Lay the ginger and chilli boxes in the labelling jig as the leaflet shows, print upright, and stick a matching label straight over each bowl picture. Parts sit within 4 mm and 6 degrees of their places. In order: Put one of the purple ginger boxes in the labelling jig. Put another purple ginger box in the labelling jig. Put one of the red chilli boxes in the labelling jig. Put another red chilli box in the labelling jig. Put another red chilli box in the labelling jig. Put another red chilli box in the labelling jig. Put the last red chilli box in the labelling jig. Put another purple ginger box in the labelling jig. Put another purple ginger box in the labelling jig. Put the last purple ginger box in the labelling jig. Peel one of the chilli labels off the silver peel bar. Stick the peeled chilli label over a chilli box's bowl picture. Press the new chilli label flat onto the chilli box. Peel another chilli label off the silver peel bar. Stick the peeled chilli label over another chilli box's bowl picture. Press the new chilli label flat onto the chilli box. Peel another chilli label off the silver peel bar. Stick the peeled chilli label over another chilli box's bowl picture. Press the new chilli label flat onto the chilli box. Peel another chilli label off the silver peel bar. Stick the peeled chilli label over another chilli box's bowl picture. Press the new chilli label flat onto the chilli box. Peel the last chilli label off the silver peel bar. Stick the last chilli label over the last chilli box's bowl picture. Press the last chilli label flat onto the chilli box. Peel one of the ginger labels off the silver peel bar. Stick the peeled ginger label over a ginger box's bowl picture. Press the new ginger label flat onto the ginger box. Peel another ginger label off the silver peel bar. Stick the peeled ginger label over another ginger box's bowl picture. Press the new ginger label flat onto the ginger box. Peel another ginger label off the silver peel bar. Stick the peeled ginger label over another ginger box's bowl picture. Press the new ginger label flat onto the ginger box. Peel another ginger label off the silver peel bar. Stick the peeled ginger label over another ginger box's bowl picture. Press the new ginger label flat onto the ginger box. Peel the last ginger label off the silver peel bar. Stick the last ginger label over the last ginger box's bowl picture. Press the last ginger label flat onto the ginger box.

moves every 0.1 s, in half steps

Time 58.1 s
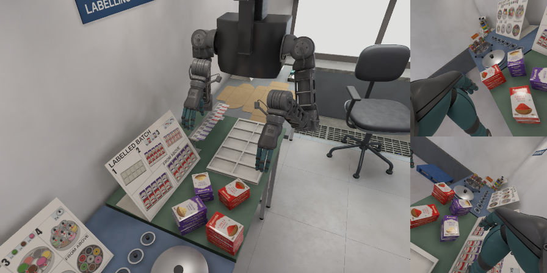C538 R482657480500600499458499409096t515488623i521606624m504606625r487607622e489680556 L545668427501600500543500590096t515512623i521394624m504394625r487393622e609676495

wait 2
Li501500500r500511501
Li502500500m501500500r500542494
Li502500500m502500500r502563467
Lr503550448
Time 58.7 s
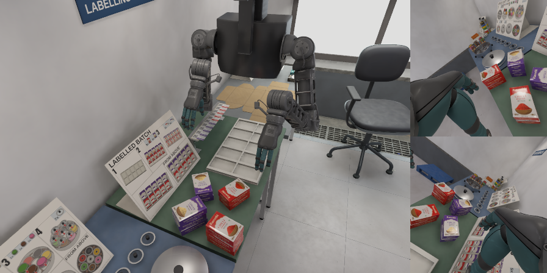C538 R482657480500600499458499409096t515488623i521606624m504606625r487607622e489680556 L545668427501600500543499590096t515512623i523395624m505394625r488438613e609676495

Lr502523456
hold
Lr500500492
Lr500499496
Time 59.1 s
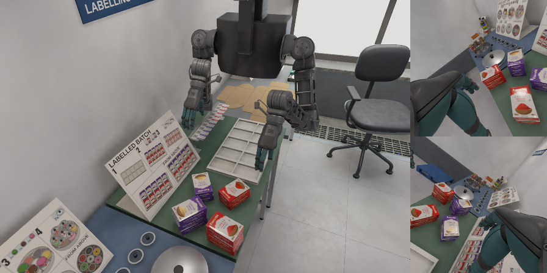C538 R482657480500600499458499409096t515488623i521606624m504606625r487607622e488680556 L545668427501600500543499590096t515512623i523394624m506394625r490461569e609676495

R500496500 L500496500
R500488500e500488500 L500488500e500488500
R500478500e500476500 L500478500e500476500
R500466500e500464503 L500466500e502464501
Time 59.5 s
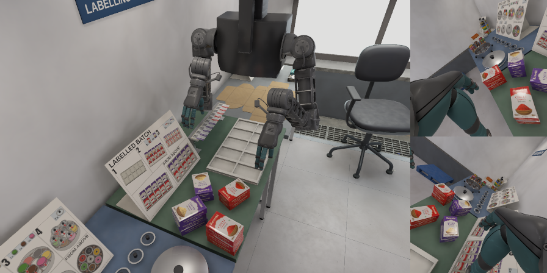C538 R482654480500600499458499409096t515488623i521606624m504606625r487607622e488678556 L545665427501600500543500590096t515512623i523394624m506394625r490460566e609673494

R500458500e500458500 L500458500e500458500
R500446500e500450493 L500446500e496452495
R500444500e500450490 L500444500e495452494
R500448500e499454494 L500448500e498454496
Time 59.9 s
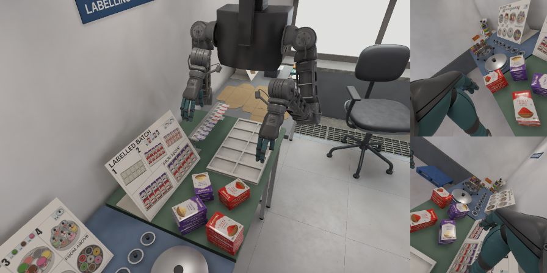C538 R482644480500600499458499409096t515488623i521606624m504606625r487607622e488668555 L546655427501600500543499590096t515512623i523394624m506394625r490460566e608664494

R500456500e498456499 L500454500e498456499
R500460500e500458503 L500460500e502456501
R500458500e500456503 L500458500e500456500
R500456500e500454500 L500456500e500454500
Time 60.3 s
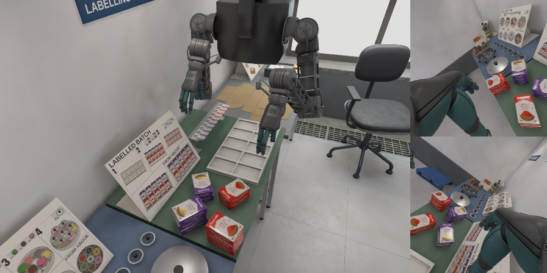C538 R482635480500600499458499409096t515488623i521606624m504606625r487607622e488660555 L546646427501600500543499590096t515512623i523394624m506394625r490460566e608655494

R500454500e498454499 L500452500e498454499
R500456500e500456500 L500456500e500456500
R500456500e500456500 L500456500e500456500
R500456500e500456500 L500458500e500456500
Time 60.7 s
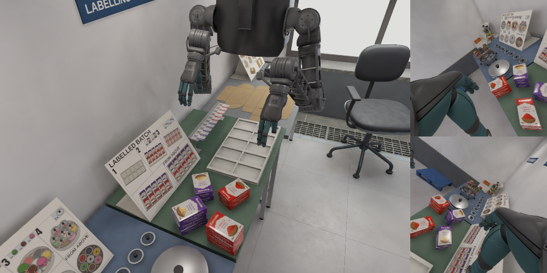C538 R482626480500600499458499409096t515488623i521606624m504606625r487607622e488651555 L546637427501600500543499590096t515512623i523394624m506394625r490460566e608646494

R500456500e500456500 L500456500e500456500
R500458500e502456501 L500458500e500456500
R500458500e502456501 L500456500e500456500
R500456500e500456500 L500456500e500456500
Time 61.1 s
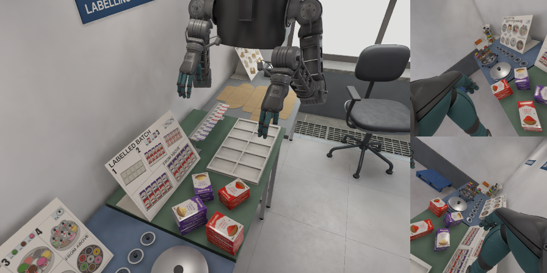C538 R482617480500600499458499409096t515488623i521606624m504606625r487607622e488642555 L546628427501600500543499590096t515512623i523394624m506394625r490460566e608637494

R500456500e500456500 L500458500e500456500
R500458500e499456502 L500460500e502456501
R500462500e501458506 L500462500e502458504
R500470500e500462513 L500468500e502460507
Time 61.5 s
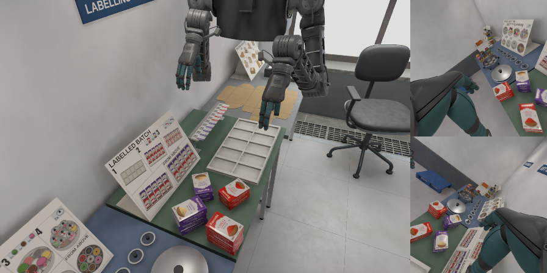C538 R482609480500600499458499409096t515488623i521606624m504606625r487607622e488633555 L546620427501600500543499590096t515512623i523394624m506394625r490460566e609629494

R500480500e501474508 L500480500e504472505
L500492500
hold
hold
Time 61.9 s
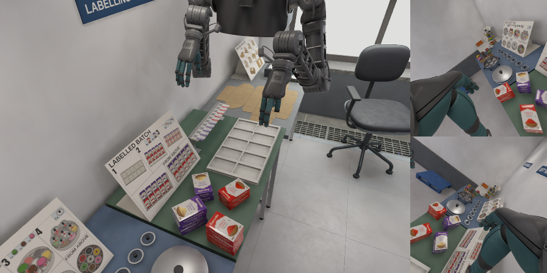C538 R482607480500600499458499409096t515488623i521606624m504606625r487607622e489630557 L545618427501600500543499590096t515512623i523394624m506394625r490460566e609625495

hold
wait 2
B502500501
B508500503
B518500505
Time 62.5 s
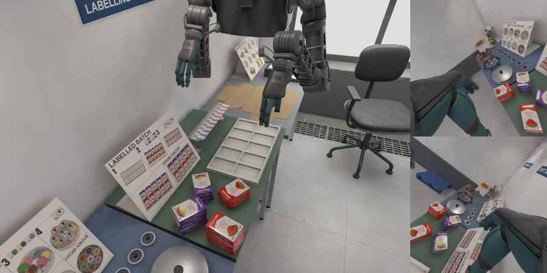C538 R482606479500600499458499409096t515488623i521606624m504606625r487607622e488630555 L546618426501600500543499590096t515512623i523394624m506394625r490460566e609625494

B528500508
B536499511
B544499514
B551499517
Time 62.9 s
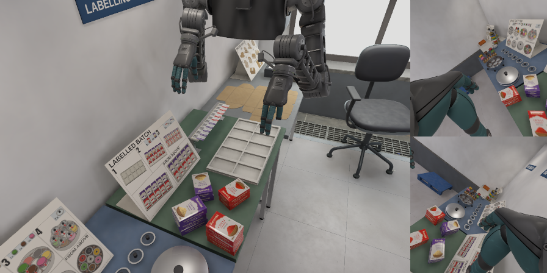C538 R478606465500600499460499408096t515488623i521606624m504606625r487607622e483630541 L544618414501600500540499591096t515512623i523394624m506394625r490460566e605625483

B558498519
B564496520
B569495521
B572494523
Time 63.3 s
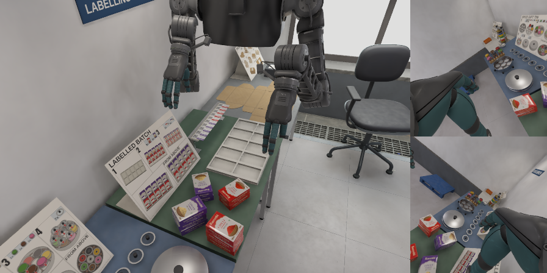C538 R472606439500600499466499406096t515488623i521606624m504606625r487607622e473630515 L541618391501600500535500594096t515512623i523394624m506394625r490460566e598625464

B574493524
B574492524
B574491524
B573489523
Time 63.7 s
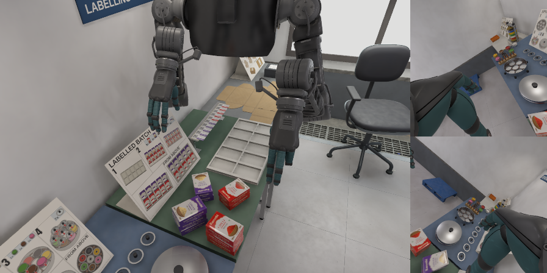C538 R466606407500600499472499404096t515488623i521606624m504606625r487607622e461630484 L537617365501600500529500596096t515512623i523394624m506394625r490460566e590625441

B571488523
B567488522
B562488520
B556488518
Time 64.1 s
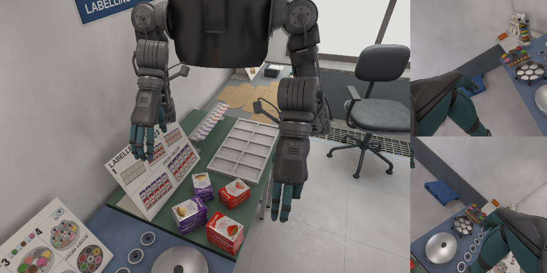C538 R460606379500600499478499402096t515488623i521606624m504606625r487607622e450630455 L534617341501600500523500597096t515512623i523394624m506394625r490460566e581625421

B550488516
B543490514
B535491511
B526493509
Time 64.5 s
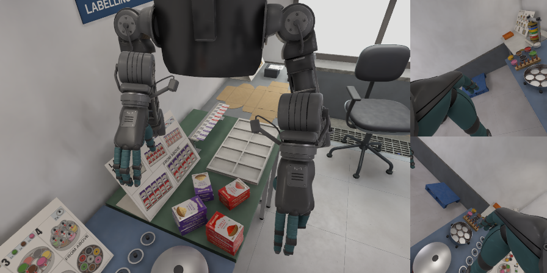C538 R456606360500600499482499402096t515488623i521606624m504606625r487607622e444630436 L532617325501600500519500598096t515512623i523394624m506394625r490460566e576625407

B517495506
hold
hold
hold
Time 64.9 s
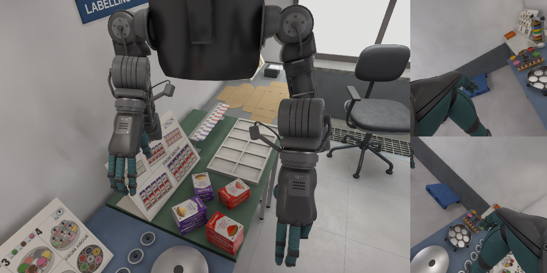C538 R455606356500600499483499401096t515488623i521606624m504606625r487607622e442630431 L531617321501600500518499598096t515512623i523394624m506394625r490460566e574625403

hold
hold
hold
L500522500t500497501i500504501m500504500
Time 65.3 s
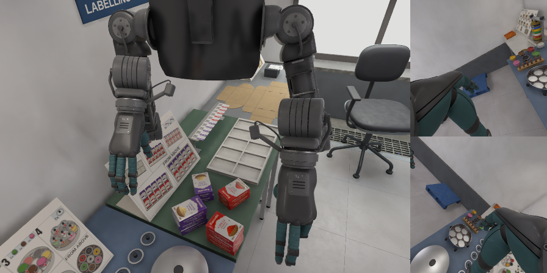C538 R455606356500600499483499401096t515488623i521606624m504606625r487607622e442630431 L531617322501600500518499598096t515512623i523394624m506394625r490460566e574625404

L500546500t500495501i500506501m500505500
L499582506500502500500m500505500
L495600514500506500500t500497501i501501500m501500500
L485606539500516500500t500493501i500503500m500503500r500500499
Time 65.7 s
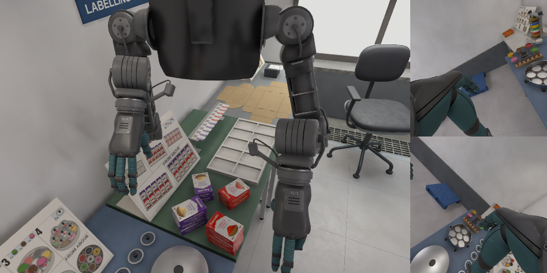C538 R455606356500600499483499401096t515488623i521606624m504606625r487607622e442630431 L531631323501600501520499598093t515507624i523400625m506399625r490460566e576629412

L473596567500524500500t500498500i501500500m500502500r501500500
L465580588500530500500
L461568599500530500500i500499500
L460556605500530500500
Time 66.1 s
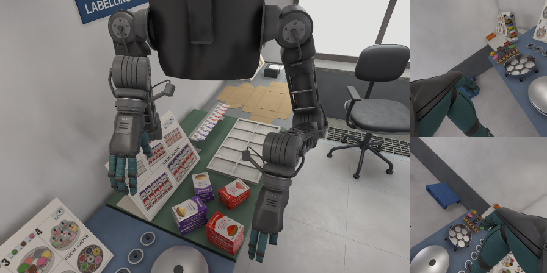C538 R455606356500600499483499401096t515488623i521606624m504606625r487607622e442630431 L524648339501600500538499593089t515505624i524400625m506401625r491460566e582632429

L458552609500530500500t500501500r499500500
L456548610501532502500
L456546610501532502500
L458542612501532502500
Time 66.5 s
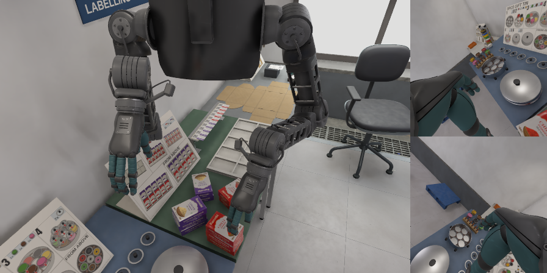C538 R455606356500600499483499401096t515488623i521606624m504606625r487607622e442630431 L516658361501600500557499582090t515506624i524401625m506401625r490460566e589630445

L456542613500530500500
L456540613500530500500
L455540611500530500500
L456540610501530502500
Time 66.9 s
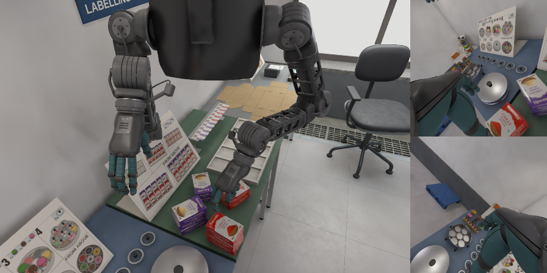C538 R455606356500600499483499401096t515488623i521606624m504606625r487607622e442630431 L507667384501600500573499568090t515506624i524401625m506401625r490460566e594627456

L456542613501532502500
L458544612500532500500
L456546610502530499500
L456548610503530500500
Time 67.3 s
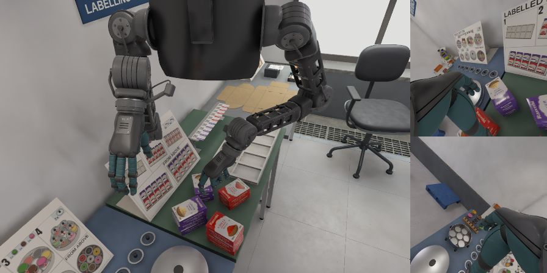C538 R455606356500600499483499401096t515488623i521606624m504606625r487607622e442630431 L498675406501600500586499551090t515506624i524401625m506401625r490460566e596624463

L456550610501532502500
L458556606500532500500
L460562602500530500500
L465572588501528502500
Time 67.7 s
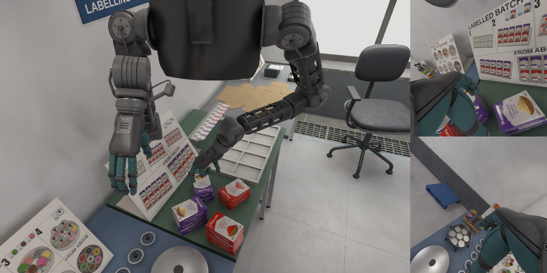C538 R455606356500600499483499401096t515488623i521606624m504606625r487607622e442630431 L489686428501600500595499531090t515506624i524401625m506401625r490460566e595623466

L474578574501526502500
L483572544500518500500
L492558522500510500500
L496532505
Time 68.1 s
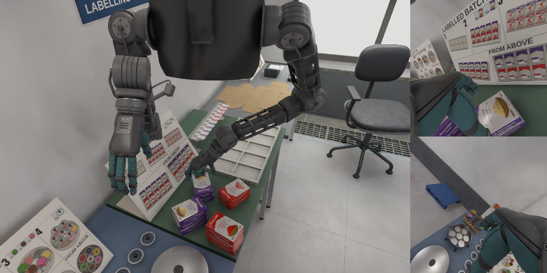C538 R455606356500600499483499401096t515488623i521606624m504606625r487607622e442630431 L485701438501600499598499518090t515506624i524401625m506401625r490460566e591626465

L500512500
hold
hold
hold
L500516500
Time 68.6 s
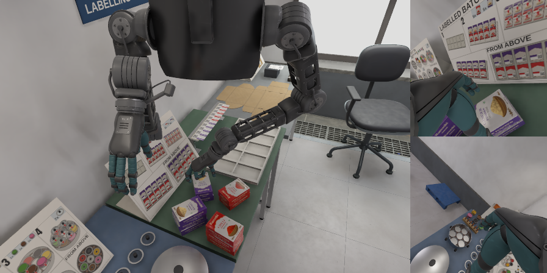C538 R455606356500600499483499401096t515488623i521606624m504606625r487607622e442630431 L485702438501600500598499518090t515506624i524401625m506401625r490460566e591626464

L499532498501500502500
L499546498
L499546498
L500532500
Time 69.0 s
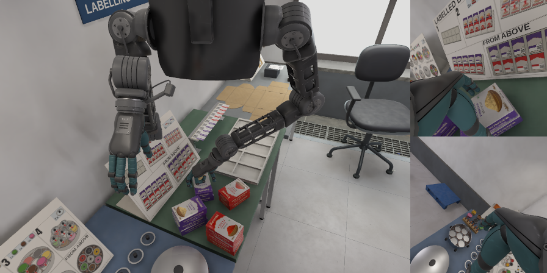C538 R455606356500600499483499401096t515488623i521606624m504606625r487607622e442630431 L485711438500600500598500517090t515506624i524401625m506401625r490460566e589627462

hold
L500502500
hold
hold
Lt500488500i500512500m500512500
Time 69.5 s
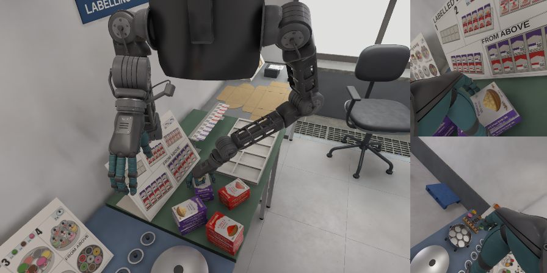C538 R455606356500600499483499401096t515488623i521606624m504606625r487607622e442630431 L485712438500600500598500517090t515506624i524401625m506401625r490460566e589628462

L498502501
Lt500489500i500511500m500512500
L498500501t500499500i500497500m500505500
Lt500494500i500502500m500502500
L500498500t500486500i500506500m500504499r500500497
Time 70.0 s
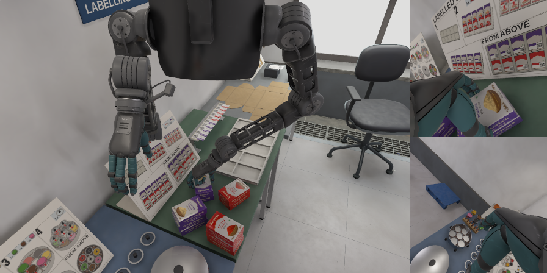C538 R455606356500600499483499401096t515488623i521606624m504606625r487607622e442630431 L485712439500600500598500517071t515497624i524410626m506412625r490460566e588628462

L500494500t501480500i499510500m500507499
L500486500t501482500i499508500m500508499r500500497
L504468505500506500500t501482499i499510500m500510499r500500497
L507452512502514499500
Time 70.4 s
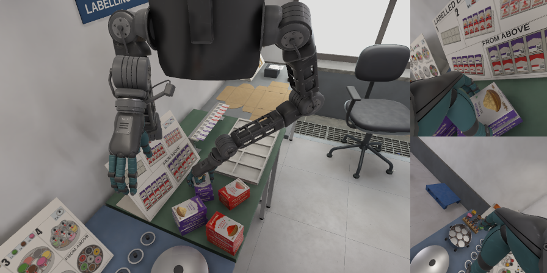C538 R455606356500600499483499401096t515488623i521606624m504606625r487607622e442630431 L485709439500600500599500516068t515494625i523411625m506411625r490460562e590627462

L517442532502528499500r500500497
L528444552500540497500
L540452570500548497500r500499497
L541462579502550499500
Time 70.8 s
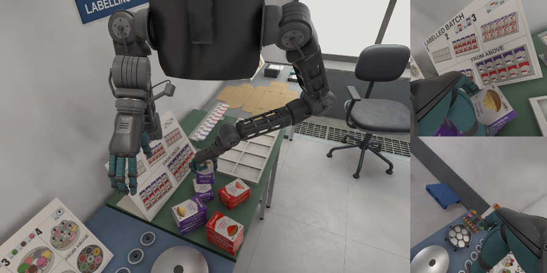C538 R455606356500600499483499401096t515488623i521606624m504606625r487607622e442630431 L490698448502600500600498491068t515494625i523412625m506412625r490459559e599624456

L545472584502552499500
L546478586502552499500r500499498e532484475
L548482587502552499500
L546484588502550499500
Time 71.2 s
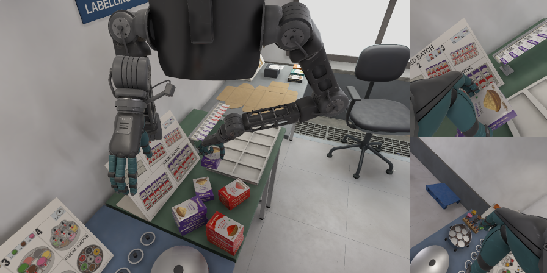C538 R455606356500600499483499401096t515488623i521606624m504606625r487607622e442630431 L499693465502600500590498457068t515494625i523412625m506412625r490458556e605621450

L548488587500550497500
L546492588500552497500
L546494588502552499500
L548498587502550499500
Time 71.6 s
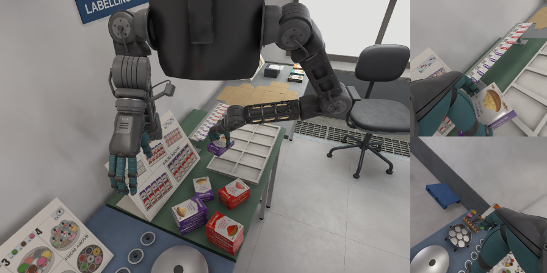C538 R455606356500600499483499401096t515488623i521606624m504606625r487607622e442630431 L509691483503600499569497428068t515494625i523412625m506412625r490458556e607620448

L550500590500550497500
L547502590500550497500
L546504588500552497500
L548506587499552498500
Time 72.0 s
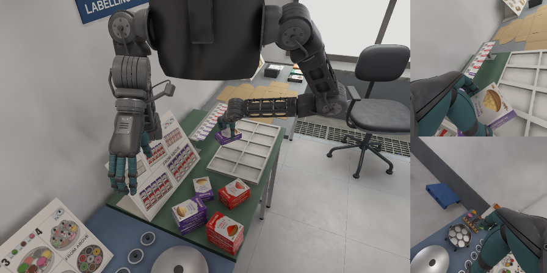C538 R455606356500600499483499401096t515488623i521606624m504606625r487607622e442630431 L519691501504600498539496408068t515494625i523412625m506412625r490458556e605621449

L549508589499550498500
L547512590499550498500
L546516588500550497500
L545520587499552498500
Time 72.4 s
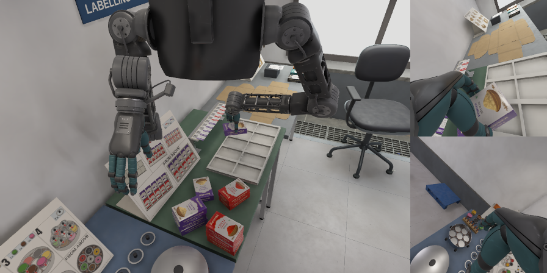C538 R455606356500600499483499401096t515488623i521606624m504606625r487607622e442630431 L528694519503600495504495400068t515494625i523412625m506412625r490458556e599624453

L545526584500552500500
L546534581500550500500
L540546570499548498500
L531556559499544498500
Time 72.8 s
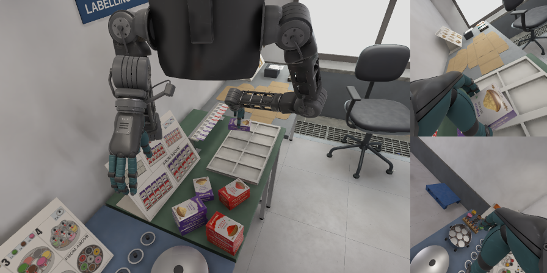C538 R455606356500600499483499401096t515488623i521606624m504606625r487607622e442630431 L537701535501600493469494405068t515494625i523412625m506412625r490458556e590628459

L517556535502530499500
L508548514502514499500
L503530500
hold
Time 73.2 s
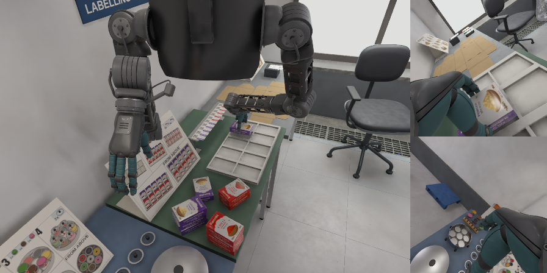C538 R455606356500600499483499401096t515488623i521606624m504606625r487607622e442630431 L540711539501600493456494410068t515494625i523412625m506412625r490458556e583630463

hold
hold
hold
L502510499
L503520500500502500500
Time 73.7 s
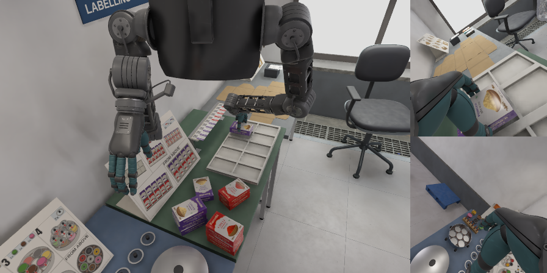C538 R455606356500600499483499401096t515488623i521606624m504606625r487607622e442630431 L540711539501600493456494410068t515494625i523412625m506412625r490458556e583630463

L502522499
L498518501
L500512503502500499500
L498508507503500500500
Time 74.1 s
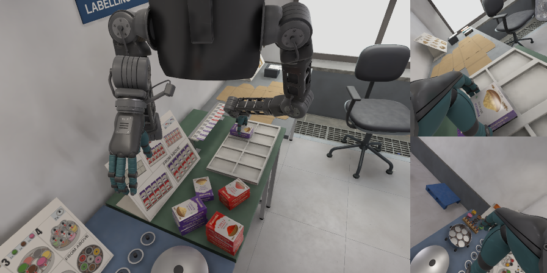C538 R455606356500600499483499401096t515488623i521606624m504606625r487607622e442630431 L540715540501600493455494411068t515494625i523412625m506412625r490458556e581630463

L498508504508500501500
L500510497511500501500
L502512493510500500500
L502510496506500501500
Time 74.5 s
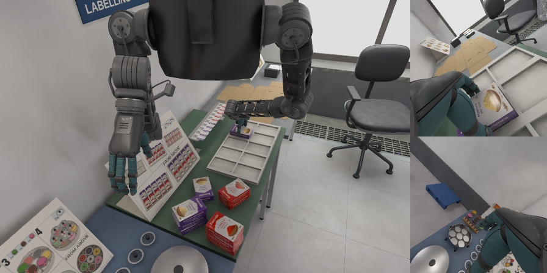C538 R455606356500600499483499401096t515488623i521606624m504606625r487607622e442630431 L540717540501600499455500410068t515495624i523412625m506412625r490458556e581631462

hold
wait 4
Lt500491500i500504500m500504500r500499500
L500498500t501500500i500501500m500501500r500500501
Lt500502500i500498500m500498500r500501500
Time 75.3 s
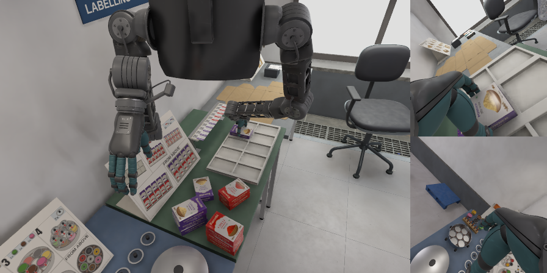C538 R455606356500600499483499401096t515488623i521606624m504606625r487607622e442630431 L540718540500600500455500411070t516497624i524412625m506412625r490458556e581631461

L500494500t500504500i500496500m500496500r500501500
L500474500t500503500i500495500m500495500
L498454497500496500500i500497500m500497500
L490436480500482500500m500498500r500501504
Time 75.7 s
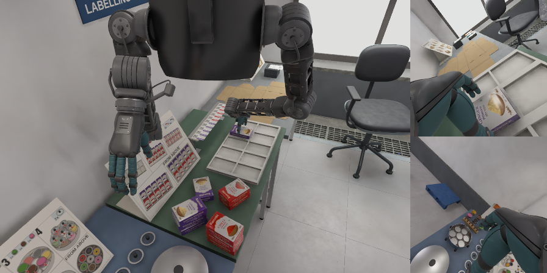C538 R455606356500600499483499401096t515488623i521606624m504606625r487607622e442630431 L540712539500600500457500410078t515500624i524407625m506407625r490458556e583630461

L478432459500466500500r500501505
L468438436500454500500i500499500r500500507
L458450424498448501500r500500506
L455462416498446501500
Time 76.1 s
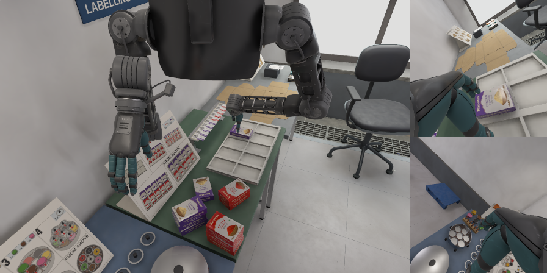C538 R455606356500600499483499401096t515488623i521606624m504606625r487607622e442630431 L533700526500600500488500401079t515500624i524406626m506406625r490459564e595627454

L454470414500448500500
L452478413500448500500
L451480411500448500500
L451484411498448501500
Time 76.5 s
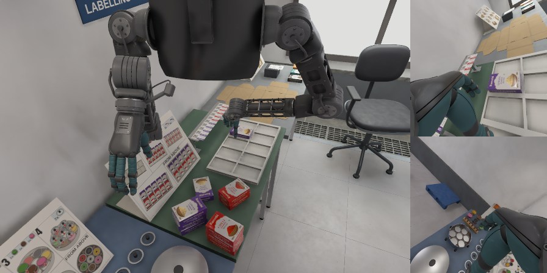C538 R455606356500600499483499401096t515488623i521606624m504606625r487607622e442630431 L523695509500600501525501403079t515500624i524406626m506406625r490459565e603623449

L451486411498448501500r500500501
L451490411498448501500
L452492408500448500500e516488501
L450496410500448500500
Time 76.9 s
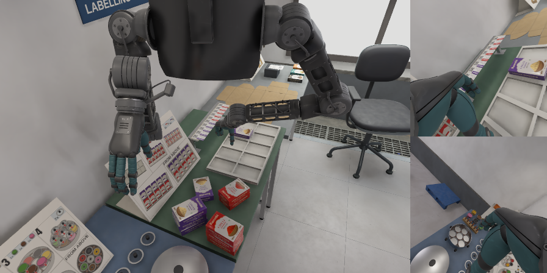C538 R455606356500600499483499401096t515488623i521606624m504606625r487607622e442630431 L513693490500600500558500418079t515500624i524406626m506406625r490459566e607620447

L451498411500448500500
L451500411498448501500
L453502410498448501500
L451504411498448501500
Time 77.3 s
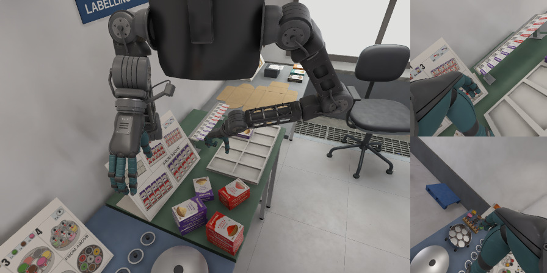C538 R455606356500600499483499401096t515488623i521606624m504606625r487607622e442630431 L503693472500600500583500445079t515500624i524406626m506406625r490459566e608620449

L450508410498448501500
L451512411500448500500
L452516413500448500500
L454522414497448500500
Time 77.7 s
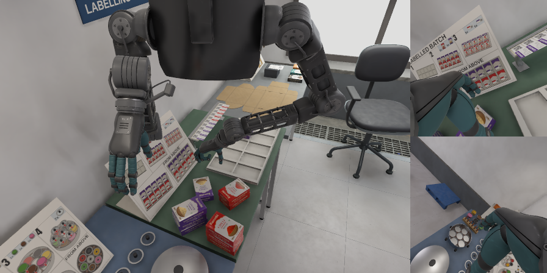C538 R455606356500600499483499401096t515488623i521606624m504606625r487607622e442630431 L493696454500600501598500478079t515500624i524406626m506406625r490459566e603622453

L454530419497448500500
L459540425500450500500
L464550434498454501500
L478552459498466501500
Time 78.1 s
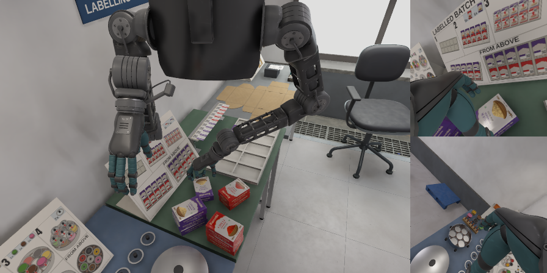C538 R455606356500600499483499401096t515488623i521606624m504606625r487607622e442630431 L486705440500600500599500512079t515500624i524406626m506406625r490459566e593626461

L488546481498480501500
L499530496
L500512497499498498500
hold
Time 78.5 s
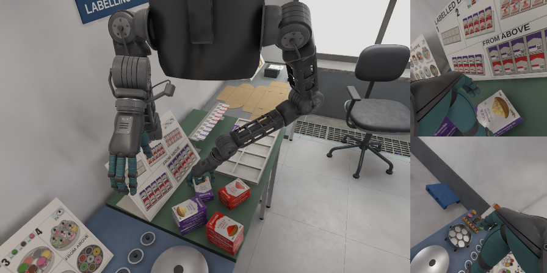C538 R455606356500600499483499401096t515488623i521606624m504606625r487607622e442630431 L485710438500600500598500518079t515500624i524406626m506406625r490459566e589627464

hold
hold
L502516503t500505500i500494500m500494500
L502534506
L502548503501498502500
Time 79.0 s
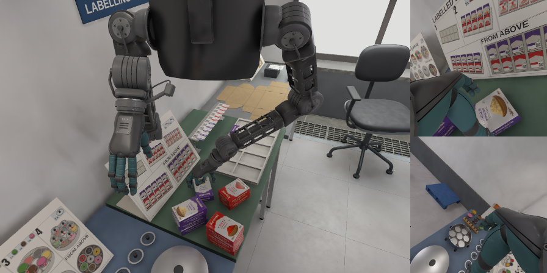C538 R455606356500600499483499401096t515488623i521606624m504606625r487607622e442630431 L485713439501600500598499517088t515504624i524401626m506402626r490459566e588627464

L500550500
L500534500
L498514501
hold
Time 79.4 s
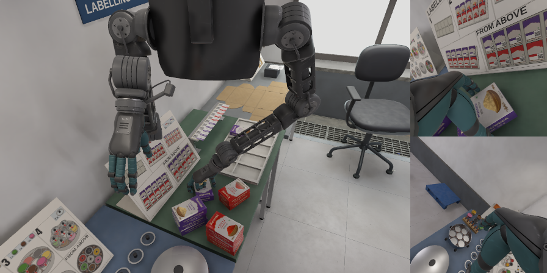C538 R455606356500600499483499401096t515488623i521606624m504606625r487607622e442630431 L485720439500600500598500518090t515505624i524400625m506401625r490459566e586629462

L502500499
hold
L500500500499500498500t500488500i500511500m500512500
L502500499
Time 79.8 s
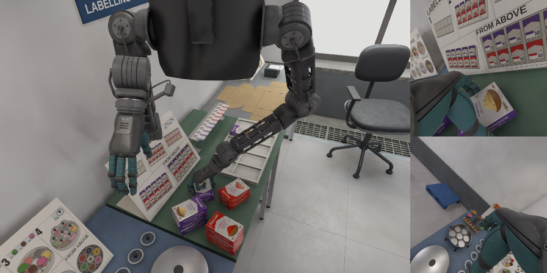C538 R455606356500600499483499401096t515488623i521606624m504606625r487607622e442630431 L485720439500600500598500518077t515499625i524407626m506407626r490459566e586629462

Lt500489500i500510500m500511500
Lt499501500i500509500m500501500
Lt500494500i500501500m500502499r500500499
Lt500486500i500502500m500505499r500500497
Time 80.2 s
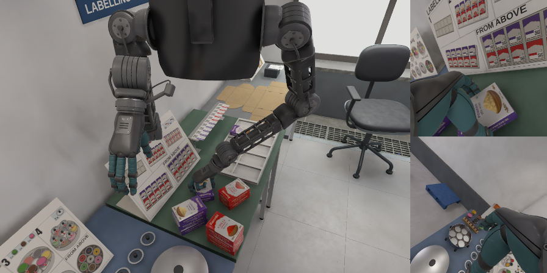C538 R455606356500600499483499401096t515488623i521606624m504606625r487607622e442630431 L485720439500600500598500518070t515497624i524412626m506411625r490459566e586629463

L501496502t501479499i499503500m500507499
L501490502i499507500m500508499r500500497
L501476504500504500500t501482499i499509500m500511499r500500497
L502458506500508500500i500510500
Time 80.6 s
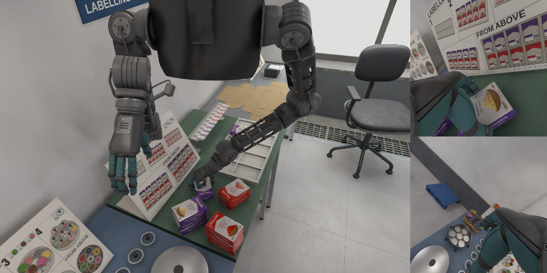C538 R455606356500600499483499401096t515488623i521606624m504606625r487607622e442630431 L486717440500600500599500517068t515494624i523411625m506411625r490459562e587628463

L512442521500518500500r500500497
L524432544500530500500
L536434569502542499500i499509500r500499497
L543444581500546497500
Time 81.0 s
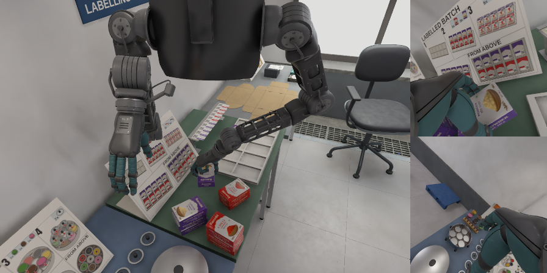C538 R455606356500600499483499401096t515488623i521606624m504606625r487607622e442630431 L491704449501600500600499494067t516494624i524411625m506411625r490459558e596625459

L546456588500548497500
L550464593502548499500r500499498e542476482
L550470593502548499500e536478485
L549474596503546498500
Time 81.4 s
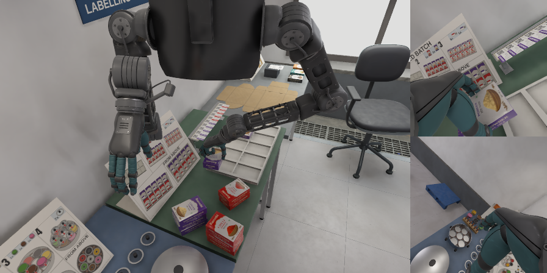C538 R455606356500600499483499401096t515488623i521606624m504606625r487607622e442630431 L501697468502600499592498462067t516494624i524411625m506411625r490458556e606620455

L551478597500546497500
L552480596500548497500
L552482599500548497500
L551486597502548499500
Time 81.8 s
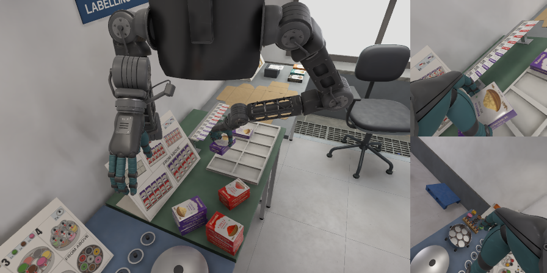C538 R455606356500600499483499401096t515488623i521606624m504606625r487607622e442630431 L511693488503600498575497434067t516494624i524411625m506411625r490457556e610617453

L552490599502546499500
L553492598500546497500
L552494599500548497500
L549494599500548497500
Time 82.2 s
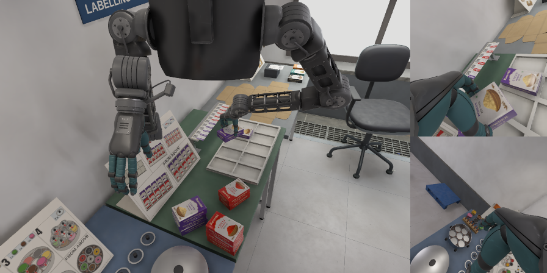C538 R455606356500600499483499401096t515488623i521606624m504606625r487607622e442630431 L522691507503600497549496413067t516494624i524411625m506411625r490457556e610617455

L551498597500548497500
L552500599500546497500
L553506598499546498500
L552508596499548498500
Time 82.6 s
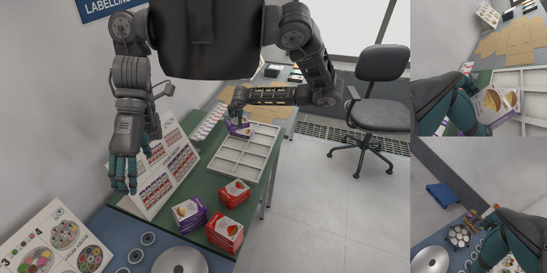C538 R455606356500600499483499401096t515488623i521606624m504606625r487607622e442630431 L533692527503600495518494402067t516494624i524411625m506411625r490457556e606618459

L552512596499548498500
L549514596500548497500
L549522596500548497500
L550528593499548498500
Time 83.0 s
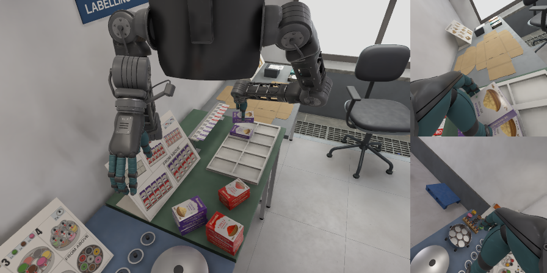C538 R455606356500600499483499401096t515488623i521606624m504606625r487607622e442630431 L543696546503600493484494401067t516494624i524411625m506411625r490457556e598621467

L545542584500546500500
L539556573500544500500
L527564550499534498500
L512558526502520499500
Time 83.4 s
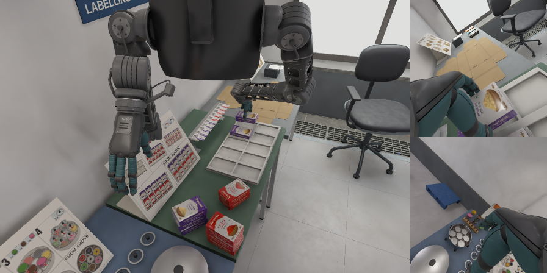C538 R455606356500600499483499401096t515488623i521606624m504606625r487607622e442630431 L550707559500600491458492410067t516494624i524411625m506411625r490457556e586623476

L505542506502508499500
hold
L500504500
hold
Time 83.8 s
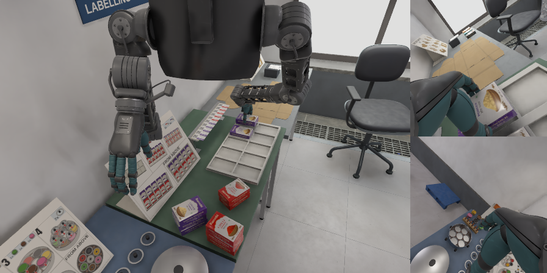C538 R455606356500600499483499401096t515488623i521606624m504606625r487607622e442630431 L550711560501600492456493411067t516494624i524411625m506411625r490457556e582624477

L500500500
L500502500
L498510501503500500500
L498518501504500502500
L497522500
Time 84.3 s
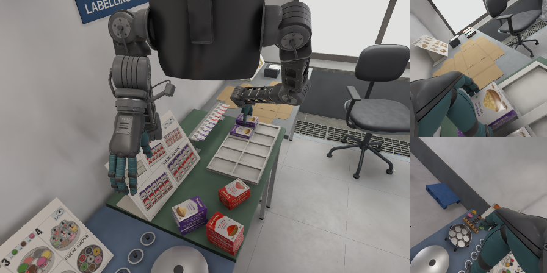C538 R455606356500600499483499401096t515488623i521606624m504606625r487607622e442630431 L550713560500600493456494410067t516494624i524411625m506411625r490457556e581625477

L498518501
L498512504503500500500
L499508506
L500508503507502499500
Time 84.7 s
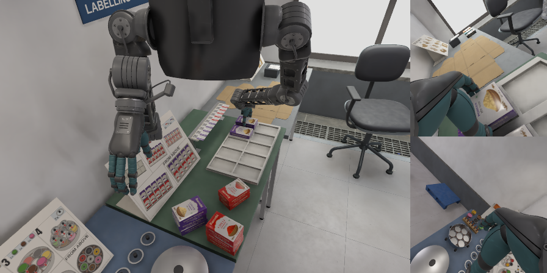C538 R455606356500600499483499401096t515488623i521606624m504606625r487607622e442630431 L550716560500600495456495410067t516494624i524411625m506411625r490457556e579625477

L499510498511502501500
L501512494510500503500
L502510496506498501500
L500506497503500500500
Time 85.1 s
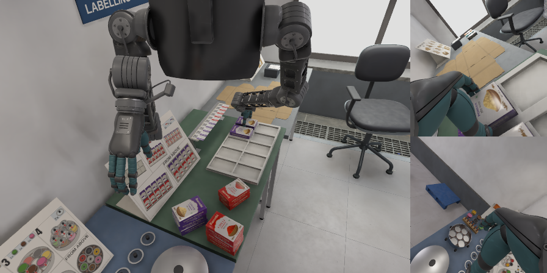C538 R455606356500600499483499401096t515488623i521606624m504606625r487607622e442630431 L550718560499600501456500410067t516494624i524411625m506411625r490457556e579626475

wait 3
L500502500t500491500i500504500m500505500
L500500500t499500500i500501500m500501500
L500498500t500502500i500498500m500498500
L500494500t500504500i500496500m500496500
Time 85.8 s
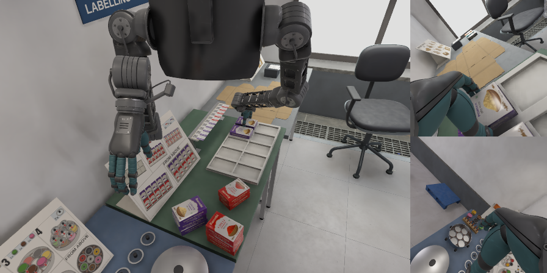C538 R455606356500600499483499401096t515488623i521606624m504606625r487607622e442630431 L550718560499600501455500411071t516496624i524410625m506410625r490457556e580626475

L500474500t500504500i500495500m500495500
L501450494500498500500i500497500m500497500
L495426471500490500500i500499500r500501504
L487416441500482500500r500501505
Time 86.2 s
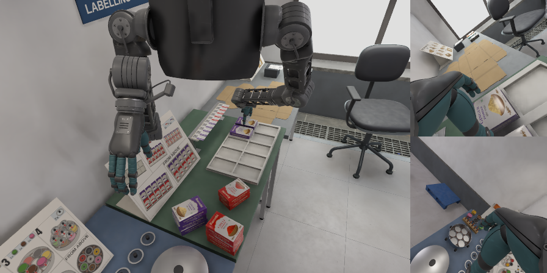C538 R455606356500600499483499401096t515488623i521606624m504606625r487607622e442630431 L549709558499600501458501409079t515500624i524406625m506406625r490458557e586625472

L480422412500476500500r500501505
L475436393499474498500r500501505
L471448381499472498500r500501505
L470456377499472498500
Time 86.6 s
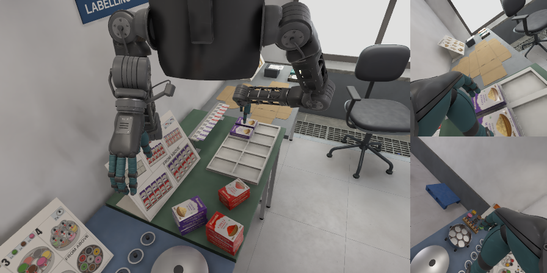C538 R455606356500600499483499401096t515488623i521606624m504606625r487607622e442630431 L545695538499600502474501403079t515500624i524406625m506406625r490460564e601622460

L470466374497472500500
L472472373497472500500
L472476373500472500500
L470478371500472500500
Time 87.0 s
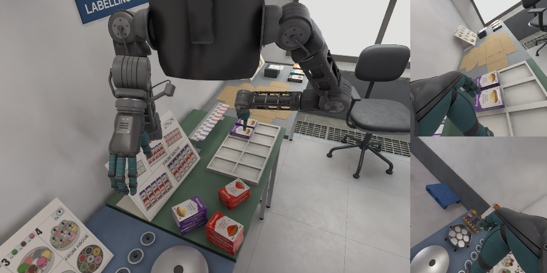C538 R455606356500600499483499401096t515488623i521606624m504606625r487607622e442630431 L539688513500600501494501400079t515500624i524406625m506406625r490460566e610618448

L469484372500474500500
L469486372499474498500
L469490372497472500500
L470494371497472500500
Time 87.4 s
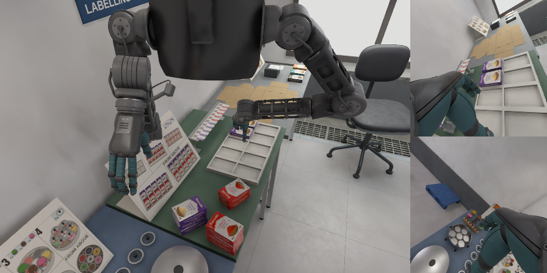C538 R455606356500600499483499401096t515488623i521606624m504606625r487607622e442630431 L533685487500600501513501401079t515500624i524406625m506406625r490460566e614614437

L472498373500472500500
L470502371500472500500
L470506371500472500500
L469512372500472500500
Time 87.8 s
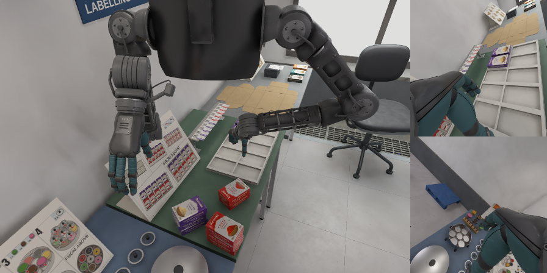C538 R455606356500600499483499401096t515488623i521606624m504606625r487607622e442630431 L527685461500600501532501405079t515500624i524406625m506406625r490460566e616611427

L470520374500472500500e491502469
L470528377497472500500e486506475
L473544387497472500500
L477556402500474500500
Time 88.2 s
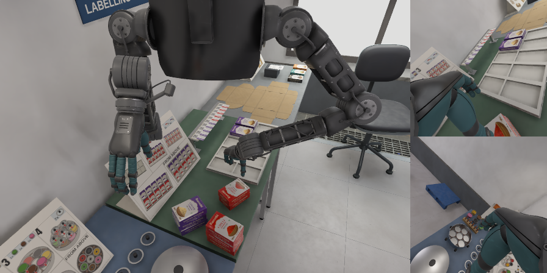C538 R455606356500600499483499401096t515488623i521606624m504606625r487607622e442629431 L521691436500600500550500413079t515500624i524406625m506406625r490460566e613612421

L486562437500482500500
L494554469498490501500
L498534494
hold
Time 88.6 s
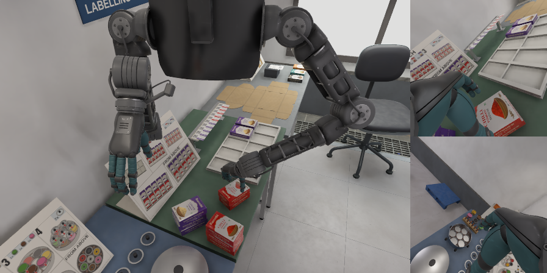C538 R455606356500600499483499401096t515488623i521606624m504606625r487607622e442629431 L519702428500600500558500418079t515500624i524406625m506406625r490460566e609615420

hold
hold
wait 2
L500516500t500506500i500495500m500494500
L502534499
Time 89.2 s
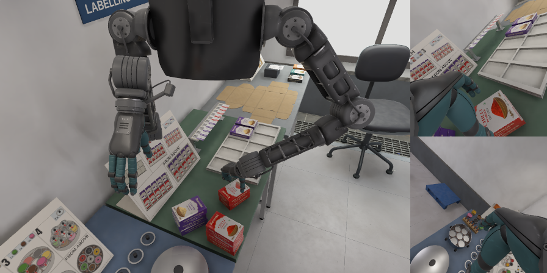C538 R455606356500600499483499401096t515488623i521606624m504606625r487607622e442629431 L519703427500600500557500418082t515502624i524405625m506405625r490460566e608616421

L500548500502500499500i500496500m500496500
L500550500
L500534500
hold
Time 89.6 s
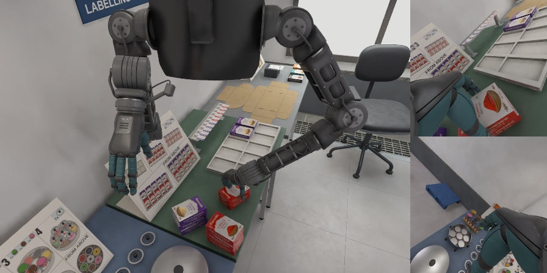C538 R455606356500600499483499401096t515488623i521606624m504606625r487607622e442629431 L519712428500600501557500418090t515506624i524401625m507401625r490460566e605619421

hold
L500500500
hold
Lt500487500i500512500m500512500
L499500498497500500500
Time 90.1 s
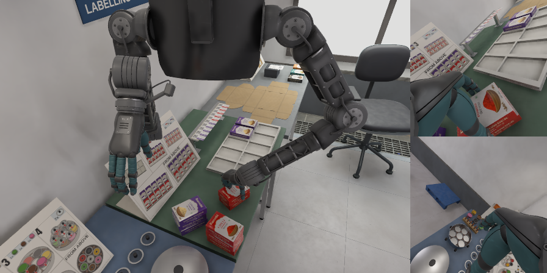C538 R455606356500600499483499401096t515488623i521606624m504606625r487607622e442629431 L519712428500600500557500418084t515503625i524404626m506404625r490460566e605619421

Lt500489500i500511500m500512500
Lt499501500i500499500m499500500
Lt500494501i499501501m500502500r500500499
Lt500486500i499504500m500504499r500500497
L500496500t501482500i499508500m500507499
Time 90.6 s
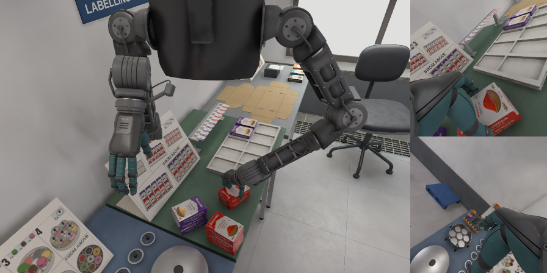C538 R455606356500600499483499401096t515488623i521606624m504606625r487607622e442629431 L519712427501600499557499418070t515495625i523411626m506411625r490460565e605619421

L498492501m500508499r500500497
L501480504500504500500t501483499i500510500m500510499r500500497
L505468509498512501500
L514462525498524501500r500499497
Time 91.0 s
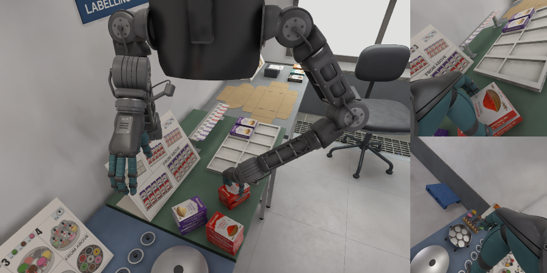C538 R455606356500600499483499401096t515488623i521606624m504606625r487607622e442629431 L519708428500600499555499416068t516494625i524411626m506411625r490460561e606618421

L524466544498540501500t500483499r500499497
L531474562497550500500
L535482571497556500500r500499498
L538490575497556502500
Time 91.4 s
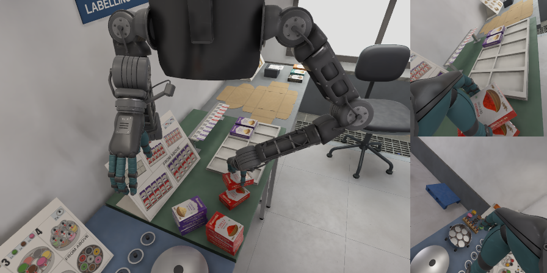C538 R455606356500600499483499401096t515488623i521606624m504606625r487607622e442629431 L525703439499600497525497403068t515494625i524412626m507411625r490458558e608616420

L539496573497556502500
L539502573497556500500t501483499r500499499
L537506573497558500500
L535514571498556501500
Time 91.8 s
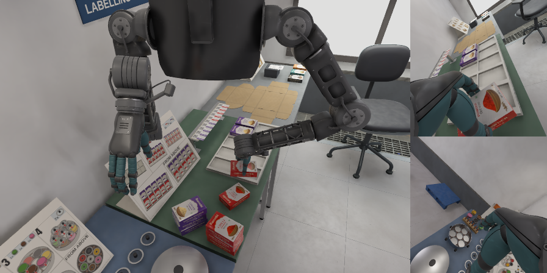C538 R455606356500600499483499401096t515488623i521606624m504606625r487607622e442629431 L532703454496600496486495401068t515494625i524412626m507411625r490457556e607617421

L534522567498554501500
L525532549497542500500
L514538527498526501500
L506532508500512500500
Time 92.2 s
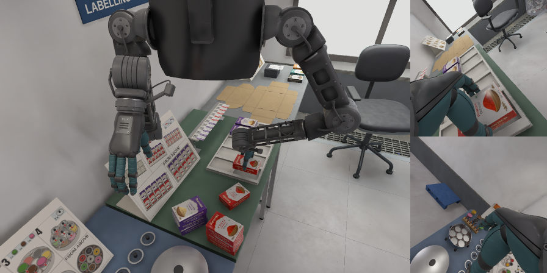C538 R455606356500600499483499401096t515488623i521606624m504606625r487607622e442629431 L537709464494600495457493410068t515494625i524412626m507411625r490457556e603621423

L502518503
L498504501500500500500
hold
hold
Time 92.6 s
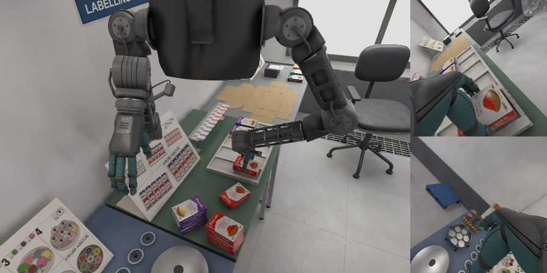C538 R455606356500600499483499401096t515488623i521606624m504606625r487607622e442629431 L538711464494600496456493411068t515494625i524412626m507411625r490457556e602621423

L500508500501498502500
L502518499501498504500
L502522499
L503520500
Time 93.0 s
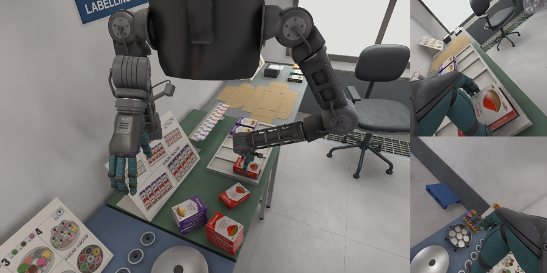C538 R455606356500600499483499401096t515488623i521606624m504606625r487607622e442629431 L538714464492600496457493410068t515494625i524412626m507411625r490457556e602621423

L502512503502500499500
L507508502503500498500
L504508499504500495500
L498512497504500492500
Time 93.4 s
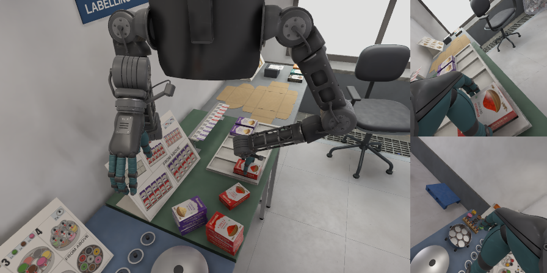C538 R455606356500600499483499401096t515488623i521606624m504606625r487607622e442629431 L539716465494600498457495410068t515494625i524412626m507412625r490457556e601622423

L496512498505500491500
L496510498
hold
hold
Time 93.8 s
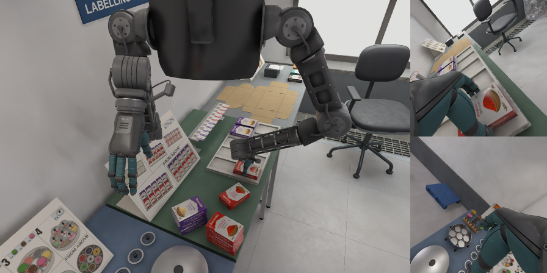C538 R455606356500600499483499401096t515488623i521606624m504606625r487607622e442629431 L538718464498600500456499410068t515495625i524412626m507412625r490457556e598624423

L497500500500500500500
hold
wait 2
Lt501487500i499506500m500507500
L500498500t500496500i500502500m500502500
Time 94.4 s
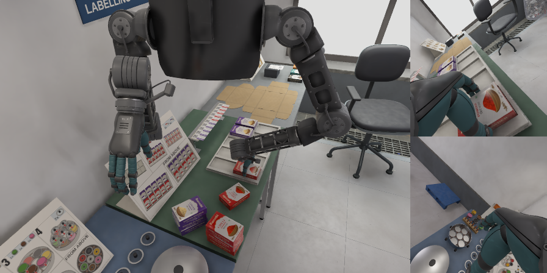C538 R455606356500600499483499401096t515488623i521606624m504606625r487607622e442629431 L538718464498600500456499410068t515495625i524412626m507411625r490457556e598624423

L500496500t500501500i500499500m500499500
L500492500t500503500i500497500m500497500
L500474500500498500500t500504500i500496500m500496500
L499456496500494500500
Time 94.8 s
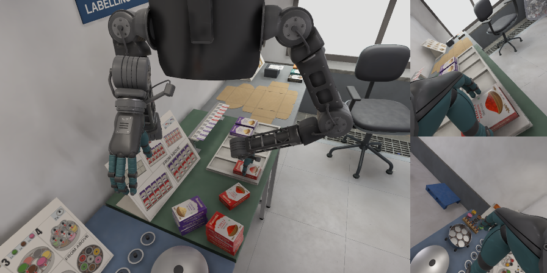C538 R455606356500600499483499401096t515488623i521606624m504606625r487607622e442629431 L538715464498600500457499410076t515499625i524408626m507408625r490457556e599623423

L489448476500476500500m500498500r500501502
L476452453500458500500i500499500r500501505
L467462435502446499500r500501505
L462474428502442499500r500501505
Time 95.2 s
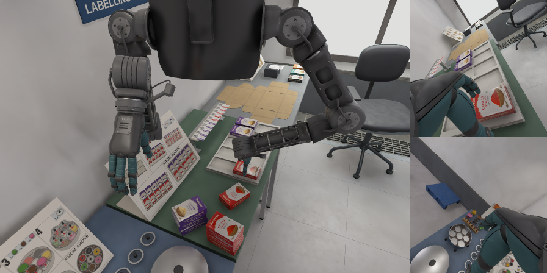C538 R455606356500600499483499401096t515488623i521606624m504606625r487607622e442629431 L533706455498600500485500401078t515500624i524407626m507407625r490458561e605619421

L461484424502442499500r500501505
L461488424499442498500r500501504
L461494424499442498500
L461500427500444500500
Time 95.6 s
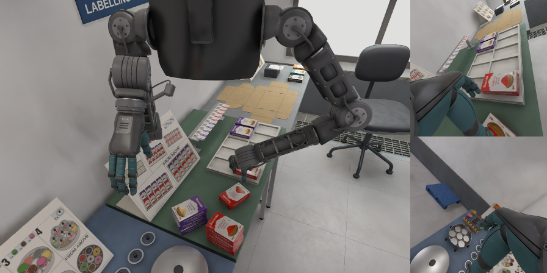C538 R455606356500600499483499401096t515488623i521606624m504606625r487607622e442629431 L525704439500600499526499403078t515500624i524407626m507407625r490459565e607616420

L463508430500444500500
L467516435500448500500
L476526456500460500500
L488530474500476500500
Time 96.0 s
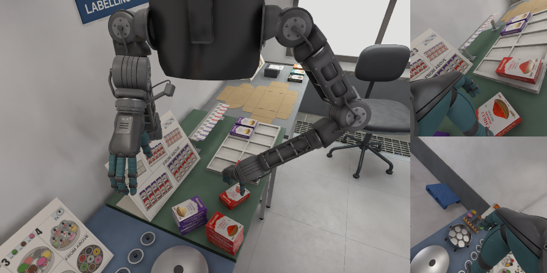C538 R455606356500600499483499401096t515488623i521606624m504606625r487607622e442629431 L519708428501600500555499417078t515500624i524407626m507407625r490459566e606617420

L495522494
L499510498498496501500
hold
hold
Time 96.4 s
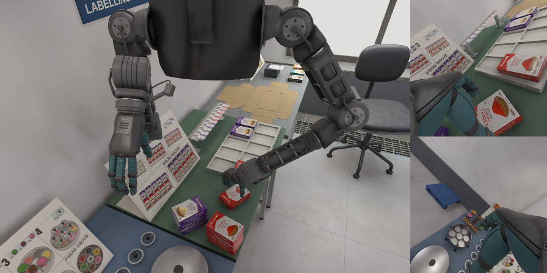C538 R455606356500600499483499401096t515488623i521606624m504606625r487607622e442629431 L519710428500600500558499418078t515500624i524407626m507407625r490459566e606618421

hold
L503516500t500506500i500494500m500494500
L505532504500498500500
L504548505
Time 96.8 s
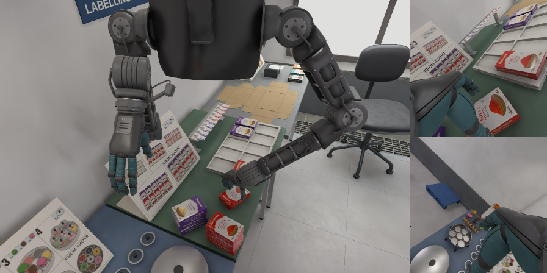C538 R455606356500600499483499401096t515488623i521606624m504606625r487607622e442629431 L519714428500600500558499419089t515506624i524401626m507401625r490459566e605619422

L502550503
L500534500
hold
hold
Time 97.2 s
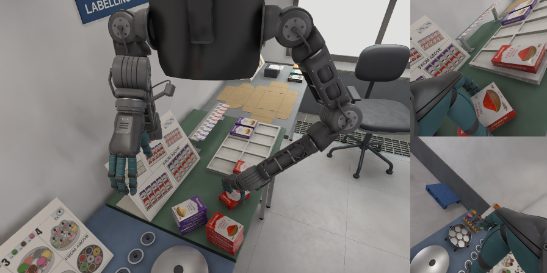C538 R455606356500600499483499401096t515488623i521606624m504606625r487607622e442629431 L520720428500600499558499419090t515506624i524401625m507401625r490459566e602621422

L500500500
hold
Lt500488500i500512500m500512500
L497502500501498502500
Lt500490500i500510500m500512500
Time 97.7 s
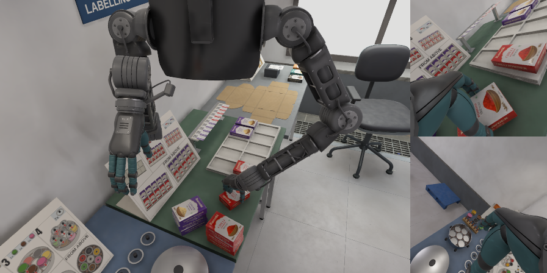C538 R455606356500600499483499401096t515488623i521606624m504606625r487607622e442629431 L519720428500600500559500419071t515497625i524411626m507411625r490459566e602621422

Lt500495500i500499500m500505500
L500498500i499501500m499502499
Lt500488500i499505500m499505499r500500497
L500496500t500482500i499509500m499508499
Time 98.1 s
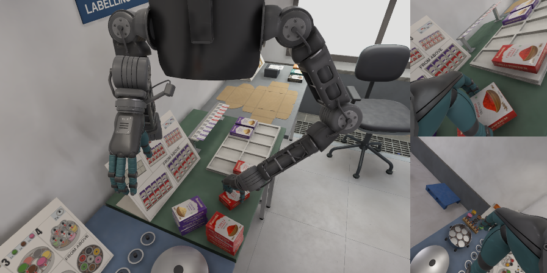C538 R455606356500600499483499401096t515488623i521606624m504606625r487607622e442629431 L519720428500600500559500419069t515496625i523411626m506412625r490459564e602621422

L500492500i500508500m500508499r500500497
L502478503500504500500t501482499i500509500m500510499r500500497
L505462509500508500500
L515450529500518500500r500500497
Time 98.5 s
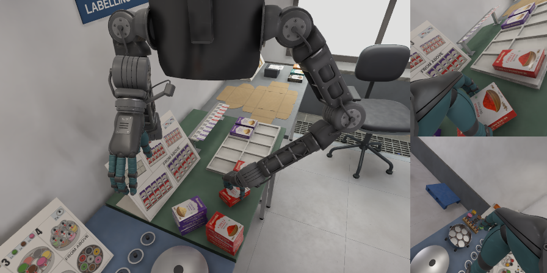C538 R455606356500600499483499401096t515488623i521606624m504606625r487607622e442629431 L520714429500600500556500417068t515495625i524412625m506412625r490459560e604619422

L527446555498532501500t500483499r500499497
L540452578497544502500
L544460590497548502500
L547470596497548500500r500499498
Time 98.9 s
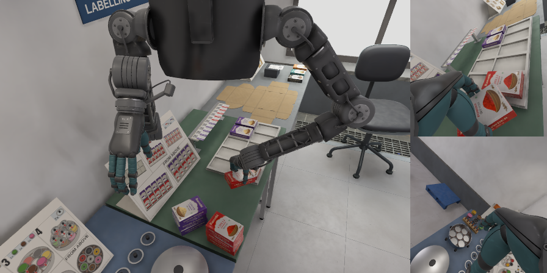C538 R455606356500600499483499401096t515488623i521606624m504606625r487607622e442629431 L528705445498600498529499404068t515495625i524412625m506412625r490458558e610615423

L548476597497548500500
L548482597498550501500
L549488596498550501500
L548494597497550502500
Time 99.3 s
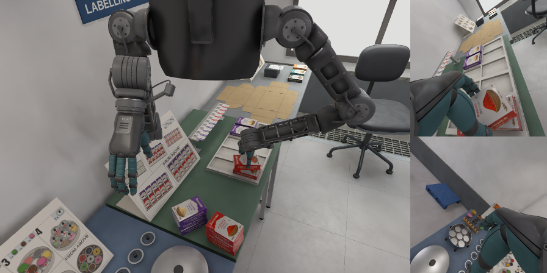C538 R455606356500600499483499401096t515488623i521606624m504606625r487607622e442629431 L538702464496600497495497400068t515495625i524412625m506412625r490457556e613614426

L548500597497548502500
L547510593496548501500
L542524584497548500500
L532536564497538500500
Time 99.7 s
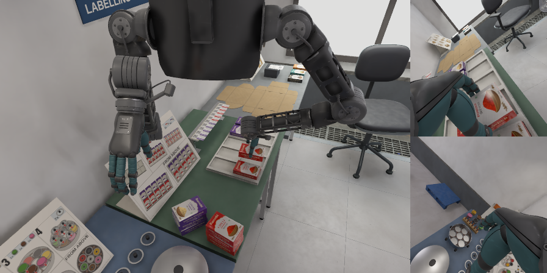C538 R455606356500600499483499401096t515488623i521606624m504606625r487607622e442629431 L546705482493600496462494408068t515495625i524412625m506412625r490457556e611616431

L517544535500522500500
L506536511500510500500
L500518500
hold
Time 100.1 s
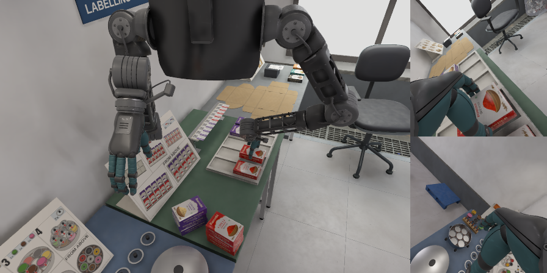C538 R455606356500600499483499401096t515488623i521606624m504606625r487607622e442629431 L548711485493600496456494411068t515495625i524412625m506412625r490457556e607619433

L502500499
hold
hold
hold
L501510502
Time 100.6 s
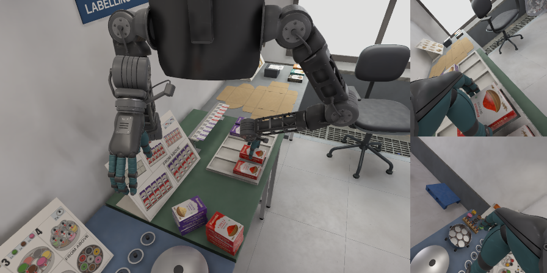C538 R455606356500600499483499401096t515488623i521606624m504606625r487607622e442629431 L548711485493600497456494411068t515495625i524412625m506412625r490457556e607619433

L503520500
L501522502
L502518499
L503512500
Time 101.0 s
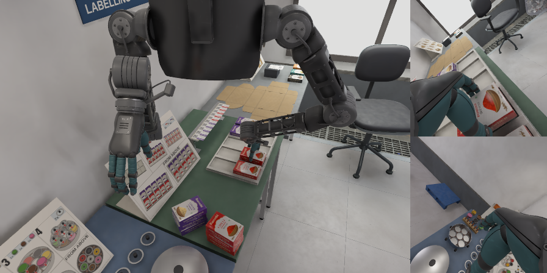C538 R455606356500600499483499401096t515488623i521606624m504606625r487607622e442629431 L548715485493600497456494410068t515495625i524412625m506412625r490457556e606620433

L506508501500502497500
L503508500504500495500
L497512500505500491500
L496512498505500491500
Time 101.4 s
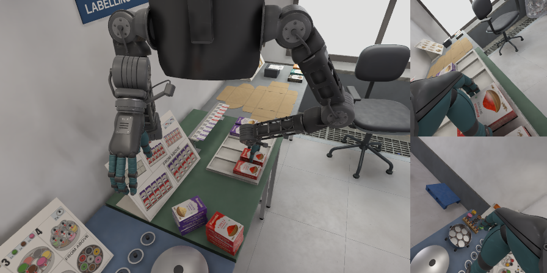C538 R455606356500600499483499401096t515488623i521606624m504606625r487607622e442629431 L549717485497600498456497410068t515495625i524412625m506412625r490457556e604622433

L496508498
L499504498
L500502500502500499500
hold
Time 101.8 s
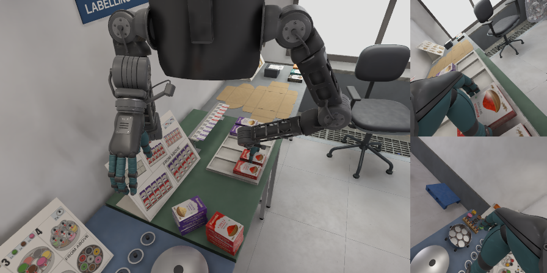C538 R455606356500600499483499401096t515488623i521606624m504606625r487607622e442629431 L548718485499600500455500411068t515495624i524412625m506412625r490457556e602623433

hold
Lt501487500i499506500m500507499
L500500500t500496500i500502500m500502500
L500498500t500501500i500499500m500499500
L500494500t500503500i500497500m500497500
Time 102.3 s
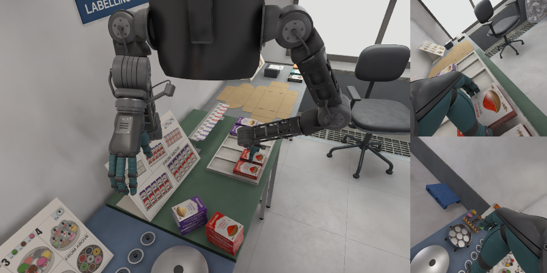C538 R455606356500600499483499401096t515488623i521606624m504606625r487607622e442629431 L548718485500600500455500411071t515497624i524411625m506411625r490457556e602623433

L500476500t500504500i500495500m500496500
L498454497
L493432478i500498500m500497500r500501503e524482492
L482420454500502500500r500501505
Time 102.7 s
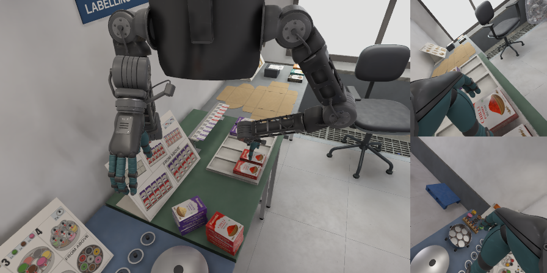C538 R455606356500600499483499401096t515488623i521606624m504606625r487607622e442629431 L547708482499600501455500411078t515500624i524407625m506407625r490458558e605621432

L471424427r500502506
L463434410500504500500r500501506
L459444398499506498500r500501505
L458452394
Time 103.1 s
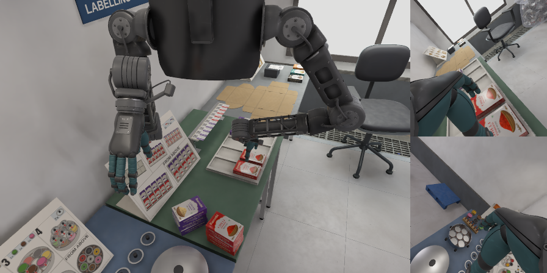C538 R455606356500600499483499401096t515488623i521606624m504606625r487607622e442629431 L540695464500600500452500412079t515500624i524407625m506406625r490460565e606618424

L454460389500504500500
L454464389500504500500
L453468387500506500500
L454472389
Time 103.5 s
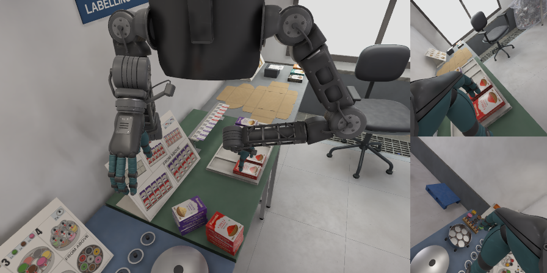C538 R455606356500600499483499401096t515488623i521606624m504606625r487607622e442629431 L531688442499600501450500414079t515500624i524407625m506406625r490460566e601618413

L456476388499504498500
L456478388499504498500
L453482387500506500500
L451486386500506500500e448488437
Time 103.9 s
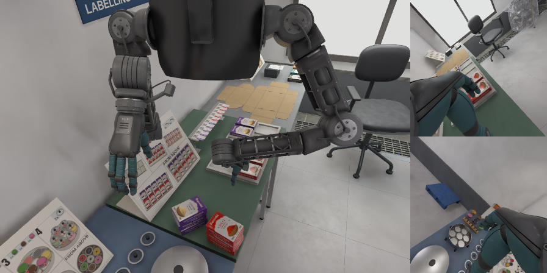C538 R455606356500600499483499401096t515488623i521606624m504606625r487607622e442629431 L522683419500600501447501415079t515500624i524407625m506406625r490460566e593618403

L454490386e445478426
L453494384497504500500e443468423
L454504386498506501500e439472438
L454512389498506501500
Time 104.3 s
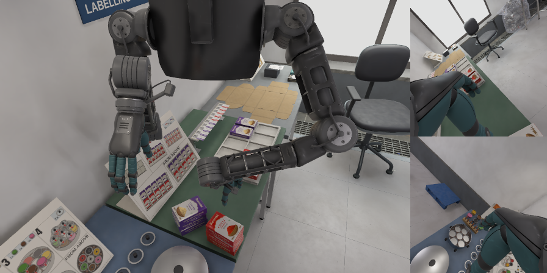C538 R455606356500600499483499401096t515488623i521606624m504606625r487607622e442629431 L512683396500600500444500417079t515500624i524407625m506406625r490460566e581613389

L459528398500504500500
L464542411500504500500
L477550444
L489546473497502500500
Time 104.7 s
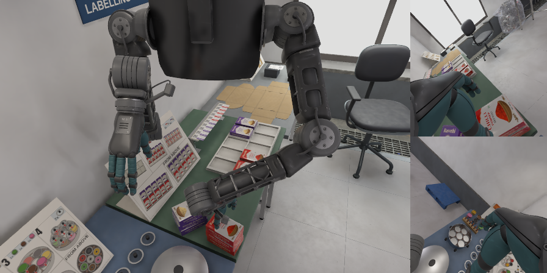C538 R455606356500600499483499401096t515488623i521606624m504606625r487607622e442629431 L506691380500600501442501418079t515500624i524407625m506406625r490460566e568612384

L499530493497502500500
hold
hold
hold
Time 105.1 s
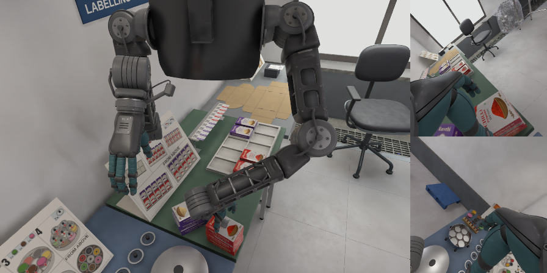C538 R455606356500600499483499401096t515488623i521606624m504606625r487607622e442629431 L506694380500600500441500419079t515500624i524407625m506406625r490460566e566613385

hold
L500516500t500505500i500494500m500494500
L500534500
L498548501
L500550500
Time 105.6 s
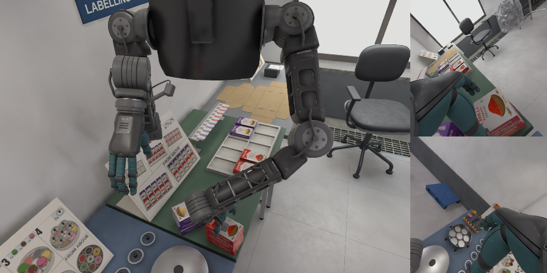C538 R455606356500600499483499401096t515488623i521606624m504606625r487607622e442629431 L506699380500600500442500419089t515505624i524401625m506401625r490460566e564614386

L500534500
hold
hold
L500500500
hold
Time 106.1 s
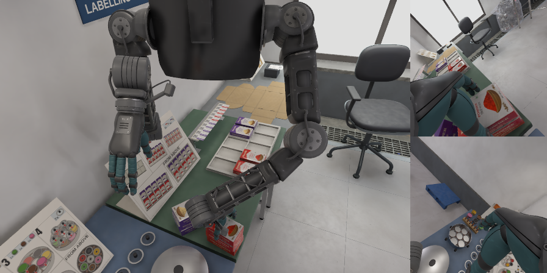C538 R455606356500600499483499401096t515488623i521606624m504606625r487607622e442629431 L506704380500600500442500419090t515505624i524401625m506400625r490460566e562615387

Lt500488500i500512500m500512500
L499500498
Lt500489500i500511500m500512500
Lt500501500i500499500m500499500
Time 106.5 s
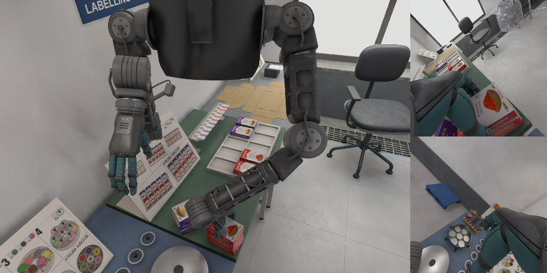C538 R455606356500600499483499401096t515488623i521606624m504606625r487607622e442629431 L506704380500600500441500419072t515497624i524410626m506410625r490460566e561615387

Lt501494501i500501501m500501500r500500499
Lt501486500i499504500m500505499r500500497
L500496500t501483500i499508500m500508499
L500490500m500508499r500500497
L501476502t500484499i500510500m500510499r500500497
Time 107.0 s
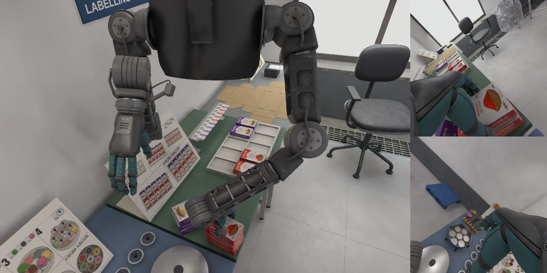C538 R455606356500600499483499401096t515488623i521606624m504606625r487607622e442629431 L506703380500600500442500419068t515494625i523411626m506411625r490460562e562615387

L503456508500498503500
L512442529r500499497
L528434562500496500500t500483499r500499497
L538440592500496500500
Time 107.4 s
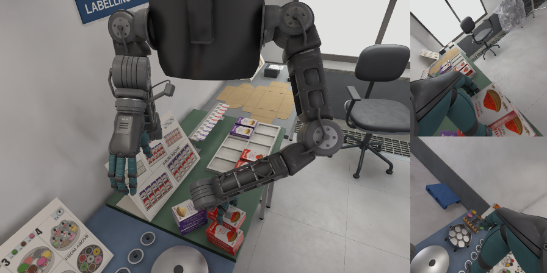C538 R455606356500600499483499401096t515488623i521606624m504606625r487607622e442629431 L509691388499600499443499418068t515495625i524412626m507412625r490459558e571614387

L546454608501496502500i499508500r500499498
L547468616501496502500
L548478620501496502500
L548484620500496500500t501483499r500499499
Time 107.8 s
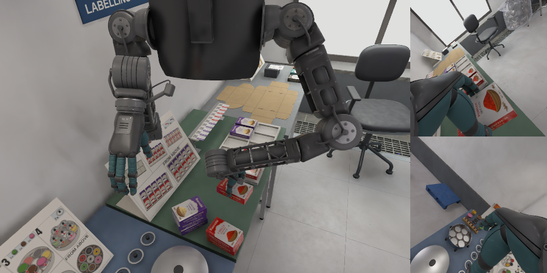C538 R455606356500600499483499401096t515488623i521606624m504606625r487607622e442629431 L519685411498600499445498416068t515494625i524412626m507412625r490458557e586614393

L551490620500496500500
L549494619500496503500
L551498620500496503500
L551502620501496502500
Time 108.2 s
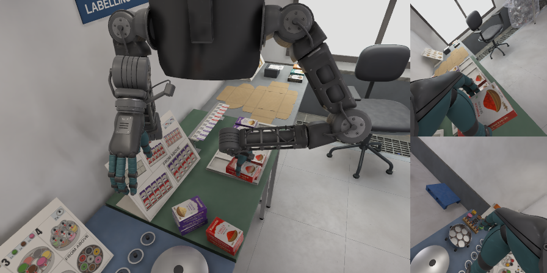C538 R455606356500600499483499401096t515488623i521606624m504606625r487607622e442629431 L529684435496600497448496415068t515494624i524412626m507412625r490457556e598615403

L549506622501496502500
L549508619501496502500
L549512619501496502500
L549516619500496500500
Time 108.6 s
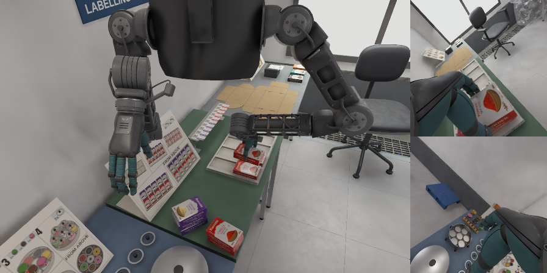C538 R455606356500600499483499401096t515488623i521606624m504606625r487607622e442629431 L539686460495600498450496413068t515494624i524412626m507412625r490457556e606615413

L549518619500494500500
L549522619500494503500
L550528616
L549536614500496503500
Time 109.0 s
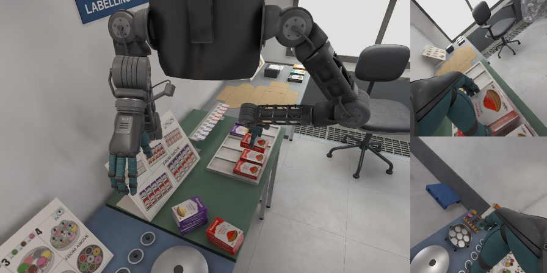C538 R455606356500600499483499401096t515488623i521606624m504606625r487607622e442629431 L549691483494600497453495412068t515494624i524412626m507412625r490457556e611615424

L544544612
L543556604501496502500
L536570589501496502500
L527572560
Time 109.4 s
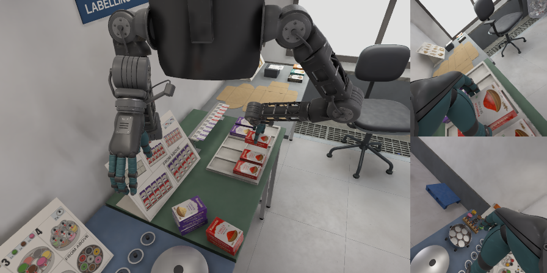C538 R455606356500600499483499401096t515488623i521606624m504606625r487607622e442629431 L557703503493600496456494411068t515494624i524412626m507412625r490457556e610617434

L513564530
L505544509
hold
L500504500500500500500
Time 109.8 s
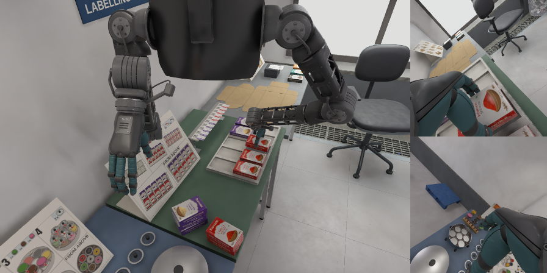C538 R455606356500600499483499401096t515488623i521606624m504606625r487607622e442629431 L558711506493600497456494411068t515494624i524412626m507412625r490457556e607620436

hold
hold
L500510500
L500520497
L499522498
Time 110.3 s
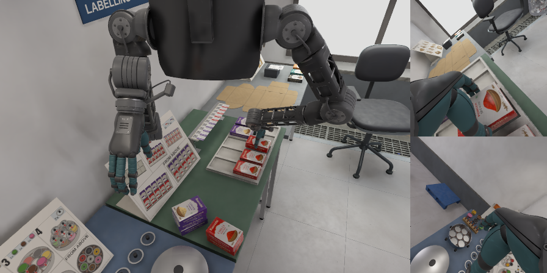C538 R455606356500600499483499401096t515488623i521606624m504606625r487607622e442629431 L558713506493600497456494411068t515494624i524412626m507412625r490457556e606620437

L502518499
L504512502
L507508502502498499500
L503508500504498495500
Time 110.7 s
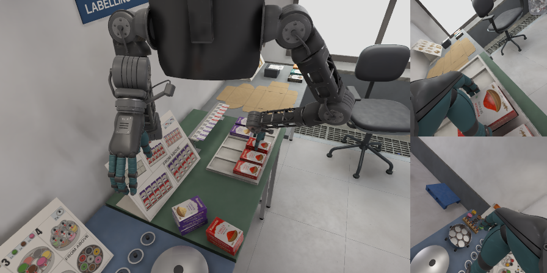C538 R455606356500600499483499401096t515488623i521606624m504606625r487607622e442629431 L558716506493600497456494410068t515494624i524412626m507412625r490457556e605621437

L500512497505500491500
L495512496505500491500
L496510498
L497506500
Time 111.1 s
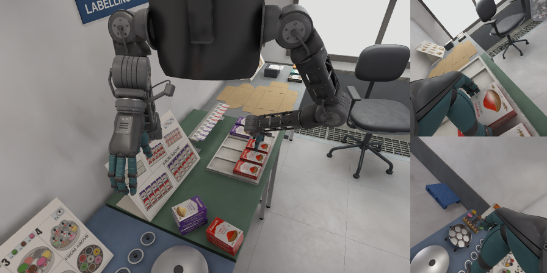C538 R455606356500600499483499401096t515488623i521606624m504606625r487607622e442629431 L558718505499600500456499410068t515495624i523412626m507412625r490457556e603623437

L498502501502500499500
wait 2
L500500500t501487500i500506500m499506500
Lt500496500i500502500m500502500
L500498500t500501500i500499500m500499500
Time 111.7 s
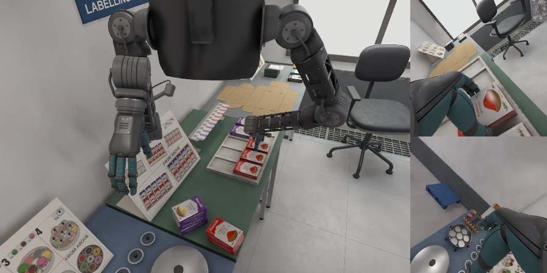C538 R455606356500600499483499401096t515488623i521606624m504606625r487607622e442629431 L558718505499600501456500410069t515496624i524411625m506411625r490457556e602623436

L500492500t500503500i500497500m500497500
L499474498t500504500i500495500m500496500
L498450494
L489428473i500498500m500498500r500501503
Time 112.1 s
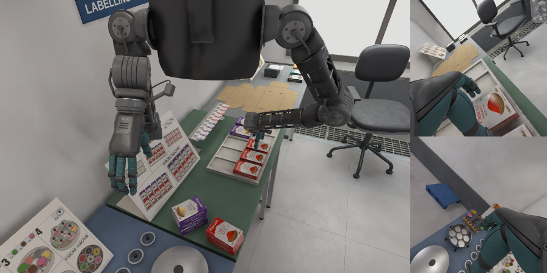C538 R455606356500600499483499401096t515488623i521606624m504606625r487607622e442629431 L558711504499600501456500410078t515500624i524406625m506407625r490457556e605622436

L478416446500502500500r500501505
L465422416500504500500m500499500r500501505
L457434399499504498500r500501505
L453448387497504500500r500501505
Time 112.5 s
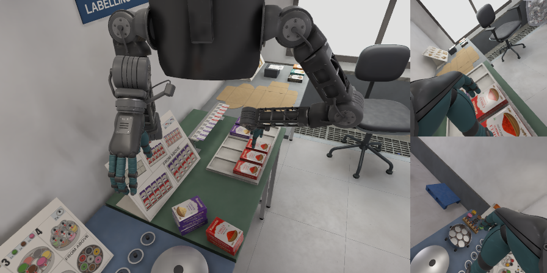C538 R455606356500600499483499401096t515488623i521606624m504606625r487607622e442629432 L550696488499600500455500411079t515500624i524406626m506406625r490459563e609618428

L452458383498504501500r500501504
L452466380500506500500
L449470380
L447474379499504498500
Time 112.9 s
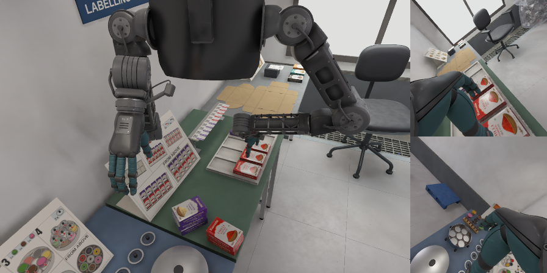C538 R455606356500600499483499401096t515488623i521606624m504606625r487607622e442629431 L541689464499600501452500412079t515500624i524406626m507406625r490460566e606616416

L449478380499504498500
L449484380499506498500
L450486377
L448490378498504501500
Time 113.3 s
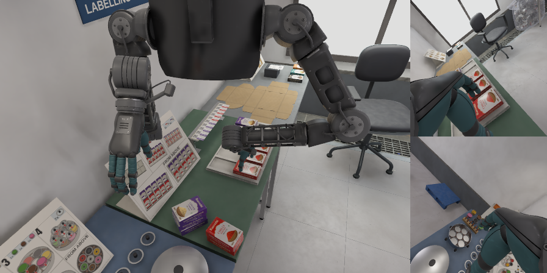C538 R455606356500600499483499401096t515488623i521606624m504606625r487607622e442629431 L530686439500600500449500414079t515500624i524406626m507406625r490460566e599615405

L450492377498504501500
L449498380500506500500
L448500378
L448506378500504500500
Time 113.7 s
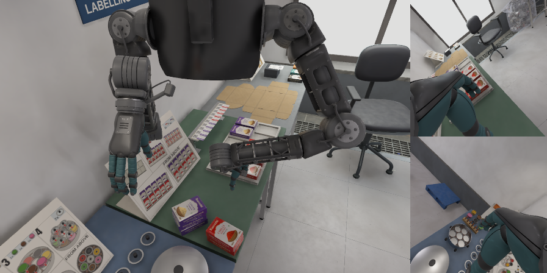C538 R455606356500600499483499401096t515488623i521606624m504606625r487607622e442629431 L520685414500600500446500416079t515500624i524406626m507406625r490460566e590614395

L450510377497504500500
L451518378497506500500
L450528384
L455544393500504500500
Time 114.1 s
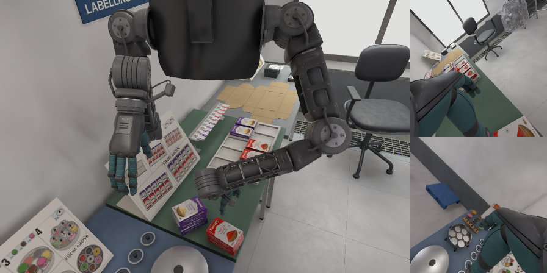C538 R455606356500600499483499401096t515488623i521606624m504606625r487607622e442629431 L510690390500600500444500417079t515500624i524406626m507406625r490460566e576613387

L462558408500504500500
L476560440
L489554473497502500500
L501534494
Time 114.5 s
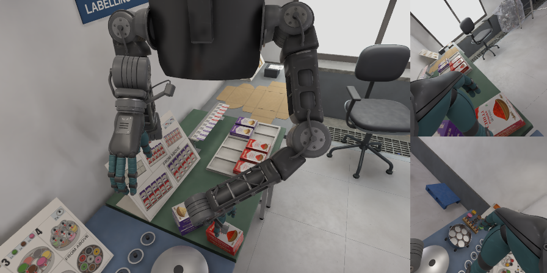C538 R455606356500600499483499401096t515488623i521606624m504606625r487607622e442629431 L506701380501600500442501418079t515500624i524406626m507406625r490460566e563614386

L500514500
hold
hold
hold
hold
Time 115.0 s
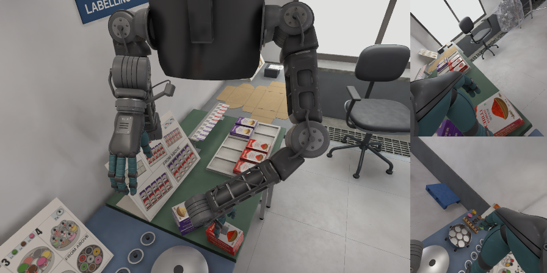C538 R455606356500600499483499401096t515488623i521606624m504606625r487607622e442629431 L506702380500600500442500418079t515500624i524406626m507406625r490460566e562614386

L500516500t500506500i500494500m500494500
L499534498501502502500
L499550498
L499550498
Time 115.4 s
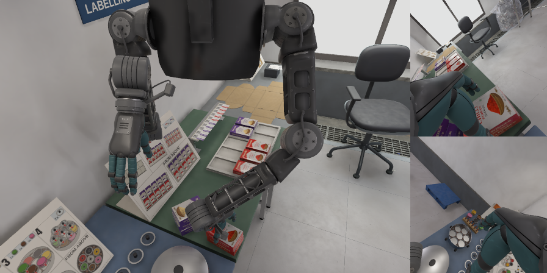C538 R455606356500600499483499401096t515488623i521606624m504606625r487607622e442629431 L506709379500600500441500419090t515506624i524400625m507401625r490460566e559616388

L500534500
hold
hold
hold
hold
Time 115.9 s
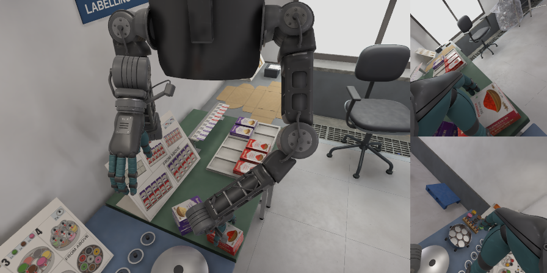C538 R455606356500600499483499401096t515488623i521606624m504606625r487607622e442629431 L506712379500600500441500419091t515506624i524400625m507400625r490460566e557617389

L502500499t500488500i500512500m500512500
L502500499499498498500
Lt500489500i500510500m500512500
Lt500501500i500498500m499500500
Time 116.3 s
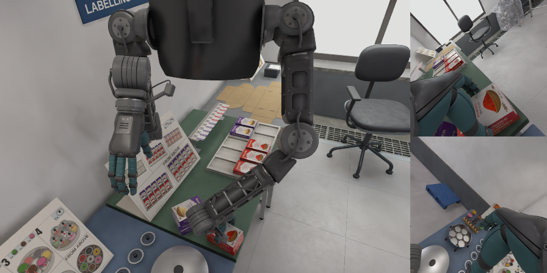C538 R455606356500600499483499401096t515488623i521606624m504606625r487607622e442629431 L506712379500600500442500419070t515497624i524411626m507411625r490460566e557617389

Lt501494501i499500500m500501500r500500499
L499498498t501486500i499504500m500505499r500500497
L500494500t501483500i499507500m500508499
L500484500i500507500r500500497
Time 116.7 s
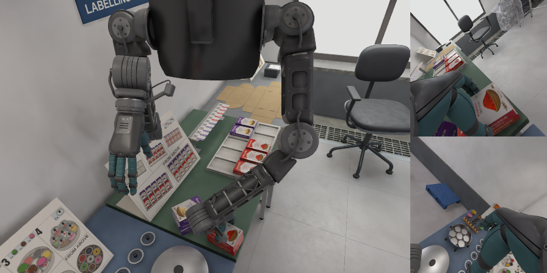C538 R455606356500600499483499401096t515488623i521606624m504606625r487607622e442629431 L506711379500600500442500419068t515494625i523411626m506411625r490460563e557617389

L501466504t500484499i500510500m500511499r500500497
L505446514
L519432541500498500500r500500497
L531426569t500483499i500508500r500499497
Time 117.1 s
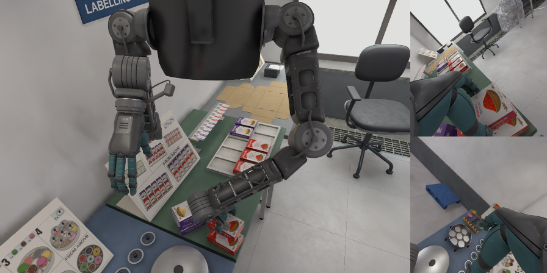C538 R455606356500600499483499401096t515488623i521606624m504606625r487607622e442629431 L508700384500600499443499418068t515495625i524412626m507412625r490460560e565615387

L541436595501496502500
L544448605500496503500
L547460613r500499498e577498527
L548466617501496502500e568498528
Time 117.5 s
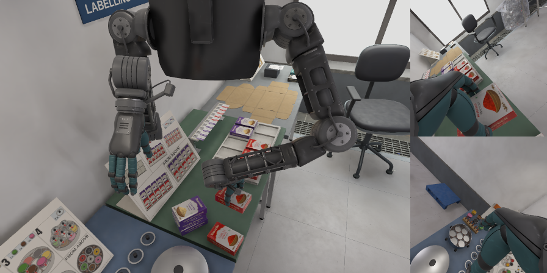C538 R455606356500600499483499401096t515488623i521606624m504606625r487607622e442629431 L517690406499600498444498417068t515495625i524412626m507412625r490458557e582615392

L549474619
L551480617501496502500
L549484619500496500500
L549486619500496500500
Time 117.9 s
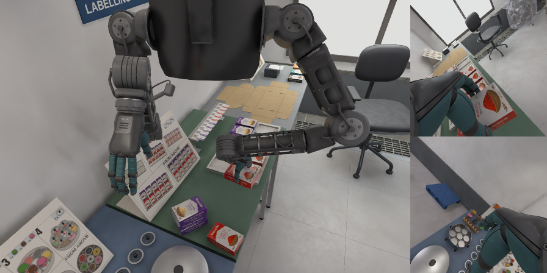C538 R455606356500600499483499401096t515488623i521606624m504606625r487607622e442630431 L527686430498600498447497415068t515495625i524412626m507412625r490458556e595615399

L549490619
L551494617501496502500
L549496619
L551498620501496502500
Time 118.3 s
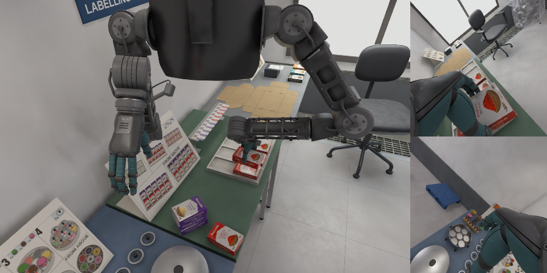C538 R455606356500600499483499401096t515488623i521606624m504606625r487607622e442630431 L537684454497600498449497414068t515495624i524412626m507412625r490458556e604615409

L551502620
L552504619501496502500
L551508617500496503500
L551510617
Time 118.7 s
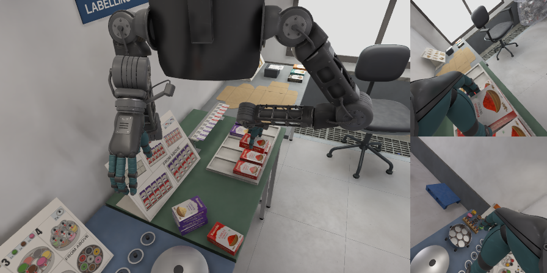C538 R455606356500600499483499401096t515488623i521606624m504606625r487607622e442630431 L547686478496600497451496413068t515495624i524412626m507412625r490458556e610614419

L549514619498498501500
L549518619500496500500
L551524617501496502500t502482499m499509499r500499499
L550530616501496502500
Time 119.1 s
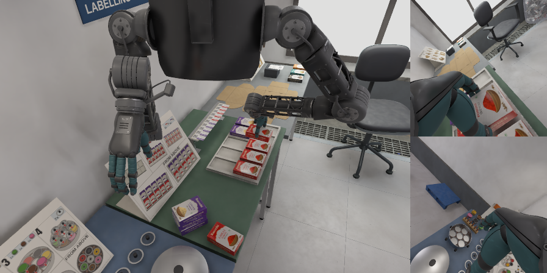C538 R455606356500600499483499401096t515488623i521606624m504606625r487607622e442630431 L558690501495600497453495412068t515495625i524412626m506412625r490457556e613615430

L547538613500496503500
L544546608
L541562592501498502500
L532574574501498502500
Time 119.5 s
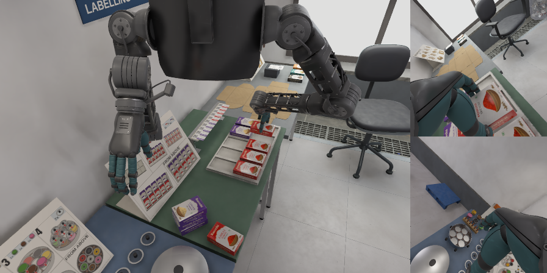C538 R455606356500600499483499401096t515488623i521606624m504606625r487607622e442630431 L566701522494600496455494411068t516495625i524412625m506412625r490457555e611618441

L520572542
L506558518500498500500t500483499i499508500
L500532500
L499512498
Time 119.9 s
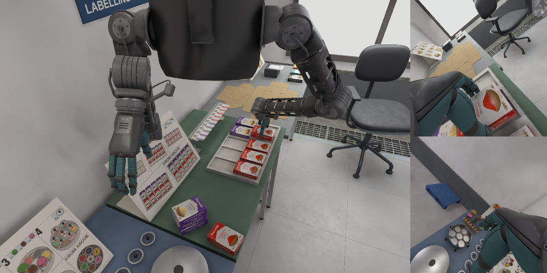C538 R455606356500600499483499401096t515488623i521606624m504606625r487607622e442630431 L568711526494600496456494410068t516495624i523412625m506412625r490457555e606621445

hold
hold
hold
L502508499501502502500t499483499i500508500m500509499
L502518499501504502500
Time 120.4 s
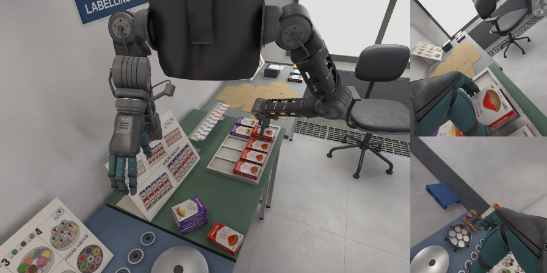C538 R455606356500600499483499401096t515488623i521606624m504606625r487607622e442630431 L568712526493600497455494411068t515495624i523412625m506412625r490457555e606621445

L502522499500504503500
L501518502
L505512504502500499500
L505508504503500498500
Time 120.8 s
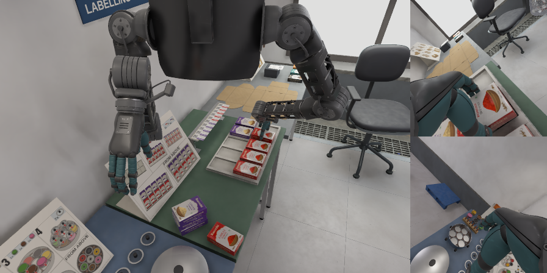C538 R455606356500600499483499401096t515488623i521606624m504606625r487607622e442630431 L569715526493600497454494411068t515495624i524412625m506412625r490457555e604622445

L502508499504500495500
L499510496504500492500
L496512498505500491500
L496510498
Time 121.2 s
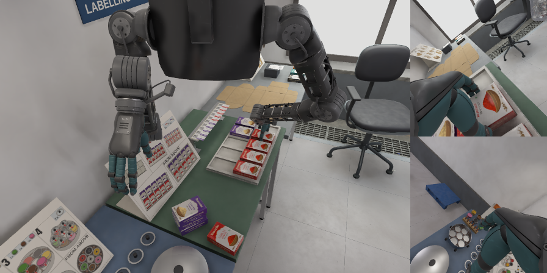C538 R455606356500600499483499401096t515488623i521606624m504606625r487607622e442630431 L568718526498600500454499411068t515495624i524412625m506412625r490457555e602624445

L497506500502500496500
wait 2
Lt500487500i500506500m500507499
L500498500t500496500i500502500m500502500
Lt500501500i500499500m500499500
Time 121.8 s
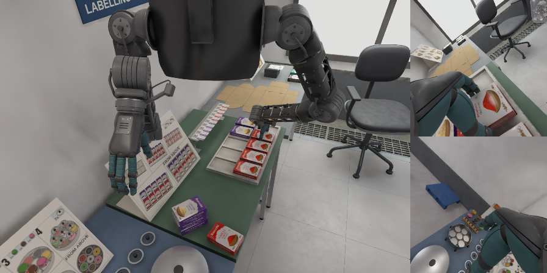C538 R455606356500600499483499401096t515488623i521606624m504606625r487607622e442630431 L568718526499600500454500411069t515496624i524412625m506412625r490457555e601624445

L500492500t500503500i500497500m500497500
L500474500t500504500i500495500m500495500
L498450494
L490428475r500501503
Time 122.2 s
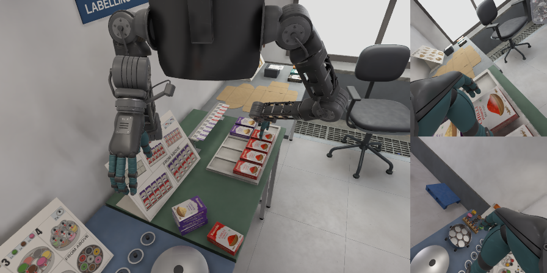C538 R455606356500600499483499401096t515488623i521606624m504606625r487607622e442630431 L568711525499600501454500411078t515500624i524407625m506407625r490457555e604623444

L479416448500502500500r500501505
L466420420r500501505
L457434402498504501500r500501505
L451450388498504501500r500501505
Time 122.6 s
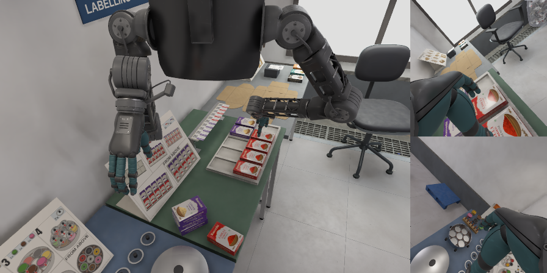C538 R455606356500600499483499401096t515488623i521606624m504606625r487607622e442630431 L561696509498600500452500412079t515500624i524407625m506406625r490459562e610618436

L450460384500504500500r500501504
L449468380499504498500r500501503
L448474381
L448480381499504498500
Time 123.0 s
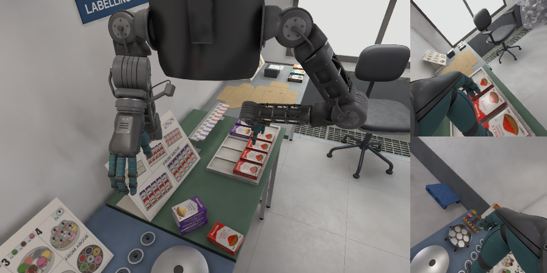C538 R455606356500600499483499401096t515488623i521606624m504606625r487607622e442630431 L551690485499600500450500413079t515501624i524407625m506406625r490460566e610616424

L449482380
L447486379500504500500
L447488379
L447492379498504501500
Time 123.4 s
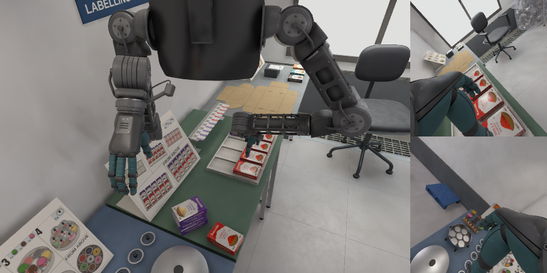C538 R455606356500600499483499401096t515488623i521606624m504606625r487607622e442630431 L540687461499600501449500414079t515501624i524407625m506406625r490460566e605615413

L448496378
L449500380499502498500
L449502380499502498500
L449504380500504500500
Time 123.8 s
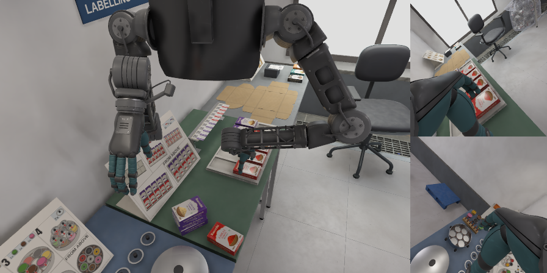C538 R455606356500600499483499401096t515488623i521606624m504606625r487607622e442630431 L530687436499600500447500415079t515501624i524407625m506406625r490460566e598615403

L448506378500504500500
L448510378
L448514381499502498500
L449520383498504501500
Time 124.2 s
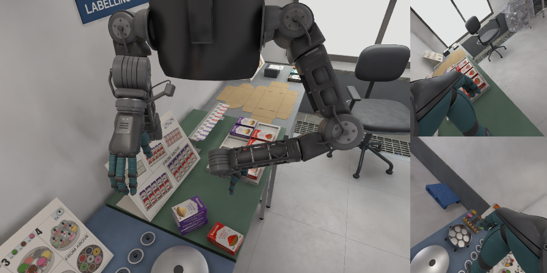C538 R455606356500600499483499401096t515488623i521606624m504606625r487607622e442630431 L520689412500600501445501416079t515501624i524407625m506406625r490460566e588614394

L449526383498504501500
L450534384
L453542387499502498500
L457558399499504498500
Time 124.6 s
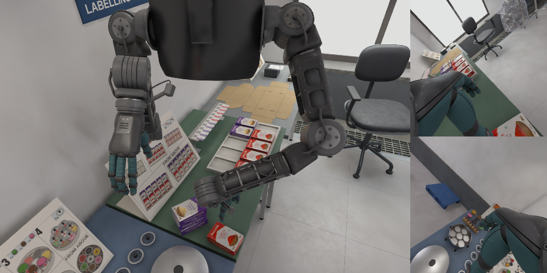C538 R455606356500600499483499401096t515488623i521606624m504606625r487607622e442630431 L510697389500600501443501418079t515501624i524407625m506406625r490460566e573614387

L465570416
L477568447498502501500
L492556476
L499534496
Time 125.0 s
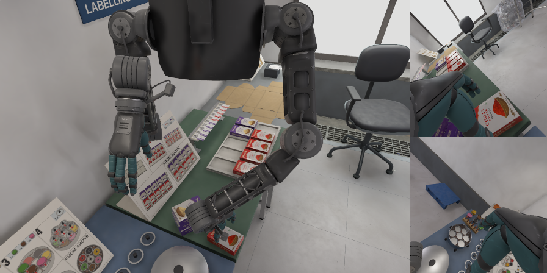C538 R455606356500600499483499401096t515488623i521606624m504606625r487607622e442630431 L506709379500600501442501418079t515501624i524407625m506406625r490460566e559615387

L502514499
hold
hold
hold
L501516502497498500500t500505500i500494500m500494500
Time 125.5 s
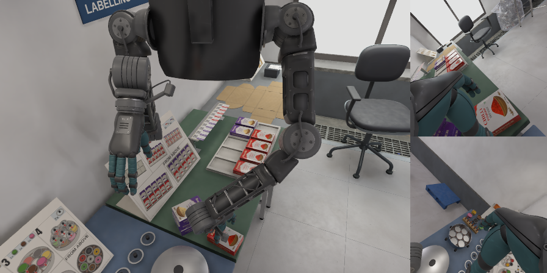C538 R455606356500600499483499401096t515488623i521606624m504606625r487607622e442630431 L506710379500600500442500418079t515501624i524407625m506406625r490460566e558616387

L504534502
L504550505
L501550502
L501534502500498500500
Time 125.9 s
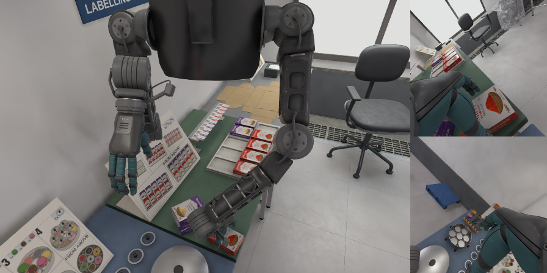C538 R455606356500600499483499401096t515488623i521606624m504606625r487607622e442630431 L506718379500600499443500418090t514505624i524400625m506401625r490460566e553618390

hold
hold
hold
hold
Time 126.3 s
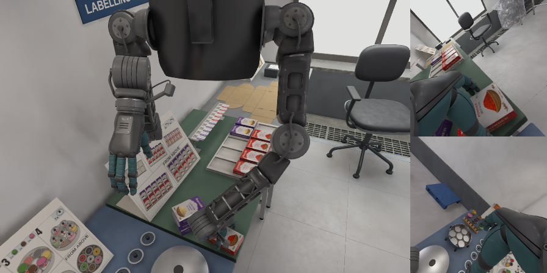C538 R455606356500600499483499401096t515488623i521606624m504606625r487607622e442630431 L506720379500600499444500417090t514506624i524400625m506401625r490460566e553618391

L499502498t501487500i500512500m500512500
hold
Lt500489500i500511500m500512500
Lt500501500i500499500m500499500
L498498501t500493501i500501501m500501500r500500499
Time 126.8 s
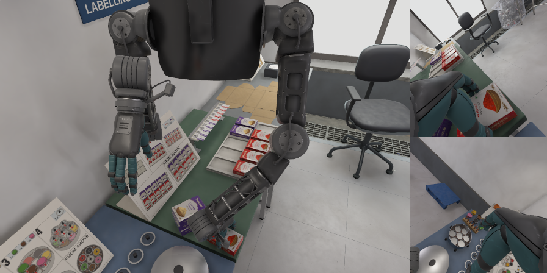C538 R455606356500600499483499401096t515488623i521606624m504606625r487607622e442630431 L506720379500600499444500417071t515497624i524411625m506411625r490460566e552619391

Lt501485500i499504500m500504499r500500497
L500494500t500483500i499508500m500508499
L502486499m500509499r500500497
L502464503t500484499i500510500m500511499r500500497
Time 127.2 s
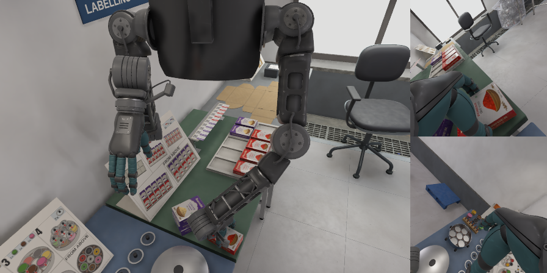C538 R455606356500600499483499401096t515488623i521606624m504606625r487607622e442630431 L506719379500600499444499417068t515494625i523410626m506410625r490460563e553618390

L504446512501498502500
L517428535r500500497
L528420562
L539426589500498500500t501482499i499508500m499509499r500499497
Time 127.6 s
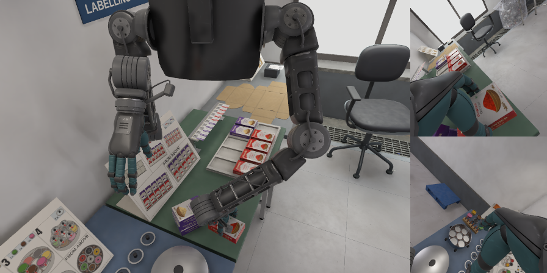C538 R455606356500600499483499401096t515488623i521606624m504606625r487607622e442630431 L509705386499600499444499417068t515494625i524412625m507412625r490460559e567616389

L543438601
L548450610501496502500e580492521
L547458613m500509499r500499499
L549464614
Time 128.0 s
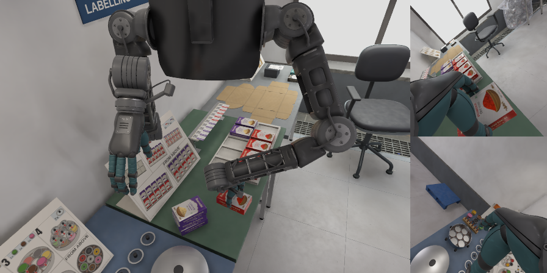C538 R455606356500600499483499401096t515488623i521606624m504606625r487607622e442629431 L518694407498600498446498416068t515494625i523411625m506412625r490459557e584615393

L548470617501498502500
L550474616t501483499r500499499
L550476616500496500500
L550480616
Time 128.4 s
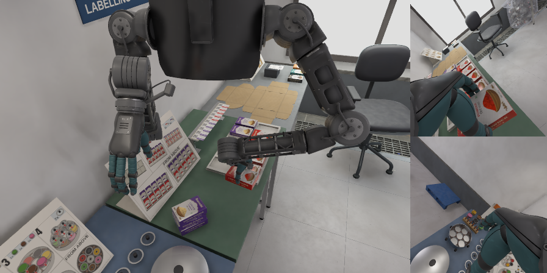C538 R455606356500600499483499401096t515488623i521606624m504606625r487607622e442629431 L528689430497600498447497415068t515494625i523411625m506412625r490457556e596614401

L549482619501496502500
L551486617
L551488617
L551490617500498500500
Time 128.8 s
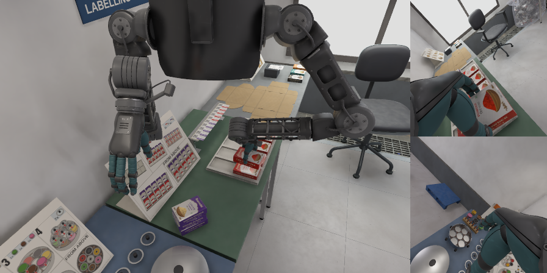C538 R455606356500600499483499401096t515488623i521606624m504606625r487607622e442629431 L538686454497600498449497414068t515494625i523411625m506412625r490457556e605614410

L549492619
L551496617500498500500
L549498619501498502500
L552500619501496502500
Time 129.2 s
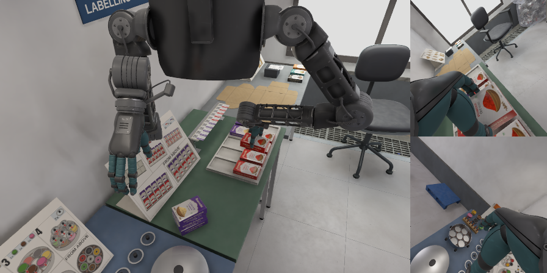C538 R455606356500600499483499401096t515488623i521606624m504606625r487607622e442629431 L548685478496600498450496413068t515494625i523411625m506412625r490457556e610614420

L552502619
L551506617498498501500
L550508616500498503500
L551512617
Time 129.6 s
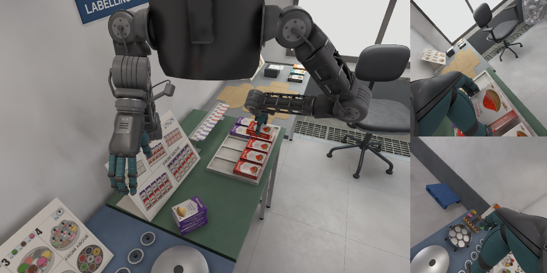C538 R455606356500600499483499401096t515488623i521606624m504606625r487607622e442629431 L558686502495600497452495412068t515494625i523411625m506412625r490457556e614614431

L551518617501498502500
L548522617
L549528614500496500500
L549538612500496500500
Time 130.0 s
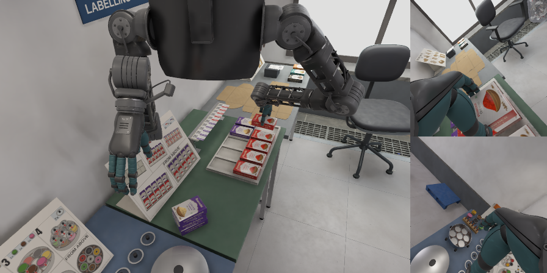C538 R455606356500600499483499401096t515488623i521606624m504606625r487607622e442629431 L568691526494600497454495412068t515494625i523411625m506412625r490457556e613616443

L547548606
L539564589501498502500t499483499i500508500
L531576569501498502500
L518574539
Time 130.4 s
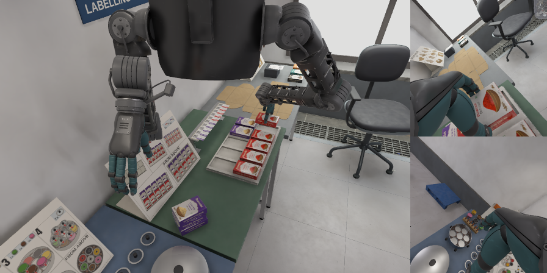C538 R455606356500600499483499401096t515488623i521606624m504606625r487607622e442629431 L577703544493600496455494411068t514494625i524412625m506412625r490457556e607619454

L507558515
L500534500
hold
Lt502483499
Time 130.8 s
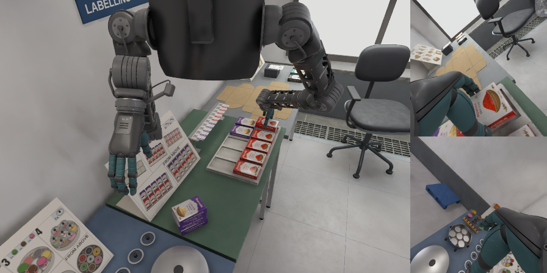C538 R455606356500600499483499401096t515488623i521606624m504606625r487607622e442629431 L577711546493600497455494411068t514494624i524412625m506411625r490457556e603621457

hold
hold
L502510499498498501500
L504520499
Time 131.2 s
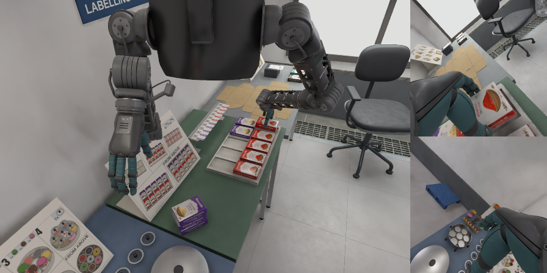C538 R455606356500600499483499401096t515488623i521606624m504606625r487607622e442629431 L577711546493600497456494411068t515494624i524412625m506412625r490457556e603621457

L504522499498498501500
L502518499
L503512500
L506508501502500499500
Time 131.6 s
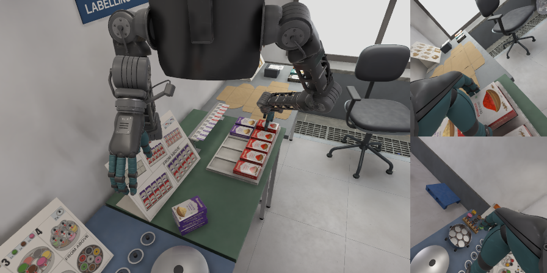C538 R455606356500600499483499401096t515488623i521606624m504606625r487607622e442629431 L578715546493600496456493410068t515494624i524412625m506412625r490457556e602622458

L504508502504500495500
L499512498505500491500
L495512496505500491500
L496510495
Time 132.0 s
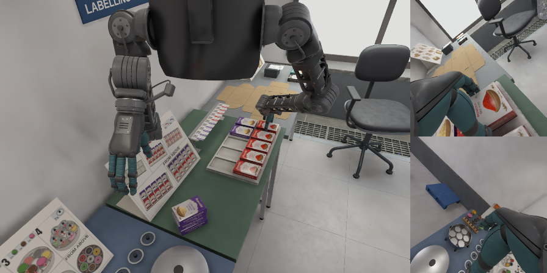C538 R455606356500600499483499401096t515488623i521606624m504606625r487607622e442629431 L578717546497600499456498410068t515494624i524412625m506412625r490457556e600623457

L499506498502498496500
hold
hold
Lt501487500i499506500m500506500
L502500499498500501500t500496500i500502500m500502500
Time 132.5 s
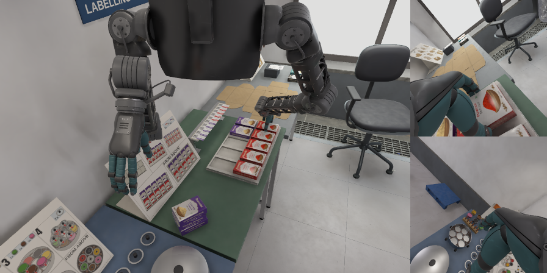C538 R455606356500600499483499401096t515488623i521606624m504606625r487607622e442629431 L578718546499600500457499410068t515495624i524412625m506412625r490457556e599624457

Lt500501500i500499500m500499500
L500494500t500503500i500497500m500497500
L499474498t500504500i500495500m500495500
L498450497500498500500
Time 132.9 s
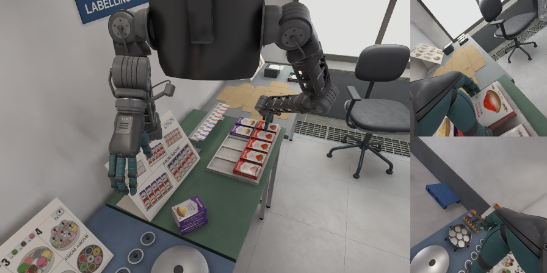C538 R455606356500600499483499401096t515488623i521606624m504606625r487607622e442630431 L578716546499600499457499410075t514498624i524408625m506408625r490457556e600623457

L488426481500494500500t500503500i500498500m500498500r500501502
L472412461500490500500t501501500r500501505
L455412436500486500500r500503506
L444422422500482500500r500502506
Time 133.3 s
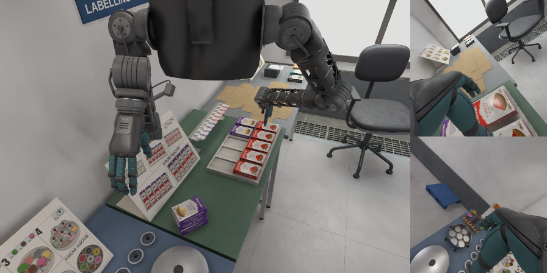C538 R455606356500600499483499401096t515488623i521606624m504606625r487607622e442630431 L573700539499600500463499407079t515500624i524406625m506406625r490459560e609618450

L436436411498482501500r500501505
L431444404498482501500
L427452403500482500500r500500502
L427458400500482500500r500500501
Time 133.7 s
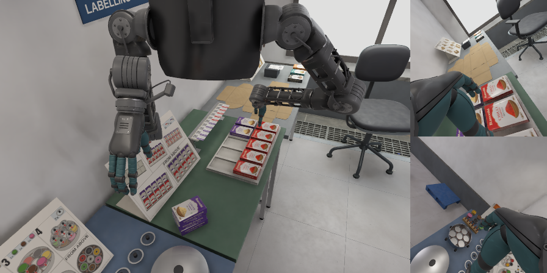C538 R455606356500600499483499401096t515488623i521606624m504606625r487607622e442630431 L560688520499600499475499403079t515500624i524406625m506406625r490460565e614614441

L427464400500482500500
L429466399499482498500
L426470398497482500500
L423474398498482501500
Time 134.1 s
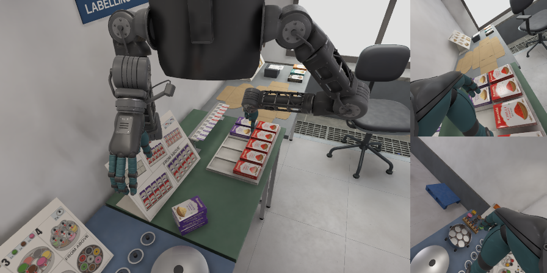C538 R455606356500600499483499401096t515488623i521606624m504606625r487607622e442630431 L545681500499600499487499401079t515500624i524406625m506406625r490460566e614614433

L424478397500482500500
L426478395500482500500
L426480398500484500500
L426484398500482500500
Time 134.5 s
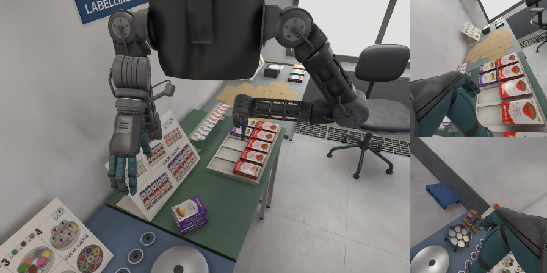C538 R455606356500600499483499401096t515488623i521606624m504606625r487607622e442629431 L530676479499600499500499400079t515500624i524406625m506406625r490460566e609616425

L424488397500482500500
L425490394500482500500
L425490394498482501500
L425494394498482501500
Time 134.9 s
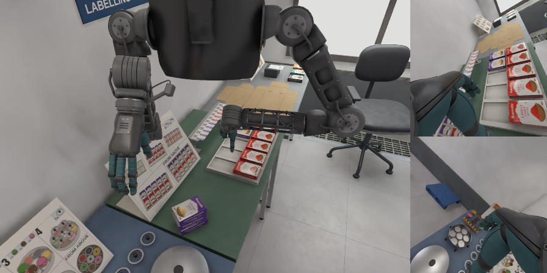C538 R455606356500600499483499401096t515488623i521606624m504606625r487607622e442630431 L515674458499600499512499401079t515500624i524406625m506406625r490460566e601619416

L424496397500482500500
L424500397500482500500
L424504397500482500500
L426508395500482500500
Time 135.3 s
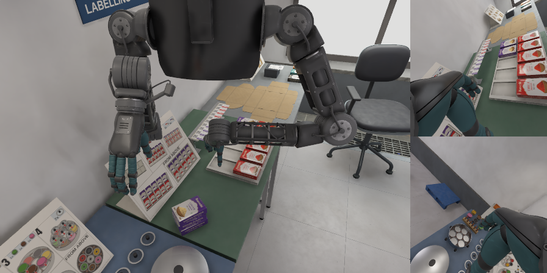C538 R455606356500600499483499401096t515488623i521606624m504606625r487607622e442629431 L500674437500600499525499403079t515500624i524406625m506406625r490460566e591622408

L425512394498480501500
L426518395498480501500
L427528400500480500500
L429538403500482500500
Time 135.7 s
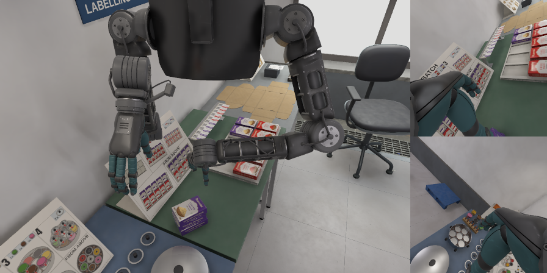C538 R455606356500600499483499401096t515488623i521606624m504606625r487607622e442629431 L485678416500600499538500407079t515500624i524406625m506406625r490460566e578623401

L437554412498482501500
L449568428498484501500
L468568456498488501500
L486556478
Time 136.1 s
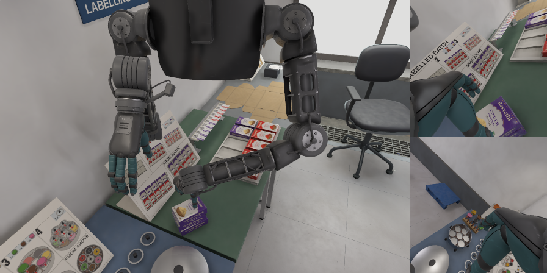C538 R455606356500600499483499401096t515488623i521606624m504606625r487607622e442629431 L474690401500600500547500412079t515500624i524406625m506406625r490460566e566624399

L498534494
hold
hold
hold
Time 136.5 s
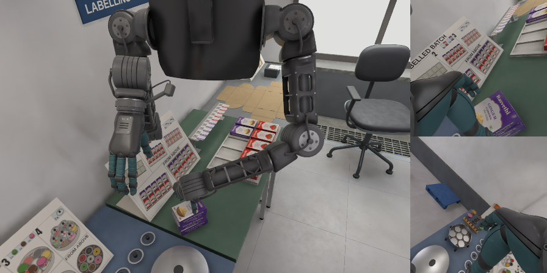C538 R455606356500600499483499401096t515488623i521606624m504606625r487607622e442629431 L474694400500600499548499412079t515500624i524406625m506406625r490460566e565625400

L501500502500498500500
hold
hold
L499516498502500499500t500506500i500494500m500494500
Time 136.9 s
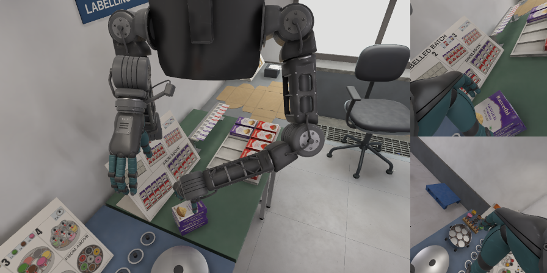C538 R455606356500600499483499401096t515488623i521606624m504606625r487607622e442629431 L474694400499600499549499413079t515500624i524406625m506406625r490460566e566625400

L497534500
L498548501502498499500i500496500m500496500
L500550503
L500534500
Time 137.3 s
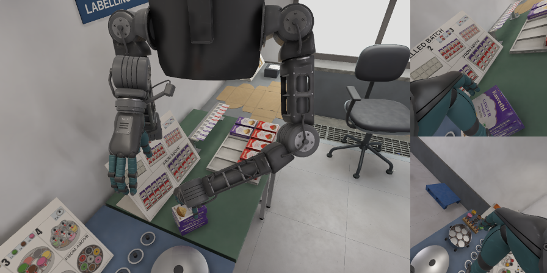C538 R455606356500600499483499401096t515488623i521606624m504606625r487607622e442629431 L474702400500600500549500413091t515506624i524400625m507401625r490460566e562626402

hold
L499500498
hold
hold
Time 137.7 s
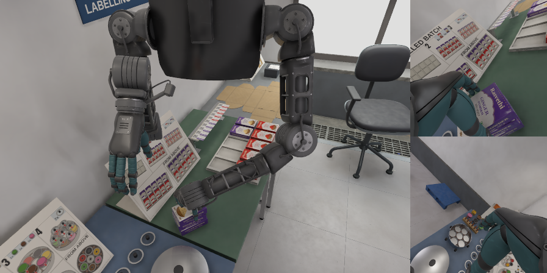C538 R455606356500600499483499401096t515488623i521606624m504606625r487607622e442629431 L473704400500600500549500413091t515506624i524400625m507401625r490460566e562626402

L502502499500502500500t500488500i500512500m500512500
hold
Lt500489500i500511500m500512500
L500498500i500504500m500505500
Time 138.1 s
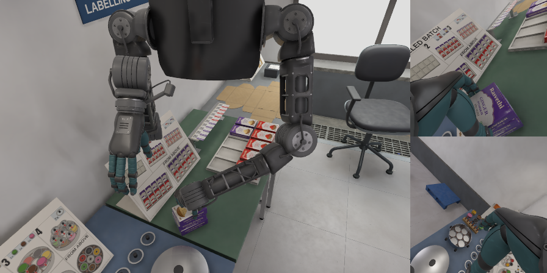C538 R455606356500600499483499401096t515488623i521606624m504606625r487607622e442629431 L474704400500600500549500413070t515497624i524411626m507412626r490460566e562626402

Lt500494500i500501500m500502499
Lt500487500i499504500m500504499r500500497
L500494500t501481500i499507500m500507499
L500484500i499508500m500508499r500500497
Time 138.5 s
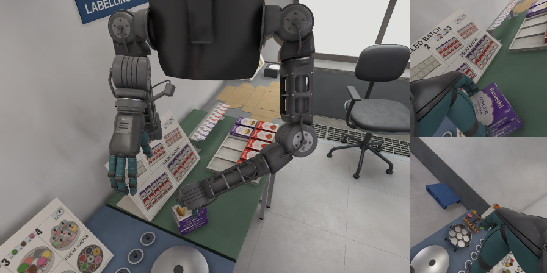C538 R455606356500600499483499401096t515488623i521606624m504606625r487607622e442629431 L474703400500600500549500413068t515494625i524411625m507411625r490460563e562626402

L501466504500496500500t501482499i500510500m500510499r500500497
L505448514498488501500
L519438541497472500500r500500497
L534440567499458498500r500499497
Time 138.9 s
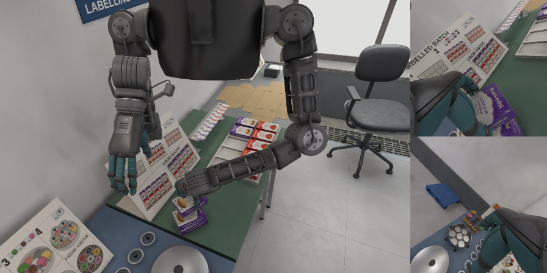C538 R455606356500600499483499401096t515488623i521606624m504606625r487607622e442629431 L476693405501600498560498420068t515494625i524412625m507412625r490460560e569626403

L543452588500452500500
L544464595500450500500
L546474601498448501500i499509500m499510499r500499498
L547480603499448498500
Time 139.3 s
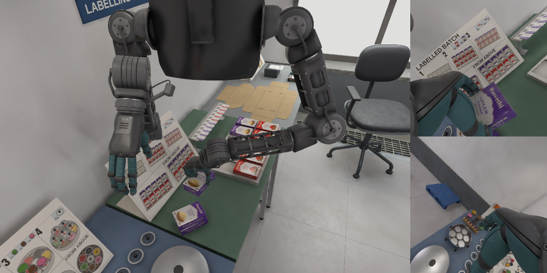C538 R455606356500600499483499401096t515488623i521606624m504606625r487607622e442629431 L485686424501600498584498446068t515494625i524412625m506412625r490458557e589626417

L548486604499450498500
L547490603500450500500r500499499
L548496604498450501500e566470631
L550498603497450500500
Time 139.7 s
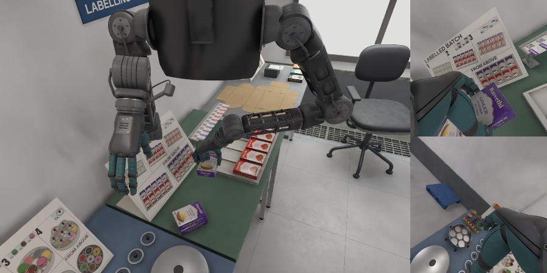C538 R455606356500600499483499401096t515488623i521606624m504606625r487607622e442630431 L495684445502600498598498478068t515494625i524412625m506412625r490457556e604622440

L548500604499450498500
L549504602499450498500
L550508603498450497500
L548510604498450497500
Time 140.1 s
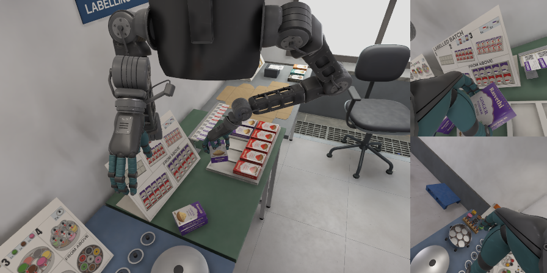C538 R455606356500600499483499401096t515488623i521606624m504606625r487607622e442630431 L505685466504600498599496513068t515494625i524412625m506412625r490457556e612610468

L550514606498450497500e503410624
L551518605498450497500e499424590
L551522605499450498500e498452552
L547524603499450498500e496482524
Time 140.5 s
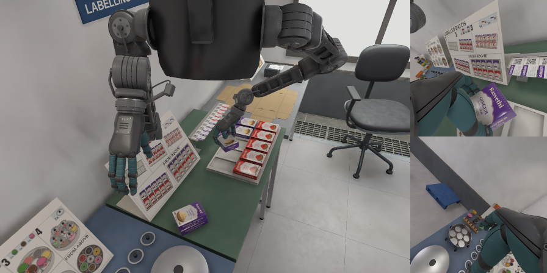C538 R455606356500600499483499401096t515488623i521606624m504606625r487607622e442629431 L515688487506600500588495547068t515494625i524412625m506412625r490457556e613595487

L546528601499450498500e489510506
L545530600499450498500e480528498
L545538594499450498500e468532507
L544546590502450499500e452522527
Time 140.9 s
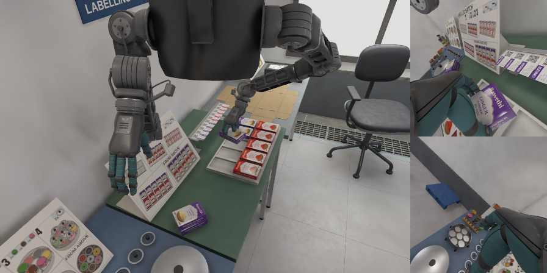C538 R455606356500600499483499401096t515488623i521606624m504606625r487607622e442630431 L524695507506600501567495574068t515494625i524412625m506412625r490457556e610599488

L538560582502450499500e440520540
L531568569502456499500
L519566541502470499500
L511556517502484499500
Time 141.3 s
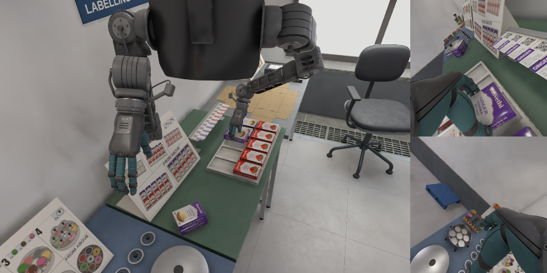C538 R455606356500600499483499401096t515488623i521606624m504606625r487607622e442630431 L530708519506600503546495589068t515494625i524412625m506412625r490457556e597603494

L504534502t499482499
hold
L500500500
hold
hold
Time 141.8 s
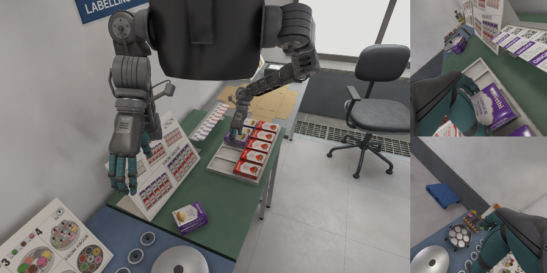C538 R455606356500600499483499401096t515488623i521606624m504606625r487607622e442630431 L530711519506600503545494589068t514494624i524412625m506412625r490457556e594605494

L498510501502498499500
L497518502
L496522501
L497518500
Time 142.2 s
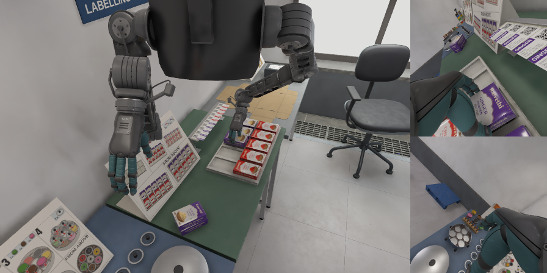C538 R455606356500600499483499401096t515488623i521606624m504606625r487607622e442630431 L529714519507600504544493590067t514494624i524412625m506412625r490457556e592607494

L496512498
L493508498498500501500t502482499
L497508500496500505500
L503512500495500509500
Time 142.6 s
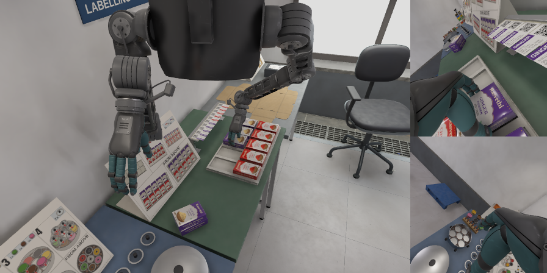C538 R455606356500600499483499401096t515488623i521606624m504606625r487607622e442630431 L528716519505600503544495590068t515494624i524412625m506412625r490457556e590608494

L505512504495500509500
L504510502
hold
hold
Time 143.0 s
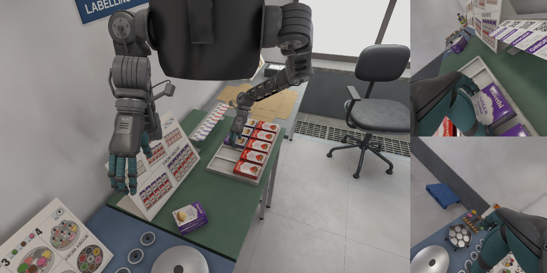C538 R455606356500600499483499401096t515488623i521606624m504606625r487607622e442630431 L529718519501600500544499590068t515494625i524412625m506412625r490457556e589610493

hold
L501500502
hold
Lt500491500i500505500m500505500
L497500500t499500500i500501500m500501500
Lt500502500i500498500m500498500
L499498498t500504500i500496500m500496500
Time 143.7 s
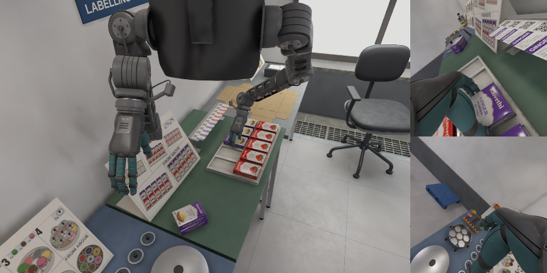C538 R455606356500600499483499401096t515488623i521606624m504606625r487607622e442630431 L529718519501600501544499590071t515497624i524411625m506411625r490457556e589610493

L500484500i500495500m500495500
L500462500499502498500i500497500
L495438486499512498500t500501500r500501504
L485422464500528500500r500502506
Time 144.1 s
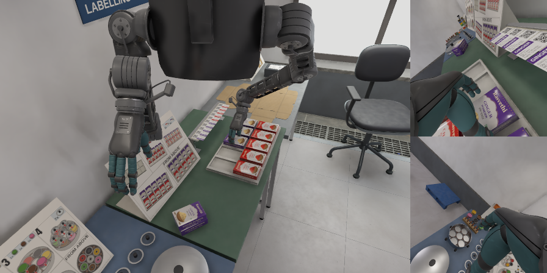C538 R455606356500600499483499401096t515488623i521606624m504606625r487607622e442630431 L528711518502600500546499589078t515500624i524407625m506406625r490458557e594607493

L474422437500540500500r500503507
L462432418500548500500r500501505
L456446408501550502500r500500504
L453456400500552503500
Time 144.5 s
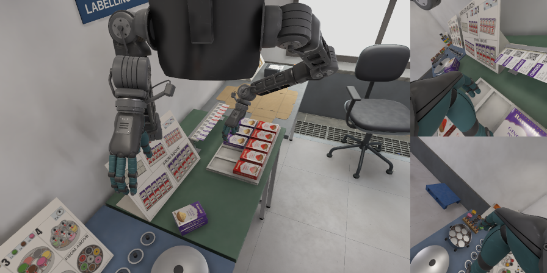C538 R455606356500600499483499401096t515488623i521606624m504606625r487607622e442630431 L522697503502600501571498570079t515500624i524407625m506406625r490460564e609602485

L454464399498552501500
L452468396498550501500r500500501
L452472396500550503500e517528431
L450476394500550503500e510544411
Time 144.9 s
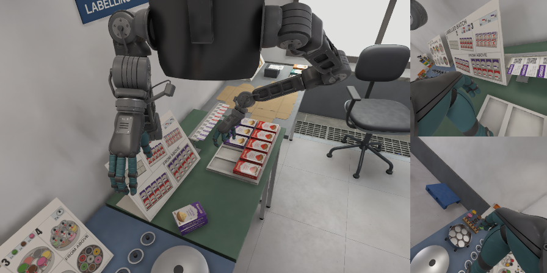C538 R455606356500600499483499401096t515488623i521606624m504606625r487607622e442630431 L512691483502600500591499541079t515500624i524407625m506406625r490460566e615604474

L449480395500552500500e498554393
L450482397500552500500e485558380
L452486396501552502500
L453490394503552500500
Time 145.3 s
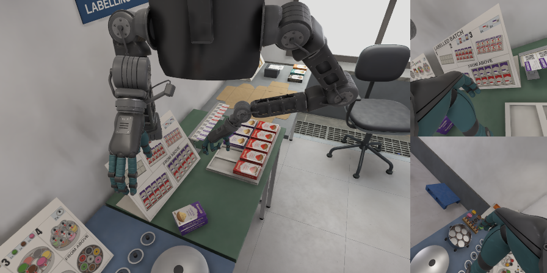C538 R455606356500600499483499401096t515488623i521606624m504606625r487607622e442630431 L502687461501600499600499507079t515500624i524407625m506406625r490460566e613615451

L452492396502552499500
L450494397502552499500
L450498397502552499500
L450502394502552499500
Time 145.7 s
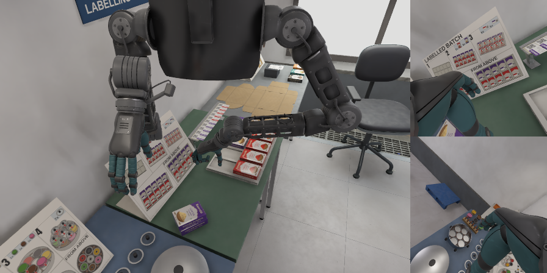C538 R455606356500600499483499401096t515488623i521606624m504606625r487607622e442630431 L492686441501600499596499470079t515500624i524407625m506406625r490460566e602621422

L450508394502552499500
L452512396503550500500
L452516396503550500500
L453522397502552499500
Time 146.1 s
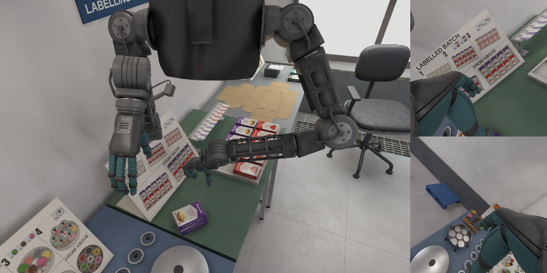C538 R455606356500600499483499401096t515488623i521606624m504606625r487607622e442630431 L482688419500600499579499439079t515500624i524407625m506406625r490460566e586618398

L455532403502552499500
L459546415502550499500
L468554436501542502500
L480556465501528502500
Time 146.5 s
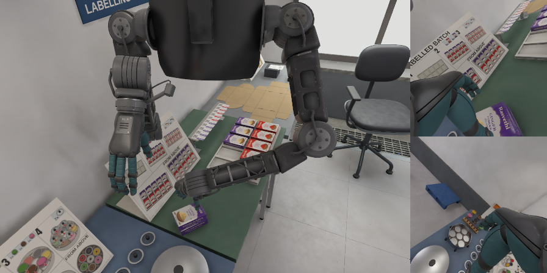C538 R455606356500600499483499401096t515488623i521606624m504606625r487607622e442630431 L474696402501600500554500416079t515500624i524407625m506406625r490460566e567616389

L495544486500514500500
hold
L500506500
hold
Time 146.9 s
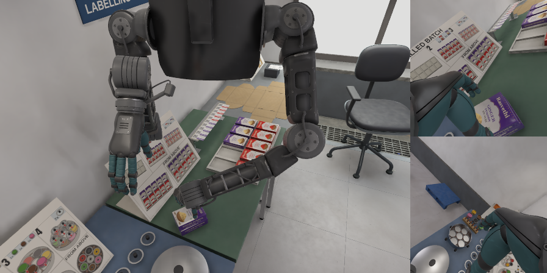C538 R455606356500600499483499401096t515488623i521606624m504606625r487607622e442630431 L473702400501600500549500413079t515500624i524407625m506406625r490460566e562618390

L500500500
L500502500t500506500i500494500m500494500
L498514497498506501500
L495530496498510501500m500496500
L496546498498510501500
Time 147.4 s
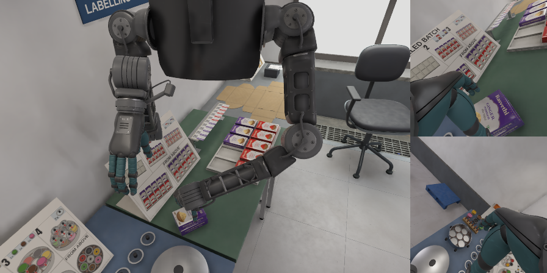C538 R455606356500600499483499401096t515488623i521606624m504606625r487607622e442630431 L473705400500600500545500411090t515506624i524401625m506401625r490460566e560618390

L497552500
L500536500
L500514500
hold
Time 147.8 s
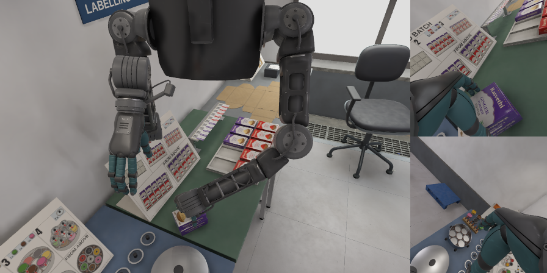C538 R455606356500600499483499401096t515488623i521606624m504606625r487607622e442630431 L473712400500600499543500410090t515506624i524401625m506401625r490460566e556620393

hold
hold
Lt500488500i500512500m500512500
L498500501502500499500
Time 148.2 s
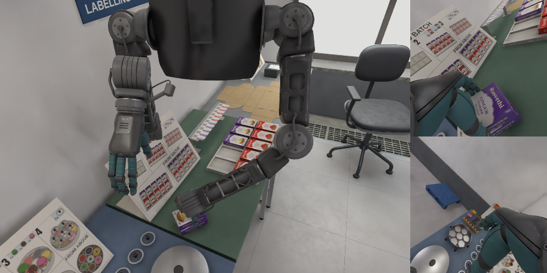C538 R455606356500600499483499401096t515488623i521606624m504606625r487607622e442630431 L473712400500600499544500410085t515503625i524404626m506403625r490460566e556620393

Lt500490500i500511500m500512500
Lt500495500i500498500m500505500
L500498500t500494500i500501500m500502500r500500499
Lt501487500i499505500m500504499r500500497
L500492500t501482500i499509500m500508499
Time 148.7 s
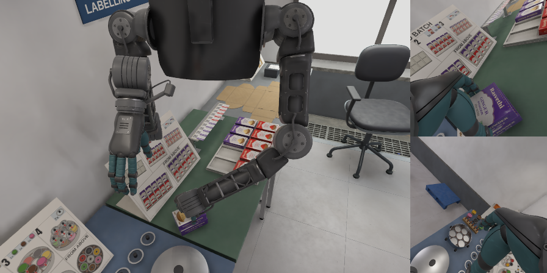C538 R455606356500600499483499401096t515488623i521606624m504606625r487607622e442630431 L473712400500600500543500410069t515496624i524411626m506411626r490460565e555620393

L500486500r500500497
L502468503500494500500t500482499i500510500m500510499r500500497
L508452514500484500500
L520442535497468500500r500500497
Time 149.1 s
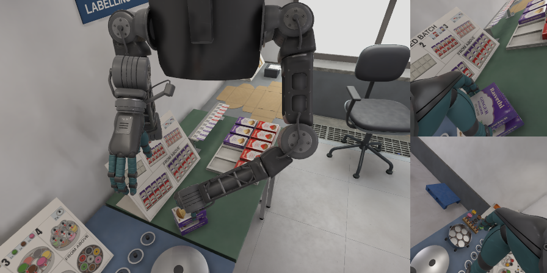C538 R455606356500600499483499401096t515488623i521606624m504606625r487607622e442630431 L473706401500600500548500412068t515494625i524412625m506412625r490460561e560619391

L530444561497454500500
L537454580497446500500r500499497
L540464588500444500500
L543472591500444500500
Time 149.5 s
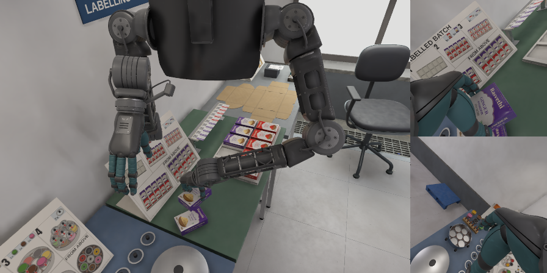C538 R455606356500600499483499401096t515488623i521606624m504606625r487607622e442630431 L480697415501600498575497434068t515495625i524412625m507412625r490459558e580619397

L543478594500444500500r500499498
L543484594500444500500
L543488594498444501500
L543490591497444500500
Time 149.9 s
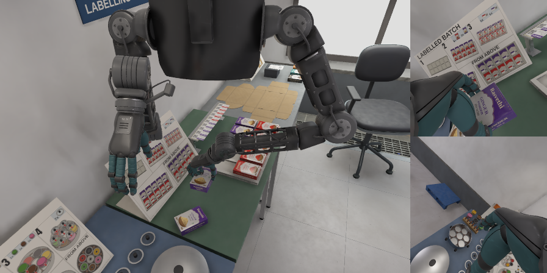C538 R455606356500600499483499401096t515488623i521606624m504606625r487607622e442630431 L489693434502600498594498467068t515495625i524412625m507412625r490458556e597622416

L544492592499444498500
L544496592499444498500
L545500594498444497500
L545504594498444497500
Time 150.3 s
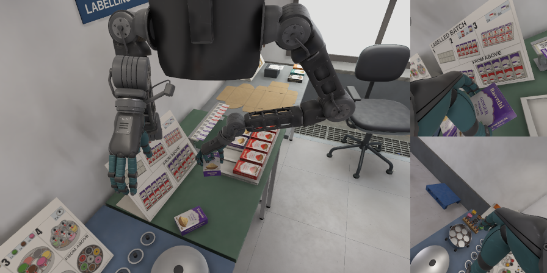C538 R455606356500600499483499401096t515488623i521606624m504606625r487607622e442630431 L498691452503600499600497506068t515495625i524412625m507412625r490458556e607620445

L545508594498444497500e521454638
L545512594498444497500e513450627
L545514594498444497500e501450616
L544518592498444497500e491452603
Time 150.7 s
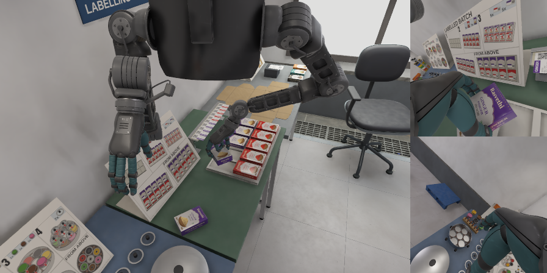C538 R455606356500600499483499401096t515488623i521606624m504606625r487607622e442630431 L507693471505600500590495544068t515495625i524412625m507412625r490458556e611610471

L543520591499444498500e482460585
L542526589499444498500e474470571
L540534588500444497500e465484560
L536546579500444497500
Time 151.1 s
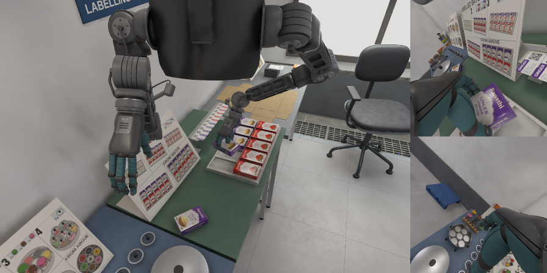C538 R455606356500600499483499401096t515488623i521606624m504606625r487607622e442630431 L515698489507600502566494575068t515495625i524412625m507412625r490458556e606604486

L530556565500450497500t502482499i499509500r500499500
L518558539499466498500
L509552518500482500500
L502532503
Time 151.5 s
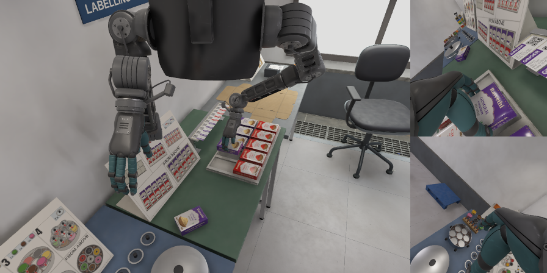C538 R455606356500600499483499401096t515488623i521606624m504606625r487607622e442630431 L519709499506600503545494589068t516495625i524412625m506412625r490457556e597607491

L502512499502498499500
hold
hold
L500510500
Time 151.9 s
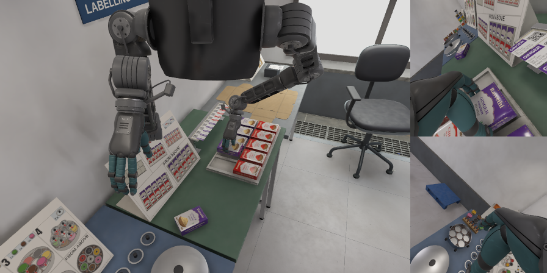C538 R455606356500600499483499401096t515488623i521606624m504606625r487607622e442630431 L520711499507600504544494589068t516495625i524412625m506412625r490457556e596607491

L500518500
L499522498
L498518501
L497512500498500501500
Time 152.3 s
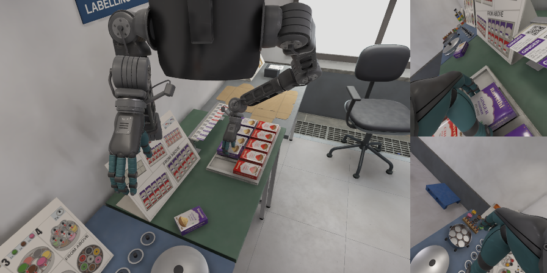C538 R455606356500600499483499401096t515488623i521606624m504606625r487607622e442630431 L520714499507600504544494589068t516495625i524412625m506412625r490457556e594609491

L494508499498500504500
L496508498498500507500t500482499
L501512502496500508500
L505512504496500508500
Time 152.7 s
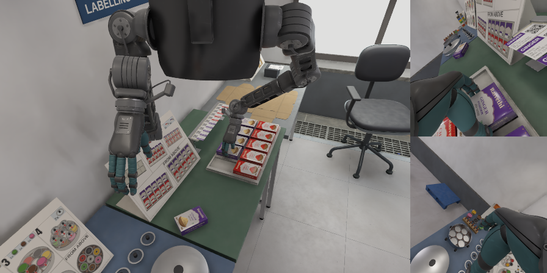C538 R455606356500600499483499401096t515488623i521606624m504606625r487607622e442630431 L519716498503600502544497590068t515495625i524412625m506412625r490457556e593611490

L505510504495500506500
hold
hold
hold
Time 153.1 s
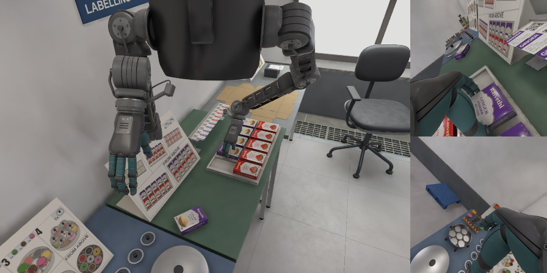C538 R455606356500600499483499401096t515488623i521606624m504606625r487607622e442630431 L519718499500600499544500590068t515494625i524412625m506412625r490457556e593612489

hold
hold
hold
L501500502
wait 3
Lt500491500i500505500m500505499
L498498501t500499500i500501500m500501500
Lt500502500i500498500m500498500
L498492501t500504500i500496500m500496500
L500476500i500496500m500496500
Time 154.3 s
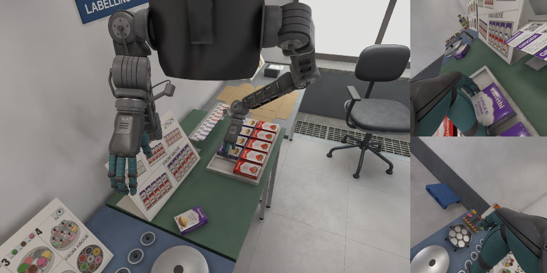C538 R455606356500600499483499401096t515488623i521606624m504606625r487607622e442630431 L519717499500600499544500590073t515497624i524409625m507409625r490457556e593611489

L500456497500504500500m500497500
L492440481500518500500t500502500
L482432461500536500500r500502505
L471440437500546500500r500503506
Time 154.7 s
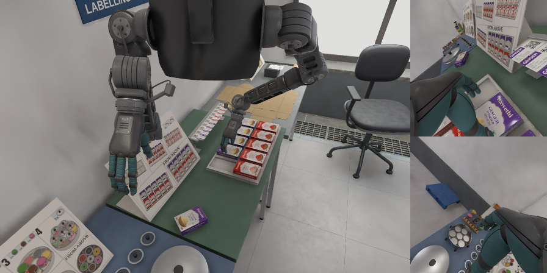C538 R455606356500600499483499401096t515488623i521606624m504606625r487607622e442630431 L518706495500600500555500584078t515500624i524407625m507407625r490458557e601607487

L467452425500552500500r500503507
L460464417498552501500r500501505
L462472415498554501500r500500504
L459478415500554500500e521528426
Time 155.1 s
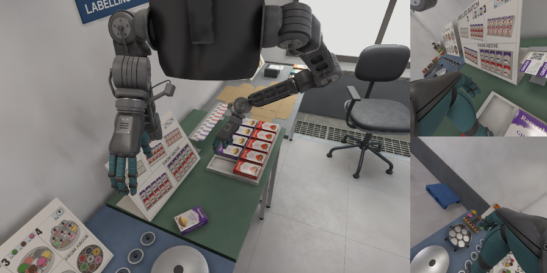C538 R455606356500600499483499401096t515488623i521606624m504606625r487607622e442630431 L510698480500600500581500559079t515500624i524407625m507407625r490460565e609607478

L458480411500554500500e514540408
L457484409501552502500e504546391
L458486414501552502500e495548377
L459490415500554500500
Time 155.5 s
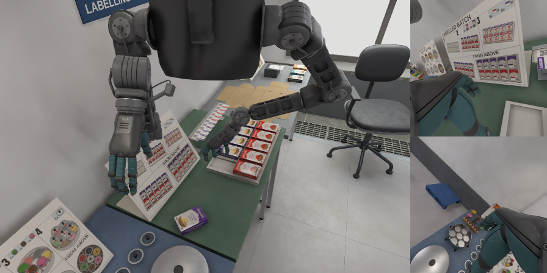C538 R455606356500600499483499401096t515488623i521606624m504606625r487607622e442629431 L502695462500600500597500526079t515500624i524407625m507407625r490460566e610615458

L460494412500554500500
L458496411500554500500
L458498411502552499500
L458500411502552499500
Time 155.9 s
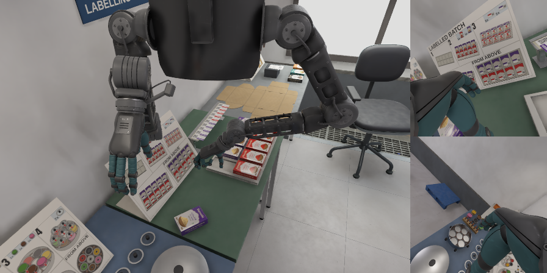C538 R455606356500600499483499401096t515488623i521606624m504606625r487607622e442630431 L493694444499600499599501489079t515500624i524407625m507407625r490460566e604622429

L458504411502552499500
L458508411502554499500
L460510412502554499500
L460514412502554499500
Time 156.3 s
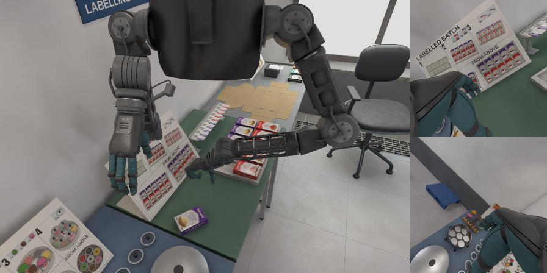C538 R455606356500600499483499401096t515488623i521606624m504606625r487607622e442630431 L485695426499600500588500453079t515500624i524407625m507407625r490460566e590618401

L460518412502552499500
L458522414502552499500
L462528418500552500500
L463538427500552500500
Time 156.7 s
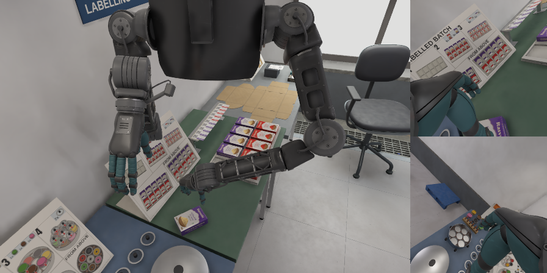C538 R455606356500600499483499401096t515488623i521606624m504606625r487607622e442630431 L477699409500600500566500424079t515500624i524407625m507407625r490460566e571613386

L469546438500548500500
L479548460500534500500
L491544482500520500500
L499530496
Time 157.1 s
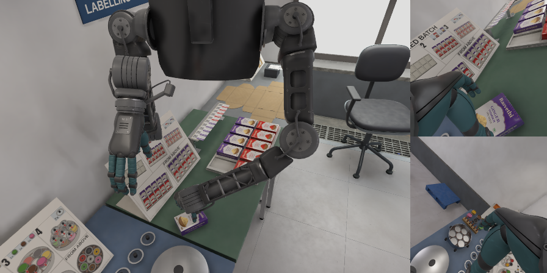C538 R455606356500600499483499401096t515488623i521606624m504606625r487607622e442630431 L473708400500600501545501410079t515500624i524407625m507407625r490460566e556615387

hold
hold
hold
hold
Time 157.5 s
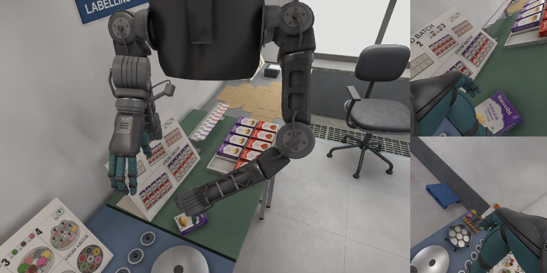C538 R455606356500600499483499401096t515488623i521606624m504606625r487607622e442630431 L473710400500600500544500410079t515500624i524407625m507407625r490460566e555616387

L503516500500498500500t500505500i500494500m500494500
L506534501499496498500
L504548502499496498500t500504500
L501550502
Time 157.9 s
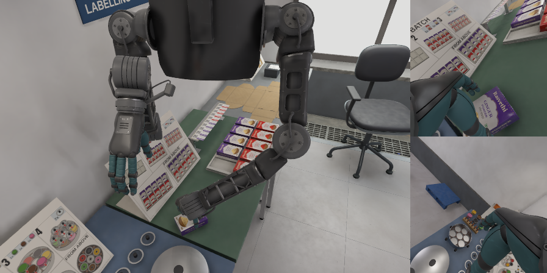C538 R455606356500600499483499401096t515488623i521606624m504606625r487607622e442630431 L473717400501600500546500411090t515506624i524401625m507401625r490460566e553618390

L500534500
L500514500
hold
hold
hold
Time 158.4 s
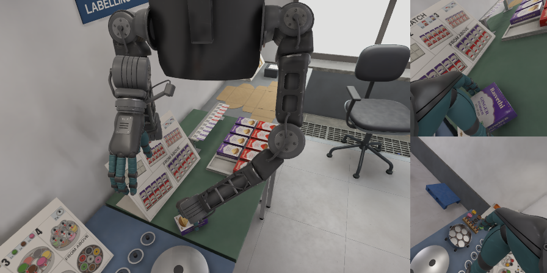C538 R455606356500600499483499401096t515488623i521606624m504606625r487607622e442630431 L473720400501600500546499411090t515506624i524401625m507401625r490460566e551619392

L502502499500498500500t500488500i500512500m500512500
hold
L500500500501498502500t500490500i500511500m500512500
Lt500499500i500498500m500501500
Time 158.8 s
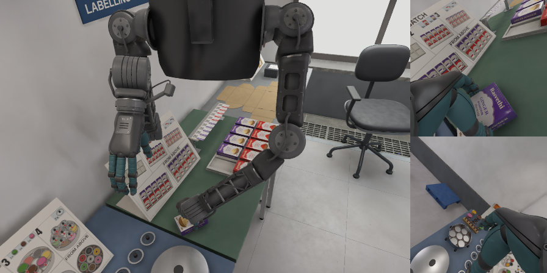C538 R455606356500600499483499401096t515488623i521606624m504606625r487607622e442630431 L473720400500600500547500412070t515497625i524412626m507412626r490460566e551619392

L500498500t500495500i499501500m500502499
Lt500487500i499505500m500504499r500500497
L500494500t500482500i499509500m500509499
L500486500r500500497
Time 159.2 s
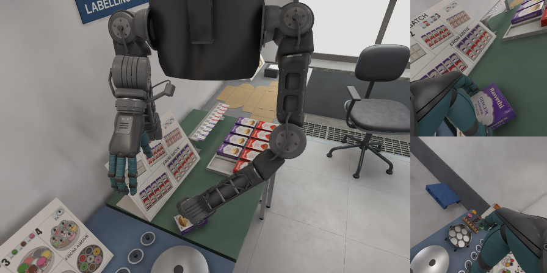C538 R455606356500600499483499401096t515488623i521606624m504606625r487607622e442630431 L473719400500600500547500412068t515495625i523411625m507411625r490460563e552619392

L502470503500494500500t501483499i500510500m499510499r500500497
L506458511499484498500e544482476
L514450527497470500500t501483499r500500497
L523450546497456500500r500499497
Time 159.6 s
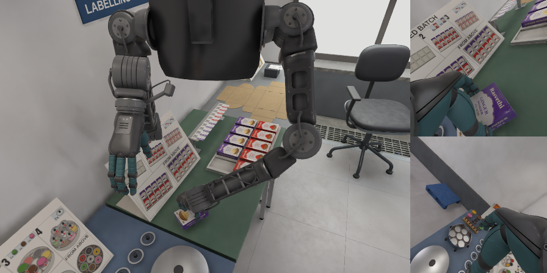C538 R455606356500600499483499401096t515488623i521606624m504606625r487607622e442630431 L475711403500600498559499419068t515495625i524412625m506412625r490460560e560616388

L531456562500448500500
L531464569500444500500
L532472574500444500500m500509499r500499498
L532474577500444500500
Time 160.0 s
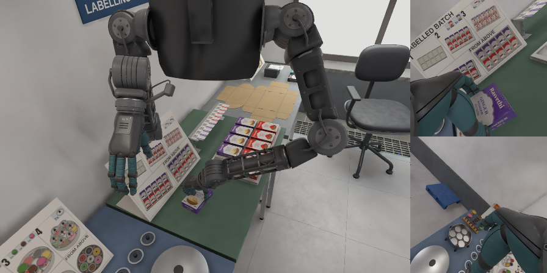C538 R455606356500600499483499401096t515488623i521606624m504606625r487607622e442630431 L482704417501600498585498447068t515495625i524412625m506412625r490458557e578616391

L533478575500444500500
L532482574498444501500i499509500r500499499
L534486573497444500500
L534488573499444498500
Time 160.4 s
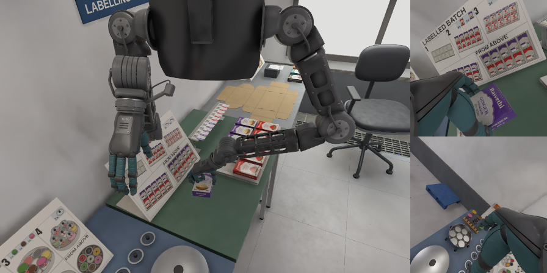C538 R455606356500600499483499401096t515488623i521606624m504606625r487607622e442630431 L488700432502600498599498484068t515495625i523412625m506412625r490457556e594622413

L535490574499444498500
L535492574498444497500
L536496576498444497500
L535498574498444497500
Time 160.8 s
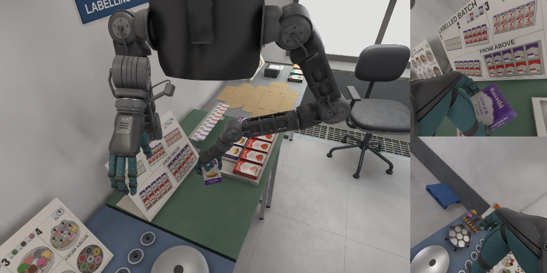C538 R455606356500600499483499401096t515488623i521606624m504606625r487607622e442630431 L495698447504600499597496523068t515495625i523412625m506412625r490457556e603623441

L535500574498446497500
L533502575499444498500
L533508575499444498500
L535512574500444497500e489468597
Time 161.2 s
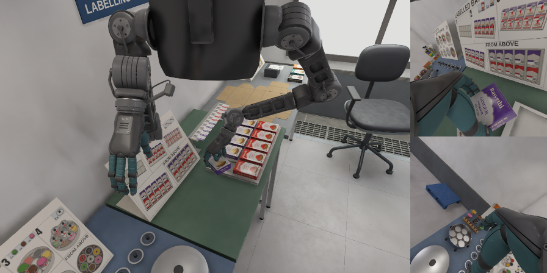C538 R455606356500600499483499401096t515488623i521606624m504606625r487607622e442630431 L502699462505600500581496558068t515495625i523412625m506412625r490457556e605617467

L533516571499444496500e480472582
L532520567499444496500
L526530563500446497500
L523540553499452498500
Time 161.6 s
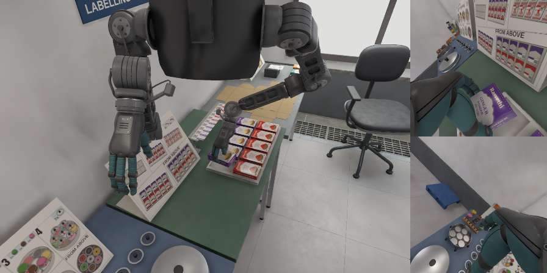C538 R455606356500600499483499401096t515488623i521606624m504606625r487607622e442629431 L509704475506600503554494584068t515495625i523412625m506412625r490457556e601612482

L515546532499466498500
L507542515500482500500
L501528502
hold
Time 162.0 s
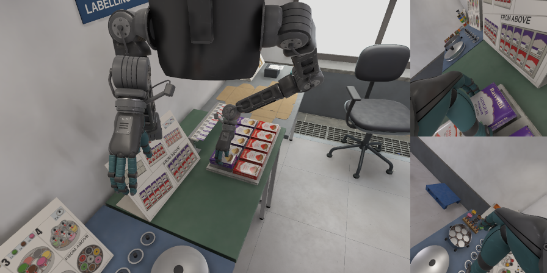C538 R455606356500600499483499401096t515488623i521606624m504606625r487607622e442629431 L510711478506600503544494590068t515495625i523412625m506412625r490457556e595613485

hold
hold
L498508501
L497518502500500497500
L496522501
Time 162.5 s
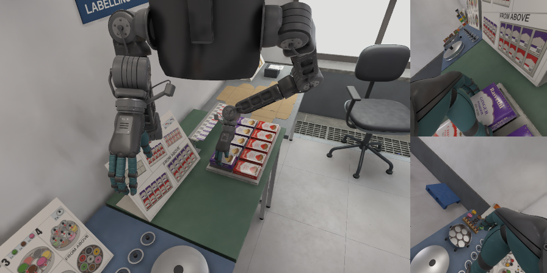C538 R455606356500600499483499401096t515488623i521606624m504606625r487607622e442629431 L510712478507600503544494590068t515495625i523412625m506412625r490457556e594614485

L497518500
L498512497500500503500
L496508498
L497508500496500505500
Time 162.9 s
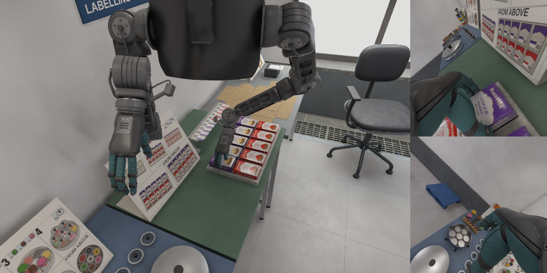C538 R455606356500600499483499401096t515488623i521606624m504606625r487607622e442629431 L509715478506600503544494590068t515495625i523412625m506412625r490457556e592615485

L500510503495500509500
L505512504495502509500
L505510504496500505500
L503506500
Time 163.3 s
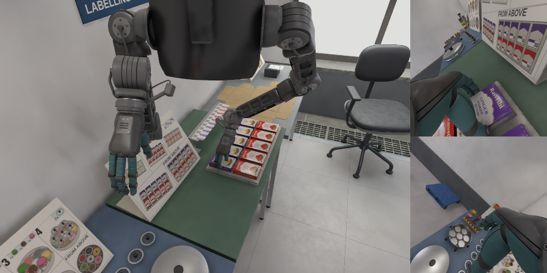C538 R455606356500600499483499401096t515488623i521606624m504606625r487607622e442629431 L509718478501600500544500590068t515495625i523412625m506412625r490457556e592616483

hold
Lt500482499i500509500
hold
hold
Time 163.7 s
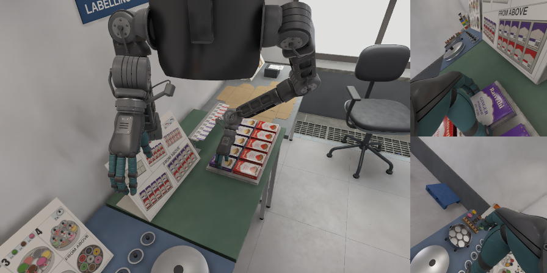C538 R455606356500600499483499401096t515488623i521606624m504606625r487607622e442629431 L509718478501600500544500590068t515495625i524412625m506412625r490457556e592616483

Lt500491500i500504500m500505500
Lt501500500i499500500m500501500
L500498500t500502500i500498500m500498500
L500492500t500504500i500496500m500496500
L500474500i500496500m500496500
L500454500
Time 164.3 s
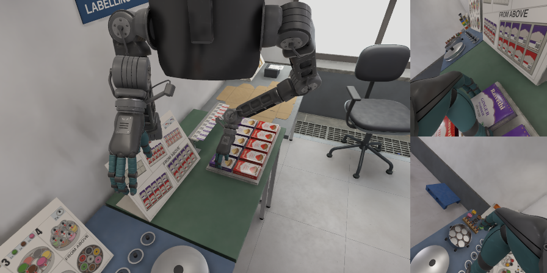C538 R455606356500600499483499401096t515488623i521606624m504606625r487607622e442629431 L509716478501600500544500590076t515499624i524408625m506408625r490457556e593615484

L500424500m500498500r500502504
L501400502i500499500r500503506
L501388502r500503507
L500392500r500501506e537464509
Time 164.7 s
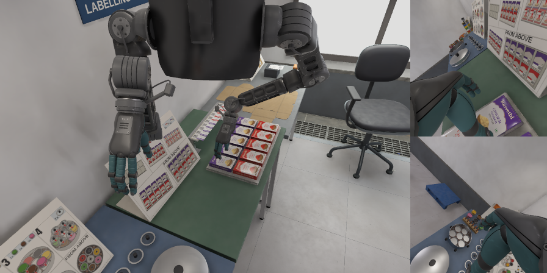C538 R455606356500600499483499401096t515488623i521606624m504606625r487607622e442629431 L509698478501600500544499590078t515500624i524407625m506406625r490460561e601608486

L499412498
L500436500
L500466500r500499501
hold
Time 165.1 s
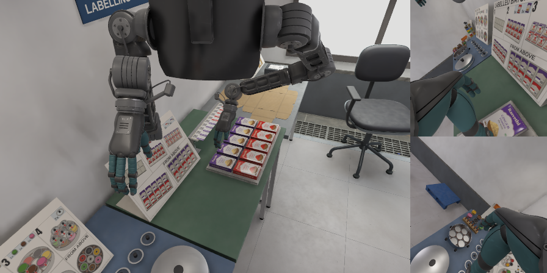C538 R455606356500600499483499401096t515488623i521606624m504606625r487607622e442630431 L510684478501600500544499590078t515500624i524406625m507406625r490460565e605603487

hold
hold
B499501500
B494502497
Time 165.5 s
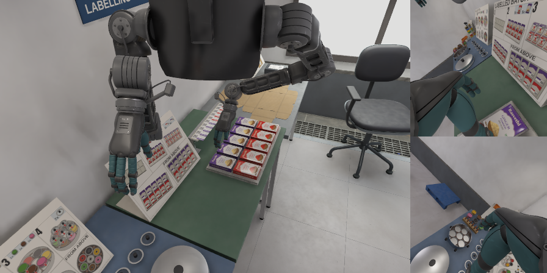C538 R455606356500600499483499401096t515488623i521606624m504606625r487607622e442630431 L510684478501600500544500590078t515500624i524406625m507406625r490460566e605603488

B483504491
B470508483
B458512477
B448514472
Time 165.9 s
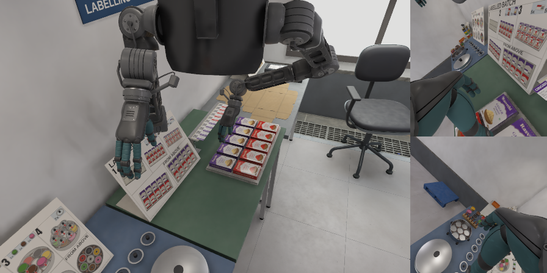C538 R456606370500600499478499402096t515488623i521606624m504606625r487607622e445630443 L516684489501600500548500588078t515500624i524406625m507406625r490460566e611603493

B441514468
B435514465
B432513463
B432512463
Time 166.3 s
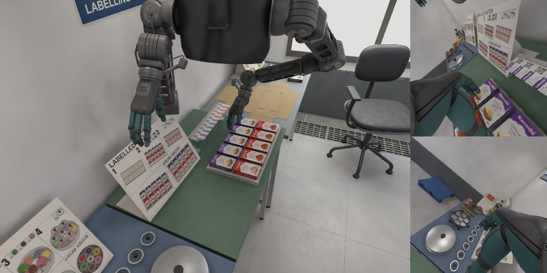C538 R458606400500600499469499405096t515488623i521606624m504606625r487607622e454630473 L529684513501600500557500582078t515500624i524406625m507406625r490460566e624603506

B435509465
B440506468
B448505472
B458504478
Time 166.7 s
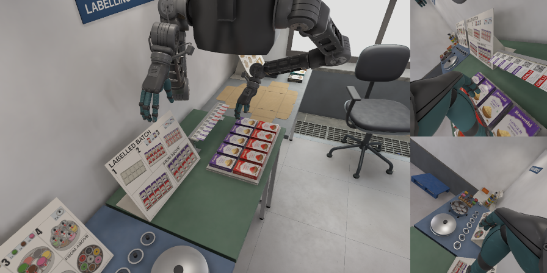C538 R460606427500600499460499408096t515488623i521606624m504606625r487607622e463630501 L541684533501600500564500577078t515500624i524406625m507406625r490460566e635603518

B470501484
B483500491
hold
hold
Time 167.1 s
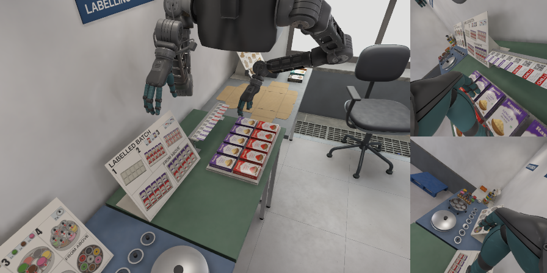C538 R461606434500600499458499409096t515488623i521606624m504606625r487607622e467630510 L544684538501600499565500576078t515500624i524406625m507406625r490460566e639603523

L498500499
hold
hold
hold
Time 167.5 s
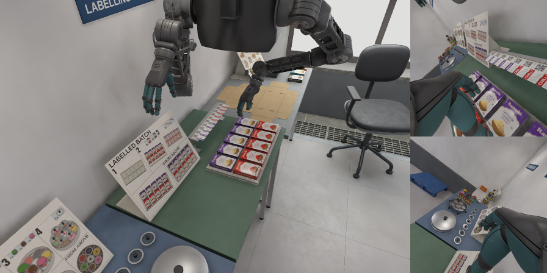C538 R460606434500600499458499409096t515488623i521606624m504606625r487607622e467630510 L544684538501600500565500576078t515500624i524406625m507406625r490460566e639603523

L499502502505492496500t500495500i500504500m500505500
L498504503512484491500t500488500i500511500m500512500
L494506511518474486500t500488500i500512500m500512500e477504530
L493510515525466484500t500489500i500511500m500512500e469516524
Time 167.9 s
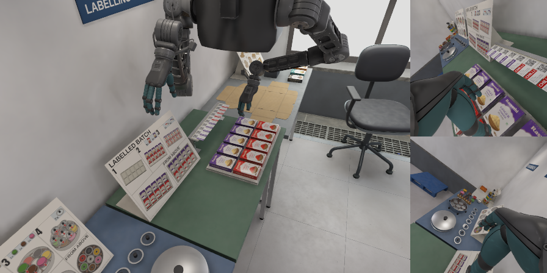C538 R460606434500600499458499409096t515488623i521606624m504606625r487607622e467630510 L544685540507599509554488583056t515489624i523418626m506418625r490460566e636604526

L491514521531458483500t500490500i500512500m500512500e464516528
L491516521535456484500t500490500i500512500m500512500
L494516528537454485500t500491500i500512500m500512500e469504534
L495516526537454488500t500490500i500506500m500505500e475512513
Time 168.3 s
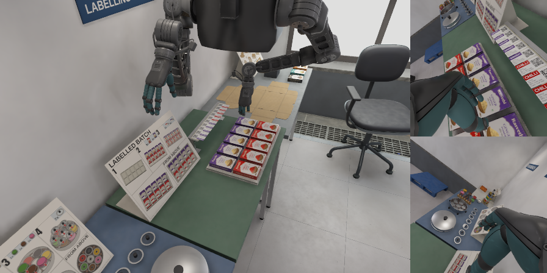C538 R460606434500600499458499409096t515488623i521606624m504606625r487607622e467630510 L542688546510593536524463590030t515477625i524432626m506433626r490460566e630606532

L493518525539456492500t500491500i500506500m500506500e480512507
L495518524539456495500t500496499i500504499m500504499e487502510
L497518528540456497500t502484495i499512497m499512496r500500498
L495518529539456502500t501494498i500504499m500503499r500501500e501500498
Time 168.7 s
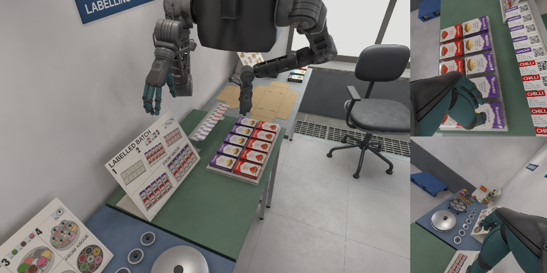C538 R460606434500600499458499409096t515488623i521606624m504606625r487607622e467630510 L541691552498579561496439579008t516464622i523441624m506442623r490460565e627606534

L495520529539454505500t501485495i499506498m500506497r500500498e509508482
L498522529538454506500t499504501i500498501m500497501r500500501e513504482
L499522532537456511500t500496499i500502499m500502499r500499499e517492491
L496520535538456513500t499510504i501495502m500495503r500500502e516486495
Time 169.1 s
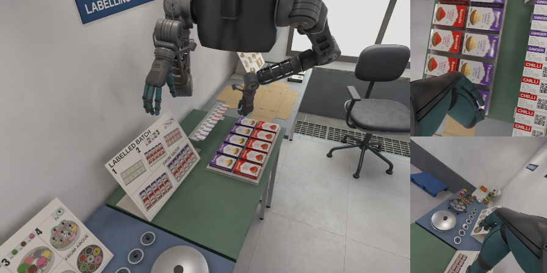C538 R460606434500600499458499409096t515488623i521606624m504606625r487607622e467630510 L539694559472560575478420556004t516461621i523443624m506442623r490459564e629607532

L496522535535456517500m500496502e518488493
L496522535534454518500e519490492
L497522538531454521500
L494520538529454525500i500499500
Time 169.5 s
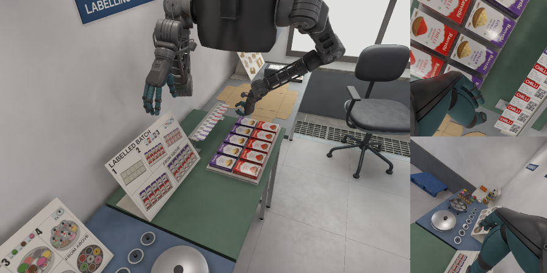C538 R460606434500600499458499409096t515488623i521606624m504606625r487607622e467630510 L536698567442536573476407528016t515469624i524438625m506438625r490460566e632605531

L493520540528456529500
L488520539525456529500
L484520538523456530500
L481518538519460527500
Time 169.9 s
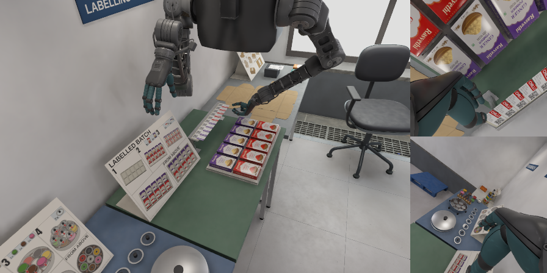C538 R460606434500600499458499409096t515488623i521606624m504606625r487607622e467630510 L532701574417510554491401505016t515469624i524437625m506438625r490460566e632608526

L480514530513470522500
L477508523506482515500
L483502515
hold
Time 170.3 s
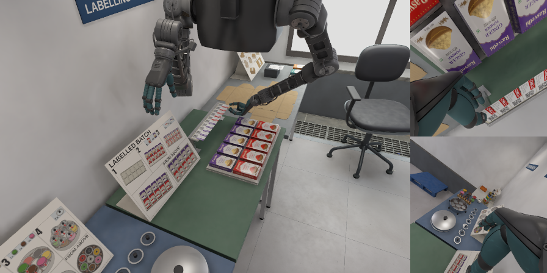C538 R460606434500600499458499409096t515488623i521606624m504606625r487607622e467630510 L528702577410500544500400500016t515469624i524437625m506438625r490460566e626616521

hold
hold
L499500502
L492500504502500501500t500495500i500505500m500505500
L478502509
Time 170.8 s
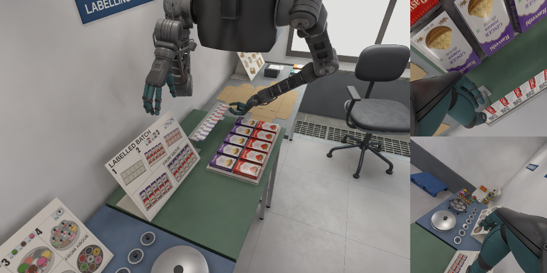C538 R460606434500600499458499409096t515488623i521606624m504606625r487607622e467630510 L528702578411500545500400500015t515468625i524438625m506439625r490460566e626616521

L472502511t500495500i500505500m500505500
L476500512t500495500i500505500m500505500
L487500508500500500500t500495500i500505500m500505500
Lt500495500i500506500m500505500
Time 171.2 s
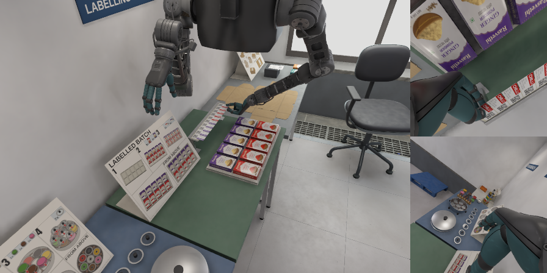C538 R460606434500600499458499409096t515488623i521606624m504606625r487607622e467630510 L524702580411500545500400499001t515461625i524445626m506446625r490460566e623617523

L497500500t500498500i500503500m500501500
Lt502483493i498508496m500507496r500500498
L500498500t504467483i496515492m499515491r500500497
L500492500t506459473i494521488m498520486r500500497
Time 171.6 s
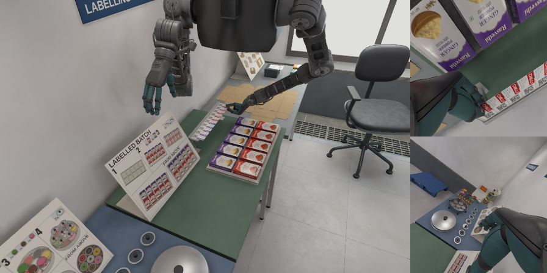C538 R460606434500600499458499409096t515488623i521606624m504606625r487607622e467630510 L523702580410500545500400499000t515458624i524448625m506448625r490460564e622617523

L501480498t506461474i494520489m498520487r500500497
L502464497500502497500t506461475i493520489r500500497
L510450493496512492500i494521489r500500497
L525446484489526484500r500500497e544424554
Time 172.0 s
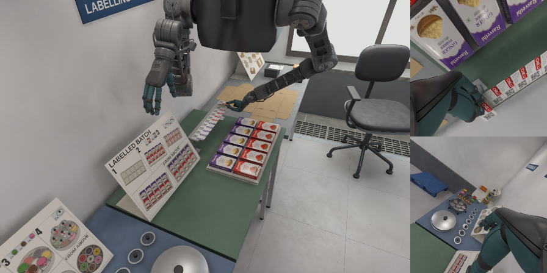C538 R460606434500600499458499409096t515488623i521606624m504606625r487607622e467630510 L524695579412502547498400500000t515457623i524448625m506448624r490460561e627611528

L542456471483538477500e541422549
L552466464478544473500r500499497e537440523
L555476461477544475500e536470489
L557482461475544476500e536492462
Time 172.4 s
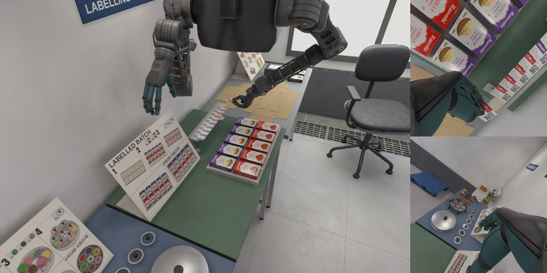C538 R460606434500600499458499409096t515488623i521606624m504606625r487607622e467630510 L535688574431524568483403517000t515457623i523448625m506448624r490459557e635599533

L557486461473544479500r500499499e533508447
L556488462470544480500e527516438
L558492464471544483500e522516441
L558494464469544484500e518514443
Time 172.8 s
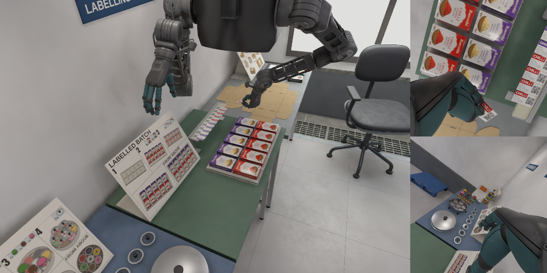C538 R460606434500600499458499409096t515488623i521606624m504606625r487607622e467629510 L547687566459547578479412542000t515457623i523448625m506448624r490458556e641601522

L559498465468544489500e516512449
L558500466467544490500e516502462
L560502468468544493500e515494474
L559502469466546495500e517488478
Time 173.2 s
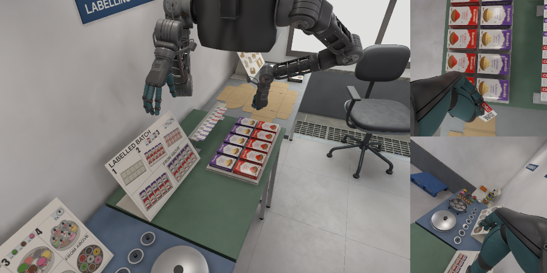C538 R460606434500600499458499409096t515488623i521606624m504606625r487607622e467630510 L561687559486566574489425565000t515457623i523448625m506448624r490458556e645601514

L560506468464546498500e518488476
L560508470464544501500
L561514473466544505500
L561518473468544506500
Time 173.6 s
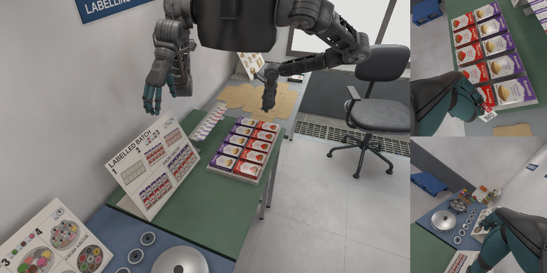C538 R460606434500600499458499409096t515488623i521606624m504606625r487607622e467630510 L574690552507582556513443581000t515457623i523448625m506448624r490458556e649598509

L557524475467542507500
L553532477468540509500
L539538485476534509500
L523540490484522508500
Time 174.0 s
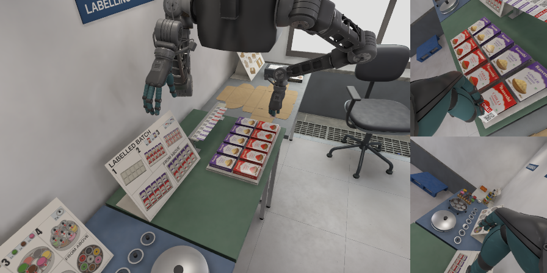C538 R460606434500600499458499409096t515488623i521606624m504606625r487607622e467630510 L584696546515593535539462584000t515457623i523448625m506448624r490458556e651596504

L508532496492512504500
L503516500496504502500
L500504500
hold
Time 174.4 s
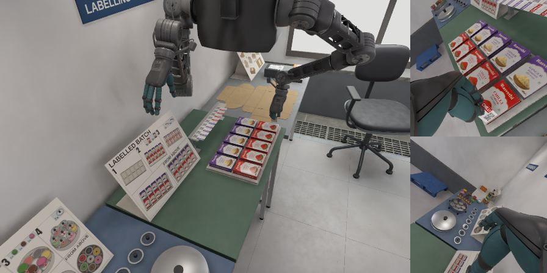C538 R460606434500600499458499409096t515488623i521606624m504606625r487607622e467630510 L586700546514594530544467583000t515457623i523448625m506448624r490458556e650597504

Lt505462476m498520487r500499499
hold
hold
L498500499
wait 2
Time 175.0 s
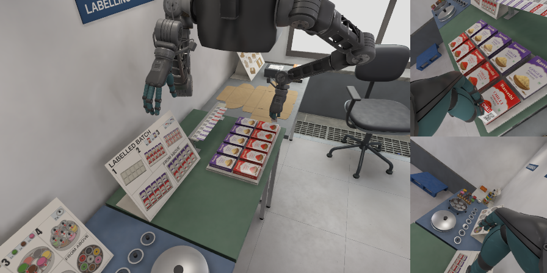C538 R460606434500600499458499409096t515488623i521606624m504606625r487607622e467630510 L585700545514594530544467583000t515457623i523448625m506448624r490457555e650597504

hold
L504510501495500506500
L507518500486502512500e493510500
L509522502461502521500e479524517
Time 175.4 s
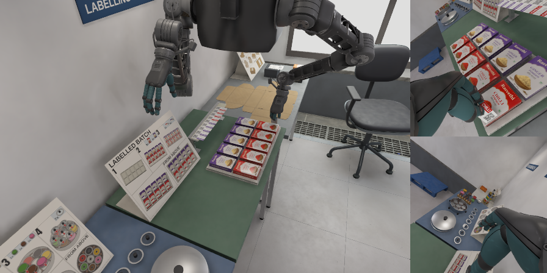C538 R460606434500600499458499409096t515488623i521606624m504606625r487607622e467630510 L586703545509597524546475585000t515457623i523448625m506448624r490457555e650598504

L503522500439502531500e460538545
L499522504429500537500
L499522502432500536500
L495528496447500527500
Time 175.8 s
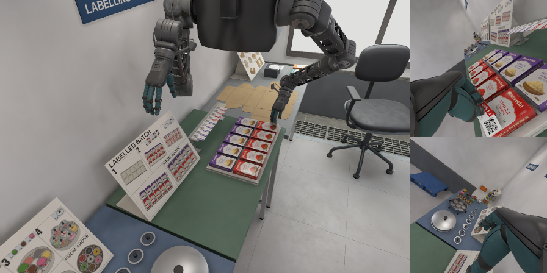C538 R460606434500600499458499409096t515488623i521606624m504606625r487607622e467630510 L585707544485596478546527584000t515457623i523448625m506448624r490457555e640606515

L495532494464500518500
L496530492482500507500
L499524492
L499518494
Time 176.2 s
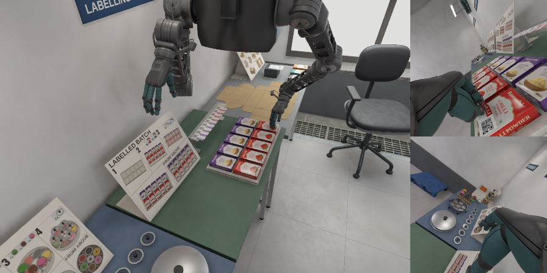C538 R460606434500600499458499409096t515488623i521606624m504606625r487607622e467630510 L584712542480592467545539581000t515457623i523448625m506448624r490457555e630613521

L500514497500500500500
L498512499
L498512499
L498510499t505464477
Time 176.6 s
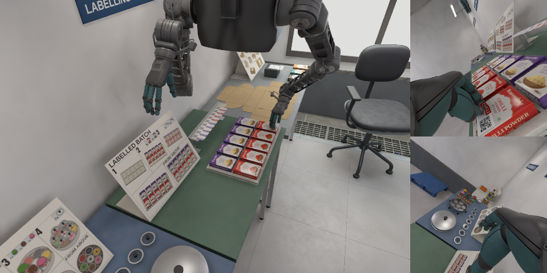C538 R461606434500600499458499409096t515488623i521606624m504606625r487607622e467629510 L584714542480592467545539581000t515456623i523447625m506448625r490457555e628614521

hold
L500502497
L500494497
L500492497
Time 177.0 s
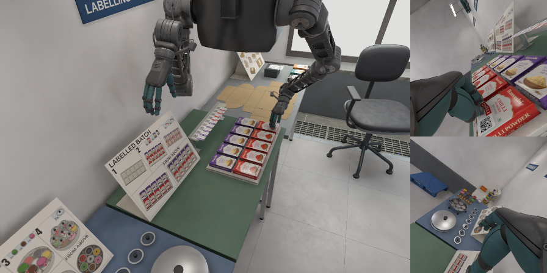C538 R460606434500600499458499409096t515488623i521606624m504606625r487607622e467630510 L584713542480592467545539581000t515456623i523448625m506448624r490457555e629614521

hold
L500506500
L499514502
L499512502
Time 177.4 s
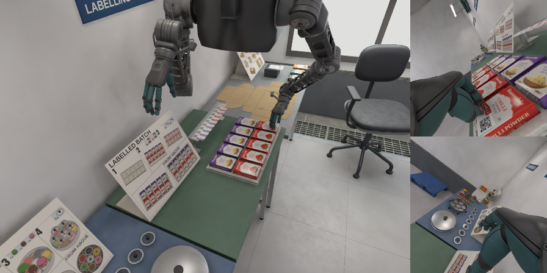C538 R460606434500600499458499409096t515488623i521606624m504606625r487607622e467629510 L584714542480592466545539581000t515456623i523447625m506448625r490457555e629614521

hold
L498508499t505465479m498521486
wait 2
Lt498494497i500496500m500495500
Lt494520501i501491501m501491500
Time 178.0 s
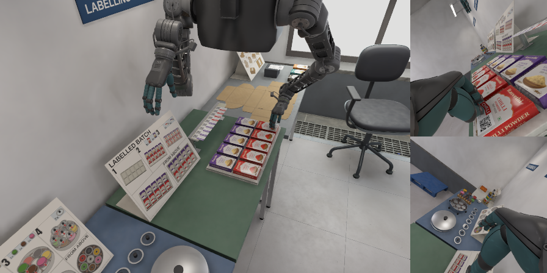C538 R460606434500600499458499409096t515488623i521606624m504606625r487607622e467630510 L584714542480592467545539581000t515455623i523446626m506446625r490457555e628614521

Lt495519500i501491500m501491499
Lt495522501i501493500m501492500
Lt493533503i500501500m500496501
Lt493540505i500505500m500500502
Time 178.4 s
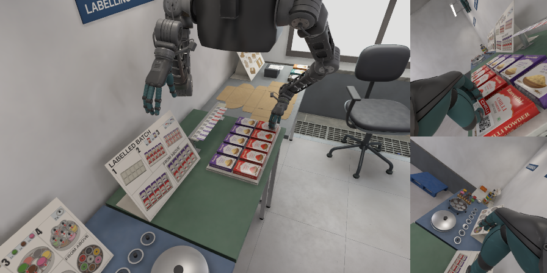C538 R460606434500600499458499409096t515488623i521606624m504606625r487607622e467630510 L584714541479592467544539581008t514461619i524437626m507439624r490457555e628614521

hold
Lt501501505i499504500m500505500
Lt503496504i499505499m500507499
Lt504494503i498506499m500505499
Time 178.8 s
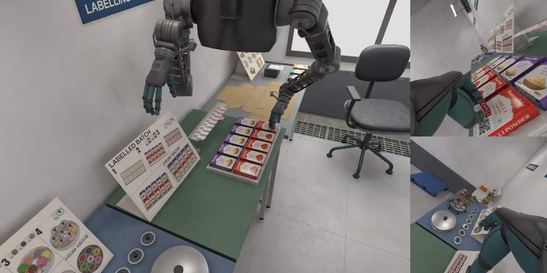C538 R460606434500600499458499409096t515488623i521606624m504606625r487607622e467630510 L584713542480592467544539581003t512462623i524443626m507444625r490457555e629614521

Lt504499502i500502499m499503499
Lt504507503i500498500m499500500
Lt503515502i501497500m499500499
Lt501522501i500491500m501491499
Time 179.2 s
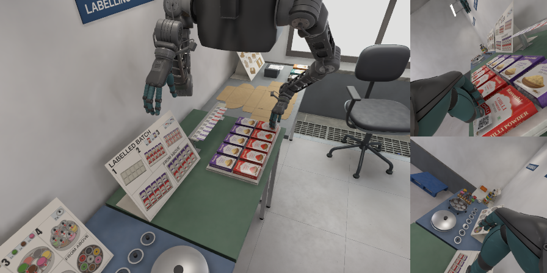C538 R461606434500600499458499409096t515488623i521606624m504606625r487607622e467630510 L584714542480592467545539581000t514458623i523443625m506444625r490457555e629614522

Lt502518500i500491500m502491499
Lt502520500i500490500m504491498
Lt501523502i501488501m505492498
Lt501524505i502487501m505492498
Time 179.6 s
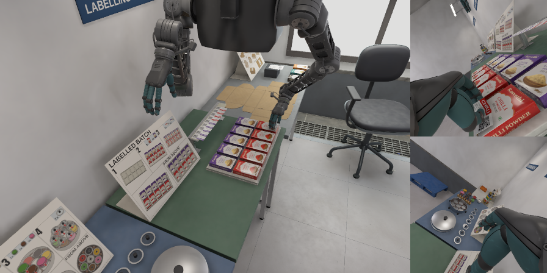C538 R460606434500600499458499409096t515488623i521606624m504606625r487607622e467630510 L584714541480592467545539581014t515463618i524431626m509437623r490457555e628614521

Lt501522507i502488500m504490499
Lm501487501
Lm497483503
Lt501522505m497483503
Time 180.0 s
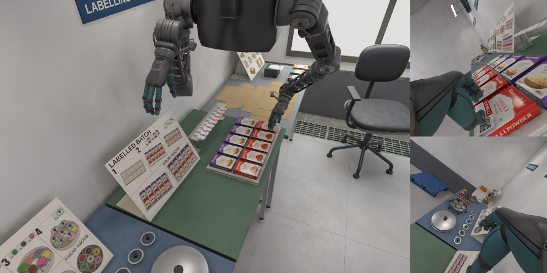C538 R460606434500600499458499409096t515488623i521606624m504606625r487607622e467629510 L584714541480592466544539581028t515464621i526419626m511423623r490457555e629614521

Lm499494501
Lm501501500
Lm501504500
hold
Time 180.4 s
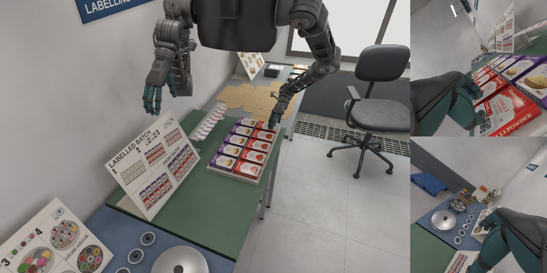C538 R460606434500600499458499409096t515488623i521606624m504606625r487607622e467630510 L584714541480592466544539581031t515465621i526419626m510418625r490457555e629614521

L499506502t500513504i498506500m496505501r500503511
L500492500m496510501
L500478500505500496500i498506499m497505500
L502482501522496487500i499505500m500506500
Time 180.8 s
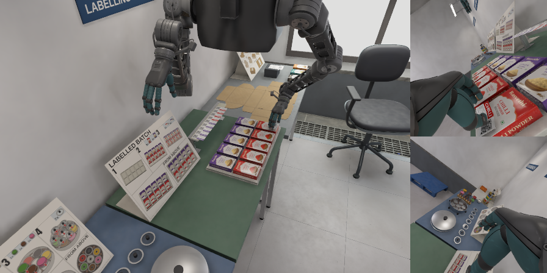C538 R460606434500600499458499409096t515488623i521606624m504606625r487607622e467630510 L584712541480593468545538581033t515474624i524425625m506426626r490460566e631612520

L502494504540494477500
L500508503545494474500
L499514502540494477500
L497516500524496488500
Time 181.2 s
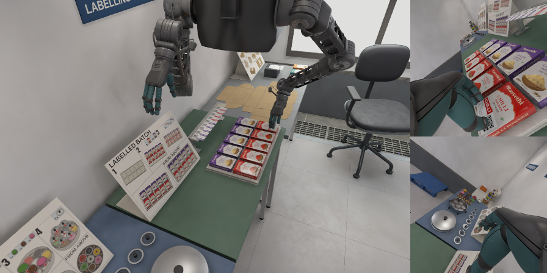C538 R460606434500600499458499409096t515488623i521606624m504606625r487607622e467630510 L585713543497600494545507589034t515477625i523429626m507429626r490460566e640607515

L500516500
L502512501
L501506498500500500500
L500492497
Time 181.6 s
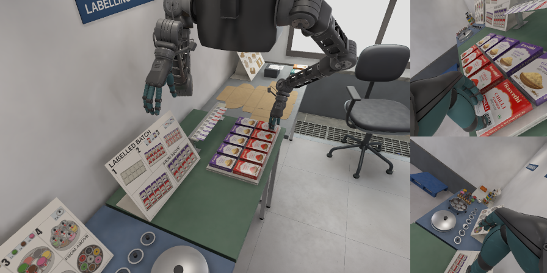C538 R460606434500600499458499409096t515488623i521606624m504606625r487607622e467629510 L585714543499600499544502590032t515476624i523429626m507429626r490460566e640607514

L500480497t500503500
L500480500
Lt500501500
hold
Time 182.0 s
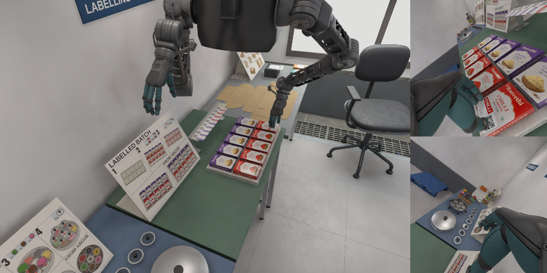C538 R460606434500600499458499409096t515488623i521606624m504606625r487607622e467630510 L585711543499600498544502590035t515479624i523429626m507429626r490460566e642605513

Lt500499500
hold
L499490502501498498500t500494500i500506500m500506500
L497472500504496498500t500495500
L490460503514486495500t500495500i500506500m500506500
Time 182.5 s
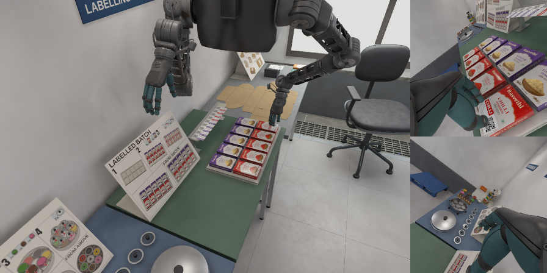C538 R460606434500600499458499409096t515488623i521606624m504606625r487607622e467630510 L584707543500600500542500591024t515474624i523434626m507434626r490460566e643604513

L476460505526474489500t500495500i500504500m500504500
L461468508535462487500t500496499i500503499m499503499
L453478512541458489500t501486496i499508498m499507497r500500498
L453486512543456493500t500497499i500503499m500502499r500500499
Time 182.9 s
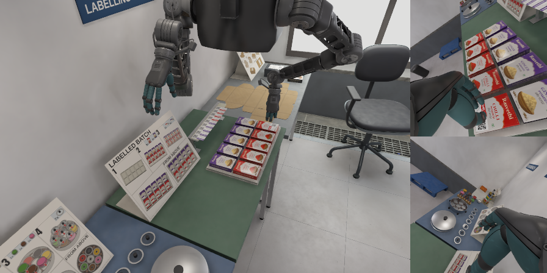C538 R460606434500600499458499409096t515488623i521606624m504606625r487607622e467630510 L577701546505596526517474595009t516464622i523440624m506440624r490460565e645601515

L450492512544458495500t501492498i500504499m500504499r500500498e490510507
L451496515544458498500t499506502i501496501m500496502r500500501
L451498515544456501500
L449498517545456504500
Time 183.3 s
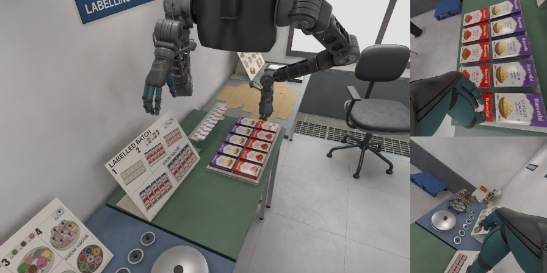C538 R460606434500600499458499409096t515488623i521606624m504606625r487607622e467630510 L567700550493584554489445583015t515468624i524438625m506438625r490460566e643602517

L451502515544458508500
L451504518543458513500
L451504521542456514500
L450506522541456519500e494512491
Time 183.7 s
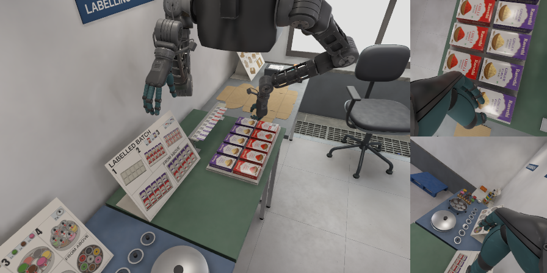C538 R460606434500600499458499409096t515488623i521606624m504606625r487607622e467630510 L555700555467563570473423557017t515469624i524437625m506437626r490460566e641604517

L450508522539456522500e494512488
L450510522537458523500
L448508528535458527500
L447510530533456530500
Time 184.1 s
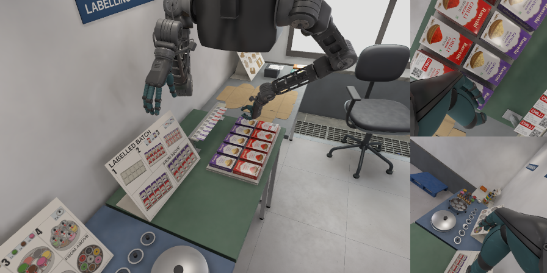C538 R460606434500600499458499409096t515488623i521606624m504606625r487607622e467629510 L543701560437537569475407527017t515469624i524437625m506437626r490460566e639607515

L446510532531456531500
L442512534527458533500
L438512536525460534500
L443508535518468529500
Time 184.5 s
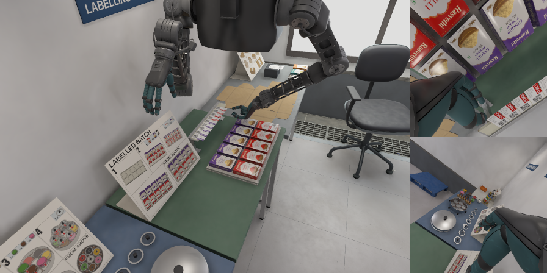C538 R460606434500600499458499409096t515488623i521606624m504606625r487607622e467629510 L530702566414508551493400503017t515469624i524437625m506437626r490460566e633613516

L452506526511478518500
L468502519504490511500
L484502511
hold
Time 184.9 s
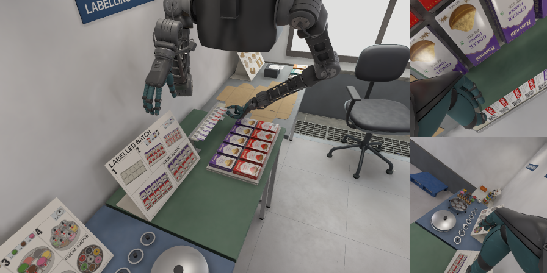C538 R460606434500600499458499409096t515488623i521606624m504606625r487607622e467629510 L524702569411500545500400500017t515469624i524437625m506437626r490460566e627617517

hold
hold
L490500507500500500500t500495500i500504500m500505500
L478500513
L472500514i500505500m500506500
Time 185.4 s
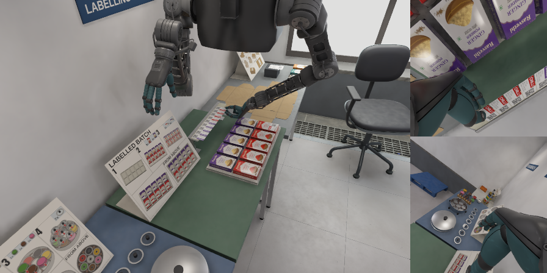C538 R460606434500600499458499409096t515488623i521606624m504606625r487607622e467629510 L522702571411500545500400500009t515465624i524441625m506441626r490460566e625618518

L480500510t500496500i500505500m500506500
L491502506t500496500i500505500m500506500
Lt500496500i500505500m500506499
L500500500t500496500i500505500
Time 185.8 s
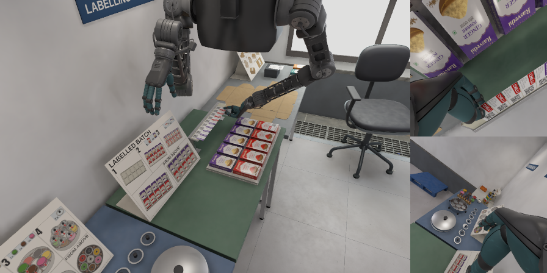C538 R460606434500600499458499409096t515488623i521606624m504606625r487607622e467629510 L520702572411500545500400500000t515461624i524446626m506447626r490460566e623618520

Lt501500500i500502500m500501500
L501494498t502484494i498507497m499508496r500500499
L501488498t504468483i496514492m499515490r500500497
L501472498t506459474i495520489m498521486
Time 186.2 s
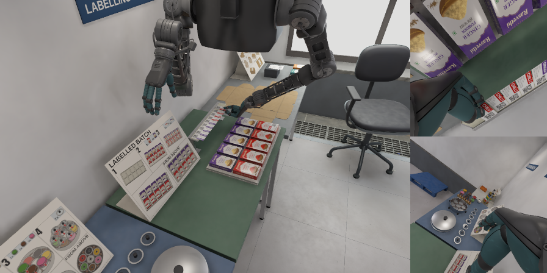C538 R460606434500600499458499409096t515488623i521606624m504606625r487607622e467629510 L520700571411500545500400500000t515458623i524448625m505449625r490460564e624618520

L502456497498506496500t506461475r500500497
L515448484492520487500t506462476r500500497e543460513
L530448467486534479500i496521488e548460499
L542458454479540474500r500500497e546470482
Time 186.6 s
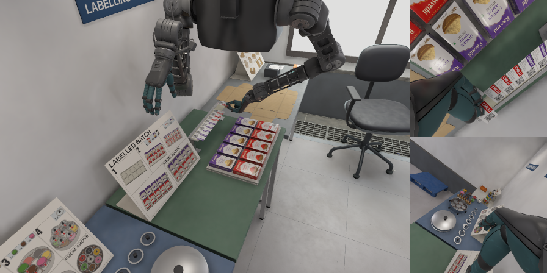C538 R460606434500600499458499409096t515488623i521606624m504606625r487607622e467629510 L524691567420513558490401508000t515457623i522448625m506449625r490460561e631611522

L546468452479544474500e536482472
L550478450477544475500i496521489r500499497e528492466
L552482449474544478500
L552488449473544479500
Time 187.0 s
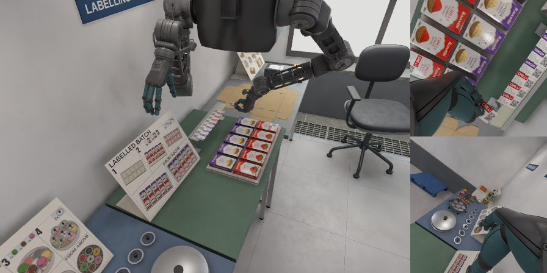C538 R460606434500600499458499409096t515488623i521606624m504606625r487607622e467630510 L536687558444536575479407529000t515457623i523448625m506449625r490459557e638608516

L550490450472546481500t505463477r500499499
L552494452469546484500
L554496453468546486500
L552498454468546489500r500499499
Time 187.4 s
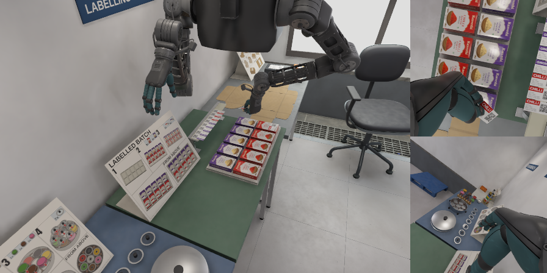C538 R460606434500600499458499409096t515488623i521606624m504606625r487607622e467630510 L548687548474557578482418554000t515457623i523448625m506449625r490458557e640608510

L551500453466546492500e511500463
L552504454466544495500
L554506456465544496500
L554508458466544499500
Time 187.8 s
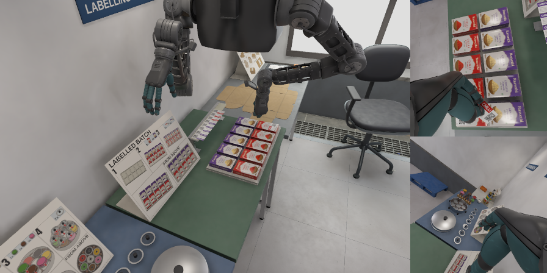C538 R460606434500600499458499409096t515488623i521606624m504606625r487607622e467629510 L559688538499575566500434575000t515457623i523448625m506449625r490457556e643607503

L554512458466546502500
L554516458466544505500
L553522460467544507500
L548528466468542509500
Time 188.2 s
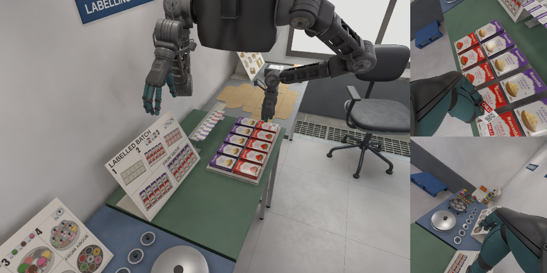C538 R460606434500600499458499409096t515488623i521606624m504606625r487607622e467629510 L570692529513589544528454584000t515457623i523448625m506449625r490457556e648602496

L543536470472540511500
L529540482480528510500
L517538491488518506500
L504524498t504464477e494510495
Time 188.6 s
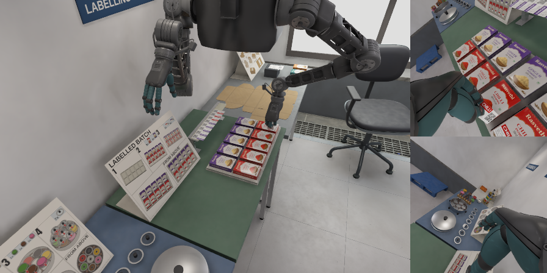C538 R460606434500600499458499409096t515488623i521606624m504606625r487607622e467629510 L576700525515594530545466583000t515457623i523448625m506449625r490457556e650600492

hold
hold
hold
L500500500
L500500500498502503500
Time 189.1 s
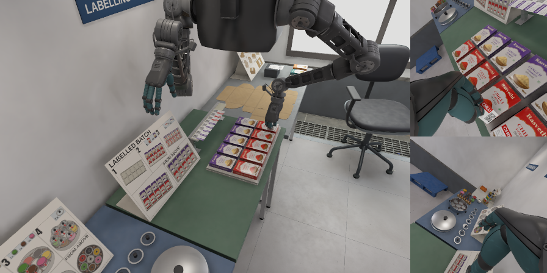C538 R460606434500600499458499409096t515488623i521606624m504606625r487607622e467630510 L576700525515594530545466583000t515457623i523448625m506449625r490457556e649601492

L502502501492506507500
L504502505490510510500
L504502505489512512500
L503506502490510510500
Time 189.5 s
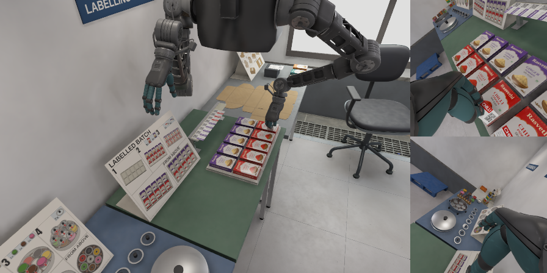C538 R460606434500600499458499409096t515488623i521606624m504606625r487607622e467630510 L576701525511597524552474582000t515457623i523448625m506449625r490457556e650600492

L503514500
L500520500483500509500e488516509
L500522497456498522500t503464478e479528531
L500522500435500533500e466538555
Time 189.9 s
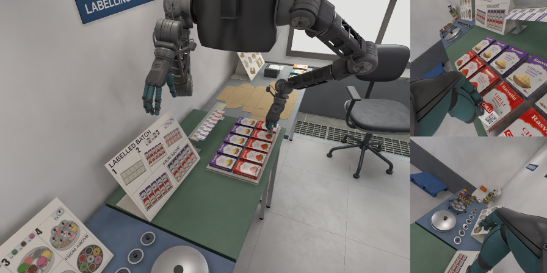C538 R460606434500600499458499409096t515488623i521606624m504606625r487607622e467630510 L576704524503600508555492583000t515457623i523447625m506449625r490457556e648603494

L500522503428500536500e452548566
L497526500436500532500
L494532495455500523500
L493532492475502513500
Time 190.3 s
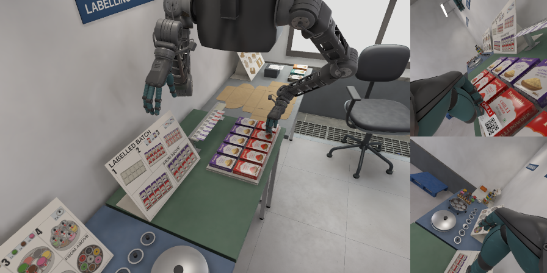C538 R460606434500600499458499409096t515488623i521606624m504606625r487607622e467630510 L575709523482592466551538577000t515457623i523448625m506449625r490457556e637613506

L497526490488500506500
L499518494
L498514496
L500512497501500498500
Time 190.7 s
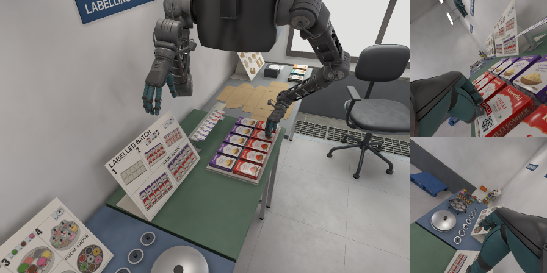C538 R460606434500600499458499409096t515488623i521606624m504606625r487607622e467630510 L574713521479590461550544574000t515457623i523447625m506449625r490457556e633616508

L498512499
hold
L500510497t503466479m498521486
L500506497
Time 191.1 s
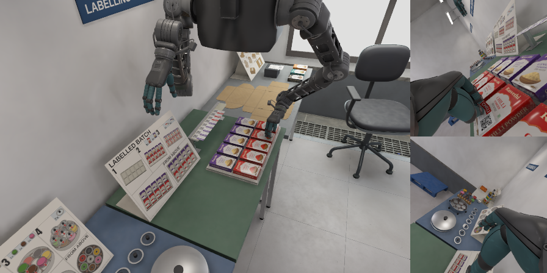C538 R460606434500600499458499409096t515488623i521606624m504606625r487607622e467630510 L574714521479590462550544575000t515456622i523447625m506449625r490457556e633616508

L500498497
L500494497
hold
L501500498
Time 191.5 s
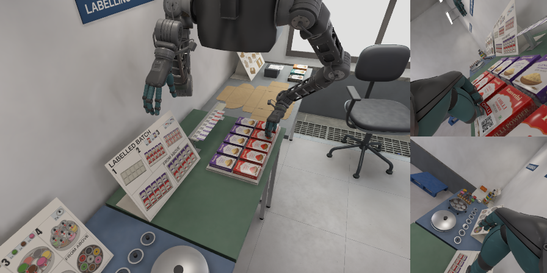C538 R460606434500600499458499409096t515488623i521606624m504606625r487607622e467630510 L574713521479590462551543575000t515457623i522447625m506449625r490457556e634615508

L501510498
L500514500
hold
hold
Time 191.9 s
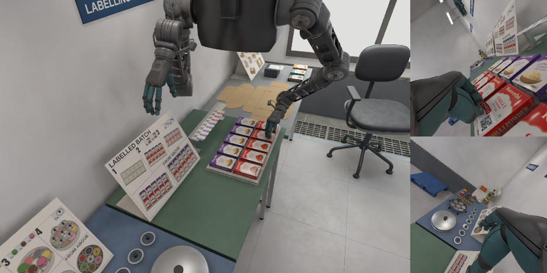C538 R460606434500600499458499409096t515488623i521606624m504606625r487607622e467630510 L574714521479590461550544575000t515456622i523447625m506449625r490457556e633616508

Lt499480490i499508496m500508495
Lt493512499i501491501m501493500
Lt494514498i500491501m501491500
Lt494514497i499491500m499490500
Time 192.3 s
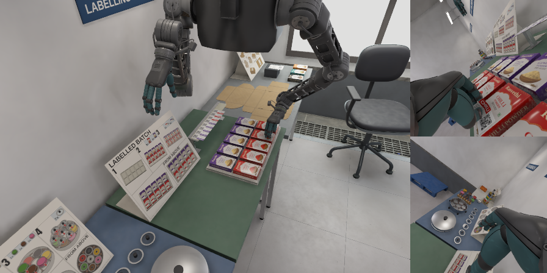C538 R460606434500600499458499409096t515488623i521606624m504606625r487607622e467630510 L574715521479590461550544575003t512459618i523439626m507443624r490457556e633616508

Lt496521501i499498500m499492502
Lt497525505i500504499m498496502
Lt499521508i500509499m499503502
Lm501507500
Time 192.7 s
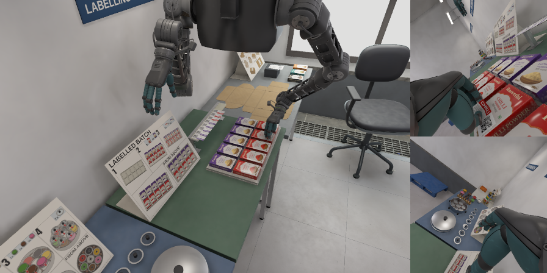C538 R460606434500600499458499409096t515488623i521606624m504606625r487607622e467630510 L574714521479590461550544575007t510464619i523443625m505440626r490457556e633616508

Li500506500
Lm501503499
Li501501500
Li501497500
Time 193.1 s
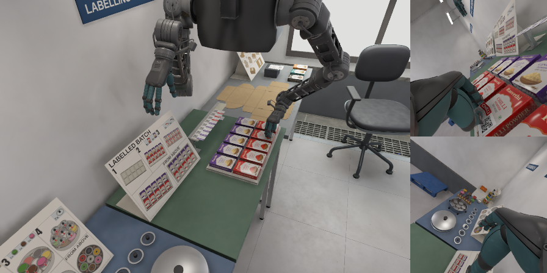C538 R460606434500600499458499409096t515488623i521606624m504606625r487607622e467630510 L574714521479590461550544575003t510464620i523447625m506445625r490457556e633616508

Li501492500
Lt500501500i500491500m498491499
Li500491500
Li499491499m499491499
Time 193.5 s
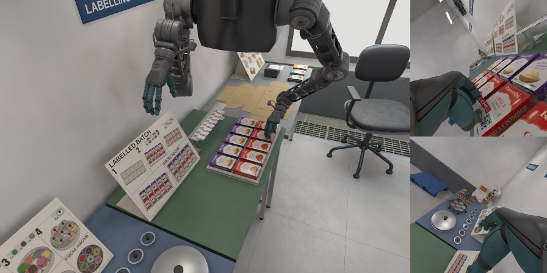C538 R460606434500600499458499409096t515488623i521606624m504606625r487607622e467630510 L574714521480590462551543575008t510460618i523437625m505437624r490457556e633616508

Lt499503501i499491499m499488500
Lt499504502i499490499m500487501
Li502485501m500486501
Li503489502m500490501
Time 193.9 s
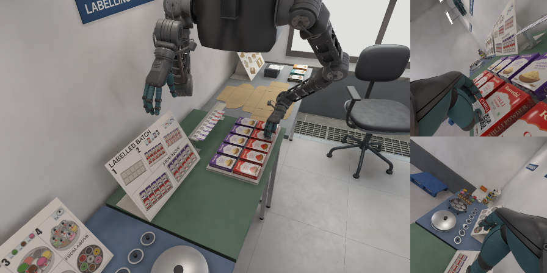C538 R460606434500600499458499409096t515488623i521606624m504606625r487607622e467630510 L574714521479590462551543575023t510460618i523422625m504422625r490457556e633616508

Li503494501
hold
hold
L498486496t505518506i498505500m502506500r500503510
L498470496504498498500m502511500
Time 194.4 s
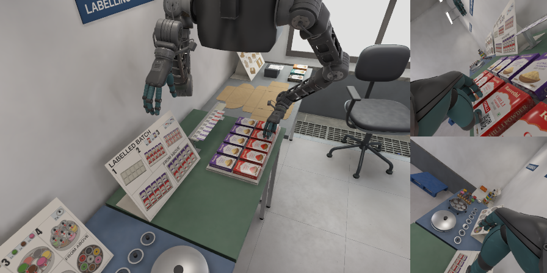C538 R460606434500600499458499409096t515488623i521606624m504606625r487607622e467630510 L574714521479590462551543575028t510463620i525421625m505419626r490458558e633616508

L500476500527492488500i499505500m502505499
L502494504547486478500i500505500m500505499
L500508503554484476500t501499500i500501500m500501500
L499514502546486480500t501493499i499502500m500504500r500500499
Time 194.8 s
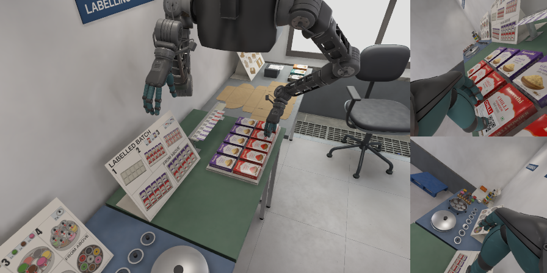C538 R460606434500600499458499409096t515488623i521606624m504606625r487607622e467630510 L575712522493599485548516586035t515477624i524427625m506427625r490460566e641610504

L497516500528490489500t500498500i500501500m500501500r500499500
L497516500t500503500i500502500
L499512502503500500500r500500501
L500508500i500501500
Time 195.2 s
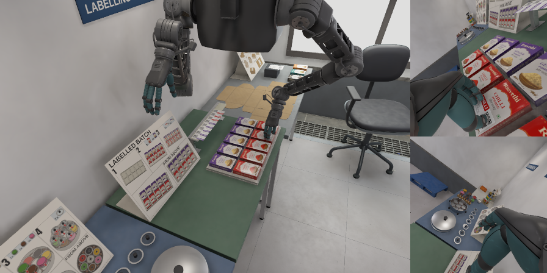C538 R460606434500600499458499409096t515488623i521606624m504606625r487607622e467630510 L574714523499600498544502590029t514473623i524428625m506429625r490459566e642609502

L500492500t501507501
L502478501t501507502
L502480501
Lt500499500
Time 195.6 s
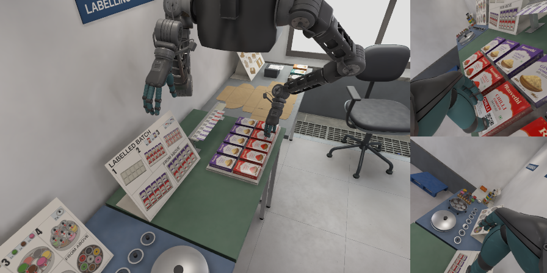C538 R460606434500600499458499409096t515488623i521606624m504606625r487607622e467630510 L575711523499600498545502589036t515480625i524429625m506429625r490460566e643608502

L498498499
hold
hold
L499482502501496498500t500495500i500505500m500504500
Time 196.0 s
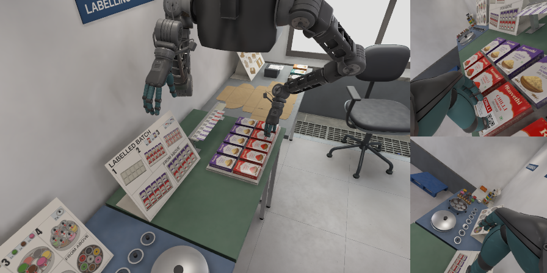C538 R460606434500600499458499409096t515488623i521606624m504606625r487607622e467630510 L575711523499600498545502589034t515478624i524429625m506429625r490460566e643608502

L495464504508492496500
L484458508519480492500i500505500m500504500
L473466512531468489500t500496500i500505500m500504500e501496508
L461474521540458487500t500496500m500504500e491506516
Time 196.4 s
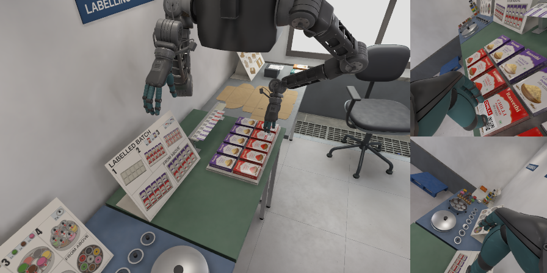C538 R460606434500600499458499409096t515488623i521606624m504606625r487607622e467630510 L572704525503599510532489594023t515473624i524435625m506433625r490460566e645605503

L460482523543456490500t500496499m500502499
L458488526543456493500t501485496i499507498m500507498r500500498
L458492526544458495500t500496499i500502499m500502500r500500499
L457496527546458500500t501490497i499506498m500505499r500500498
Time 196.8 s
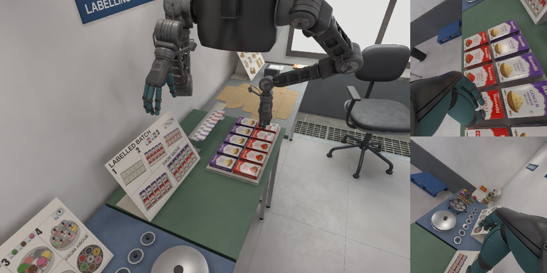C538 R460606434500600499458499409096t515488623i521606624m504606625r487607622e467629510 L563701531501592540502460592007t516462622i523441624m506439624r490460565e642608507

L457498527545456504500t499507502i501496501m500498501r500500501
L455500529545456507500m500498501
L457502530543456510500
L457504530543456513500
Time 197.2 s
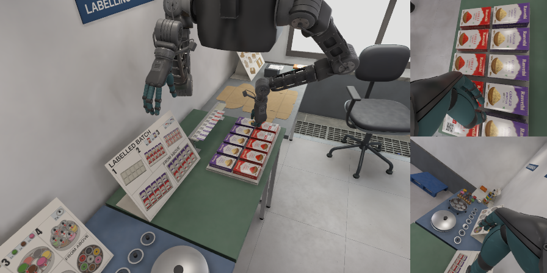C538 R460606434500600499458499409096t515488623i521606624m504606625r487607622e467629510 L554700538481575564479433572015t515468624i524438625m506438625r490460566e639609510

L459506534541456516500
L456508535540458520500e497504500
L455508539537458523500e498504499
L455508536536456525500
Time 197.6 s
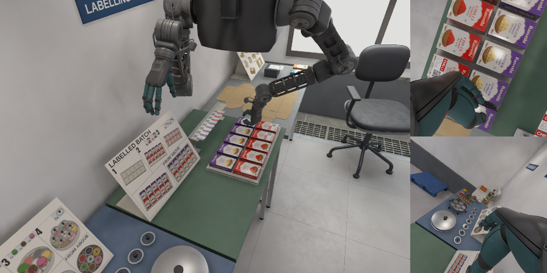C538 R460606434500600499458499409096t515488623i521606624m504606625r487607622e467630510 L544701545453551572472414542016t515469624i524437625m506438625r490460566e638610510

L453508539534456528500
L450512542531456531500
L449512544530458533500
L446510544526458535500
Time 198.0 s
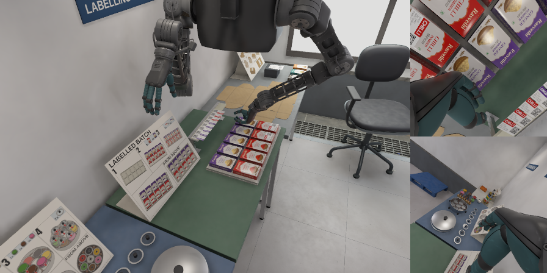C538 R460606434500600499458499409096t515488623i521606624m504606625r487607622e467630510 L532701553424522561482402513016t515469624i524437625m506438625r490460566e635612513

L446510542520462533500
L449508537515472524500
L459506527508484513500
L476502515502494507500
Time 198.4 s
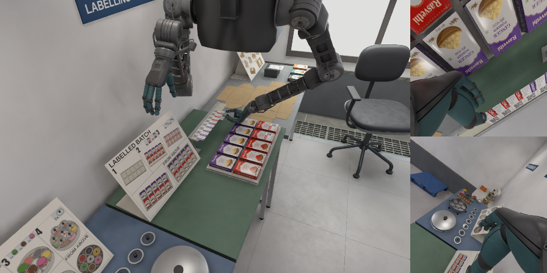C538 R460606434500600499458499409096t515488623i521606624m504606625r487607622e467630510 L522702560411502545498400500016t515469624i524437625m506438625r490460566e628619512

hold
hold
hold
hold
L487500508t500496500i500504500m500504500
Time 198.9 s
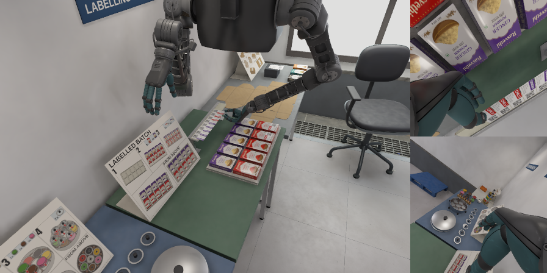C538 R460606434500600499458499409096t515488623i521606624m504606625r487607622e467630510 L521702561411501545499400500016t515469624i524437625m506438625r490460566e627619513

L475500513502500501500
L471500515t500496500i500504500m500505500
L481500508t500496500i500504500m500505500
L492500504i500504500m500505500
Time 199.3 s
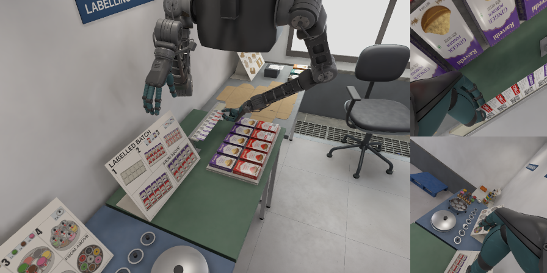C538 R460606434500600499458499409096t515488623i521606624m504606625r487607622e467630510 L516702563410500545500400499007t515464624i524442625m506443625r490460566e623621515

Lt500496500i499505500m500505500
Lt500496500i499505500m500505500
Lt500496500i500505500
L500494500t501494498i499503499m500503498
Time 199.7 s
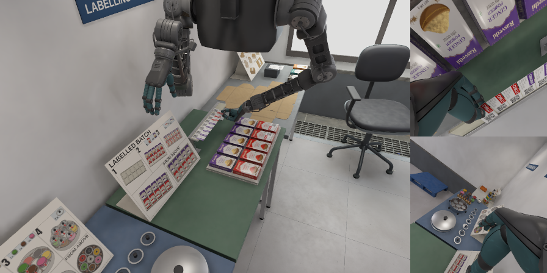C538 R460606434500600499458499409096t515488623i521606624m504606625r487607622e467630510 L516702563411500545500400499000t515461625i524447626m506448626r490460566e623621515

L500488500t503477489i497510495m499510493r500500498
L500470500498502499500t505463478i495517490m498517488r500500497
L501454496496506495500t506461475i496520489m498519487
L513446480492520487500t506462476i495520489m498519488r500500497e539460525
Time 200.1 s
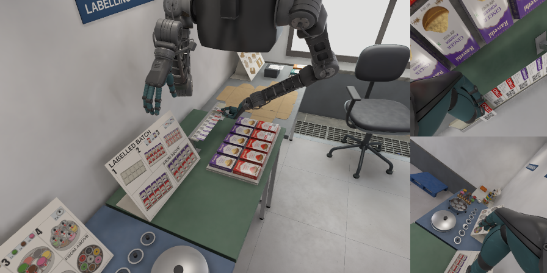C538 R460606434500600499458499409096t515488623i521606624m504606625r487607622e467630510 L516697563411502546499400500000t516457623i524448625m506449624r490460563e626617520

L527448461486532479500r500500497e542464504
L539458442481540475500e538476483
L543468440479544474500r500499497e530490470
L544478438475544476500e520502460
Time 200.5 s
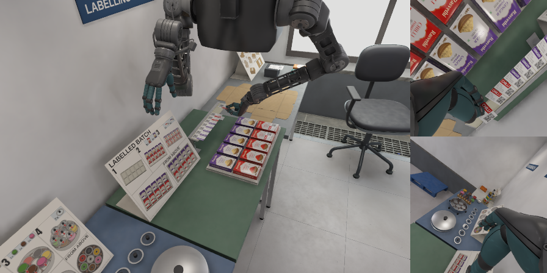C538 R460606434500600499458499409096t515488623i521606624m504606625r487607622e467630510 L523689554428521566484402514000t515457623i523448625m506449624r490459560e634611518

L544482435474544478500
L546484437473544479500r500499498
L546488437472546481500
L546494440469546484500
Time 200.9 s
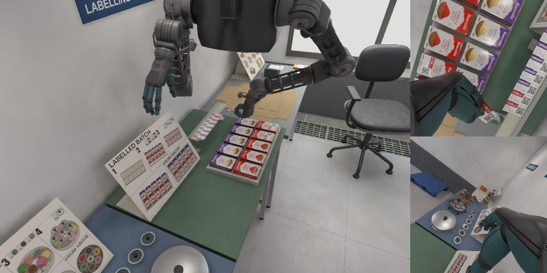C538 R460606434500600499458499409096t515488623i521606624m504606625r487607622e467630510 L534686541455544577478410538000t515457623i523448625m506449624r490458557e636613509

L545496441468546486500r500499498
L546498440468546489500
L545500441467546490500
L548504441466544495500
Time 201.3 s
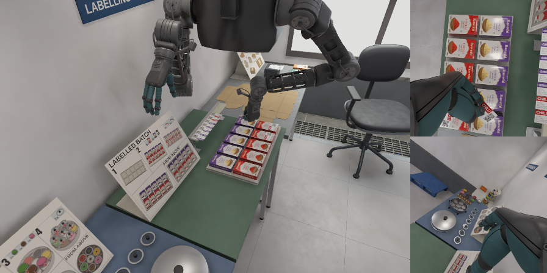C538 R460606434500600499458499409096t515488623i521606624m504606625r487607622e467630510 L544686529484564575487423563000t515457623i523448625m506449624r490457555e638614501

L548506444465544496500e515490451
L548510444466544499500
L547514445466544502500
L547518448466544505500
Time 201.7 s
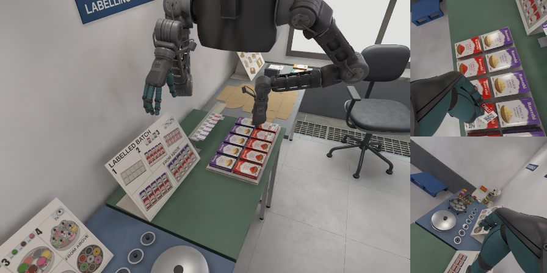C538 R460606434500600499458499409096t515488623i521606624m504606625r487607622e467629510 L555689516505581559509441580000t515457623i523448625m506449624r490457555e641611491

L549522449467544507500t505463477
L544530453468542509500
L537538461472538511500
L527542475478528509500
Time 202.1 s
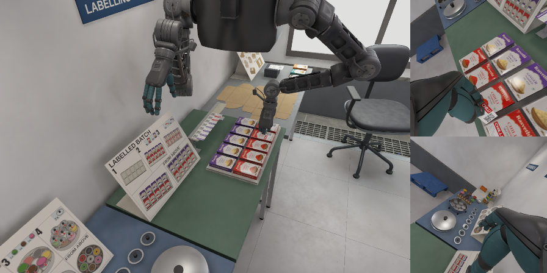C538 R460606434500600499458499409096t515488623i521606624m504606625r487607622e467630510 L564695506514592537537461584000t515457623i523448625m506449624r490457555e646604484

L514538488488518506500
L502524497
L498510499
hold
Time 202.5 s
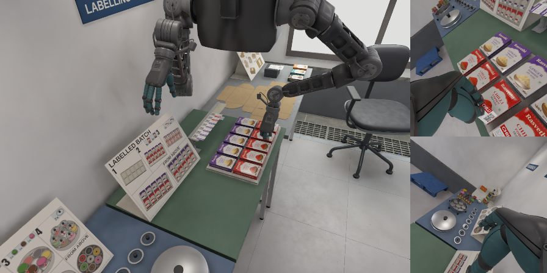C538 R460606434500600499458499409096t515488623i521606624m504606625r487607622e467630510 L566701504515594530544466583000t515457623i523448625m506449624r490457555e647604483

hold
hold
L502500501495500504500
L503500502492502507500
L505500504493502510500
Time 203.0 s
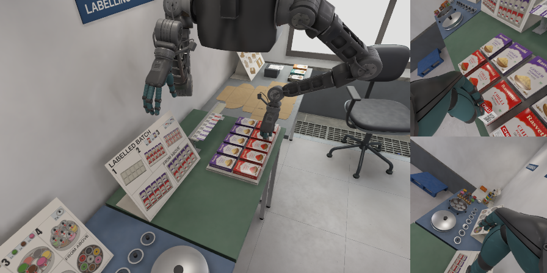C538 R460606434500600499458499409096t515488623i521606624m504606625r487607622e467630510 L566701504513595528545469584000t515457623i523448625m506449624r490457555e647604484

L503500502493502510500
L502508501
L499516502494500505500e494508498
L500520497473500512500e490514510
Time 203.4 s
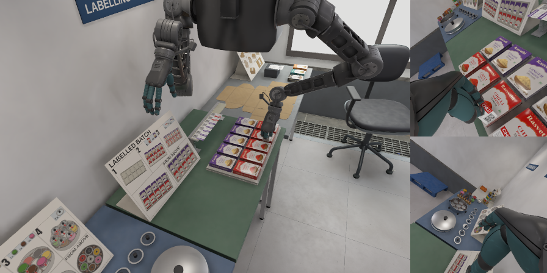C538 R460606434500600499458499409096t515488623i521606624m504606625r487607622e467630510 L566702504508597524547475585000t515457623i523448625m506449624r490457555e647603484

L501518498449500524500e487518533
L502520504434500530500e482526554
L499524504429500534500e466540562
L496528502440500530500
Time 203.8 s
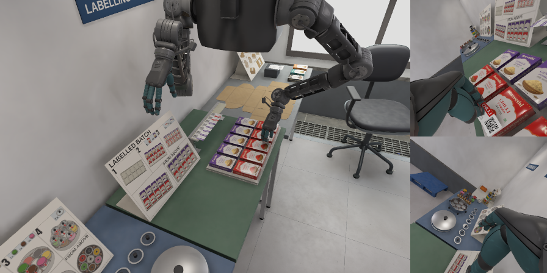C538 R460606434500600499458499409096t515488623i521606624m504606625r487607622e467630510 L566707502490598483548519586000t515457623i523448625m506449624r490457555e643609493

L494532498459502521500
L494530491478502513500
L497524490
L499518494
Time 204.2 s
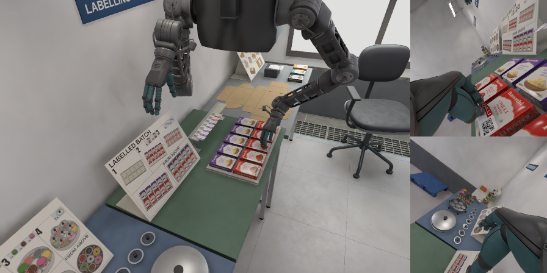C538 R460606434500600499458499409096t515488623i521606624m504606625r487607622e467629510 L564712501479591465545541579000t515457623i523448625m506449624r490457555e636615498

L498516496
L498514499
L498512499
Lt504464478i495521489
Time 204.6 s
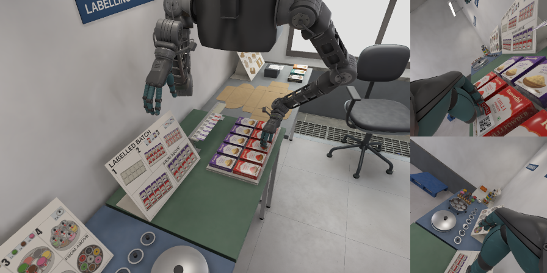C538 R461606434500600499458499409096t515488623i521606624m504606625r487607622e467629510 L564714501479591465545541579000t515457623i523448625m506449624r490457555e635616498

L500510497
L500504497
L500498497
L500494497
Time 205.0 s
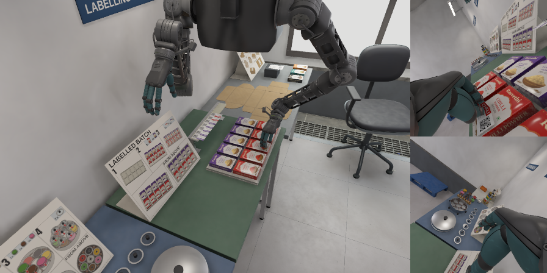C538 R460606434500600499458499409096t515488623i521606624m504606625r487607622e467630510 L564714501479591465545541579000t515457623i523448625m506449624r490457555e636616498

hold
L500502500
L500512500
L500512500
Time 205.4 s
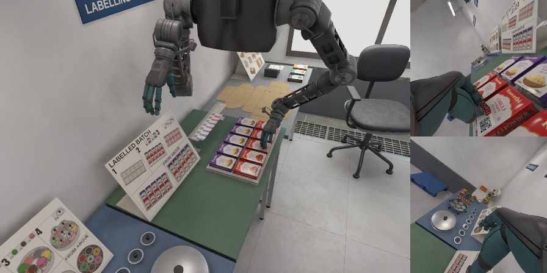C538 R460606434500600499458499409096t515488623i521606624m504606625r487607622e467629510 L564714501479591465545541579000t515457623i523448625m506449624r490457555e635616498

L500510500
hold
hold
Lt500486493i499502499m500500499
Lt495515499i501492501m501492500
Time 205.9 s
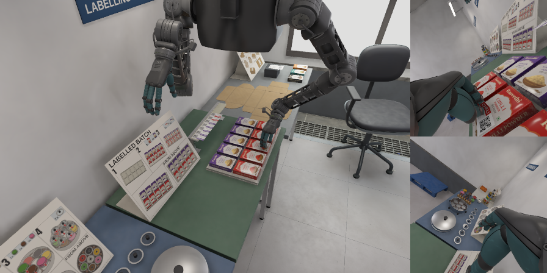C538 R460606434500600499458499409096t515488623i521606624m504606625r487607622e467630510 L564714501479591465545541579000t515456623i523447625m506448625r490457555e635616498

Lt496514498i501491501m501491500
Lt496516498i501492500m501491499
Lt496522502i502493500m500499500
Lt496526506i502497500m500504500
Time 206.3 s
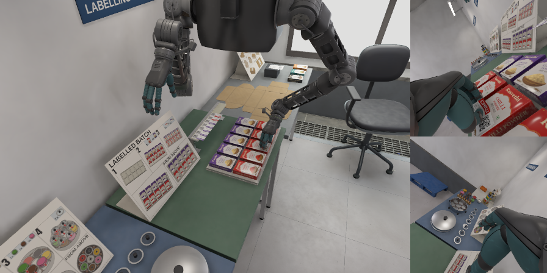C538 R460606434500600499458499409096t515488623i521606624m504606625r487607622e467630510 L564715500479591465545541579008t513462617i524441625m507438624r490457555e635616498

hold
Li499505500m499505500
Li498508499
Li499505500
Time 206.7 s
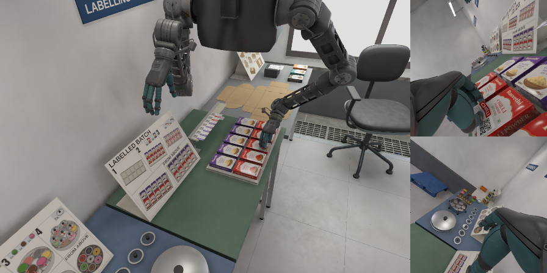C538 R460606434500600499458499409096t515488623i521606624m504606625r487607622e467629510 L563714500479591464545541579006t512466620i524444625m506444624r490457555e635616498

Li500501500
Li500498500
Li500499500
Li497490500m498489500
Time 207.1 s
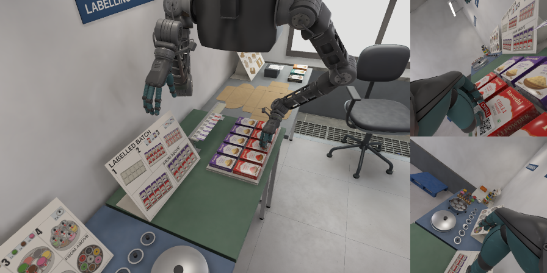C538 R460606434500600499458499409096t515488623i521606624m504606625r487607622e467630510 L563714500479591464545541579006t512466620i524445624m506445624r490457555e635616498

Li497490500m498490499
Li497489501m499489500
Li499486501m500487501
Li500486500m500486501
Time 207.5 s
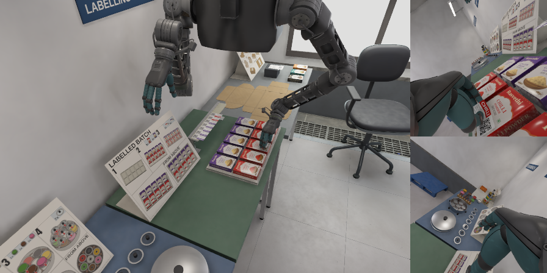C538 R460606434500600499458499409096t515488623i521606624m504606625r487607622e467630510 L563714500479591464545541579020t512466620i520431625m505431624r490457555e635616498

Li501488500m499487501
hold
Li500497500m500497500
hold
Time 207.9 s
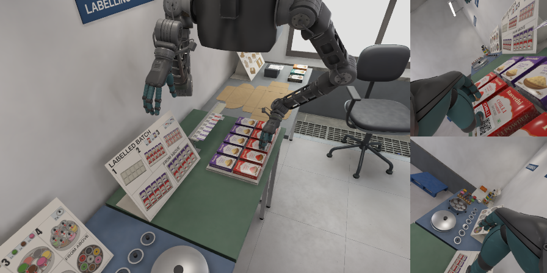C538 R460606434500600499458499409096t515488623i521606624m504606625r487607622e467630510 L563714500479591465545541579032t512466620i521419625m504418625r490457555e635616498

hold
L504492501t503512505i503505500m502506500r500503511
L504478501504500495500t504508504i503501500m502502500
L505482504522494487500t504491499i501508499m501508498r500501506
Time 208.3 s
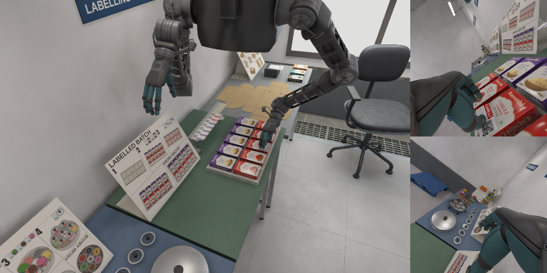C538 R460606434500600499458499409096t515488623i521606624m504606625r487607622e467630510 L564712500480592466546540580037t514474624i523421625m506422625r490460564e637615497

L502496504543490477500t504470489i499516497m500515495r500499498
L500508503548490474500t504465485i498520496m500519494r500500497
L500514500543494477500t499517504i501500501m501500502r500500502
L497516500525496487500
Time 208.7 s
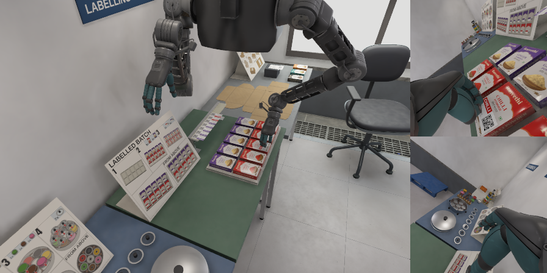C538 R460606434500600499458499409096t515488623i521606624m504606625r487607622e467630510 L565713502497600493544508589000t517448615i522436623m506437621r490460563e641611495

L498516499r500500503
L499512502m500497501
L502506501t500507501
L502492501500500500500t501509501
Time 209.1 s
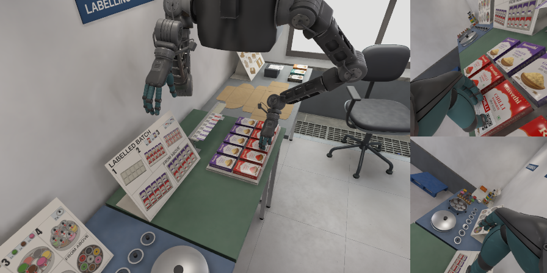C538 R460606434500600499458499409096t515488623i521606624m504606625r487607622e467629510 L564714502499600497544503590028t515472623i524429625m507429625r490460566e641611494

L502480501t501509502
L502480501t500505501
Lt500499500
L500498500
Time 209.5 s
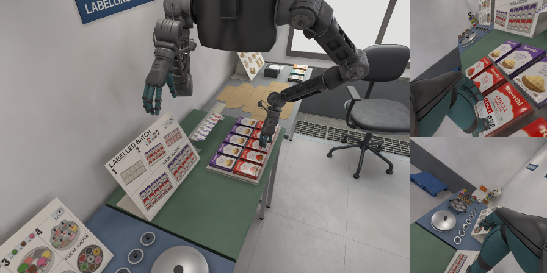C538 R460606434500600499458499409096t515488623i521606624m504606625r487607622e467630510 L565711502499600497544503590036t515479624i524428625m507429625r490460566e642609494

hold
hold
L499482502503498500500t500495500i500504500m500504500e504494491
L498464503508492496500e510490490
L487456510519480492500i500504500m500505500
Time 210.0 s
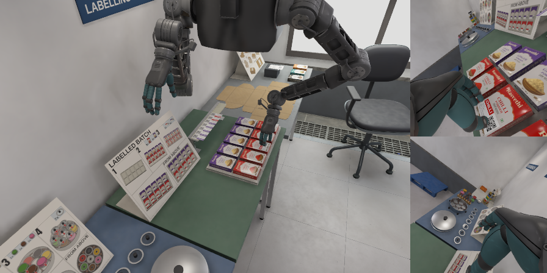C538 R460606434500600499458499409096t515488623i521606624m504606625r487607622e467629510 L565708502500600499542500591028t515475624i524431625m507431625r490460566e643608493

L476462522531468489500t500496500i500504500m500504500
L466472532540460487500i500504500m500504500
L465482533543458490500t500496500i500504500m500503500
L464488538545456494500t500497499i500501499
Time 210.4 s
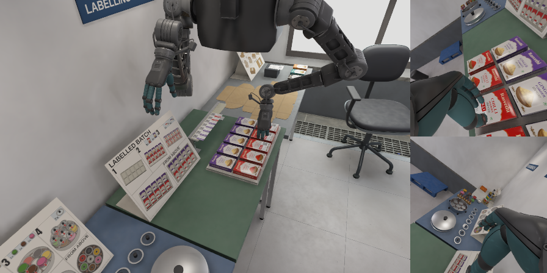C538 R460606434500600499458499409096t515488623i521606624m504606625r487607622e467630510 L559702509505597525517475595020t516471624i524436625m507436625r490460566e641610497

L465492539545456497500t501486496i499506498m499506498r500500498
L463496539546458500500t500497499i500501500m500502499r501500500
L463500539544458501500t500491497i499505499m500505498r500500498
L463500542544458505500t499507502i500496501m500497501r500500501e485510516
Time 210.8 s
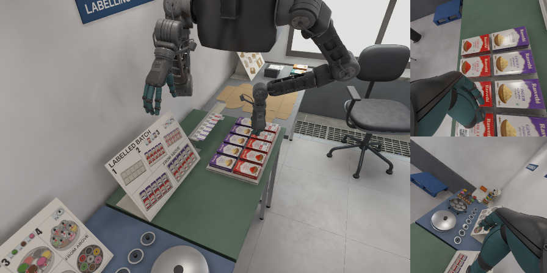C538 R460606434500600499458499409096t515488623i521606624m504606625r487607622e467630510 L551700518493584554489446583008t516463622i523439624m506440624r491460565e637614503

L465502543543458510500t500499500i499500500m500501500r499500500e490504513
L465504543542456514500t501493498i500503499m500504499r500499498e498500513
L465506546542456517500t501489497r500500497
L464508548540458520500t499507502i501498501m500496501r500500502
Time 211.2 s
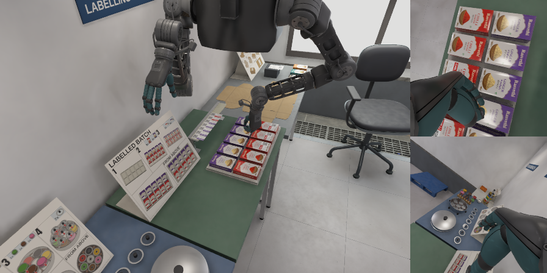C538 R460606434500600499458499409096t515488623i521606624m504606625r487607622e467630510 L543700528468563570473423557000t516457621i523442623m506444623r490459563e636614506

L464508548539458522500i501495502m500494502
L460508550536456525500m500494502
L457510553534456528500
L456512555531458531500
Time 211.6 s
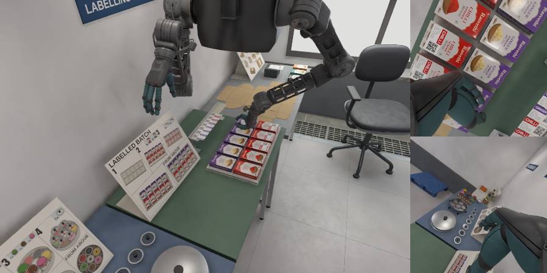C538 R460606434500600499458499409096t515488623i521606624m504606625r487607622e467630510 L533701538438537569475407527016t515468624i524437625m506437625r490459566e635613511

L455512556530458533500
L450510555526458535500
L447510553521462531500
L450508542515472524500
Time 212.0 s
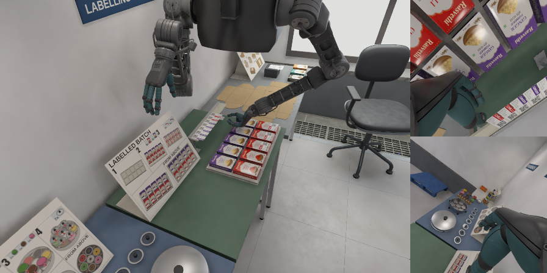C538 R460606434500600499458499409096t515488623i521606624m504606625r487607622e467630510 L522702548415508552493400503017t515469624i524437625m506437625r490459566e631616512

L459506531508482516500
L475502516
hold
hold
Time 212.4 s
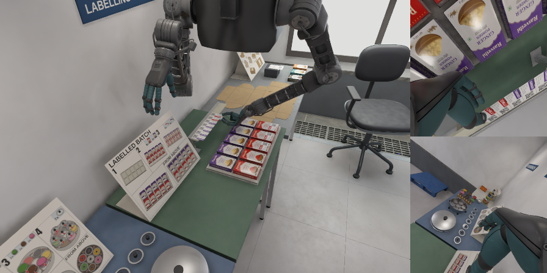C538 R460606434500600499458499409096t515488623i521606624m504606625r487607622e467630510 L516702552411500545500400499017t515469624i524437625m506437625r490459566e626620510

L502500501
hold
L494500505t500496500i500505500m500504500
L479502511
L471502515499498502500i500505500m500505500
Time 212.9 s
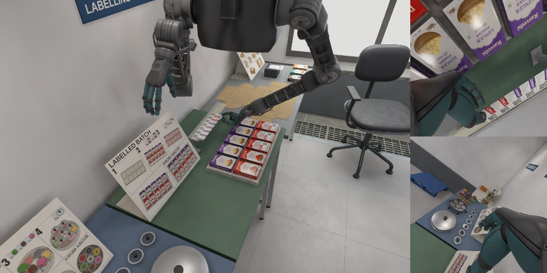C538 R460606434500600499458499409096t515488623i521606624m504606625r487607622e467630510 L515702553411500545500400500011t515466624i524441625m506440625r490459566e625621512

L476502512t500497500i500505500m500505500
L488500506t500497500i500505500m500505500
Lt500497500i500506500m500505500
Lt500497500i500505500m500505500
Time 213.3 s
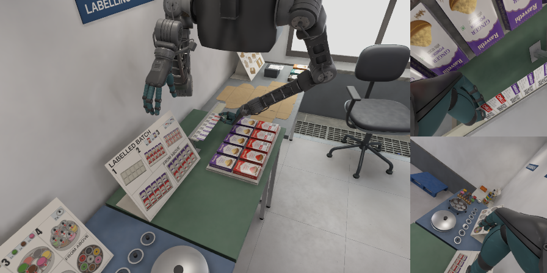C538 R460606434500600499458499409096t515488623i521606624m504606625r487607622e467630510 L512702555410500544500400500002t515463624i524447626m506446625r490459566e622621515

Lt500497500
L499496502t500499500m500501500
L499492502t502485494i497508496m499507496r500500498
L500478500500502500500t504469484i495516492m498514491r500500497e510488513
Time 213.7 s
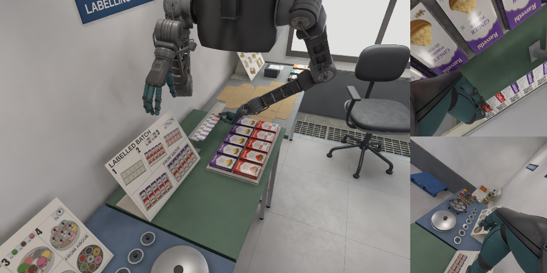C538 R460606434500600499458499409096t515488623i521606624m504606625r487607622e467630510 L511701555410500544500400500000t515461624i524449626m506449625r490459566e623621516

L501462498500504497500t506459475i493522488m498519487e519474527
L508448486494514491500t506462476r500500497e528462539
L517442465489526482500t506462476m496519487r500500497
L528450441483538477500
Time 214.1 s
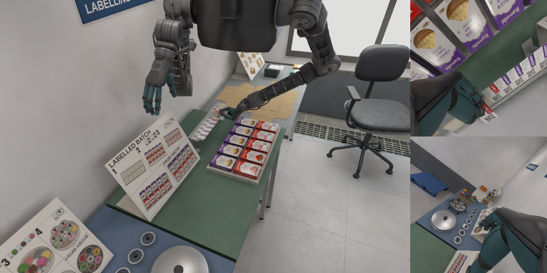C538 R460606434500600499458499409096t515488623i521606624m504606625r487607622e467630510 L513692552415507553494400504000t515458623i524450625m506449624r490459562e628614522

L536460429479542474500r500500497
L538472423477544475500
L538478423475544476500
L538482423473546479500r500499497
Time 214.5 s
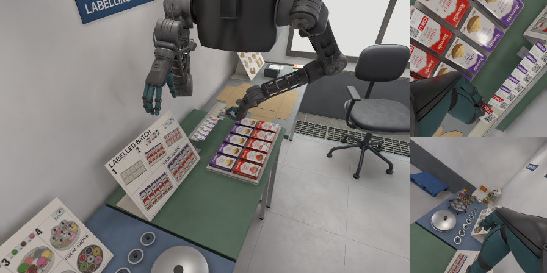C538 R460606434500600499458499409096t515488623i521606624m504606625r487607622e467630510 L522687538437530572480405523000t515458623i524450625m507449624r490459559e631614517

L540486425472546481500
L540490425471546483500
L540494425469544484500r500499499
L540498427467544487500
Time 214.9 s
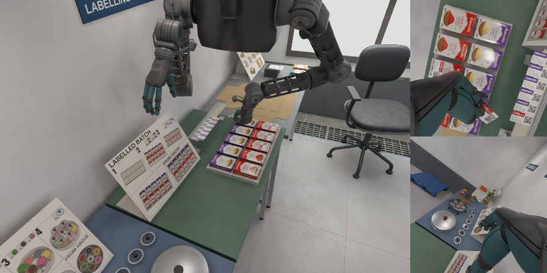C538 R460606434500600499458499409096t515488623i521606624m504606625r487607622e467630510 L531685523466552578480415548000t515458623i524450625m507449624r490458556e631618505

L542500429467546490500
L542502429466546492500
L540504427466544495500e510498437
L539508432467544497500e517490438
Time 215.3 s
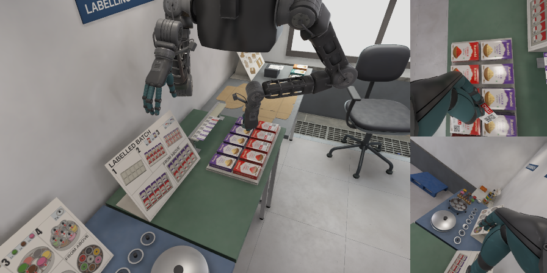C538 R460606434500600499458499409096t515488623i521606624m504606625r487607622e467630510 L540686508493571570495430571000t515458623i524450625m507449624r490458556e633618494

L542512431466544499500
L542516434466544502500
L542522434465544506500
L540528440468544509500
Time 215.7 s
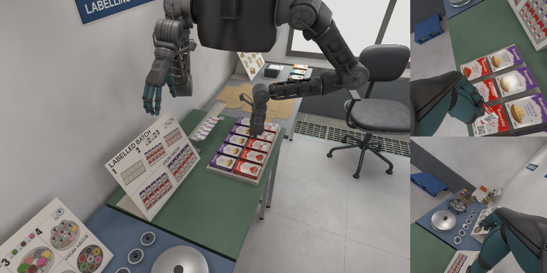C538 R460606434500600499458499409096t515488623i521606624m504606625r487607622e467630510 L549690494510586550520449584000t515458623i524450625m507449624r490458556e638613483

L537536445470542510500
L529542459476534509500
L518546476482522507500
L507536490491512506500
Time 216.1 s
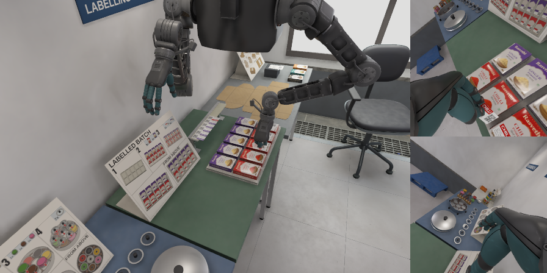C538 R460606434500600499458499409096t515488623i521606624m504606625r487607622e467630510 L556698484515594531542465584000t515458623i524450625m507449624r490458556e643608478

L500518500
L500504500
hold
hold
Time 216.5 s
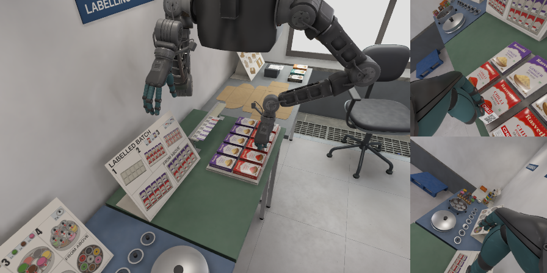C538 R460606434500600499458499409096t515488623i521606624m504606625r487607622e467630510 L556701484515594530545467583000t515458623i524450625m507449624r490458556e642608478

L502500501494496501500
L503500502489492504500
L502500504486490505500
L502502501486490505500
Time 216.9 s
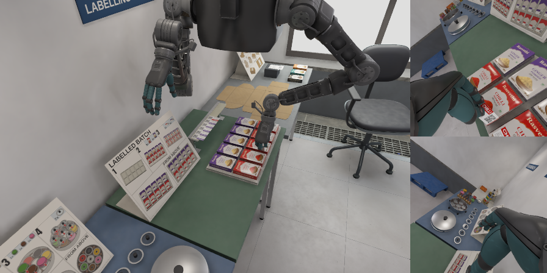C538 R460606434500600499458499409096t515488623i521606624m504606625r487607622e467630510 L556701484511596525542473587000t515458623i524450625m507449624r490458556e643608481

L500510500
L502516501493498502500
L501518498473500512500e497504510
L500516500450500522500e496506525
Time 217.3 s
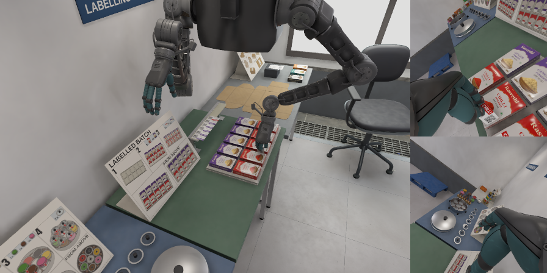C538 R460606434500600499458499409096t515488623i521606624m504606625r487607622e467630510 L556703483507599515540483590000t515458623i524450625m507449624r490458556e643609483

L500518500437500530500e491512541
L499522502435500533500e478524551
L499528502440500530500t505463477m497520487r500499500e466534545
L496530499455500523500
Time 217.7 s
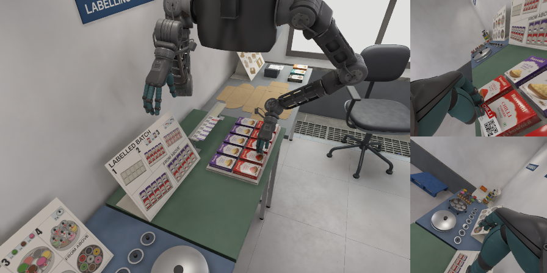C538 R460606434500600499458499409096t515488623i521606624m504606625r487607622e467630510 L555708482487595473539531587000t515458623i524450625m507449624r490457556e639613492

L493530492473502515500
L494524491
L498520493497500500500
L498516496
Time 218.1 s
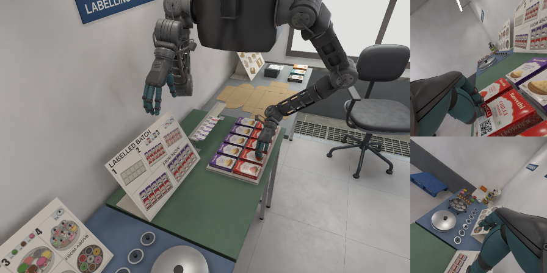C538 R460606434500600499458499409096t515488623i521606624m504606625r487607622e467630510 L554713480480590462537543582000t515458623i524450625m506449624r490457556e634618494

L500514497
L500510497
L500512497
hold
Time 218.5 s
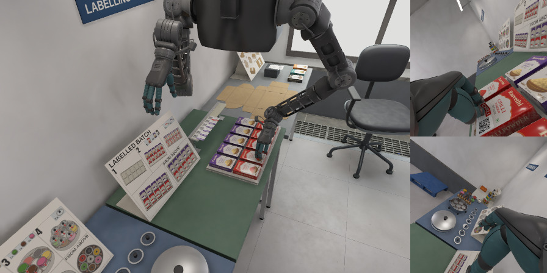C538 R460606434500600499458499409096t515488623i521606624m504606625r487607622e467630510 L554714480480590461537543582000t515458623i524450625m507449625r490457556e633618494

L500506497
L500500497
L500494497
hold
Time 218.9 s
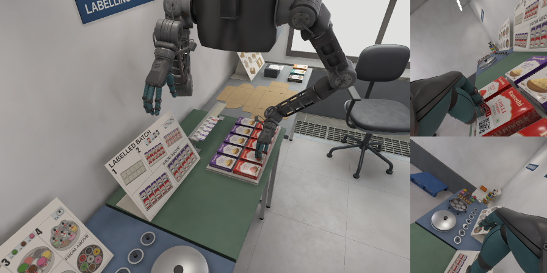C538 R460606434500600499458499409096t515488623i521606624m504606625r487607622e467630510 L554714480481590462537543582000t515458623i524450625m507449625r490457556e633618494

L501500498
L501510498
L500514500
hold
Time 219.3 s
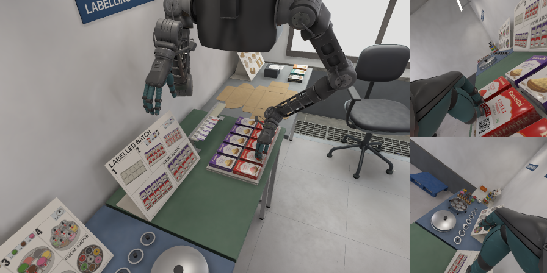C538 R460606434500600499458499409096t515488623i521606624m504606625r487607622e467629510 L554714480480590461537543582000t515458623i524450625m507449625r490457556e633618494

L498510499
Lt506464478
hold
Lt502478489i497509496m499507496
Lt496511499i502492501m502488503
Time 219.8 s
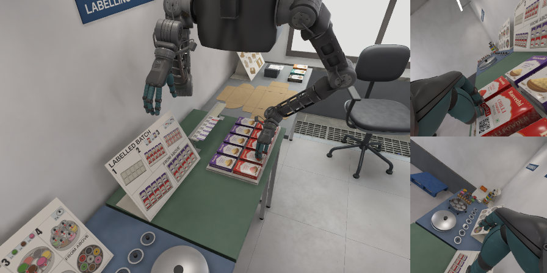C538 R461606434500600499458499409096t515488623i521606624m504606625r487607622e467630510 L554714480480590461537543582000t515458622i524449626m507448625r490457556e633618494

Lt496516498i501492501m502487503
Li502492501m503486503
Lt495523502i502492502m501497501
Lt496525506i503495502m499505499
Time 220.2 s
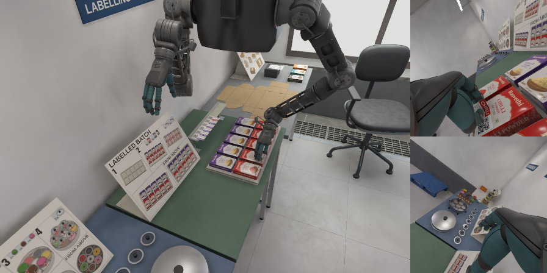C538 R460606434500600499458499409096t515488623i521606624m504606625r487607622e467630510 L554715479480590461537543582010t514463617i525442627m509436628r490457556e632619494

L502504504t496523507i502499501m498508498
hold
Li498506498m500503499
Li498505498
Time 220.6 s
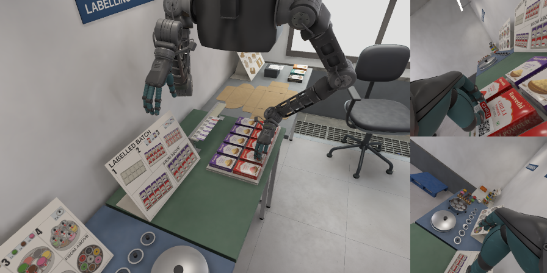C538 R460606434500600499458499409096t515488623i521606624m504606625r487607622e467630510 L553714479480590461536544582006t513465620i526445626m508443626r490457556e633618494

Li498504499m500501500
hold
hold
Li498491501m497491499
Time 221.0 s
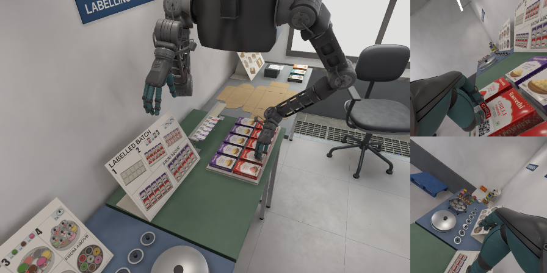C538 R460606434500600499458499409096t515488623i521606624m504606625r487607622e467630510 L553714479480590461536544582005t513465620i524446626m507443626r490457556e633618494

hold
Li497491501m497491499
Li497491500m499488500
Li498491499m500488500
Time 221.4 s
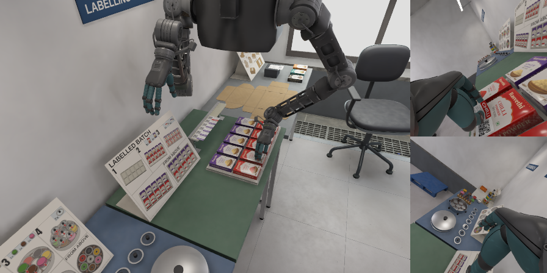C538 R460606434500600499458499409096t515488623i521606624m504606625r487607622e467630510 L553714479480590461536544582019t513465620i521434627m504429625r490457556e633618494

Li499491499m500487500
Li500490499
Li501489499
hold
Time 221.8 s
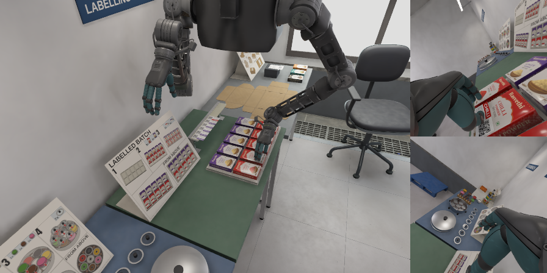C538 R460606434500600499458499409096t515488623i521606624m504606625r487607622e467630510 L553714480480590461536544582030t513465621i521421625m504419625r490457556e633618494

Li500496500
hold
hold
L503494502t502513504i503510500m502510500r500503510
L504478501505500496500t503503502i502504500m502505500r500503509
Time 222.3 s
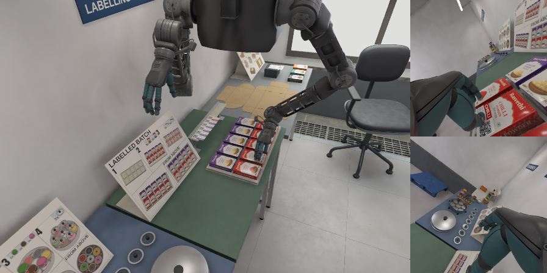C538 R460606434500600499458499409096t515488623i521606624m504606625r487607622e467630510 L554712480481590462537543582032t514471623i523423626m505423625r490459561e633618494

L505482504525502487500t504485496i501511498m501511497r500502505
L504496505545504474500t505467486i499517496m500516494r500500497
L500508503552504472500t503479491i499513497m500512496r500500497
L498514503545504477500t498523506i501497502m500496503r500500503
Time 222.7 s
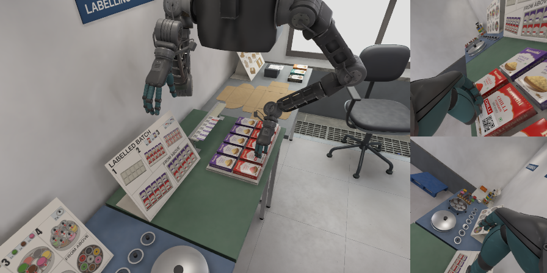C538 R460606434500600499458499409096t515488623i521606624m504606625r487607622e467630510 L555713481495599489543512590000t518447614i522437623m506438620r490460561e639613491

L497516500527502488500
L499516502i501493502
hold
L502506501t500506501
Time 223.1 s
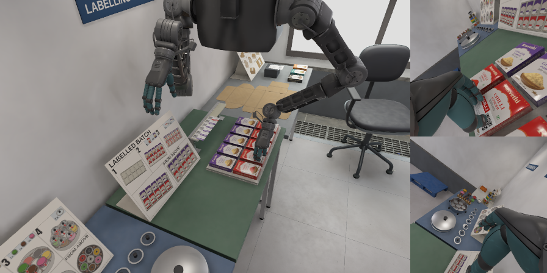C538 R460606434500600499458499409096t515488623i521606624m504606625r487607622e467629510 L555714482499600497544503590029t515472623i523429625m506428625r490460566e638614489

L502492501500500500500t500507502
L502478501t500508502
L502480501t500504501
Lt501500500
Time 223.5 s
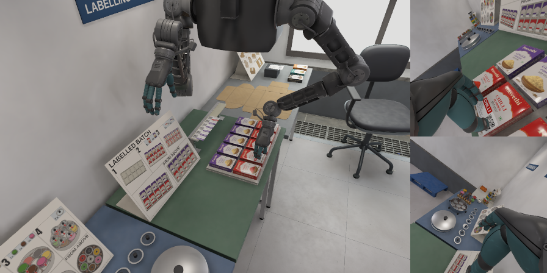C538 R460606434500600499458499409096t515488623i521606624m504606625r487607622e467630510 L555711482499600498544503590036t515480625i523429625m506428625r490460566e640612488

hold
L500500500t500498499
Lt500499500
L500490500501500498500t500494500i500505500m500505500e502498491
L499474502504496498500t500495500e508492489
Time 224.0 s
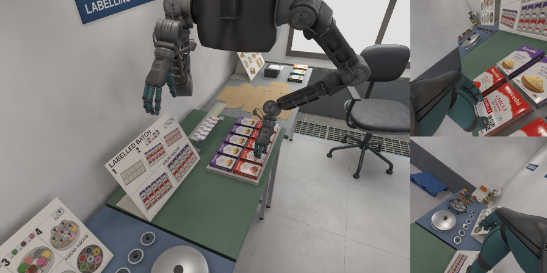C538 R460606434500600499458499409096t515488623i521606624m504606625r487607622e467630510 L555710482500600498543502590029t515475625i523432625m506431625r490460566e640612488

L495460506511488496500t500495500i500505500m500505500
L488460519522476491500t500495500i500505500m500505500
L480466530531468489500t500495499i500502500m500502500
L474474538538462489500t501482495i499509498m500508497r500500498
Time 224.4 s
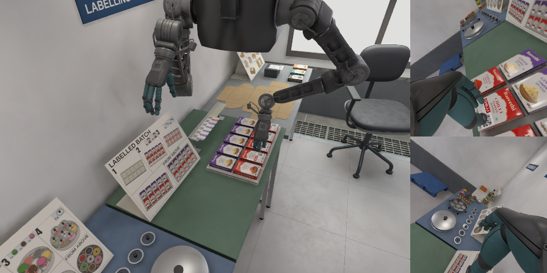C538 R460606434500600499458499409096t515488623i521606624m504606625r487607622e467630510 L552702487504599515527485595018t515469624i523437625m506436625r490460566e640612489

L473482542540460490500t500495499i500503499m500503499r501500500
L472488547540460493500t501488496i499507498m500506498r500500498
L471492548541462496500t499509503i501496501m500497502r500500501
L472496547541460499500
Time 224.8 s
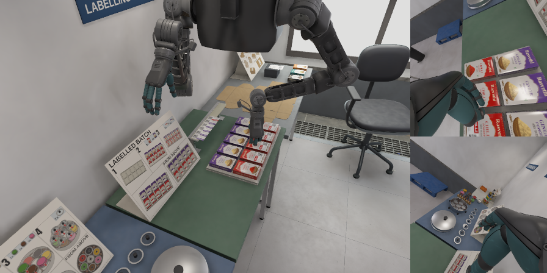C538 R460606434500600499458499409096t515488623i521606624m504606625r487607622e467630510 L547700497500590543499457590008t516463623i523440624m506439624r490460565e634617496

L472500547542460501500e479514524
L472502549541460506500r500500501e486508522
L474502551540460507500t500501500
L473504552540460510500
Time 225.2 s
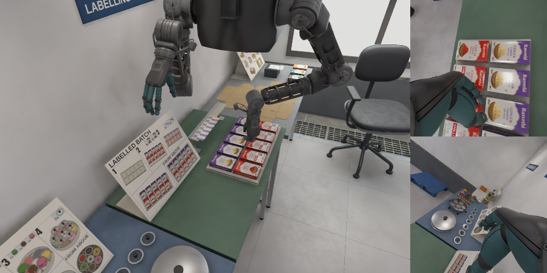C538 R460606434500600499458499409096t515488623i521606624m504606625r487607622e467630510 L540699508481575564478433571017t515469625i524437625m506437625r490460566e631619502

L473506552539460515500
L473506552538460516500
L473506555535460519500
L469508557534462521500
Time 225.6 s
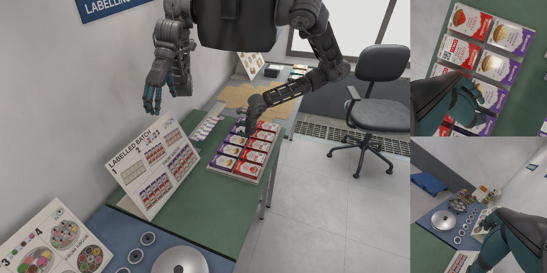C538 R460606434500600499458499409096t515488623i521606624m504606625r487607622e467630510 L533700520454553572471415544017t515469625i524437625m506437625r490460566e631617508

L468510559532462524500
L467510560531460526500
L466510562529460527500
L463510562527460531500
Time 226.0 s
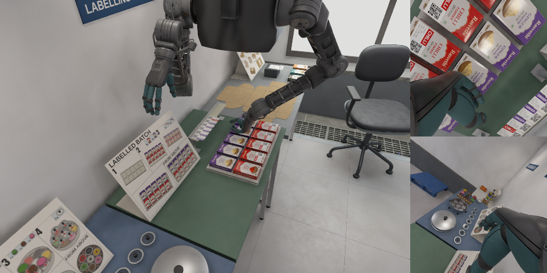C538 R460606434500600499458499409096t515488623i521606624m504606625r487607622e467630510 L525701532428527564479404517017t515469625i524437625m506437625r490460566e631615515

L458512561524462531500
L454510560521464531500e482516494
L454510550515470527500
L459508534509480517500
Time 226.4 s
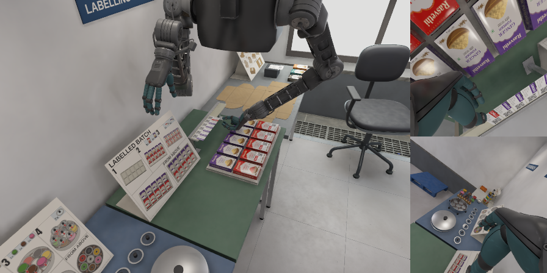C538 R460606434500600499458499409096t515488623i521606624m504606625r487607622e467630510 L515702542412503547497400501017t515469625i524437625m506437625r490460566e627617516

L470504523504490508500
L483500509
hold
L502500501500500500500
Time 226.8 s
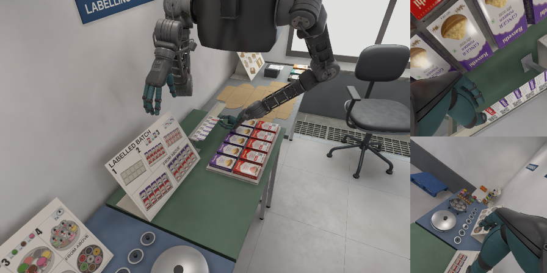C538 R460606434500600499458499409096t515488623i521606624m504606625r487607622e467630510 L512702544411501545499400500017t515469625i524437625m506437625r490460566e624619516

hold
hold
L488500506t500494500i500504500m500505500
L475500513499500502500
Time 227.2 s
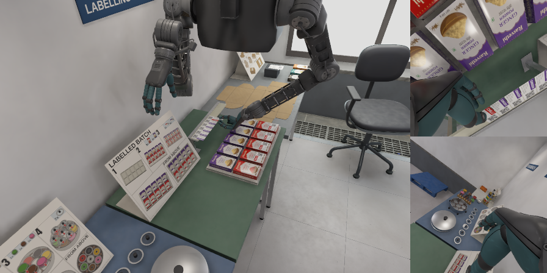C538 R460606434500600499458499409096t515488623i521606624m504606625r487607622e467630510 L511702545411501545499400500012t515467625i524439625m506440625r490460566e624620516

L471500515t500494500i500505500m500505500
L480502510t500495500i500505500m500505500
L490500503t500495500i500505500m500505500
Lt500495500i500505500m500505500
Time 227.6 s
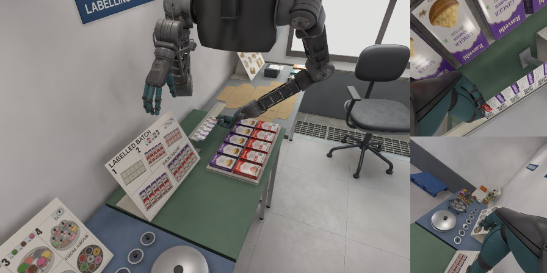C538 R460606434500600499458499409096t515488623i521606624m504606625r487607622e467630510 L507702546411500545500400500000t515460625i524445625m506446626r490460566e620621519

Lt500496500i500505500m500505500
Lt502483493i498507497m500507496r500500499
L500496500t504467483i496514493m499514491r500500497
L500488500t507457471i495520488m498519486
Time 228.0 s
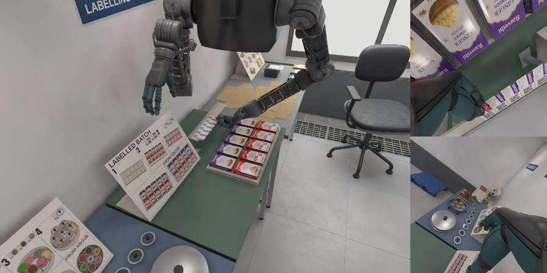C538 R460606434500600499458499409096t515488623i521606624m504606625r487607622e467630510 L507701547411500545500400500000t515457624i524447625m506447625r490460564e621620519

L501468498500502500500t506460474i495520489r500500497
L502450494498506496500t506460474i495521489m498520487r500500497
L509440472492520487500t506461475i496522489
L518440446486532479500r500500497
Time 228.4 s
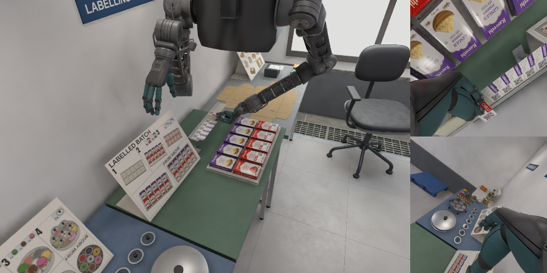C538 R460606434500600499458499409096t515488623i521606624m504606625r487607622e467630510 L509692543415507552494400504000t515456624i523447625m506448625r490460561e624615526

L528452421479540474500
L533462414478544473500r500499497
L534474413477546475500
L532478411474546478500
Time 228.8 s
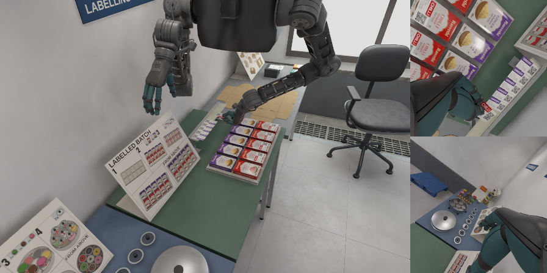C538 R460606434500600499458499409096t515488623i521606624m504606625r487607622e467630510 L516686527437530572480405523000t515456624i523447625m506448625r490459558e626616520

L533484410473546479500r500499498e495536421
L533488410472546481500e492534418
L533492410469546484500e492528418
L533494414468546486500
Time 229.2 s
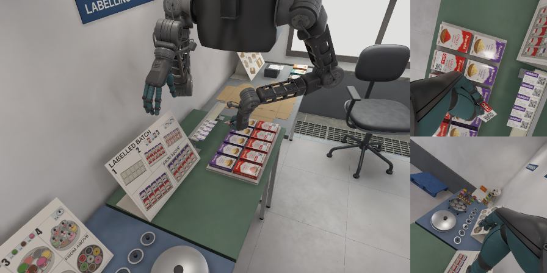C538 R460606434500600499458499409096t515488623i521606624m504606625r487607622e467630510 L524684509466552578480415548000t515456624i523447625m506448625r490458556e625623505

L533498414468544489500
L534500415467544490500
L534504415466544495500
L536508417465544496500
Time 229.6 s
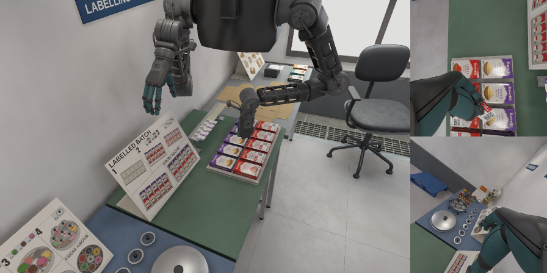C538 R460606434500600499458499409096t515488623i521606624m504606625r487607622e467630510 L532685492493571570494429571000t515456624i523447625m506448625r490458556e624624491

L536512419466544499500
L536514419466544502500
L537520422466544505500
L535526424467544507500
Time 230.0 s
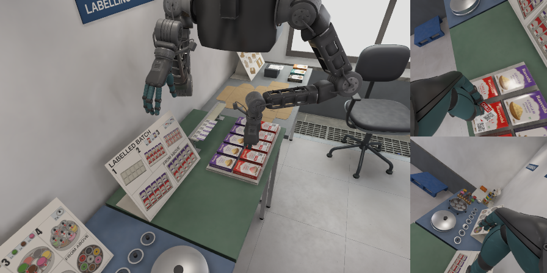C538 R460606434500600499458499409096t515488623i521606624m504606625r487607622e467630510 L540689475510586551520448583000t515456624i523447625m506448625r490458556e630620479

L534536433468542509500
L529544442470538510500
L519548462478528509500
L510544480487518508500e507490488
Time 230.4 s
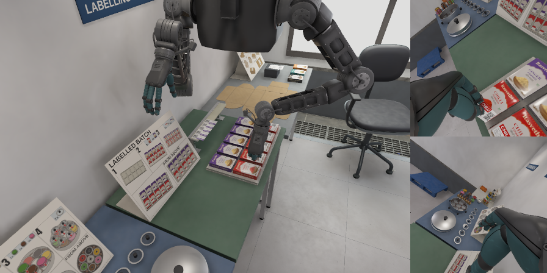C538 R460606434500600499458499409096t515488623i521606624m504606625r487607622e467630510 L546698464515594532542465584000t515456624i523447625m506448625r490458556e635614473

L502528494
hold
L502502501500500500500
L500500500
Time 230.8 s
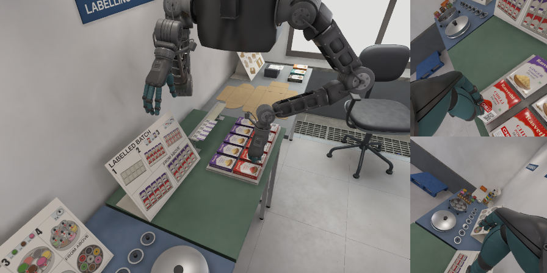C538 R460606434500600499458499409096t515488623i521606624m504606625r487607622e467630510 L546701463515594530545467583000t515456624i523447625m506448625r490458556e635614473

hold
L502504501498502503500
L504512505496504509500
L506518505483506515500
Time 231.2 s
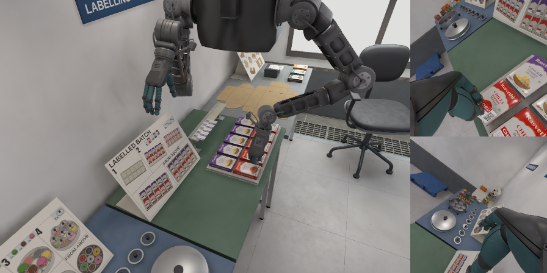C538 R460606434500600499458499409096t515488623i521606624m504606625r487607622e467630510 L546702464512596527547471583000t515456624i523447625m506448625r490458556e636613473

L503516502466504522500
L500514503451502525500
L499516502445500526500e508504566
L499518502444498528500e496510555
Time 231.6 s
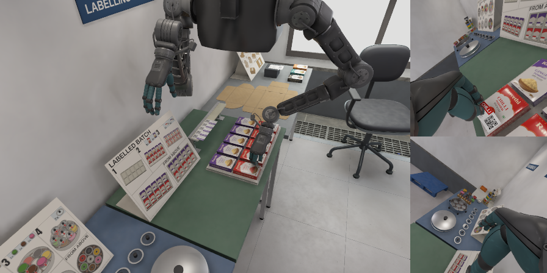C538 R460606434500600499458499409096t515488623i521606624m504606625r487607622e467630510 L546706462495600494551507586000t515456624i523447625m506448625r490458556e639612483

L498522499447500527500
L497528498457500523500t505461475i495522488r500499500
L495532496471500515500
L493528492483500509500
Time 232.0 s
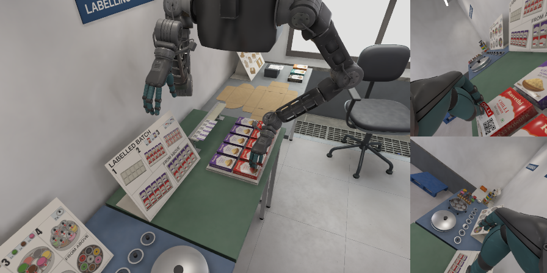C538 R460606434500600499458499409096t515488623i521606624m504606625r487607622e467630510 L545711461482593469547536580000t515456624i524447625m506448625r490457556e636616490

L496520492
L496516495
L500512497
L500512497
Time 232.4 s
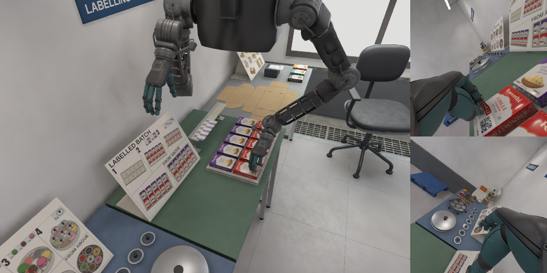C538 R460606434500600499458499409096t515488623i521606624m504606625r487607622e467630510 L544714460481592467547538580000t515456623i524447625m506447625r490457556e633618491

L500512497
L500512497
Lt505463477m498521487
L501500498
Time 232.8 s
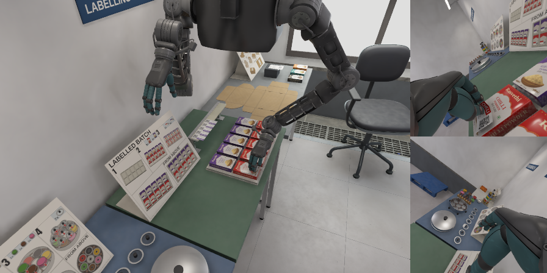C538 R460606434500600499458499409096t515488623i521606624m504606625r487607622e467630510 L544714460480592467547538580000t515455623i524446625m506447625r490457556e633619491

L500494500
L500492500
L500496500
L501506498
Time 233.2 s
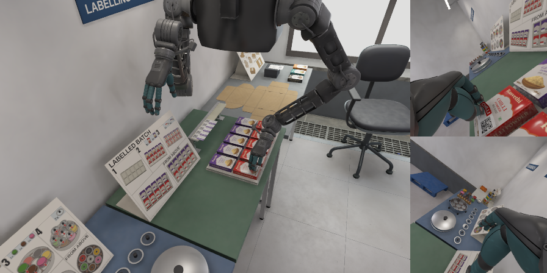C538 R460606434500600499458499409096t515488623i521606624m504606625r487607622e467630510 L544713460481593467547538580000t515456623i524447625m506447625r490457556e633618491

L501514498
L500512500
hold
hold
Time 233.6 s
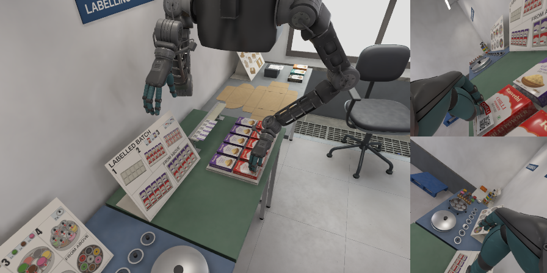C538 R460606434500600499458499409096t515488623i521606624m504606625r487607622e467629510 L544714460481592467547538580000t515455623i524447625m506447625r490457556e633619491

Lt500482492i498506497m500504497
Lt494518501i501492500m501492500
Lt495519501i501491501m501491500
Lt495521501i502492500m501491499
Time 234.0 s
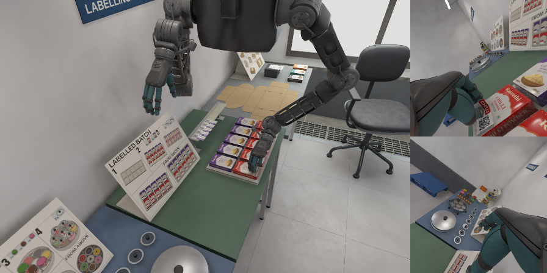C538 R460606434500600499458499409096t515488623i521606624m504606625r487607622e467630510 L544714460481592467547538580003t515458621i524441625m507439625r490457556e633619491

Lt494531503i502493500m500498500
Lt493540503i502496500m499504500
Lt494538505i502499502m499506501
hold
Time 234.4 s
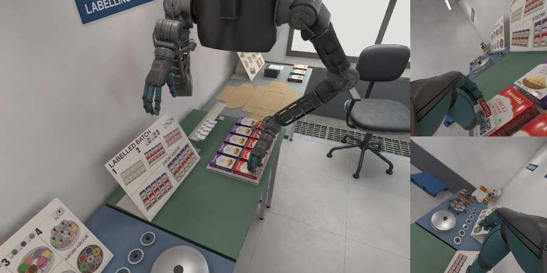C538 R460606434500600499458499409096t515488623i521606624m504606625r487607622e467630510 L543713459480592467547539579010t513466622i526440626m507441626r490457556e632619491

L505510506t501501505i499504501m500503500
Lt503495504i498504499
Lt504493503
Lt503504503
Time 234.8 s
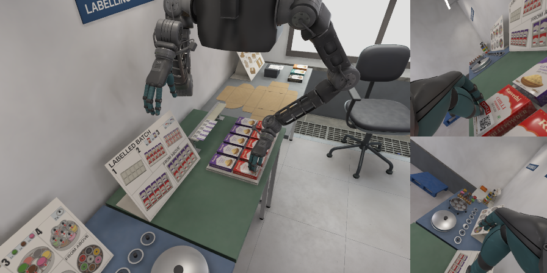C538 R461606434500600499458499409096t515488623i521606624m504606625r487607622e467630510 L544714460481593467547538580000t514455625i525442626m507442626r490457556e633618491

Lt501517502i500501499
Li501491500m501490500
Lt501518501i500491500m502491499
Lt501518500i499491499m502491498
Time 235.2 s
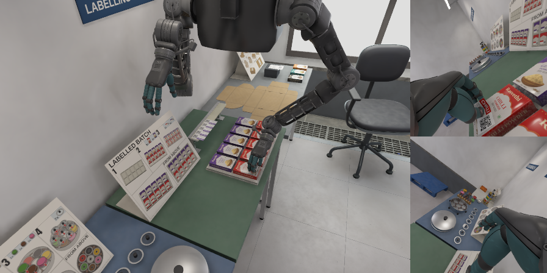C538 R460606434500600499458499409096t515488623i521606624m504606625r487607622e467630510 L544714460481593467547538580007t515457622i525434626m508437625r490457556e633619491

Lt501518500i500489500m502491498
Lt500524502i503486501m502491498
Lt500527504m501489499
Lt499527507m501485502
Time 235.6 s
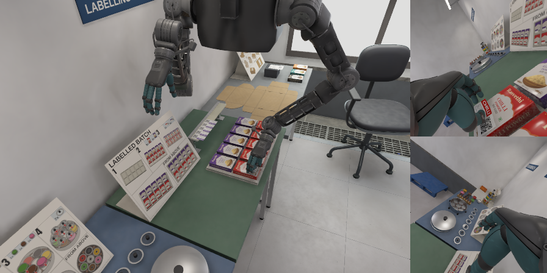C538 R460606434500600499458499409096t515488623i521606624m504606625r487607622e467630510 L543714459480592467547539580028t515466620i527420626m510426623r490457556e632619491

Lt501515507i501499500m500488503
Lt501511506m500494502
Lm500499501
Lm500502500
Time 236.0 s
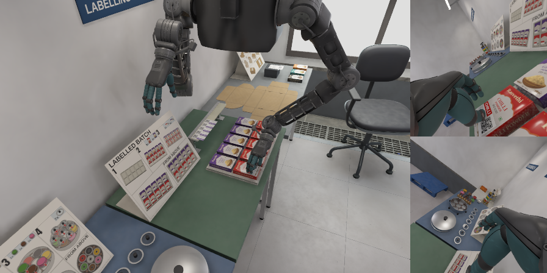C538 R461606434500600499458499409096t515488623i521606624m504606625r487607622e467630510 L544714460481592467547538580028t515462623i528420626m510418626r490457556e633618491

hold
Lm500501500
L500510503t500517501i496509499m497509499r500502507
L500494500t500520501
L500478500505500496500t499523502m497507500r500501506
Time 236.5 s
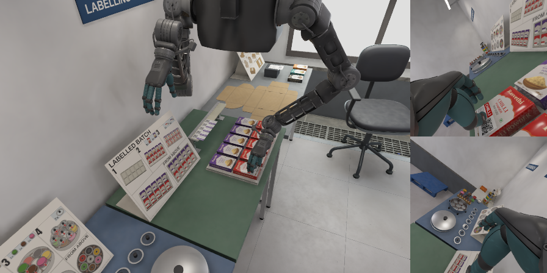C538 R460606434500600499458499409096t515488623i521606624m504606625r487607622e467630510 L544713459481593468547538580030t516473623i524428625m507427625r490459562e633618490

L503482502522494487500t499520502r500501505
L502496501539490479500t499509501e509492492
L498508503544490475500t500497500
L497514500539492479500t500492500
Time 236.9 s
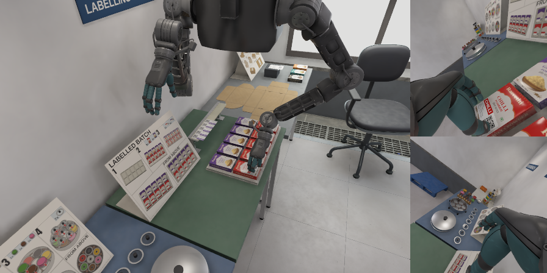C538 R460606434500600499458499409096t515488623i521606624m504606625r487607622e467630510 L545712461496599490545511588040t515484625i524429625m506428626r490460566e635617489

L499516502524494488500
L500516500
L502512501
L502508501t501498500
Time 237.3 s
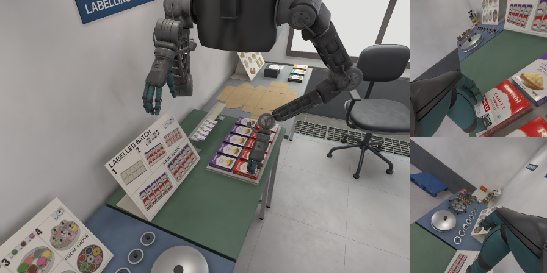C538 R460606434500600499458499409096t515488623i521606624m504606625r487607622e467629510 L545714461499600498544502590035t514479624i524429625m506428626r490460566e634618488

L502494501
L502480501
L500478500
hold
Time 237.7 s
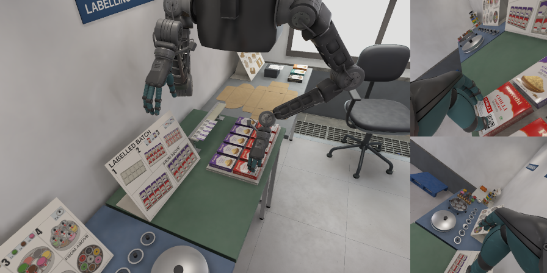C538 R460606434500600499458499409096t515488623i521606624m504606625r487607622e467630510 L545711461499600498544503590034t515477624i524429625m506428626r490460566e635617487

L500498500500500500500
hold
Lt500501500
L498492499501498498500t500495500i500505500m500506500
L499474502504496498500
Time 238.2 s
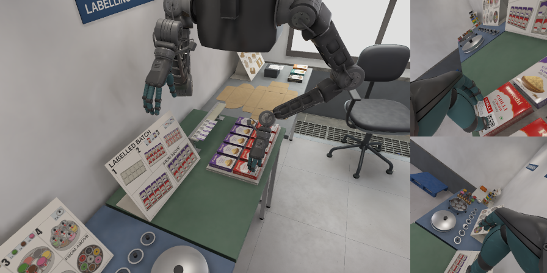C538 R460606434500600499458499409096t515488623i521606624m504606625r487607622e467630510 L545711461500600498544502590032t515477624i524430625m506430626r490460566e635617487

L496460509511488496500t500495500i500505500m500506500
L490456523522478491500t500495500i500505500m500504500e495506504
L482462537531468489500t501490498i499505499m500505498r500500499e479518514
L479472547537462488500t500498500i500502500m500502500r499500500e469526524
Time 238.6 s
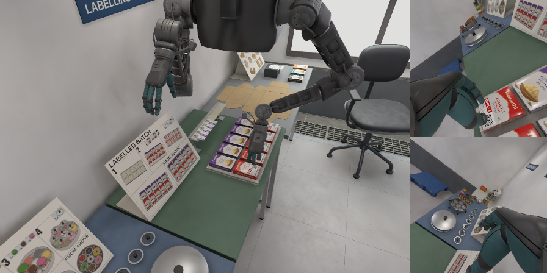C538 R460606434500600499458499409096t515488623i521606624m504606625r487607622e467630510 L543702466504599511530488595017t516469624i524437625m506437625r490460566e634618488

L479482554540460490500t501490497i499505499m500506498r500500499
L479488557542460494500t499503501i500499501m500499501r500500501
L479492557542460497500i500499501
L481496558541460499500
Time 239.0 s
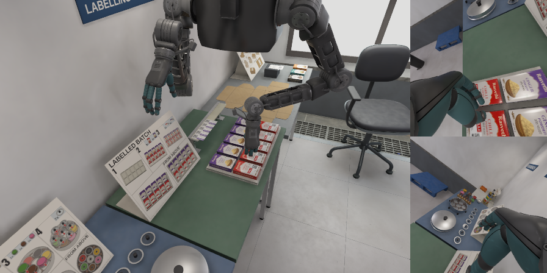C538 R460606434500600499458499409096t515488623i521606624m504606625r487607622e467630510 L539699478501592540503460592014t515467624i523438626m506438625r490460566e627622496

L480500560542460501500
L478502561540460503500
L480504563540460507500
L479506564540460510500
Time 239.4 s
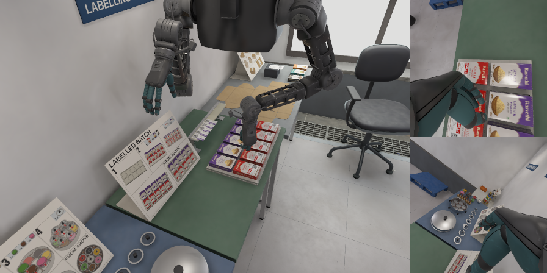C538 R460606434500600499458499409096t515488623i521606624m504606625r487607622e467630510 L534699491484577562480436574017t515469625i523437626m506437626r490460567e622624505

L480508565539460515500
L478508566538460516500
L476508567535460519500e506482542
L476510567534460521500
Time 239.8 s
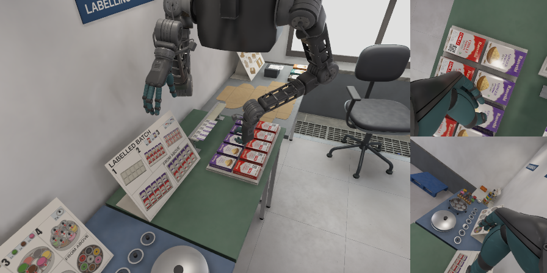C538 R460606434500600499458499409096t515488623i521606624m504606625r487607622e467630510 L528700505458555572471417547017t515469625i523437626m506437626r490460567e622621514

L475510569532462524500
L473512572531462526500
L470512573528460529500
L467512573527460531500
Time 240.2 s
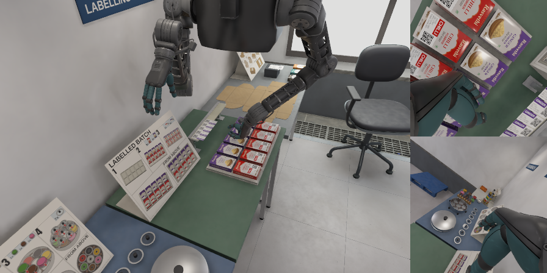C538 R460606434500600499458499409096t515488623i521606624m504606625r487607622e467630510 L522701519431530566478404520017t515469625i523437626m506437626r490460567e623617523

L463512572524462531500
L457512570520464530500
L454510558516470525500
L457506543511480516500
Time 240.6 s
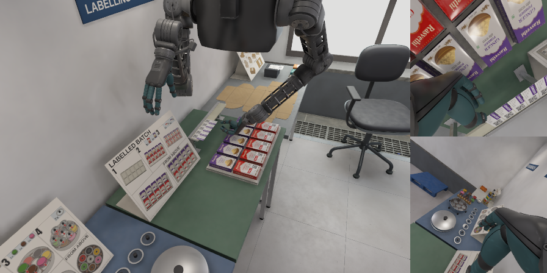C538 R460606434500600499458499409096t515488623i521606624m504606625r487607622e467630510 L513702533413505549495400502017t515469625i523437626m506437626r490460567e620616529

L467502523504490508500
L483500509500496503500
L496500502
hold
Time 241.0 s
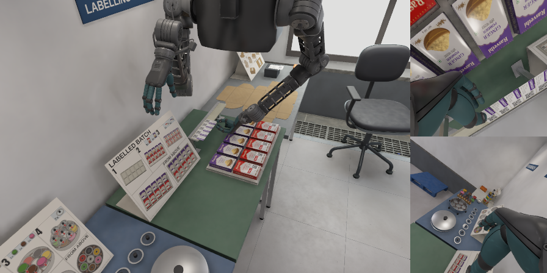C538 R460606434500600499458499409096t515488623i521606624m504606625r487607622e467630510 L508702535411501545499400500017t515469625i523437626m506437626r490460567e617617530

hold
L487502508t500494500i500507500m500505500
L476502515499500502500
L473500515t500494500i500507500m500506500e486508499
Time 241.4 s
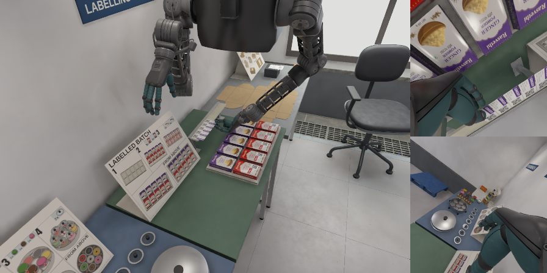C538 R460606434500600499458499409096t515488623i521606624m504606625r487607622e467630510 L505702537411500545500400500007t515464625i524443626m506441626r490460567e615617531

L481500508t500495500i500507500m500506500e494510491
L492500504500500500500t500495500i500506500m500506500e501508486
L496500502t500495500m500506500e504506488
Lt501490496i499508497m500505497r500500499e504502491
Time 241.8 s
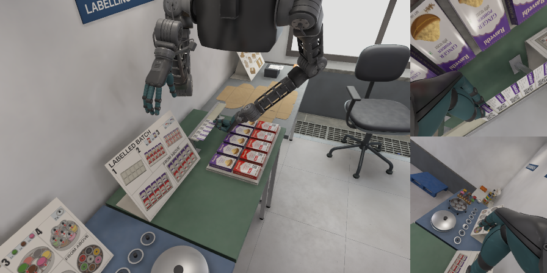C538 R460606434500600499458499409096t515488623i521606624m504606625r487607622e467630510 L503702538411500545500400500000t515461625i524448626m506448626r490460567e615619529

L500500500t503474488i496515494m499511493r500500497
L500494500t506461476i493521489m498518487
L500488500t507458473i493522488m498520487r500500497
L502470501500504497500t507459474i493523488r500500497
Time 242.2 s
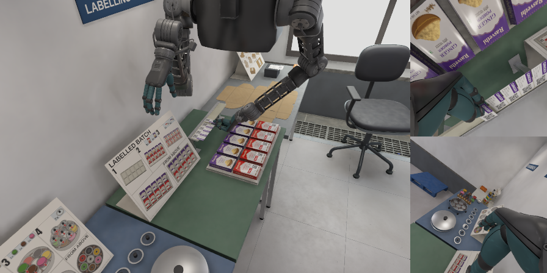C538 R460606434500600499458499409096t515488623i521606624m504606625r487607622e467630510 L503701538411500545500400500000t515458624i524450626m507448625r490460563e615618529

L506454502496510495500i492522488r500500497
L520450507491524486500i493523488r500500497
L534456511484536478500r500499497
L546468512478544473500
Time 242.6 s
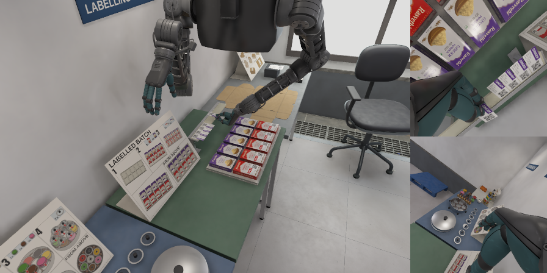C538 R460606434500600499458499409096t515488623i521606624m504606625r487607622e467630510 L509692540421514560489401509000t515458624i524450626m507448625r490459559e618613534

L551476516475548471500r500499497
L554482518472548474500
L553486520471548475500
L556490522469550479500r500499499
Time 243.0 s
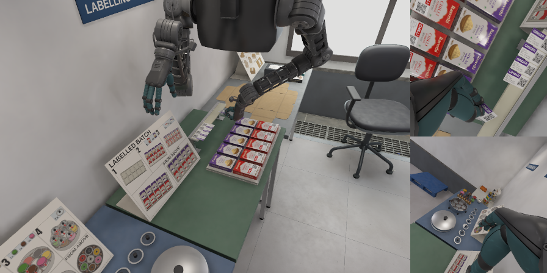C538 R460606434500600499458499409096t515488623i521606624m504606625r487607622e467630510 L521689544449540576478408533000t515458624i524450626m507448625r490458557e621610535

L553492526467550480500
L555496527467550485500
L555498527464548488500
L556500525463548489500e524492488
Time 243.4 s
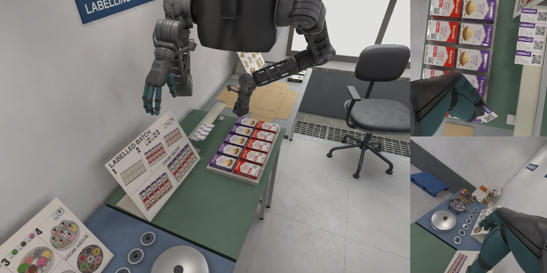C538 R460606434500600499458499409096t515488623i521606624m504606625r487607622e467630510 L533689549480563576486422561000t515458624i524450626m507448625r490458556e624608534

L557502528462548494500
L557506528462550497500
L557508531463550499500
L555512530463548502500
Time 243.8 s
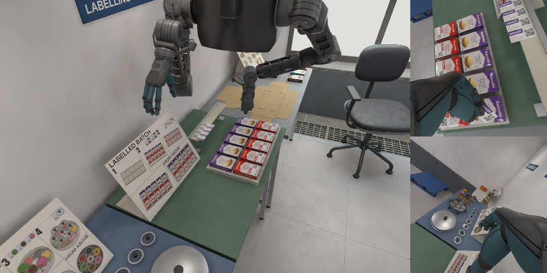C538 R460606434500600499458499409096t515488623i521606624m504606625r487607622e467630510 L545691554505581559509441580000t515458624i524450626m507448625r490458556e630606532

L555516530462548507500
L552522527466546509500
L547528524469542511500
L533534515477532510500
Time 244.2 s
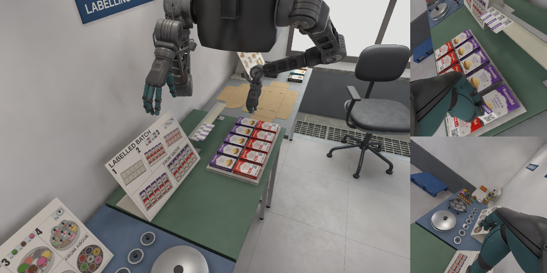C538 R460606434500600499458499409096t515488623i521606624m504606625r487607622e467630510 L556696558514593535538462584000t515458624i524450626m507448625r490458556e634604528

L518536509485520506500
L505524504493510502500
hold
L500502500
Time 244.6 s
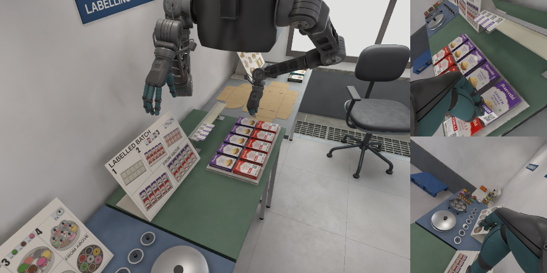C538 R460606434500600499458499409096t515488623i521606624m504606625r487607622e467630510 L557700559515594530545467583000t515458624i524450626m507448625r490458556e634606527

hold
hold
hold
L502498501494492501500
L502498501492486501500
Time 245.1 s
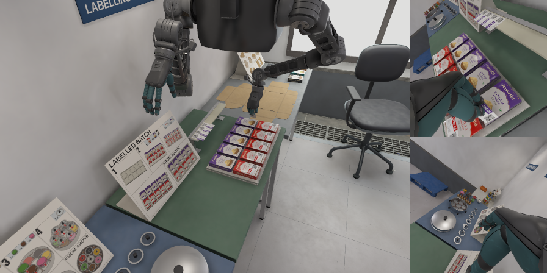C538 R460606434500600499458499409096t515488623i521606624m504606625r487607622e467630510 L557700559514595529543468584000t515458624i524450626m507448625r490458556e634606527

L502500504489482502500e488502513
L500502503489484502500
L500508503493490500500
L502516501492496501500
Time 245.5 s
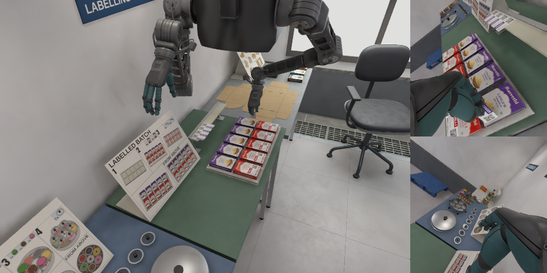C538 R460606434500600499458499409096t515488623i521606624m504606625r487607622e467630510 L557701559511597524535474590000t515458624i524450626m507448625r490458556e632606530

L501522498469498514500
L500520500441500528500
L500520503433500532500
L498520503439500531500
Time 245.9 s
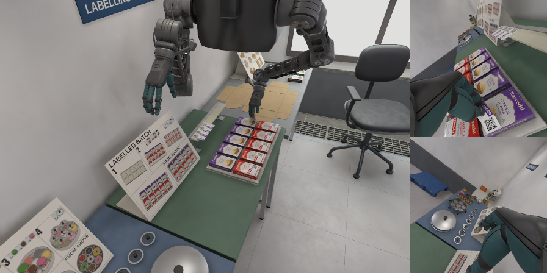C538 R460606434500600499458499409096t515488623i521606624m504606625r487607622e467630510 L557705558496600492535509593000t515458624i524450626m507448625r490458556e623610533

L497524498449500527500t508460475r500499500
L496530495463500519500
L496532492477500510500
L496526492
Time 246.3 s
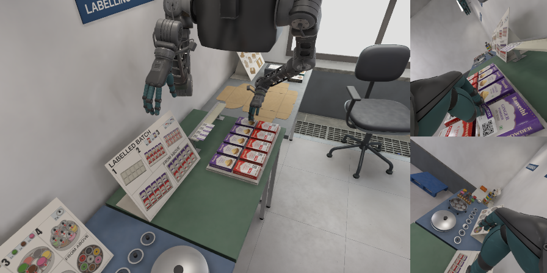C538 R460606434500600499458499409096t515488623i521606624m504606625r487607622e467630510 L556710556481592465531540586000t515458624i524450626m507448625r490457556e607616537

L499520494497500500500
L501516496
L500514497
L500512500
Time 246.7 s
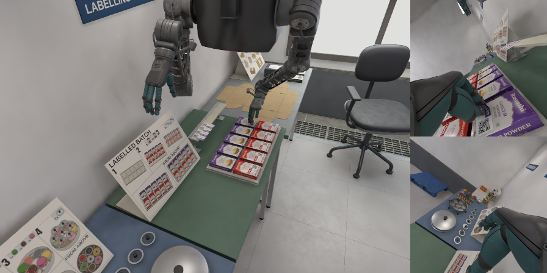C538 R460606434500600499458499409096t515488623i521606624m504606625r487607622e467630510 L555713555481591463531541586000t515457624i524449626m507448625r490457556e602618537

L500512500
hold
L500506497
L500498497t508462476i492525487m497522486
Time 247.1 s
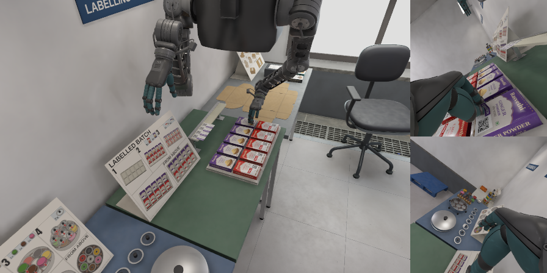C538 R460606434500600499458499409096t515488623i521606624m504606625r487607622e467630510 L555714555481591463531541586000t515456623i524449626m507447625r490457556e602618538

L500494497
hold
L500502500
L502510501
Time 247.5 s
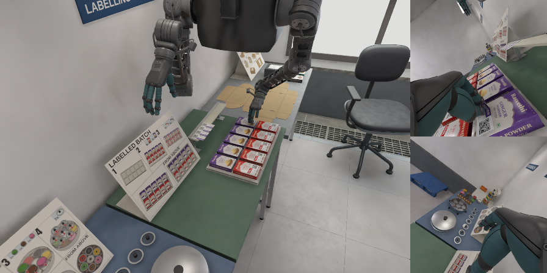C538 R460606434500600499458499409096t515488623i521606624m504606625r487607622e467630510 L555713555481591464531541586000t516457624i524450626m507448625r490457556e603618537

L500512500
L500510500
hold
hold
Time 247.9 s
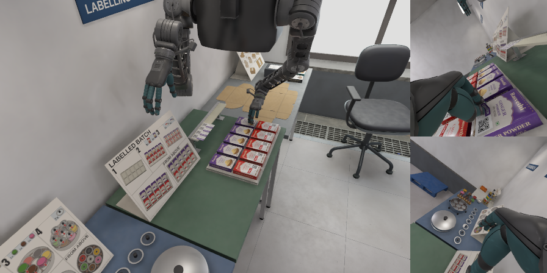C538 R460606434500600499458499409096t515488623i521606624m504606625r487607622e467629510 L555714555481591463531541586000t515457623i525449626m507447625r490457556e602618538

Lt504478490i497508497m499508495
Lt497515501i499491502m499491500
Lt497522501i498491502m498491500
Lt498523501i498491501m497491499
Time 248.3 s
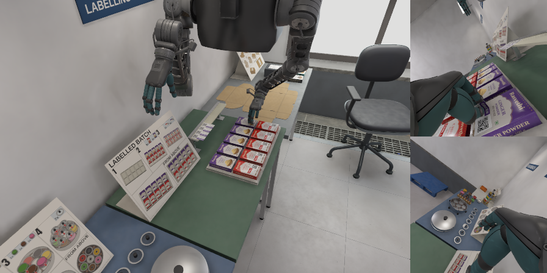C538 R460606434500600499458499409096t515488623i521606624m504606625r487607622e467630510 L555714555481591463531541586000t515458621i523445627m506441625r490457556e601618538

Lt498531502i498491501m499497500
Lt497540503i500494500m501503500
Lt499538505i502501500m502505501
Lt502513507i502506499m501505500
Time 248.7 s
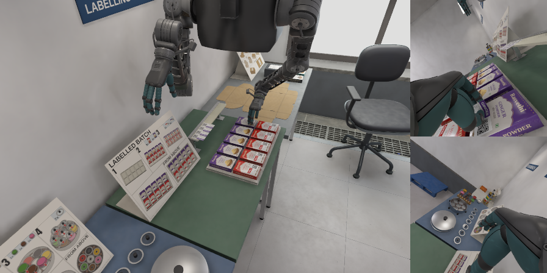C538 R460606434500600499458499409096t515488623i521606624m504606625r487607622e467629510 L555714555481591463531542586011t514466620i523439627m506440625r490457556e602618537

Lt503503505i501507499
hold
Lt501508504
hold
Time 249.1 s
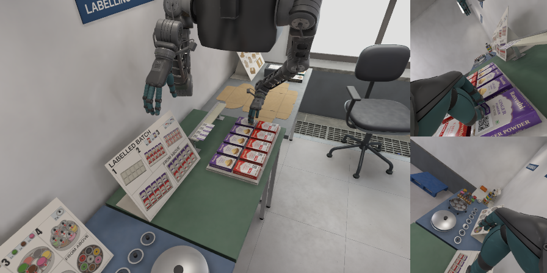C538 R461606434500600499458499409096t515488623i521606624m504606625r487607622e467630510 L556714556481591464531541586000t516459622i524445627m506443625r490457556e602618538

hold
Li497491501m498490500
hold
Li496491500m499489500
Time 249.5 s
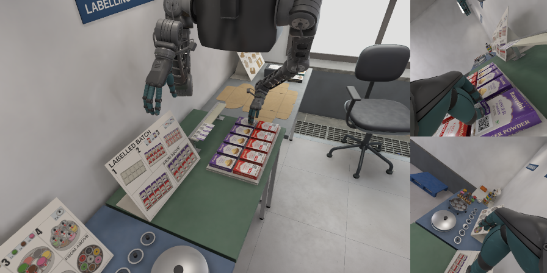C538 R461606434500600499458499409096t515488623i521606624m504606625r487607622e467630510 L556714556481591464531541586006t516458622i522438627m504435625r490457556e602618538

Li498491500m500488501
Li500491499m500487500
Li501491499m500489500
Li501492499
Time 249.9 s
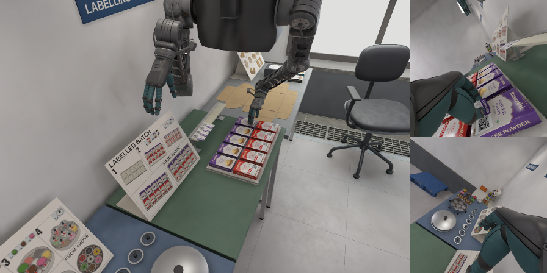C538 R461606434500600499458499409096t515488623i521606624m504606625r487607622e467630510 L556714556481591464531541586019t516458622i520428626m504421625r490457556e602618538

Li501490499
hold
hold
Li500499500
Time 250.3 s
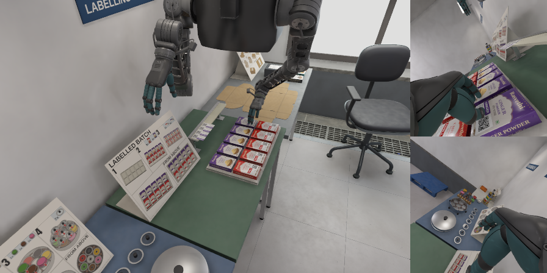C538 R461606434500600499458499409096t515488623i521606624m504606625r487607622e467630510 L556714556481591464531541586025t516459622i521418626m504418625r490457556e602618538

hold
hold
L496492492t499523502i502511500m502510500r500505508
L496476492504500498500t499527502
L501480498521506489500t499527501i502508500r500502507
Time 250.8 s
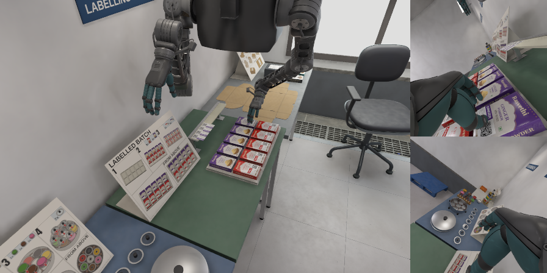C538 R460606434500600499458499409096t515488623i521606624m504606625r487607622e467630510 L555711555482592466532538587036t515479625i523428626m506427625r490461563e606617537

L505494506540512477500r500499504
L503508502546514472500t500498500
L500512500541512476500t500492500
L498516499527508485500t500491500
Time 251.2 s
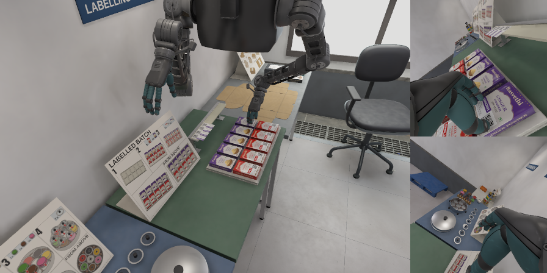C538 R460606434500600499458499409096t515488623i521606624m504606625r487607622e467630510 L556713557497600495543506590038t515481624i524429626m506428625r490460566e621613532

L500516500
L499512502503500500500
hold
L501496496
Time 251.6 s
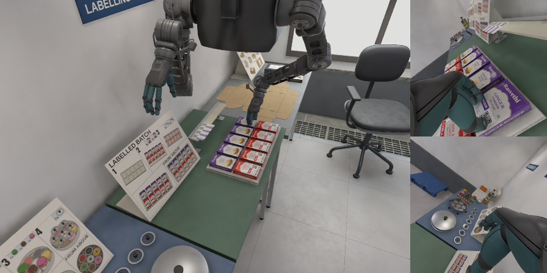C538 R460606434500600499458499409096t515488623i521606624m504606625r487607622e467629510 L556714557499600499544502590034t513478624i524429626m506428625r490460566e622613531

L501482496t502500501
L501478498
hold
hold
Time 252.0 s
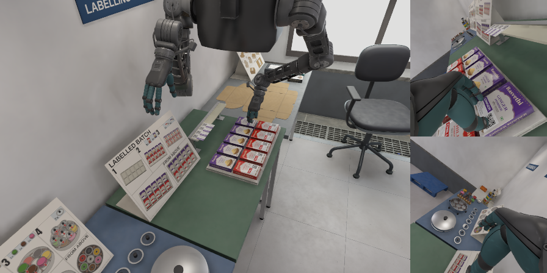C538 R460606434500600499458499409096t515488623i521606624m504606625r487607622e467630510 L557711557499600498544503590034t515478625i524429626m506428625r490460566e624611531

hold
hold
L498482499503498500500t500495499i500505499m500503500
L494466495508492496500t500493499i500506499m500505500
L487460485519480492500t500494500i500505500
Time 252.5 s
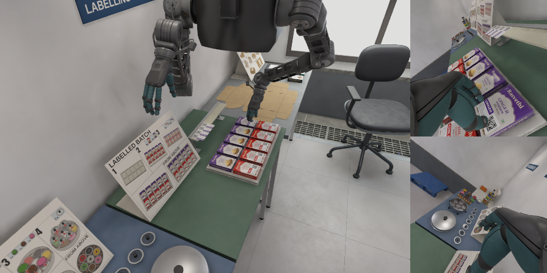C538 R460606434500600499458499409096t515488623i521606624m504606625r487607622e467630510 L556707557500600500542500591027t515474624i524433625m506431625r490460566e626610531

L473466472531468489500i500504500m500505500
L462474464540460487500t500501500i500499500m500501500e507488508
L459482461543458490500t501490497i499505499m500505498r500500499
L459490459543458493500t500498500i500502500m500502500r500499500
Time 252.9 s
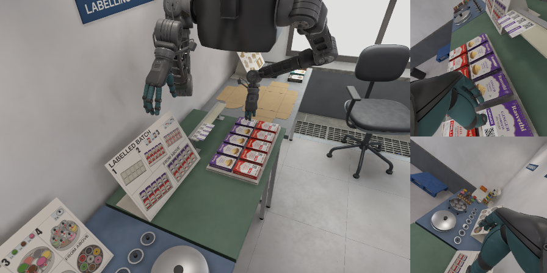C538 R460606434500600499458499409096t515488623i521606624m504606625r487607622e467630510 L550702551504597526517474595019t515470624i524435625m506435625r490460566e628607533

L459492459544458495500t500490498i499505499m500504499r500500499
L459496459543458500500t501482494i499508497m500509497r500500497
L459498459543456503500t500498499i500501500m500501500r500501500
L459502459544456505500t499509503i501496502m500497502r500500501
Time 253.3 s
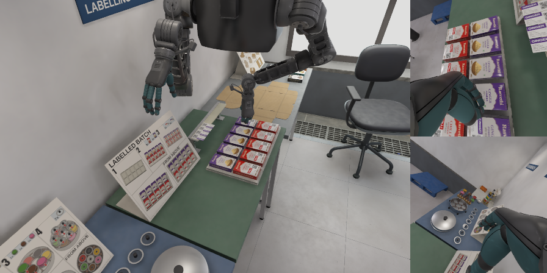C538 R460606434500600499458499409096t515488623i521606624m504606625r487607622e467630510 L541701544493584553489446584000t516455620i523443623m506443623r490460564e625608534

L457502460544458508500t499514504r500500502
L459504461543458513500e489520484
L458504463542456517500e493520480
L459506464540456520500
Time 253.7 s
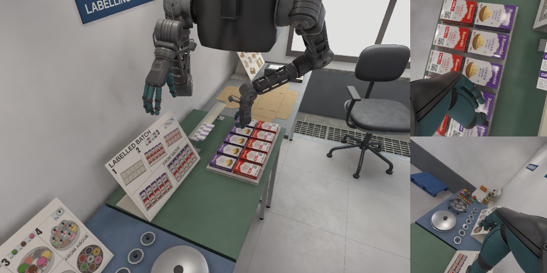C538 R460606434500600499458499409096t515488623i521606624m504606625r487607622e467629510 L532701537468564570473423558017t515469624i524437626m506437625r490460566e622612532

L457506467539458522500
L457508470536458525500
L455508470535458527500
L454510475533456530500
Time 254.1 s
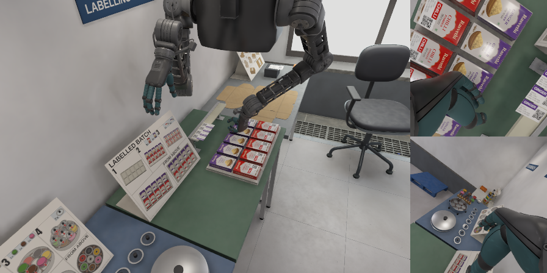C538 R460606434500600499458499409096t515488623i521606624m504606625r487607622e467629510 L522701531439537570475407528017t515469624i524437626m506437625r490460566e621615529

L450510477530456533500
L448510486527458533500
L446510492523460533500
L449508501515470524500
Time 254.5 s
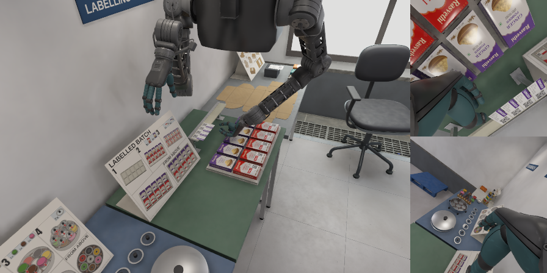C538 R460606434500600499458499409096t515488623i521606624m504606625r487607622e467629510 L510702526415508552492400504017t515469624i524437626m506437625r490460566e618618526

L458504509509482514500
L474500511504492508500
hold
hold
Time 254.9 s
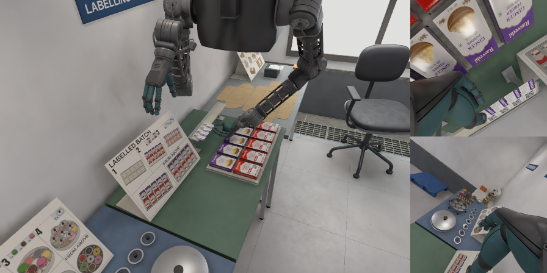C538 R460606434500600499458499409096t515488623i521606624m504606625r487607622e467629510 L504702527411500545500400499017t515469624i524437626m506437625r490460566e614620527

hold
hold
L487502508t500495500i500506500m500505500
L475502513500498500500e488510496
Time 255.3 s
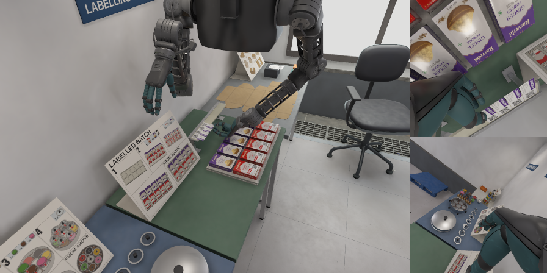C538 R460606434500600499458499409096t515488623i521606624m504606625r487607622e467629510 L503702528411500545499400500012t515467624i524440626m506440626r490460566e614620527

L471500515i500506500m500505500e490512490
L483500509t500496500i500506500m500505500e495510486
L492500507t500496500i500506500m500505500
L496500502t500496500i500506499m500505499
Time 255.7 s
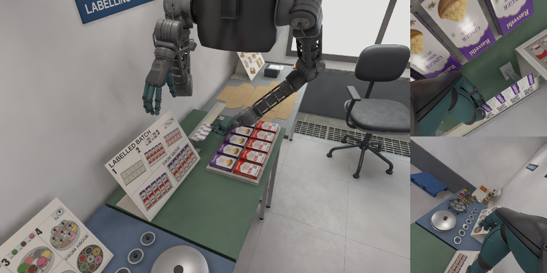C538 R460606434500600499458499409096t515488623i521606624m504606625r487607622e467630510 L499702530410500544500400500000t515462624i524447626m506446626r490460566e612622525

Lt500496500m500504500
L500498500t500499500m500501500
L500496500t502484493i497509496m499507496r500500499
L500488500t504468483i495516492m499514490r500500497
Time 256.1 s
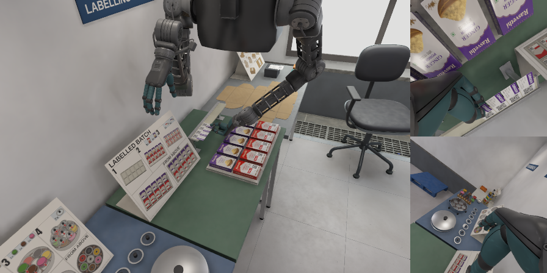C538 R460606434500600499458499409096t515488623i521606624m504606625r487607622e467630510 L499702530410500544500400499000t515460624i524449625m506449625r490460565e612622525

L503472500498504499500t506459474i493522488m498520486
L507456500496510495500t506461476i494521489m499518488r500500497
L516454502491524486500r500500497
L529460502483536477500
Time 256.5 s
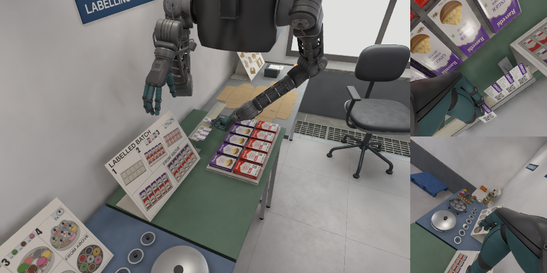C538 R460606434500600499458499409096t515488623i521606624m504606625r487607622e467630510 L502694531416508554493400504000t515458623i524450625m506449624r490460561e615619528

L540472500478546473500r500500497
L546480502475548471500
L548486504472548474500r500499497
L547488508471548475500
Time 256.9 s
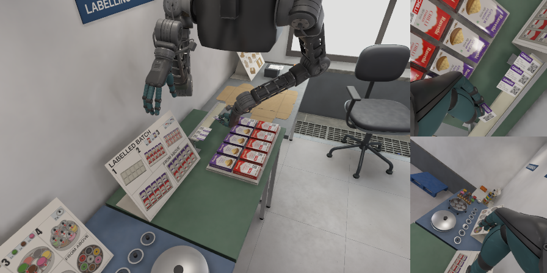C538 R460606434500600499458499409096t515488623i521606624m504606625r487607622e467630510 L512691532441534573479406527000t515458623i524450625m506449624r490459558e617618527

L548492509469550479500
L547492511467550480500r500499499e504504488
L549496512467550485500e507500490
L549498512465550486500e512500487
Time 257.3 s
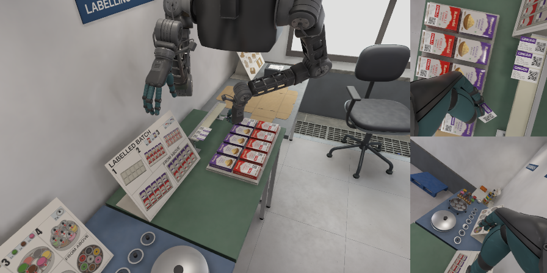C538 R460606434500600499458499409096t515488623i521606624m504606625r487607622e467630510 L523691534473557577482418554000t515458623i524450625m506449624r490458557e619619524

L549500512464550491500i494522488r500499499
L549502512464548495500
L552504514462548497500
L551506516463548499500
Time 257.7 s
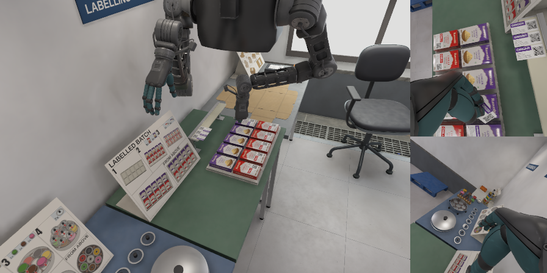C538 R460606434500600499458499409096t515488623i521606624m504606625r487607622e467630510 L534692536500577564502436577000t515458623i523449625m506449624r490457556e623618520

L549510518463548502500
L551516516464548505500
L549520515466546509500
L542524514469544511500e528492466
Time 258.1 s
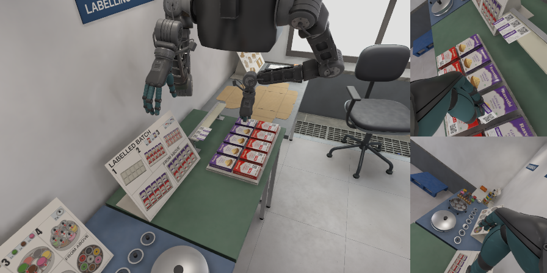C538 R460606434500600499458499409096t515488623i521606624m504606625r487607622e467630510 L544695538514590540532457585000t515458623i523449625m506449624r490457556e630616516

L529530512477534510500
L515532507485520506500
L504522501493508502500
hold
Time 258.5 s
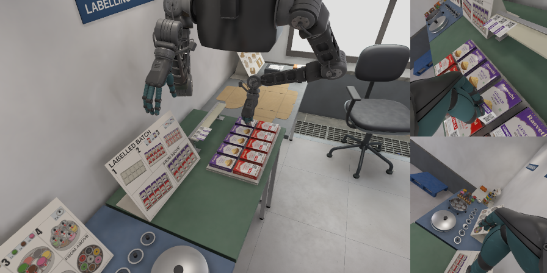C538 R460606434500600499458499409096t515488623i521606624m504606625r487607622e467630510 L548701538515594529544467583000t515458623i523449625m506449624r490457556e631616512

hold
L500500500502500501500
hold
L500500500
L499500502499498502500
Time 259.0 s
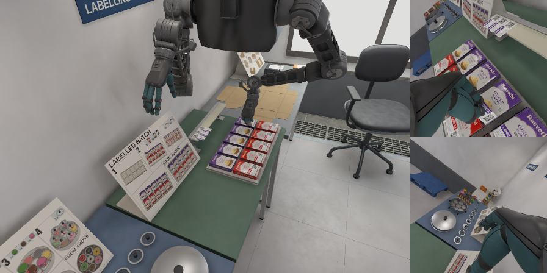C538 R460606434500600499458499409096t515488623i521606624m504606625r487607622e467630510 L548701538515594530545467583000t515458623i523449625m506449624r490457556e632616512

L500500503496494505500
L502500504494492508500
L503502502494490508500
L502506501495492506500
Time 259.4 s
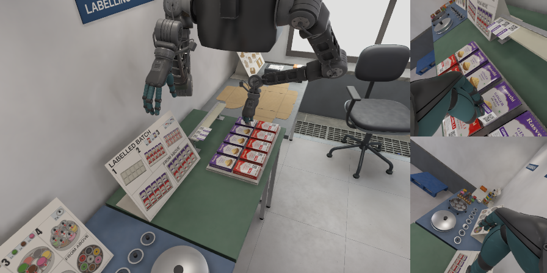C538 R460606434500600499458499409096t515488623i521606624m504606625r487607622e467630510 L548701539509596528542471586000t515458623i523449625m506449624r490457556e632615513

L501514498
L501520498483498509500
L501522496456500522500t505463477i494522488
L502520501433500532500e466516525
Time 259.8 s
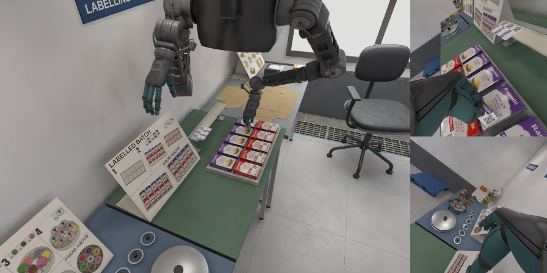C538 R460606434500600499458499409096t515488623i521606624m504606625r487607622e467630510 L548704538501599514541487590000t515458623i523449625m506449624r490457556e631615514

L499522502428500536500e447528527
L494526498435500533500
L494530495455500523500
L495530494475500513500i493521489m498518489
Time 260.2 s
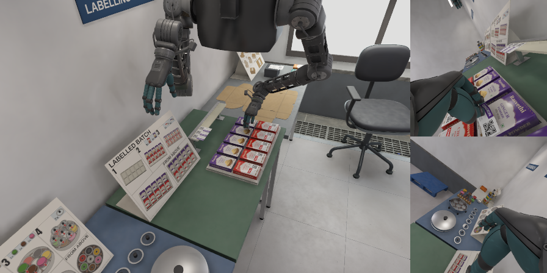C538 R460606434500600499458499409096t515488623i521606624m504606625r487607622e467630510 L546709536480594471539535585000t515458623i524450625m506449624r490457556e619621520

L497526490491500506500
L499518494
L500514497
L498512499
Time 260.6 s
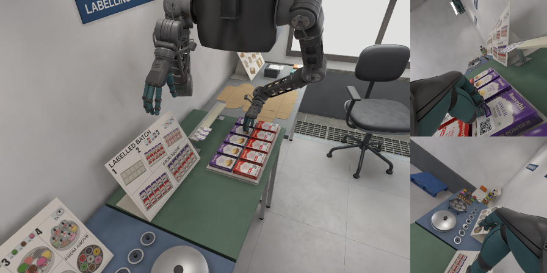C538 R460606434500600499458499409096t515488623i521606624m504606625r487607622e467630510 L545713535477592467538540584000t515458623i524450625m506449624r490457556e615623520

L498512499
L500512500
hold
L501506498
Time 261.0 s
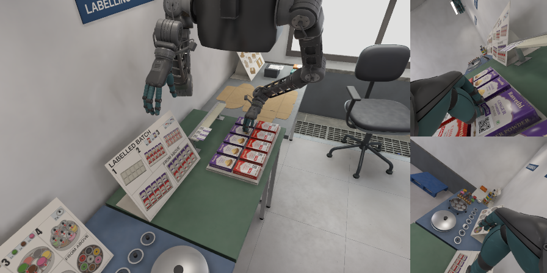C538 R460606434500600499458499409096t515488623i521606624m504606625r487607622e467630510 L545714535477592467538540584000t515457623i524449626m506448625r490457556e615623520

L500498497t505465479i493522488m498520487
L500494497
L501494498
L502502501
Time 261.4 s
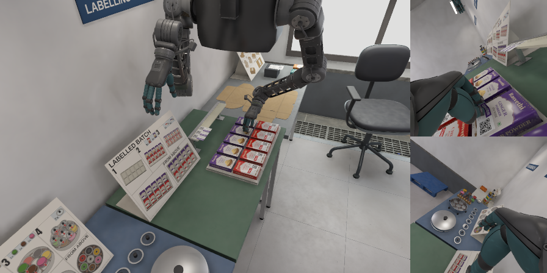C538 R460606434500600499458499409096t515488623i521606624m504606625r487607622e467630510 L545713534477592467538539584000t515458623i523450625m506449624r490457556e616623520

L500510500
L500512500
L500510500
hold
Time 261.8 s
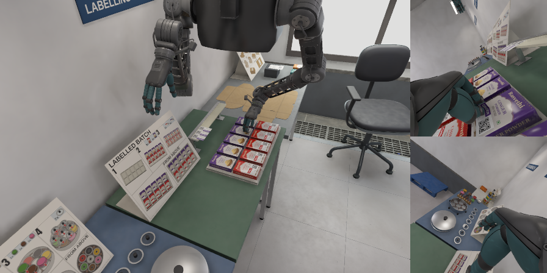C538 R460606434500600499458499409096t515488623i521606624m504606625r487607622e467630510 L545714535477592467538539584000t515457623i524449625m506449625r490457556e615623520

hold
Lt501479489i498509496m499506496
Lt496512499i501492501m501493500
Lt496514498i501491501m502491499
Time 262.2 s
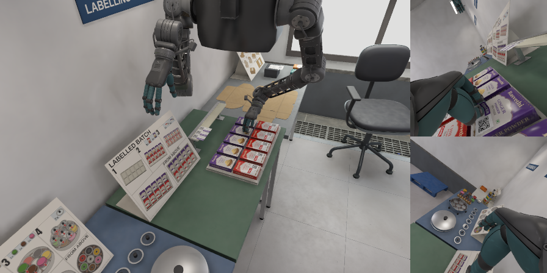C538 R460606434500600499458499409096t515488623i521606624m504606625r487607622e467630510 L545714535477592467538539584000t515458620i524445626m506445624r490457556e615623520

Lt496516498i500491501m503490500
Lt496522502i500497501m503492502
Lt495528506i500504500m501497503
Lt497522507i499510498m499504502
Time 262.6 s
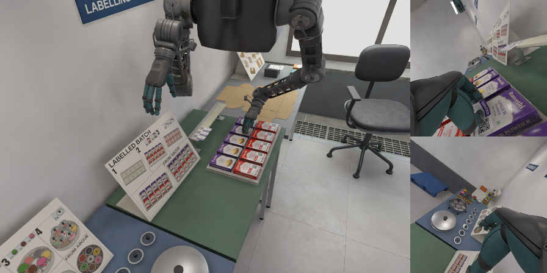C538 R460606434500600499458499409096t515488623i521606624m504606625r487607622e467630510 L545714534477592467538540584010t513465619i524443627m509438626r490457556e614623520

Lm498507499
Li499505498
hold
Li500499500
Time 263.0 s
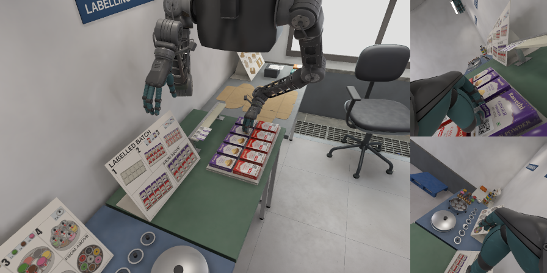C538 R460606434500600499458499409096t515488623i521606624m504606625r487607622e467630510 L545714534477592467538539584003t512465620i523449625m507444624r490457556e615623520

Li501496501
Li501493502
Lt499500500i501491501m497489500
Li500491500m497490499
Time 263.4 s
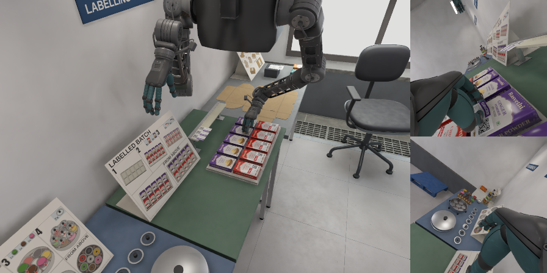C538 R460606434500600499458499409096t515488623i521606624m504606625r487607622e467630510 L545714535477592468538539584007t512462619i525440626m506440624r490457556e615623520

L503508500498500499500t500501500i501491500m496491498
Li501491499m497489499
Li501491499m499486502
Li501491499m501486502
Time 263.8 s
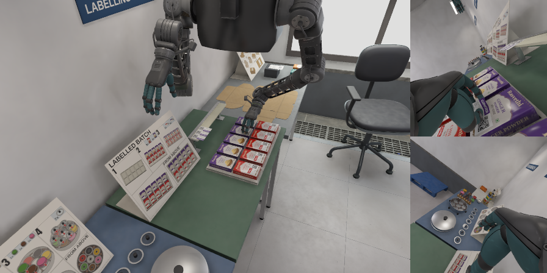C538 R460606434500600499458499409096t515488623i521606624m504606625r487607622e467630510 L545714535477592467538540584019t513461618i525430625m502424624r490457556e614623521

Li502489501
Li502492501
hold
Li501500500
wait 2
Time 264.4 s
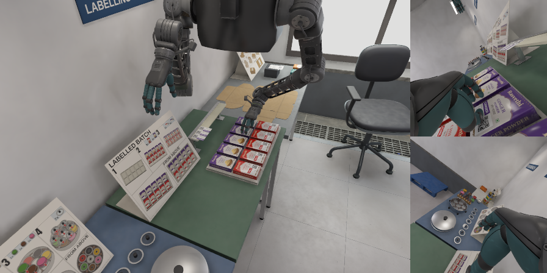C538 R460606434500600499458499409096t515488623i521606624m504606625r487607622e467630510 L545714535477592467538540584027t513462618i528421626m504418625r490457556e614623521

L500484497t502516506i496507499m503510500r500503510
L500470497504500498500t502509505m502503500
L503476502521500486500t503494500i496512498m501508498r500501505
L504496508539502472500t503476493i498514497m500510497r500499498
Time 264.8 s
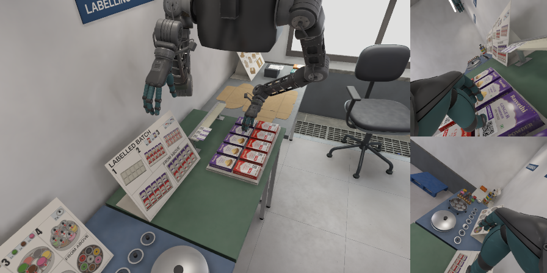C538 R460606434500600499458499409096t515488623i521606624m504606625r487607622e467630510 L546711535481594472539533586027t515469623i524430625m506424624r490460565e619621519

L501508506544502468500t500509502i500499501m501503501r500500501
L498514503539502475500m501500502r500500503
L497516500524502485500m500498502
L498516499
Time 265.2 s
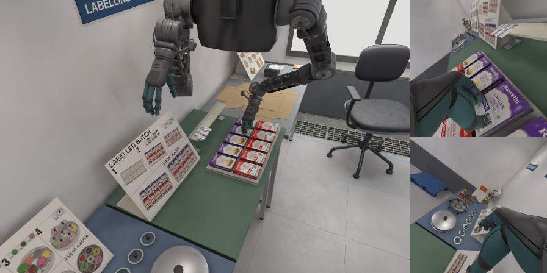C538 R460606434500600499458499409096t515488623i521606624m504606625r487607622e467630510 L546713536498600498544503590032t515476624i524429626m507428625r490460566e624619518

L500512500t500502500
L503508500
L501494498
L501480498t501503501
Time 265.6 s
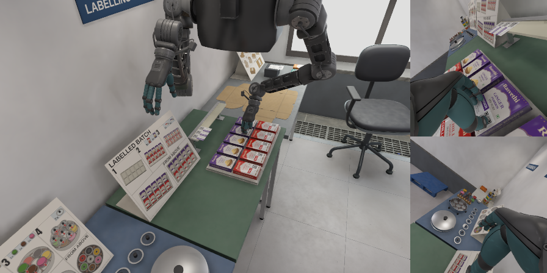C538 R460606434500600499458499409096t515488623i521606624m504606625r487607622e467630510 L546714536499600499544502590033t515476624i524429626m506429625r490460566e624619518

L500478500
hold
hold
Lt500499500
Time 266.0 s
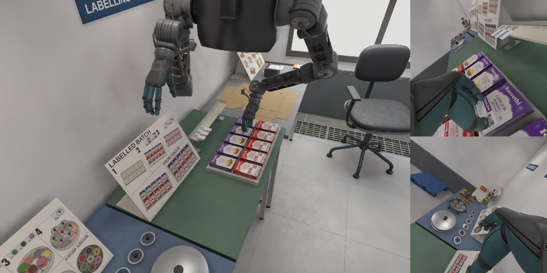C538 R460606434500600499458499409096t515488623i521606624m504606625r487607622e467630510 L546711536499600498544502590035t515478625i524429626m506429625r490460566e626618518

hold
L498490499501498498500t500494500i500506500m500505500
L498474499504494498500
L492466494514486495500t500494500i500506500m500505500
L481468485524474491500t500499500i500502500m500501500e504494508
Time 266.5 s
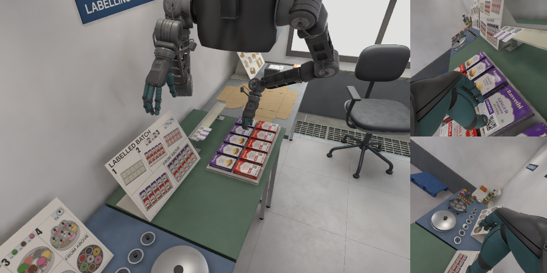C538 R460606434500600499458499409096t515488623i521606624m504606625r487607622e467630510 L546707536500600502540498592023t515473625i524435626m506434625r490460566e627616519

L470474477536464489500t500490497i499506498m500505498r500500499e493500512
L463482472541458489500t499497500i500502500m500503500r500501500e483504515
L465488471544456491500t500491498i499505499m500504499r500500499
L462492471545458494500t502485495i499508498m500507498r500500497
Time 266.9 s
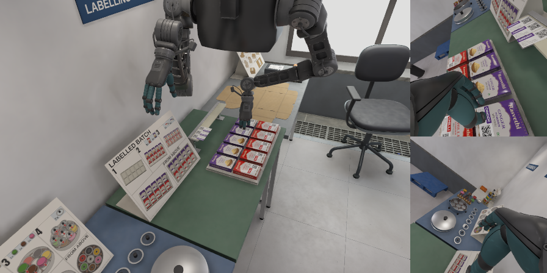C538 R460606434500600499458499409096t515488623i521606624m504606625r487607622e467630510 L540703532503595529513470595013t515467624i523439625m506437625r490460566e625617521

L463494472544458498500t500503500i500499500m500500501r500500501
L463496472544458501500t499508502
L463498472545456504500r500500502
L463500472544456508500
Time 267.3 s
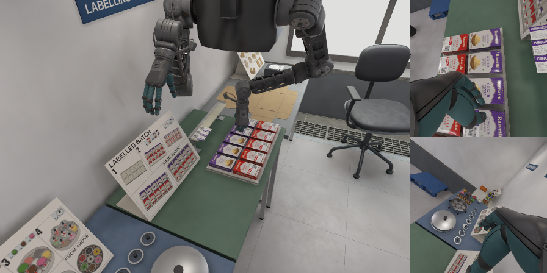C538 R460606434500600499458499409096t515488623i521606624m504606625r487607622e467630510 L532701528490582557486442581015t515468624i523438625m506438626r490460566e620619523

L464502475542458511500m500499500
L464504475542458514500
L463506477541458516500e490508493
L464506478540456520500
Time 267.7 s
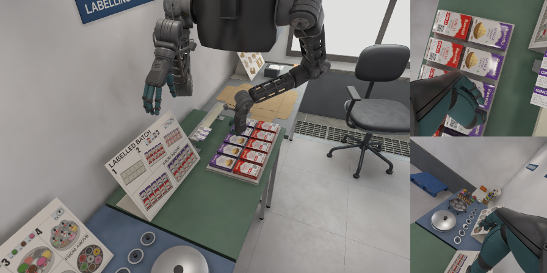C538 R460606434500600499458499409096t515488623i521606624m504606625r487607622e467630510 L523701523464560571472420554017t515469624i523438625m506437626r490460566e617620523

L463506479537456523500
L463506482535456527500
L459506484533458530500
L458508489530458533500
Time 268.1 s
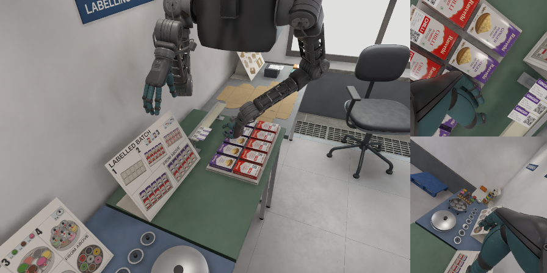C538 R460606434500600499458499409096t515488623i521606624m504606625r487607622e467629510 L514702520434533568476406523017t515469624i523438625m506437626r490460566e616621523

L456508492527458533500
L452508496525458534500
L456508502518464529500
L460506507511476518500e483510499
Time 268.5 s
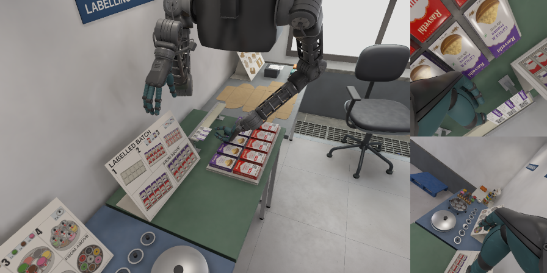C538 R460606434500600499458499409096t515488623i521606624m504606625r487607622e467629510 L504702518413506549495400502017t515469624i523438625m506437626r490460566e613622524

L472502511506488509500e490510493
L485500506502496504500
hold
hold
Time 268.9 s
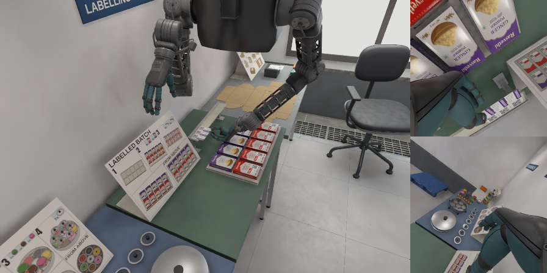C538 R460606434500600499458499409096t515488623i521606624m504606625r487607622e467630510 L500702519410500544499400500017t515469624i523438625m506437626r490460566e612623523

L487500508t500495500i500504500m500506499e497506490
L475500516e493510482
L473500515499500502500i500504500m500505500e492512481
L482500511t500496500i500504500m500504500e495508486
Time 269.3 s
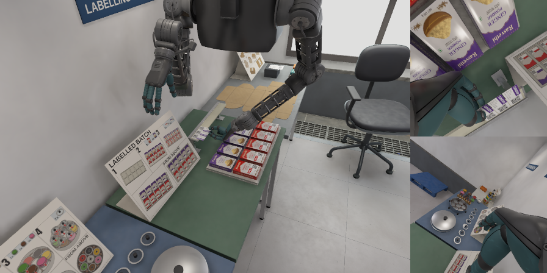C538 R460606434500600499458499409096t515488623i521606624m504606625r487607622e467629510 L496702521411500545500400500008t515465624i523441625m506443625r490460566e611624521

Lt500496500i500504500m500504500
L496500502t500496500i500505500m500505500
Lt500496500i500505500m500504500
Lt500496500i500505500m500503500
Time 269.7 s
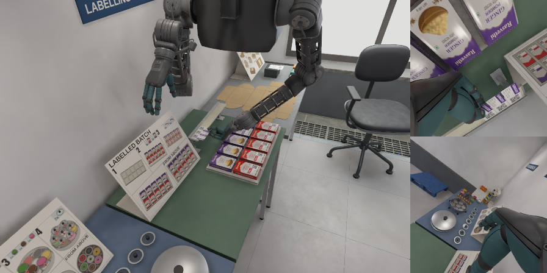C538 R460606434500600499458499409096t515488623i521606624m504606625r487607622e467630510 L495702522410500545500400500000t515461624i524447626m506447625r490460566e610625520

L500494500t501492497i499503498m500503498
L500488500t503476488i497510494m499511493r500500497
L502472501500504497500t506462477i495517490m498518488
L504458501498510493500t506461475i495520489m498519487r500500497
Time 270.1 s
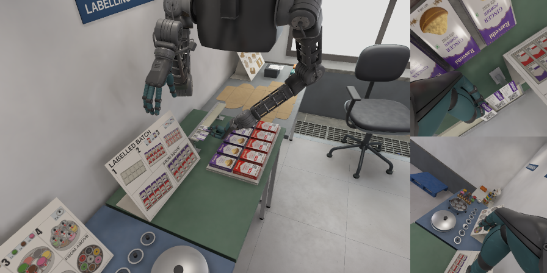C538 R460606434500600499458499409096t515488623i521606624m504606625r487607622e467630510 L495700522411501545500400500000t515458623i524448624m506448624r490460564e611624521

L514456495491522486500r500500497
L526464492484536478500t506463476i494519490m498520487
L536476489478546473500t506463477r500500497
L540482490475548471500i495520490r500499497
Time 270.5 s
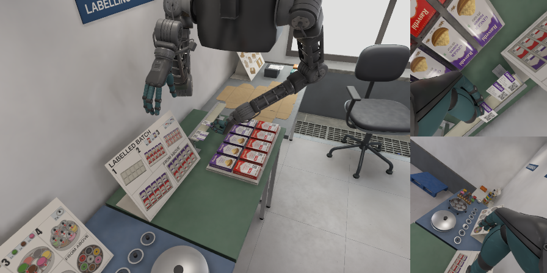C538 R460606434500600499458499409096t515488623i521606624m504606625r487607622e467630510 L500693521424517563487402512000t515457623i523448625m506449624r490460561e614624520

L539486492472548474500
L540490493471550475500i495521489r500499497
L542492494469550479500
L542494494467550480500
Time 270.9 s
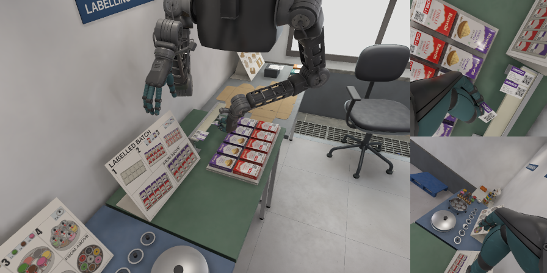C538 R460606434500600499458499409096t515488623i521606624m504606625r487607622e467630510 L510691520453543577479410537000t515457623i524448625m506449624r490459557e614626513

L542496497467548485500r500499499
L540498497464548488500
L543500500464550491500e509504462
L543502500463550492500e512502461
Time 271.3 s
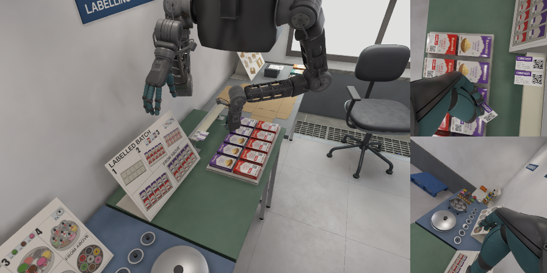C538 R460606434500600499458499409096t515488623i521606624m504606625r487607622e467630510 L520692519484565574488424564000t515457623i524448625m506449624r490458556e615628506

L543504500462548497500e518498466
L543506503463548499500
L543508503462548504500
L543512503462548507500
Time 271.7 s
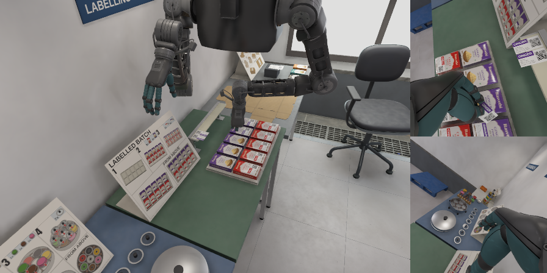C538 R460606434500600499458499409096t515488623i521606624m504606625r487607622e467630510 L529693518507583556513444582000t515457623i524448625m506449624r490458556e619627499

L542516504466546509500
L538522503470542510500
L526528502476532509500
L513530502485520506500
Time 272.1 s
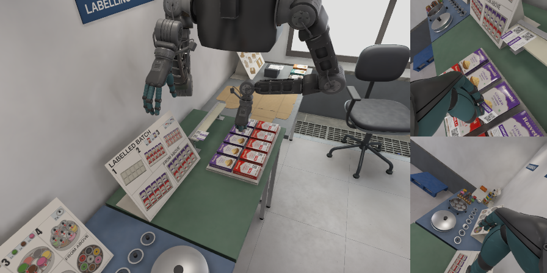C538 R460606434500600499458499409096t515488623i521606624m504606625r487607622e467630510 L537698518514593533540464584000t515457623i524448625m506449624r490458556e625624495

L504520501495510504500
L500508500499504502500
hold
hold
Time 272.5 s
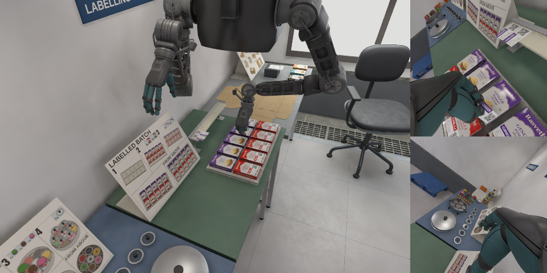C538 R460606434500600499458499409096t515488623i521606624m504606625r487607622e467630510 L537701518514594530545467583000t515457623i524448625m506449624r490458556e625624494

hold
L503508502492500504500e500500497
L504518505482500511500
L503524502459500521500
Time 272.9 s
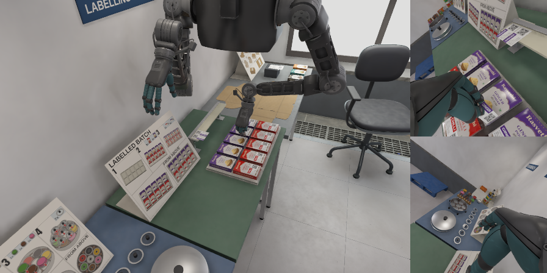C538 R460606434500600499458499409096t515488623i521606624m504606625r487607622e467629510 L538702518511596524546473585000t515457623i524448625m506449624r490458556e625624494

L500522500437500530500e489504532
L500522503426500534500e472512537
L499524502428500536500t505464478r500499500e457520537
L497528498445500529500
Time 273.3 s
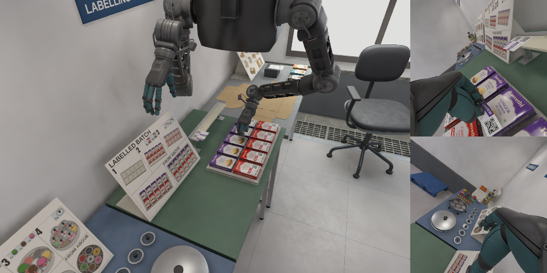C538 R460606434500600499458499409096t515488623i521606624m504606625r487607622e467629510 L537707516490597479546524586000t515457623i524448625m506449624r490457556e621626501

L495532494465500519500
L496528489483500509500
L496522492
L498516496
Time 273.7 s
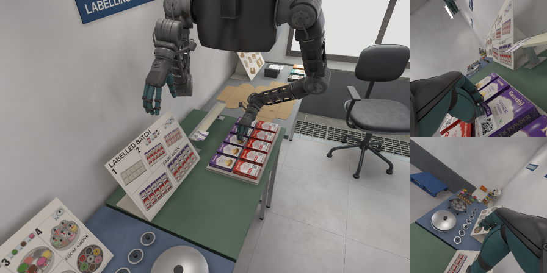C538 R460606434500600499458499409096t515488623i521606624m504606625r487607622e467630510 L536712515481591463543542580000t515457623i524448625m506449624r490457556e614628504

L500514497
L500512497
L500510497
L500510497
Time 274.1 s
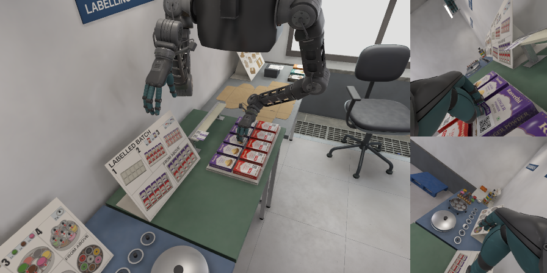C538 R460606434500600499458499409096t515488623i521606624m504606625r487607622e467630510 L536714515481591463543541580000t515457623i524448625m506448625r490457556e613629504

L500508497
L500502497
L501494498
L501494498
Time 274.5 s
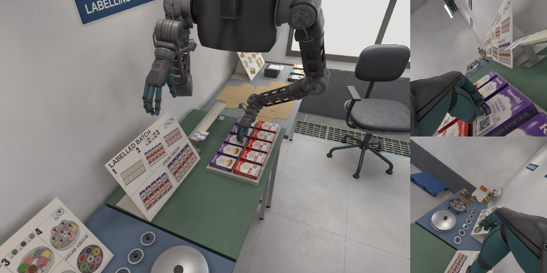C538 R460606434500600499458499409096t515488623i521606624m504606625r487607622e467630510 L535714514481591464543541580000t515457623i524448625m506448624r490457556e613629504

hold
L500506500
L500512500
L500512500
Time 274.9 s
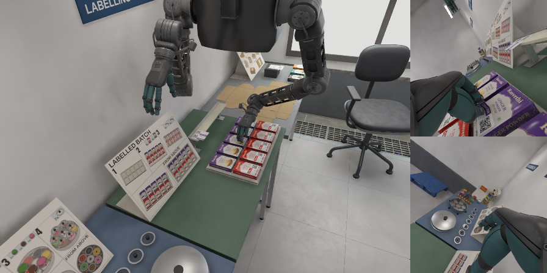C538 R460606434500600499458499409096t515488623i521606624m504606625r487607622e467630510 L536714514481591463543541580000t515457623i524448625m506448625r490457556e613629504

Li494522488
hold
hold
Lt502479489i498509495m500507495
Lt496512499i502492501m501493500
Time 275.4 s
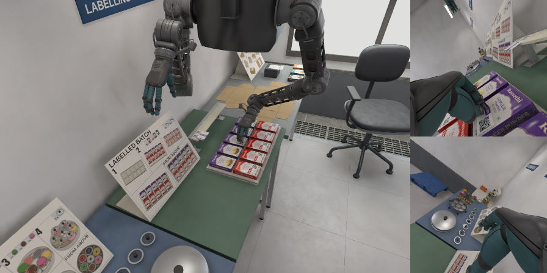C538 R460606434500600499458499409096t515488623i521606624m504606625r487607622e467630510 L536714514481591463543541580000t515456622i524446625m506447625r490457556e613629504

Lt496514499i501492501m501491500
Lt496516498i501491500m500490500
L500504500t496524502i500497500m499492502
Lt496528505i500503499m499497502
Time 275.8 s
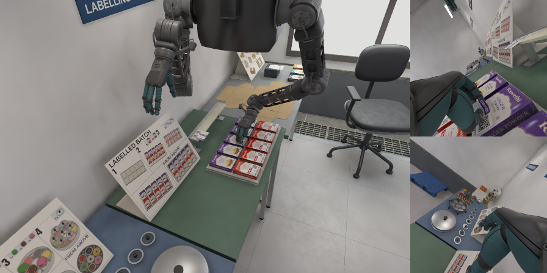C538 R460606434500600499458499409096t515488623i521606624m504606625r487607622e467630510 L535715514481591463543541580009t513463617i525438625m506439625r490457556e613629504

Lt498521508i499508500m499503503
Li499507500m500507500
Li499506499
hold
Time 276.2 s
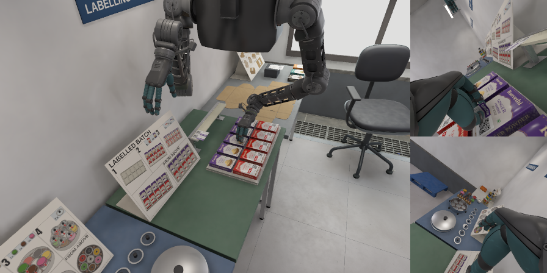C538 R460606434500600499458499409096t515488623i521606624m504606625r487607622e467630510 L535713514481591463543542580004t511464621i524447625m506444626r490457556e613629504

hold
Li500498499
Li500495500
Lt500501500i501491500m498491499
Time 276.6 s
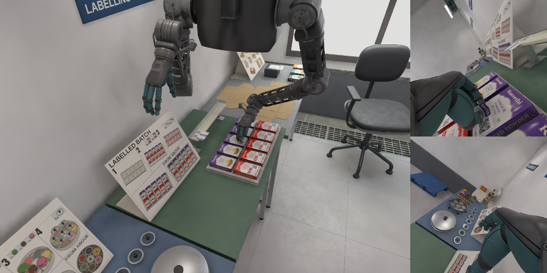C538 R460606434500600499458499409096t515488623i521606624m504606625r487607622e467630510 L535714514481591463543541580004t512463621i524444624m506444625r490457556e613629504

Lt500501500i501491500
Li500491499m499490499
Lt499503501i500491499m500488501
Lt499504502i501490500m500487501
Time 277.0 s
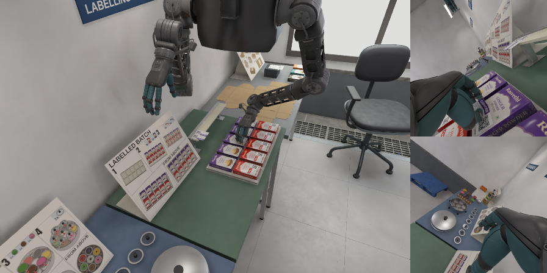C538 R460606434500600499458499409096t515488623i521606624m504606625r487607622e467630510 L536714515481591464543541580014t512460619i524432623m504429625r490457556e613629504

Li503486501m500486501
hold
Li502494501
hold
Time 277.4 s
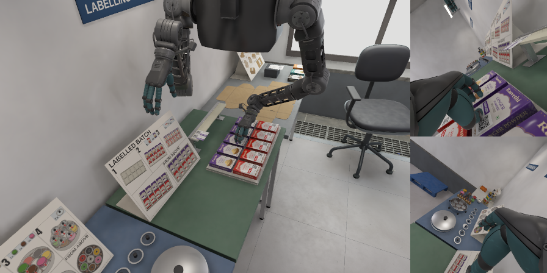C538 R460606434500600499458499409096t515488623i521606624m504606625r487607622e467630510 L535714515481591464543541580025t512460619i527420625m504418625r490457556e613629504

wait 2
L499486494t503518505i496506501m502510500r500503510
L499472494502500497500
L503478500522496487500i497506500m501505500
L502494507544494478500i500504500m500503500
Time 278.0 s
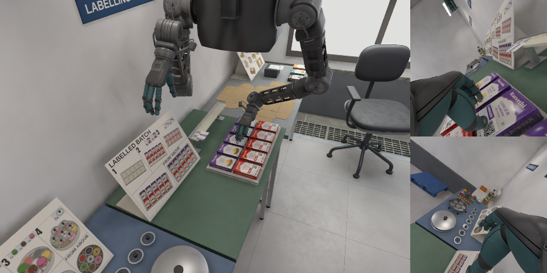C538 R460606434500600499458499409096t515488623i521606624m504606625r487607622e467630510 L536711514485594468544535583034t515476624i523426626m506427625r490460565e616628503

L499508504551494476500e527490481
L498514499543496480500
L498518499527498488500
L500516500
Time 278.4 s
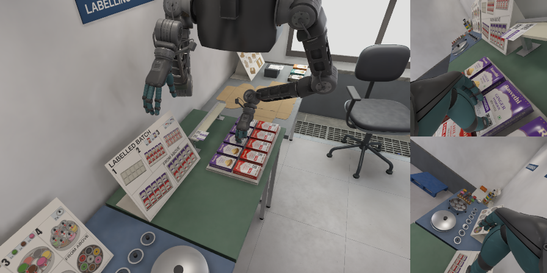C538 R460606434500600499458499409096t515488623i521606624m504606625r487607622e467630510 L536714516499600497544504590034t515477624i524428626m506429626r490460566e620626500

L500512503
L500508500
L501494498t501502501
L501480498t501503501
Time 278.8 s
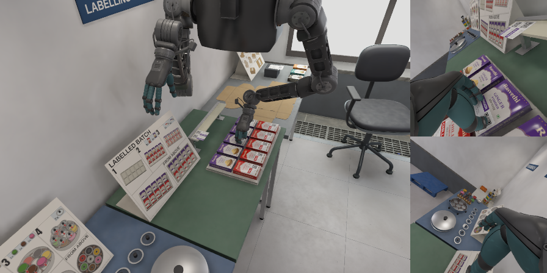C538 R460606434500600499458499409096t515488623i521606624m504606625r487607622e467630510 L536714516499600498544502590033t515477624i524429626m506429626r490460566e620626500

L500478500
Lt500500499
Lt500499500
hold
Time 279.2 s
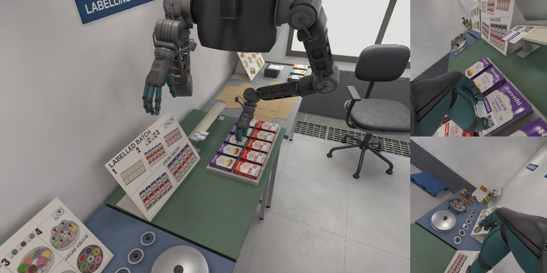C538 R460606434500600499458499409096t515488623i521606624m504606625r487607622e467630510 L536711516499600498544503590034t515478624i524429626m506429626r490460566e621626500

hold
L500484500503496500500t500495500i500507500m500505500
L496470499508490496500t500494500
L488466496520480493500t500494500i500507500m500506500
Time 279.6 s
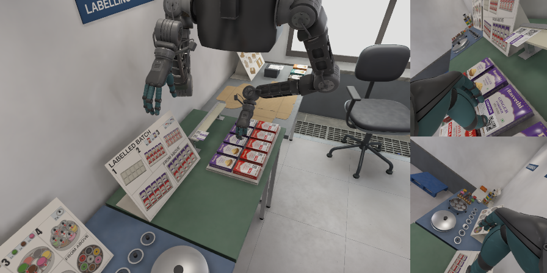C538 R460606434500600499458499409096t515488623i521606624m504606625r487607622e467630510 L536707516501600501540498592024t515473625i524435626m506433626r490460566e622625501

L478474489531468489500t500498500i500502500m500502500
L471482483538460489500t501492497i499506498m500505498r500500499e478508513
L468486483543458490500t500498500i500501500m500502500r500500501
L467490485543458493500t500493498i499504499m500504499r500500499
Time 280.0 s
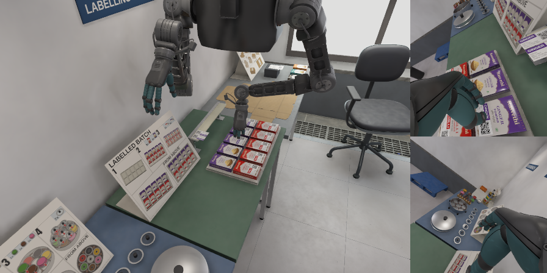C538 R460606434500600499458499409096t515488623i521606624m504606625r487607622e467629510 L530703514504596529513470595015t516468624i524438625m506437625r490460566e619626503

L468494486544458495500t501488497i499506498m500506498r500500497
L468496486544458498500t499502501i500499500m501500500r500500501
L468498483545456504500t499506502m500497501r500500501
L467498485544456508500r500500502
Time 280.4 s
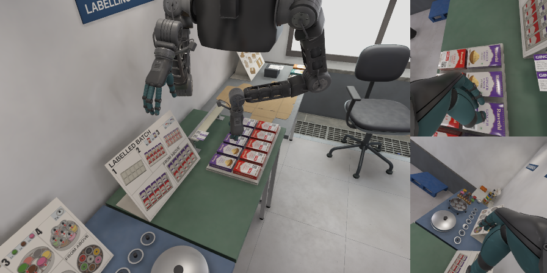C538 R460606434500600499458499409096t515488623i521606624m504606625r487607622e467629510 L523702512490582557486443581014t515467624i524439625m506438625r490460566e614628507

L470502487543456510500
L470502490543458513500i500499500e494502505
L470504490541458516500e499500504
L468504489540458520500
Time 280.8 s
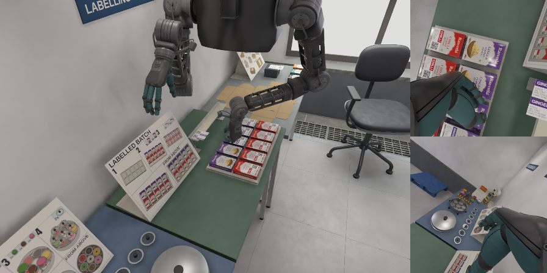C538 R460606434500600499458499409096t515488623i521606624m504606625r487607622e467630510 L516702510464561571472420554017t515469624i524437625m506437625r490460566e613628508

L469504491537456523500
L469504494536456525500
L468506496534456528500
L466508499531458531500
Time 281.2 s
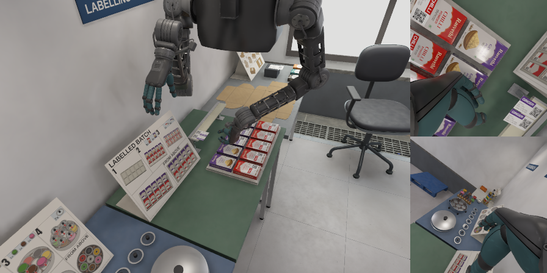C538 R460606434500600499458499409096t515488623i521606624m504606625r487607622e467630510 L508702509434533567476406523017t515469624i524437625m506437625r490460566e613627512

L464508501530458533500
L462506504527458533500
L462506507521460531500
L464506511515472524500
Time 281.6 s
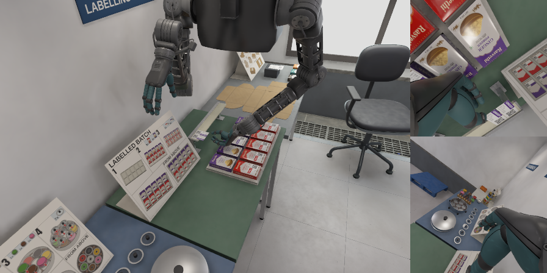C538 R460606434500600499458499409096t515488623i521606624m504606625r487607622e467630510 L500702509413505549495400502017t515469624i524437625m506437625r490460566e611626516

L468504513508484516500
L478500509502492507500
hold
hold
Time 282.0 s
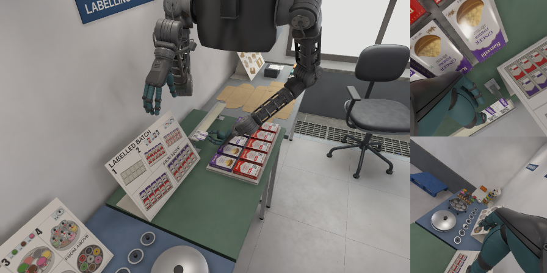C538 R460606434500600499458499409096t515488623i521606624m504606625r487607622e467630510 L496702511410500544499400500017t515469624i524437625m506437625r490460566e609626518

hold
hold
L488500506t500495500i500504500m500504500e499506484
L476502512e495510476
L473502512499500502500t500495500i500505500m500504500
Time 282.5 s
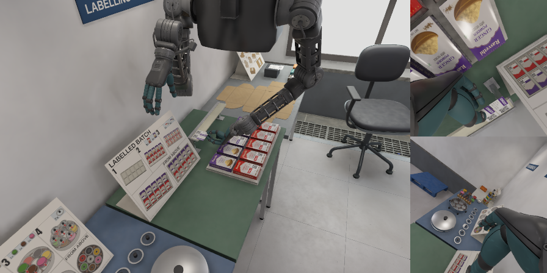C538 R460606434500600499458499409096t515488623i521606624m504606625r487607622e467629510 L494702512410500545499400500011t515466624i524440625m506440625r490460566e608627516

L482500511t500495500i500505500m500504500
L491500506t500495500i500505500m500504500
Lt500495500i500505500m500505500
Lt500495500i500505500m500505500
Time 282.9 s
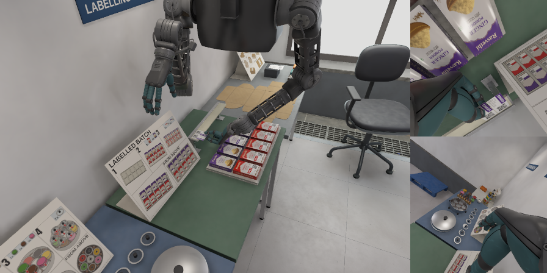C538 R460606434500600499458499409096t515488623i521606624m504606625r487607622e467629510 L491702513410500544500400500000t515460625i524446626m506445625r490460566e607628516

L500498500m500505500
L500494500t501490496i499504498m500503498r500500499
L500488500t503473487i497511494m499510493r500500497
L501474498500504497500t506460475i495518490m499517488
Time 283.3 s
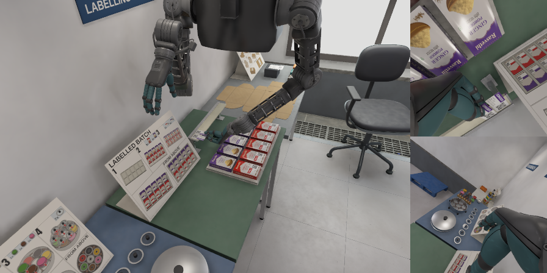C538 R460606434500600499458499409096t515488623i521606624m504606625r487607622e467629510 L491701513410500544500400500000t515458624i524447625m506447625r490460565e607627516

L504460498498510493500t507459474i494521489m499519488r500500497
L512458491491524486500r500500497
L522466484484538478500t507461475m499520488e505506484
L530476477478546473500r500500497
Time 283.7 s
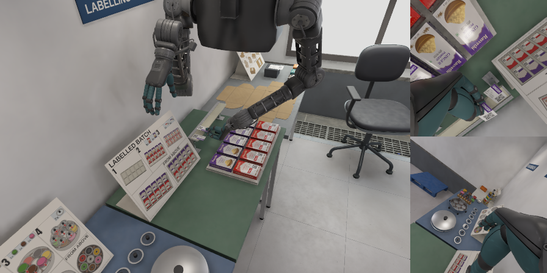C538 R460606434500600499458499409096t515488623i521606624m504606625r487607622e467630510 L494694512419511557491401507000t515456624i524448625m506447624r490460561e609627515

L533482477475548471500
L534486478472548474500r500499497
L533490480471550475500
L535494484469550479500
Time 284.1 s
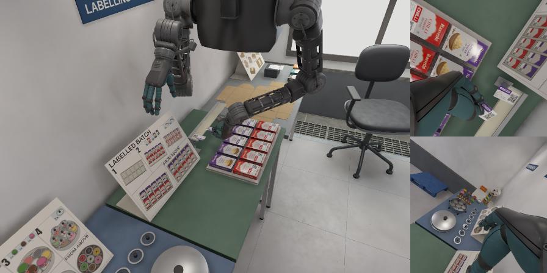C538 R460606434500600499458499409096t515488623i521606624m504606625r487607622e467630510 L502692508445537575479407530000t515456624i524448625m507447625r490459558e608630506

L535494481466550482500r500499498
L535496484467550485500
L535498484465548486500
L537500485464548491500
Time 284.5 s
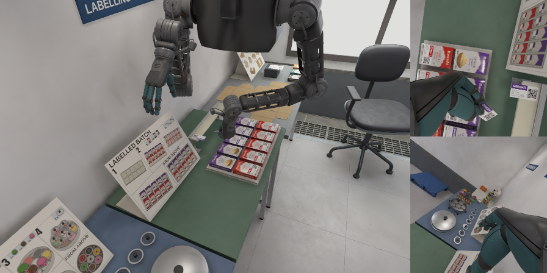C538 R460606434500600499458499409096t515488623i521606624m504606625r487607622e467630510 L510692505477560577484420558000t515456624i524448625m507447625r490458556e607632496

L537500485462548494500
L538504486462548497500
L536504489463548499500e520492457
L537508491463548502500
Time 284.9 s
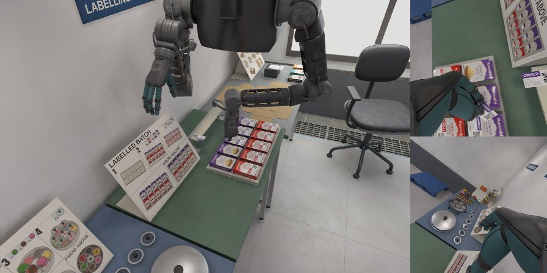C538 R460606434500600499458499409096t515488623i521606624m504606625r487607622e467630510 L519694501503579562505438579000t515456624i524448625m507447625r490458556e610631489

L537510488462548507500
L534516491466546509500
L532520494469544511500
L521526496477534510500
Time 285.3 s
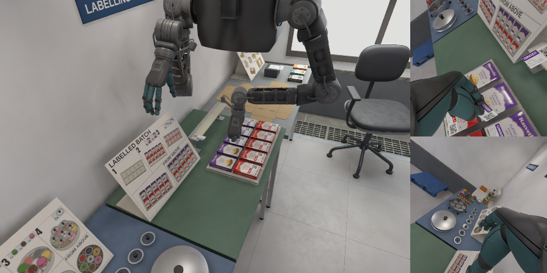C538 R460606434500600499458499409096t515488623i521606624m504606625r487607622e467630510 L526697498514592537535460585000t515456624i524448625m507447625r490458556e617628482

L512528497485520506500
L504520498493508502500
hold
hold
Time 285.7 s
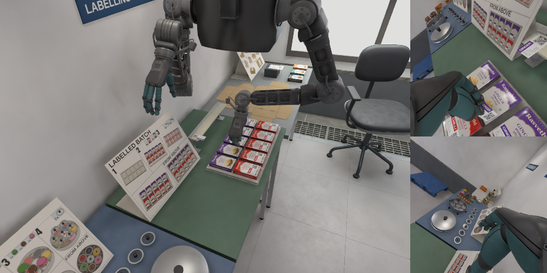C538 R460606434500600499458499409096t515488623i521606624m504606625r487607622e467630510 L528701498515594529545467583000t515456624i524448625m507447625r490458556e619627481

hold
L500498503497496500500
L502498504496492499500
L501498506494488501500
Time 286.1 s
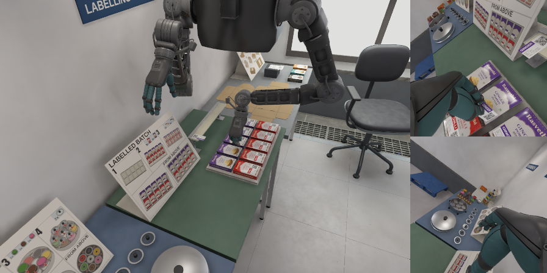C538 R460606434500600499458499409096t515488623i521606624m504606625r487607622e467630510 L528701498514595528542468585000t515456624i524448625m507447625r490458556e619627482

L500502503494488501500
L500508503496492499500
L502518501493496502500
L501522498469498514500e500500510
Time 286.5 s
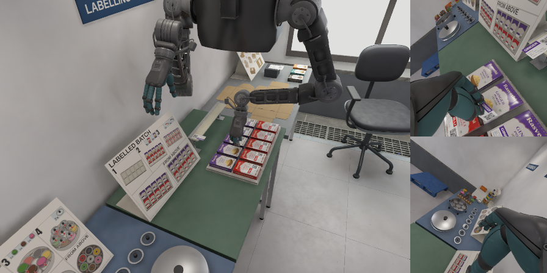C538 R460606434500600499458499409096t515488623i521606624m504606625r487607622e467630510 L528702498512596525537472588000t515456624i524448625m507447625r490458556e618628485

L501522498439500527500e500500523
L500522503425500536500e490506533
L498526503428500536500
L496530499447502527500
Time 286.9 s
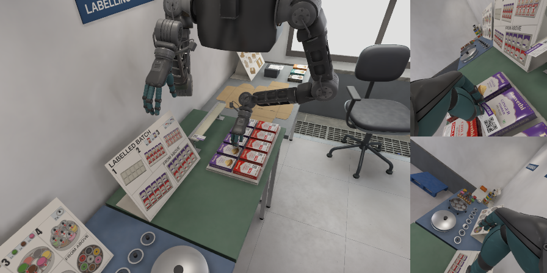C538 R460606434500600499458499409096t515488623i521606624m504606625r487607622e467630510 L527707496491598481538521590000t515456624i524448625m507447625r490458556e616629490

L494532495467502517500
L496528492483500509500
L498522493t507461475i494522488m498520487r500499500
L499516494500500500500
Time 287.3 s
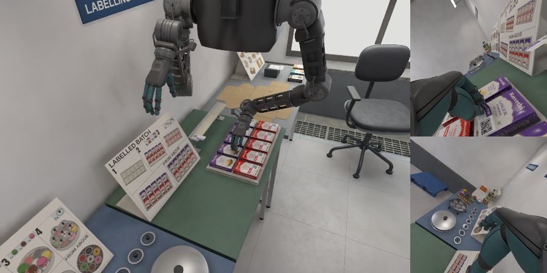C538 R460606434500600499458499409096t515488623i521606624m504606625r487607622e467630510 L526712495483592466536538585000t515456624i524448625m506447625r490458556e611631493

L501514496
L500512497
L501512498
hold
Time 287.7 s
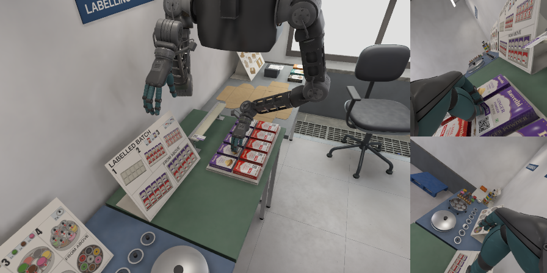C538 R460606434500600499458499409096t515488623i521606624m504606625r487607622e467629510 L526714495483593467536538585000t514455623i522447625m506446625r490457556e610631493

L501508498t508463476
L501502498
L501494498
hold
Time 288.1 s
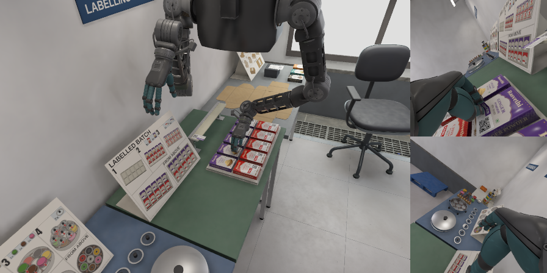C538 R460606434500600499458499409096t515488623i521606624m504606625r487607622e467630510 L526713494483593467536537585000t515456623i522447625m506447625r490457556e611631493

hold
L500506500
L500512500
L500512500
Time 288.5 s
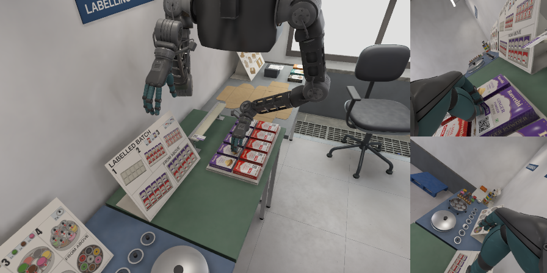C538 R460606434500600499458499409096t515488623i521606624m504606625r487607622e467630510 L526714495483593466536538585000t515455623i522447625m506446625r490457556e610631493

hold
hold
Lt502483493i499506497m500504497
Lt496520502i501491501m501492500
Lt496522502i500491501m501491499
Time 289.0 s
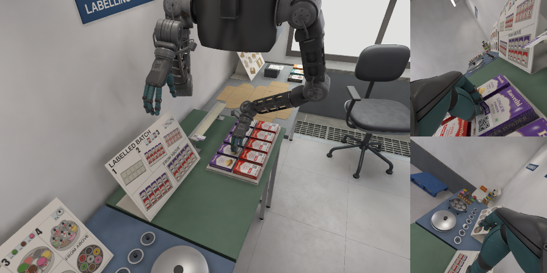C538 R460606434500600499458499409096t515488623i521606624m504606625r487607622e467630510 L526714495483593467536537586000t514455623i523444625m506443625r490457556e610631493

Lt497523502i500491500m501491499
Lt496533503m500496500
Lt495543503i501496500m499503501
Lt496545504i501500501m499507501
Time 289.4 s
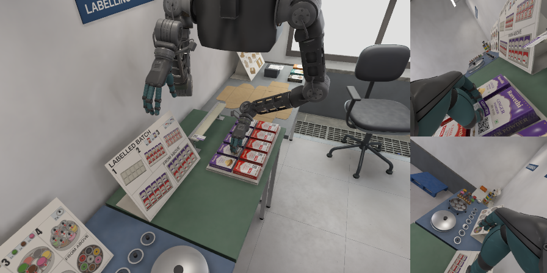C538 R460606434500600499458499409096t515488623i521606624m504606625r487607622e467630510 L525714494483593466536538585008t513461620i522440625m506436625r490457556e610631493

hold
Lt502505505i500504500
Lt504499504
Lt505496503m500501500
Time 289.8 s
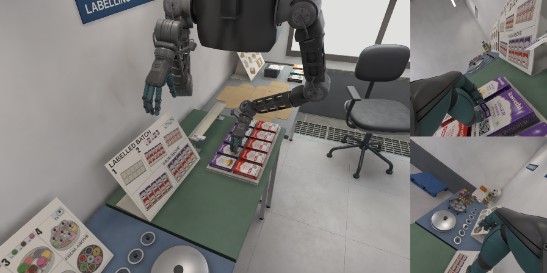C538 R460606434500600499458499409096t515488623i521606624m504606625r487607622e467630510 L526713495483593467536537586003t513460624i523442625m506442625r490457556e610631493

Lt503506503
Lt502517502
Lt502518501i498491500m498490500
Lt502518501i497491500
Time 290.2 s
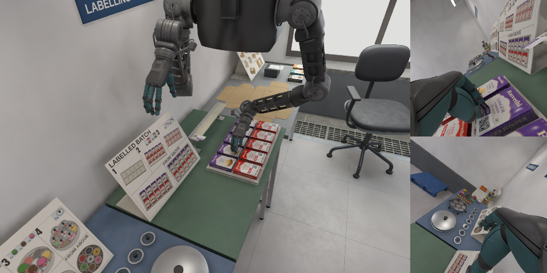C538 R460606434500600499458499409096t515488623i521606624m504606625r487607622e467630510 L526714495483593467536537586003t515459623i523441625m505440625r490457556e610631493

Lt502518500i498490500m499489500
Lt501523500i499488500m500488500
Lt500526502i500487500m500487500
Lt499524505i500488500m500489500
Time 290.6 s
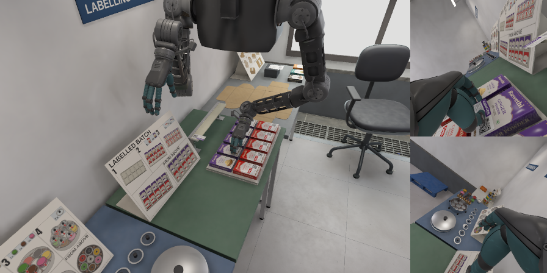C538 R460606434500600499458499409096t515488623i521606624m504606625r487607622e467630510 L526714494483593466536538585026t515466619i520426625m504424625r490457556e610631493

Lt500519507
Lm500498500
hold
hold
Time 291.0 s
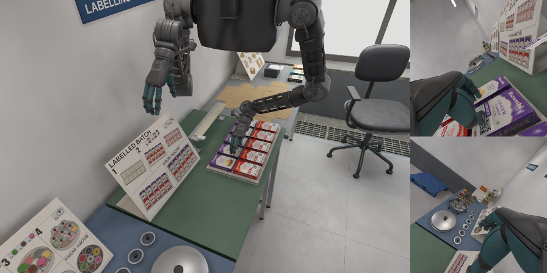C538 R460606434500600499458499409096t515488623i521606624m504606625r487607622e467630510 L526713494483593466536538586031t515465622i521419625m504418625r490457556e610631493

Lt500521504
hold
hold
L503496500t500513502i503510500m502510500r500503510
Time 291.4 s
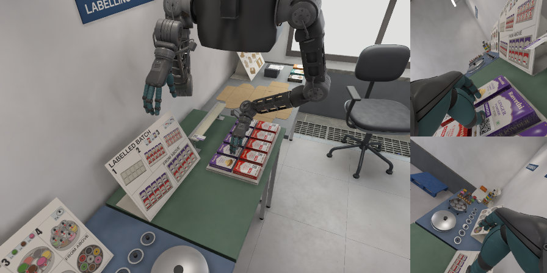C538 R460606434500600499458499409096t515488623i521606624m504606625r487607622e467630510 L525713494483593466536538586031t515465623i521419625m504419625r490457556e610631493

L503482500504500498500t501505501i503503500m502504500
L503484502521504489500t501490496i501508499m501508498r500501505
L500494503539506479500t500505500i501504500m501504500r500500503e526488472
L500506500544508475500
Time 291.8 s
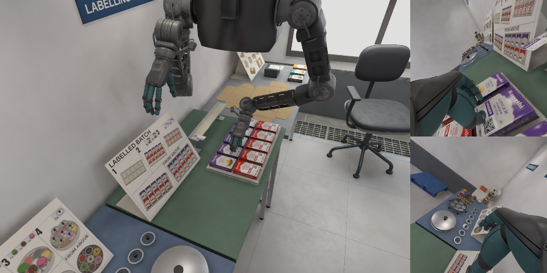C538 R460606434500600499458499409096t515488623i521606624m504606625r487607622e467630510 L526711495492598484541518590027t515469623i523428625m506428625r490460565e615629490

L497514500537508481500
L499518504524506488500
L500518500
hold
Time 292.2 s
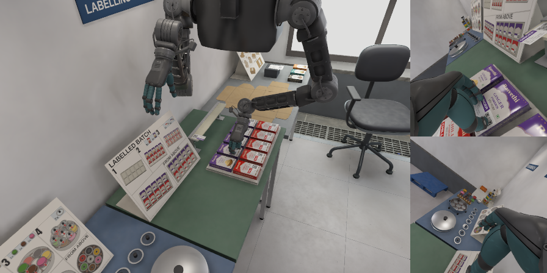C538 R460606434500600499458499409096t515488623i521606624m504606625r487607622e467629510 L526714496499600498544502590034t514477624i524429625m507428625r490460566e616629487

hold
L503492500
L503480500t501501501
L500478500
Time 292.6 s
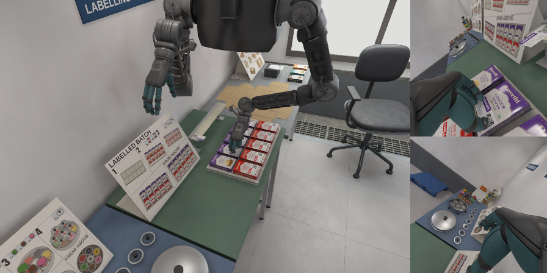C538 R460606434500600499458499409096t515488623i521606624m504606625r487607622e467630510 L527712496499600498544502590035t515478625i524429625m507428625r490460566e617629487

hold
hold
hold
L500486500501496498500t500493500i500505500m500505500
L497472498508490496500
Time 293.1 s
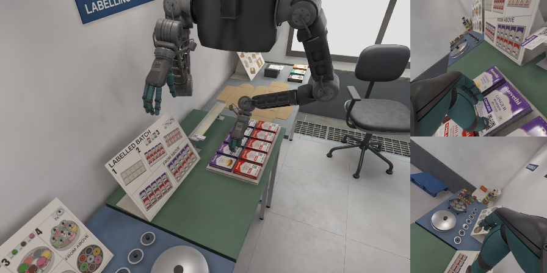C538 R460606434500600499458499409096t515488623i521606624m504606625r487607622e467630510 L527710496499600498544502590032t515477625i524430625m507429625r490460566e617628487

L490468497519478492500t500494500i500505500m500505500
L482476497531468489500t500496500i500505500m500505500e480510510
L474482498538460489500t500491498i499505499m499504499r500500499
L472488494543458490500t500498500i500502500m500503500
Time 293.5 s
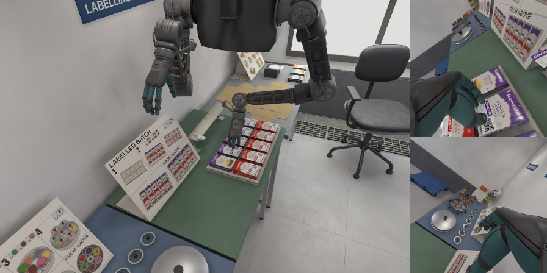C538 R460606434500600499458499409096t515488623i521606624m504606625r487607622e467630510 L524705496504598517524482595017t515469625i524437625m507436625r490460566e614630489

L472492497543458493500m500501500
L472494497544458495500
L472496497544456498500r500500501
L474498498546456502500
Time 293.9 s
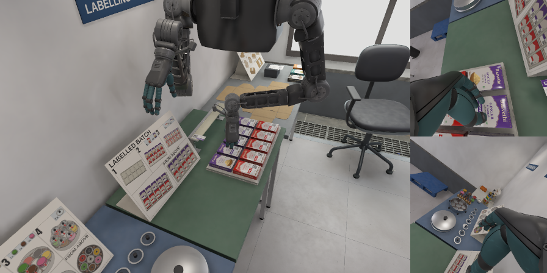C538 R460606434500600499458499409096t515488623i521606624m504606625r487607622e467630510 L518703496497588547495453588017t515469625i524437626m507437625r490460566e608632494

L474500498545458507500e488504513
L476500499543458510500e493502512
L476502499540456513500e498498516
L476502502541456516500
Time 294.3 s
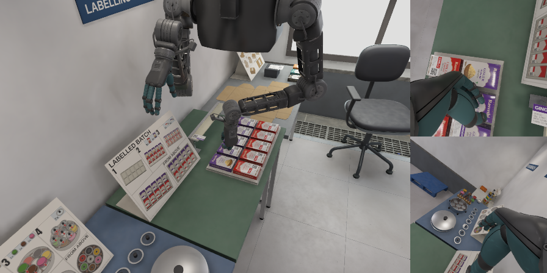C538 R460606434500600499458499409096t515488623i521606624m504606625r487607622e467630510 L512703497475569567475428565017t515469625i524437626m507437625r490460566e606632497

L475504503540458520500
L475504503537458523500
L474504505536456525500
L474504508534456528500
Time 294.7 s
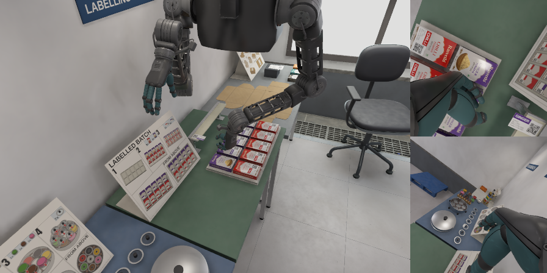C538 R460606434500600499458499409096t515488623i521606624m504606625r487607622e467629510 L505702498445544571473410535017t515469625i524437626m507437625r490460566e607631503

L472506511531456531500
L472508511529458532500
L468506513526458532500
L466506515523462533500
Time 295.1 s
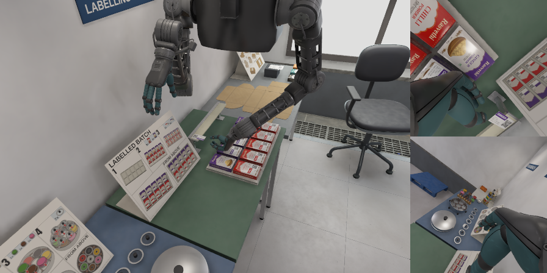C538 R460606434500600499458499409096t515488623i521606624m504606625r487607622e467629510 L498702500419515556487401508017t515469625i524437626m507437625r490460566e607629510

L469504517515470524500e495498514
L472504514506482515500e498504493
L481502508502492507500e501504488
L492500504
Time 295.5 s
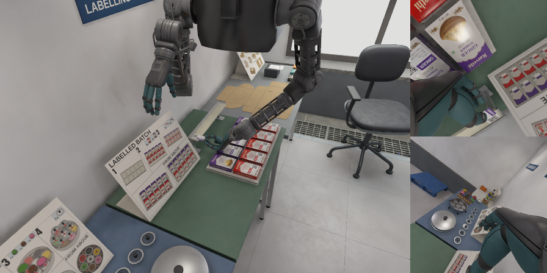C538 R460606434500600499458499409096t515488623i521606624m504606625r487607622e467630510 L492703502410501544499400500017t515469625i524437626m507437625r490460566e607630511

hold
hold
hold
L487500508t500494500i500506500m500505500
L476500515499500502500e488506493
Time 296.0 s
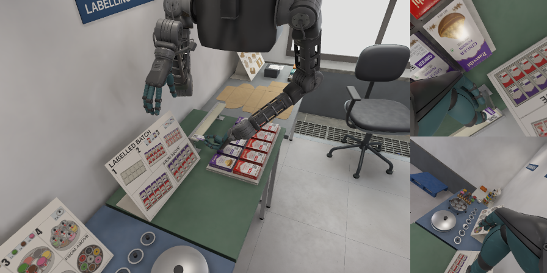C538 R460606434500600499458499409096t515488623i521606624m504606625r487607622e467630510 L490702503410501544499400500011t515466625i524440626m507440625r490460566e606630511

L472498514t500493499i500506499m500505500e489508484
L482500507t500494499i500506499m500505500e495506484
L492500504t500495500i500505500m500505500
Lm500505500
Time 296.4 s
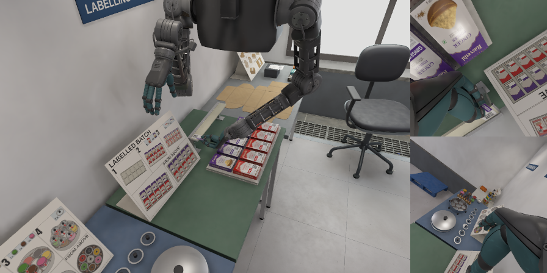C538 R460606434500600499458499409096t515488623i521606624m504606625r487607622e467630510 L487702505410500544500400500000t515460625i524446625m507446625r490460566e605631509

Lt500499500m500501500
Lt501484493i498507497m499507496r500500498
L499496502t504468483i496514493m498514491r500500497
L500488500500502500500t506460474i495520489m498519487r500500497
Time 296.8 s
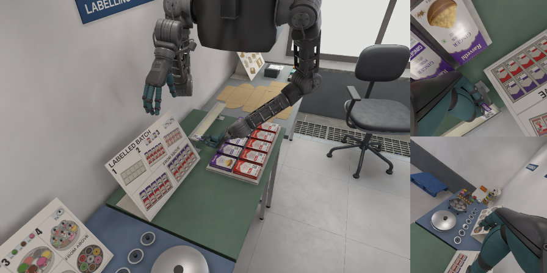C538 R460606434500600499458499409096t515488623i521606624m504606625r487607622e467630510 L487702505410500544500400500000t516457624i524448625m509447624r490460564e605631509

L501472498500504497500r500500497
L505458494498510493500t506461475i495521489m496520488r500500497
L510458487491524486500i496522488r500500497e506500492
L518466476483536477500r500500497
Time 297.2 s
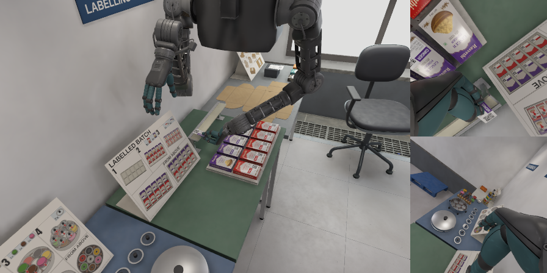C538 R460606434500600499458499409096t515488623i521606624m504606625r487607622e467630510 L489695504416508554493400505000t515456623i523447625m506448624r490460561e607630509

L523476467478544473500
L527482465475548471500r500499497
L528486463472550474500
L527488465471550475500
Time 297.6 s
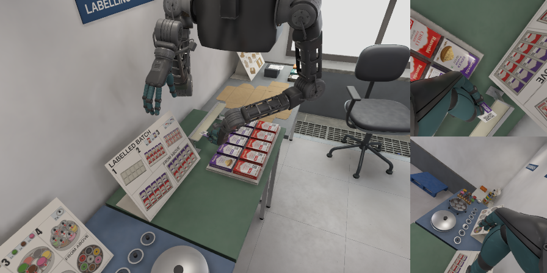C538 R460606434500600499458499409096t515488623i521606624m504606625r487607622e467630510 L495692497441534573480406527000t515456623i523447625m506448625r490459557e605633497

L528492466469550479500t506462476r500499499
L527494468467550480500
L529498469465550483500
L529498469465548486500r500499499
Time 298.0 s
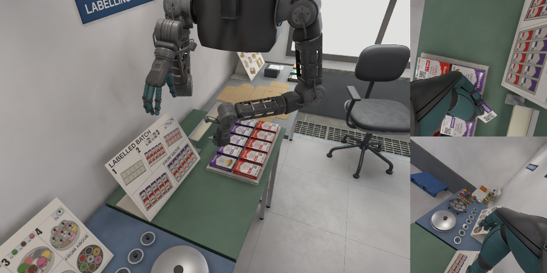C538 R460606434500600499458499409096t515488623i521606624m504606625r487607622e467630510 L502692491474558577482418555000t515456623i523447625m506448625r490458557e601634485

L529500472464548491500
L529500472465548493500
L531504473462548497500
L531506473463548499500
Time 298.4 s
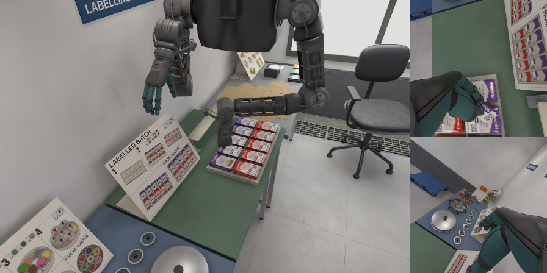C538 R460606434500600499458499409096t515488623i521606624m504606625r487607622e467630510 L509693484500577564502436577000t515456623i523447625m506448625r490457556e601633475

L531510476462548504500e523484457
L531510476462548507500
L530516477466546509500
L526520482470544510500
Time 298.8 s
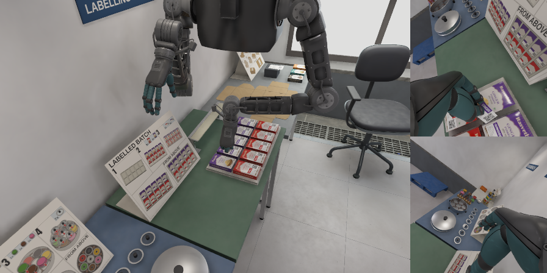C538 R460606434500600499458499409096t515488623i521606624m504606625r487607622e467630510 L516696479514591540531458585000t515456623i523447625m506448625r490457556e606629468

L518526489477534510500
L509528494485520506500
L503520500493508502500
hold
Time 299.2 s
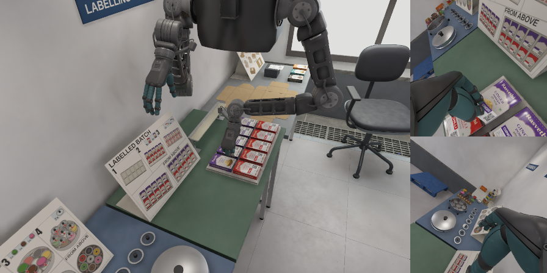C538 R460606434500600499458499409096t515488623i521606624m504606625r487607622e467630510 L518701477515594529544467583000t515456623i523447625m506448625r490457556e610628466

hold
hold
L500510503494496505500
L502518504484492511500e507500510
L504522505461492521500e511500516
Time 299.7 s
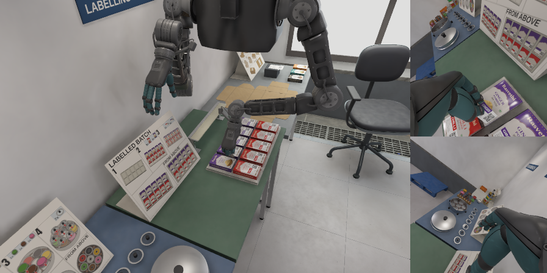C538 R460606434500600499458499409096t515488623i521606624m504606625r487607622e467630510 L518703477511596525543472586000t515456623i523447625m506448625r490457556e611628467

L503520500439496531500e511504528
L500522503429498537500e503510542
L499526504429500537500e488516546
L496530499445500529500t505463476
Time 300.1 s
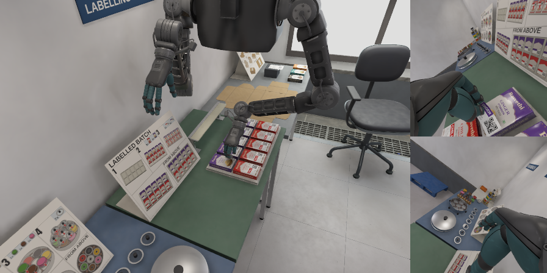C538 R460606434500600499458499409096t515488623i521606624m504606625r487607622e467629510 L517707476489598481542522588000t515456623i523447625m506448625r490457556e611629474

L496534495464500518500
L494528491481500508500
L496522492
L498516496
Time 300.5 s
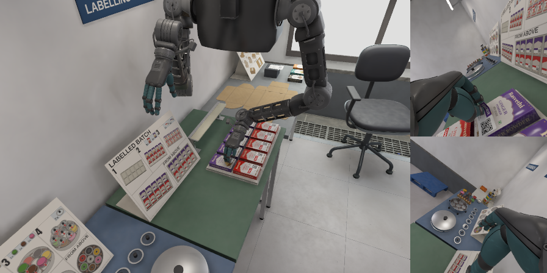C538 R460606434500600499458499409096t515488623i521606624m504606625r487607622e467630510 L516713474480592465540540583000t515456623i523448625m506448625r490457556e606632478

L501514496
L500512497
L500510497
L501510498
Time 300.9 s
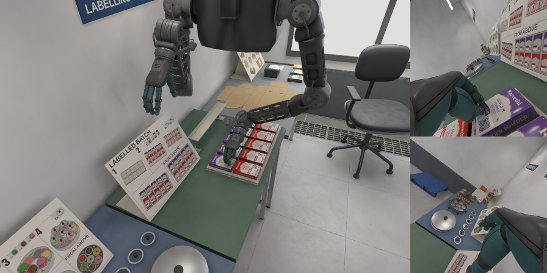C538 R460606434500600499458499409096t515488623i521606624m504606625r487607622e467630510 L516714474480592465539540583000t515456623i523447625m506447625r490457556e605632478

L501508498t505464478
L501502498
L501496498
L501494498500500500500
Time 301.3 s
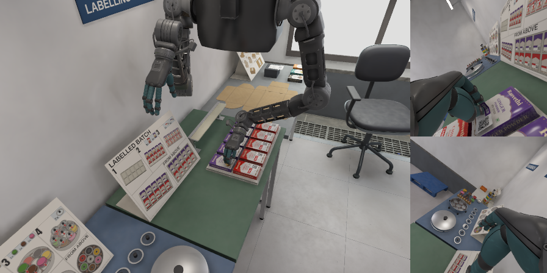C538 R460606434500600499458499409096t515488623i521606624m504606625r487607622e467630510 L516714474481592465540540583000t515456623i523448625m506448625r490457556e606632478

hold
L500504500
L500512500
L500512500
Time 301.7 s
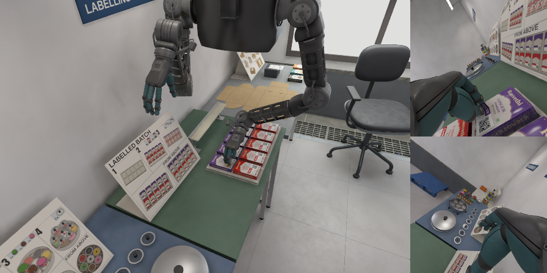C538 R460606434500600499458499409096t515488623i521606624m504606625r487607622e467630510 L516714474480592465539540583000t515456623i523448625m506448625r490457556e605632478

hold
hold
Lt501479491i498509496m500507496
Lt494517501i501492500m501493500
Lt494522501i501491500m501491499
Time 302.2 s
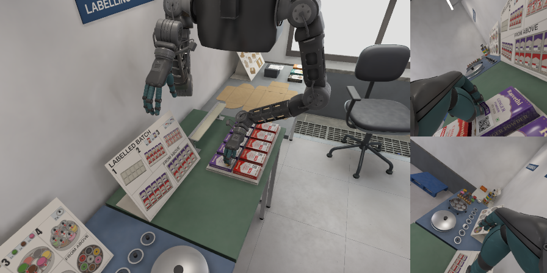C538 R460606434500600499458499409096t515488623i521606624m504606625r487607622e467630510 L516714474480592465539540583000t515456623i524445625m507445625r490457556e605632478

Li500491500m500491499
Lt493533503i501492501m499496500
Lt492543503i501496502m499503501
Lt492544503i502500502m500506501
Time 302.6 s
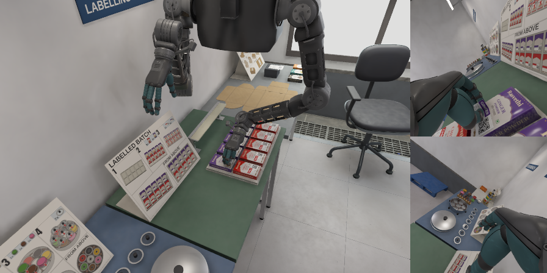C538 R460606434500600499458499409096t515488623i521606624m504606625r487607622e467630510 L515714473480591465539540583008t513462620i524440625m506438624r490457556e605632478

hold
Lt501504504i500504499m500503500
Lt506497503i499504499
Lt509494503i499502499
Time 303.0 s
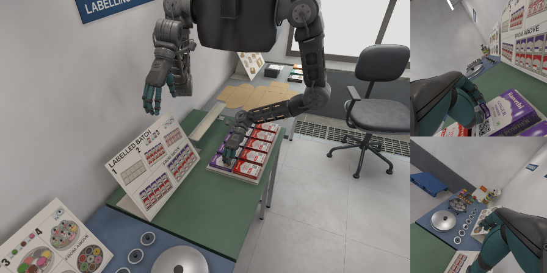C538 R460606434500600499458499409096t515488623i521606624m504606625r487607622e467630510 L516714474480592465539540583002t513461622i524444625m506443625r490457556e606632478

Lt507503503
Lt505514504
Lt502525504i501491500m498490500
Lt501530503i500491500m498491499
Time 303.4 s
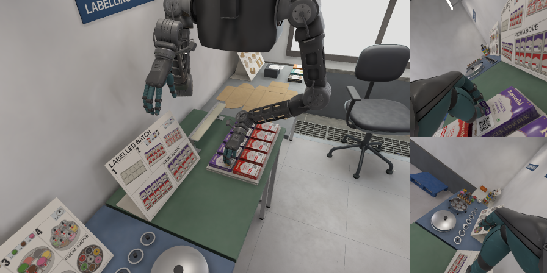C538 R460606434500600499458499409096t515488623i521606624m504606625r487607622e467630510 L516714473480592465539540583001t516458623i524441625m506442625r490457556e606632478

Lt501528502i499491499m496491498
Lt501530503i501490500m496491498
Lt500535503i502488500m497491498
Lt499536503i503487501m500487501
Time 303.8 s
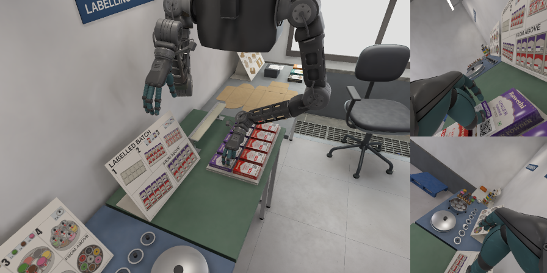C538 R460606434500600499458499409096t515488623i521606624m504606625r487607622e467630510 L515714472480591465539541583021t516465622i525427625m501431623r490457556e605632478

Lt499535503i502492500m502487502
Lt499529504
Lt499522505m502496501
Lt499517505
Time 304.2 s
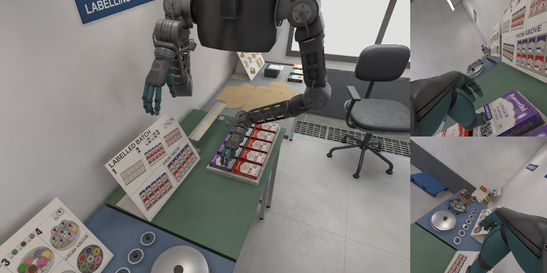C538 R460606434500600499458499409096t515488623i521606624m504606625r487607622e467630510 L515713472480591465539541583034t516468623i527419625m503418625r490457556e606632478

Lt499515504
Lt499516503
hold
L503514502t499516500i497510500m502511500r500502507
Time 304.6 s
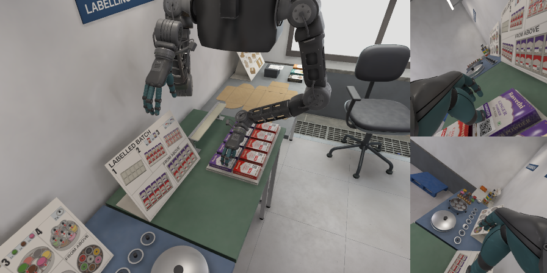C538 R460606434500600499458499409096t515488623i521606624m504606625r487607622e467630510 L515713473480592465539540583029t516463624i527419625m504418625r490457556e606632478

L503498500t499519500
L503482500504500498500t499522500
L505482504522500487500t499520501i499502500r500501505e519490482
L504496505541500476500e517488475
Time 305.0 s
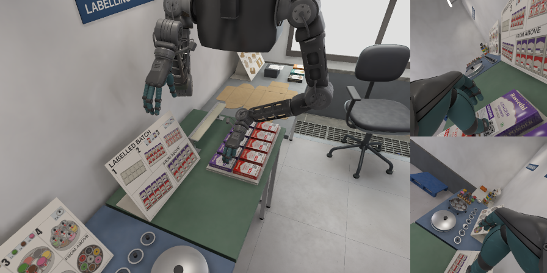C538 R460606434500600499458499409096t515488623i521606624m504606625r487607622e467630510 L516711474483594471540534585039t515483624i524429625m506429625r490459563e608631477

L500508500546502472500t500497501
L498514499540502477500t500493501
L500516500525502487500t500492500
L499516502t500496500
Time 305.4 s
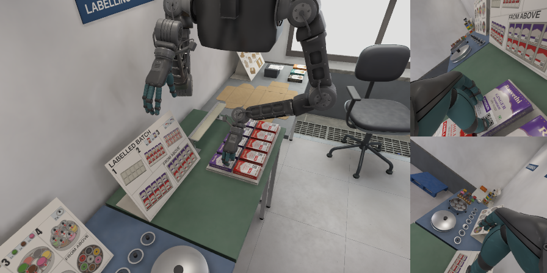C538 R460606434500600499458499409096t515488623i521606624m504606625r487607622e467629510 L517714475498600497544504590036t515480624i524429625m506429625r490460566e609630473

L500512500
L501508498
L503494500
L503480500
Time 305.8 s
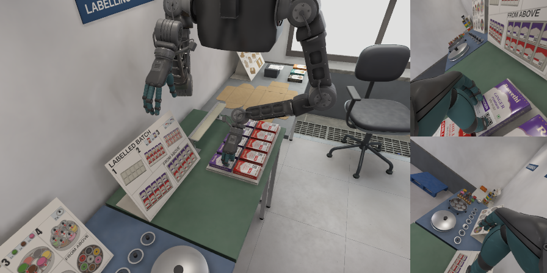C538 R460606434500600499458499409096t515488623i521606624m504606625r487607622e467629510 L517714475499600499544502590034t515478624i524429625m506429625r490460566e609630472

L500480500t501499500
hold
L500498500
hold
hold
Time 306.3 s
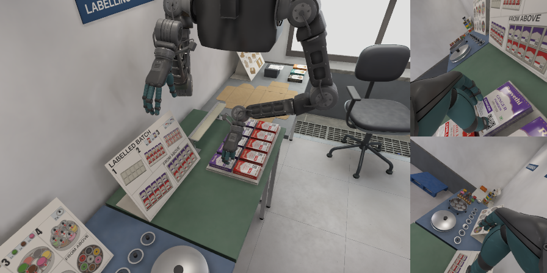C538 R460606434500600499458499409096t515488623i521606624m504606625r487607622e467629510 L517711475499600498544503590034t515477624i524429625m506429625r490460566e610629472

L500478503t500513500i500488500m500487500
L501452506i500487500e512494491
L505420516e520490493
L508400529e524490501
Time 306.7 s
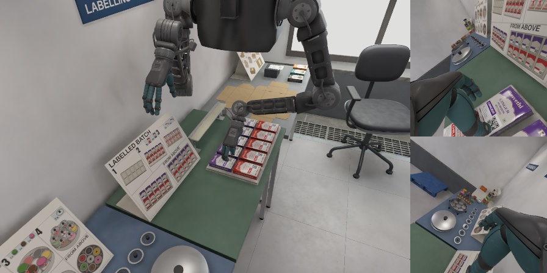C538 R460606434500600499458499409096t515488623i521606624m504606625r487607622e467630510 L517702476498600498544503590057t515489624i524417625m506417625r490460566e612628471

L512392550m500499500e523494513
L516398558e518498519
L514420554e511500521
L511444541e505500519
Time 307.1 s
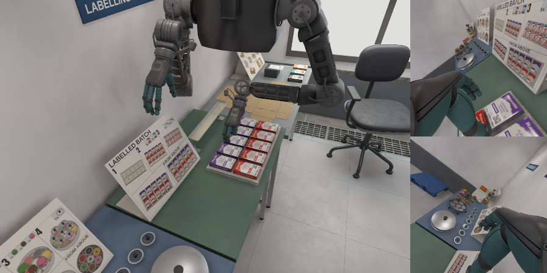C538 R460606434500600499458499409096t515488623i521606624m504606625r487607622e467630510 L520682486498600498544503590060t515491624i524416625m506416625r490460566e616627474

L506472525
L503490510
hold
hold
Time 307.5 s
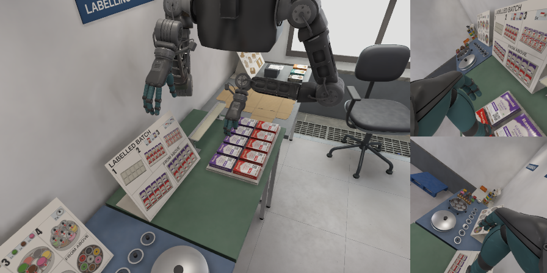C538 R460606434500600499458499409096t515488623i521606624m504606625r487607622e467630510 L521679489498600498544503590060t515491624i524416625m506416625r490460566e617627476

hold
hold
hold
hold
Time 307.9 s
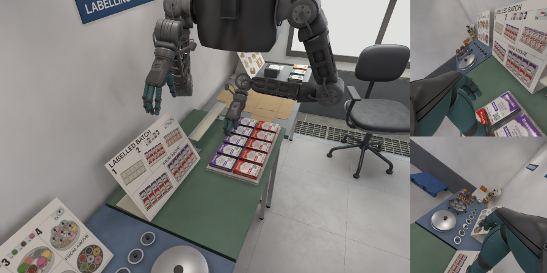C538 R460606434500600499458499409096t515488623i521606624m504606625r487607622e467630510 L521679489498600498544503590060t515491624i524416625m506416625r490460566e617627476

hold
hold
hold
hold
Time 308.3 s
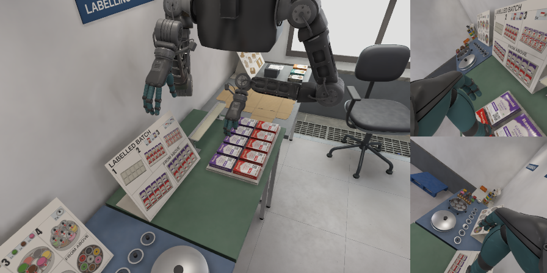C538 R460606434500600499458499409096t515488623i521606624m504606625r487607622e467630510 L521679489498600498544503590060t515491624i524416625m506416625r490460566e617627476

done
